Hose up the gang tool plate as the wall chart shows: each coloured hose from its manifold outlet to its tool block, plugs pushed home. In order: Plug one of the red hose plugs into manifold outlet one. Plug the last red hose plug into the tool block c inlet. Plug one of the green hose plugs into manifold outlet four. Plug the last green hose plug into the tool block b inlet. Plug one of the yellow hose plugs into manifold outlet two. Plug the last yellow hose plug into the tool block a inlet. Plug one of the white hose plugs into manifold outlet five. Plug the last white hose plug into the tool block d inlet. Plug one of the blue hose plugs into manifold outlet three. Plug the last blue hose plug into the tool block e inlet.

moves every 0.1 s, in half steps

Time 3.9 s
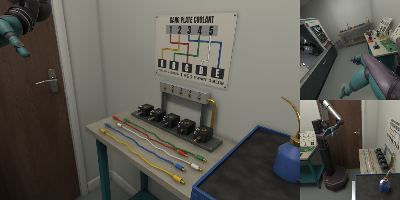C521 R420513353544555429415500447096t515488623i521606624m504606625r487607622l472604602e357428394

R498500499
hold
Ri501500500r500489501l500498501
Ri502500500m501500500r500458494l502476507
Rm502500500r502437467l506446496
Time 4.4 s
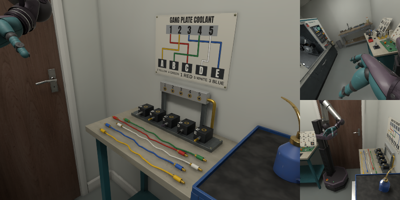C521 R420514353544555429415500447096t515488623i523605624m505606625r487574619l473587608e357428394

Rm502500500r503452448l507440467
Ri501500500l504464455
Rl501491467
Rl500501488
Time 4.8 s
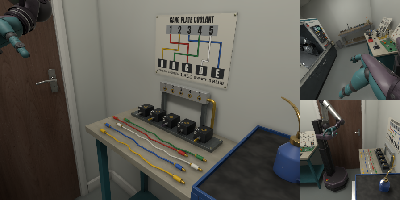C521 R420514353544555429415500447096t515488623i524605624m506606625r490540571l478538564e357428394

Rt500501500i500499500m500499500r500500495l501501494
R501502502t500512501i500485501m500488500
R508506508i500485501
R509506511t500514501i500488500m500488500
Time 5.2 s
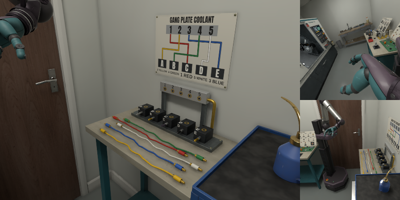C521 R420514354544555429415500447079t515499624i524591625m506595625r490540566l479539560e358428394

Rt500512500i500489500m500488500
Rt500513500i500488500m500488500
Rt500513500i500488500m500488500
Rt500511500i500488500m500488500
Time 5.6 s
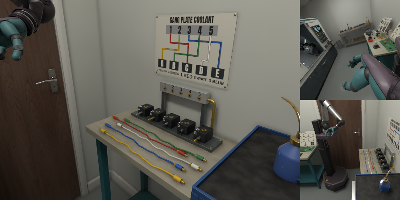C521 R421514355544555429415500447048t515515625i524576625m506580625r490540566l479539560e359429394

Rt500510500i500488500m500488500
Rt500509500i500495500m500488500
Rt500509500i500495500m500495500
Rt500503500m500495500
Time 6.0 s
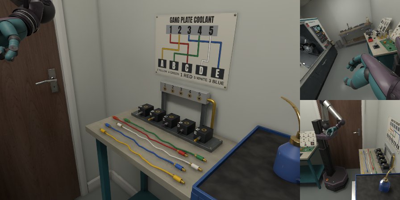C521 R421515355544555429415500447026t515526625i524567626m506568626r490540566l479539560e359429394

R497498497i500499500m500499500
Rt500506499i500496499m500495499r500501499l500500499
Rt500501500i500499500m500499500r500501500l500501500
Rt500507498i500496499m500496499r500500499l500500499
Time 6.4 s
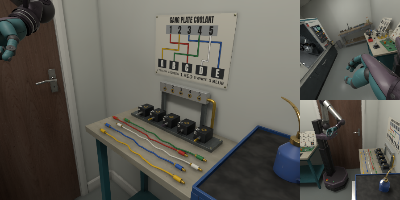C521 R421514355544555429415500447017t515531623i524563625m506563625r490540565l479539559e359429394

Rt500499500i500501500m500501500r500500501l500500501
hold
B500499500
B503495503
B507488508
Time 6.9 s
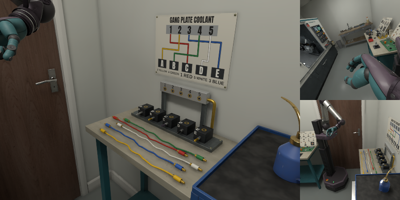C521 R422514355545555429416500446022t515529624i524565625m506565625r490540567l479539560e360429393

B512480512
B516472517
R504502495 B521465521
B524459525
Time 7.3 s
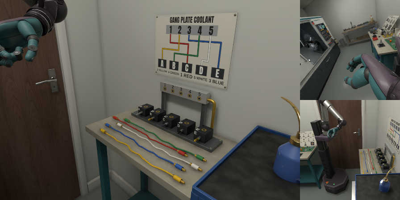C521 R437514351549555432419500442022t515529624i524565625m506565625r490540567l479539560e371429388

B527454529
B530449532
B533446533
B535444535
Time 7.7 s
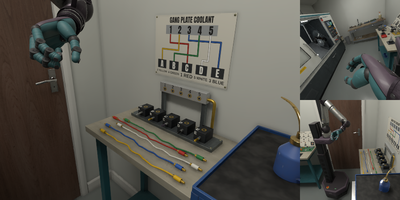C521 R462514348555555437425500434022t515529624i524565625m506565625r490540567l479539560e392429379

B535442536
B535442536
B535443535
B533445534
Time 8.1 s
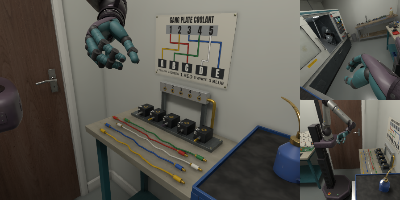C521 R491514348562555444433500426022t515529624i524565625m506565625r490540567l479539560e418429371

B531448533
B529452530
B526456527
B522462523
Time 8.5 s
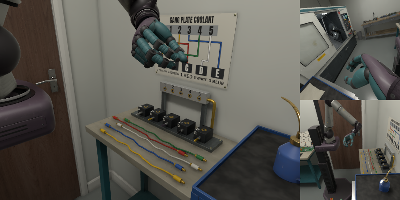C521 R515515351566555449439500420022t515529624i524565625m506565625r490540567l479539560e440429366

B518469519
B514477515
B509484510
B504492505
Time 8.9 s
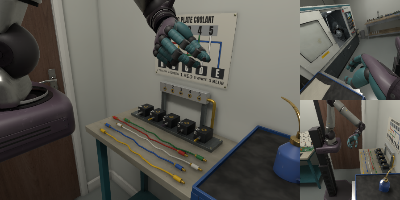C521 R525515352568555452443500418022t515529624i524565625m506565625r490540567l479539560e452429364

hold
hold
hold
hold
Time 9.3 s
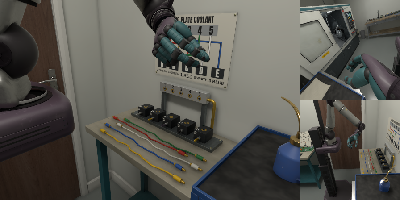C521 R524514352568555452443500418022t515529624i524565625m506565625r490540567l479539560e452429364

hold
hold
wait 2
R501500498501500498500
R502504501504500495500
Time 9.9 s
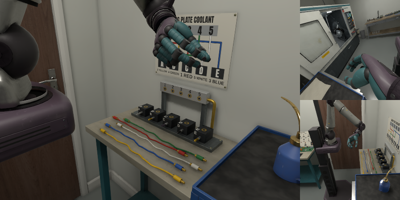C521 R525514352569555452443500418022t515529624i524565625m506565625r490540567l479539560e452429364

R505508504507500490500
R509512507511500484500
R512516510514502479500
R515520513520502472500e499500512
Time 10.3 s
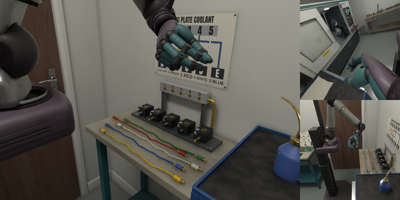C521 R526516354573552455443509418022t515529624i524565625m506565625r490540567l479539560e453429365

R516526517526502468500e496500515
R519530522531504463500e495500517
R520534524536506460500e498502516
R522538527542508456500e497502518
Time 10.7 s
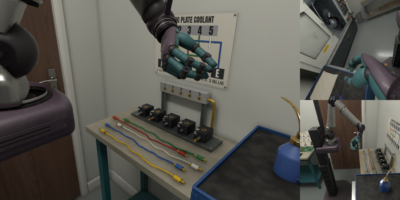C521 R530521357581543460445533423022t515529624i524565625m506565625r490540567l479539560e453429367

R520540531546510453500e497502518
R519542536553512452500e495502519
R517546542559516454500e494502521
R514548546565518454500e494502523
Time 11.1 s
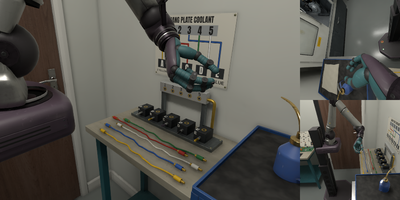C521 R534527364589530465454566441022t515529624i524565625m506565625r490540567l479539560e452430371

R511550551569522455500e491502524
R508552554574524458500e491502524
R504552559579528464500e489504526
R499552564584530467500e487502525
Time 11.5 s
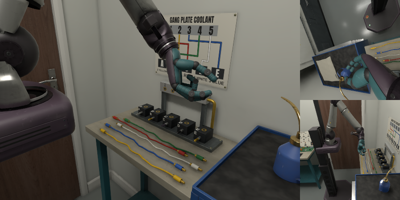C521 R536536373590522463469593479022t515529624i524565625m506565625r490540567l479539560e451430375

R493550569588534475500e487502525
R486550573590536482500e484502527
R481546576593538489500e484502527
R475542580593538495500e482504526
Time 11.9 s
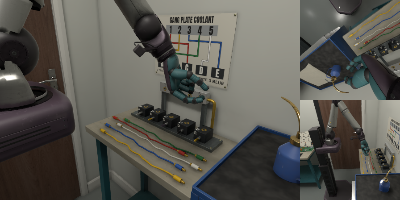C521 R534544385585531458482593533022t515528624i524565625m506565625r490540567l479539560e449431380

R469538583591540501500e482504526
R462532585589540508500
R457526588587538516500e481504524
R453518587585538522500e479504523
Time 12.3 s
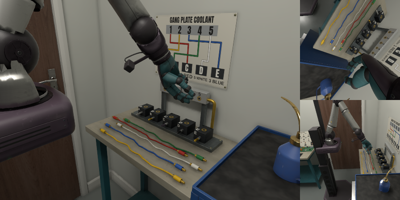C521 R528551399575554462493564577022t515528624i524565625m506565625r490540567l479539560e446431385

R450510583582536527500e480504521
R446502580578534532500e480504521
R443496577573530537500e480504521
R440490573566528539500e480504521
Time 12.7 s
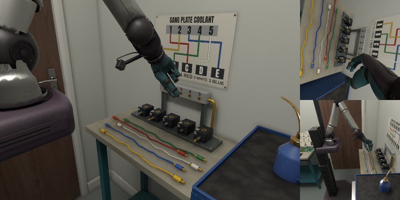C521 R519553414557580479504523597022t515528624i524565625m506565625r490540567l479539560e442432388

R442486567559526541500e480504519
R443480561555522542500e481504517
R446478553549520541500e483504516
R448476546543516539500e484502512
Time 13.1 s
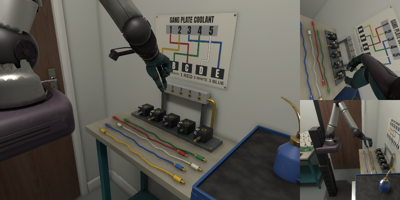C521 R509551426535594501515493599022t515528624i524565625m506565625r490540567l479539560e439433391

R454476539538514536500e487502511
R458476532532512534500e487502511
R463478527525510528500e487502509
R469482520520508524500e490502507
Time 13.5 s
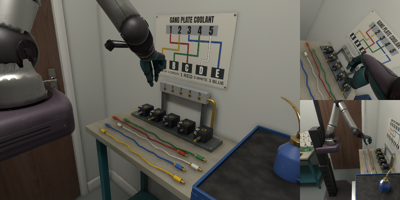C521 R501548433517597517525479594022t515528624i524565625m506565625r490540567l479539560e436433392

R477486514515506519500e492502506
R485490508511504513500e497502503
R491492504e498502501
R496496499503500503500
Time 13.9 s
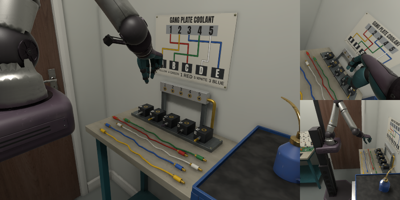C521 R497546436509597524530475592022t515528624i524565625m506565625r490540567l479539560e435433393

hold
hold
hold
R499500498
R499508498e500510500
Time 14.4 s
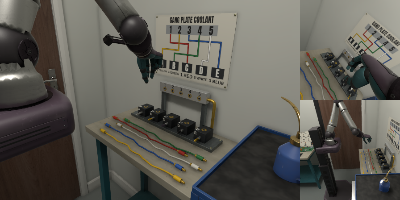C521 R497546436508597525530474592022t515528624i524565625m506565625r490540567l479539560e435433393

R499524498e500524500
R499542498e503542503
R499558498e505556512
R499560498e506558510
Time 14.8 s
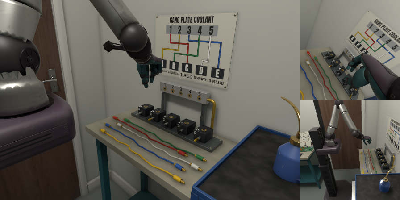C521 R497552436508597524530474592022t515528624i524565625m506565625r490540567l479539560e436439394

R501558498e504556507
R501550496e502552501
R499548496e501552498
R499544496e496548493
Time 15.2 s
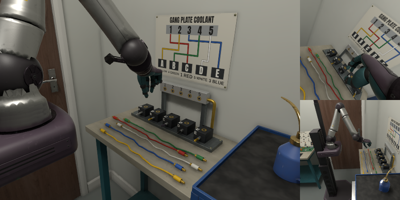C521 R497561436508597524530474592022t515528624i524565625m506565625r490540567l479539560e436448395

R499532498e492540485
hold
hold
hold
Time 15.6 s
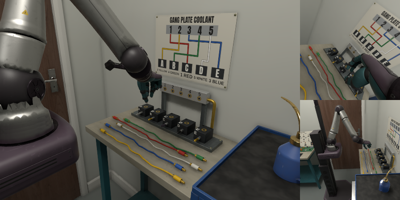C521 R497565436508597525530474592022t515528624i524565625m506565625r490540567l479539560e435453393

hold
hold
hold
hold
R495502503498492499500
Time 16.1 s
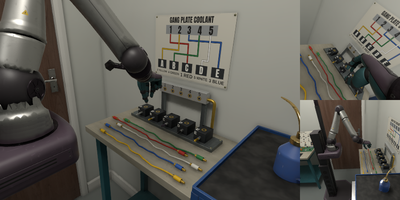C521 R497565436508597525530474592022t515528624i524565625m506565625r490540567l479539560e435453393

R491506510496484499500
R484510520494472498500
R479514529493462496500
R474518534491454495500
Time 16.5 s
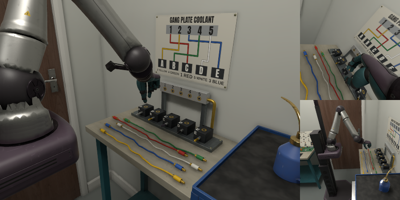C521 R495567439506597523517477596022t515528624i524565625m506565625r490540567l479539560e436454396

R473520536489452495500
R473518536489452495500
R473518536489452495500
R471518536491450495500
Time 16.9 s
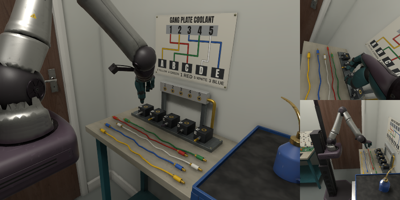C521 R491570445504598518490483598022t515528624i524565625m506565625r490540567l479539560e438458401

R471518538490450497500
R471520538488452497500
R473518538489452495500
R471518538489452495500e499532541
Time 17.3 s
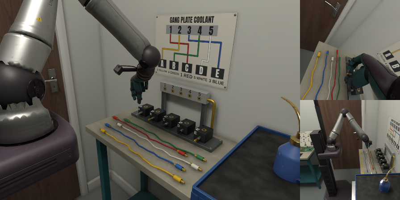C521 R486573452502599512462490592022t515528624i524565625m506565625r490540567l479539560e439462407

R471518536491452495500
R471518538491452495500
R473518538491452495500
R473520538489452495500
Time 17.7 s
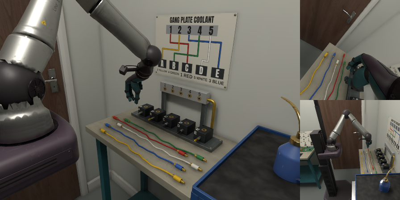C521 R481577458502600507438496578022t515528624i524565625m506565625r490540567l479539560e439467414

R471520536489450495500
R471520536491450495500
R471520536491452493500
R471522536494452492500
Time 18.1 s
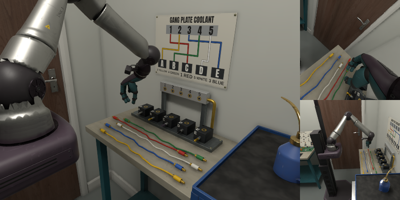C521 R476580464504600502418503558022t515528624i524565625m506565625r490540567l479539560e438473420

R471524536496452491500
R471526536501452490500
R471528536501452490500
R469528535503452490500
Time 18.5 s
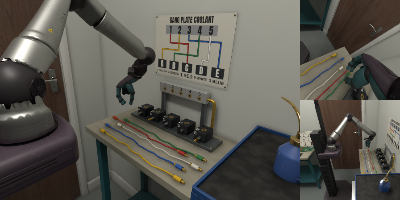C521 R472585471509600502406508533022t515528624i524565625m506565625r490540567l479539560e436478424

R469528535503452488500
R470528533503452488500
R470528533503452488500
R469528535503452488500
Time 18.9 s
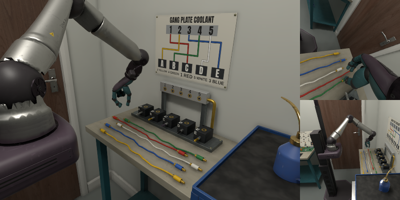C521 R467590477515599507401514506022t515528624i524565625m506565625r490540567l479539560e433483429

R472528534503452488500
R472528534503450488500
R472528534503450488500
R472528534503452488500
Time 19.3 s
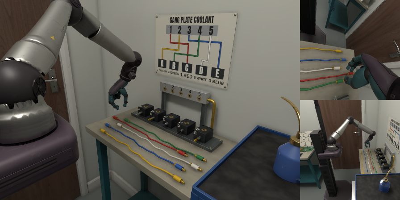C521 R462595483518597513405521479022t515528624i524565625m506565625r490540567l479539560e430489432

R470528533503452488500
R472528534503452488500
R472528534503452488500
R472528534503452488500
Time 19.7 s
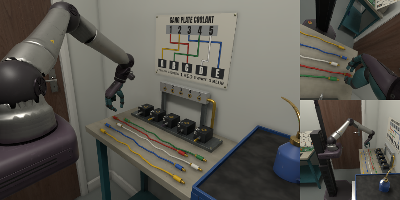C521 R458600490520596520416527454022t515528624i524565625m506565625r490540567l479539560e426495435

R472526534503452488500
R475522528503460488500
R481518522502468492500
R489510511502480494500
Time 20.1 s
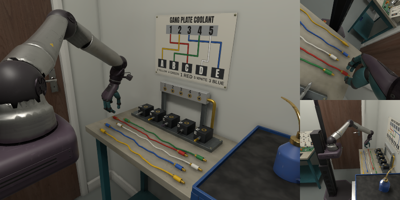C521 R453604495520594526431533436022t515528624i524565625m506565625r490540567l479539560e422500437

hold
hold
hold
hold
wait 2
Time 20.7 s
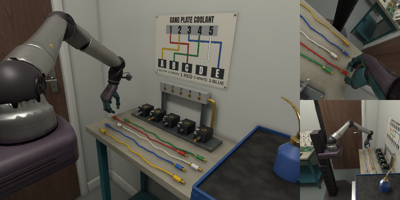C521 R453604496520594527434534433022t515528624i524565625m506565625r490540567l479539560e421501438

R500504500495500505500
R501512502489500511500
R503522505480502519500
R504530507474502526500
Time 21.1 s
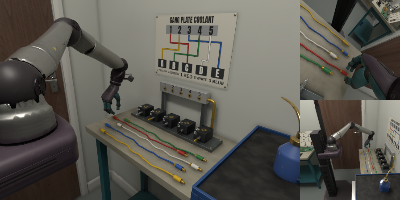C521 R453607497514597520432524431022t515528624i524565625m506565625r490540567l479539560e425506440

R502536507470502531500
R503540505470500531500
R504538501479500523500
R502536499487500515500
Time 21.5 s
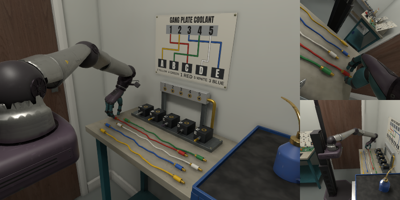C521 R453614498498600505430502429022t515528624i524565625m506565625r490540567l479539560e439526442

R499530496
R499526496
R499518496
R501514498
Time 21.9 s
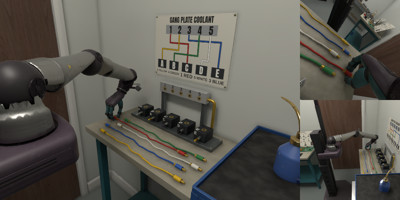C521 R452617498496600504430500429022t515528624i524565625m506565625r490540567l479539560e442533442

hold
hold
hold
Ri500500501
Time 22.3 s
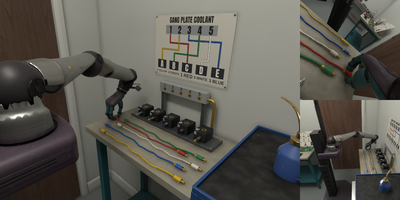C521 R453617498496600503429500429022t515529624i524565625m506565625r490540567l479539560e443535442

Rt500499501
hold
Rt500504500i500496500m500495500
Rt500505500i500495500
Ri500494500m500495500
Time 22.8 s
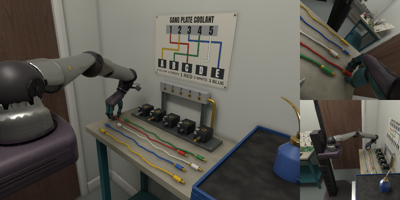C521 R452617498496600503429499429016t515531625i524564626m506561625r490540567l479539560e443535442

Rt500505500i499494500m500495500
Rt500503500i499493499m500495500
Rt500500499i499492499m500500499
Rt500500499i500492499m500501499
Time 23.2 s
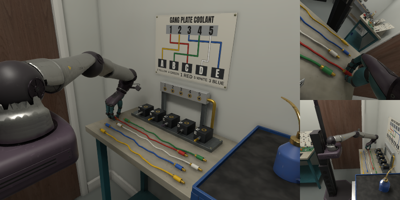C521 R452616498496600503429499429013t515532625i524560626m506559625r490540567l479539560e443535442

Rt500503499i500498499m500498499
Rt501513497i498494497m500493498r500500498l500500498
Rt502522493i497490496m500489496r500500497
R503514497t503527490i497486495m499487494l501500497
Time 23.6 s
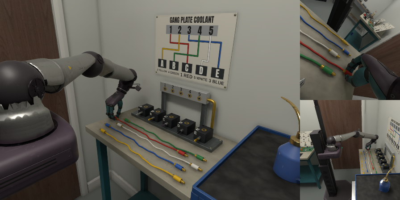C521 R452617498496600503429499429010t515535624i523559625m507559625r490540564l479539558e443535442

Rt503525490m499486494r500500497
Rr500500497l501501497
Rr500500497
hold
Rr500500497l500500498
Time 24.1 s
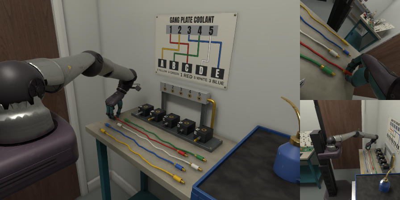C521 R452617498496600503429499429009t515535624i523559625m507558625r491540561l479540555e443534442

hold
hold
R503506497m498486493r499501498l500501498
R503498497
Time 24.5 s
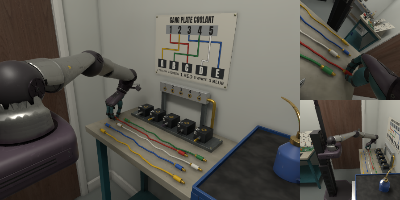C521 R452617498496600503429499429009t515535624i523559625m506558625r490541558l479541552e443534442

R504482495500504500500
R506464493502510501500r500501499l500501499
R511448491501520502500
R516440486501532504500
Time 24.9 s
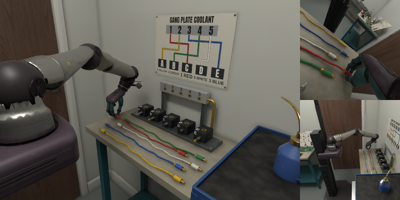C521 R454611497495600504425499434009t515535624i523559625m505558625r490542556l478542551e442528442

R521440483500540506500r500502499
R525440484500546506500
R527440485500548506500
R531442486500548506500
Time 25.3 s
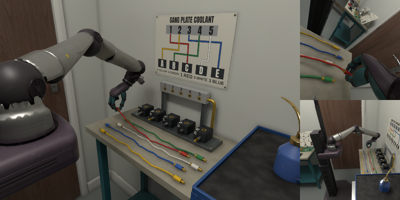C521 R458602495493600506410496456009t515535624i523559625m505558625r490543556l478542551e443515440

R537446487500548506500
R543450489500548508500
R550454491500548508500e541456474
R558458493500548508500
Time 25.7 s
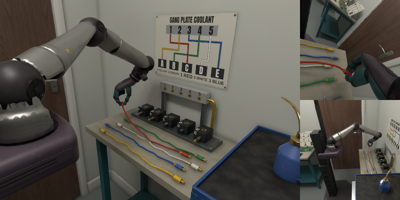C521 R465594494491599508402492482009t515535624i523559625m505558625r490543556l478542551e448506437

R565460497502548507500
R570464501502548507500
R574466502502548507500
R578468503500548506500
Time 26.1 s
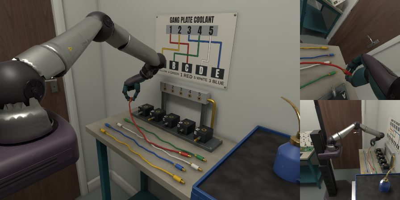C521 R476588495489599511401488510009t515535624i523559625m505558625r490543556l478542551e455501433

R580468504500548506500
R580470504500548506500
R578470503500548506500t502525490i498488496
R578470503502548507500
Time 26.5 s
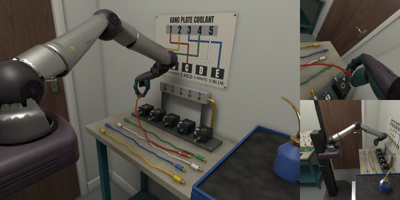C521 R490583496489598514408485536009t515535624i523559626m505558625r490543556l478542551e462500429

R578468503502548507500
R578470503502548507500
R582474502500544506500
R583480500500542506500
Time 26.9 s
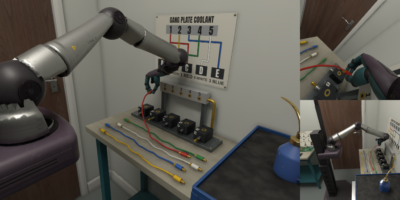C521 R503579497489598517421481559009t515535624i523559626m505558625r490543556l478542551e468499426

R573488498501532504500
R559494496501524504500
R537498496501514502500
hold
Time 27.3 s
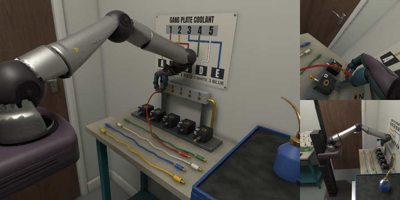C521 R512578497489598519430479569009t515535624i523559626m505558625r490543556l478542551e473501423

hold
hold
hold
R502496501501500498500
R504496501501498498500
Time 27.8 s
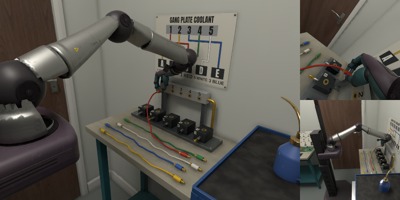C521 R513578498490598519431479569009t515535624i523559626m505558625r490543556l478542551e473501423

R505496504501496498500
R505498504501496498500
R505496505
R503498503
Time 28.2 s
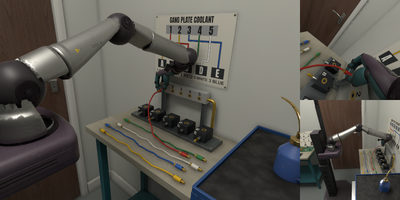C521 R514577499490598519429480568009t515535624i523559626m505558625r490543556l478542551e474503423

R504498501
R504498501
R504498501
R504498501t501525490i499489496
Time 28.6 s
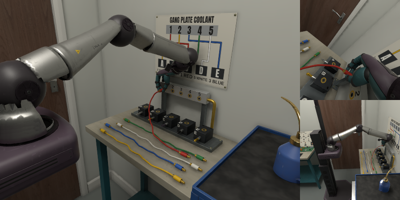C521 R514578499490598519429480568009t515535624i523559626m505558625r490543556l478542551e475504423

R505498504
R505498504
R505498504
R506498502
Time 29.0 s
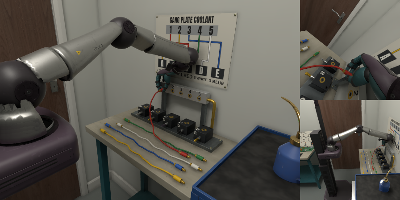C521 R515577500490598519429480568009t514535624i524558626m505558625r490543556l478542551e475506423

hold
hold
hold
R504498499
R506498500
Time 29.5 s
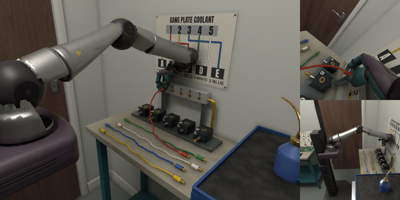C521 R515577501490598519429480567009t514535624i524558626m505558625r490543556l478542551e476507423

R510498501
R512496501
R514498502
R515498504
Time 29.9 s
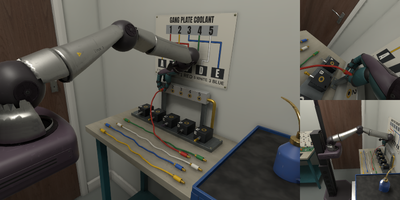C521 R516577501490598519429480567009t514535624i524558626m506558625r490543556l478542551e477509423

R513498504
R513498504
R512498503
Rt500524490m500485492
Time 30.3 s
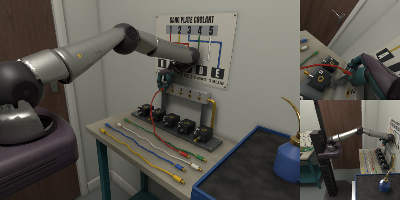C521 R517577502490598519429480567009t516535624i525559626m506559625r490543556l478542551e478511423

hold
hold
hold
Rt498518493i498491497m497488494
R507498498500500500500t499506498i499497499m499496498
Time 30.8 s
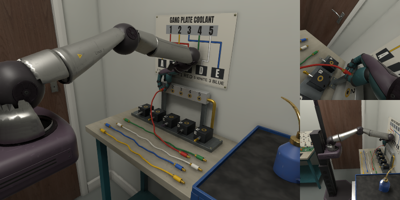C521 R517577502490598519429480567009t517535624i525559626m508559625r490543556l478542551e478511423

R505498495t500499500i500501500m500501500
R502500492502502499500t500497500i500503500m501503500
R493500488505504497500t499495500i500504500m501504500
R485502481508508494500t499493500i499505499m499505499r500498504l500498504
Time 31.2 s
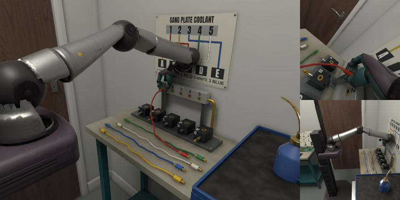C521 R517577501492597521429480568018t517531624i525564626m509564626r490543556l478542551e477508423

R479504480508508492500t499496500i499504499m498504499l500499503
R478502481508508492500t499499500i499502500m498502500r500498506l500498505
Rt499500500i499500500m499500500l500500503
R492500492r500500504l500500503
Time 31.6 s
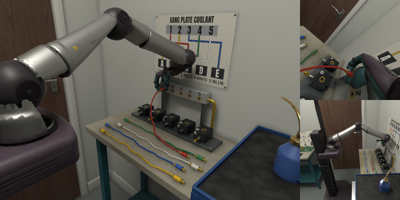C521 R514578499496597525431479570023t516528624i524566625m507566625r490541562l478540556e472499423

Ri500499500r500500502
R499498498r500500502l500500502
Rr500500502
Rl501500501
Rt500504500i500494500m499496500l501499501
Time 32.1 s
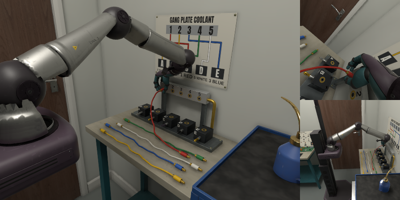C521 R514578499496597525431479569023t515528624i524565626m507566625r490541566l478540559e471499423

hold
Rt500504500i500494500m500496500
Rt499504500i500494500m500496500
Rt499504500i500494500m500496500
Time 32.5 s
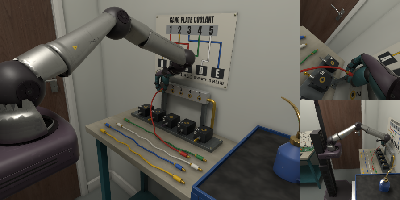C521 R514578499496597525431479569011t515533624i524557626m506561625r490541566l479539559e471499423

Rt500502500i500493500m500501500
Rt500506499i499496499m500497499
Rt502519494i497490496m500490496r500500498l500500498
Rt503530487i496485492m499485493r500500497
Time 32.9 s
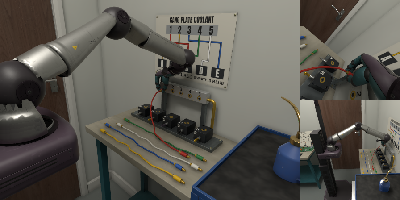C521 R514578499496597525431479569007t515535625i524553626m507560625r490541565l479539558e471499423

Rt504533484i496483492m499483492l501500497
Rt504532485r500500497
Rr500500497l501501498
Rr500500497l500500498
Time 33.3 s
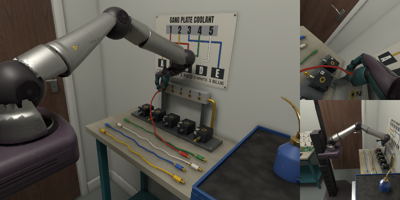C521 R514578499496597525431479569005t515536624i524552625m508560625r490541561l479540555e471499423

Rr500500497l500500498
hold
Rr500501497l500501498
hold
R501496496
R504494495r499501499l500501499
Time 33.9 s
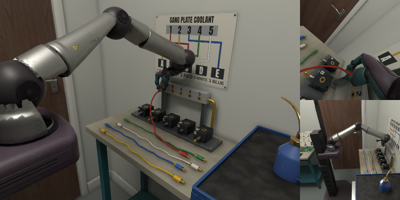C521 R514578499496597525431479569005t515536624i524552625m508560625r491541557l479540552e471499423

R507492496
R509492496
R511494499
hold
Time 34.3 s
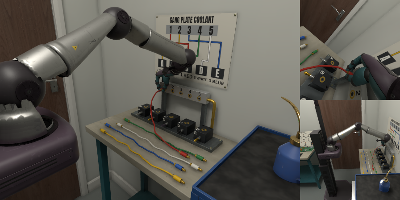C521 R514578499496597525431479569005t515536624i524552625m508560626r490542557l478541552e472499423

hold
hold
R510496503
R512498503
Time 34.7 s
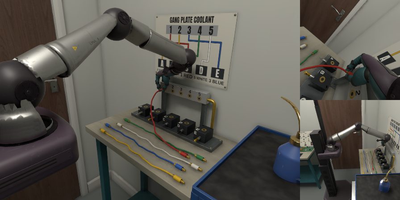C521 R514578499496597525431479569005t516537624i524552625m508560626r490542557l478541552e472499423

R515498506
R518498509
R522496510
R524496511
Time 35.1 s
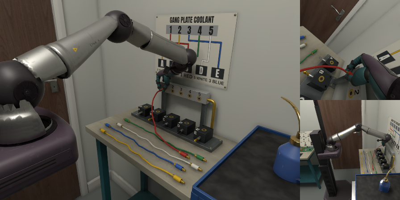C521 R515578500495597525431479569005t516537624i524553625m508561626r490542557l478541552e473501423

R523496508
R521494508
hold
hold
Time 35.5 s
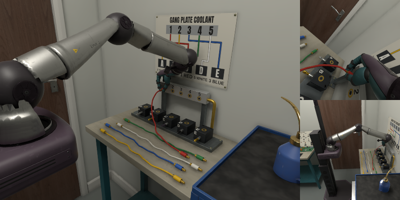C521 R516578500495597524430479569005t518538624i525554626m509561626r490542557l478541552e474503423

hold
R517496505
R512496503
R506496500
R499496496
R498496493
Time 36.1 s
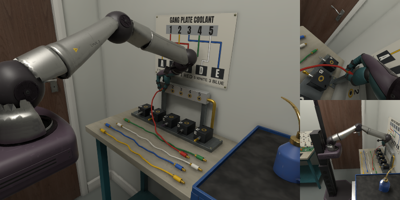C521 R515578500496597525431479569005t517538624i525553625m509561626r490542557l478541552e473501423

R496496493
hold
R498496493
hold
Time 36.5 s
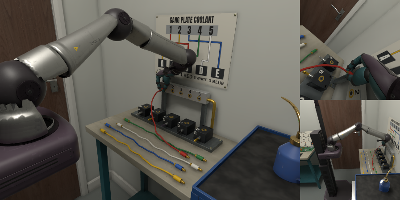C521 R515578500496597525431479569005t516538624i524553625m508561626r490542557l478541552e472499423

hold
hold
Rt503527487i496486494m497483492r500501500
Rt501513495i499497498m498491496r500500503l501499502
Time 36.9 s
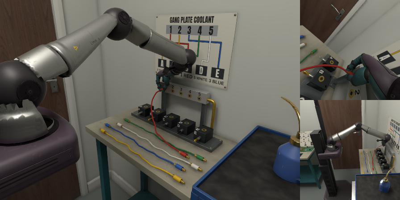C521 R515578500496597525431479569005t515538624i523553625m507561626r490542557l478541552e472499423

Rt500497499i501509500m499500498r500498508l501498506
Rt500491501i501513501m500504499r500499506l500499504
Rt500490501i501512500r500500502
Ri500506500m500503500r500500502l500500502
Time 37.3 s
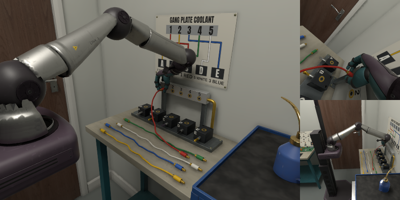C521 R515577499496597525431479569022t515529624i524566625m507565625r490541563l478540556e472499423

Rt500498500i500501500m500501500r500499503
hold
Ri500499500l500500501
Rl500500501
R499494496i500499500
R497488495
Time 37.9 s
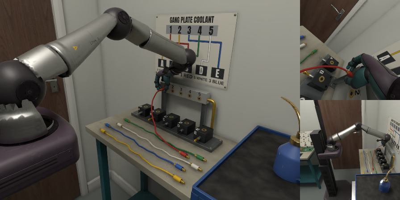C521 R515577499496597525431479569023t515528624i524566626m507566625r490540566l478540559e472499423

R496472493
R491450489
R489438487
R489436487
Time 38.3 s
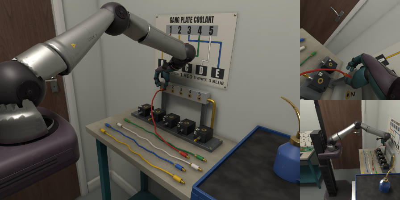C521 R514571498496597525431479569023t515528624i524565626m507566625r490540566l478540559e470494422

R491452489
R494470492
hold
hold
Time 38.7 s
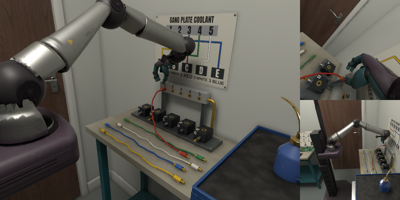C521 R513565497497597525431479570023t515528624i524565626m507566625r490540566l478540559e468490421

hold
hold
R505498481499494498500
R512498464496484493500
R522496438495474488500
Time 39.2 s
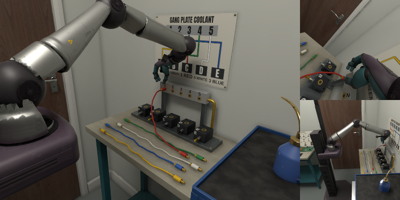C521 R513565495497597524429481567023t515528624i524565626m507566625r490540566l478540559e468490421

R528496416492464485500
R531496403492458483500e524496482
R532496399490456483500e522496481
R533496397490454483500
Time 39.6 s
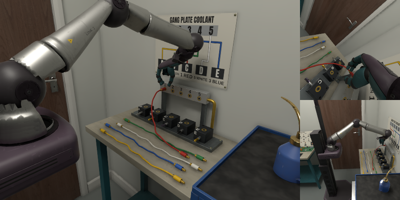C521 R518565481501598520414491551023t515528624i524565626m507566625r490540566l478540559e471489418

R533496397488454482500
R533496397488454482500
R533498397488454482500
R529504398488454482500
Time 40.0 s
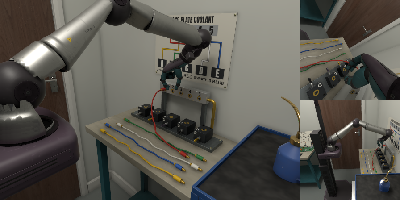C521 R524564464507599516404503527023t515528624i524565626m507566625r490540566l478540559e472488416

R524510399491454481500
R519518402491454481500
R514528406491454481500
R507540408488454482500
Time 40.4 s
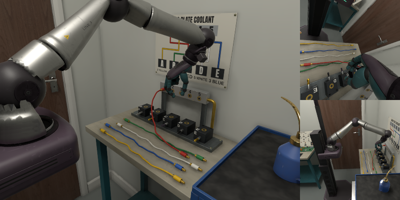C521 R528567448514598514401514501023t515528624i524565626m507566625r490540566l478540559e471485415

R501550413488454482500
R497558416488456482500
R490566418489454480500
R487574420489454480500
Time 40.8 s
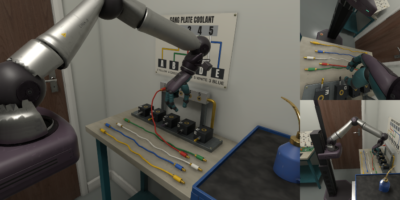C521 R529577434521597512406524475023t515528624i524565626m507566625r490540566l478540559e466483417

R485578421489454480500
R484580423490456483500e467510528
R485582429490458483500e468520533
R487586444492464485500
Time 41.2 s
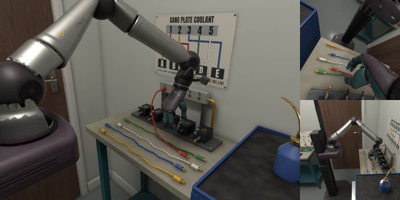C521 R527590422528595514419531451023t515528624i524565626m507566625r490540566l478540559e461484421

R490588462493470488500
R496576478494478490500
R497560489496486493500
R499536496
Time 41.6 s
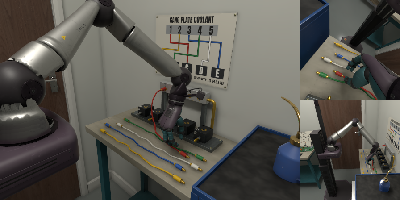C521 R526603417532594515429534438023t515528624i524565626m507566625r490540566l478540559e460490425

R499518498499496498500
R499506498500498500500
hold
hold
hold
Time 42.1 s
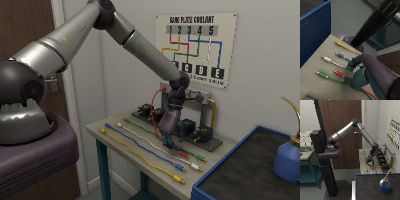C521 R526606417532594515430534437023t515528624i524565626m507566625r490540566l478540559e460491426

hold
R505504497496500505500
R513508497490502512500e517540513
R521518498482502520500e532572519
R530524498475502528500e547596517
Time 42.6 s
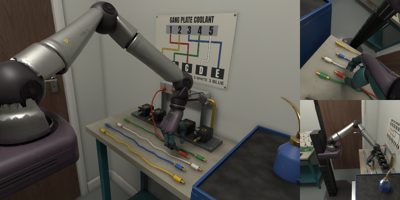C521 R527607417527596510428527436023t515528624i524565626m507566625r490540566l478540559e462496427

R532530498472502532500e559610510
R532530497472502532500e563618503
R521534498478502525500e551600498
R511534497e534572497
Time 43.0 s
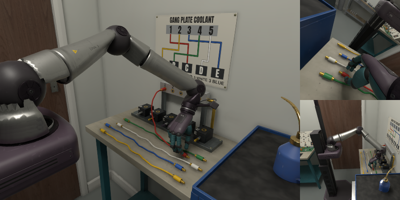C521 R532612417510599495425504434023t515528624i524565626m507566625r490540566l478540559e471514429

R503530497494500507500
R501526498
R501518498
R501514498
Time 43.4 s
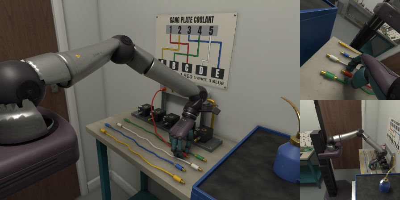C521 R532617416507599492425500434023t515528624i524565626m507565625r490540566l478540559e474520428

R501510498
hold
hold
Rt500505500i500494500m500497501
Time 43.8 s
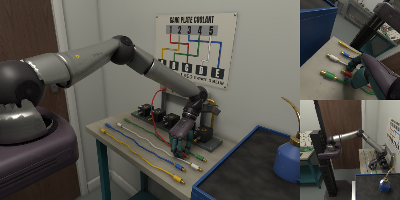C521 R532617416507599492425500434022t515528624i524565626m507565624r490540566l478540559e474520428

hold
Ri500493500m500497501
Rt501506500i500493500m500497501
Rt501506500i500493500m500497501
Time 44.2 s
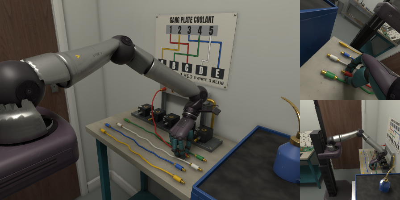C521 R532617416507599492425500434014t514530625i524557626m507561625r490540566l478540559e474520428

Rt501502499i499498499m500496500
Ri499499499m500496501
Rm500496501
Rm500497501
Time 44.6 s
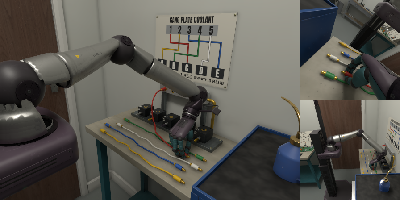C521 R532617416507599492425500434013t514529625i524556626m507556624r490540566l478540559e474520428

Rt501507499i499496499m499500500
Rt502517496i498492497m499497499r500500498l501500498
Rt503526491i498488495m499493496r500500497
Rt503527490i497487494m500491495r500500497l501500497
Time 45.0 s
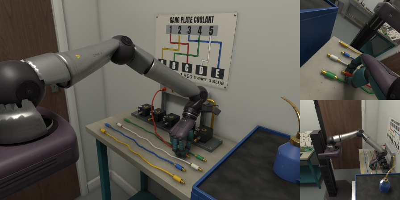C521 R532617417507599492425501434010t514531624i524555625m506556624r490540564l479540557e474520428

Ri497486494m500490495r500500497
Rm499490496r500500497l500500498
Rr500500497l500500498
hold
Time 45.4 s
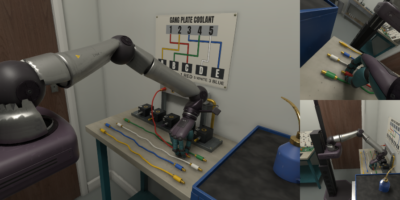C521 R532617416508599492425501434009t514531624i524555625m506556624r490540560l479540554e474520428

Rr500501497l500501498
R497508497
R497500497
R496490499r500501498l500501498
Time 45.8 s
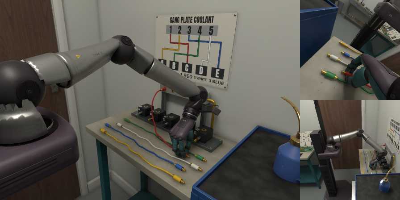C521 R532617416507599492425501434009t514531624i524555625m505556624r490541558l478541553e474520428

R494474498504504501500
R494458500509508498500
R489450501518516495500r500502499
R484448504527524493500
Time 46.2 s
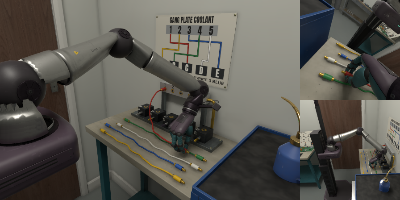C521 R531611417509600498421506439009t514532624i524555625m505556624r490542556l478542551e472514428

R482450505534530491500
R479452507536532489500
R479452507538534490500
R479454509538534490500
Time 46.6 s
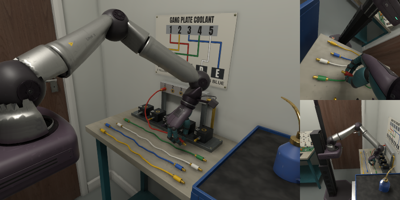C521 R528603419516597516412521457009t514532624i524555625m505556625r490543556l478542551e470500425

R479456509538534490500
R476460510538534490500
R475466514538534490500
R474472518538534490500
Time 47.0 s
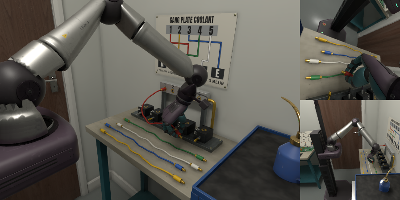C521 R525596422526591533408534481009t514532624i524555625m505556625r490543556l478542551e467487419

R475480522538534490500
R475484524538532490500
R474490526538532490500
R472494527536532489500
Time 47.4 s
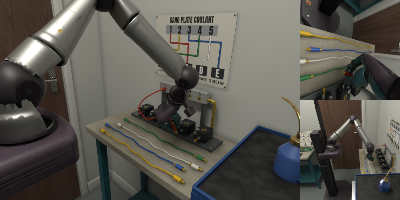C521 R521594427539580545409540507009t514532624i524555625m505556625r490543556l478542551e465478413

R471498529538534490500
R472498532538534490500m500489494r499500500
R472500532538534490500
R472500532538534490500
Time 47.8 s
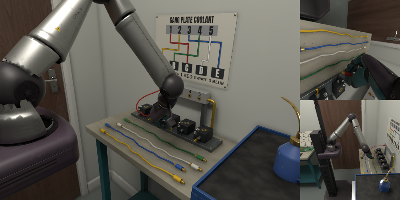C521 R517593433553567552415541533009t514532624i524554625m506556624r490543556l478542551e465473409

R470500531538532490500
R472500532538534490500
R472500534538534490500
R472500534538534490500
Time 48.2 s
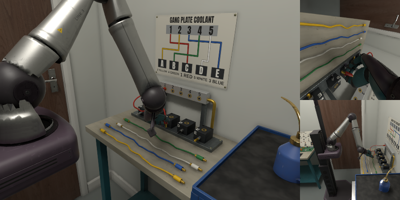C521 R513593439566552554426536557009t513532624i524554625m506556624r490543556l478542551e466473407

R474500534536534489500
R478498535536534489500
R485500539536532489500
R493502546534530489500
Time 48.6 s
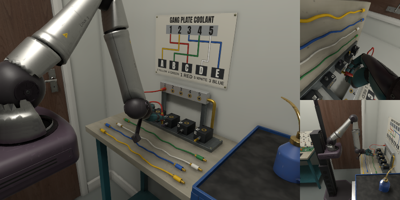C521 R510592446579537549440526576009t514532624i524554625m506556624r490543556l478542551e467477411

R506504554534530489500
R516504561532528490500
R531506569529526492500
R539506575527524491500
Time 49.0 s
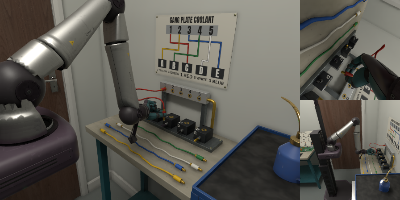C521 R514593456587525542454514588009t514532624i524554625m506556624r490543556l478542551e468485417

R546508581527524493500
R548508582527522493500
R545506571522520494500
R534504555518516495500
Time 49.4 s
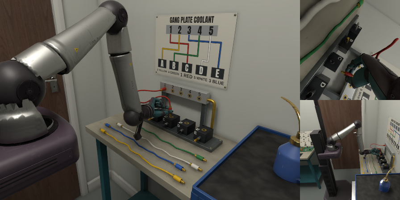C521 R522594469593516533466503594009t514532624i524554625m506556624r490543556l478542551e469494422

R522500533
Rt504527490m499489495
hold
hold
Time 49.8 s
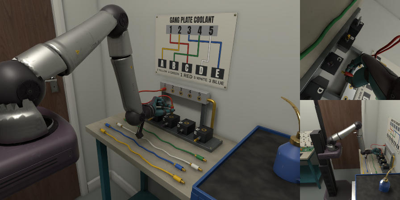C521 R524594472594514531469500595009t514532624i524554625m506556624r490543556l478542551e469497424

hold
hold
hold
hold
hold
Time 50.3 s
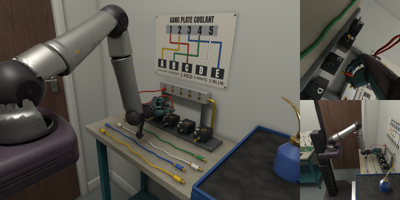C521 R524594472594514531469500595009t513532624i524554625m506556624r490543556l478542551e469497424

hold
hold
hold
hold
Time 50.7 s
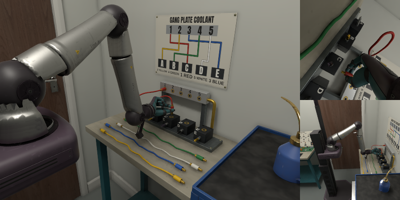C521 R524594472594514531469500595009t513532624i524554625m506556625r490543556l478542551e469497424

hold
hold
hold
hold
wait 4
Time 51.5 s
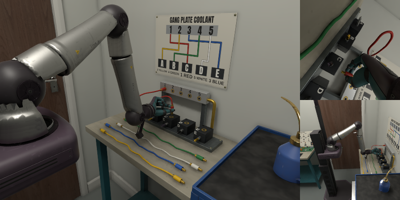C521 R524594472594514531469500595009t513532624i524554625m506557625r490543556l478542551e469497424

hold
hold
hold
hold
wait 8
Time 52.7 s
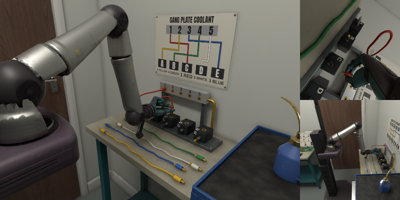C521 R524594472594514531469500595009t513532624i524554625m506557625r490543556l478542551e469497424

hold
hold
hold
hold
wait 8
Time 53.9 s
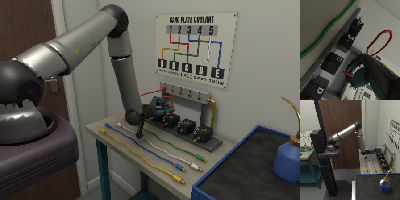C521 R524594472594514531469500595009t513532624i524554625m506557625r490543556l478542551e469497424

hold
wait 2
R498500499504500499500
R498504499506500500500
R499508502512500501500
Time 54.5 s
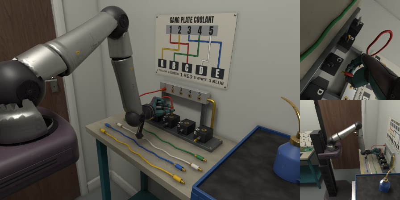C521 R524595472594513531469498595009t513532624i524554625m506557625r490543556l478542551e470498424

R499510502516500500500
R499510504516500500500
R499508502515500500500
R498506499
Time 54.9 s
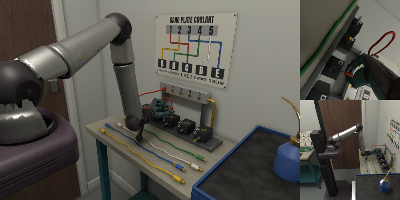C521 R524596473594511532469490594009t513532624i524554625m506557625r490543556l478542551e472503425

R499504498
R499504498
R501504498
R501504498
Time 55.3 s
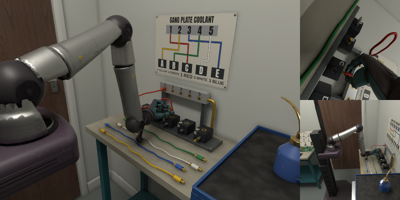C521 R524597473594510533469489594009t513532624i524554625m506557625r490543556l478542551e472504425

R501504498
R499506498
R499508498
R499508498
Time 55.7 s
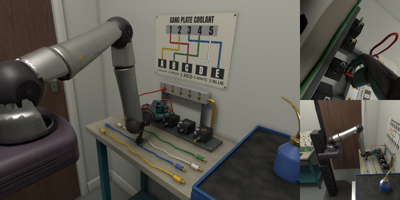C521 R524599473594510533469489594009t513532624i524554625m506557625r490543556l478542551e472506425

R501506498
R501504498
hold
hold
hold
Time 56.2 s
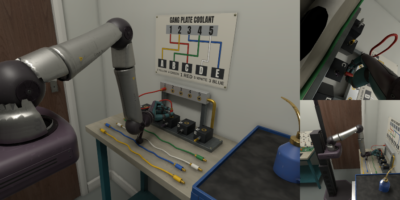C521 R523599473594510533469489594009t512532624i524554625m506557625r490543556l478542551e473506426

R501502496
Rt506527490i497486495m499487494
R504506495
R504508493
R505510491
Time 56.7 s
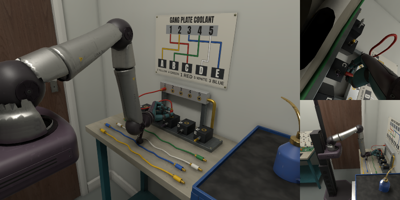C521 R523600473594510533468489594009t512532624i524554626m506557625r490543556l478542551e473507426

R505514491
R504514493
R504512493
hold
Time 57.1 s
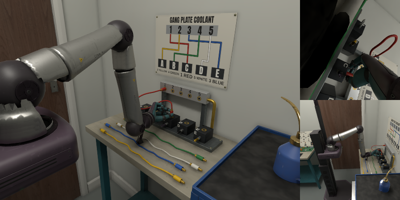C521 R524601473594510533468488594009t512533624i524555626m506557625r490543556l478542551e473508426

hold
Rt508526490i496485493m500486492
R504508493
hold
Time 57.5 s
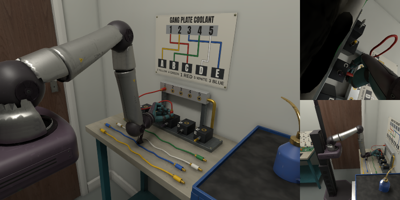C521 R524601473594510533468488594009t512532624i523555626m508557625r490543556l478542551e473509426

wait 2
R504506493t507522492i498487495m498489494
R504504493t503509498i499494498m499495498
R504502493t500499500i500501500m500501500
R504498493498500501500t500497500i499503500m501502500
R502488492491500502500t500495500i500504500m501504500
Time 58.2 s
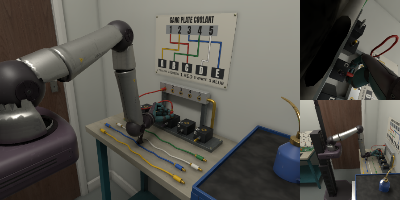C521 R524601473594511533468489594013t512531624i523558626m508559625r490543556l478542551e473508426

R500476494484500500500t502494500i500510499m500507500r500499504l500499503
R497472495482500499500t502498500i501509499m499507500
R497476497484500500500t502501500i501506499m498503500r500498507l501498506
R499484498489500501500i501500500
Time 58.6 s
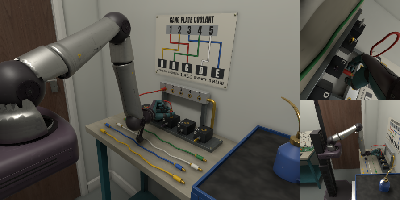C521 R524598472594513532468498595025t514527624i523567625m507566625r490541561l478540555e471501425

Rt501501500r500501503l500500503
Rr500500502l500500502
hold
hold
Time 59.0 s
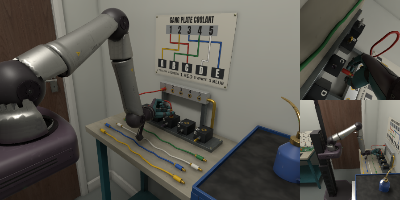C521 R524597472594515531468500595023t515528624i524566625m506566625r490541565l478539559e470499425

Ri500499500m500499500r500499501l501500501
Rt500504500i500495500m500495500
Rr500500501
Rt500504500i500495500m500495500
Rt500504500i500495500m500495500
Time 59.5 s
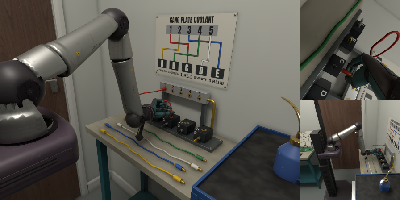C521 R524597472594515532468500595013t515532624i524561626m506560625r490540566l479539560e470499425

Ri499500500m500495500
Rt500504500m500495500
Rt500499500m500495500
Rm500494500
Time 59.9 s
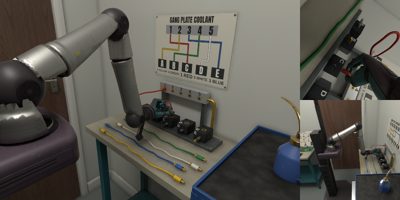C521 R524597472594515532468500595011t515532625i523561626m507555626r490540566l479539560e470499425

Rm500493499
Rm500493499
Rt501509498i500496499m499495497
Rt502521493i499490497m498490494r500500497l500500498
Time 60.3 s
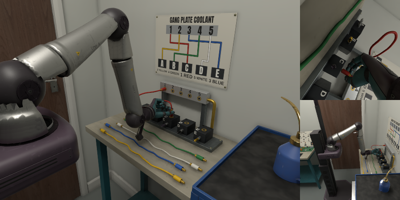C521 R524597473594515532468500595009t515532624i523559625m506552626r490540566l479539560e470499425

Rt503532487i498485494m498485490
Rt503524491i499490496m499488493r500500497l501500497
Rr500500497
Rl501501498
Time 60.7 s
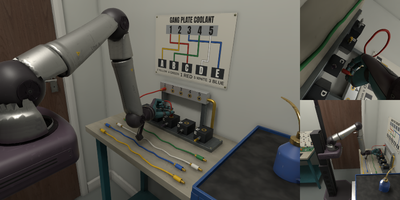C521 R524597472594515532468500595006t515534624i524558625m505551625r490540562l479539556e470499425

Rt502519493i498492497m501491495r500500497l500500498
Rt502515495i498494498m501492496l500500498
Rr500501497l500500498
Rt502518494i499492498m499490496r500501497l500501498
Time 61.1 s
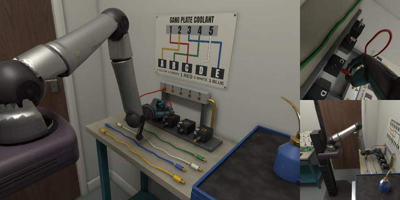C521 R524597472594515532468500595006t515534624i523559625m507552625r490541559l479540554e470499425

R501502496t502522492i499490497m499489494l500501498
R503504497t503525490i498488496m498487493r500501498l500501498
R504510495t503529488i497487495m497485492
R504514493t503532486i497485494m496484491r500502499l500501499
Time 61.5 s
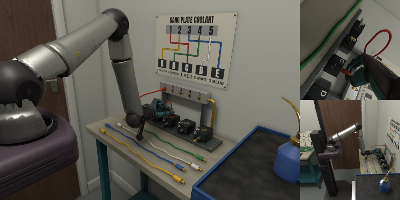C521 R524597472594514532468499595005t515534624i523558625m506551625r490542556l478541551e470500425

Rt504533485m497484491
R502510494
Ri498484494m498483491
hold
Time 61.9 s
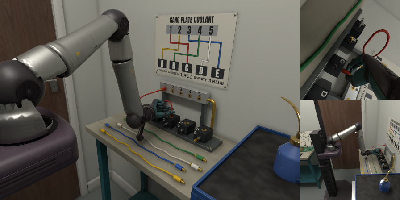C521 R524597473594514532468499595005t514535624i524558625m506550626r490543556l478542551e470500425

hold
hold
R501514490
R501518490
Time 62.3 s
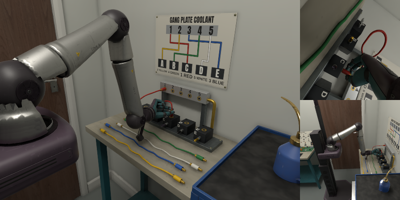C521 R524597473594514532468499595005t514535624i525558625m506550626r490543556l478542551e470501425

R501524488
R501528488
R501530488
R503524490
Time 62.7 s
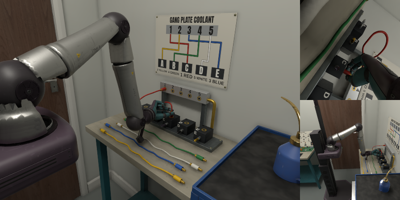C521 R524599473594513532468498595005t513535624i525558626m506550626r490543556l478542551e471502425

R501524488
hold
R501524488495502503500
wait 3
R501518490
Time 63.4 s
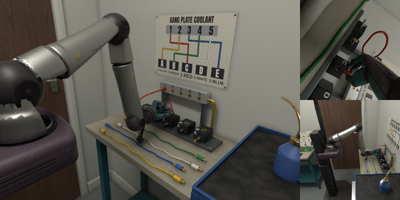C521 R524599473594512532468498595004t513535624i525558626m506550626r490543556l478542551e471503426

R501514490
R502506492
R502498494
R502494494
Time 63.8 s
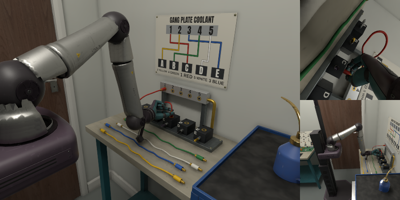C521 R524599473594514532468499595005t514535624i525558626m506550626r490543556l478542551e470502425

R502492494
hold
hold
Rt504533485i495483493m498483490
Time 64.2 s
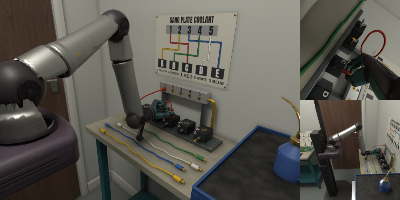C521 R524598472594515531468500595005t515535624i525559626m506550626r490543556l478542551e470500425

hold
hold
R501494496t503530487i497484494m498485491
Rt501516494i499493497m499497496r500498503l500499501
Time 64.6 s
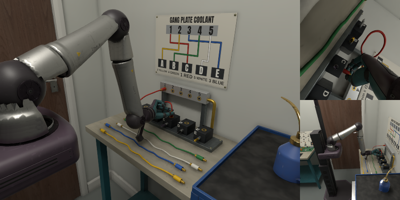C521 R524598472594515531468500595005t515535624i524559626m506550626r490543556l478542551e470500425

Rt500499499i500503499m500512500r500498505l500499504
Rt500493500i500506499m500515500r500498509l501498505
Rt499492501i500505500m500512499
Rm500506499
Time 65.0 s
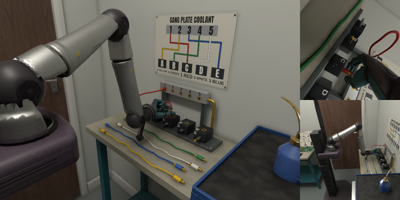C521 R524597472594514531469500595022t515529625i524565625m506566625r490540565l479539556e470500425

Rt500498500i500501500m500501499r500500502l500500502
Rm500499500
Rl500500502
R499500498r499500501l500500502
R497500497
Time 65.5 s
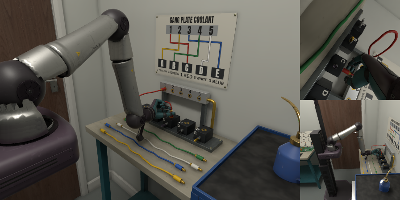C521 R524598472594514531469500595023t515528624i524566625m506566625r490540567l478539559e470500425

R491498493
R480496490r500501500
R465494484
R448492477
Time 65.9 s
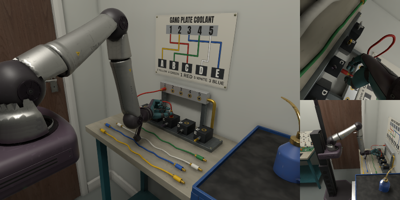C521 R520597471594515531468500595023t515528624i524566625m506566625r490541567l478540559e469499425

R432490468r500500499
R430490468e484488504
R440492471
R460494478
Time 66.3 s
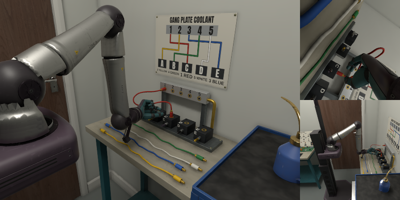C521 R510596466594515531468500595023t515528624i524566625m506566625r490540566l478540559e466497426

R479496488
hold
hold
hold
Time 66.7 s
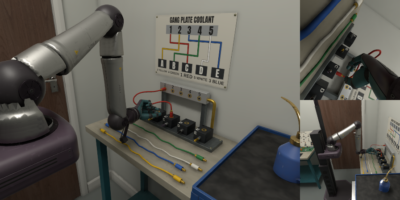C521 R508596465594515531469500595023t515528624i524566625m506566625r490540566l478540559e465497426

R488494478505504505500
R476490454507508512500
R456486421511512522500
R444482397515516527500
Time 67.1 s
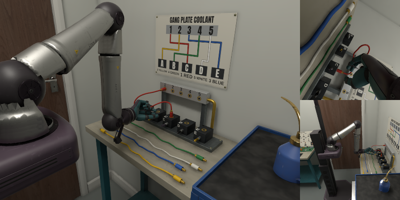C521 R503594457594521528473494596023t515528624i524566625m506566625r490540566l478540559e466495425

R439480383518520532500
R444478381519520535500
R461480387521522535500e543488464
R480484395521522537500e550490456
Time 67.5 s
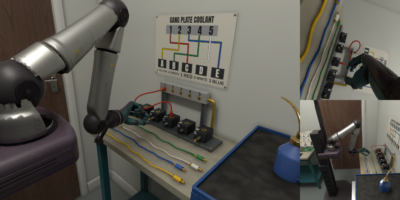C521 R495592438591537520487479597023t515528624i524566625m506566625r490540566l478540559e470492421

R504488404521524537500e557484445
R526490414520524539500
R547492422522524539500
R562494428522524539500
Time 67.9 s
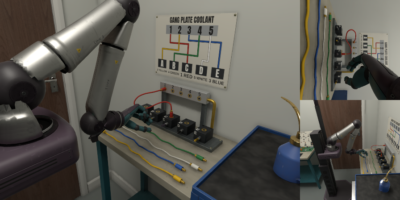C521 R499591424583554514506467594023t515528624i524566625m506566625r490540566l478540559e479489410

R569496430522524539500
R573496433522524539500
R573498433522524539500
R575498434522524539500
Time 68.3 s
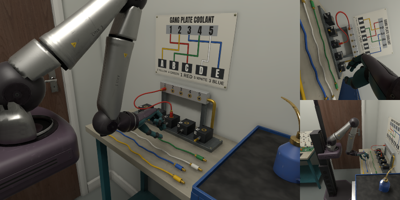C521 R511592413570570511527459587023t515528624i524566625m506566625r490540566l478540559e485481395

R576500436520524541500
R577502441520522539500
R578508451520522539500
R579516462519522536500
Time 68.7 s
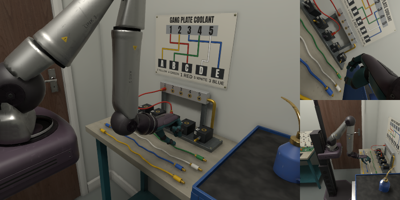C521 R523593404554583512547458577023t515528624i524566625m506566625r490540566l478540559e487474382

R581526479517520534500
R581534494518520532500
R583542507516520532500
R582546513517518530500
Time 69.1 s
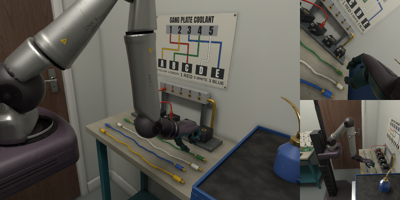C521 R536600404539591516563461567023t515528624i524566625m506566625r490540566l478540559e491476375

R571542514514516525500
R555532511511512520500
R533518507
R515508504
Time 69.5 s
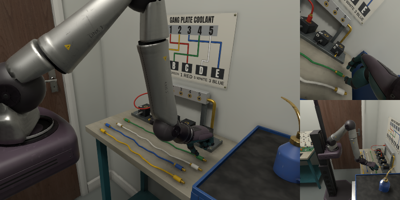C521 R545605406530593519571465560023t515528624i524566625m506566625r490540566l478540559e495480373

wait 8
R496498499
hold
hold
hold
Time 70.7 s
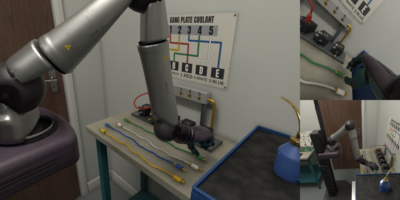C521 R545605406530593519572465560023t515528624i524566625m506566625r490540566l478540559e495481373

R501504504496498505500
R504510509490496512500
R507518519481492522500
R510524524475490528500
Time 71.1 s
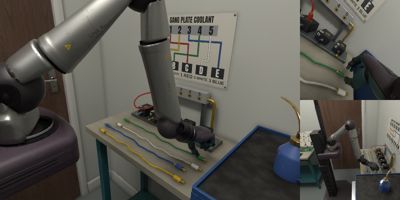C521 R545607407524596515572472563023t515528624i524566625m506566625r490540566l478540559e495480374

R511526528470488531500
R511528526470488531500
R510530517476492525500
R508530508483496516500
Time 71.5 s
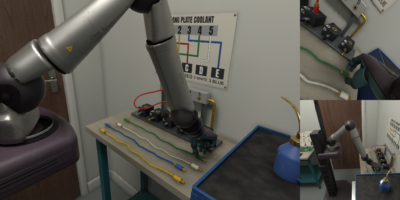C521 R547612411507600501571495571023t515528624i524566625m506566625r490540566l478540559e496481372

R503528503
R499524502
R498520501
R498514499
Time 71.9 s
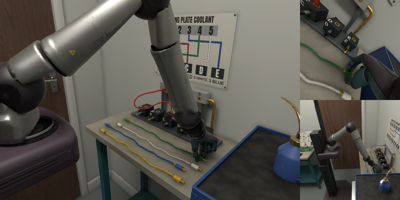C521 R547617412503600497570500571023t515528624i524565625m506566625r490540566l478540559e498484373

hold
Rt500501500
Rt500505499i500499500m500498499r500500499l501500499
R497510497t501510498i499497500m500495499r500500497l501500498
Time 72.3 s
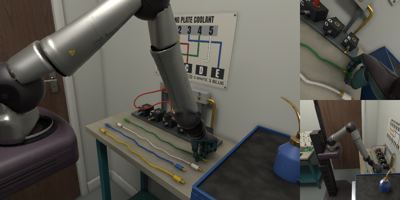C521 R547617412503600497570500571021t515529624i524565625m506564625r490540565l479540559e498485373

Rt501513497i499495499m500494498l501500497
Rr500500497
Rt500503500m500498500r500500497l501500498
Rt501509498i500494499m499495499r500500497l500500498
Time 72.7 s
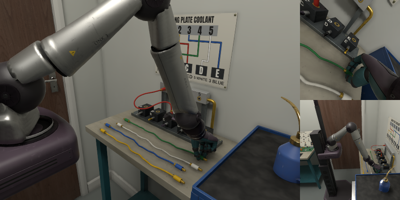C521 R548617413504600498570499571012t516536623i523563624m507562624r490540562l479540556e498485374

Rt502517493i499490497m499491496r500500497l500500498
Rt502518493m499490496r500501497l500500498
Rt502519492i498488496m500489495r500501497l500501498
R495508495t501518493l500501498
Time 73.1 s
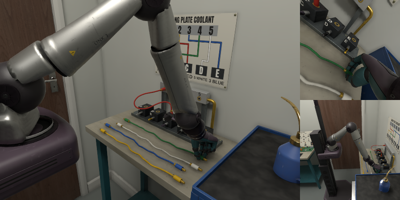C521 R547617412504600498570499571009t516537623i523562624m506561624r490541558l478540553e498485374

Rr500501498
Ri499489497l500501499
hold
R495506495m499490496r500501499l500501499
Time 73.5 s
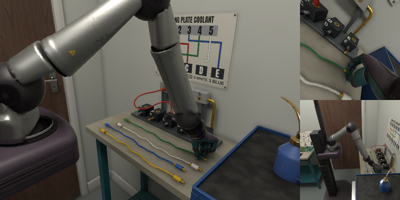C521 R548617412504600497570499571009t516537623i523561625m507561624r490542557l478542551e498485374

R495498495
R495488496499498502500
R494472498500494500500
R493456504502486501500
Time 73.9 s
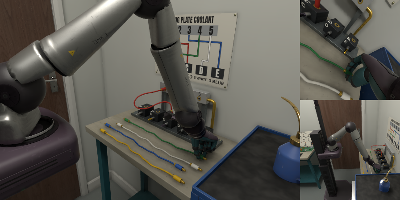C521 R547615412503600497569500572009t516537623i523561625m507560624r490542556l478542551e498484372

R489448511504476501500
R486448515504466501500
R487446517506462500500e523552299
R491444516507462498500e522592282
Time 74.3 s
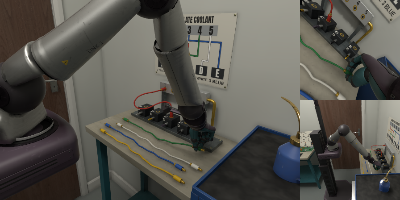C521 R544607415502600499555499584009t516537623i523561625m507560624r490542556l478542551e499484350

R495440519509460496500
R498436522509456496500
R496438530509454498500
R492442537509452498500
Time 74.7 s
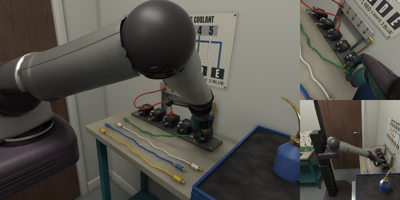C521 R544598419503600504532495594009t516537623i523561625m507560624r490542556l478542551e502504321

R490448545508452500500
R490454551508452500500
R490458559508452500500
R492462566508452500500e527574537
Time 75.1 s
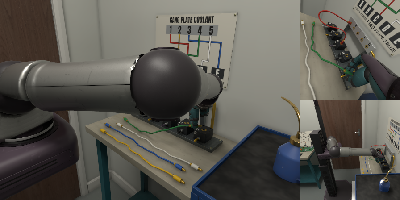C521 R543590428502600509506491599009t516537623i523561625m507560624r490542556l478542551e504518319

R493466569508452500500
R493468571508452500500
R492468573508452500500
R492468574508452500500
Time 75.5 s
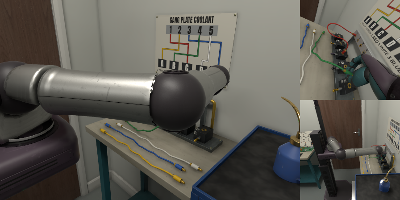C521 R542585440498599514478486597009t516537623i523561625m507560624r490542556l478542551e509528328

R492470574508452500500
R494470575509452498500
R494470575509452498500
R494468575506452500500
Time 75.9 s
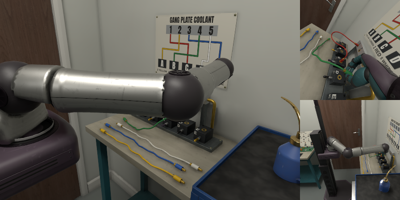C521 R541580453495598517452482586009t516537623i523561625m507560624r490542556l478542551e513532345

R493474577506456500500
R494480581506460500500
R494488575504468499500
R493494562504476499500
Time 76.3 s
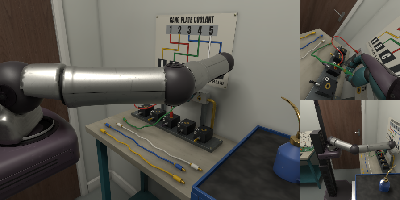C521 R540577466490598519435480573009t516537623i523561625m507560624r490542556l478542551e513532366

R493496540502484499500
hold
hold
hold
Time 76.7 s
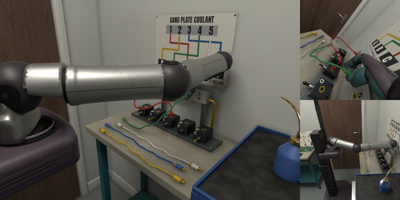C521 R540577470490598519431479569009t516537623i523561625m507560624r490542556l478542551e512532374

hold
R500500500
R503500503500502500500
R505502504
R505502505
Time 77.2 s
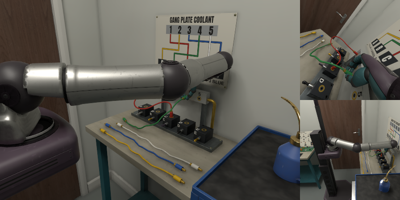C521 R540577470490598519431479570009t516537623i523561625m507560624r490542556l478542551e511532375

R503502503
R503500503
R501498502
R503498503
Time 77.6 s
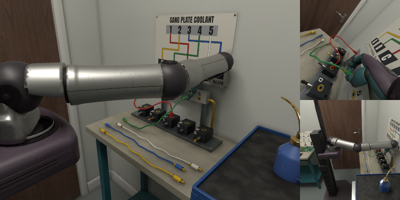C521 R541578471490598519431479570009t516537623i523561625m507560624r490542556l478542551e511533377

R503498503
R503498503
R503498505
R503498505
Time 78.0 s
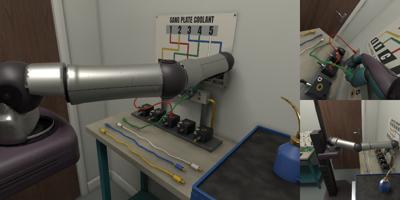C521 R542578472490598519431479570009t516537623i524561625m507560624r490542556l478542551e510532379

R505498505
hold
R505498504
hold
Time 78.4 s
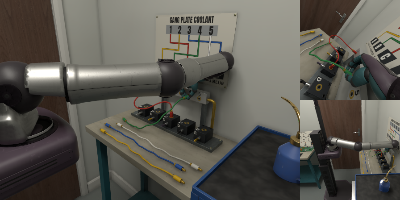C521 R542577472490598519431479570009t518537623i524561625m507560624r490542556l478542551e510532381

R506500502500502500500
hold
Rt498518492i498488495r499501500
hold
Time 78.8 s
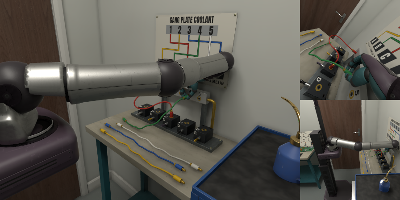C521 R542578472489598519431479570009t518537623i524562625m507560624r490543556l478542551e510533382

hold
R502498499
R499498496
R497496495t497518493
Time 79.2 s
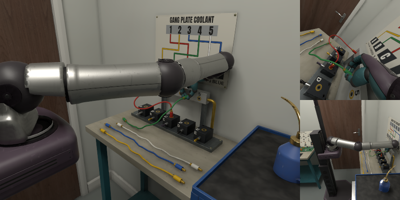C521 R542578472489598519432479570009t518537623i524562625m507560624r489543556l478542551e510533381

R495496495
hold
R498498499
R499500502
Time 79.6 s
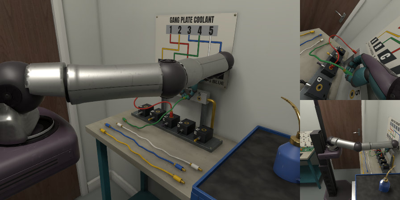C521 R542577472490598519432479570009t516536623i524561624m507560624r489543556l478542551e510532379

R499504504
R497506503
R496506505
hold
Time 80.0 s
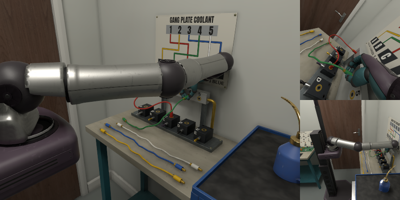C521 R542578473490598519432479570009t516536623i524560624m507560624r489543556l478542551e510533380

R495500503t499520492i498490497m499492497
R498496501
R500494500
R502494501
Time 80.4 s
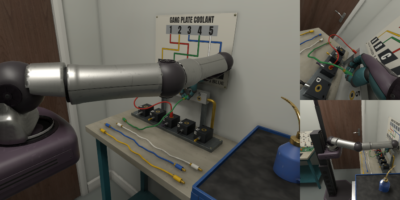C521 R542578473490598519432479570009t516536623i523560625m506560624r489543556l478542551e510533380

R504496501
Rt499521491i498488496m500490496
hold
hold
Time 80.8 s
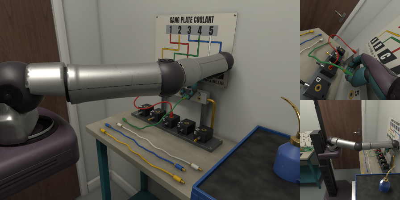C521 R542578473490598519432479570009t516536623i523560625m507560624r489543556l478542551e510532382

R502498501
R504498499
R508496500
R511496499
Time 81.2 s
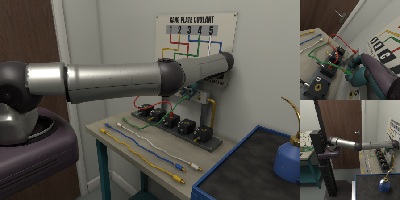C521 R543578473489598519432479570009t516536623i523560625m507560624r489543556l478542551e509532382

R514496502
R513498506
R512498508
R512498508
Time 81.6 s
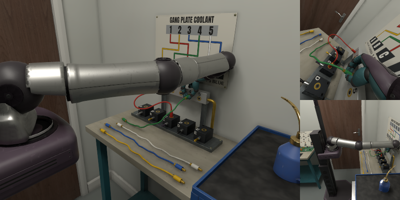C521 R544577473489598519431479570009t516537623i523560625m507561625r489543556l478542551e508532386

hold
hold
Rt501521492m498488495
hold
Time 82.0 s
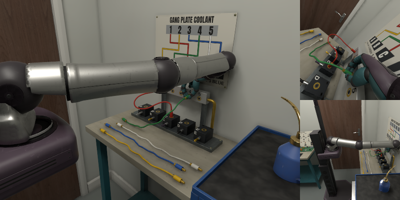C521 R544577474489598519431479570009t517537623i523560625m507561625r489543556l478542551e507532388

hold
Rt500510496i499494498m499494497
R506500500t499500500i500499500m501500500
R503500497t499498500i500502500m501502500
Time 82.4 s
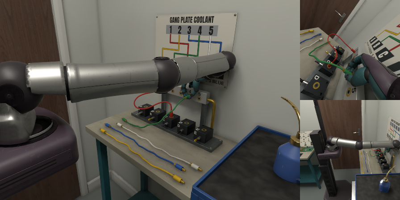C521 R545577474490598519431479569010t518537623i523561625m507562625r489543556l478542551e507532388

R500500494t499496500i500503500m500503500
R493502490503502497500
R482502484506502493500e521510427
R476502483508502492500m500501500e521516419
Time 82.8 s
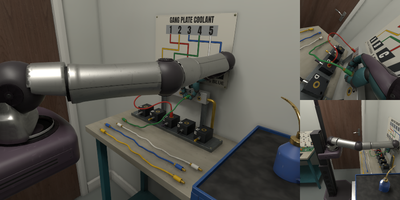C521 R544578473492598521431480570017t517533623i523565625m507565625r489543556l478542551e510532381

R476500483508502492500
R482498489t499499500r500499501l500499501
Rt499497501r500500503l500500503
R494498498502500499500t498496501m499500500r500499504l500499504
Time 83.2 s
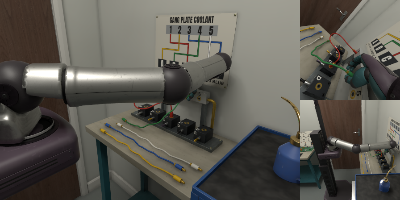C521 R542578471496597524431480570018t517532623i523565625m507565625r490542557l478541552e512534372

Rl501498506
Ri500501500r501497504
Rr501498504l501500502
Rt500504500i500495500m500495500r500499505l501500502
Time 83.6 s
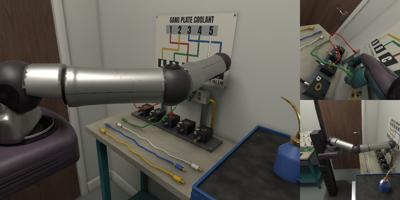C521 R541578471496597525431479569022t515529624i523565625m506566625r490540563l478540558e512534371

Ri500495500
Rt500504500i500495500m500495500
Rt500504500i500495500m500495500
Rt499501500i500495500m500499500
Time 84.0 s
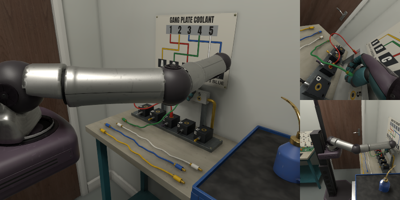C521 R541578472496597525431479569012t515533624i523559626m506561626r490540566l479539559e512534371

Rt500499500i500494500m500500499
Ri500494500
Ri500494500
Ri500493499
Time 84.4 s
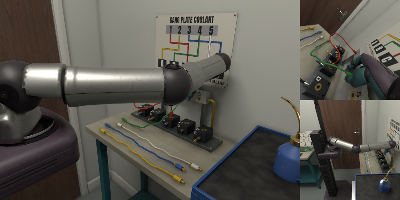C521 R541578472496597525431479569011t515531625i524554627m506561625r490540566l479539559e512534371

Rt500506498i499495498m500498499
Rt501516495i497491496m499493497r500501498l500500498
Rt502525491i496488495m499489496r500500497
Rt504532487i496485493m499487494r500500497l501500497
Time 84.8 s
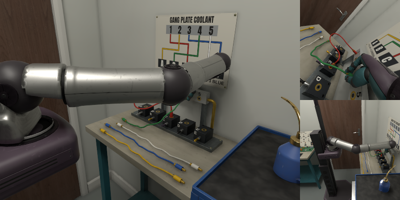C521 R541578471496597525431479569006t515533624i523549625m506558624r490540564l479540558e512534371

Rt504533486i496485493m499487494r500500497
Rt505533485r500500497l501501498
Rt506534485i499485493m500486494r500500497l500500498
Rr500500497l500500498
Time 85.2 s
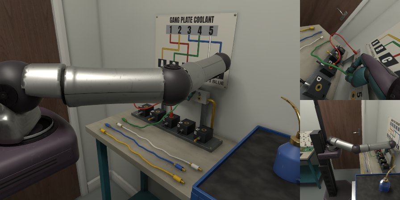C521 R541578471496597525431479569005t514533624i522548625m505558624r490540561l479540555e512534371

Rt505534485l500500498
Rm500485493r500501497l500501498
hold
R502498499
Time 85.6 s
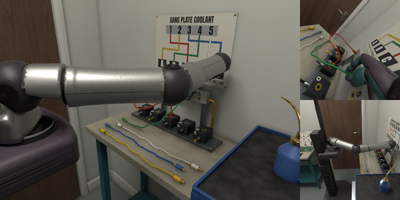C521 R541578471496597525431479569005t515534624i524549625m507558625r490541557l478541552e512534371

R504496499r500501499l500501499
R506496500
R508496502
R508496502t504534485i494483492m498484492r499501499l500500499
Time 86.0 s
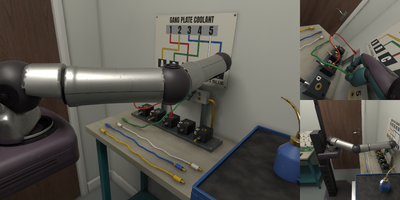C521 R542578471496597525431479569005t516535624i525550626m508559625r490541557l478542551e512534372

R508496502
hold
hold
hold
R505498505
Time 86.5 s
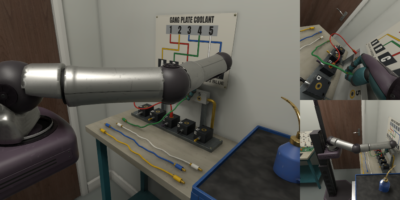C521 R542578471496597524431479569005t516536624i524551626m509560626r490542556l478542551e512534373

R506498510
R509498513
R513498514
R517496515
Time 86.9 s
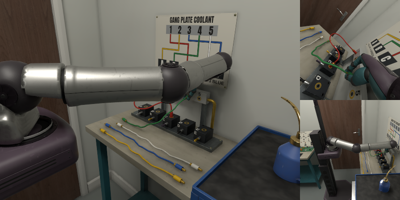C521 R542578472495597524431480569005t517536624i524551626m509560626r490542556l478542551e512534374

R520498516
R517498515
R517498513
hold
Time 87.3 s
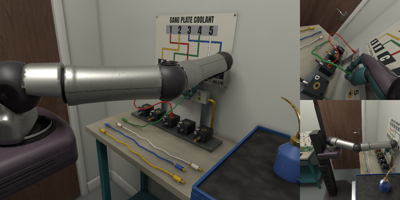C521 R543577473495597524430479569005t518537624i524552626m509560626r490542556l478542551e511534377

hold
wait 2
R514500510
R510500507
R506502502
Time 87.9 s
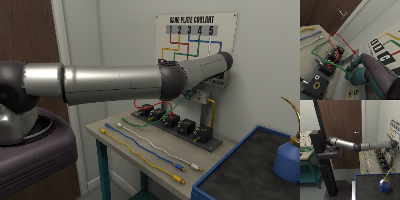C521 R543577473495597524430480569004t518537624i524552626m509560626r490542556l478542551e511534377

R499502498
R497502495
R495502495
Ri494480491m496481491r500501500
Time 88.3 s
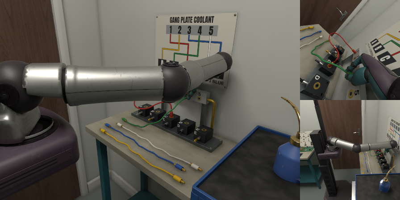C521 R543578472496597525431479569004t517537624i523551626m509560626r490542556l478542551e512534374

hold
hold
R499500498
hold
hold
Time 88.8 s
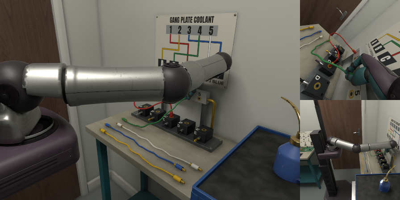C521 R542578472496597525431479569002t515537624i524547625m505560626r490543556l478542551e512534373

Rt503529487i495487494m500483492l500500501
Rt502515494i498499499m500492496r500498503l500500503
Rt500498499i501511501m501501499r500499505l501498506
R499500498t500492500i501512500m501504499r500499506l501498507
Rt500491500i501514499m501504499
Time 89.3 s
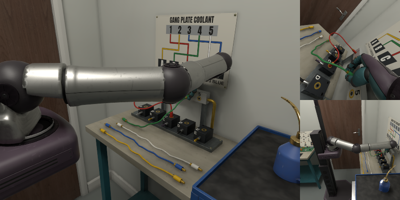C521 R542578472496597525431480569012t515534624i524558626m506563625r490541561l478540557e512534373

Ri500511499m501504500l501499503
Rt500498500i500505500m500501500r500500502
Ri499500500r500500502
Ri500498500r500500502
hold
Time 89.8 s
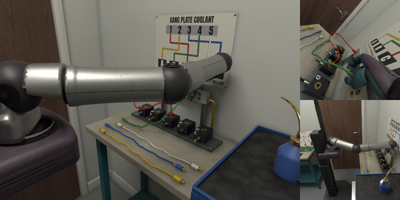C521 R542578472496597525431480569023t515528624i524566625m506566625r490541565l479539560e512534372

R496494499r500499501
R497488497
R493472494
R490450491
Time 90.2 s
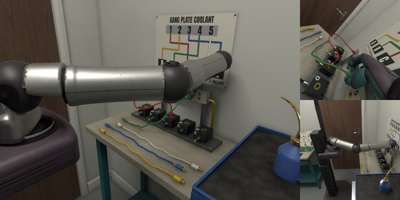C521 R542575471496597525431479569023t515528624i524566625m506566625r490540566l479539560e512533372

R487438488
R487438488
R488452490
R493470494
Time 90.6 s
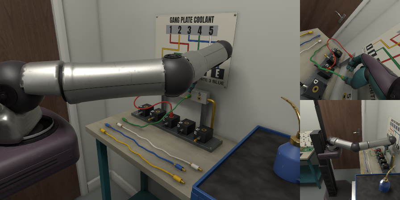C521 R540566470496597525431480569023t515528624i524566625m506566625r490540566l479539560e513528369

hold
hold
hold
hold
R485490487500504500500e505504481
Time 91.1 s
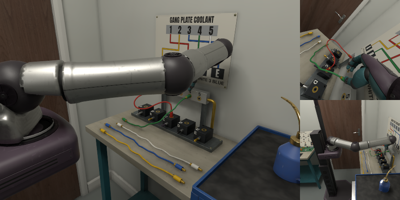C521 R540565470496597525431479569023t515528624i524566625m506566625r490540566l479539560e513527369

R472482475501508502500
R448470456501516502500
R427466440503522503500
R409474431503528503500
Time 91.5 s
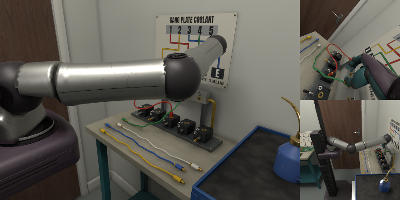C521 R532561463498597526438478575023t515528624i524566625m506566625r490540566l479539560e513525355

R398486426505532505500e481482351
R392498426504534507500e472482357
R389502427506536508500e463474367
R387504429506536508500e454460377
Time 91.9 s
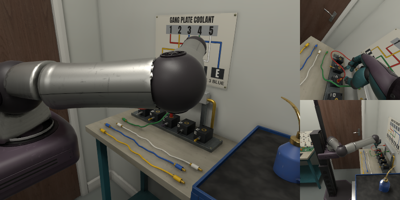C521 R515560451500596528455475586023t515528624i524566625m506566625r490540566l479539560e509521331

R387504429506536508500e444444387
R388504427505534505500e435428397
R391504430505534505500
R407504441503528505500
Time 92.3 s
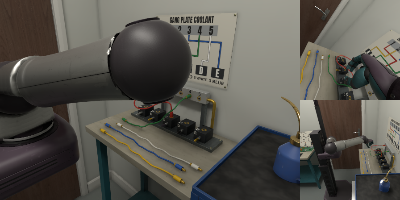C521 R498561439504595531474471592023t515528624i524566625m506566625r490540566l479539560e499510313

R429504455503522505500
R458502474
R479502486
hold
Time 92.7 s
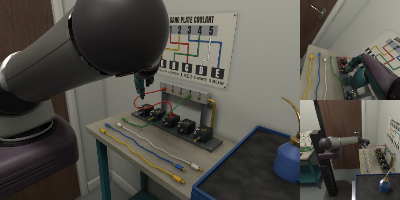C521 R491561435504595532482470594023t515528624i524566625m506566625r490540566l479539560e492500308

R496500499499500502500
hold
hold
hold
R496500501
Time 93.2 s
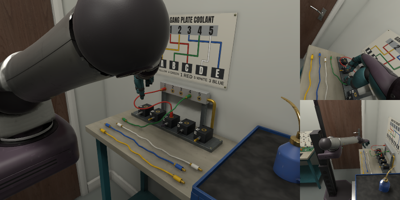C521 R491561435503595531482470594023t515528624i524566625m506566625r490540566l479539560e492500308

R494502507502500501500
R490502512504502501500
R486502519503502503500
R483504524505502505500
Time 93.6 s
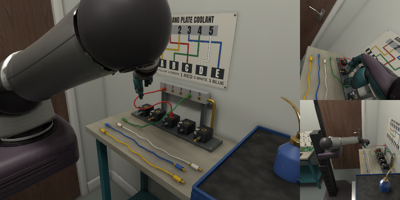C521 R489562437503594533483468593023t515528624i524566625m506566625r490540566l479539560e493499309

R479506531507502506500
R476506535509504507500
R470506539510504507500
R467506543510504509500
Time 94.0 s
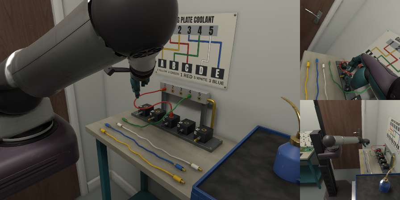C521 R485563443499593537486463592023t515528624i524566625m506566625r490540566l479539560e495496315

R465506544512506510500
R464504548514506510500
R462502547516508511500
R462498547518508511500
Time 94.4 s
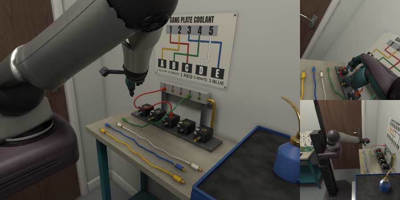C521 R479564451495590544492456589023t515528624i524566625m506565625r490540566l479539560e496489326

R462494547518508511500e495448584
R462490547520508510500e490446589
R462486546522510510500e482444595
R463482542524510509500e474442599
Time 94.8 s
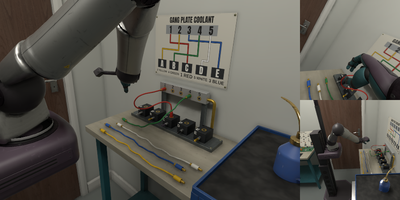C521 R473562460492584554500445584023t515528624i524566625m506565625r490540566l479539560e495480340

R464480538524508509500e467442603
R466482532524506505500e460444605
R470488525521504500500e454448605
R476500518514502494500e449454602
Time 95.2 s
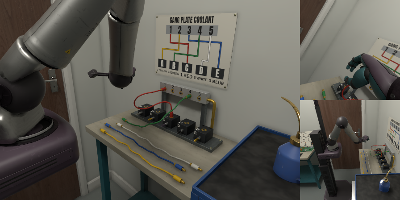C521 R468560466492576565504435576023t515528624i524566625m506565625r490540566l479539560e489471357

R482516512506500487500e445460599
R492532506496498478500e443466594
R500546500487498471500e441472592
R507554496481496464500e438476587
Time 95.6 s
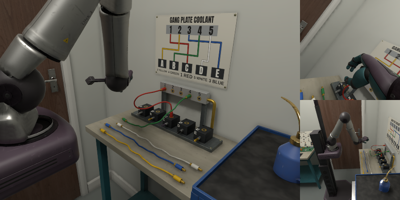C521 R467565467501578563495437578023t515528624i524566625m506565625r490540566l479539560e480465373

R515556492478496461500e433478583
R524550490477496456500e426480577
R529540492478496454500e422480570
R533526493480494453500e418480562
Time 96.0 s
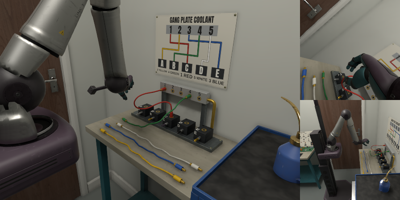C521 R472574466519583553479451584023t515528624i524566625m506565625r490540566l479539560e469461386

R535514495482496453500e416480555
R534502497483498456500e414482549
R530494498486502463500e413484542
R523492500487506473500e413486538
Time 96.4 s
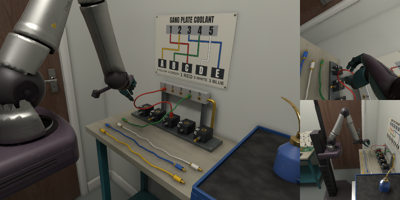C521 R478575465538581546468465588023t515528624i524566625m506565625r490540566l479539560e455458394

R513492499488512484500e414490534
R502496499489518495500e415494528
R493498496492526506500e416496524
R485500494494532515500e417498520
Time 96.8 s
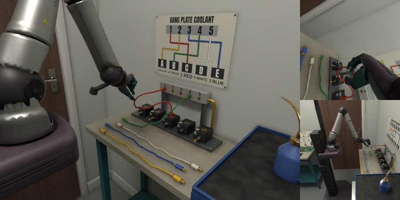C521 R479575465544582536477471593023t515528624i524566625m506565625r490540566l479539560e441457400

R479500492497534520500e418498517
R476500491498536522500e420500513
R476498489500536523500e421500507
R476496489502536521500e424500504
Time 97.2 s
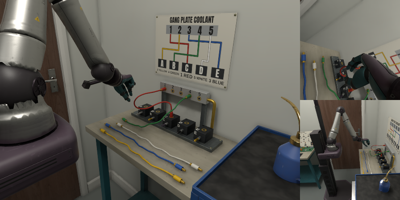C521 R475575463539588527500471596023t515528624i524566625m506565625r490540566l479539560e428457402

R476492491505536520500e426502498
R476488491507534521500e429502493
R475486493509532521500e432502489
R475484493511532520500e435500486
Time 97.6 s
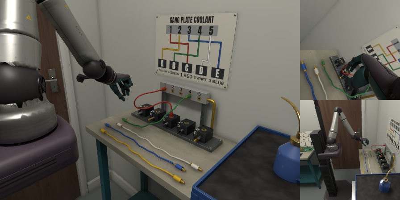C521 R470574462533592523522469592023t515528624i524566625m506565625r490540566l479539560e417457401

R477484494512530518500e440502485
R477482494512528518500e445502482
R479482494512526516500e449502482
R479482494512522516500e453500481
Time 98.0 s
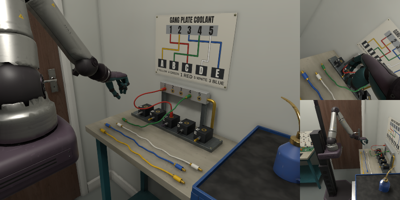C521 R466571462527593525540466585023t515528624i524566625m506565625r490540566l479539560e408457398

R481482495510520515500e457502482
R483484495510518515500e462502481
R483486495511518513500
R485486496509516511500
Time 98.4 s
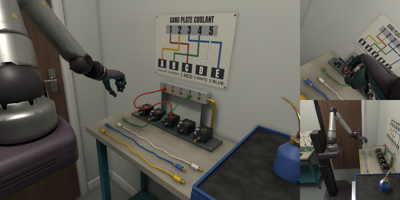C521 R463569461522594528552465578023t515528624i524566625m506565625r490540566l479539560e401457395

R487488496510514509500
R490488497508510508500e479500488
R490492497506508508500
R492494498505506505500
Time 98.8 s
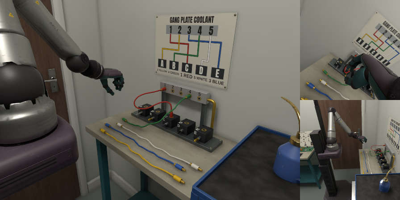C521 R461567461519593530558464573023t515528624i524566625m506565625r490540566l479539560e398457392

R497496497
R499496498
hold
hold
hold
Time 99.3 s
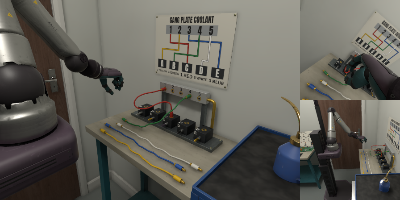C521 R460566462519593531559464572023t515528624i524566625m506565625r490540566l479539560e397457392

hold
hold
R503500497
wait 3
R496518505501506502500
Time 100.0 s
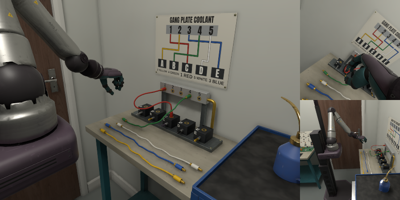C521 R461567461519593531559464572023t515528624i524566625m506565625r490540566l479539560e397457392

R491540518501512502500
R482572534503520503500
R476596547503526505500
R479608554503528505500
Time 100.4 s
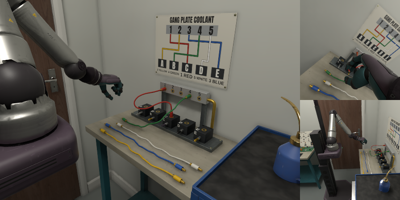C521 R458576466520593530566464566023t515528624i524566625m506565625r490540566l479539560e388468402

R487610554503528505500
R499602554503522503500
R512592553503516503500
R529582552
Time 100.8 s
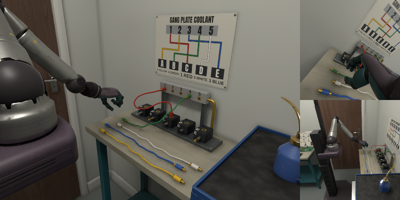C521 R458594476522593529575465556023t515528624i524566625m506565625r490540566l479539560e377489415

R540570549e520580562
R541556540500502500500e527566553
R533540530
R520524518
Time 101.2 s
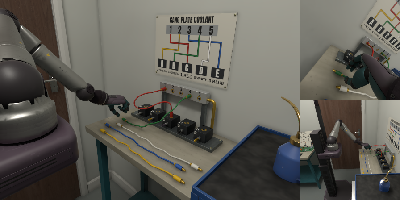C521 R464604484522593528577465554023t515528624i524566625m506565625r490540566l479539560e381501424

hold
R502502501
hold
hold
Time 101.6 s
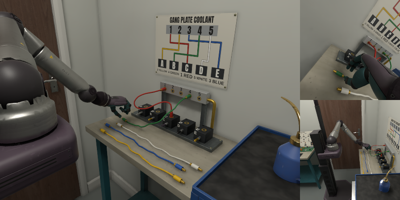C521 R465606485522593528577465554023t515528624i524566625m506565625r490540566l479539560e382502426

R501504502496500505500
R504508509492500512500
R507516521485500523500
R509522527479500531500
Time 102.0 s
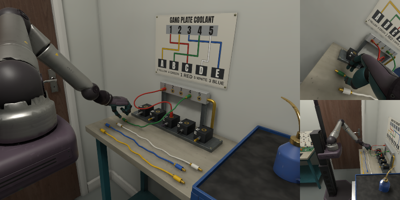C521 R465608487515596523579475555023t515528624i524566625m506565625r490540566l479539560e387499427

R510526532475498537500
R510526530475498537500
R510524524482498528500
R506526514489500518500
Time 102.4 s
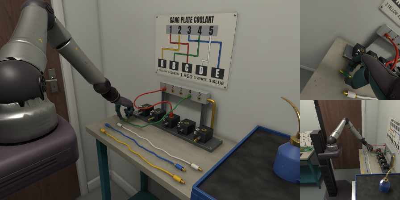C521 R466613491496599510582497558023t515528624i524566625m506565625r490540566l479539560e406492432

R503526505
R500524500
R501518498
R501512498
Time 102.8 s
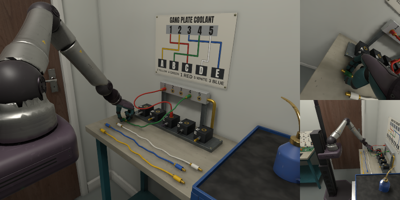C521 R466617492494599509582499558022t515528624i524566625m506565624r490540566l479539560e410494434

R499508498
hold
Rt500503500i499499500m500500501
Rt501509498i499496499m500498499r500500498l500501498
Rt501514496i499494498m500495498r500500497l501500497
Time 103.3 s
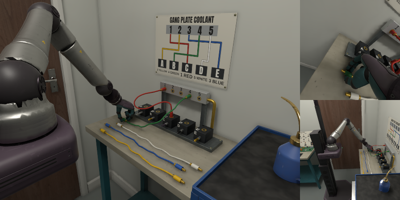C521 R466617492494599509582499558019t515531624i523564625m506564624r490540565l479539559e410495434

Rt501510497i500495499m500496499r500500497l501500497
Rt500500501i500500501m500500501r500500497l501500497
Rt500497501m500501502r500500497
Rt500504499i500498499m500499500l500501498
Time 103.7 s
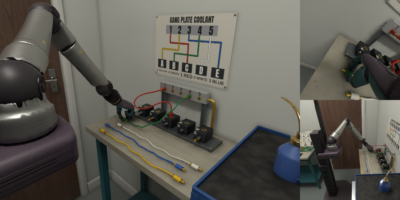C521 R466617492494599509582499558013t515535623i523562625m506562623r490540561l479539555e410495434

Rt501513496i499494498m500495499r500501498
Rt502519493i499491497m500492498r500501498l500501498
Rm500492497r500501498
Rt502519493i499489497m499490497r500501498l500501498
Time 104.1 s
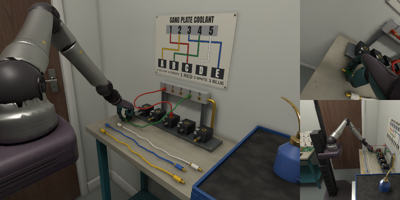C521 R466617492494599509582499558010t516537623i523561624m506561623r490541558l479541553e410495434

Rr500501498
hold
Rt502519492r500501499l500501499
hold
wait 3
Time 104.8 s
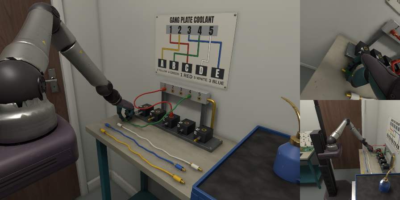C521 R466617492495599509582499558009t515536623i524561625m506560623r490542556l478542551e410495434

Re512498501
hold
R498506493499500502500
Re523494500
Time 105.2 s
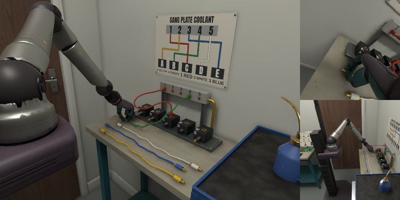C521 R466617492494599509582499558009t516536623i524561625m506560623r490542556l478542551e412494434

Re527492499
Re534490499
Re542488499
Re554484499
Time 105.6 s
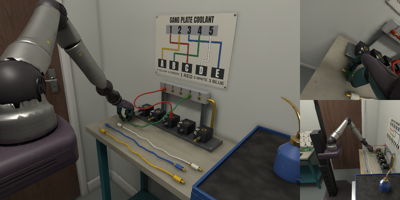C521 R466617492494599510582499558009t516536623i524561625m506561623r490542556l478542551e417492433

R497500495e545484496
R498490493e521486493
R496476491499498498500e488484490
R493460488498496493500e463478485
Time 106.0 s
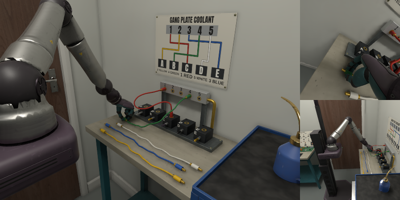C521 R466615492495599509581499558009t516536623i524561625m506561624r490542556l478542551e421489432

R489452478494488484500t501514495i498492497m500493497r499501499e444472478
R484450467491482473500t501512496m500494498
R480452459489478466500
R476454454488476461500t501514495m500493497
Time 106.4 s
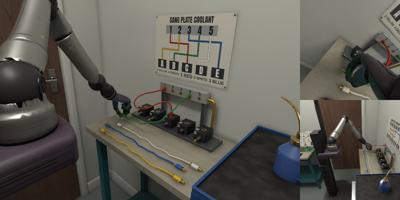C521 R463607487509600504574491566010t515536623i523560625m506560624r490543556l478542551e412484428

R476456452487474459500t501513496i499493498m500494498
R476456452487474459500
R476456454487474459500t502516494i499492497m500493497
R476456454487474459500t501513495i499493497m500494497
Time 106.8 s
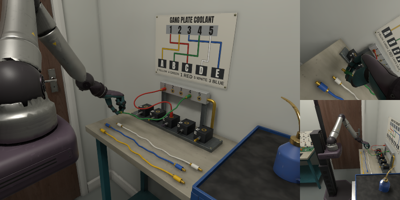C521 R460600479532595500560480578010t516536623i523561625m506560624r490543556l478542551e401480422

R479460457487474459500
R484462462487474459500
R489466472487474459500
R493470479487474459500
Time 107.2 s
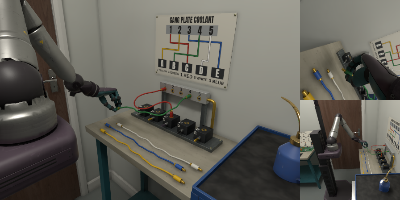C521 R458593474553585499542475587010t516536623i523561624m506560624r490543556l478542551e392479417

R499476487487474459500
R504478495487474459500
R508480500487474459500
R509482505487474459500
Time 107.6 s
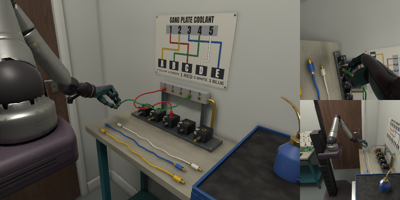C521 R460589473571570502522474594010t516536623i523561624m506560624r490543556l478542551e385482415

R511484505487474459500
R513484506487474459500
R513484506487474459500
R515484506487474459500e465546505
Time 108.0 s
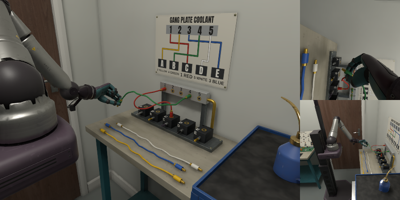C521 R462586475585552509502479598010t516536623i523561624m506560624r490543556l478542551e380488416

R520488510488474461500
R527494516490474462500
R536500527489478466500
R547506538490480468500
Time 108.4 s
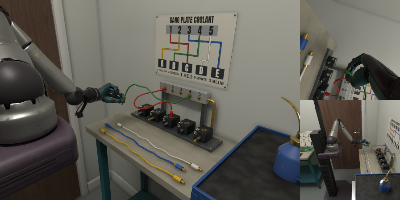C521 R467584479592534519485487598010t516536623i523561624m506560624r490543556l478542551e377496419

R557512547491482473500
R566518554492482475500
R570520555492484477500
R570522553494484478500t500515495m499492497
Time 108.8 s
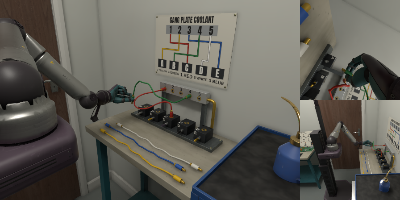C521 R478587489594521526474495597010t516536623i523561624m506560624r490543556l478542551e382507427

R570520540495488482500t501517494i499491498m499491496
R570518526496490486500t501520492i499490497m499490495
R569516507498494491500t501518493m500491496
R569516492499496496500t500515494i499491497m500492496
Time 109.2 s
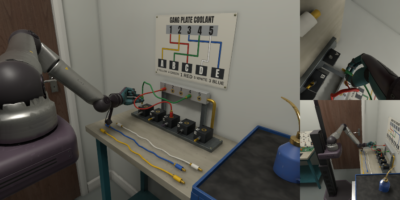C521 R489590493594514531469499595010t516536623i523561625m506560624r490543556l478542551e390516434

R567514483t501514495i499492497m500493498
R566514479
R567512477
R567512477
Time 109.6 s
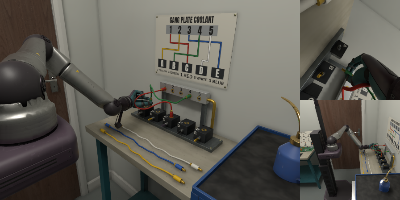C521 R500593490594514531469500595010t516536623i523561625m506560625r490543556l478542551e398520438

R558512479
R546510484
R530506488
hold
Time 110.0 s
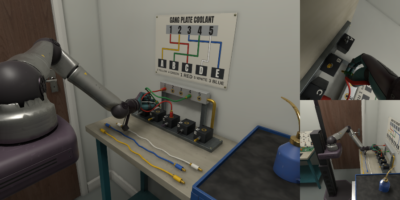C521 R507594488594514531469499595004t517540622i522555623m506560625r490543556l478542551e405523440

Rt501514495i500494498m500492496
Rt500514495i500495499m500490496
hold
Rt499510496i499497499m500491496
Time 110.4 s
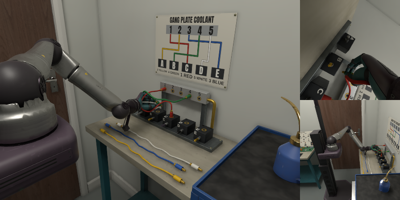C521 R508594488594514531469499595002t519541622i523555623m506561626r490543556l478542551e405523440

Rt498510496i499496499m500490496
hold
Rt499513495i499495499m499489496
Rm499489495
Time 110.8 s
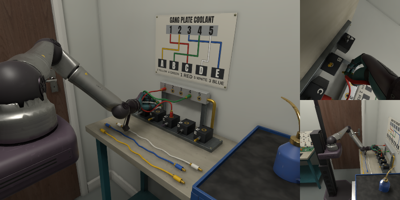C521 R508594488594514531469499595001t518541622i523554624m506560626r490543556l478542551e405523440

Rt499512496i499496499
R494496498t499514495i499495498m500488495
R485494500t499512495i499496498m500489495
R470492504t499514495i499495498m500488495
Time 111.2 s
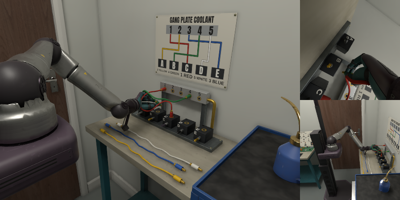C521 R506594488594514531469499595001t519541623i523554624m506560626r490543556l478542551e405523440

R455490506t498513495m500489495
R444490507
R440490508
R438488507
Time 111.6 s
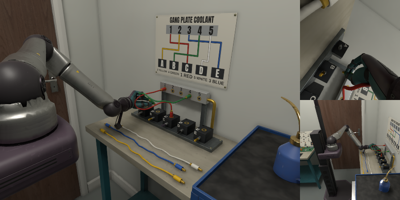C521 R497593490594514531469499595001t519541623i523554624m506560626r490543556l478542551e398520438

R437488509e446486477
R437488503499500502500
R435486496501502504500
R435484482504506509500
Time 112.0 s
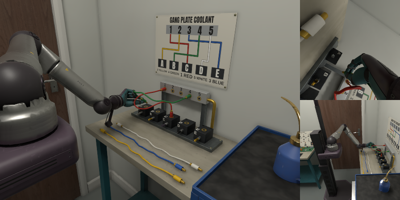C521 R487591491594515531469499595001t519541623i523554624m506560626r490543556l478542551e390517434

R433484471504508514500
R433484458507510521500
R432484452506512522500
R433484450508514525500
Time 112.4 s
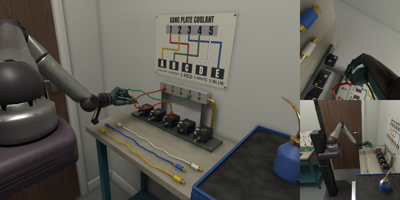C521 R476589484593525526475492597001t519541623i523554624m506560626r490543556l478542551e383508428

R435486451508514525500
R443488457507514527500
R452492464508516531500
R463496475509518534500
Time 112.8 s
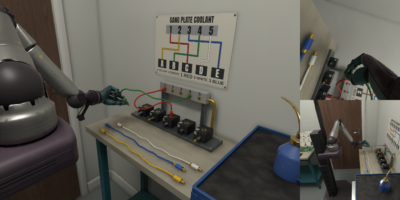C521 R466588477590539520485485598001t519541623i523554624m506560626r490543556l478542551e379498421

R474500482510520538500
R482504491511522541500
R487506494513522543500
R491508495513522543500
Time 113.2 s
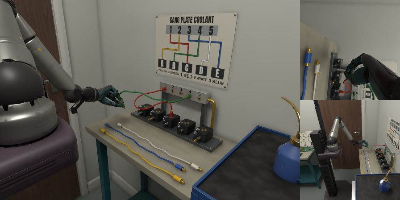C521 R463589476581558513502477597001t519541623i523554624m507560626r490543556l478542551e383489419

R493508496513524543500
R493508496513524543500
R493508496513522543500
R493508496513522543500
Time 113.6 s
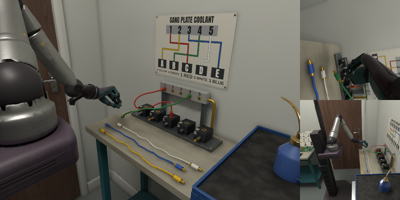C521 R461592475565575508521472594000t516545622i522554624m506552622r490543556l478542551e390482418

R493508496513522543500t500507497m500498499
R494512498513522543500t500510496m500497499
R498514499511522543500t499497503i501499502m500500503r500497510l501497509
R503516505513522543500
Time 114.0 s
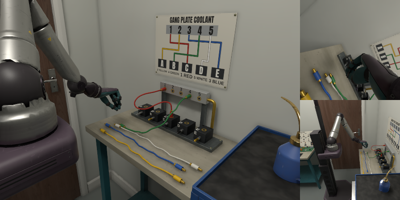C521 R459595475546589506539474588000t516543624i523554626m506552625r490541562l479540556e399477418

R507518510513522543500t499499501i501496500m500499501
R514520518513522543500t500507498i499495498m500496499l500500501
R515520521510520538500t501517493i498491496m499492496r500501497l500500498
R511512513507514527500t501517493r500500497l501500497
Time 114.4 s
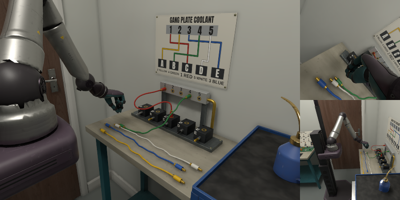C521 R460599479525596508555479581000t516544624i524552625m506550625r490541564l479539558e410475420

Rt500507498i499496499m500498499r500500497l501501497
Rt500502500i499498500m501500500r500500497l501501497
Rt500501499i500499499m501500500
Rt500503499i500498499m500499500r500501498l500500498
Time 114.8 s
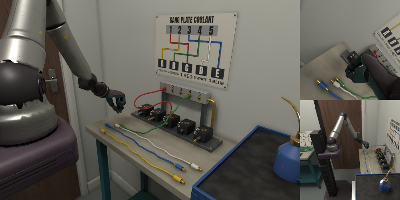C521 R460599479522597508557480580000t516543624i524552625m507551625r490541561l479540555e413474420

Rl500500499
R504500495502500501500t499503499
R510508488508504502500t499497500i500502500m500504500r500500502l500500502
R520516479515506504500t499489500i501510501m500511500r500501503l500499504
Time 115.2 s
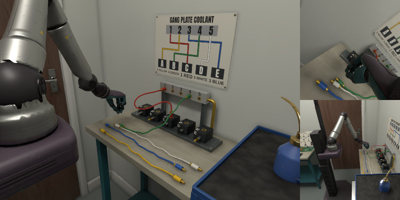C521 R461600478521597510558479578000t516542624i524554625m506553625r490541561l478540555e415474421

R532526467525510507500t499486500i500512500m500514500r500500504
R539534463531512509500i499510500r500500502l501499503
R537538463532512511500r500500502
R531538469530510511500r500500502
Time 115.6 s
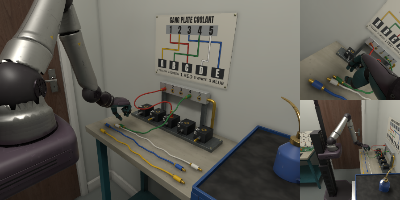C521 R467605474518595525564470570022t515529624i524565626m506565625r490541564l479539559e426478425

R519538476521506508500
R510538486r500499501
R504536493
R504532499
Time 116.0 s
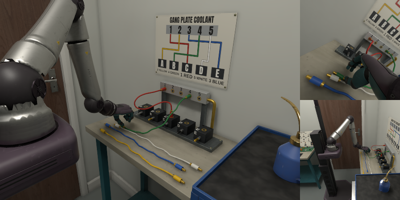C521 R469611472516594531566467567022t515529624i524566626m506565625r490541566l479539559e433485429

R509522507
R515512513
R520504516
R522498519
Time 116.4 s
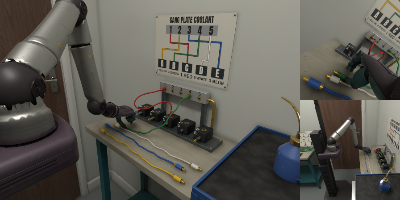C521 R471614475516594531566467567022t515529624i524566626m506565625r490541566l479539559e434488431

R520492516
R514482510
R502468499
R490458485
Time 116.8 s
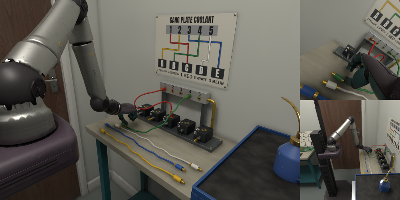C521 R473611476516594531567467567022t515529624i524566626m506565625r490541566l479539559e435487430

R480458476
R477466473
R483480479
hold
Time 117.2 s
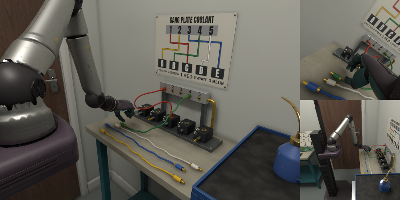C521 R470606473516594531566467567022t515529624i524566626m506565625r490541566l479539559e433481427

hold
hold
hold
R499502504496502505500
R497508510489506509500
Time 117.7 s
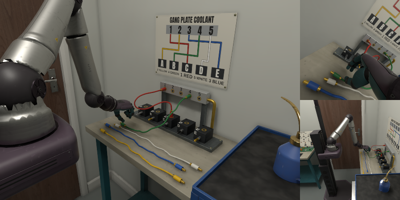C521 R470606473515594529567468567022t515529624i524566626m506565625r490541566l479539559e433480426

R495516519481508517500
R493522525473510523500
R489526530469512529500
R489528530469512529500
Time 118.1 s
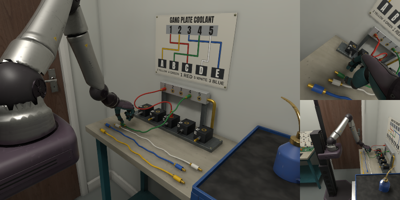C521 R468610477504599514574488566022t515529624i524566626m506565625r490541566l479539559e432480426

R489528524477508523500
R492528514486504515500
R496526505
R498526499
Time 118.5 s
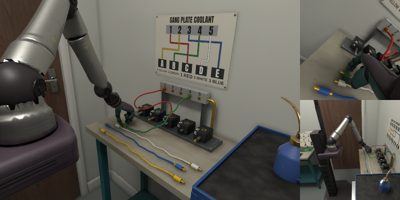C521 R467615479496600506577500564022t515529624i524566626m506565625r490541566l479539559e428483428

R501520498
R501514498
R499508496
hold
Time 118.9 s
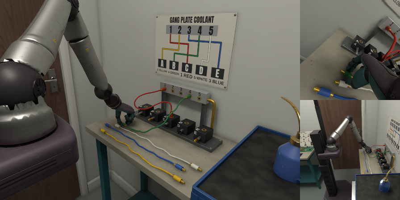C521 R467617479496600506577499564022t515529624i524565626m506565625r490541566l479539559e429484429

Rm500501501
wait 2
Rt500504501i500494500m500497501
hold
Rt500505500i500493500m500496501
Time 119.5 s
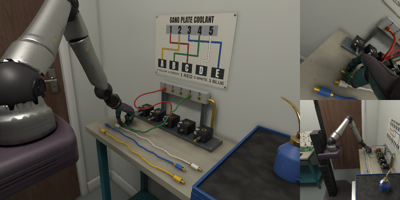C521 R467617479496600506577500564018t515530625i524561626m506563625r490541566l479539559e429484429

Rt500508499i500494499m500495500
Ri500494499m500495500
Rt500503499i500499500m500495500
Rt501508498i499498499m500499499
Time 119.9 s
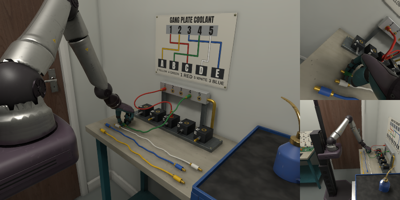C521 R467617479495600506577500564012t515530625i524557626m506558625r490541566l479539559e429484429

Rt502518494i498493497m499495497r500500498l500501499
Rt503527490i498489496m499492496r500500497l500500497
Rt503529489i498488495m499490495r500500497l501500497
Ri498487495r500500497l501501497
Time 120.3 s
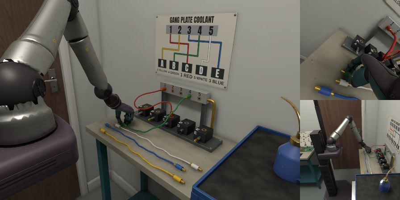C521 R466617479495600505577500564009t515533624i524556625m506557624r490540563l479539557e429484429

Rr500500497l501501497
Rr500500497
Rr500500497l500500498
hold
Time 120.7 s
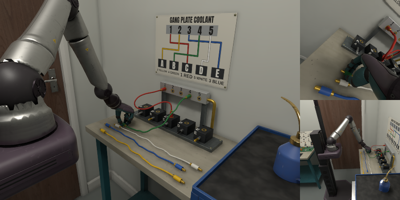C521 R466617479495600505577500564009t515533625i525556625m506557624r490540559l479540553e429484429

Rr500501497l500501498
hold
R503498497
R501488496501500498500r499501499l500501499
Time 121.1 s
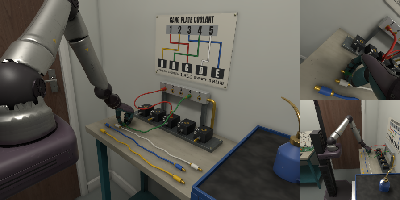C521 R467617479495600505577500564009t515533624i525556625m506557624r490541557l479541551e429484429

R500474494500498494500
R497458489499494489500
R495450480495488480500
R493448473492482469500
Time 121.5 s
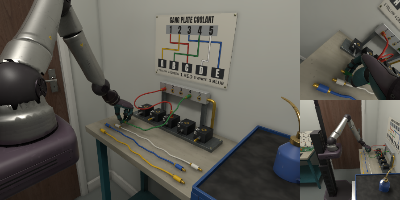C521 R467611477502600504574496568009t515533624i525556625m506558624r490542556l478542551e423481427

R491450466490478462500
R489452466489476459500
R489452464487474457500
R492454462487474457500i496486494r500501499
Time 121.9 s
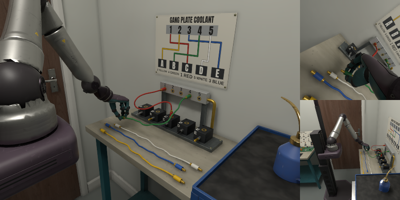C521 R466603472525597499561485578009t515533624i525556625m506558624r490542556l478542551e407479423

R496456463487474457500
R500460465489476457500
R508464465489476457500
R515468467487474457500
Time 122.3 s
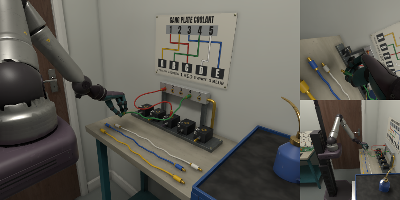C521 R467596466548588498545477587009t515533624i523557625m506558624r490543556l478542551e393480418

R523470469487474457500
R529474471487474457500
R533478470487474457500
R537480471489474457500
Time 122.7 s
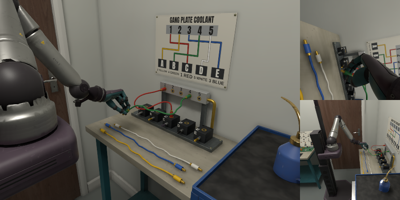C521 R472591462568573501525476594009t515533624i523557625m506557624r490543556l478542551e387484418

R539480472489474457500
R539482472489474457500
R539482472487474457500e473562522
R541482472487474457500
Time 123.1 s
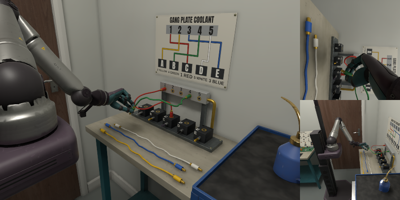C521 R479587458583555508505479598009t515533624i523557625m506557624r490543556l478542551e384492421

R542482476489476457500
R546482484489476459500
R549482497490476462500
R551484510489478464500
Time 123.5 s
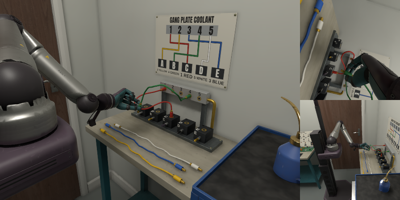C521 R487584456592535517487486598009t515533624i523557625m506558624r490543556l478542551e382504426

R556486528491480466500t502526490
R561486542492482469500
R563486555492482471500
R561488563492484475500
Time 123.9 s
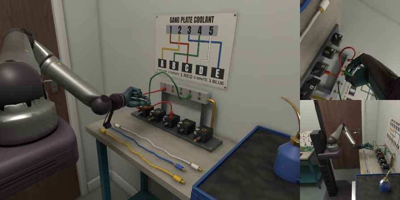C521 R497581464595520525475494597009t514533624i523556625m506558624r490543556l478542551e386515432

R556492568494486478500
R547494571496488484500
R536498570497492489500
R528502570
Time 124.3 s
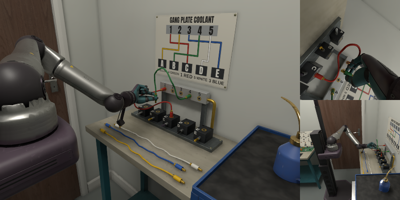C521 R505580477594512531469500595009t514533624i523556625m506558624r490543556l478542551e393521436

R523510567
R517516559t504527489i498487495m500489495e516524509
R513528543
R507538527
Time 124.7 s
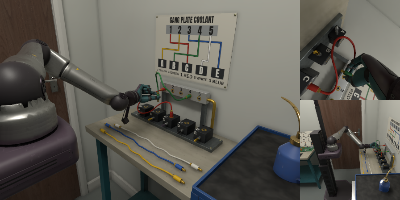C521 R508584486594511531469500595009t515533624i524557626m506558625r490543556l478542551e396524437

R504548516
R502552509
R499550502
R498540499
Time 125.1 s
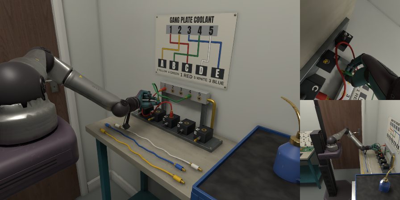C521 R508592488594511531469500595009t515534624i525557626m506558625r490543556l478542551e397531438

hold
R501510498
hold
hold
hold
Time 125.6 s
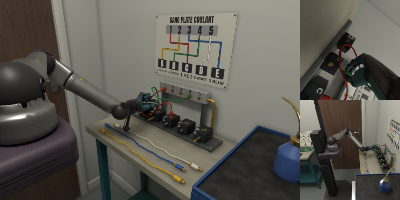C521 R508594488594511531469500595009t515534624i525557626m506558625r490543556l478542551e398533439

R501500498502500501500
R501502498506500502500
R500506500507500504500
R500510500509500505500
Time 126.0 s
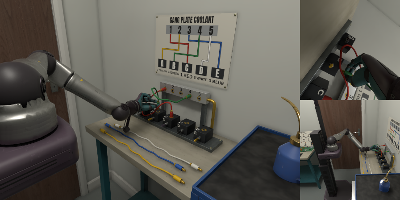C521 R508595488594512531469497595009t515534624i525557626m506558625r490543556l478542551e398534439

R500508500507500504500
R500506500
R501504498
R501504498
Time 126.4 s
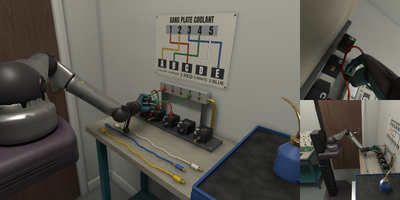C521 R508596489594512532469494595009t515534624i525557626m507558625r490543556l478542551e399535439

R501504496
R501504498
R501506496
R501508498
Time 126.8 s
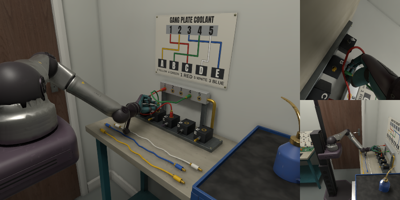C521 R508597489594512532469494595009t515534624i525557626m507558625r490543556l478542551e399536439

R499508496
R499508498
hold
hold
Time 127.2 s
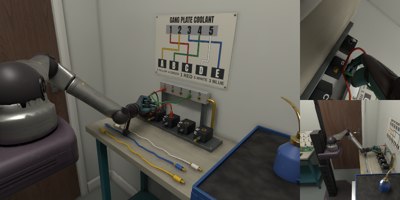C521 R508598489594512532469494595009t514534624i525557626m506558625r490543556l478542551e400537439

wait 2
R501502496
R504504495
R504508493
R504510493
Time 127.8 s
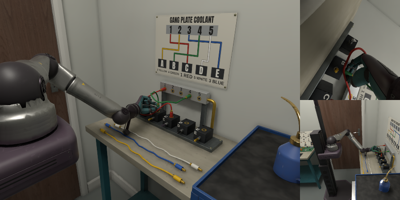C521 R508598489594512532469494595009t514534624i524557626m506558625r490543556l478542551e400537439

R504514493
R504516493
R504514493
R502514492
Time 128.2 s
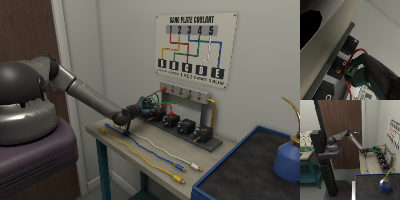C521 R508600489594511532468493595009t514534624i524557626m506558625r490543556l478542551e400538439

R504514493499500502500
hold
hold
hold
R504510493t504524491i497488495m499490495r500500501l500500501
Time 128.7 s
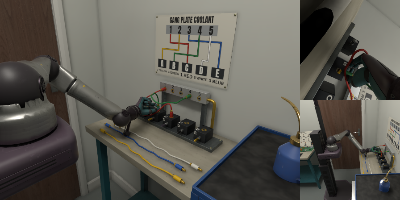C521 R508600489594511533468493594009t513534624i524557626m506558625r490543556l478542551e401538439

R504508493t503512496i498496498m500496498r500499504l501499503
R504504493t503499500i500505500m500504500r500498508l501498507
R502500494t503494500i500507499m500506500r500499505l500499505
R501488498494500500500t503493501i500506500m500505500l500499502
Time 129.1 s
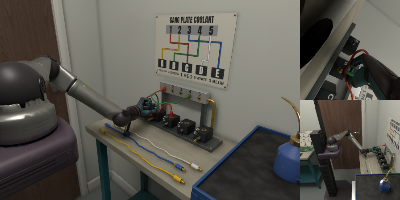C521 R508601488594512532469493595015t513533624i524562625m506563625r490541563l479540557e401538439

R498478499490500499500t502493501i500504500m500504500r500500502l500500502
R498474499490500499500t502496500i500501500
R499476498491500502500r500500502
R501484496494500500500r500500502l500500501
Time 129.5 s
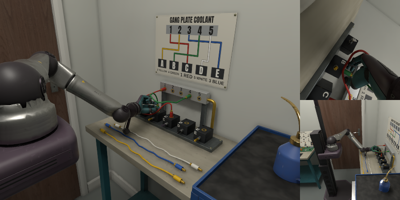C521 R508598488594514532468498595024t516527624i524565625m506567625r490541564l478540558e400534439

Rt499500500m500501500r500499502
Rt500508499i500497499m500497499r500499500
R501498498t500515496i499493498m500493498r500500497l501500498
Rt501520494i499491498m500490497
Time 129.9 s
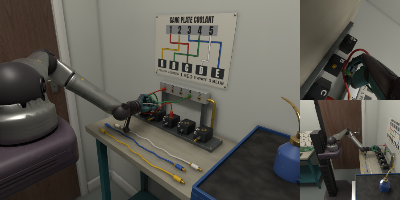C521 R508597488594514531468500595014t516534623i523562624m506564624r490540565l478540559e399533439

Rt501512496m500494498r500500497l501501497
Rt500503499i500497499m500500501r500500497
Rt501512496i499492498m500496499l500500498
Rt503522490i498486495m499491496r500500497l500500498
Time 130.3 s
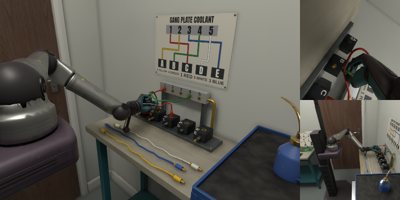C521 R508597488594514531468500595009t515537622i523562625m506559623r490540561l479540555e399533439

Rt503525489i498485495m499490495l500500498
Rt503525489i498485495r500501497l500501498
Rm500491496l500501498
Rt503525489i497484495m500490496r500501498l500501498
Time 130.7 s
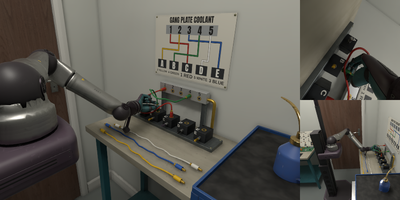C521 R508597488594514531468500595007t515538622i524561625m506558623r490541558l478541553e399533439

Ri497483494r500501498
Rt504526488m499489495
R501500496i498482494m499489495r500501499
R503504497
R504506495
R504510495t504528487i496482493m499488494r499501500
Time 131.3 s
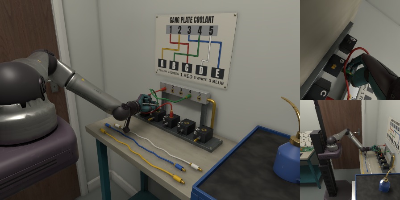C521 R508597488594514532468500595006t515538623i525561626m506557623r490542556l478542551e399533439

hold
R504510495
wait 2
R506508493
R507510491
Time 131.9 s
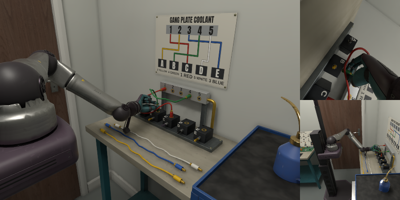C521 R508597488594514532468499595006t514538623i523561626m505557623r490543556l478542551e400534439

R509512490
R510514488
R510518488
R509522490
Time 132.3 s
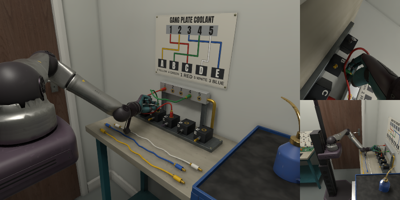C521 R508597488594514532468499595006t514539623i523561626m505557624r489543556l478542551e400534439

R507524490
R505528489
R505528489
hold
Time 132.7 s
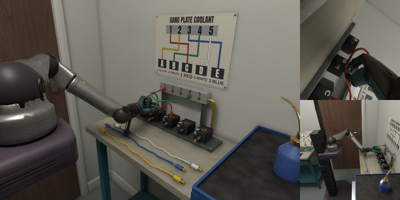C521 R509599488594513532468498595006t514539622i523562626m505557624r489543556l478542551e401536439

hold
hold
R505518491
R504514493
R503506497
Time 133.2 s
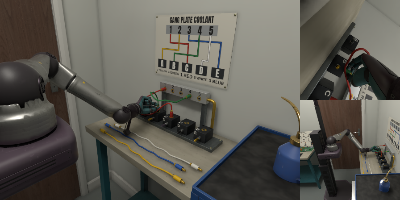C521 R508599488594513532468498595006t513539622i523562626m505557624r489543556l478542551e401536439

R501498498e494494498
R500494500e492494498
R500492500e492494498
R500492500e494496498
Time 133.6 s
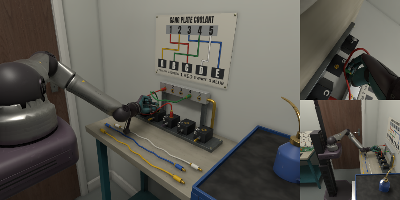C521 R508598488594515531468500595006t515539623i524562626m505556624r489543556l478542551e400535439

hold
hold
Rm500489495
Rt502519492i498486495m500493497r500499502l501499501
Rt500503499i499496498m501502500r500498506l501498505
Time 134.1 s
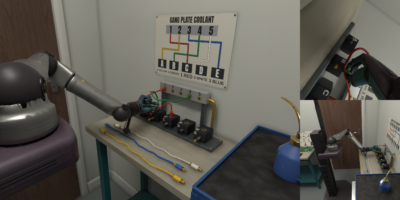C521 R508598488594515531468500595007t516538623i524562626m505557624r490542557l478541552e399534439

Rt499492501i499503499m501508501l500499505
Rt499490501i499504499m501508501r500499507l500499503
Rt498490501m500507501l500500502
Rt499493501
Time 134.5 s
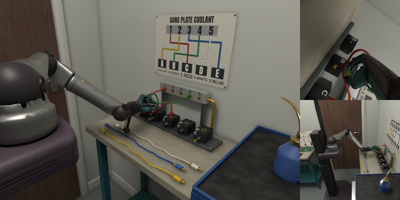C521 R508597488594514531468500595023t515528624i523566625m506566625r490540565l478540557e399534439

Rt499495501l500500502
Ri500499500
Rt500498500m500499500
Rt501505499l501499501
R495498495t501511498i500498500m500496499r500500498l501500499
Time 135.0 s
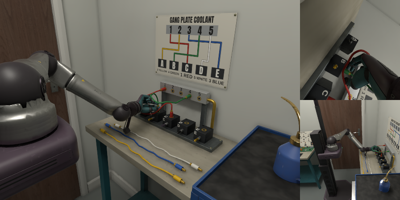C521 R508598488594514531468500595024t515527624i523565625m506566625r490540566l478539559e399534439

R486496492t501515497i499496499m500494498r500500497l501501497
R472492482t501512497i499495499l501501497
R456490471t501505499i500497499r500500497l501500498
R439486452t500494502i501502501m500502501r500500497l500500498
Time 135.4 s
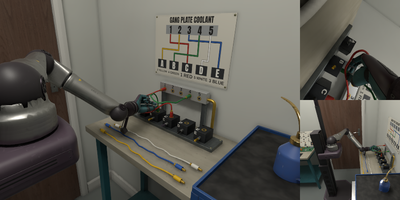C521 R505597486594514531468500595005t516541621i523560624m506560623r490540563l479540556e396533438

R428484438t499491503m500503502
R432482437r500501500l500500501
R444486447t500497501m500501501r500500502l500499502
R464492465i500499500r500500503l501499503
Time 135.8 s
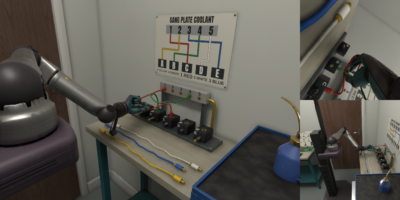C521 R494594477594515531468500595016t515533624i524563625m506563625r490541562l478540556e386529434

R483494481t500495500i500502500m500502500l500500502
Rt500496500r500500502l500500502
Rm500502500r500500502l500500502
Rr500500502
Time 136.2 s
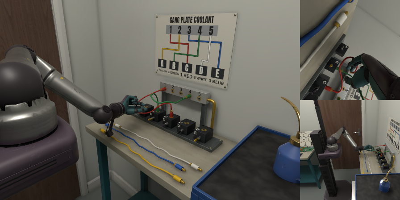C521 R492594475594514531468500595022t515529624i524565625m506565625r490540565l478539559e384528433

hold
R493498490498498501500
R478496475496496501500
R457494455491492502500
R437492437487486501500e450482469
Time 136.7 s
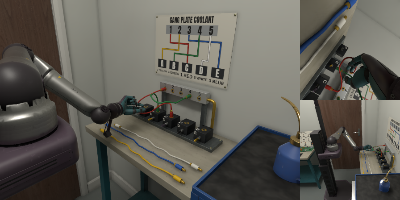C521 R488593472593516533466502594022t515529624i524565625m506565625r490540566l478539559e382527431

R428492430481480501500e447476466
R429490436473474501500e457470467
R434488446468470502500e462462471
R440488454466468503500e476462475
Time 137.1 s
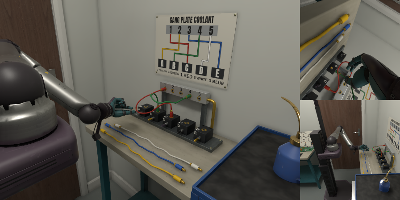C521 R476592462588521543454514588022t515529624i524565625m506565625r490540566l478539559e374522426

R442490461466468503500
R447490466464468502500
R450492471463466504500
R456492477463466504500
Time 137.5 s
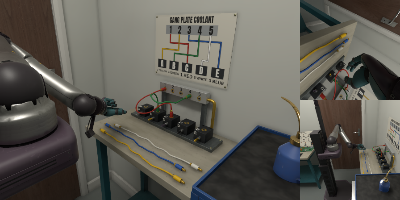C521 R467591457579532553439530573022t515529624i524565625m506565625r490540566l478539559e371515422

R461494485465466505500
R465494490466466503500
R470496496466466503500
R471496498464466502500
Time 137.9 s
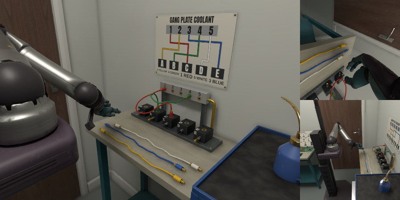C521 R460591456567544560426541552022t515529624i524565625m506565625r490540566l478539559e372508420

R473496501464468502500e503468488
R473496501464468502500
R472496503464468502500
R472496503464466502500
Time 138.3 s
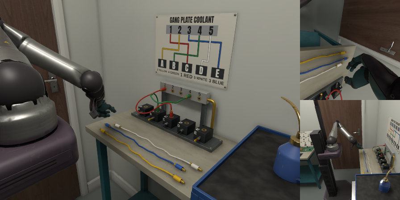C521 R455591456555557561417549528022t515529624i524565625m506565625r490540566l478539559e373503419

R472496503464466502500
R472498503464466502500
R472498503464466502500e499496498
R472498505464468502500e498502499
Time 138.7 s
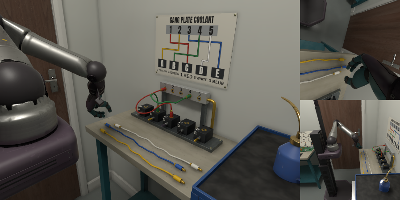C521 R449591457542570557414551501022t515529624i524565625m506565625r490540566l478539559e373500418

R472498505466468503500e499506502
R474502505466468503500e502510507
R476508506464466502500
R479516507464466502500
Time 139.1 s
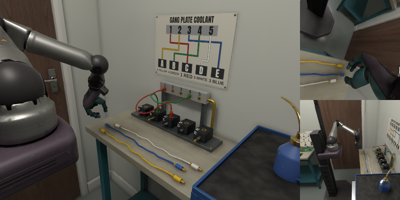C521 R444592458531581549416547475022t515529624i524565625m506565625r490540566l478539559e374501419

R481524509464466502500
R485530510466468503500
R489538511466468503500
R489544511466466503500
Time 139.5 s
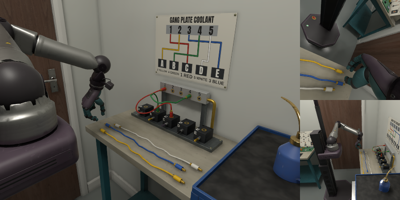C521 R441597459522591536422539450022t515529624i524565625m506565625r490540566l478539559e376507423

R491542510468470502500
R493536509472474503500
R496524505481484501500
hold
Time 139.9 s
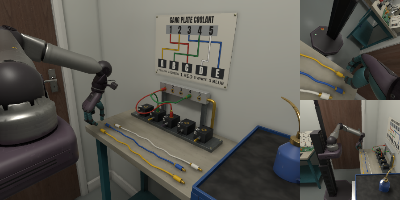C521 R439604461516596524431528433022t515529624i524565625m506565625r490540566l478539559e379513427

R498504499
R499500498500498500500
hold
hold
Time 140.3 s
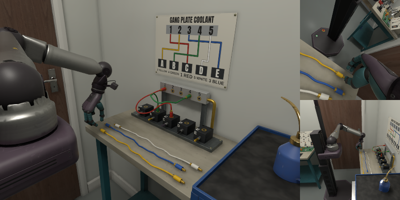C521 R439605461516596523432527432022t515529624i524565625m506565625r490540566l478539559e379514427

hold
R504504499496500505500
R510510503491500510500
R517522505483500518500e556530538
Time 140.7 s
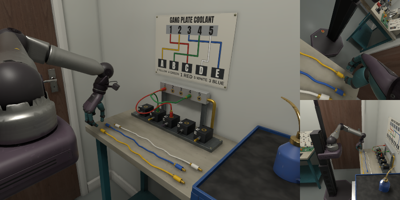C521 R440606461513597520431523431022t515529624i524565625m506565625r490540566l478539559e381515429

R521532508477500523500
R523538506476500526500
R521538506476500525500
R516536502484500518500
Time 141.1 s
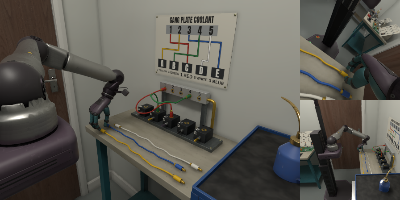C521 R443612462499600506430504429022t515529624i524565625m506565625r490540566l478539559e394521436

R508532500491500510500
R502528499
R501522498
R501516498
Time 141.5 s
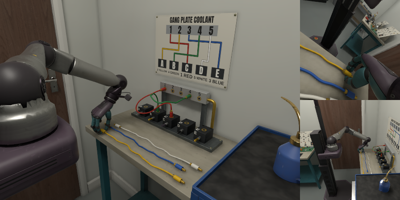C521 R443617463496600503430500429022t515529624i524565625m506565625r490540566l478539559e398525439

R501512498
hold
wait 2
Rt500504500i500496500m500495500
hold
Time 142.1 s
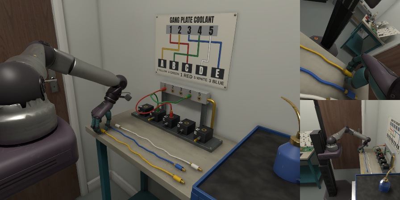C521 R443617463496600503429500429021t515529624i524565625m506564625r490540566l478539559e399526439

Rt500505500m500495500
Rt500506500i500495500m500495500
Ri500495500m500495500
Rt500506500i500495500m500494500
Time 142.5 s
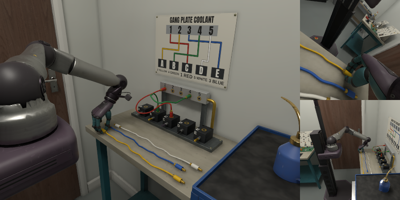C521 R444616463497600504429500429014t515531625i524561626m506558626r490540566l478539559e399525439

Rt500502499i500494499m500500499
Rt500504499i500499500m500498499
Rt501514496i499496498m500493497r500500499l501500499
Rt502523492i498492497m499489495r500500497l501500497
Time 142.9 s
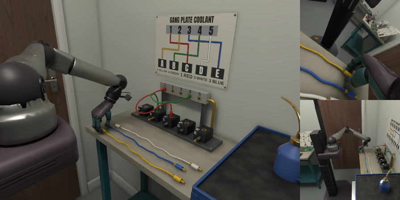C521 R444617463497600504429501429012t515531625i524558625m506557626r490540566l479539559e398525439

Rt503529488i498488495m499487493
Rt503529489i498489496r500500497l501500497
Rt503528489r500500497
Rl500500498
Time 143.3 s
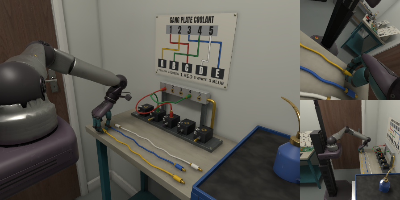C521 R444617463497600504429501429009t515533625i524557625m507556625r490540562l479539555e398525439

Rr500500497l500500498
hold
Rr500501497l500501498
hold
R497508495
R497502495r500501498l500501499
R498492493499502502500
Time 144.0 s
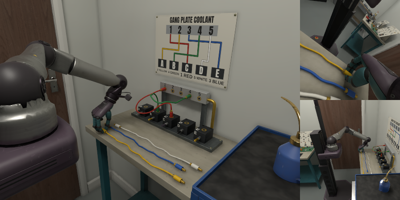C521 R444617463497600504429501429009t515533624i524557625m507556625r490541557l478541552e398525439

R500472494499504502500e506474500
R503446490499510502500r499502499l500501499e511444497
R510414488501520504500e525408492
R513392483500532506500e535388487
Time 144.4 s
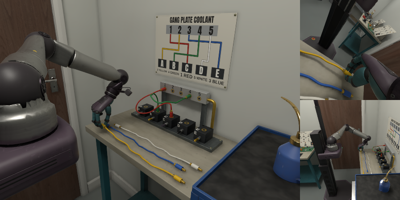C521 R444607462496600504424499434009t515533624i524557625m507557625r490543556l478542551e400518438

R518378480500542506500e543376479
R520374479500546506500e545378471
R524376482500548508500e551380465
R531382486500548508500e556392462
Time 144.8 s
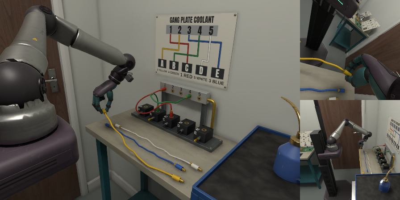C521 R448587459493600506410496456009t515533624i524557625m507557625r490543555l478542551e407497434

R541394495498548508500e562410463
R553408502498548508500e572424466
R567424514500546508500e575450477
R579438522500548506500e584464482
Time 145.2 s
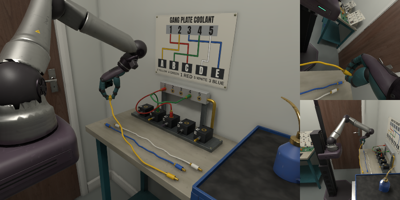C521 R457572461491599508402492482009t515533624i524557625m507557625r490543555l478542551e418484428

R592454534500548506500e592482490
R603466541500548506500
R611476548502548507500
R615484551502548507500
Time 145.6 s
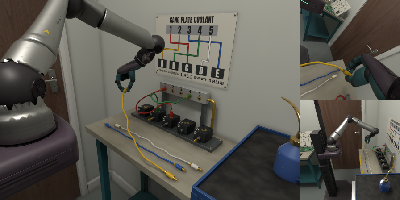C521 R474567468489599510401488510009t515533624i524557625m507557625r490543555l478542551e434483428

R616486553502548507500
R616486553502548507500
R616484553502548507500
R616486551502548507500
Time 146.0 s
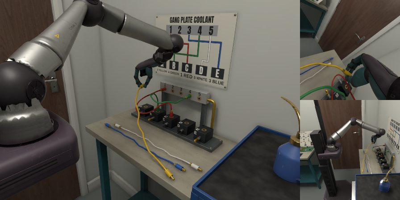C521 R493564478488598513408484536009t515533624i524557625m507557625r490543555l478542551e449489428

R613490550502548507500
R609498547502546507500
R597512540503540505500
R585530530501536504500
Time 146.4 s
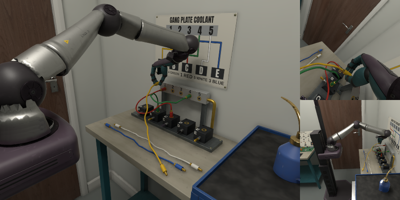C521 R510565486488598517420481557009t515533624i524557625m507557625r490543555l478542551e463496427

R571550520501530502500
R557564512501524502500
R542562506502518501500
R531552500502512501500
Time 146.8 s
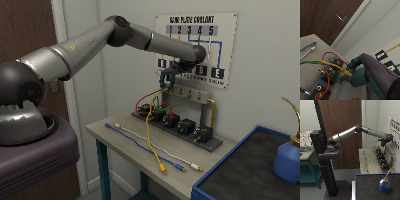C521 R520574488489598518429480568009t515533624i524557625m507557625r490543555l478542551e471505426

R517532499
hold
hold
hold
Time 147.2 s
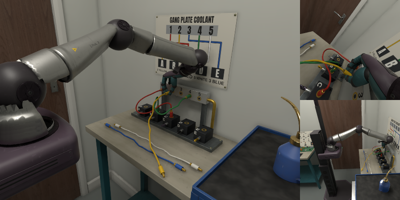C521 R521577488489598519431479569009t515533624i524557625m507557625r490543555l478542551e473507426

hold
hold
hold
hold
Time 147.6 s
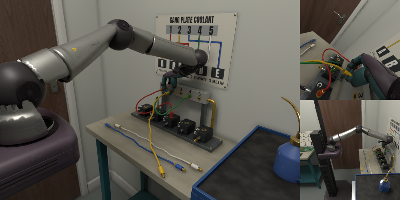C521 R521578488489598519430479569009t515533624i524557625m507557625r490543555l478542551e473507426

hold
hold
R502498499
R504496501502500499500
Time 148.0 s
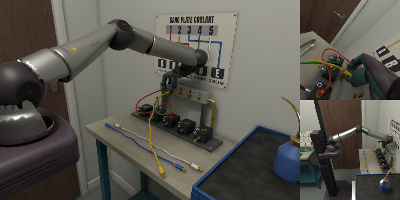C521 R522577488490598519430479569009t515533624i524557625m507557625r490543555l478542551e473508426

R505496505
R504496507503500497500
R505496505
R505498504
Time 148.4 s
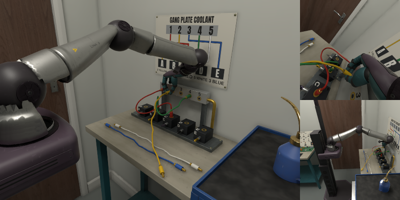C521 R522577490491598520430479568009t515533624i524557625m507557625r490543555l478542551e473508426

R504498501
R504498501
R503498503
R503498503
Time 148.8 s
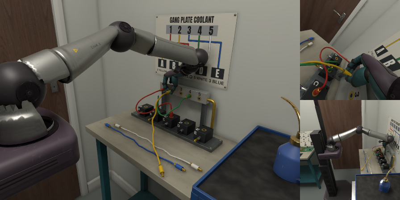C521 R523577491491598520430479568009t515533624i524557625m507557625r490543555l478542551e474509425

R505500504
R507500504t504527489i498488495m498487494
R507498504
hold
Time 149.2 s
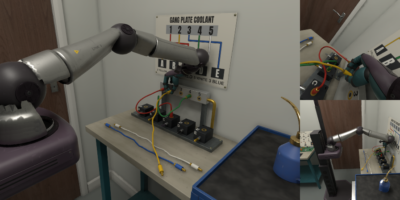C521 R524577492491598520430479568009t514533624i525557625m505557626r490543555l478542551e476511425

hold
R502498499
hold
hold
R504498499
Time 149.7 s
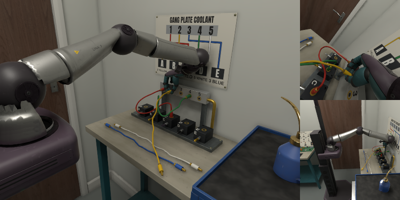C521 R524577492491598520430479568009t515533624i525557625m505557626r490543555l478542551e476511425

R506498500
R510498501
R514498502
R514498502
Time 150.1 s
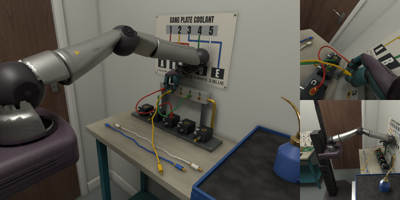C521 R525577492491598520430479568009t516534624i525558625m505557626r490543555l478542551e477512424

R514500502
R510498501
hold
hold
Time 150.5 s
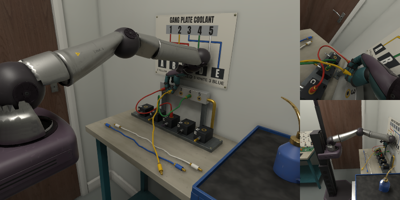C521 R526577493490598520430479568009t516534624i525558625m505558626r490543555l478542551e479514423

R508500500t502525490
hold
hold
Rt501523491m500487494
R507500498t500510497i498494498m500494498
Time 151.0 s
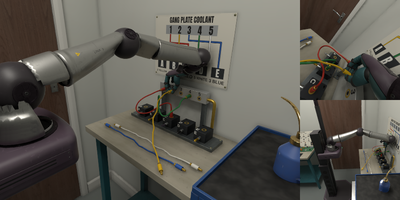C521 R526577493490598520430479568009t516534624i525558625m505558626r490543555l478542551e479514423

R504500495t500499500i500501500m500501500
R500500492501502498500t500497500i500503500m499502500
R493502488504504495500t500496500i500504500m499504500
R484504483506504493500t500494500i500506500m500507499r500499502l500499501
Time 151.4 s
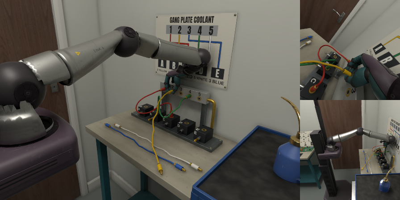C521 R526577492492597521430479568016t516531624i525561625m505562627r490543555l478542551e477512424

R478504481508506492500t499497500i499505500r500498506l501497503
R480504484506504493500i499502500m501503499r500499504l501498504
R487502488i499500500m501500500r501497504l501499506
R494500492m501499500r501498504
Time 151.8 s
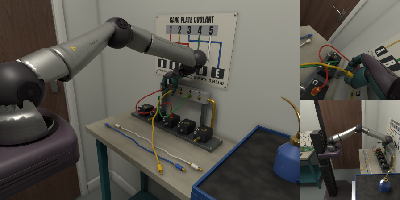C521 R523578490496597525431479569023t515528624i524565625m506567626r490541561l478540555e471506426

Rl500500504
Rr500500502
Rr499500502
hold
R499498498r500501501
Rr500501501
R497498497
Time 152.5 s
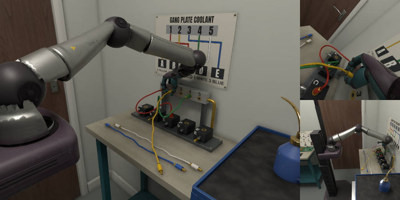C521 R523578490496597524431480569023t515528624i524565625m507566626r490540566l478540559e471505426

hold
hold
hold
Rt500505500i499495500m500494500
hold
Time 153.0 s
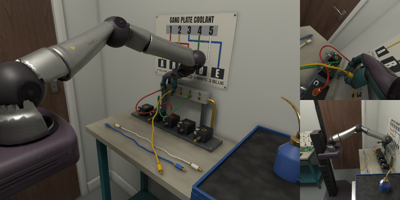C521 R523578490496597524431480569020t515529624i524564625m507564626r490540566l478540559e470505426

Rt500505500i500495500m500494500
Rt500499500i500495500m500494500
Ri500495500m500497500
Ri500495500m500499499
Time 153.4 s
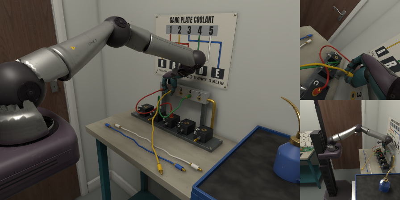C521 R523578490496597525431480569013t515530625i524557626m507558626r490540566l478540559e470505426

Ri500494500
Ri500494500
Rt501513496i499495497m499493497r500500499l501500499
Rt502523492i497491495m499487495r500500497l501500497
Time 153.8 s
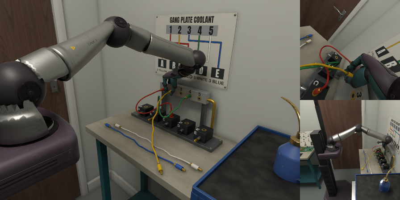C521 R522578490496597524431480569009t515531624i524552626m507558625r490540566l479540559e470505426

Rt502525491i497491495m499487494
Ri498492496r500500497l501500498
Rt502525490i498490495m499486493r500500497l500500498
Rt503528489i497489495m498484493l500500498
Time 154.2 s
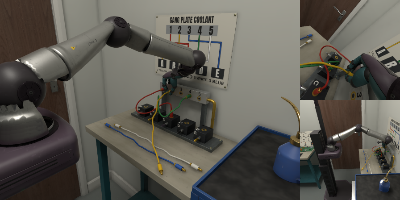C521 R522578490496597525431480569005t515534624i523551624m507558625r490540562l479540556e470505426

Rt503530486i497488494m498483491r500500497l500500498
Ri497487494l500501498
Rt504530486m500482491r500501497l500501498
R503498497l500501498
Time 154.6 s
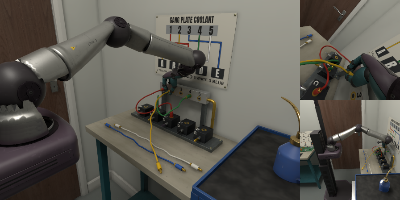C521 R522578490496597525431480569004t516536623i523551624m506558626r490540559l478541553e470505426

R505496497
R509496496r500501499l500501498
R512494495
R513494497
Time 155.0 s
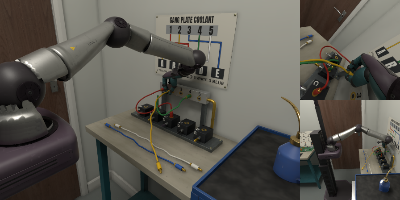C521 R522578490495597524430479569004t516536623i522551624m503558626r490542557l478542551e471506426

R515494498m502481491r499501499
hold
hold
hold
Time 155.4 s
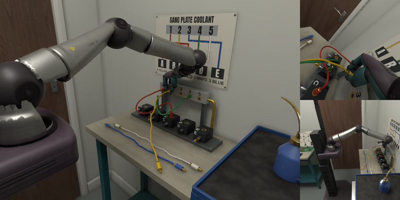C521 R523578490495597524430479569004t516536623i523552625m502559627r490542556l478542550e472506426

R513496497
R516498496
R519498497
R523498500
R526498503
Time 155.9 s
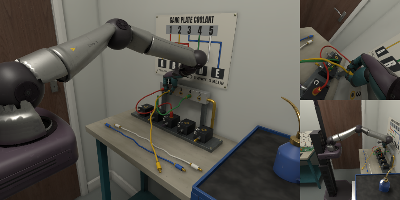C521 R523578490494597524430479568004t516537623i523552625m502559627r490542556l478542550e473507426

R527496508
R529496508
R529496508
R529496508
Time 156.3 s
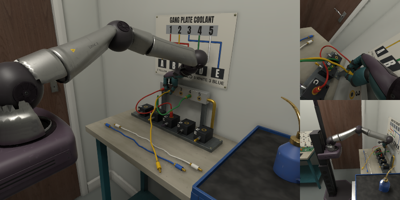C521 R523578490494597524430479568004t518538623i524553625m502560627r490542556l478542550e474509425

hold
hold
hold
R524498505
R520498502
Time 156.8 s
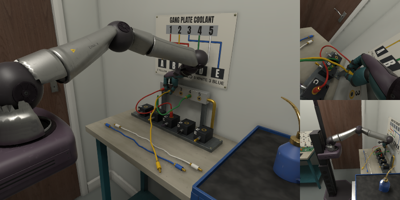C521 R524578490494597524430479568004t518538623i524553625m502560628r490542556l478542550e474509425

R513500497
R508502494
R505502491
R505502491
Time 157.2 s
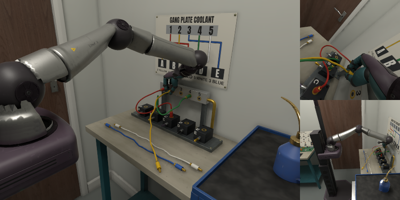C521 R523578490495597524430479568004t516538623i523553625m501560628r490542556l478542550e473507426

R505502491
R507500491501504498500
R506500493
hold
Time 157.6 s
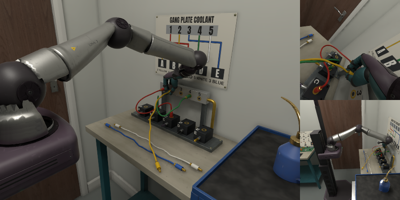C521 R523578489496597525430479569004t515538623i523553625m501561628r490542556l478542550e472506426

hold
R508498494
R511498497
R515498500
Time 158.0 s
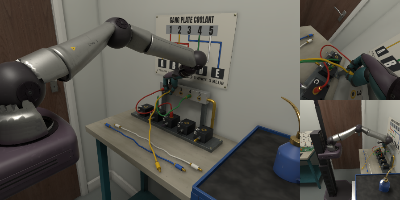C521 R523578489496597525430479569004t516538623i523553625m501561628r490542556l478542550e472506426

R518498501
R522498504
R525498507
R526498509
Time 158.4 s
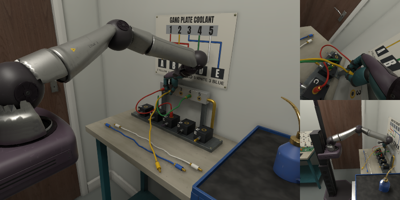C521 R524578490495597524430479568004t517538623i523553625m501561628r490542556l478542550e473508425

R527498508
hold
hold
hold
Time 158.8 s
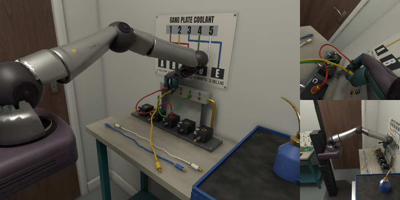C521 R525578491495597524430479568004t517538623i523553625m501561628r490542556l478542550e475510425

hold
R516496500
R513496499
R505494497
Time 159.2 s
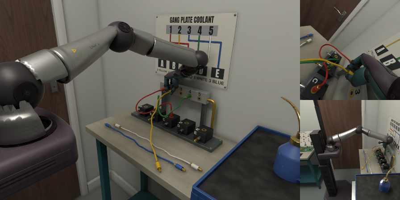C521 R524578491495597524430479568004t517538623i523553625m501561628r490542556l478542550e474509425

R497494495
R496492493
R494492492
hold
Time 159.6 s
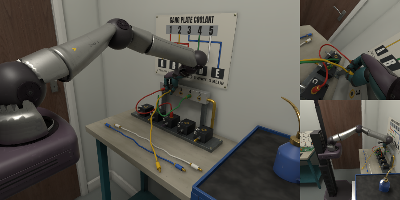C521 R524578490496597525431479569004t516538623i523553625m501560628r490542556l478542550e472507426

hold
R498494493
hold
hold
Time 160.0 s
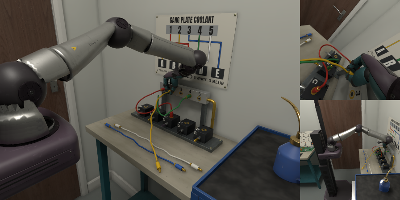C521 R524578490496597525431480569004t515538623i523552625m501560628r490542556l478542550e471506426

Rt503525489i498487494m504480489l500500501
Rt501512495i500497498m504488493r501498502l501498502
Rt500497500i501509500m505500497r501498507l501497505
Rt500492501i500513501m505506498r500499506l501498508
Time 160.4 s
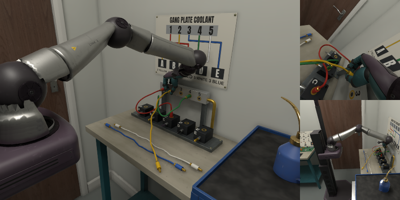C521 R524578490496597525431480569010t515535623i524558625m504561626r490540561l479539554e471506426

Rt500491502i500512501m502506499r500500504
Rt500493501i500506500m502504499r500500502
Rt500498500i500501500m501501500r500500502
Rr500500502
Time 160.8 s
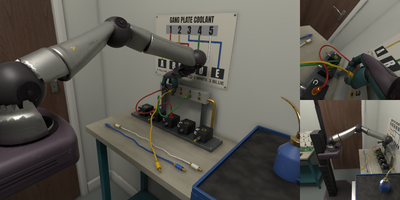C521 R523578490496597525431480570024t515528624i524566625m506566625r490540564l479539559e471505426

Rt500501500r500500502
hold
R499494496
R497488495
R494472492
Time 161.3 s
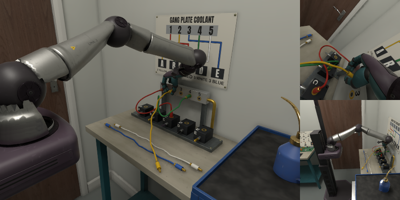C521 R523577490496597525431479570023t515528624i524565625m506566625r490540566l479539559e471505426

R491450489
R489436487
R489436487
R493452490
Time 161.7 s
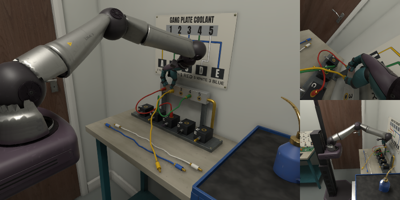C521 R522567488496597525431480570023t515528624i524565625m506566625r490540566l479539559e468499425

R496470493
R497488495
hold
hold
R494482476499492496500
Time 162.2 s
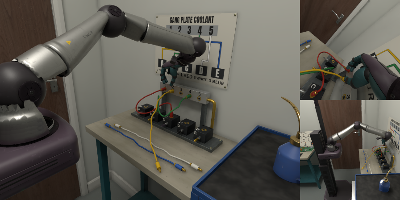C521 R521565488496597525431480570023t515528624i524565625m506566625r490540566l479539559e467497425

R489470451496482493500
R480464415495472488500
R473472389492466485500
R468482369492464483500
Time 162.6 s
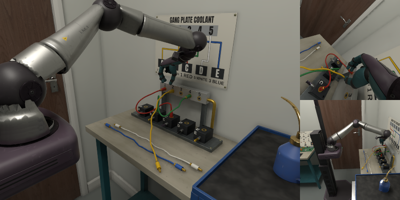C521 R519561477499598522422486560023t515528624i524565625m506566625r490540566l479539559e463491423

R469492360490464483500
R466500355490462483500
R466502353490462483500e456464494
R466504353490462483500
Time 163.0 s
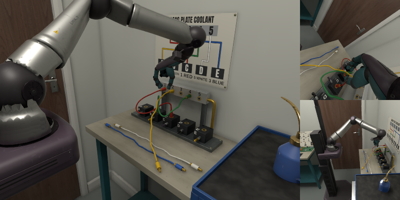C521 R514560454506598518410497543023t515528624i524565625m506566625r490540566l479539559e456482422

R466506353490462483500
R467516358490462485500
R469528365490464485500
R471548375490464485500
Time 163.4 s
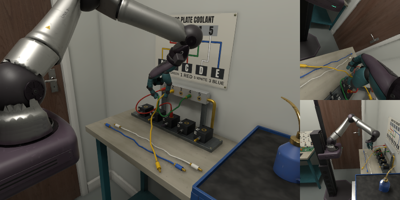C521 R509563431512598516403508524023t515528624i524565625m506566625r490540566l479539559e450477420

R472566384490466485500
R474586393490466485500
R476600402490466485500
R477610411492468485500
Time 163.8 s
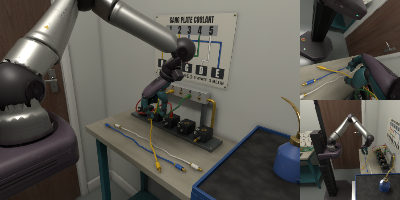C521 R505576413518597514402517504023t515528624i524565625m506566625r490540566l479539559e448478421

R478612421492470485500
R484608439493474488500e516552532
R489602459494480490500
R494586478496486493500
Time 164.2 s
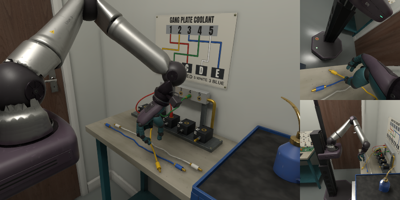C521 R502594402523596513404524488023t515528624i524565625m506566625r490540566l479539559e450486426

R497566489497490495500
R498540493
hold
hold
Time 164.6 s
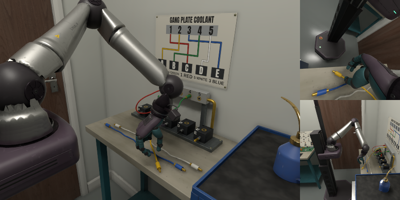C521 R502603401524596513405526484023t515528624i524565625m506566625r490540566l479539559e452491428

hold
R501500498
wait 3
R503506497498500506500
R507512496495498511500
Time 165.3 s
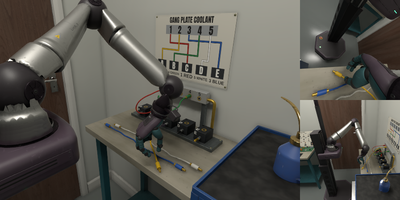C521 R502603401524596513405526484023t515528624i524565625m506566625r490540566l479539559e453491428

R516524494490494522500
R523534492488492530500
R526540491485492533500
R524542490487494532500
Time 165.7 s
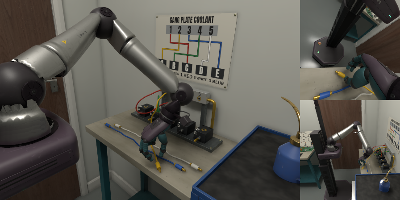C521 R505608400509599507403510479023t515528624i524565625m506566625r490540566l479539559e462500429

R514540494490496522500
R507534496
R503528497
R501522496
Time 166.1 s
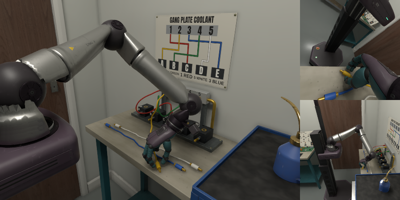C521 R507614399499600502403500477023t515528624i524565625m506566625r490540566l479539559e468508429

R501518498
R499512498
hold
hold
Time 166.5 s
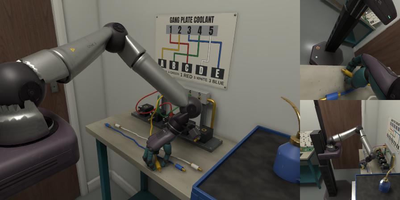C521 R507617399499600502403500477023t515528624i524565625m506566625r490540566l479539559e469510429

hold
R500502500t500505500i500495500m500495500
hold
Rt500505500i500494500m500495500
R499502498t500506500i500494500m500495500
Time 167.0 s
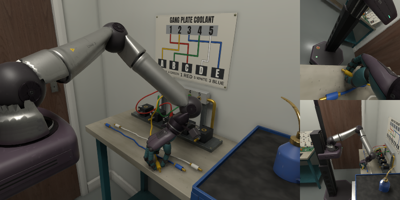C521 R507617399500600502403500477015t515531625i524560626m506561625r490540566l479539559e469510429

Ri500494500m500495500
Rt500502499i500499499m500495500
Rt501512496i499495498m500496498r500500499
Rt502522492i498491496m499493495r500500497l500500497
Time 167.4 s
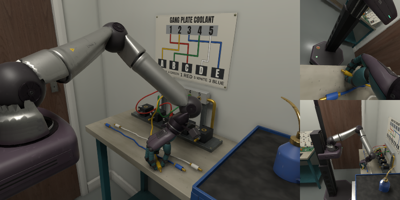C521 R507617399500600502403500477011t515531625i524558625m507557626r490540566l479539559e468510429

Rt503529488i497487495m499490493
Rt503527489m499489494r500500497l501500497
Rr500500497l501501498
Rt504526490r500500497l501501498
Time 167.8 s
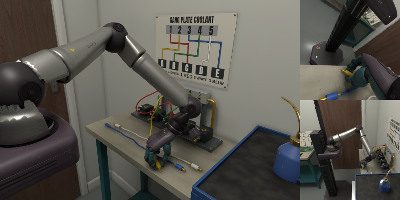C521 R507617399500600502403500477009t514534624i523557625m506558625r490540562l479540556e469510429

Rr500500497l500500498
Rr500500497l500500498
hold
Rr500501498l500501498
R498500499
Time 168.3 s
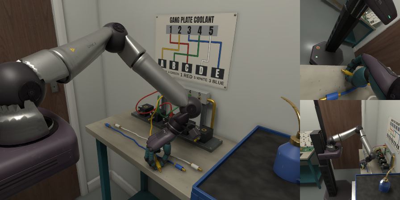C521 R507617399500600502403500477009t514534624i523558625m506558625r491541557l479541552e469510429

R498494499
R498484499502500501500r499501499l500501499
R498468501504502499500
R496456507507506496500
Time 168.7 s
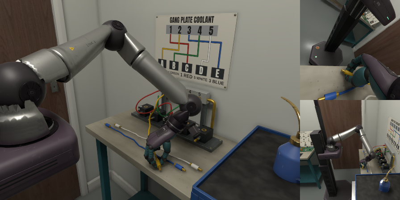C521 R506614400500600504403501477009t514534624i523558625m506558625r490542556l478542551e468508429

R491450518515514492500r500502499
R486446527522522488500
R483446537530526483500
R480444540532528482500
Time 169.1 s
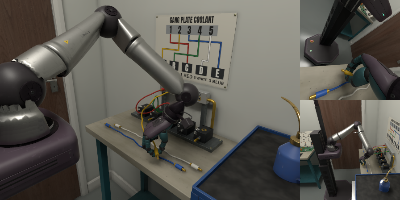C521 R505605405508598516401510490009t514534624i523558625m506558625r490543556l478542551e464498427

R477446544534530483500
R475448545534530483500
R472452548535530481500e456430473
R467456551535530481500
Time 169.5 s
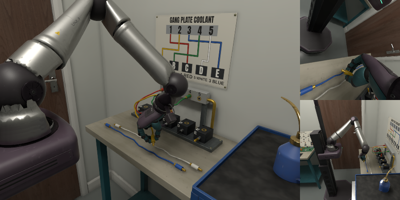C521 R501597414523592532403521510009t514534624i523558625m506558625r490543556l478542551e458484422

R462460556536530481500
R457464558536530483500
R451470563536530483500
R446474566534532483500
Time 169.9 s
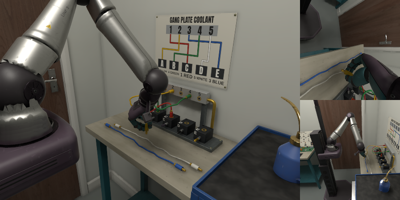C521 R495591425538581544409527531009t514534624i523558625m506558625r490543556l478542551e449474417

R441478569535532481500e438458476
R439478568535530481500e436466482
R439480568535530481500
R441480569534530483500
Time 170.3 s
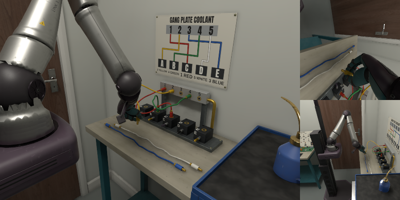C521 R485587437555567550419528552009t514534624i523558625m506558625r490543556l478542551e439467414

R441482571534530483500
R443482571535532481500
R446484574535532481500e414520524
R451486578535532481500
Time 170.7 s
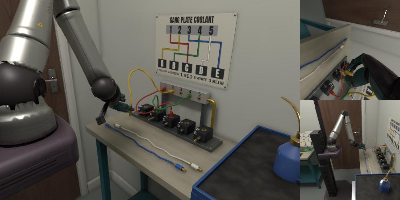C521 R477584450570551550433524570009t514534624i523558625m506558625r490543556l478542551e427467415

R460490584535530481500
R466492590535530481500
R474498599535532481500
R479502604535532481500
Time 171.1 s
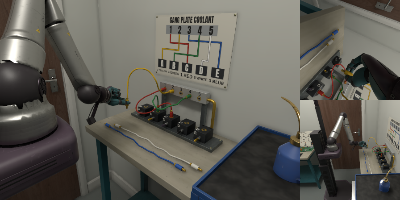C521 R472582466583533545448516584009t515534624i523558625m506558625r490543556l478542551e413475421

R486506608535530481500
R493510606534528483500
R504514599529524485500
R516516590524520488500
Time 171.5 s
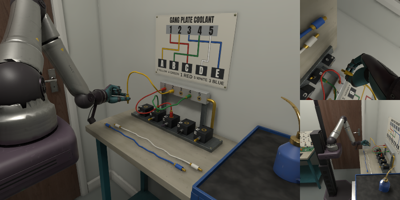C521 R471583483592518535463504593009t515534624i523558625m506558625r490543556l478542551e403487427

R532520580517514490500
R545524569
R558528560507504498500
R566530554
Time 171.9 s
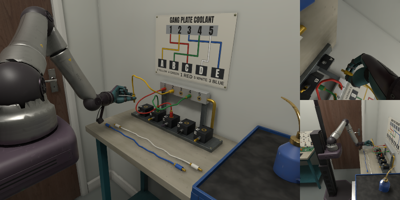C521 R479588494594513531468500595009t515534624i523558625m506558625r490543556l478542551e404498433

R569530550
R568530548500500500500
R558526539
R544520529
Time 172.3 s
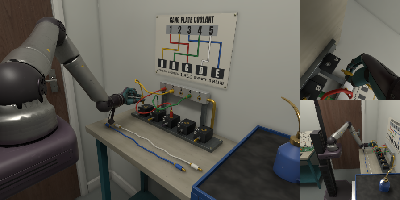C521 R489593502594512531469500595009t515534624i523558625m506558625r490543556l478542551e412506438

R527510516
hold
R504500501
hold
hold
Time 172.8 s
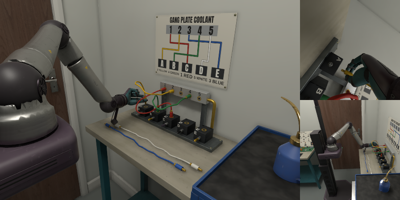C521 R492594504594512531469500595009t515534624i523558625m506558625r490543556l478542551e414508439

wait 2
R501500496502500501500
R503502497504500501500
R502506499506500502500
R504508499508498502500
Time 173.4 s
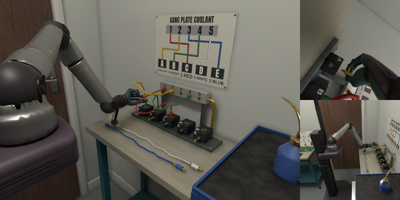C521 R492595504594512531469498595009t515534624i523558625m506558625r490543556l478542551e415509439

R502508499508498502500
R502506499
R501504498
R501504496
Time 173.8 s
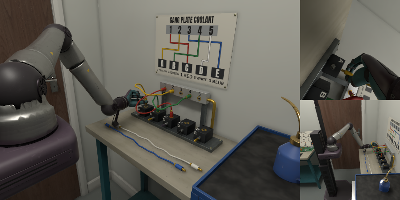C521 R492596505594512533468495595009t515534624i523558625m506558625r490543556l478542551e415511440

R499504496
R501504496
R501506498
R501508498
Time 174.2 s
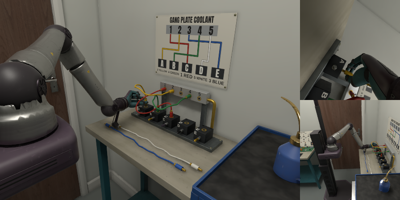C521 R492597504594512533468495595009t515534624i523558625m506558625r490543556l478542551e416512440

R501508498
R499506496
hold
hold
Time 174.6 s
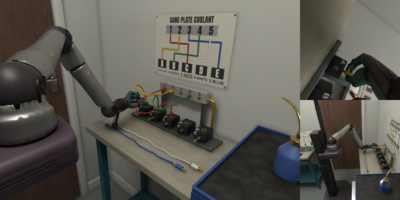C521 R492598504594512533468494595009t514534624i523558625m506558625r490543556l478542551e416513441

R501504498
hold
hold
hold
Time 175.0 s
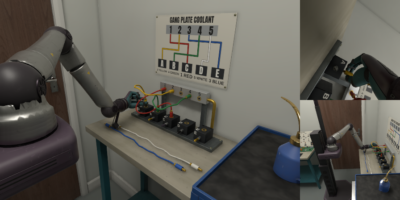C521 R492598505594512533468494595009t514534624i523558625m506558625r490543556l478542551e416513441

R501500496
R499496496
R499494496
hold
hold
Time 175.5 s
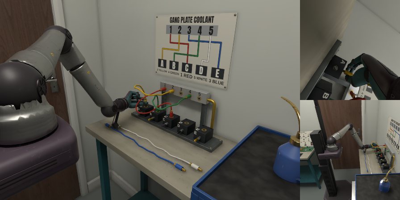C521 R492598504594512533468495595009t515534624i523558625m506558625r490543556l478542551e416512440

R501498498
R502500501
R503502503
R505500504
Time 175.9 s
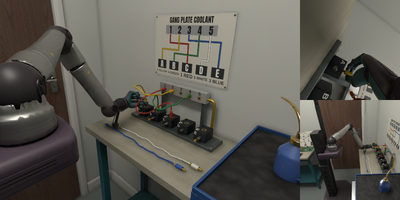C521 R492598505594512533468495595009t514534624i523558625m506558625r490543556l478542551e416513441

R508500502
R506500500
R505500495
R502502492
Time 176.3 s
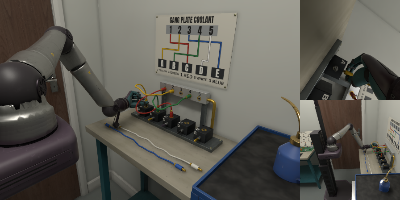C521 R493598505594512533468495594009t514534624i523558625m506558625r490543556l478542551e416513441

R498502491
R498504493
R498506493t505525490i498486494
hold
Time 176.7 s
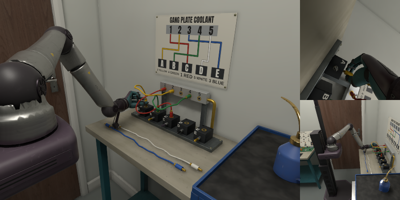C521 R493598505594512533468494594009t514534624i523558625m506558625r490543556l478542551e416513441

R499506496
hold
hold
R500502494
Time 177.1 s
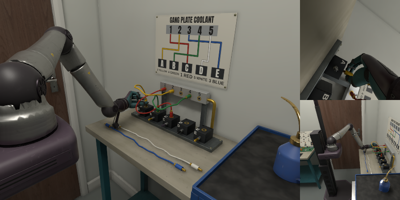C521 R493598505594512533468494594009t514534624i524558625m506558625r490543556l478542551e416513441

R500498494
R500496494
R499494496
R499498496
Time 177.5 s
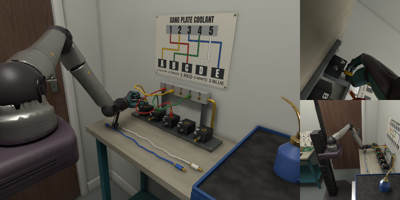C521 R493598505594512533468495595009t515534624i524558625m506558625r490543556l478542551e416513440

hold
R497500495
R493500494
R492500492
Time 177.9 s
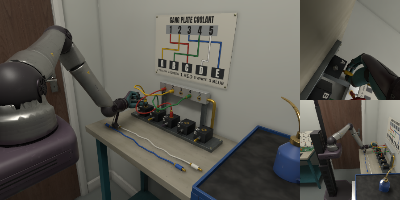C521 R492598504594512533468495595009t515534624i524558625m506558625r490543556l478542551e416513440

R494500492
R498500493
R502500494
R503500497
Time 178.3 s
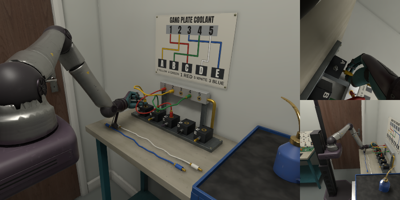C521 R492598504594512533468494595009t515534624i524558625m506558625r490543556l478542551e415513440

R504502499
R504504499
R502504501
hold
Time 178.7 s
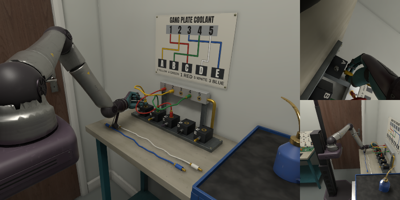C521 R492598504594512533468495595009t515534624i524558625m506558625r490543556l478542551e416513441

R501502498
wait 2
R503502497
R503506497
R505510497
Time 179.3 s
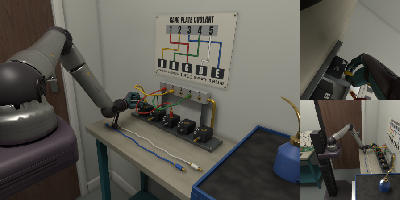C521 R492599504594512533468494595009t514534624i524558625m506558625r490543556l478542551e416514441

R505514495
R504516495
R504514495
R504512495
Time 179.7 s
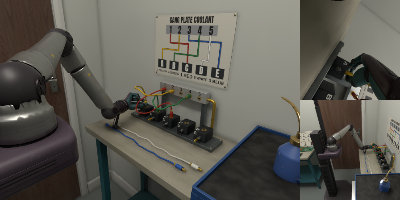C521 R492600504594512533468494594009t514534624i524557625m506558625r490543556l478542551e416515441

hold
Rt507525491
hold
hold
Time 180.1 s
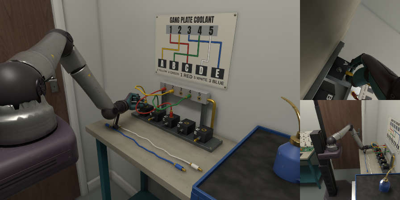C521 R492600505594512533468494594009t513534624i524557625m506558625r490543556l478542551e416515441

Rt503513496i499493497m500494497
R502506494t500500499i500499500m500499500
R502504494t500498500i500502500m500502500
R502498494t501496500i500504500m500504500
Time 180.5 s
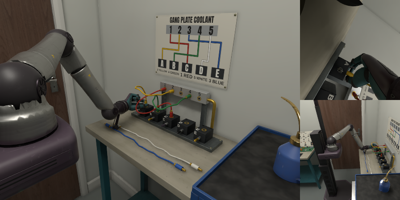C521 R493601504594512533468495595013t513532624i524560625m506560625r490543556l478542551e416516441

R501484496496502501500t501495500i500506500m500506500r500499502l500499501
R499476498492500500500t501496500i500506500m500506500r500496504l501497503
R496472499492500500500t501498500m500502500r500499505l500499504
R496478499492500500500t501500500i500501500r500499503l500499503
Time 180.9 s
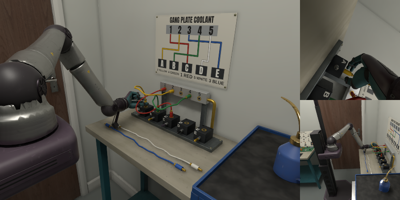C521 R492598504594514532468498595023t514528624i524566625m506566625r490541560l478540554e416512440

R499484498t501500500r500501504
R499492498i500499500l500500503
Rr500501503
Rr500500502l500500503
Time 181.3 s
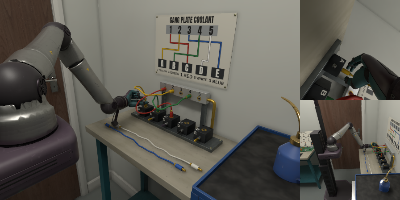C521 R492597504594514531468500595023t515528624i524565625m506565625r490542564l478540558e415510440

hold
Rr500499501l501500501
Rt500505500i500495500m500495500r500499501l501500501
Rr500499501
Ri500495500m500495500
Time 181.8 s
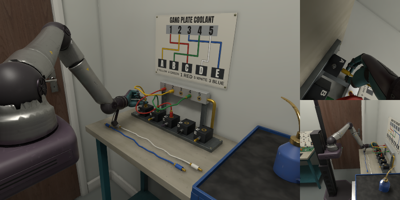C521 R492597504594514531468500595014t515532624i524561625m506561625r490540566l479539559e415510440

Rt500504500i500495500m500495500
Rt500504500i500499500m500495500
Rt500499500m500495500
Rm500495500
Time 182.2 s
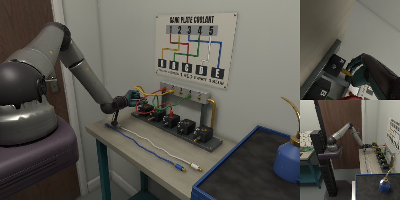C521 R492597504594514532468500595011t515532625i524560626m506555626r490540566l479539560e415510440

Rm500495500
Rm500494500
Rm500494500
Rt500503500i500499500m500498499
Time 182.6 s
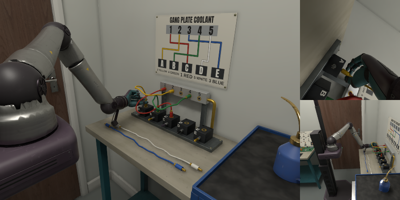C521 R492597504594514532468500595011t515530625i524560626m507552627r490540566l479539560e415510440

Rt501515496i499493498m499493495r500500499l500500499
Rt503526491i498488496m498488492r500500497l500500497
Rt503530488i497486495m498485492
Rt503524491i498489496m500488494r500500497l501500497
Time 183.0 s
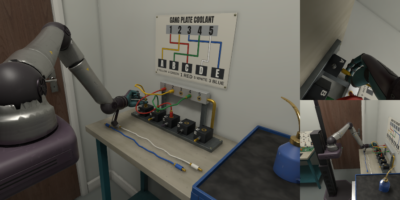C521 R492597504594514531468500595006t514534624i523558625m506551625r490540563l479539557e415510440

Rt502516495i499493497m501492496r500500497
Rt502518494i499491497m498491495r500500497l501501498
Rt502522492i498489496m497489494r500500497l500500498
Rt503525491i497488496m498487494r500500497l500500498
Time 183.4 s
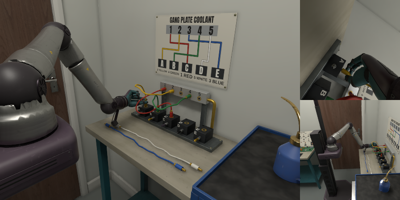C521 R492597504594514531468500595006t515533624i524558625m507551626r490540559l479540554e415510440

Rt503528489i497486495m498486493l500500498
R503500497t504531487i497485494m497485491r500501498l500501498
R505502497t503528489i497486495m498486492
R505506495t504531487i497485494m498485491l500501499
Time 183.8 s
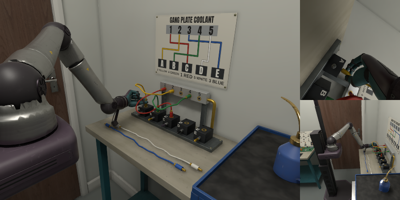C521 R492597504594514532468500595006t515533625i524557626m507550626r491541557l479541552e415510440

R505510495t504534484i496483493m497483490r499501499l500501499
R504510495
Ri497483493r499501499
Rr500502499
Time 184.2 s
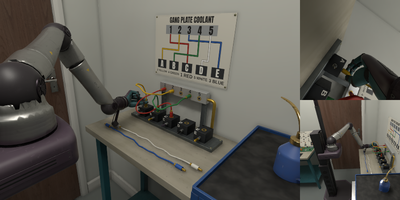C521 R492597504594514532468499595005t514534624i523558626m506550626r490542556l478542551e415510440

hold
hold
hold
R504510495
R503514497
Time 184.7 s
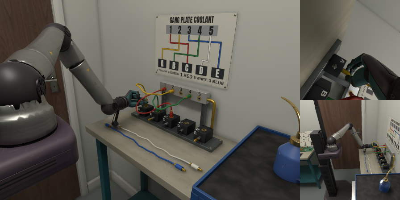C521 R492597504594514532468499595005t514534624i524557626m506550626r490543556l478542551e415511440

R503518497
R504522495
R502524492
R503528490
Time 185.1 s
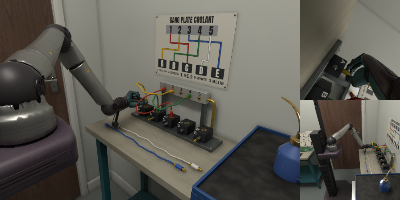C521 R492598505594513532468499595005t514534624i524557626m506550626r490543556l478542551e416512440

R503530490
hold
hold
hold
R504518493
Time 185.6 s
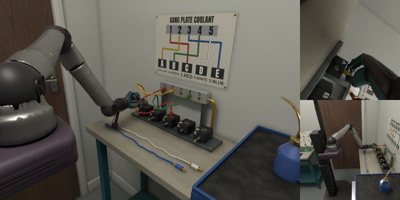C521 R492599505594513532468499595005t513534624i524557626m506550626r490543556l478542551e416513441

R504514493
R504506493
R504498493
R504492493
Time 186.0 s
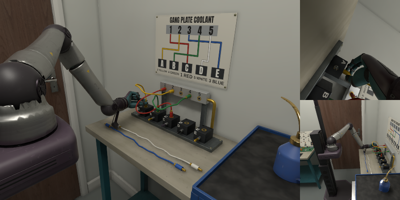C521 R492598505594514532468500595005t514534624i524557626m507550626r490543556l478542551e415512440

R504490493
hold
hold
hold
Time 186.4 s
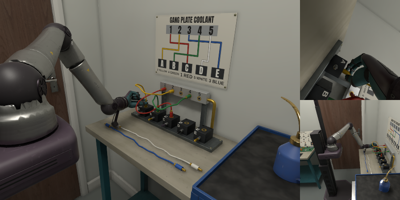C521 R492598504594515532468500595005t515534624i524558626m507550626r490543556l478542551e415510440

hold
Rt504532486m498484490
Rt502522492i497490496m499493495r500498502l500499501
Rt500505498i499501498m500507498r500498506l500499503
Rt500495500i500506499m500515500r500497507l500499505
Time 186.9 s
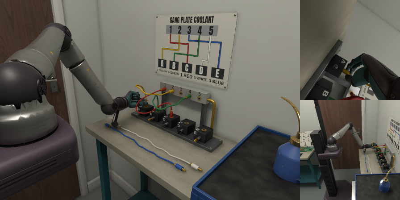C521 R492598504594515532468500595008t515535624i524560626m507554626r490541558l478541552e415510440

Rt500493500i500506499m500512499r500499504l501499504
Rt499492501m499509500r500499503l500499502
Rt500496501m500502500r500500502l500500502
Rt500499500i500500501r500500502l500500502
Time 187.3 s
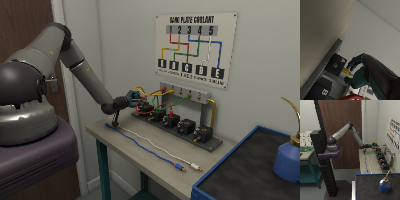C521 R493597504594514531468500595024t515527625i524566625m506567625r490540564l478540556e416510440

Rt500501500r500500502
Rm500499500r500500502l501500502
R499498498
R495496495
R486496492l500499501
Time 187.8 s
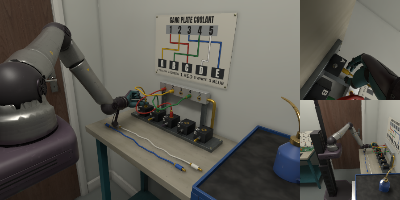C521 R492597504594514531468500595023t515528625i524565626m507565625r490540566l479540559e415510440

R471494486
R454492479
R436490470
R429490465
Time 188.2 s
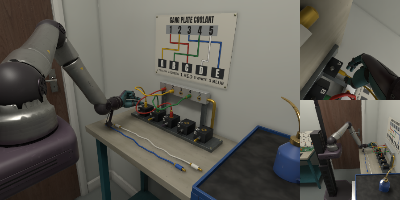C521 R484596501594514532468500595023t515528625i524565626m507565625r490540566l479539560e411508438

R436492470
R453494476
hold
R490496493
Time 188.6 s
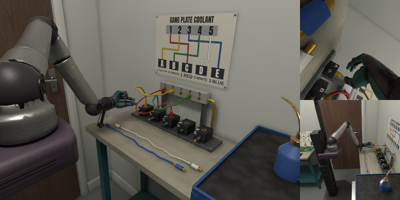C521 R477595497594514532468500595023t515528625i524565626m507565625r490540566l479539560e405505436

hold
hold
R491496474502502507500
R482492451505506512500
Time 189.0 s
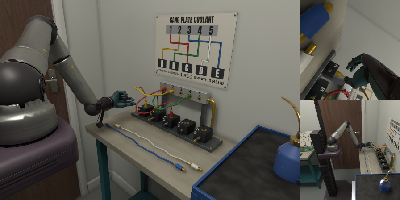C521 R476595495594516531469499595023t515528625i524565626m507565625r490540566l479539560e405504436

R471486417509510519500
R462482390511514526500
R461480373512516530500
R463480367514516533500
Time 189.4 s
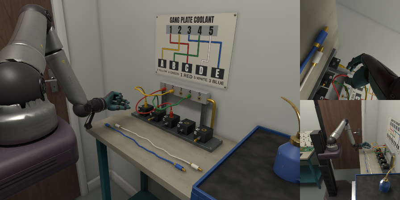C521 R470593478593528526477489597023t515528625i524565626m507565625r490540566l479539560e403496432

R477482369514518533500
R496482372516518533500
R521486379516518533500
R543488383515518535500
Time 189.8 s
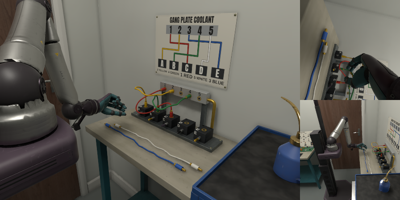C521 R470591457588543520489477597023t515528625i524565626m507565625r490540566l479539560e406488429

R568492390515520535500
R586494393515520535500
R600496395515520535500
R606498397514518537500
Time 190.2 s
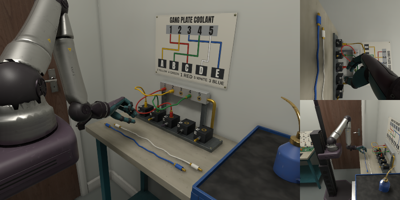C521 R483591440579559515505469595023t515528625i524565626m506565625r490540566l479539560e420486430

R608496397516518538500
R608496397516518538500
R608496397517518536500
R608498397515518535500
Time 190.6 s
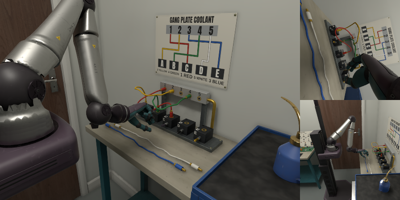C521 R501591424567573514522463590023t515528625i524565626m506565625r490540566l479539560e443484427

R608500397515518535500e629492449
R605502399514518537500e621494440
R602508402514518537500e611498438
R598514411515518535500
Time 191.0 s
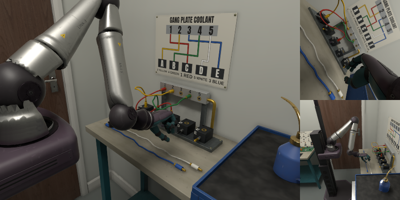C521 R518592408551584515539462584023t515528625i524565626m506565625r490540566l479539560e464484418

R592524422515518535500
R585534433513518535500
R581544442514518533500
R574548450514518533500
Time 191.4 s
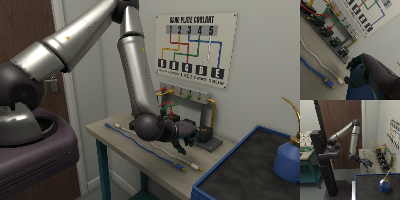C521 R532599398536592518554464576023t515528625i524565626m506565625r490540566l479539560e479487409

R563544460511514528500
R548536470509512521500
R528522481
R513510491503504505500
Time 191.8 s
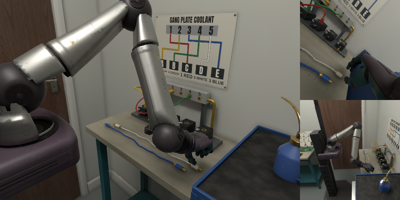C521 R539605393526594520563468571023t515528625i524565626m506565625r490540566l479539560e488491403

hold
hold
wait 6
R499504504496502505500e492502512
R501510511490502512500
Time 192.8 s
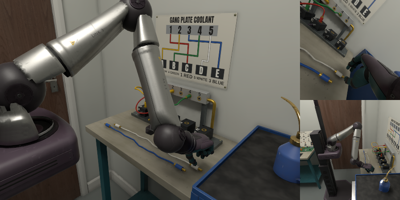C521 R540605393524595519564469571023t515528625i524565626m506565625r490540566l479539560e488492403

R503520519482504520500
R503526526475506524500
R503532528472508527500
R503532528470510527500
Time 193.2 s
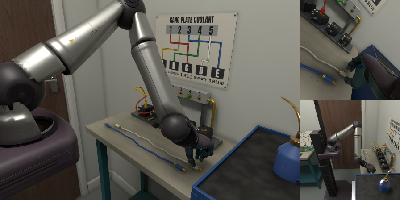C521 R540610397511599506569489571023t515528625i524565626m506565625r490540566l479539560e483491407

R503532519478508521500
R503530511486504513500
R501528504
R500526500
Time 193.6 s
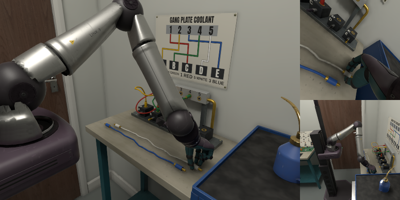C521 R540616399503600497572500570023t515528625i524565626m506565625r490540566l479539560e482492410

R498520499
R498514499
hold
hold
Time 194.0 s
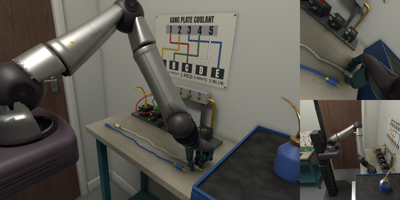C521 R540617399503600497572500570022t515528625i524565626m506565625r490540566l479539560e483493410

R499510498498500499500
hold
R497510497i500501500
hold
Rt500506500i500495500m500495500
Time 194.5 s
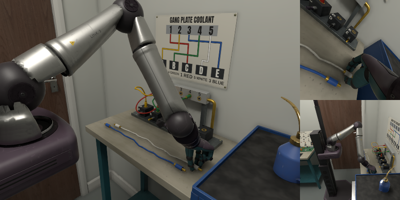C521 R540617399503600497572500570023t515528625i524565625m506565625r490540566l479539560e482493411

Ri500496500
Rt500507500i500495500m500495500
Rt500508499i500495500m500495500
Rt500508499i500495500m500495500
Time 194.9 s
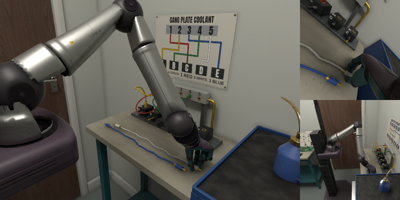C521 R540616399503600496572501570014t515530625i524560626m507559626r490540566l479539560e482493411

Rt500509499i500494500m500494500
Rt501508498i500497499m500498499
Rt502518494i499494497m499494496r500501498l500501498
Rt503528489i498490495m499490494r500500497l501500497
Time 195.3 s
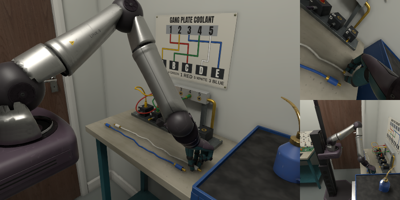C521 R540616399503600496572501570011t515530625i524556625m506556625r490540566l478539559e482493411

Rt503530488i497489495m499489494r500500497l501500497
Rr500500497l501501497
Rr500500497l501500497
Rr500500497l500500498
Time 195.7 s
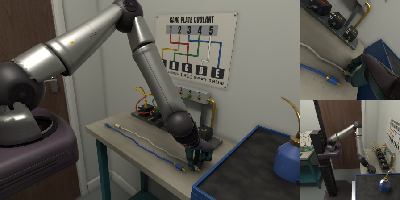C521 R540617399503600496572501570009t515532625i523556625m506556625r490540562l479540555e482493411

Rr500500497l500500498
R500510500
Rr500501497l500501498
R500508500
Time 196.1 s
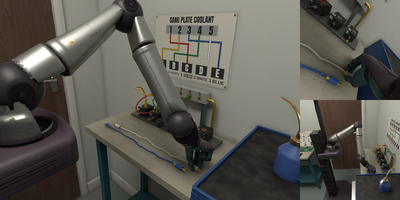C521 R540617399503600496572501570009t515532625i523556625m506556625r491540558l479540553e482493411

R500502500
R500492500r499501499l500501499
R499476502502496499500e490486497
R495458503504490499500e486470492
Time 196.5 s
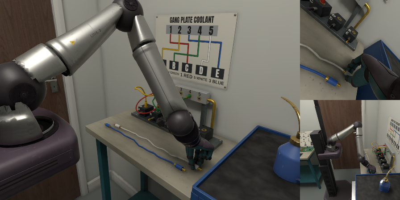C521 R540615399503600496571500571009t515533625i523557625m506556625r490541557l478541551e482492410

R492442508504478499500r500502499
R490434512506468500500
R489430518506460500500
R486428519506456500500
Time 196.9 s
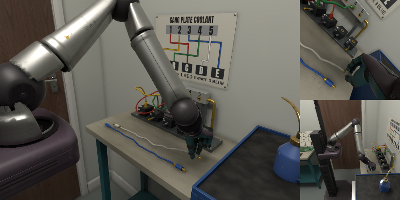C521 R538604402504600500557498582009t515533625i523557625m506556625r490543556l478541551e479485407

R487430523506452500500
R489432526508452500500
R493438531508452500500
R497444539508452500500
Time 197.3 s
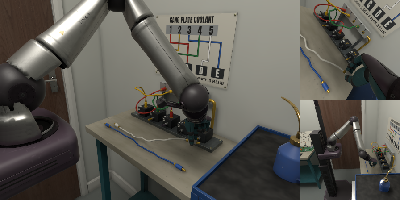C521 R537593407504600505533494594009t515533625i523557625m506556625r490543556l478541551e477479403

R504450547508452500500
R507456556508452500500
R513462564508452500500
R515468571506452500500
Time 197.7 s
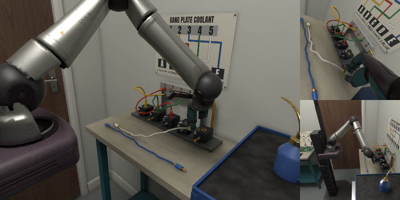C521 R538586417502599510505490599009t515533625i523557625m506556625r490543556l478541551e477479402

R520472576506452500500
R522474579506452500500t502528489
R522476579508452500500
R522474579508452500500
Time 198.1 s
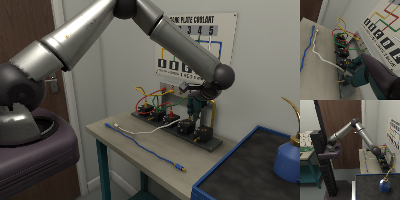C521 R542582430498599514478486597009t514533625i523557625m506556625r490543556l478541551e481483404

R523474579508452500500
R523476579508452500500
R523476579509452498500
R523476581509454498500
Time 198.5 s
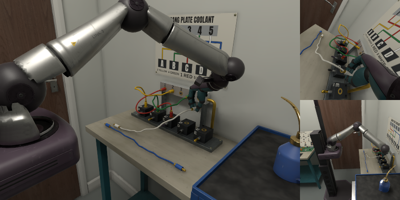C521 R546578444494598517452482586009t514533625i523557625m506556625r490543556l478541551e487492405

R519482582506456500500
R514490583506458500500
R509498573506466500500
R505502555504474499500
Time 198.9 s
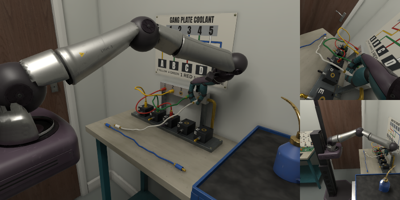C521 R549577457490598518434480572009t514533625i523557625m506556625r490543556l478541551e493506405

R501500534
R498500516
hold
R498498499502500501500
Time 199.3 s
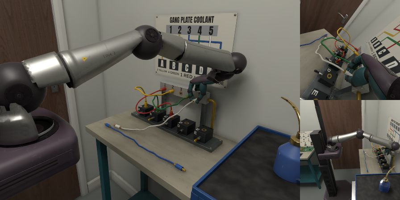C521 R549577460490598519431480569009t514533625i523557625m506556625r490543556l478541551e496512405

hold
hold
hold
R498500501501498498500
R499500504501496498500
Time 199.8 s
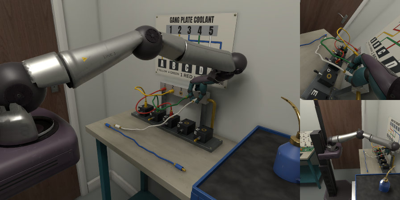C521 R549577461489598519431479569009t514533625i523557625m506556625r490543556l478541551e496512405

R500500506501494498500
R501500504
R501500504
R501500502500498500500
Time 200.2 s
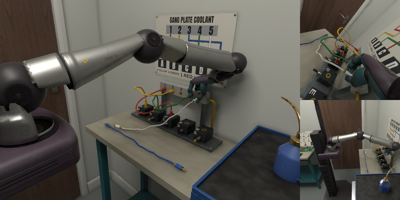C521 R549577462490598519429479567009t514533625i523557625m506556625r490543556l478541551e497515404

R501498502
hold
R501498502
R501498502
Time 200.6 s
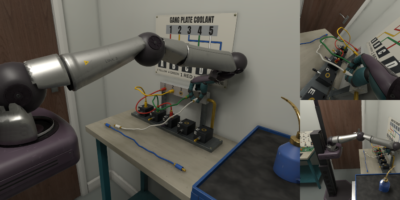C521 R550577462490598519428479567009t514533625i523557625m506556625r490543556l478541551e498517404

R503500503
R505498504
R503498503
R501498502
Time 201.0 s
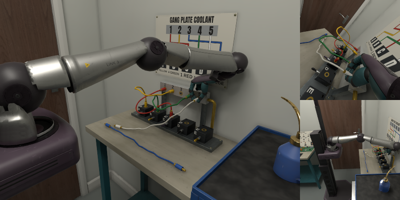C521 R551577463490598519428479567009t514533625i523557625m506557625r490543556l478541551e499520402

Rt501527489m499488494
R500498500
R500498500
hold
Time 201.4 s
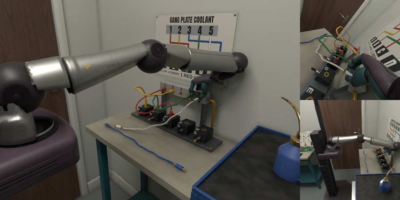C521 R551577464489598519428479567009t514533625i523557625m506557625r490543556l478541551e500522402

hold
hold
R500498500
R504498499
R506498500
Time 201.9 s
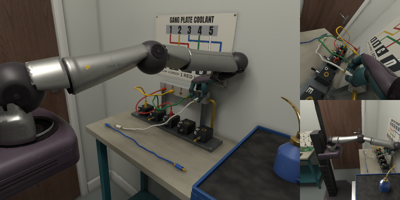C521 R551577464489598519428480567009t515533625i523557625m506557625r490543556l478541551e500523401

R508498500
R508496502
hold
hold
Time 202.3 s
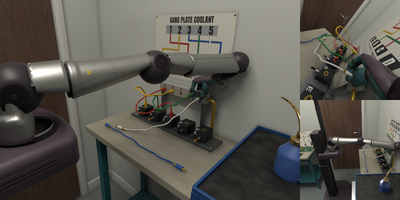C521 R552577464489598518428480567009t514534624i523558625m506558625r490543556l478541551e503529398

R502498501
hold
hold
hold
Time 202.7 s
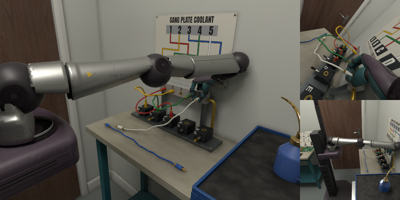C521 R552577464489598519428480567009t514534624i523558625m506558625r490543556l478541551e503531397

Rt502525490m499486493
Rt501513496i499494498m499493497e496488505
Rt499500500i500499500m499500500e493476510
R501498498t500498500i500502500m500502500e490472514
Rt499496500i500504500m500504500
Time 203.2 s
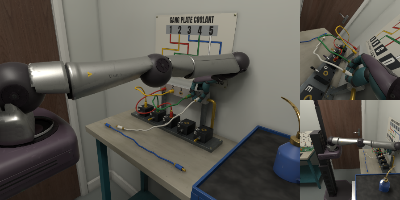C521 R553577464489598519428479567013t515532625i524560626m506560626r490543556l478541551e503530398

Rt500494499i500506499m500506499r500499502l500499502
Rt500496500i500506500m500506500r500497503l500499504
Ri500503500m500503500r500498506l500499503
Rt501500500r500499504l501498503
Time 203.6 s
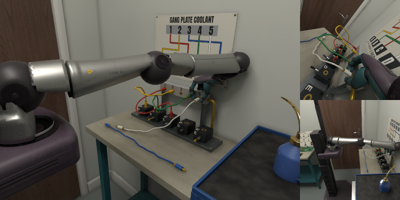C521 R553577464490598519428479567024t514527624i524566625m506566625r490540560l478540555e503529398

R495498496t501501500i500499500m500499500l501498503
R493498496r500500502l501499503
R493498496502502499500r500500502
R490500493505504495500r500500502l500500502
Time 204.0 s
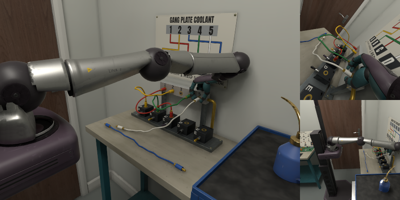C521 R553577464490598519429479567022t515528624i523565625m506565625r490540563l479539558e502526400

R488502490508506492500r500500502
R486504490509508490500r500500502
R487504488509508490500l500501501
R490502491
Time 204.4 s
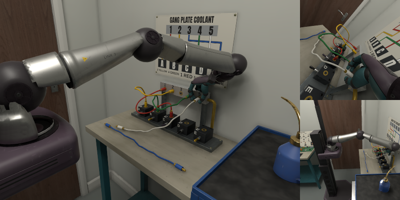C521 R551578463495597525430479569022t515528624i523565625m506565625r490540566l478539559e495512406

hold
hold
hold
hold
R495498496498500499500
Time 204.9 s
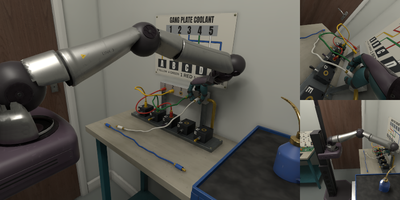C521 R551578463497597526431479569022t515528624i523565625m506565625r490540566l478539560e494510406

hold
R495498496
hold
R497498497499500502500
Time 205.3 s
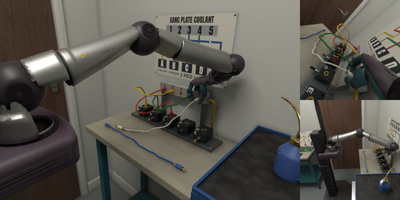C521 R550578462497597525431480569022t515528624i523565625m506565625r490540566l478539560e494509407

hold
hold
hold
Rt500505500i500495500m500495500
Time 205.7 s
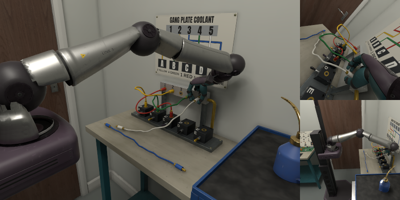C521 R550578462496597525431480569022t515529624i523565625m506565625r490540566l478539560e494509407

hold
Rt500505500i500495500m500494500
Rt500504500i500495500m500494500
Rt500499500i500495500m500499500
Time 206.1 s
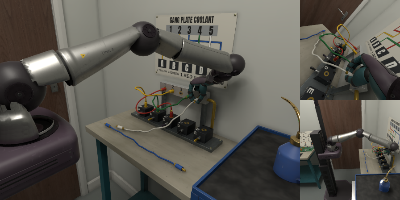C521 R550578462496597525431479569011t515533625i524558626m507560627r490540566l478539560e494509407

Rt500499500i500495500m500500499
Ri500494500
Rt500508498i499497499m500494498l501500499
Rt501516495i498494497m499490497r500500497l501500497
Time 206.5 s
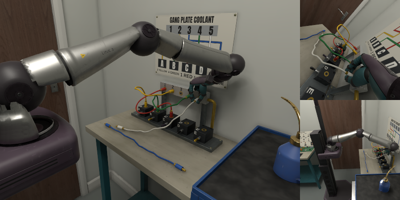C521 R550578462496597525431479569009t515533624i524555626m507559626r490540566l479539559e494509407

Rt502519494i498493496m499490496
Rt502521493i498491496m499489495r500500497l501500497
Rt503523491i498490495m499487494r500500497l501500498
Rt503526489i498488495m499486493l500500498
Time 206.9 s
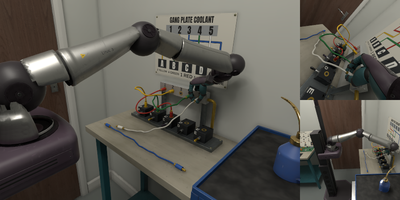C521 R550578462496597525431480569007t515535624i524554625m506559626r490540561l479539556e494509407

Rt504529487i497487494m499484492r500500497l500500498
Rt504531486i496486494m500482492l500500498
Rr500501497l500501498
R501498498m499482491l500501498
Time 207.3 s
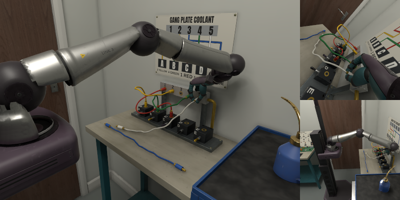C521 R550578462496597525431480569006t515536624i522554625m510559626r490541558l479540553e494509407

R504494499t504531485i498484493l500501498
R506492500r499501498
R508492500
R508494502
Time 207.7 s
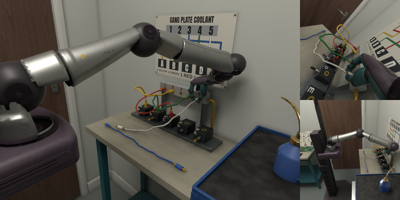C521 R551577462496597524431479569006t515536624i524553625m511560626r490541556l478541551e494510406

Rt504532485m494481490r500502499l500501499
R505496504
hold
hold
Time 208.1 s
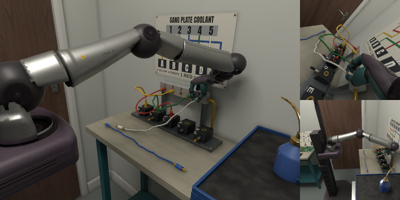C521 R551577462495597524431479569005t515537624i524554625m504560626r490543556l478542551e495511406

hold
hold
hold
R506500502
R508502502
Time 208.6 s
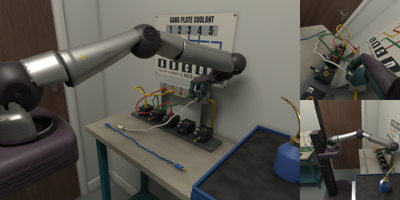C521 R551577462495597524431479569005t515537624i524554625m504560626r490543556l478542551e495511406

R511502505
R516500509
R518500509
R522498510
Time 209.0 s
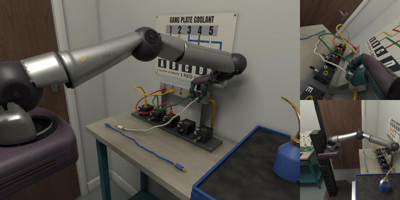C521 R552577463495597524430479569005t515537624i524554625m504560626r490543556l478542551e496514405

R519500507
R518500509
hold
hold
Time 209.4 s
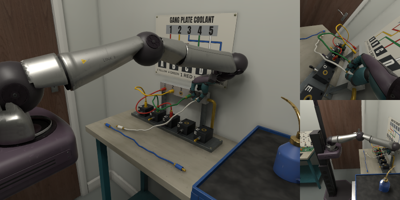C521 R552577463494597524430479569005t517538624i524555626m504561627r490543556l478542551e498517404

hold
hold
R513500506
R510500503
R502500501
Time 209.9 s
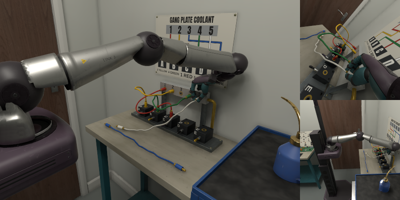C521 R552577463495597524430479568005t517538624i525555626m504561627r490543556l478542551e497516404

R497500497
R493500494
R491500493
hold
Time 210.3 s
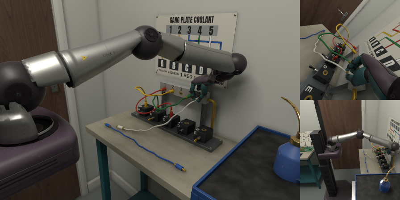C521 R552577463496597525431479569005t515538624i524554625m504561627r490543556l478542551e495512406

hold
hold
hold
hold
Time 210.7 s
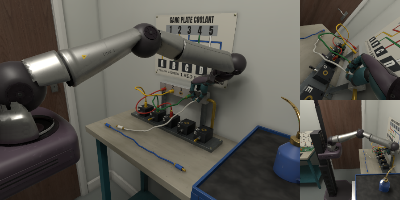C521 R552577463496597525431479569005t514538624i523554625m504561627r490543556l478542551e495510406

Rt503521491i498490496m502484493r500499502l500499501
Rt502504498i500502499m502495497r500498506l501498505
Rt501492500i501510500m502504498r500499506l500499506
Rt501491501i501511500m501505499r500498507l501499507
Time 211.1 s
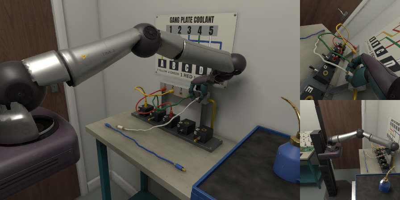C521 R551578462496597525431479569014t515533624i524561625m506563625r490541562l478540556e495510406

Rt501492501i500509500m501505499r500499505
Rt500496500i499503500m500502500r500499503
Rt500499500
Rt500501500i500499500r500500501
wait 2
R497492497
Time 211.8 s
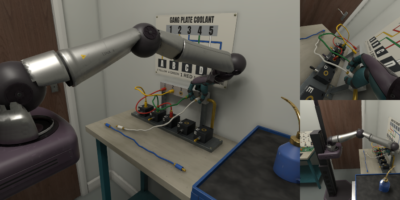C521 R551577462496597525431479569023t515528624i524565625m506566625r490540566l479540559e494510406

R495482495
R492460492
R489442489
R487436488
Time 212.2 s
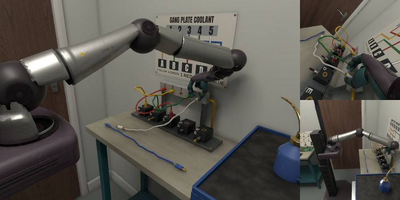C521 R550573462496597525431480569023t515528624i524565625m506566625r490540566l479540559e493506406

R487442488
R492460492
hold
hold
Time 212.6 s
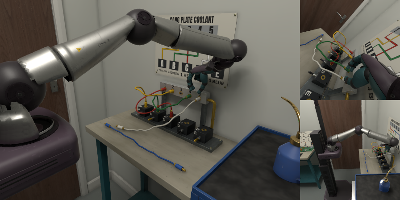C521 R549565460496597525431480569023t515528624i524565625m506566625r490540566l479540559e491501406

hold
hold
hold
R476498489500508500500e479464502
R452500480501516502500
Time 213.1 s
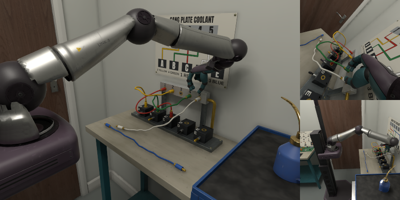C521 R549565460496597525432479570023t515528624i524565625m506566625r490540566l479540559e490500406

R418500467503526503500
R395500458503532505500
R379502450502538507500
R368504444502542507500
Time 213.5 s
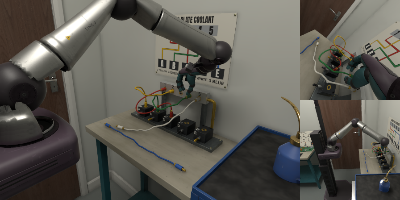C521 R534565454498596527445476580023t515528624i524565625m506566625r490540566l479540559e476482407

R362506445502546509500
R359510446502546509500
R362516459502546509500
R367524471504546509500
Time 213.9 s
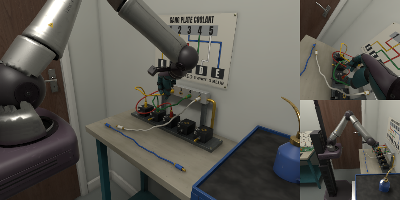C521 R512566447502596529469473591023t515528624i524565625m506566625r490540566l479540559e459465402

R372534489504548509500
R378544505504548509500
R381556523501548511500
R386564537501548511500e442502529
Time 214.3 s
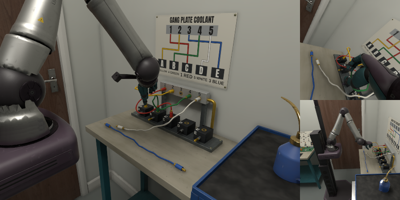C521 R492573447505595531497469595023t515528624i524565625m506566625r490540566l479540559e447458398

R390570546502550509500e437518553
R392574551502552509500e426532571
R401576549502550507500e419548583
R412580548502548507500e413560588
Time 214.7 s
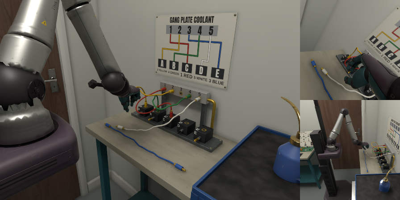C521 R474585456508595530525469592022t515528624i524565625m506566625r490540566l479540559e436463408

R434584542503542505500e421574588
R456588538503536505500e434584585
R477580531503530503500
R489566524503522503500
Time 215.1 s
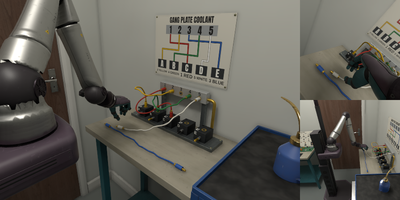C521 R465599463511595529545469584022t515528624i524565625m506566625r490540566l479540559e425475422

R496544515504514501500
R498524506502508501500
hold
hold
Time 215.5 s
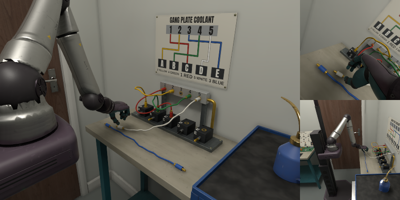C521 R464605465513595529551469580022t515528624i524565625m506566625r490540566l479540559e423481427

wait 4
R503498497
hold
hold
hold
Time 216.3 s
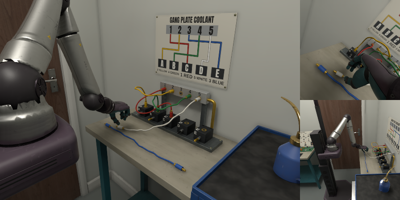C521 R465605465513595529551469580022t515528624i524565625m506566625r490540566l479540559e423481427

R499502502495500503500
R500508508488500507500
R499518518478498512500
R501526527468498516500
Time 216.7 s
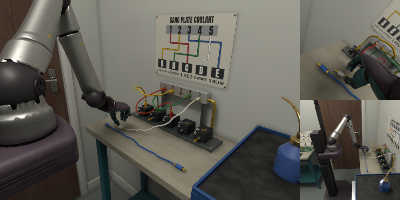C521 R464608467508597521552478583022t515528624i524565625m506566625r490540566l479540559e424480426

R500530531464498519500
R500530529464500517500
R501530519473500513500
R499528510
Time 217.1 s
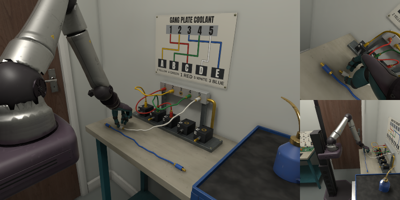C521 R464613471499600503553498585022t515528624i524565625m506566625r490540566l479540559e429479426

R501526502493500504500
R500524500
R501518498
R499512496
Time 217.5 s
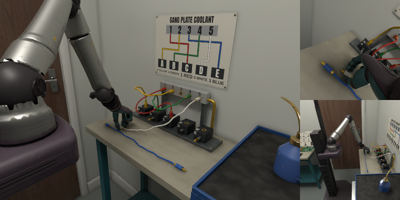C521 R464617471498600501553500585022t515528624i524565625m506566625r490540566l479540559e431482428

R499508496
hold
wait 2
Rt500504500i500496500m500496500
hold
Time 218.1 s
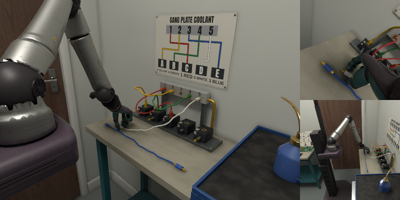C521 R464617471498600501553501585021t515529624i524565625m506565625r490540566l479540559e431482428

Ri500496500m500496500
Rt500505500i500496500m500496500
Rt500505500i500496500m500496500
Rt500506500i500496500m500496500
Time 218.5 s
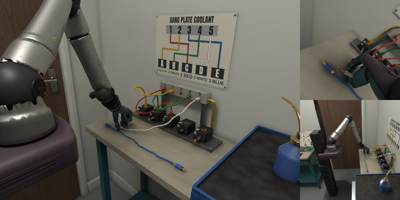C521 R464617471498600500552501585014t515530625i524559625m506559625r490540566l479540559e431482427

Rt500507499i500495500m500496500
Rt500504499i500499500m500501500
Rt502515496i499495498m500496498r500500499l500500499
Rt503526490i498491496m499490495r500500497l500500497
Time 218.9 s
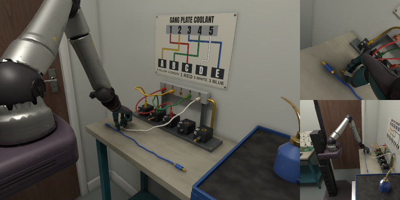C521 R464617471497600500552501585012t515531625i524557625m506558625r490540566l479540559e431482427

Rt504535485i497487494m499486493
Ri497487494r500500497l501500497
Rt504532486i497486494r500500497
Rr500500497l501501498
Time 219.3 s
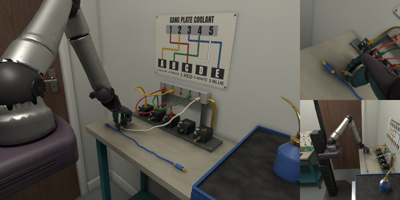C521 R464617471498600500552501585009t515533624i524556625m507557625r490540562l479540556e431482428

Rr500500497l500500498
hold
Rr500501497l500500498
hold
R502506499
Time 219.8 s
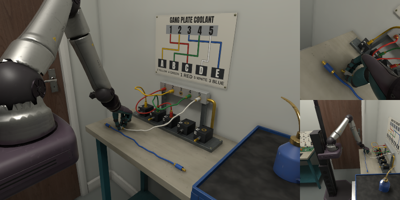C521 R464617471498600500552501585009t515533624i524556625m507557625r490541558l479540552e431482428

R502500499r499501499l500501499
R503490497
R506474493502498494500
R508456486501496488500m499486493r500501499l500501499
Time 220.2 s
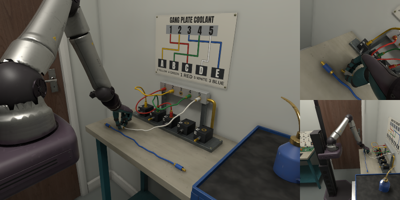C521 R465615471499600501552500585009t515533624i524556625m507557625r490541557l478541552e431481427

R514442471500490479500
R522438460497486468500
R529438450496482462500
R532438445495480457500
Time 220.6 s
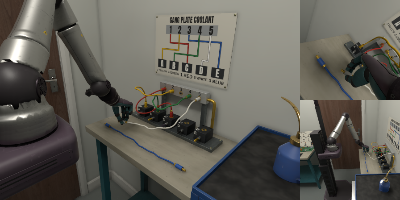C521 R469605465517599500544493589009t515533624i524556625m508557625r490542556l478542551e421476423

R537440444496480455500
R539446442494480455500
R543454442494480455500e427516494
R547462443494480455500e438528506
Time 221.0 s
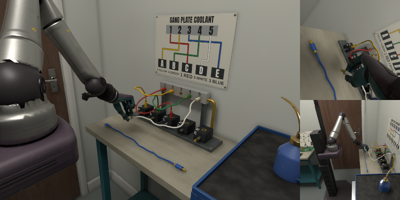C521 R476596456541591500531486594009t515533624i524556625m508557625r490542556l478542551e409475420

R554470442494480455500e449542519
R558478441494480455500e462556531
R560484440494478455500e474570542
R562488441496478455500
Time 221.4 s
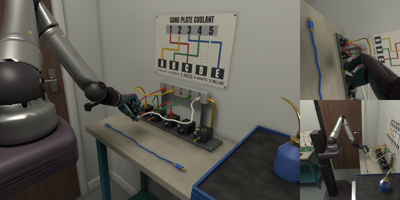C521 R487592447563578504515483597009t515533624i524556625m508557625r490542556l478542551e402482424

R564492441496478455500
R566492442496480455500
R567494440494480455500t505531486m497485492r500501500
R567494440494480455500
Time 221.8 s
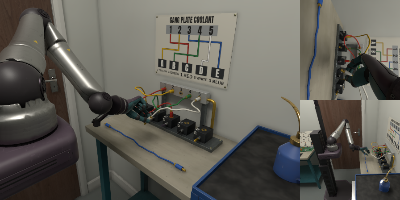C521 R498590438580560510499484599009t516533624i524557625m508557625r490543556l478542551e403499433

R567494440496480455500
R568494442496478455500e557644547
R570494451495478457500
R572498464495480457500
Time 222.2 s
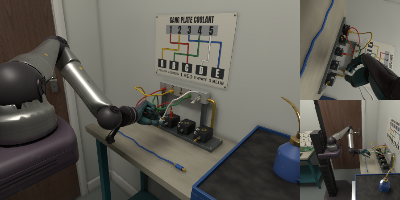C521 R510588430590539519484489598009t516533624i524557625m508557625r490543556l478542551e412522442

R577500491496482462500
R581506516496484463500
R587508547497484468500
R588514570497486472500
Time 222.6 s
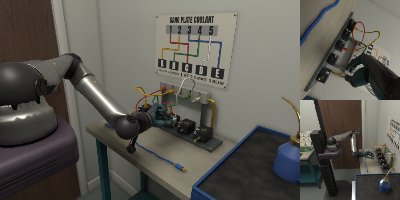C521 R524589434594520527473496596009t517533624i524557625m508557624r490543556l478542551e423537443

R583516583498490477500
R574520585499492483500t502531487e526532497
R558520583499494487500
R545522577t502533486m497487494
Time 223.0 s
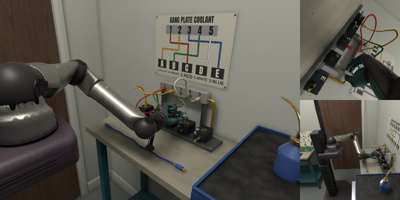C521 R536592448594511532468499595009t516533624i524557625m508557624r490543556l478542551e428543443

R534518565
R523514550
R515508529
Ri497484494m500485493
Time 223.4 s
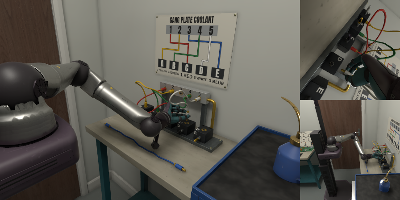C521 R539594456594510532468500595009t515534625i524558625m505557625r490543556l478542551e429544442

hold
hold
hold
hold
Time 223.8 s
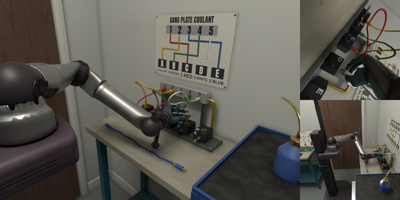C521 R540594456594510532468500595009t515534625i525557626m506557625r490543556l478542551e429544442

hold
hold
hold
hold
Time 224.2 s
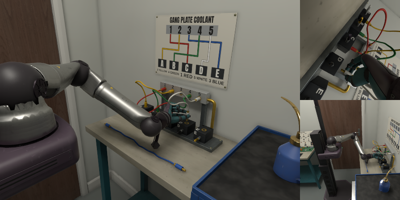C521 R540594456594510532468500595009t515534625i525557626m506557625r490543556l478542551e429544442

hold
hold
hold
hold
hold
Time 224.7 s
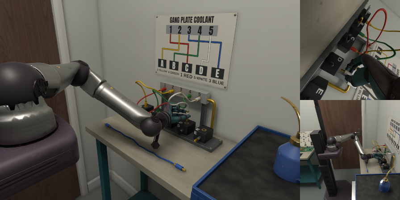C521 R540594456594510532468500595009t515534625i525557626m506557626r490543556l478542551e429544442

hold
hold
hold
hold
hold
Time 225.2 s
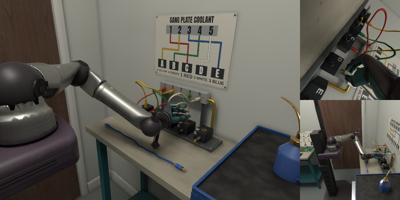C521 R540594456594510532468500595009t515534625i525557626m506557626r490543556l478542551e429544442

hold
hold
hold
hold
hold
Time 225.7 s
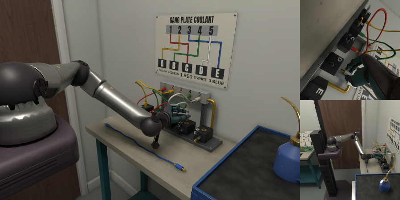C521 R540594456594510532468500595009t515534625i525557626m506557626r490543556l478542551e429544442

hold
hold
hold
hold
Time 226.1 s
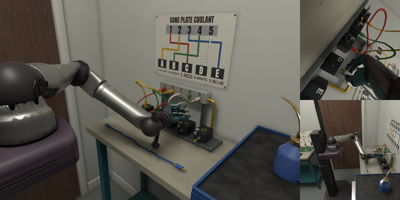C521 R540594456594510532468500595009t515534625i525557626m506557626r490543556l478542551e429544442

hold
hold
hold
hold
hold
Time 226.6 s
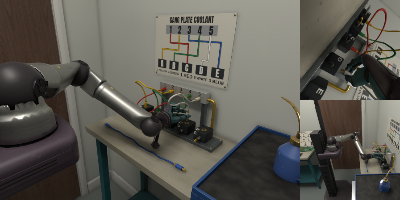C521 R540594456594510532468500595009t515534625i525557626m506557626r490543556l478542551e429544442

hold
hold
hold
hold
hold
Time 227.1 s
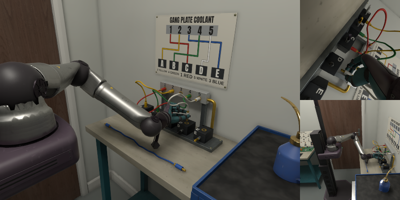C521 R540594456594510532468500595009t515534625i525557626m506557626r490543556l478542551e429544442

hold
hold
hold
hold
hold
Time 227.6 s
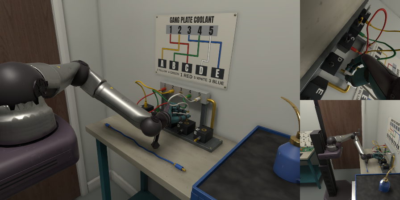C521 R540594456594510532468500595009t515534625i525557626m506557626r490543556l478542551e429544442

hold
hold
hold
hold
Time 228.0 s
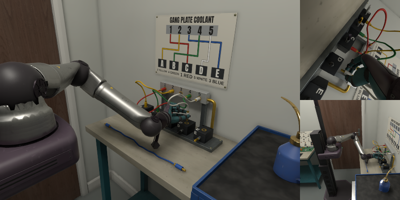C521 R540594456594510532468500595009t515534625i525557626m506557626r490543556l478542551e429544442

hold
hold
hold
hold
hold
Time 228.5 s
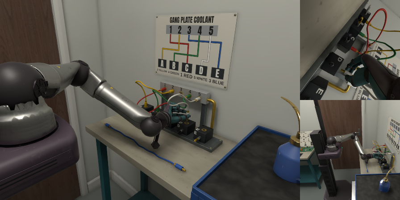C521 R540594456594510532468500595009t515534625i525557626m506557626r490543556l478542551e429544442

hold
hold
hold
hold
hold
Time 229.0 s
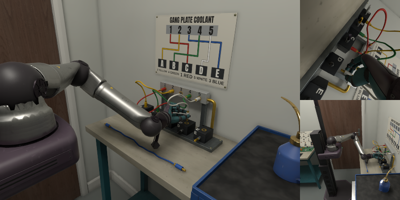C521 R540594456594510532468500595009t515534625i525557626m506557626r490543556l478542551e429544442

hold
hold
hold
hold
hold
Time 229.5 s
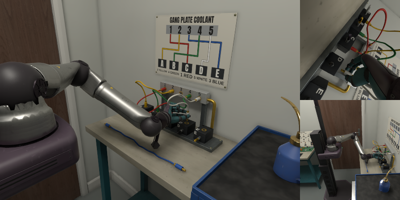C521 R540594456594510532468500595009t515534625i525557626m506558626r490543556l478542551e429544442

hold
hold
hold
hold
hold
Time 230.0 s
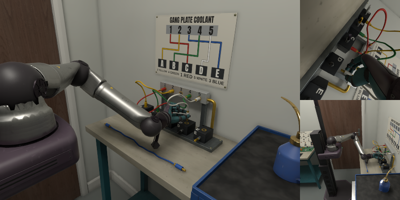C521 R540594456594510532468500595009t515534624i525557626m506558626r490543556l478542551e429544442

hold
R501500498
R500502500500502500500
R502506501
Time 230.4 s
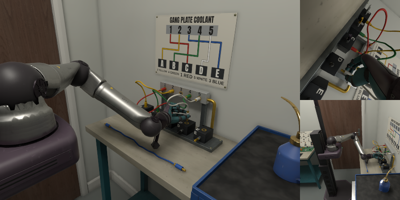C521 R540595457594510532468500595009t515534624i525557626m506558626r490543556l478542551e429544442

R502508501501502498500
R502508499
R501506498
R501504498
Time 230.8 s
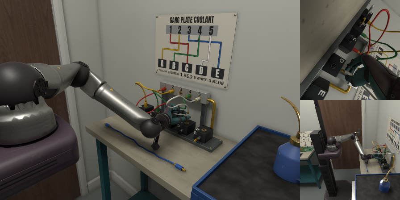C521 R540596457595509531469500595009t515534624i525557626m506558626r490543556l478542551e429545442

hold
R501504498
R501504498
R501508496
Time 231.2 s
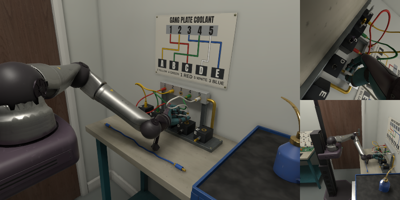C521 R540597457595509531469500595009t515534624i525557626m506558626r490543556l478542551e429545442

R501508496
R501508498
R501506498
R501506498499500502500
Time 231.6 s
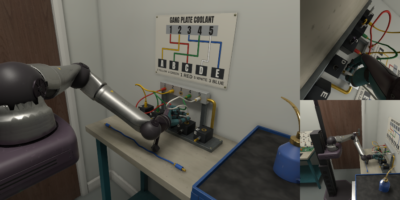C521 R540598457595509531469500595009t514534624i525557626m506558626r490543556l478542551e430546442

hold
hold
R501502496
R499498496
R499494496
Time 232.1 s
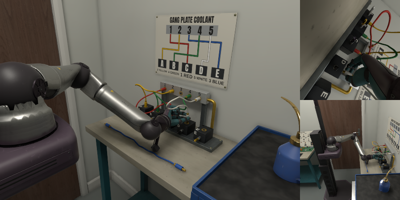C521 R540598457595509531469499595009t514534624i525557626m506558626r490543556l478542551e430546442

R499492496
R501494498
R501498498
R502500501
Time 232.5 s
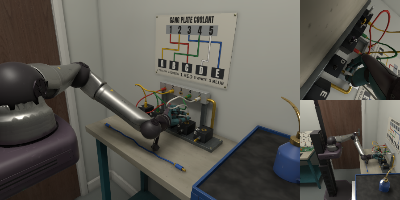C521 R540597457594510531469500595009t514534624i525557626m506558626r490543556l478542551e430545442

R503502503
R505500504
R507500504
R506500500
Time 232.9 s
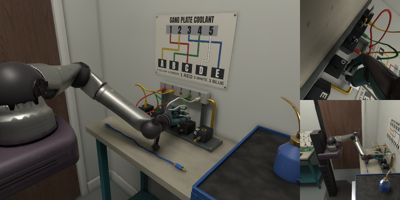C521 R540597458595509531469500595009t514534624i525557626m506558626r490543556l478542551e430545442

R503500497
R500500494
R498502493
R496504493
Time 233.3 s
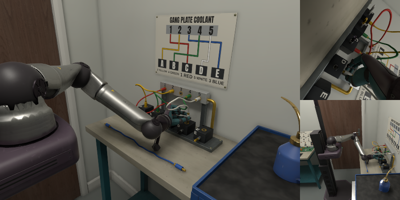C521 R541597457595509531469500595009t514534624i525557626m506558626r490543556l478542551e430546442

hold
R497506495
hold
hold
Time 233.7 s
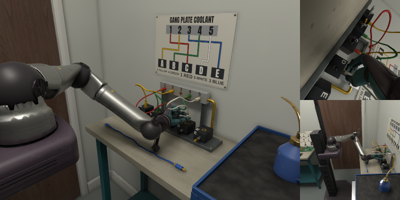C521 R540598457595509531469499595008t514534624i525557626m506558626r490543556l478542551e430546442

R499500498
R501496496
R501494496
R501492496
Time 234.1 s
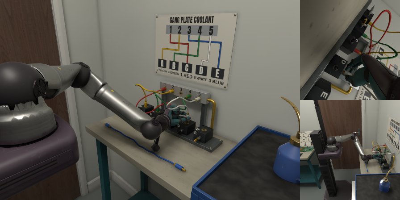C521 R540598457595509531469500595008t514534624i525557626m506558626r490543556l478542551e430546442

R499494498
R497498497
hold
R495502495
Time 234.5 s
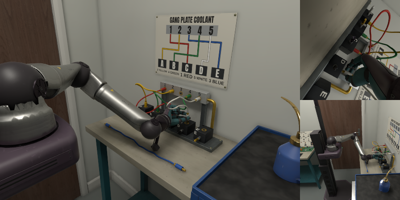C521 R540597457595510531469500595008t514534624i525557626m506558626r490543556l478542551e430545442

R494500492
R494500492
R498500491
R502500494
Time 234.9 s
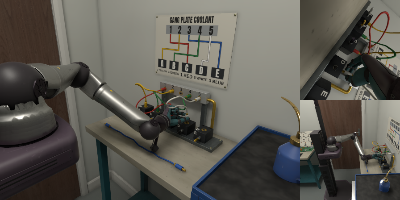C521 R539598456594509531469500595008t514534624i525557626m506558626r490543556l478542551e429545442

R505500497
R506500500
R506502502
R504504501e499512498
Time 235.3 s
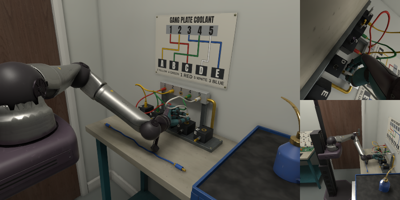C521 R540598456595509531469500595008t514534624i525557626m506558626r490543556l478542551e430546442

R502504501e496508499
Rt505533485i495484493m499483491
hold
hold
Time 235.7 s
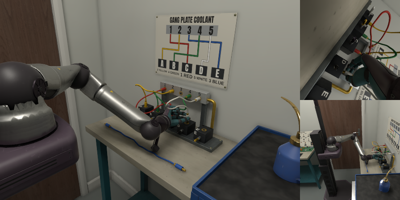C521 R540598457595509531469500595008t513535624i523557626m505558626r490543556l478542551e429547442

hold
hold
R501502498
R502504499
R503508497
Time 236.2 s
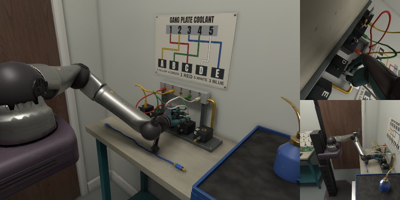C521 R540598457595509531469500595008t512535624i522557626m504558626r490543556l478542551e430547442

R505512495
R504516495
R504518495
R503520497
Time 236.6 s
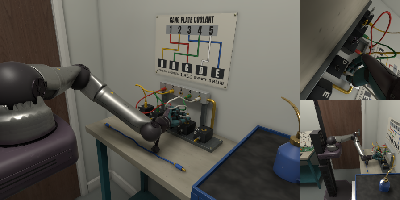C521 R540599457594508532468499595008t510535624i522557626m504558626r490543556l478542551e430547442

R503522497
hold
hold
hold
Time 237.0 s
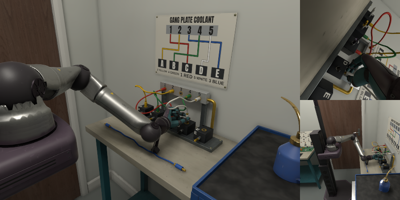C521 R540599457594508532468499595008t508535624i522557625m504559626r490543556l478542551e430548442

R505516495
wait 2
R505512495
R504510493
R505506491
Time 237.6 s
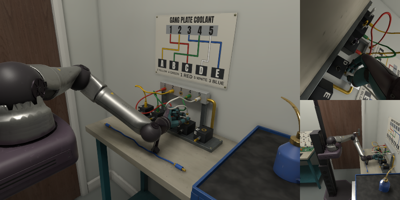C521 R540599456594508532468499595008t508535624i522557625m504559626r490543556l478542551e430548442

R503504490
R503506490
R503512490
R502514492
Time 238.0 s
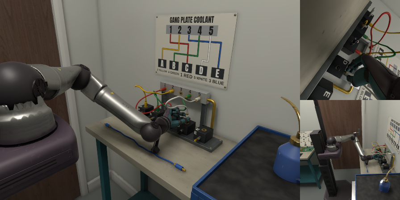C521 R540599456594509532468499595008t509535624i522557626m504559626r490543556l478542551e430548442

R504518493
hold
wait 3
R504514493
R506510493
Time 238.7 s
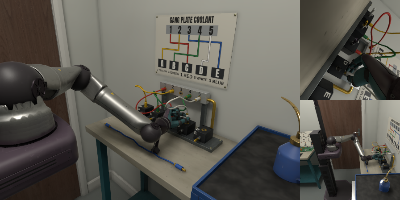C521 R540599456594508532468499595008t508536624i522557626m504559626r490543556l478542551e431548442

R508506494
R509504496
R509508496
R509512496
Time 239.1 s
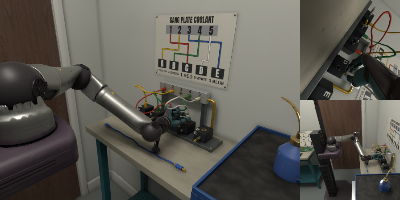C521 R540599456594509532468499595008t509535624i522557625m504559626r490543556l478542551e431548442

R507516498
R505518497
hold
hold
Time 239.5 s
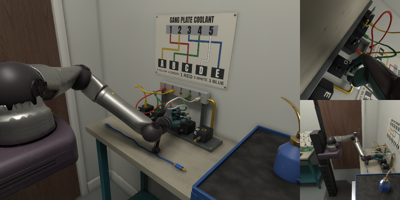C521 R540599457594508532468499595008t508535624i522557625m504559626r490543556l478542551e431548442

hold
R504514495
R503512497
R501506498
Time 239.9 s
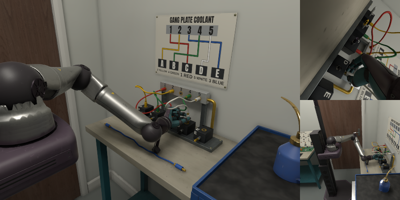C521 R540599457594508532468499595008t508535624i522557625m504559626r490543556l478542551e431548442

R500504500
R500506500
R500512500
R500514500
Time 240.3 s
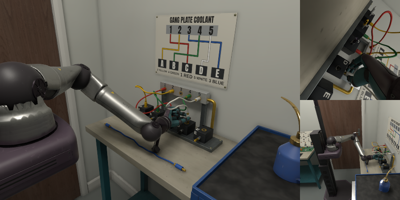C521 R540599457595509531469499595008t508535624i522556625m504559626r490543556l478542551e431547442

R500516500
R501516498
hold
hold
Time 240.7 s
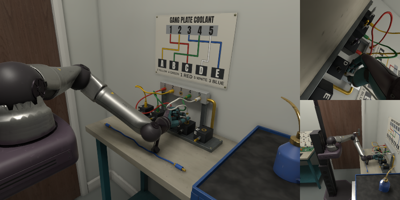C521 R540599457595508531469499595007t506535623i522556625m504559626r490543556l478542551e430548442

hold
R501510496
R503506497
R503498497
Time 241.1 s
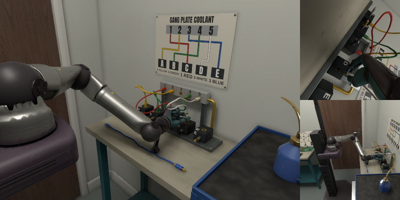C521 R540599457595509531469499595007t507535623i522556625m504559626r490543556l478542551e430547442

R503490497
R501484498
R501478498
R499476498
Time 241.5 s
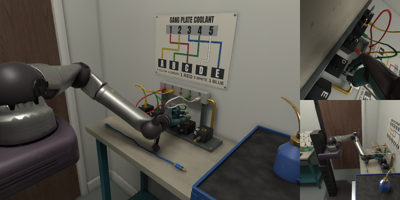C521 R540597457595510531469500595008t510535624i522556625m505558626r490543556l478542551e430546442

R499480498
hold
hold
R501496498
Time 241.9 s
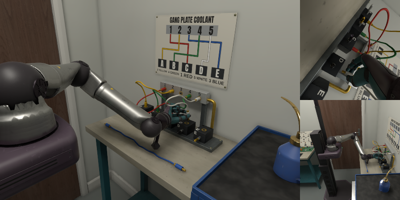C521 R540595457594510531469500595008t510535624i522557625m505558626r490543556l478542551e430544442

hold
hold
hold
hold
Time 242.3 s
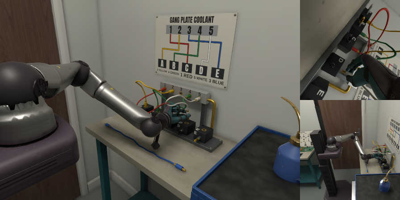C521 R540595457595509531469500595008t511535624i522557626m505558626r490543556l478542551e430544442

hold
hold
hold
hold
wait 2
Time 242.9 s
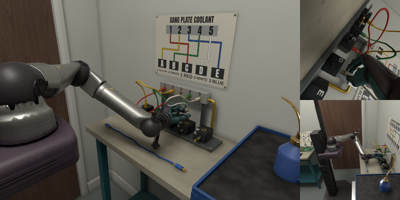C521 R540595457595509531469500595008t511535624i522557626m505558626r490543556l478542551e430544442

hold
hold
hold
hold
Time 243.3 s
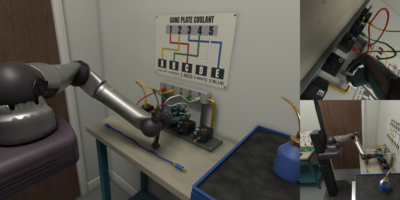C521 R540595457595509531469500595008t511535624i522557626m505558626r490543556l478542551e430544442

hold
hold
hold
hold
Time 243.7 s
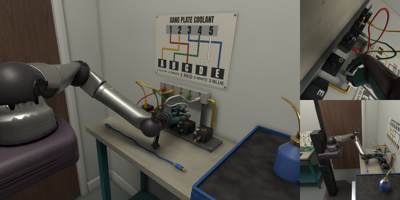C521 R540595457595509531469500595008t511535624i522557626m505558626r490543556l478542551e430544442

hold
hold
hold
hold
hold
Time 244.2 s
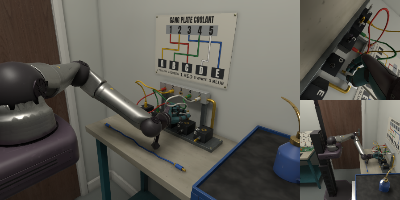C521 R540595457595509531469500595008t511535624i522557626m505558626r490543556l478542551e430544442

hold
hold
hold
hold
hold
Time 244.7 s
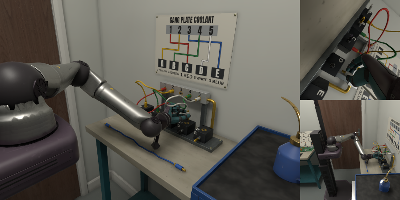C521 R540595457595509531469500595008t511535624i522557626m505558626r490543556l478542551e430544442

hold
hold
hold
hold
hold
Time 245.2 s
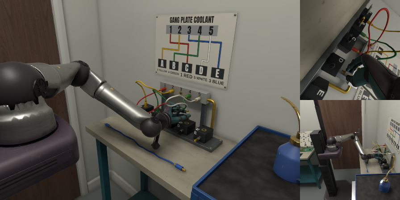C521 R540595457595509531469500595008t511535624i522557626m505558626r490543556l478542551e430544442

hold
hold
hold
hold
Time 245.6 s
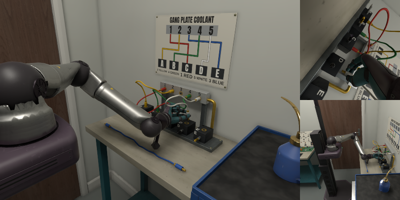C521 R540595457595509531469500595008t511535624i522557626m505558626r490543556l478542551e430544442

hold
hold
hold
hold
hold
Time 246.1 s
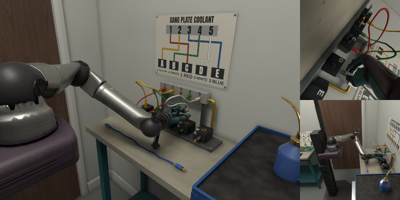C521 R540595457595509531469500595008t511535624i522557626m505558626r490543556l478542551e430544442

hold
hold
hold
hold
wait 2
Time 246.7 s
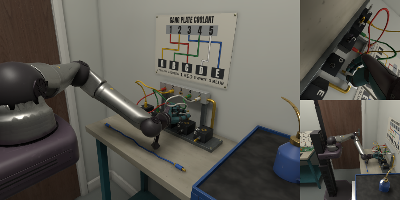C521 R540595457595509531469500595008t511535624i522557626m505558626r490543556l478542551e430544442

hold
hold
hold
hold
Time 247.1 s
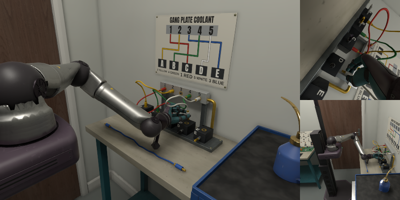C521 R540595457595509531469500595008t511535624i522557626m505558626r490543556l478542551e430544442

hold
hold
hold
hold
hold
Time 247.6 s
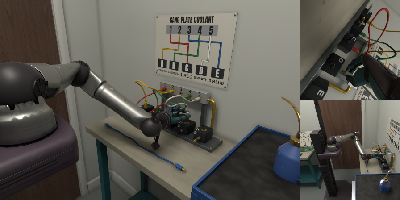C521 R540595457595509531469500595008t511535624i522557626m505558626r490543556l478542551e430544442

hold
hold
hold
hold
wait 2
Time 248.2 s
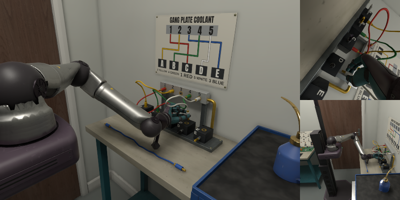C521 R540595457595509531469500595008t511535624i522557626m505558626r490543556l478542551e430544442

hold
hold
hold
hold
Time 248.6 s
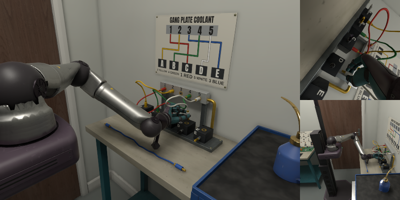C521 R540595457595509531469500595008t511535624i522557626m505558626r490543556l478542551e430544442

hold
hold
hold
hold
hold
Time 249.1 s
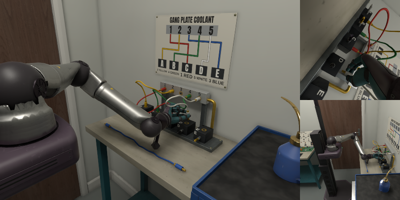C521 R540595457595509531469500595008t511535624i522557626m505558626r490543556l478542551e430544442

hold
hold
hold
hold
hold
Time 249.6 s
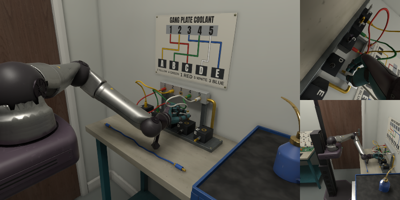C521 R540595457595509531469500595008t511535624i522557626m505558626r490543556l478542551e430544442

hold
hold
hold
hold
hold
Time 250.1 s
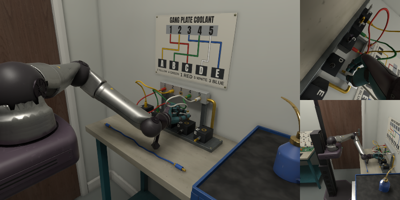C521 R540595457595509531469500595008t511535624i522557626m505558626r490543556l478542551e430544442

hold
hold
hold
hold
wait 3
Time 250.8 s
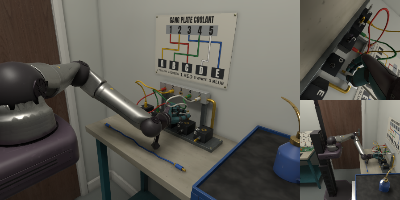C521 R540595457595509531469500595008t511535624i522557626m505558626r490543556l478542551e430544442

hold
hold
hold
hold
hold
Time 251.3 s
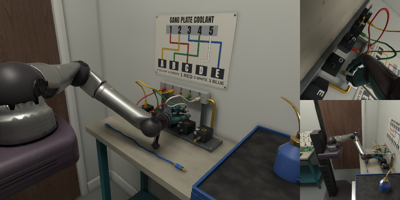C521 R540595457595509531469500595008t512535624i522557626m505558626r490543556l478542551e430544442

hold
hold
hold
hold
hold
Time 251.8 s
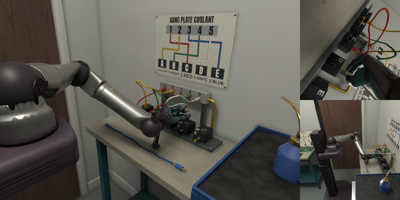C521 R540595457595509531469500595008t512535624i522557626m505558626r490543556l478542551e430544442

hold
hold
hold
hold
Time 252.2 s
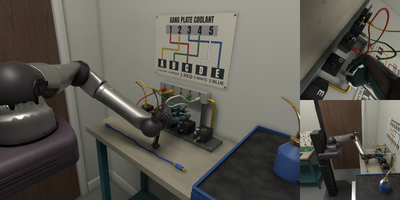C521 R540595457595509531469500595008t512535624i522557626m505558626r490543556l478542551e430544442

hold
hold
hold
hold
hold
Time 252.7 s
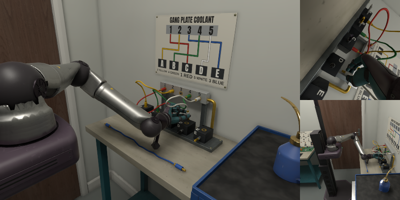C521 R540595457595509531469500595008t512535624i522557626m505558626r490543556l478542551e430544442

hold
hold
hold
hold
hold
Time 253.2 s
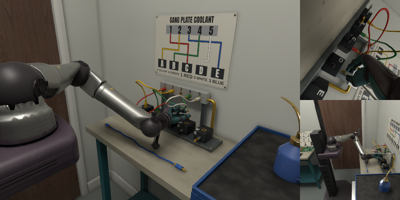C521 R540595457595509531469500595008t512535624i522557626m505558626r490543556l478542551e430544442

hold
hold
hold
hold
hold
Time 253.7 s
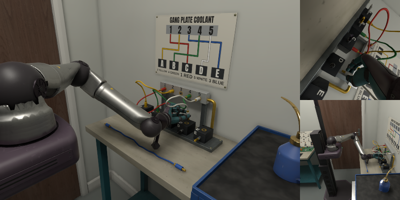C521 R540595457595509531469500595008t512535624i522557626m505558626r490543556l478542551e430544442

hold
hold
hold
hold
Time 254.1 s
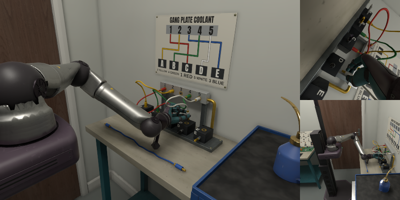C521 R540595457595509531469500595008t512535624i522557626m505558626r490543556l478542551e430544442

hold
hold
hold
hold
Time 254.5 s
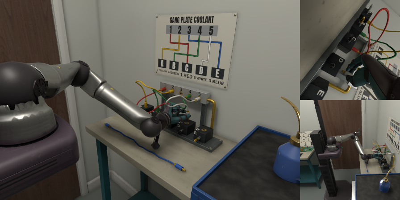C521 R540595457595509531469500595008t512535624i522557626m505558626r490543556l478542551e430544442

hold
hold
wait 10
R499500496499500504500
R499500496498500508500
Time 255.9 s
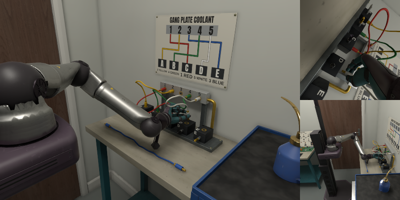C521 R540595457594510531469500595008t512535624i522557626m505558626r490543556l478542551e430544442

R497500495496500515500
R495500495494500521500
R495500495494500521500
R495500495493500517500
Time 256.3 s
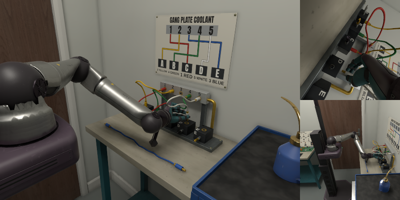C521 R539596457593521531468499595008t512535624i522557626m505558626r490543556l478542551e430540443

hold
R499498496498500506500
hold
hold
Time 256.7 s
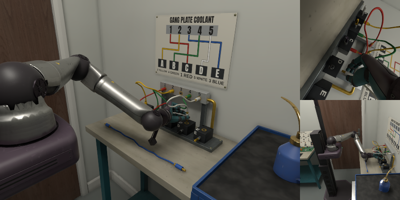C521 R539596456592524531468500595008t512535624i522557626m505558626r490543556l478542551e430538443

hold
hold
hold
hold
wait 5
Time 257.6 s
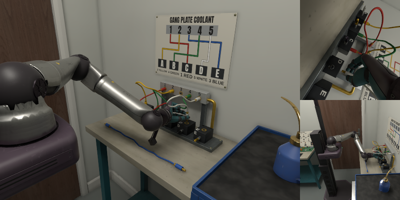C521 R539596456592524531468499595008t512535624i522557626m505558626r490543556l478542551e430538443

R501500498
R501502498
R501504498
R501504498
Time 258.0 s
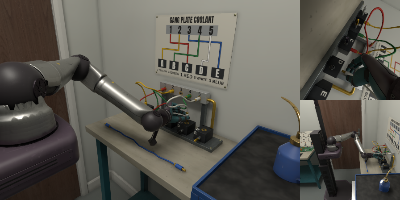C521 R539597456592524531468499595008t512535624i522557626m505558626r490543556l478542551e430539443

R499506498
R499506498e496512499
R501508498
R501506498
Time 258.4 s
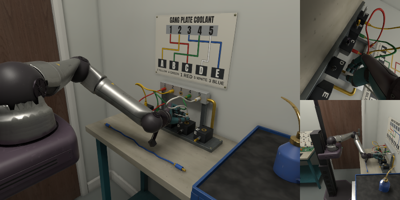C521 R539598456592524531468499595008t512535624i522557626m505558626r490543556l478542551e430540443

R501506498
hold
R501502496
hold
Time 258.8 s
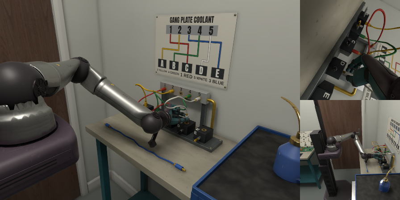C521 R539599456592524531468499595008t511535624i522556625m505558626r490543556l478542551e430541443

hold
hold
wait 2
R501502496
R501504496
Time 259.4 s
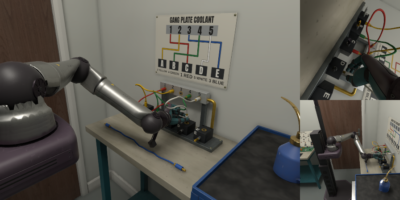C521 R539599456592524531468499595008t511535624i522556625m505558626r490543556l478542551e430541443

R503506497
hold
R504504495
hold
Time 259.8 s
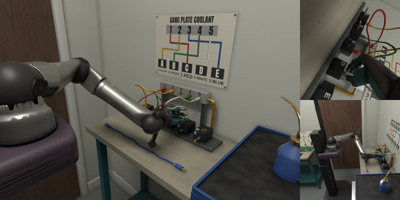C521 R539599456592524531468499595008t511535624i522556625m505558626r490543556l478542551e430541443

hold
R504504495
R504506495
R504510495
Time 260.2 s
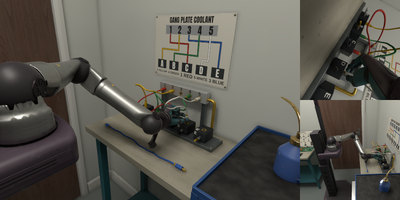C521 R539599456592524531468499595008t511535624i522557625m504558626r490543556l478542551e430541443

R504512495
R504514495
R505510495
R504510495
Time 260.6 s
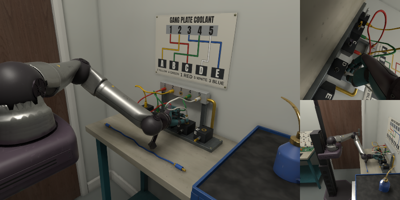C521 R539600456592524531468499595008t511535624i522557625m504558626r490543556l478542551e431542443

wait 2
R504512495
hold
R504514495
hold
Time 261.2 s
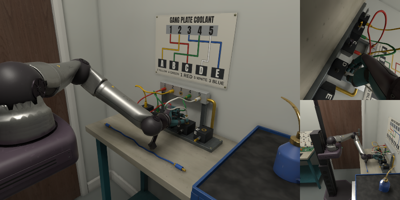C521 R539600456592524531468499595008t510535624i522557625m504558626r490543556l478542551e431542443

hold
R506512493
R506510493t508527489i499487495m501486493r500500501l500499501
R506508493t506512496i500497498m501495496r500498504
R506504493t505497500i502506500m501505499r500498508l501497505
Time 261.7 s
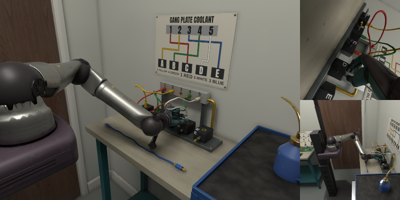C521 R539600456592524531468499595009t510535624i522557625m505559626r490542558l478541552e431542443

R505500495498502499500t505493500i502508500m501506499r500499505l501498505
R505492497499502496500t504492501i502507500m501506500r500500503
R502482501503500490500i501506500r500500504l500500502
R501478502504500487500t500499500i501505500m500501500l500500502
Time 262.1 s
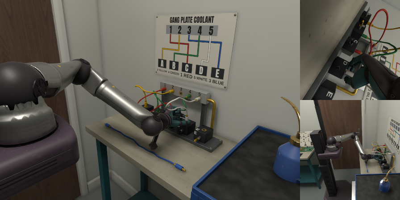C521 R540600456593522531469500595024t515528624i524566625m506566625r490541564l478539557e431542443

R501478502504500487500i500500501r500500505
R502484501503500490500m500499500l501500502
R502488499i499498500r500500502
hold
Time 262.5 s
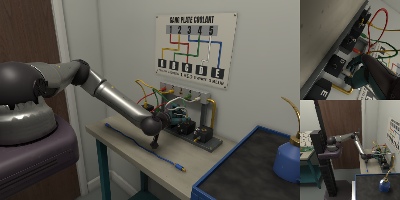C521 R540597457594516531468500595023t515528624i524566626m506566625r490540569l479539559e430543443

hold
Rr500500499
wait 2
R501500498t500504500i500495500m500495500r500500498
hold
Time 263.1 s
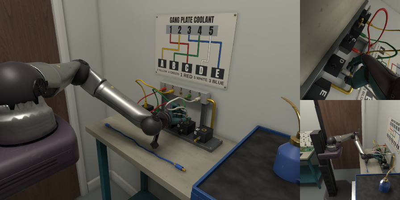C521 R540597457594516531468500595020t515529624i523564625m506564625r490540567l479539559e430543443

Rt500504500i500495500m500495500
Rt500504500i500495500m500495500
Rt500499500i500495500m500495500
Ri500499500m500495500
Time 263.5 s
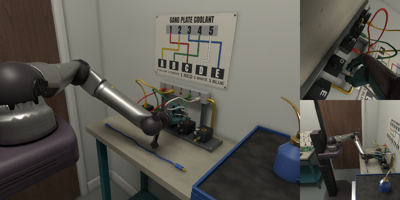C521 R540597457594516531468500595012t515532625i524559626m506557625r490540566l479539559e430543443

Ri500500499m500495500
Rm500494500
Rt500506499i499495499m500497498
Rt501515496i499491498m499495496r500500497l500500498
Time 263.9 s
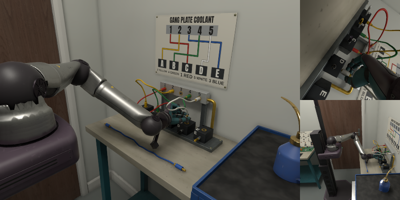C521 R540597457594516531468500595011t515530624i524558625m506553626r490540566l479539559e430543443

Rt502520494i498489497m499492495
Rt502522492i498488496m499490495r500500497l501500497
Rt502523491i498487495r500500497
Rr500500497l501501497
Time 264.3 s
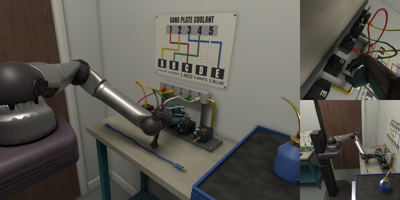C521 R540597457594516531468500595007t515533624i524557626m506552624r490540562l479539556e430543443

Rt503524491i497486495m500490495r500500497
Rt503527489i496484494m499489494r500500497l500500498
Rt504530487i496483493m499487493r500501497l500500498
Rt504532486i496482493m499486493
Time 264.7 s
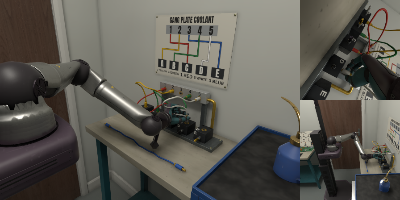C521 R540597457594516531468500595005t515534624i524557626m503550623r491540558l479540553e430543443

R501500496i496482492m502488493l500501499
R504502495i495481492r499501499l500501499
R504506493
R504510493
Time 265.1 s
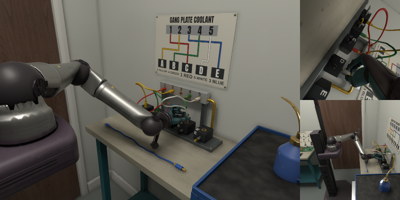C521 R540597456594515531468500595004t515534624i522557626m505549623r490541557l479541552e430543442

Rt504532485m499488493r500502499l500501499
R501510496
hold
hold
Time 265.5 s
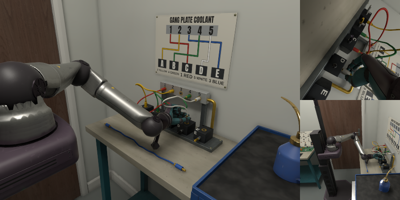C521 R540597456594515531468500595004t515534624i521557626m507548623r490543556l478542551e431544442

hold
hold
hold
R498510499
R498512499
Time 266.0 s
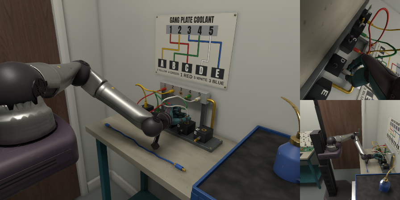C521 R540597456594515531469500595004t515534624i521557626m507547622r490543556l478542551e431544442

R498516499
R498520499
R499524498
R499528496
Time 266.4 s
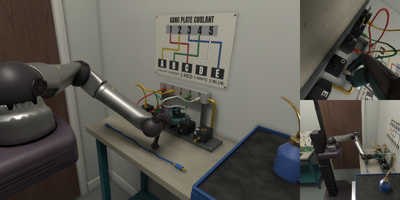C521 R540598457594514531468499595002t513535624i521557626m506546622r490543556l478542551e431544442

R500530494
R500532494
hold
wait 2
R499528496
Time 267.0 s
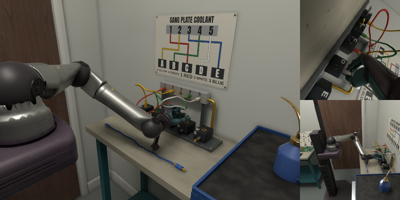C521 R540598457594513532468499595002t513535624i521557626m506546621r490543556l478542551e431545442

R499522496
R497514497
R496508499
R496502499
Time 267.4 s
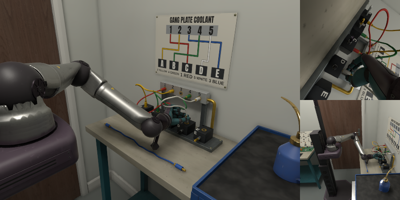C521 R540597457594514531468499595002t514535624i521557626m506546621r490543556l478542551e430544442

R496500499
R496500499
hold
hold
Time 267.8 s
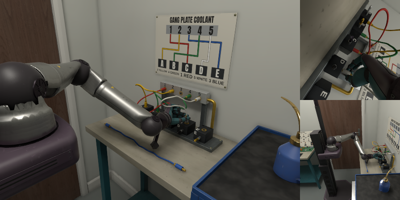C521 R540597457594515531468500595002t514534624i521557626m506546622r490543556l478542551e430543443

R497504497
R497506495
R495512495
R495516495
R496522493
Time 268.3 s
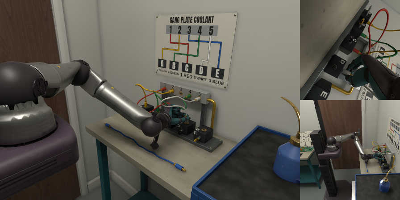C521 R540597457594515531468500595002t514534624i521557626m506546622r490543556l478542551e430543442

R496528493
R496530493
R496532493
hold
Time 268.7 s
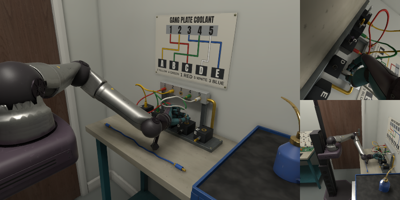C521 R540597457594513532468499595002t514534624i521557626m506546621r490543556l478542551e431544442

hold
R497528495
R499524496
R501516498
R504508501e494504500
R505504504e494502500
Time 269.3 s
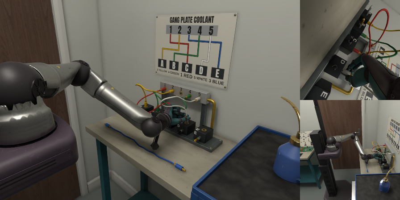C521 R540597457594514531468500595002t514534624i521556626m506546621r490543556l478542551e430544442

R505502504e500500500
hold
R504502501
hold
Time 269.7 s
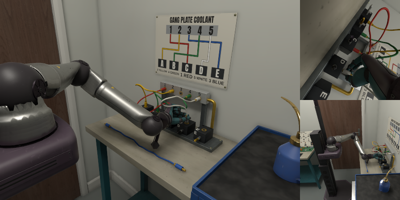C521 R540597457594515531469500595002t514534624i521556626m506546621r490543556l478542551e430544442

hold
R501504498
R501508498
R501512498
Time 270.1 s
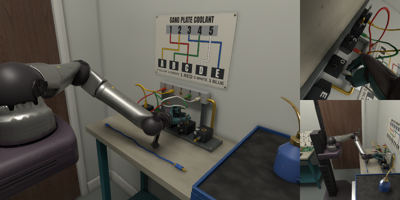C521 R540597457594515531469500595002t514534624i521556626m506546621r490543556l478542551e430544442

R501518496500500500500
R501524496
R501526496
R501528496
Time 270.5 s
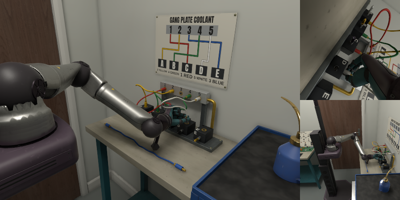C521 R541599457594515531469500595002t514534624i521556626m506546621r490543556l478542551e431545442

R501524496
hold
hold
R499518496
R500514494
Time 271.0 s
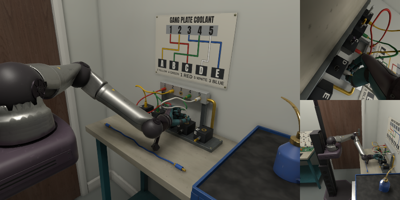C521 R541599457594514531468499595002t514534624i521556626m506546621r490543556l478542551e431545442

R500506494
R498498491
R498494491
R498490491
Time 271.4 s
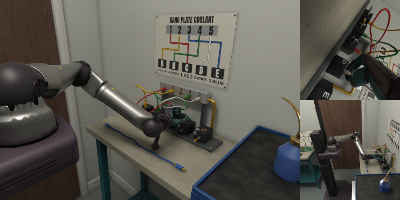C521 R541599457594516531468500595002t515535624i521557626m506546622r490543556l478542551e431544442

hold
hold
hold
Rt503531487i498480492m498491496
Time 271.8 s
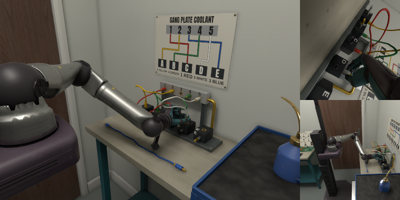C521 R540598457594516531468500595002t516535624i521557626m507546622r490543556l478542551e431544442

Rt502523491i500486494m499497498r500499502l500499501
Rt500507498i502497498m500508501r500498506l501498506
Rt499495500i502506499m500516502l501498505
Rt499492500i501507499m500516502r500499504l501499506
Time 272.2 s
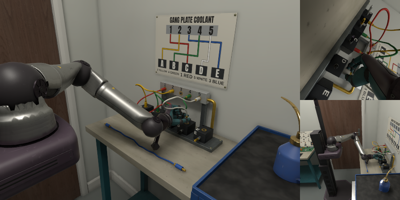C521 R541598456594516531469500595012t516534624i523563626m507558624r490541561l479539556e431544442

Rt498491501i501505499m500514502r500500503
Rt499496500m499510501r500500504l500500502
Rt500499500i501500500m499501500r500500505l500500502
Ri500499500m500497500r500500505l500500501
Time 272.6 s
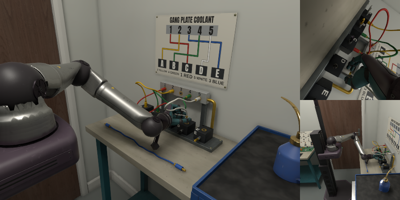C521 R540598456594515531468500595024t515528624i524566625m506568625r490540566l479539559e430544442

Rr500500504
R499498498
R493498496
R486496492
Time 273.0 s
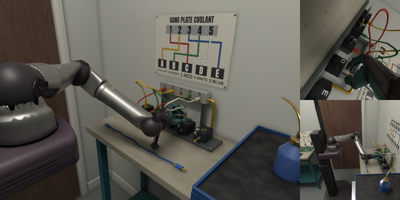C521 R540598456594515531468500595023t515528624i524565625m507566625r490540569l479539560e430544442

R472494482
R458492472r500500499
R440492454e456500500
R427494440r500500499
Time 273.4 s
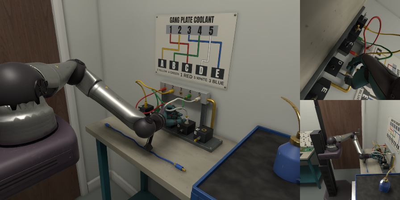C521 R532596451594515531468500595023t515528624i524565625m507566625r490540568l479539560e426543443

R430494439r500500498
R444494449
R465496467
Rr500500499
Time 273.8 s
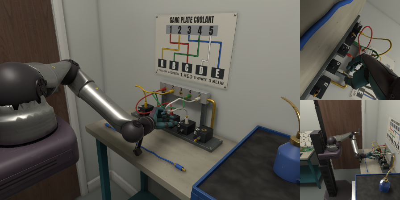C521 R523596444594515531469500595023t515528624i524565625m507566625r490540567l479539560e420543442

hold
hold
hold
R486498482502504507500
R470498465506508514500
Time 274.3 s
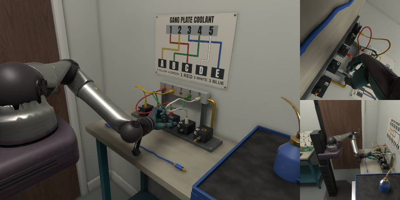C521 R522596442594517530470499595023t515528624i524565625m507566625r490540566l479539560e419543442

R448496440510514524500
R435496421514518531500
R435494413516520538500
R447494416518520540500
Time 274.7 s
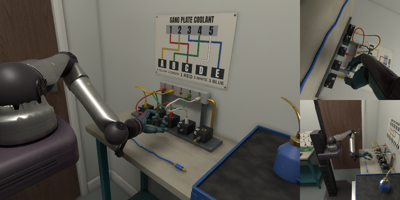C521 R512596430592532523480487597023t515528624i524565625m507566625r490540566l479539560e418536443

R467494424517522542500e529456502
R487494434517522542500
R502492440517522542500
R511490445517522542500
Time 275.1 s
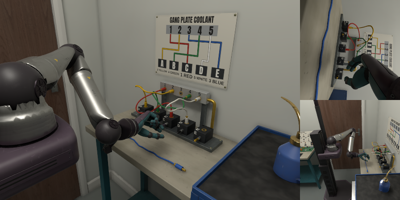C521 R509596419584551516497475597023t515528624i524565625m507566625r490540566l479539560e424529443

R517490447518522540500
R519490447518522540500
R521492448518522540500
R521492448517522542500
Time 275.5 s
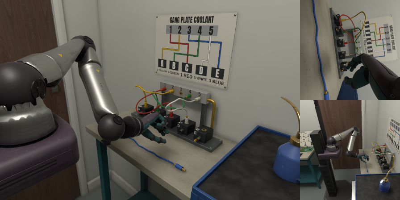C521 R512595411572568512516467593023t515528624i524565625m507566625r490540566l479539560e436521442

R523496448517522542500
R524498451517522542500
R528504452517522542500e576474474
R531512455517522542500
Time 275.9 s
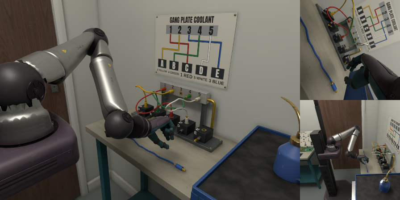C521 R516596403555583512536464586023t515528624i524565625m507566625r490540566l479539560e449515438

R535518456518522540500
R537524458518522540500
R540528459518522540500
R540532461516520540500
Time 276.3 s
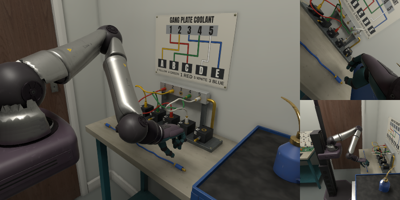C521 R521600397536592515554466577023t515528624i524565625m507566625r490540566l479539560e463512433

R534528466513518535500
R527522472511514528500
hold
hold
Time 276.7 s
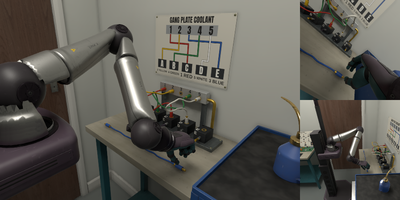C521 R525604393524595518564471571023t515528624i524565625m507566625r490540566l479539560e472512427

R501500496
hold
hold
R501506502496502505500
R502514509491502510500
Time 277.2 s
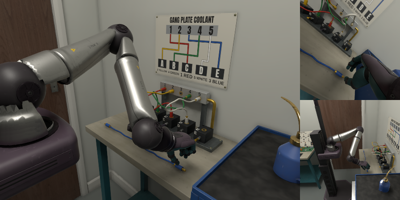C521 R525605393522596517565473571023t515528624i524565625m507566625r490540566l479539560e472511427

R503524518483504518500e461496522
R504532522475504522500e451496528
R505536526472504525500e451496526
R506538524473504523500e459498522
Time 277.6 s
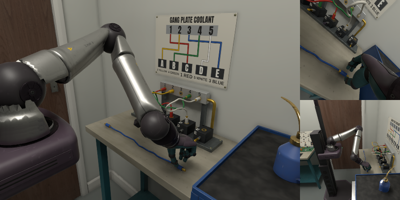C521 R525610397509599504569491572023t515528624i524565625m507566625r490540566l479539560e466511431

R506536516481502517500e477506514
R502532507487502509500
R499528502
R500524500
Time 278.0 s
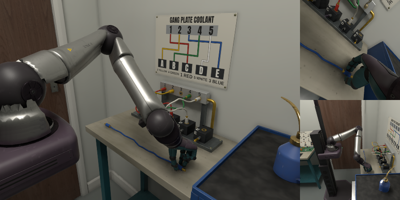C521 R526616398504600497570500571023t515528624i524565625m507566625r490540566l479539560e463512433

R501518498500500500500
R501512498
Rt500503499m500498499
Rt501508499i499497500m500496499r500500498l500500498
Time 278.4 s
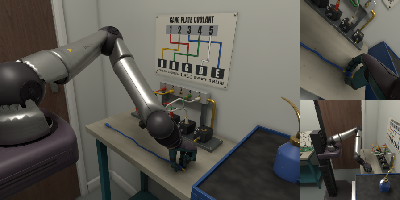C521 R526617398504600497570500571022t515528624i524565625m507564625r490540566l479539559e464513433

Rt501513497i499495499m499494498r500500497
Rt501513497i499494499m499494498r500500497l501500497
Rt500505499i500497500m500497500r500500497
Rt499494502i500502501m500502501r500500497l501501498
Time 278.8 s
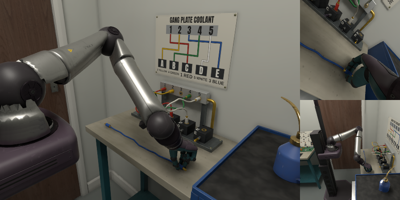C521 R526617399504600498570499571012t515535623i523562625m506561625r490540562l479539556e464513433

Rt500499500i500499500m500499500l500501498
Rt501508497i499495499m500495498r500501498
Rt502517493i499491497m500490495l500501498
Rt502519493i498490497r500501498
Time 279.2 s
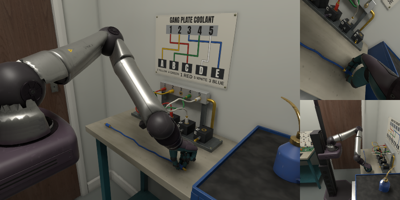C521 R526617399504600498570499571010t516536622i523562624m506560624r490541560l479541554e464513432

Ri498489497m499490496r500501497l500501498
Rl500501498
Rt502518493i499489497m499490496
Rr499501499l500500499
Rm500490496r499501499
hold
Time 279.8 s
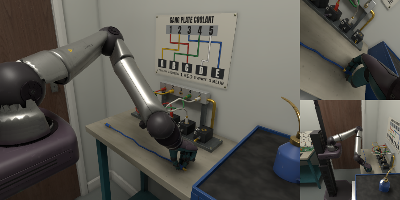C521 R526617399504600498570499571009t516537623i523561625m506560624r490542557l478542551e464513432

hold
R495502495
R495490495
R495466496499494502500
R493438502502488501500e485456496
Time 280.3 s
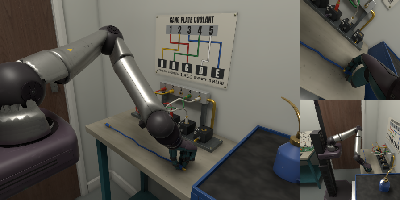C521 R526615398504600497570500572009t516536623i523561625m506560624r490542556l478542551e464512432

R492404508504476499500e477434492
R486382513504466499500e473422484
R484366518506458500500e471412477
R482362520506454502500e470412473
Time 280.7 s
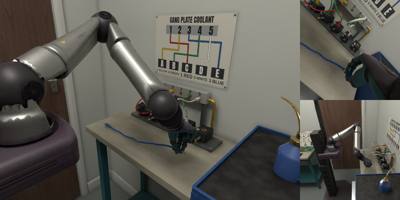C521 R524598401505600500557497582009t516536623i523561625m506560624r490542556l478542551e459500430

R482364526508450502500e471418471
R483372533508450500500e468426472
R481388545508450500500e467438476
R482402557508450500500t501520492i498488496m499489495r500501499e468450481
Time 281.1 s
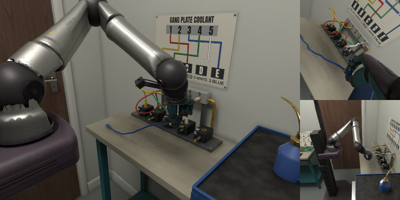C521 R521577407504600505532494595009t516536623i523561625m506560624r490542556l478542551e454487426

R482420572508450500500
R483436584508450502500
R486452596508450500500
R487466606508450500500
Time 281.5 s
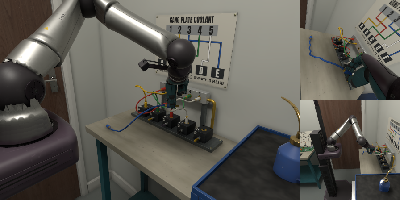C521 R518565420502599510503490599009t515536623i523560625m505559624r490543556l478542551e449482424

R491478614508450500500
R498486620508448500500e509522511
R510494621508448500500e525536515
R519500624508450500500
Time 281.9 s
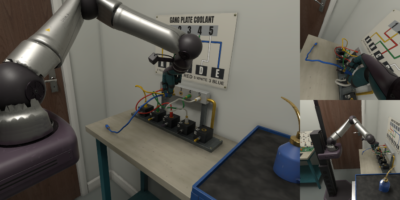C521 R518562440498599514474486596009t515536623i523560625m505559624r490543556l478542551e450484425

R531508625508450500500
R539516627508450500500
R546524623510452501500
R547532615510456501500
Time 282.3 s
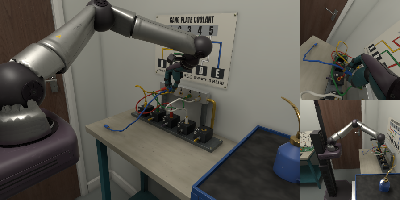C521 R524564462493598516448483584009t515536623i523560625m505559624r490543556l478542551e461494427

R541546597508464500500
R533558576507472498500
R525560553506480500500
R517550534504488499500
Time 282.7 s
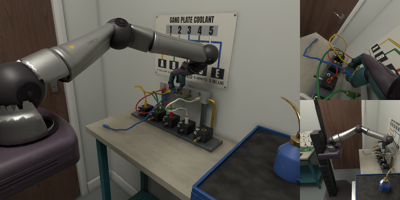C521 R530573476490598518433480572009t515536623i523560625m505559624r490543556l478542551e474508425

R510532517504494499500
R504516507
hold
hold
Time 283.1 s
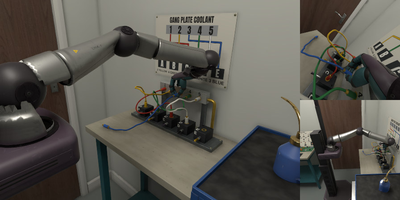C521 R531577479490598519431479570009t515536623i523560625m505559624r490543556l478542551e477513424

hold
R501498498500498500500
R502500501500496500500
R505500504500494500500
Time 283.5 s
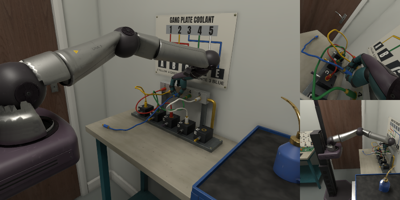C521 R531577479490598519430479569009t515536623i523560625m505559624r490543556l478542551e478513424

R505502505500492500500
R505500505
R503500503
R504498501
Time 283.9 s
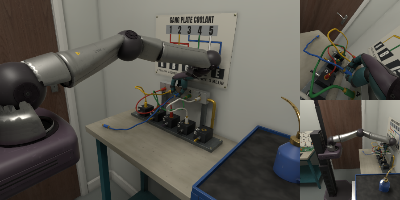C521 R532578480489598518428479567009t515536623i523560625m505559624r490543556l478542551e480516423

R502498501
R504498501
R503498503
R505498504
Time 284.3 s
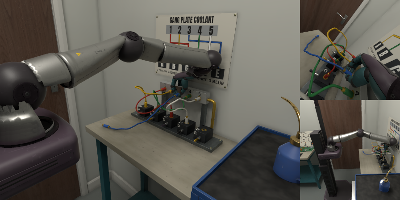C521 R533578481489598518428479566009t515536623i523560625m505559624r490543556l478542551e481517422

R505500504
R505498504
R505498504
R504498501t501520492
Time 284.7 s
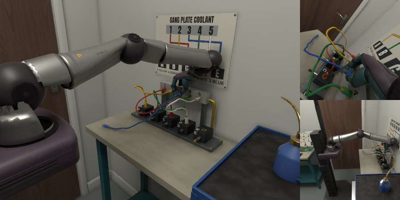C521 R534578482489598518428479566009t515536623i523560625m505559624r490543556l478542551e483518421

hold
hold
R504498499
hold
R508498500
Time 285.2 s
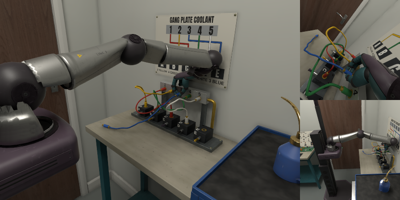C521 R534578482489598518428479566009t515536623i523560625m505560624r490543556l478542551e484519420

R510498501
R514498502
R513498504
R513498504
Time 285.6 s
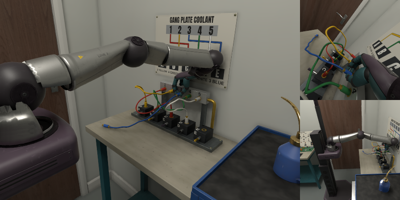C521 R535577483489598518428479566009t516537623i523560625m506560625r490543556l478542551e486521419

R513498504502502499500t500519493i498488496m500488495
hold
R510500503
hold
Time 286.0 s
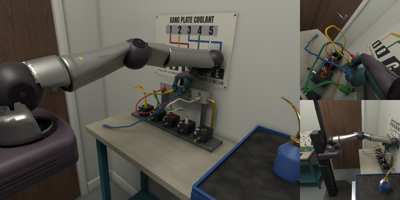C521 R535577483489598519428479566009t517537623i524561625m507561625r490543556l478542551e487522418

Rt501520492
hold
hold
R506500500t500510496i499494498m499494497
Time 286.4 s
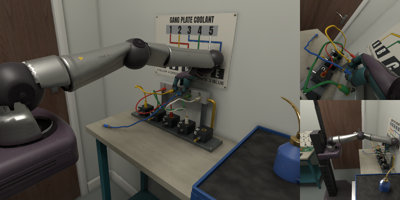C521 R536577483489598519428479566009t518538623i524561625m507561625r490543556l478542551e487522418

Rt499500500i500499500m500499500
R503500497t499498500i500502500m500502500
R500500494t499496500i500504500m500504500
R493500490503506497500
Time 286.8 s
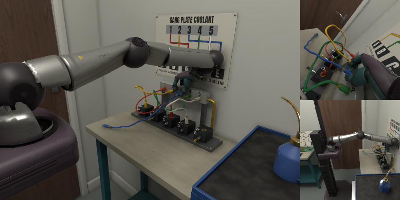C521 R536578483490598519428479566014t518535623i524564626m507564625r490543556l478542551e486521419

R482500484506508493500
R474500482508510494500t500499500
R474500482508508494500i500499500
R483498487505506495500t499497501r500499502l500500502
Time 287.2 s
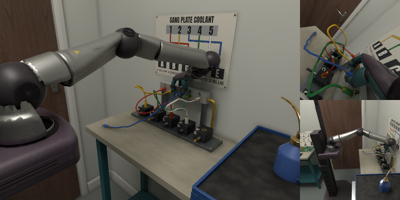C521 R533578481494597524430479569018t517533623i524566626m507566625r490543556l478542551e477513424

Rm500499500r500496504l500500503
Rt499497501r500498506l500500503
R499500498t499498500l501498504
Rt499498500r500500502l500499503
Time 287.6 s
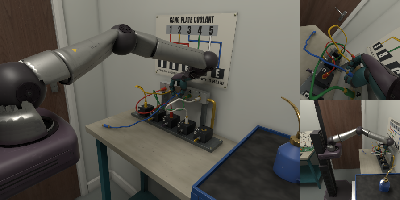C521 R532578481496597525431479569021t516530624i524565626m507565625r490540562l478541555e475511425

Rt499499500r500500502
Rt499499500r500500502l500500502
Rr500500502
R497498497r500500502
Rr500500502
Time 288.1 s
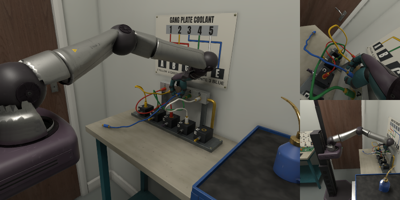C521 R532578481496597525431479569022t515528624i524565626m507565625r490540565l478540558e475512425

Rl501499501
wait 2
Rt500504500i500494500m500495500
hold
Rt500504501i500493500m500494500
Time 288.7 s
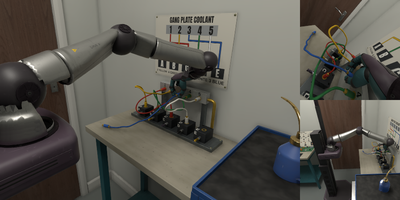C521 R532578481496597525431479569015t515531624i524561626m507561626r490540566l479539559e475511425

Rt500504501i500493500m500494500
Rt500505500i500493500m500499500
Rt500500499i499493499
Rt501515495i498493497m499491496r500500499l500500499
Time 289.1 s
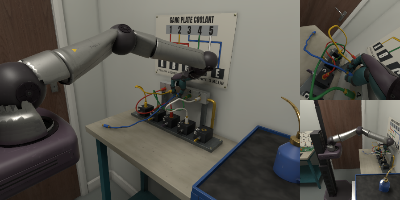C521 R532578481496597525431479569010t515532625i524554626m507560626r490540566l479539559e475511425

Rt502527490i497488495m499485494r500500497l500500497
Rt504536484i496485492m498481491
Rr500500497l501501497
Rr500500497
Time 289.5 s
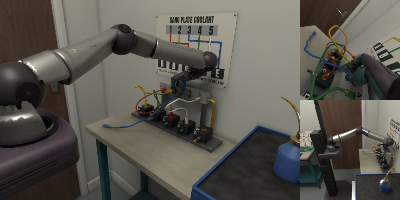C521 R531578481496597525431479569005t514535624i523552625m501558626r490540563l479540556e475511425

Rl501501498
Rm505483491r500500497l500500498
Rl500500498
Rm502482491r500501497l500500498
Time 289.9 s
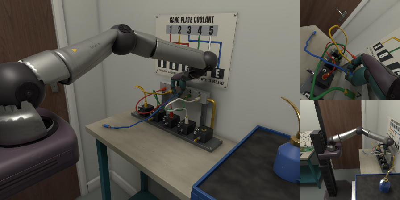C521 R532578481496597525431479569005t516535624i523552625m508559626r490540559l479540553e475511425

hold
R501498498
R503496497r500501499l500501499
R507494498
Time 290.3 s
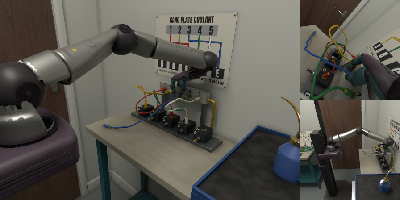C521 R532578480496597525431479569005t516535624i523552625m510559626r490541557l479541552e475511425

R508494500
R510494501r499501499
hold
R508496502
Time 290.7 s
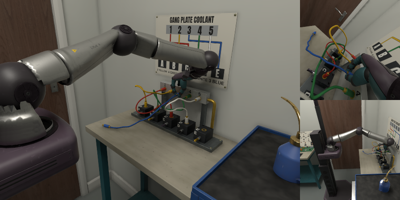C521 R532577480495597525431479569005t516535624i523552625m510559627r490542556l478542551e476512425

hold
hold
R505498504
R505498505
R508498508
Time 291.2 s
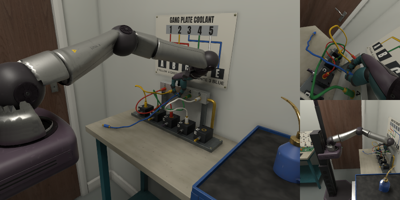C521 R532578480495597524431479569005t516535624i523552625m510559626r490542556l478542551e476512425

R513498512
R517498513
R519498514
R520498512
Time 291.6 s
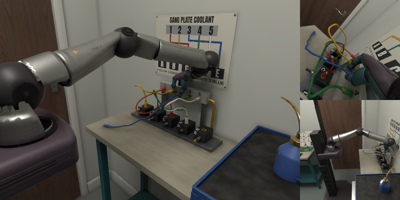C521 R533578482495597524431479569005t517536624i523553625m510560627r489542556l478542551e478514424

hold
R516496511
hold
hold
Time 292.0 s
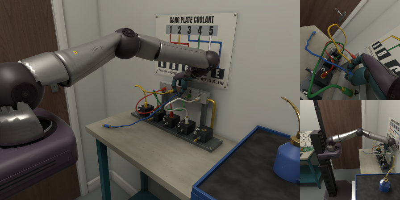C521 R534578482495597524430479569005t518537624i524553625m511560627r489542556l478542551e479515423

hold
R512498508
R509498505
R504498499
R498498493
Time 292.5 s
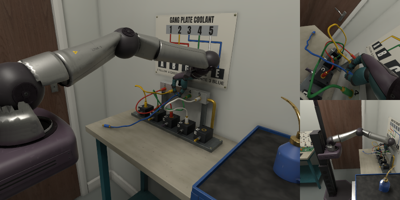C521 R534578482495597525431479569005t518537624i524553625m511560627r489542556l478542551e478514424

R496498493
R494498490
hold
hold
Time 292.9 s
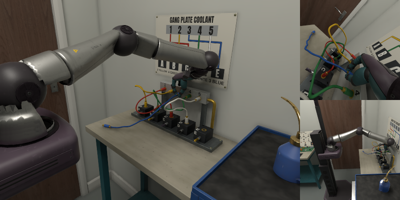C521 R533578481496597525431479569005t516537624i523553625m510560627r490542556l478542551e476512425

Rt503529487i497486494m495481491r500501499
Rt503532485i497484493m495480490
hold
hold
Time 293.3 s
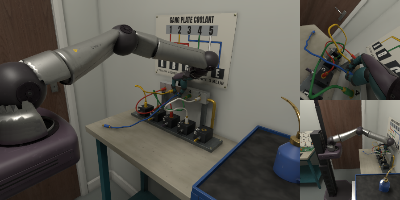C521 R533578481496597525431479569005t515536624i526551625m510560627r490543556l478542551e476512425

Rt504533484i494486494m495480490
Rt503531486i494488495m495481491r500500501
Rt501518493i497497498m496489494r500500503l501499502
Rt500500499i500508500m498499497r500498507l501498505
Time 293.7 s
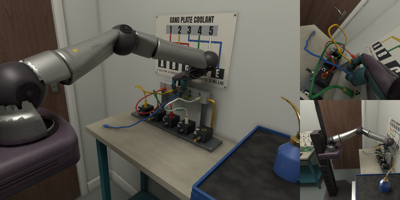C521 R533578481496597525431479569006t515536624i524553625m507560627r490543557l478541552e476512425

Rt500492500i500513500m499505498r500498505l501497505
Rt500492500i500512500m499505499r500499503l500499506
Rt500493500i500507500m499504499r500500502
Rt500498500i500501500m499502500r500500502l500500502
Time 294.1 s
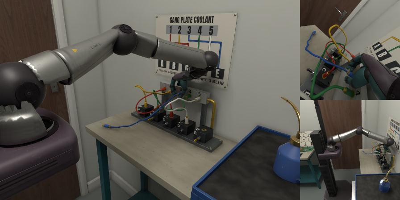C521 R533578480496597525431479569023t515528624i524566625m507565625r490541563l479539559e476511425

Rm499500500r500500502
Rr500500502
Rm500499500
R499496498r500499501
R497490497
R495474495
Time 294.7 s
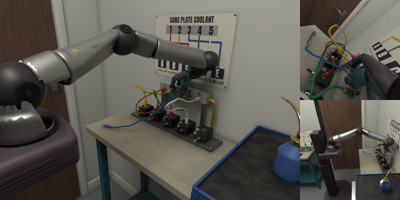C521 R533577481496597525431479569023t515528624i524565625m506565625r490540566l479539559e476511425

R491452489
R489438487
R489436487
R491448489
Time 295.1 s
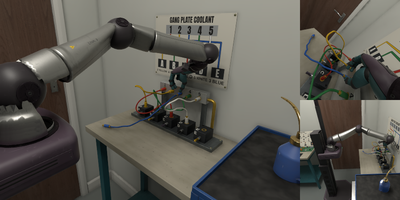C521 R531569479496597525431479569023t515528624i524565625m506565625r490540566l479539559e473506425

R494468492
hold
hold
hold
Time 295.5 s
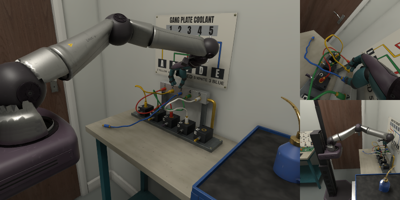C521 R531565479496597525431479569023t515528624i524565625m506565625r490540566l479539559e472503424

R485490487499508502500e476488510
R466482474501516504500
R435472459500530506500
R410470450502538507500
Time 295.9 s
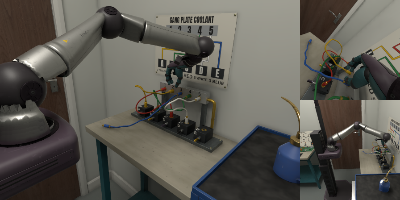C521 R525562475496597526439477576023t515528624i524565625m506565625r490540566l479539559e465498426

R386478447502544509500
R371490449502544509500
R362500453501546511500e354422488
R357504454501544511500e353428475
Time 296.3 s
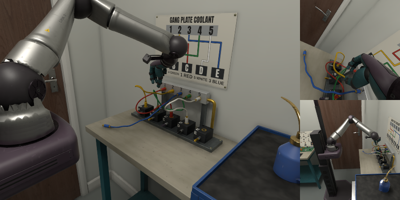C521 R504560467499596528462473589023t515528624i524565625m506565625r490540566l479539559e442483426

R359510456501544511500e358436464
R362516459501544511500e364440453
R368528467501544511500e372454452
R375542478499544510500e382470454
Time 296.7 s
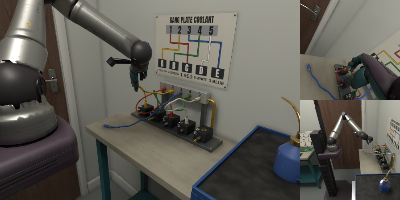C521 R481564462500595530487471595023t515528624i524565625m506565625r490540566l479539559e419473420

R385560488499544510500e391490467
R392574499501544511500e399512482
R402590508501544511500e401538499
R408602516502542509500e399558511
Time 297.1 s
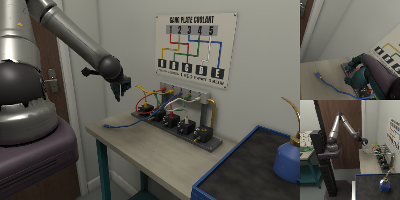C521 R463576463502595530513470595023t515528624i524565625m506565625r490540566l479539559e402473416

R416608518500540508500e400576516
R424608520500538506500e402586516
R439606518500532506500e414594519
R454600516503526505500
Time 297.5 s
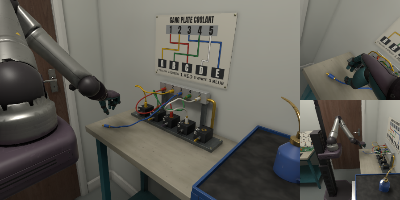C521 R451594467504596529533471590023t515528624i524565625m506565625r490540566l479539559e386487419

R469584514501518502500
R481564509501512502500
R490538506
hold
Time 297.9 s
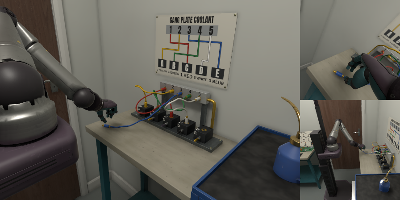C521 R448605468505595529540471587023t515528624i524565625m506565625r490540566l479539559e380498422

R498506499
hold
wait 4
R502498499
hold
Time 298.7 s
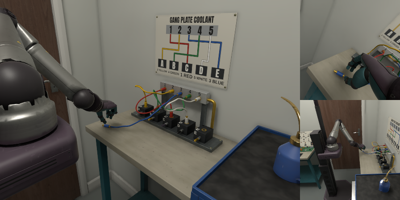C521 R448605469505595529540471587023t515528624i524565625m506565625r490540566l479539559e380499422

hold
hold
R501498498
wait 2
R499504502495500503500
R498510508488500505500
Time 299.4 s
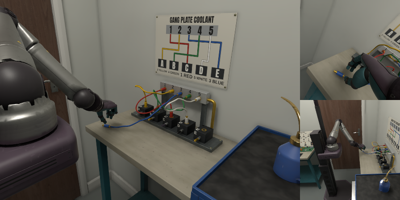C521 R448606469504596528540473587023t515528624i524565625m506565625r490540566l479539559e380498423

R497520518476500510500
R495528526469498514500
R494532529467498516500e581452516
R496532528467498514500e583460517
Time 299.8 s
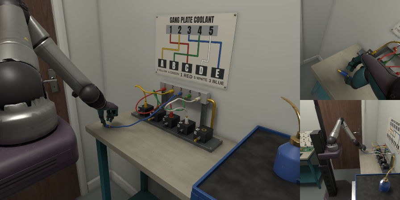C521 R447611473496599512541491591023t515528624i524565625m506565625r490540566l479539559e390492425

R498530520476498510500e562482517
R499528510
R499524502
R499522498
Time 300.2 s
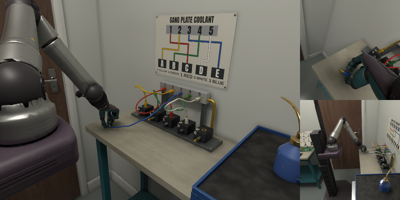C521 R446616475493600504540500592023t515528624i524565625m506565625r490540566l479539559e397491427

R501516498
R501512498
hold
Rm501501501
hold
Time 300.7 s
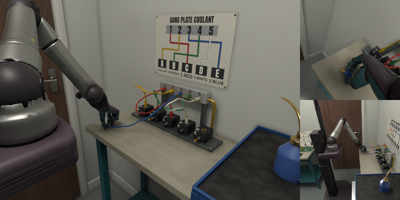C521 R446617475493600504540500591022t515528624i524565625m507564624r490540566l479539559e397492428

hold
Rt500504500i500495500m500497501
R499508498500500500500
Rt500505500i500495500m500496501
Rt500506500i500495500m500496501
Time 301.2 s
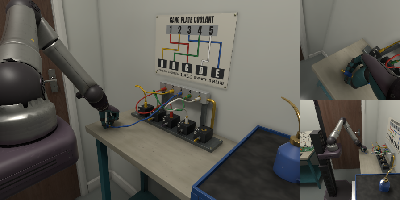C521 R446617475493600503540500591017t515528625i524560625m506560625r490540566l479539559e397492428

Rt500506500i500495500m500496501
Rt500507500i500494500m500496501
Rt501509499m500495500
R501510496t501504499i500500499m500495500
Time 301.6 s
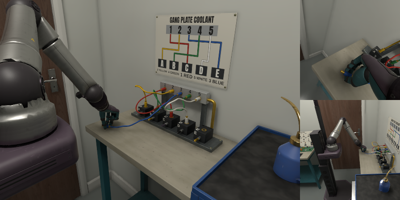C521 R446616475493600503540500591012t514529626i524556626m507556626r490540566l479539559e398492428

Rt501511497i499496498m500498499
Rt502521494i498491497m499495497r500501498l500501498
Rt503530489i497487496m499491495r500500497l501500497
Rt503532488i497486495m499489495r500500497l501501497
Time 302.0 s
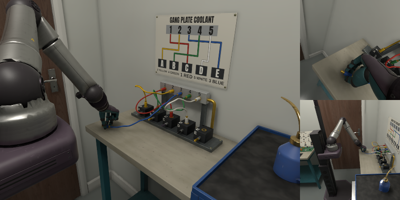C521 R446617474493600503540500591009t515531625i524555626m506555625r490540563l479539557e398492428

Rr500500497l501501497
Rt503530488r500500497
Rr500500497l500500498
hold
Ri496487494r500501497l500501498
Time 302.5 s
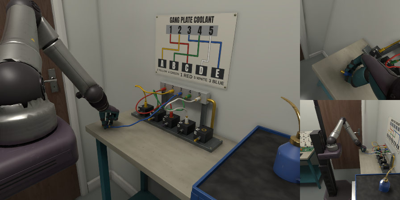C521 R446617474493600503540500591009t515531625i525554626m506555625r490540560l479540554e398492428

hold
hold
Rr500501498l500501498e519498505
Re542484506
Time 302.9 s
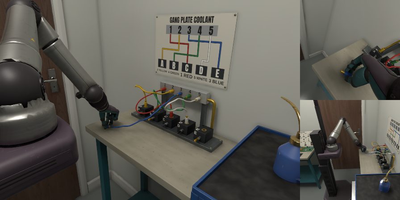C521 R446617474493600503540500592009t515531625i524554626m506555625r490541557l478541552e398491428

Re560476507
Rr499502499e565476506
R501508498e563480503
R501500498e546482498
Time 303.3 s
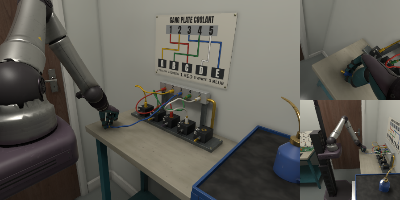C521 R446617474493600503540500591009t515531625i524554626m506555625r490543556l478542551e409486428

R501492498e524484494
R503476497501498496500
R504462493501496490500
R509452484500492479500
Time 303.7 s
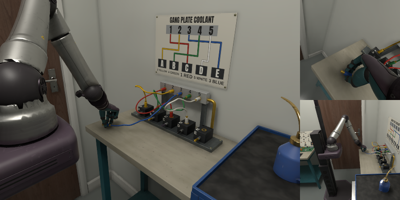C521 R447614474495600503540499592009t514531625i524555626m506555625r489543556l478542551e411483426

R512452479498488468500
R516454473497484460500
R518456474498484456500
R518456472498482454500
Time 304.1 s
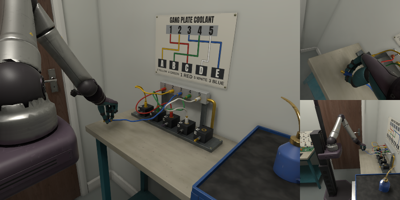C521 R450607471515599502532493595009t514531625i524555626m506555625r489543556l478542551e397481421

R520456472499482452500
R524456467499482452500m499488493
R529458462499482452500
R537458456499482452500e398568463
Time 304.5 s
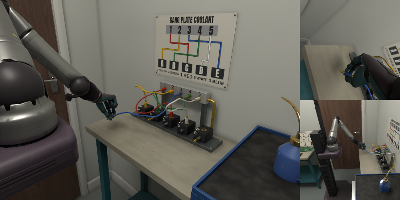C521 R454599466540592504519487597009t514531625i524555626m507555625r489543556l478542551e378488414

R548458447499482452500e409578468
R560458436498482454500e423586478
R571458426498482454500
R583458417496482453500
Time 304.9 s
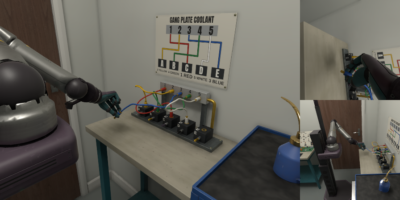C521 R464592456562578509505485599009t514531625i524555626m507555625r489543556l478542551e365501411

R591460411496482453500
R597464407498484454500e502636544
R599466405498484456500e527650559
R601470406499484458500e561662573
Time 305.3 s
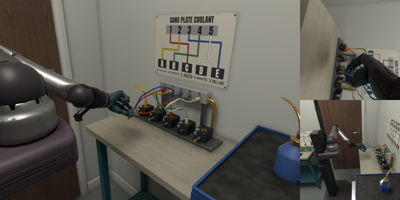C521 R480585442579559515491487599009t514531625i524555626m507555625r489543556l478542551e365521417

R606474405498486462500e600664582
R607480406498486464500e633666581
R611484409498486468500e670640583
R612488413498488470500e706590579
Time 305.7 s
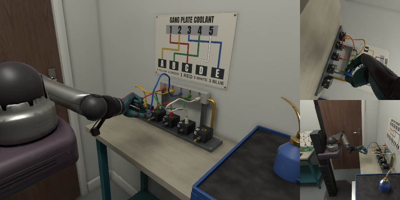C521 R498580427589541521481491598009t514531625i524555626m507555625r489543556l478542551e384548431

R614490420499488473500e723560565
R616494435499490473500t505529489e708550537
R621496455499490475500e683544514
R623502483498490477500
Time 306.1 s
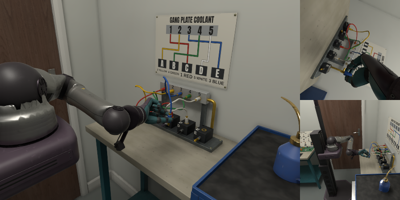C521 R518579417592528526474495596009t514531625i524555626m507555625r489543556l478542551e419557439

R626504508500492479500
R624512533499494481500
R618518552500494485500
R607528571501496490500
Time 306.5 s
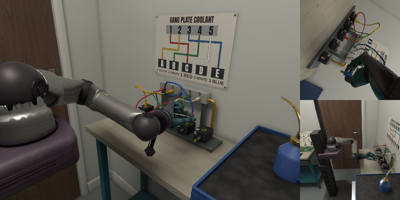C521 R539580421594518530469499595009t514531625i524555626m507555625r489543556l478542551e436562438

R595538585500498494500e534490499
R578546591e521490500
R561552586501500498500
R539554563
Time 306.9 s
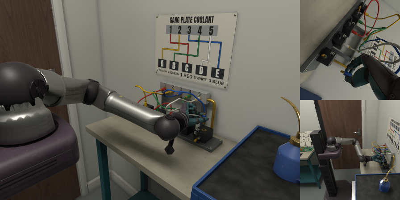C521 R553587435594515531468500595009t515531625i524555626m507555625r489543556l478542551e441561437

R518550538
R505534518
R500518508
hold
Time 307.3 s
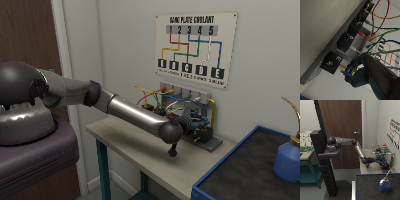C521 R556594440594514531468500595009t515531625i524555626m507555625r489543556l478542551e441562436

hold
hold
hold
hold
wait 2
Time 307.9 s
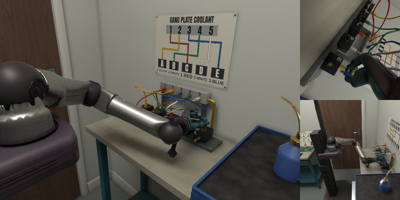C521 R556594440594515531468500595009t515531625i524555626m507555625r489543556l478542551e441562436

hold
hold
hold
hold
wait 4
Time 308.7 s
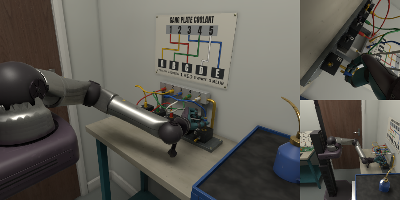C521 R556594440594515531468500595009t515531625i524555626m507555625r489543556l478542551e441562436

hold
hold
hold
hold
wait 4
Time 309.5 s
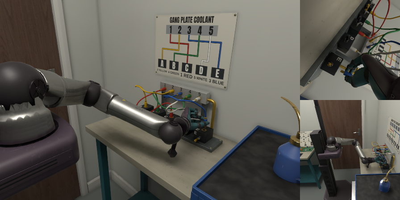C521 R556594440594515531468500595009t515531625i524555626m507555624r489543556l478542551e441562436

hold
hold
hold
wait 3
Rt503529489m499489495
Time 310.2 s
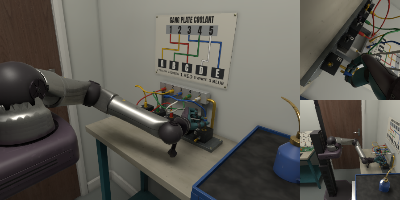C521 R556594440594515531468500595009t515531625i524555626m507555624r489543556l478542551e441562436

hold
hold
hold
hold
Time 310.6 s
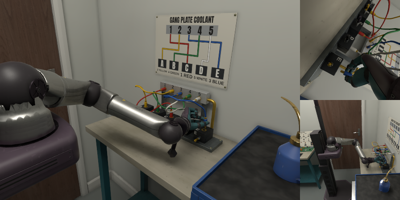C521 R556594440594515531468500595009t515531625i524555626m508555625r489543556l478542551e441562436

hold
hold
hold
hold
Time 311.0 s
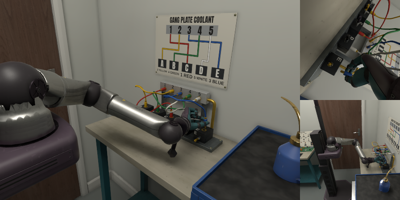C521 R556594440594515531468500595009t514531625i524555626m508555625r489543556l478542551e441562436

hold
hold
hold
hold
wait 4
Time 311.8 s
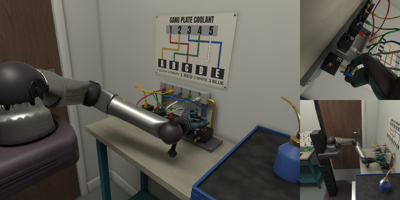C521 R556594440594515531468500595009t514531625i524555626m508555625r489543556l478542551e441562436

Rt505529489m497488494
hold
hold
hold
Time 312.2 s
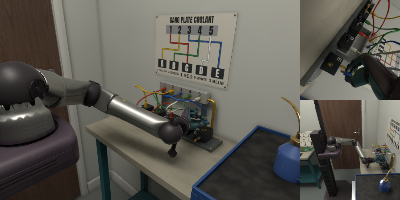C521 R556594440594515531468500595009t515531625i524555626m505555625r489543556l478542551e441562436

Rm501490495
hold
hold
hold
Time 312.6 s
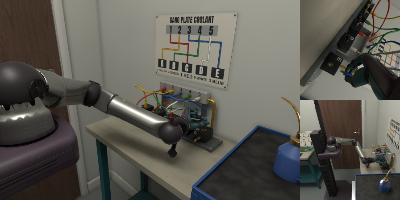C521 R556594440594515531468500595009t515531625i524555626m507555625r489543556l478542551e441562436

hold
hold
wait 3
Rt503529489m499489494
hold
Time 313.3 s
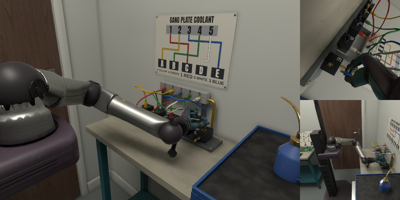C521 R556594440594515531468500595009t515531625i524555626m507555625r489543556l478542551e441562436

hold
hold
hold
hold
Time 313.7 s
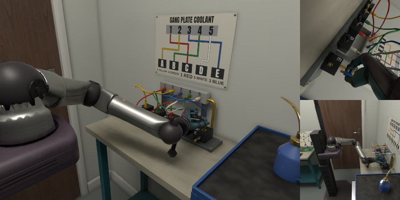C521 R556594440594515531468500595009t515531625i524555626m507555625r489543556l478542551e441562436

hold
hold
hold
hold
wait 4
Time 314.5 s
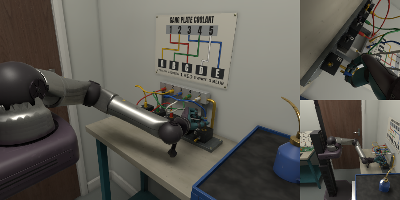C521 R556594440594515531468500595009t515531625i524555626m507555625r489543556l478542551e441562436

hold
hold
hold
hold
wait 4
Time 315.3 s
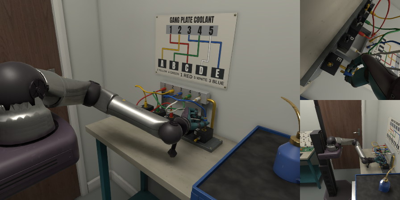C521 R556594440594515531468500595009t515531625i524555626m507555625r489543556l478542551e441562436

hold
hold
hold
hold
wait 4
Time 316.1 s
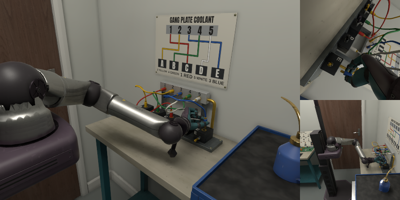C521 R556594440594515531468500595009t515531625i524555626m507555625r489543556l478542551e441562436

hold
hold
hold
hold
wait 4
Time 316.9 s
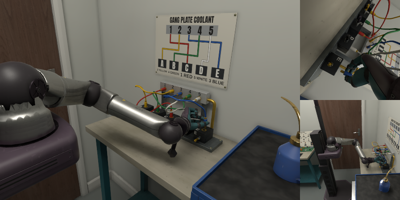C521 R556594440594515531468500595009t515531625i524555626m507555625r489543556l478542551e441562436

hold
hold
hold
hold
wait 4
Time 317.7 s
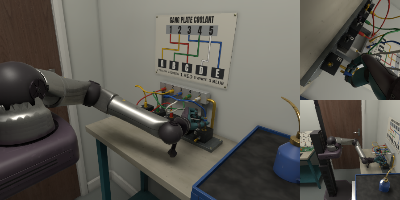C521 R556594440594515531468500595009t515531625i524555626m507555625r489543556l478542551e441562436

hold
hold
hold
hold
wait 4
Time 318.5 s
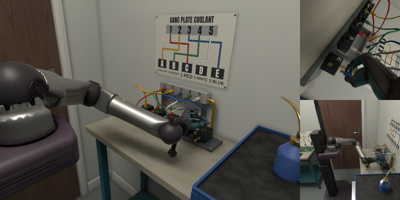C521 R556594440594515531468500595009t515531625i524555626m507555625r489543556l478542551e441562436

Rt502529489m498489495
hold
hold
R499500498501500502500
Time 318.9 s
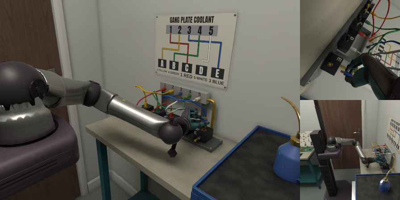C521 R556594440594515531468500595009t514531625i524555626m506555625r489543556l478542551e441562436

R498502499502500507500
R498504501503500511500
R498504501502500515500
R498504501503500511500
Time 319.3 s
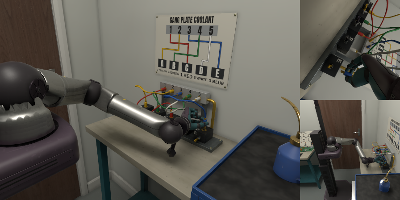C521 R555595441593519532468497595009t514531625i524555626m506556625r489543556l478542551e442561437

R498504499502500507500
R499504498
R499504498
R501504498
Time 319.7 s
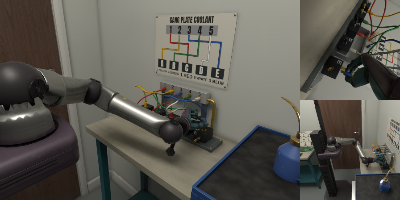C521 R555596441592522532468495595009t514531625i524555626m506556625r489543556l478542551e442561437

R501506498
R501508498
R499508496
R499508496
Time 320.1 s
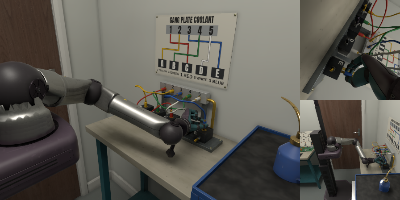C521 R555597441592522532468495595009t514531625i524555626m506556625r489543556l478542551e442561437

hold
hold
hold
hold
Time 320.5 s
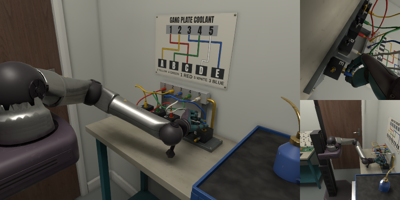C521 R555598441592521532468495595009t513532625i524555626m506556625r489543556l478542551e442561437

hold
R499502496
hold
hold
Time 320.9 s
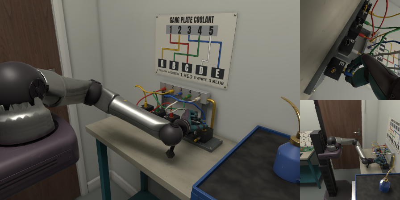C521 R555598441592522532468495595009t513532625i524555626m506556625r489543556l478542551e442561437

R501496496
R501494496t505528490i497486494
R502492499
R502492499
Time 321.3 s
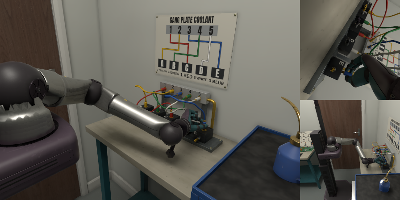C521 R555598441592522532469495595009t514532625i525555626m506556625r489543556l478542551e442561437

hold
R502498501
R502502501
R502504501
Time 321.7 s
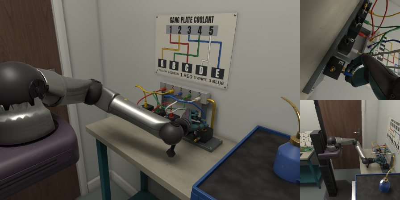C521 R556597441592522532468495595009t514532625i525555626m506556625r489543556l478542551e442561437

R501506498
R501506498
hold
hold
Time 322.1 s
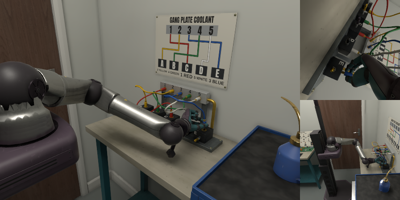C521 R555598442592521532468495595009t513532625i525554625m506556625r489543556l478542551e443561437

R501502496
R501498496
R501494496499500502500
R501488496498500506500
R499484496501500513500e503486505
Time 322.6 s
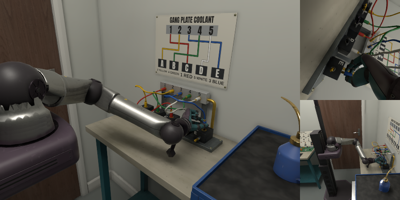C521 R556597442592523532468495595009t513532625i525554625m506556625r489543556l478542551e443560437

R497484495501500519500t505521493i497489496m500491496e505482505
hold
hold
hold
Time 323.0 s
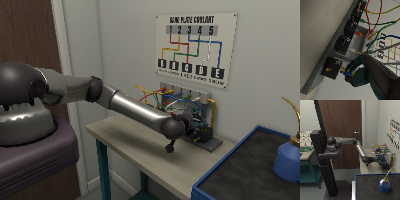C521 R555596441590530532469493595009t515532625i525555626m506556625r489543556l478542551e443558437

R501496498499500502500
hold
hold
hold
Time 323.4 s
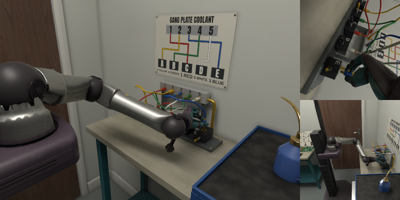C521 R555595441590531532469493595009t515532625i525555626m506556625r489543556l478542551e444558438

hold
R499500498
hold
hold
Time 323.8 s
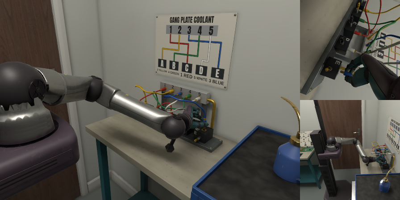C521 R555596441590531532469493595009t515532625i525555626m506556625r489543556l478542551e444558438

hold
hold
hold
hold
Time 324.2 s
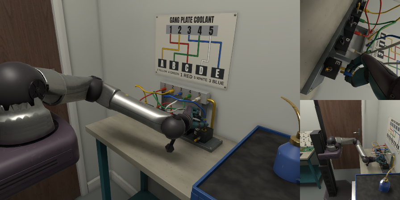C521 R555596441590531532469493595009t515532625i525555626m506556625r489543556l478542551e443558438

hold
hold
hold
R499500496
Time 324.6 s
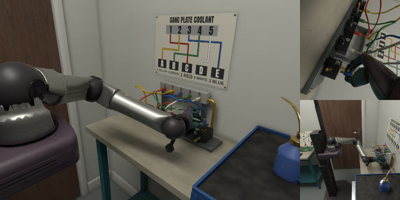C521 R555596441590531532469493595009t515532625i525555626m506556625r489543556l478542551e443558438

R499502496
R499504496
R499504498
R499506498
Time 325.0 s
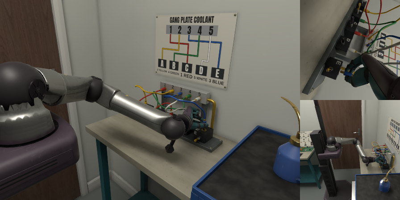C521 R555596441590531532469493595009t515532625i525555626m506556625r489543556l478542551e444558437

R499506498i496488495m499491495
R501508498
R501506498
R501506498
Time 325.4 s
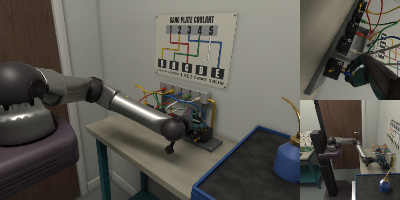C521 R555598441590531532469493595009t515531625i524555626m506555625r489543556l478542551e444559437

hold
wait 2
Rt505525491i496485493m500491495
R501504496t505527490i496484493m500489495
R502506494t505528490
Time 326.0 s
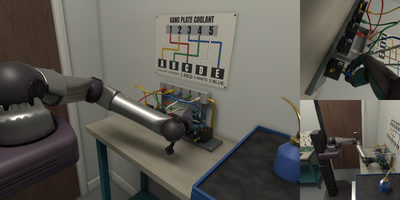C521 R555598441590530532469493595009t514532625i523555626m506555625r489543556l478542551e444559437

R502510492i497484493
R502512492m499489494
R502516492
R502518492
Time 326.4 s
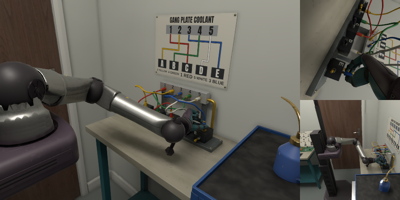C521 R555599441590530532469492595008t513532625i525554626m507555625r489543556l478542551e444560437

R502518492
hold
hold
Rt508528490
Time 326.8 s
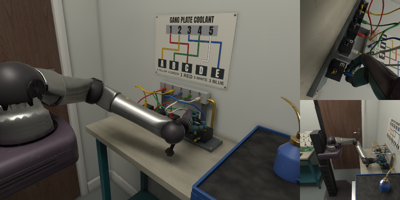C521 R555599441590530533468492595008t512532625i525554626m507556625r489543556l478542551e444560437

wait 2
R505510491
R505510489
hold
R508512488t509527490m499488494
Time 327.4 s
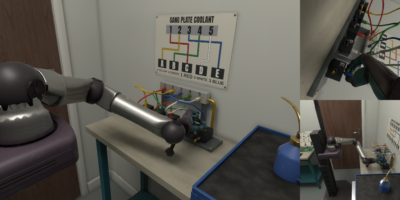C521 R555599441590530533468492595008t513532625i525554626m507556625r489543556l478542551e445560437

hold
R505516489
R505516489
Rt504529488i496487494m498489494
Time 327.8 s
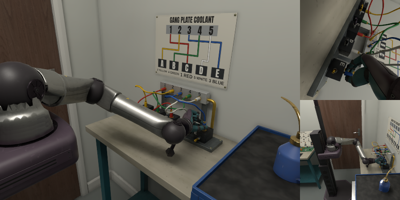C521 R555599441590530533468492594008t513532625i525555626m507555625r489543556l478542551e445560437

hold
hold
hold
hold
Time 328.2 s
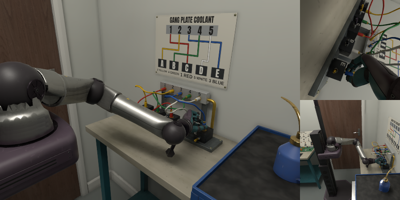C521 R555600441590530533468492594008t511534624i524556626m506557625r489543556l478542551e445560436

R505510491t503514496i499492497m500493497
R505508491t500499500i500499500m500499500
R505506491t500497500i500502500m500502500
R502498492499502498500t501496500i499503500m500504500
R500488494497502487500t502493500i500508499m500507499r500499502l500499501
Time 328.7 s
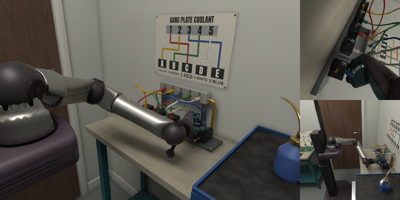C521 R556601440590531532469492595014t511531624i524560626m506560626r489543556l478542551e445560436

R499482498496500476500t503496500i500507499m500507499r501496504l501498505
R498480499497500472500t503499500m500503500r500499505l500499504
R496482501497500474500i500501500r500499503l501498504
R498488499499500483500t502501500i500499500r500501504l501499504
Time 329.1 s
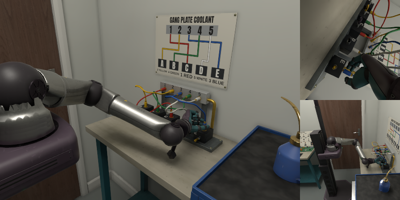C521 R556597440593519531469498595024t514528624i524567625m506566625r490541561l478540555e442562436

Rl501499504
Rr500501503
R499498498501500498500r500500502
hold
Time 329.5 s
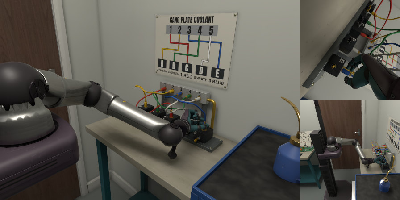C521 R556597440594515531468500595023t515528624i524566625m506566625r490541565l479539559e442563436

Rr500499501
R501500498t500505500i500495500m500495500r500499501
R501500498
Rt500504500i500495500m500495500
Rt500504500i500495500m500495500
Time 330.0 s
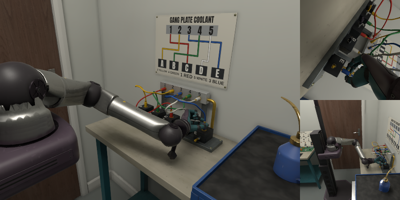C521 R556597440594515531469500595014t515532624i524561625m506561626r490540566l479539559e441563436

Rt500499500i500495500m500495500
Ri499500500m500494500
Rm500494500
Rt500502499i500497499m500499499
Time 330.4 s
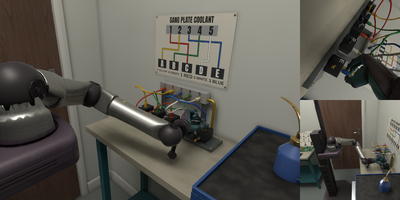C521 R556597441594515531468500595012t515530625i523560626m506554626r490540566l479539559e441563436

Rt501514497i499492498m500496497r500500499l500501499
Rt502521493i498489496m500493495r500500497l500500497
Rt502522492i498488496m499491495l501500497
Rt502523491i498487495m499490495r500500497l501501497
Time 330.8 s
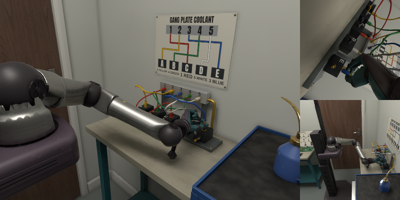C521 R556597441594515531468500595007t515534624i524558626m506553624r490540563l479539557e441563436

Rr500500497l501501498
Rt503524491i497486495r500500497l500500498
Rt503527489i497484494m499489494r500500497l500500498
Rt504530487i496483493m499487493l500500498
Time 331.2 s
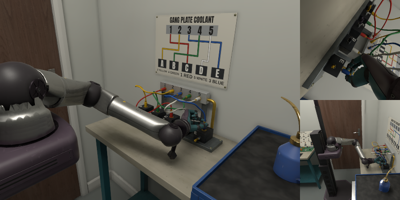C521 R556597441594515531468500595007t515534624i524558626m505553624r490540560l479540554e441563436

R501500496t504531486i496482493m500486493r500501497l500501498
R504504495
R504506495t504525490i498485494m503491495l500501499
R504508495t503520493i498487496m504494497r499501499l500501499
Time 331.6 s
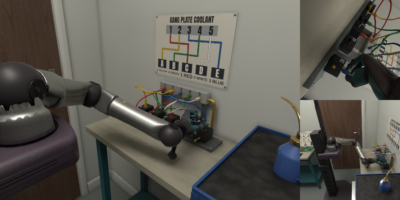C521 R556597440594515531468500595006t514534624i524558626m502551624r490541557l479541552e442563436

R504510495t503523491i498486495m503492496
Rt504527489i497484494m501489494r500501499
Rt504530488i496482493m500487493r500502499
Rt505533486i496480492m500485492
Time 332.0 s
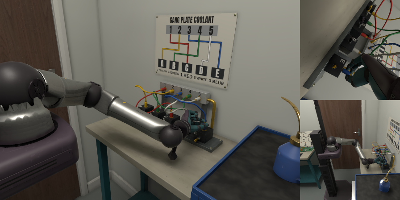C521 R556597441594514532468500595006t514534624i523558626m506552625r490542556l478542551e442563436

hold
Rt504533485
hold
R501510496
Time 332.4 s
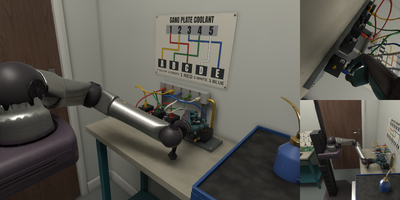C521 R556597441594514532468499595005t514535624i525558626m503552625r490543556l478542551e442563436

R503512497
R503516497
R502520494e506498500
R502524492e510492501
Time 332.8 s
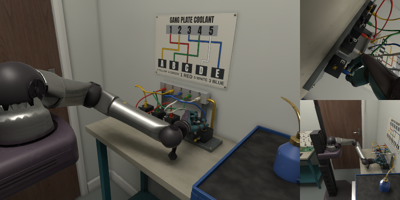C521 R556598441594514532468499595005t513535624i525558626m503552625r490543556l478542551e442563436

R502526492e514488502
R502528492e512492501
R502522492
hold
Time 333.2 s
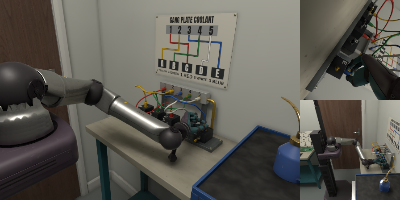C521 R556599441594513532468499595005t512535624i525558626m503552625r490543556l478542551e444561436

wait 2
R502516492
R502512492
R502504494
R502496494
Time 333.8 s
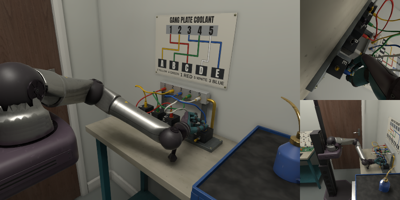C521 R556599441594514532468499595005t512535624i525558626m503552625r490543556l478542551e444561437

R502494494
R502492494
R502492494
hold
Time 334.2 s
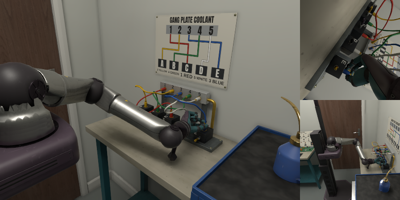C521 R556598441594515531468500595005t514535624i526558627m503552625r490543556l478542551e444560437

hold
hold
Rt503523491i496487495m502492495r500499502l500499501
Rt501502498i498502499m502508499r500499504l501499503
Rt500488500i499513500m502519500r500496507l501498507
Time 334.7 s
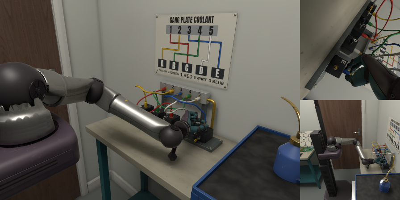C521 R556598440594515531468500595008t515535624i526560627m506555625r490542558l478541552e444560437

Rt500485500i499513499m501519500r500498507l500499504
Rt500486500i498511498r500499505
Rt500495500i499504499m500504500r500500502l500500502
Rr500500502
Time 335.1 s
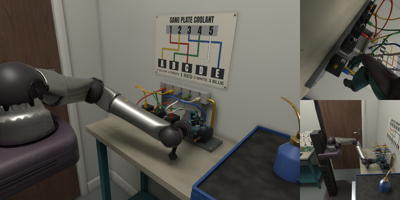C521 R556598440594515531469500595038t515520624i524573625m506574625r490540565l478539557e444560437

Rm500499500
Ri500499500l501500501
hold
R495498495l500500501
R488496492
R476496483
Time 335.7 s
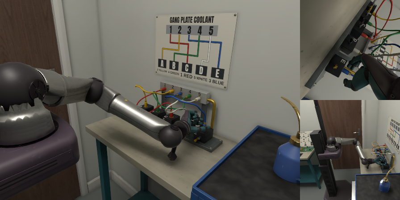C521 R555598440594515531468500595037t515521624i524572625m506573625r490540566l478539559e443560437

R464494473
R453494452
R446492433e480514498
R440492419503502505500e484514498
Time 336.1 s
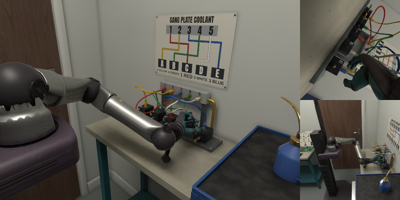C521 R548597434594515531469500595037t515521624i524572625m506573625r490540566l478539560e440560438

R439490414504504509500
R438490416508508517500
R440488419510512524500
R441486423515516529500
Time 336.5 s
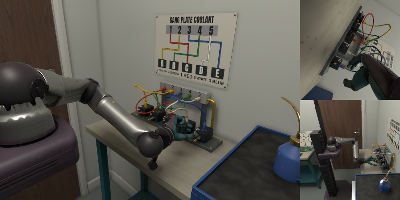C521 R538595420594521528473494596037t515521624i524572625m506573625r490540566l478539560e439560438

R442486424517518534500
R444486426518518538500
R446486427518518538500e526470503
R455488438516516533500
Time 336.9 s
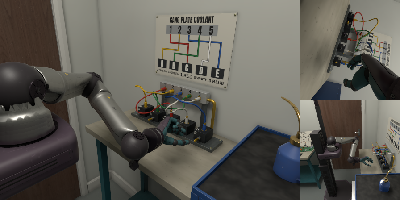C521 R529594408590538522485481597037t515521624i524572625m506573625r490540566l478539560e442554439

R466490451511512526500
R480494469508508517500
hold
hold
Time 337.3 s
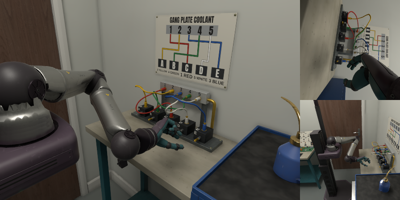C521 R524593401586547519493474596037t515521624i524572625m506573625r490540566l478539560e445552439

hold
hold
hold
hold
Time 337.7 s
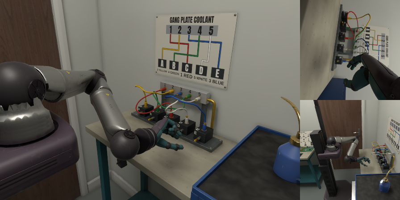C521 R524593401586547519493474596037t515521624i524572625m506573625r490540566l478539560e445552439

hold
hold
hold
hold
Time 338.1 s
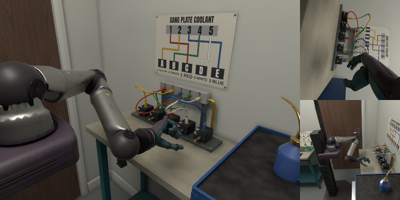C521 R524593401586547519493474596037t515521624i524572625m506573625r490540566l478539560e445552439

done
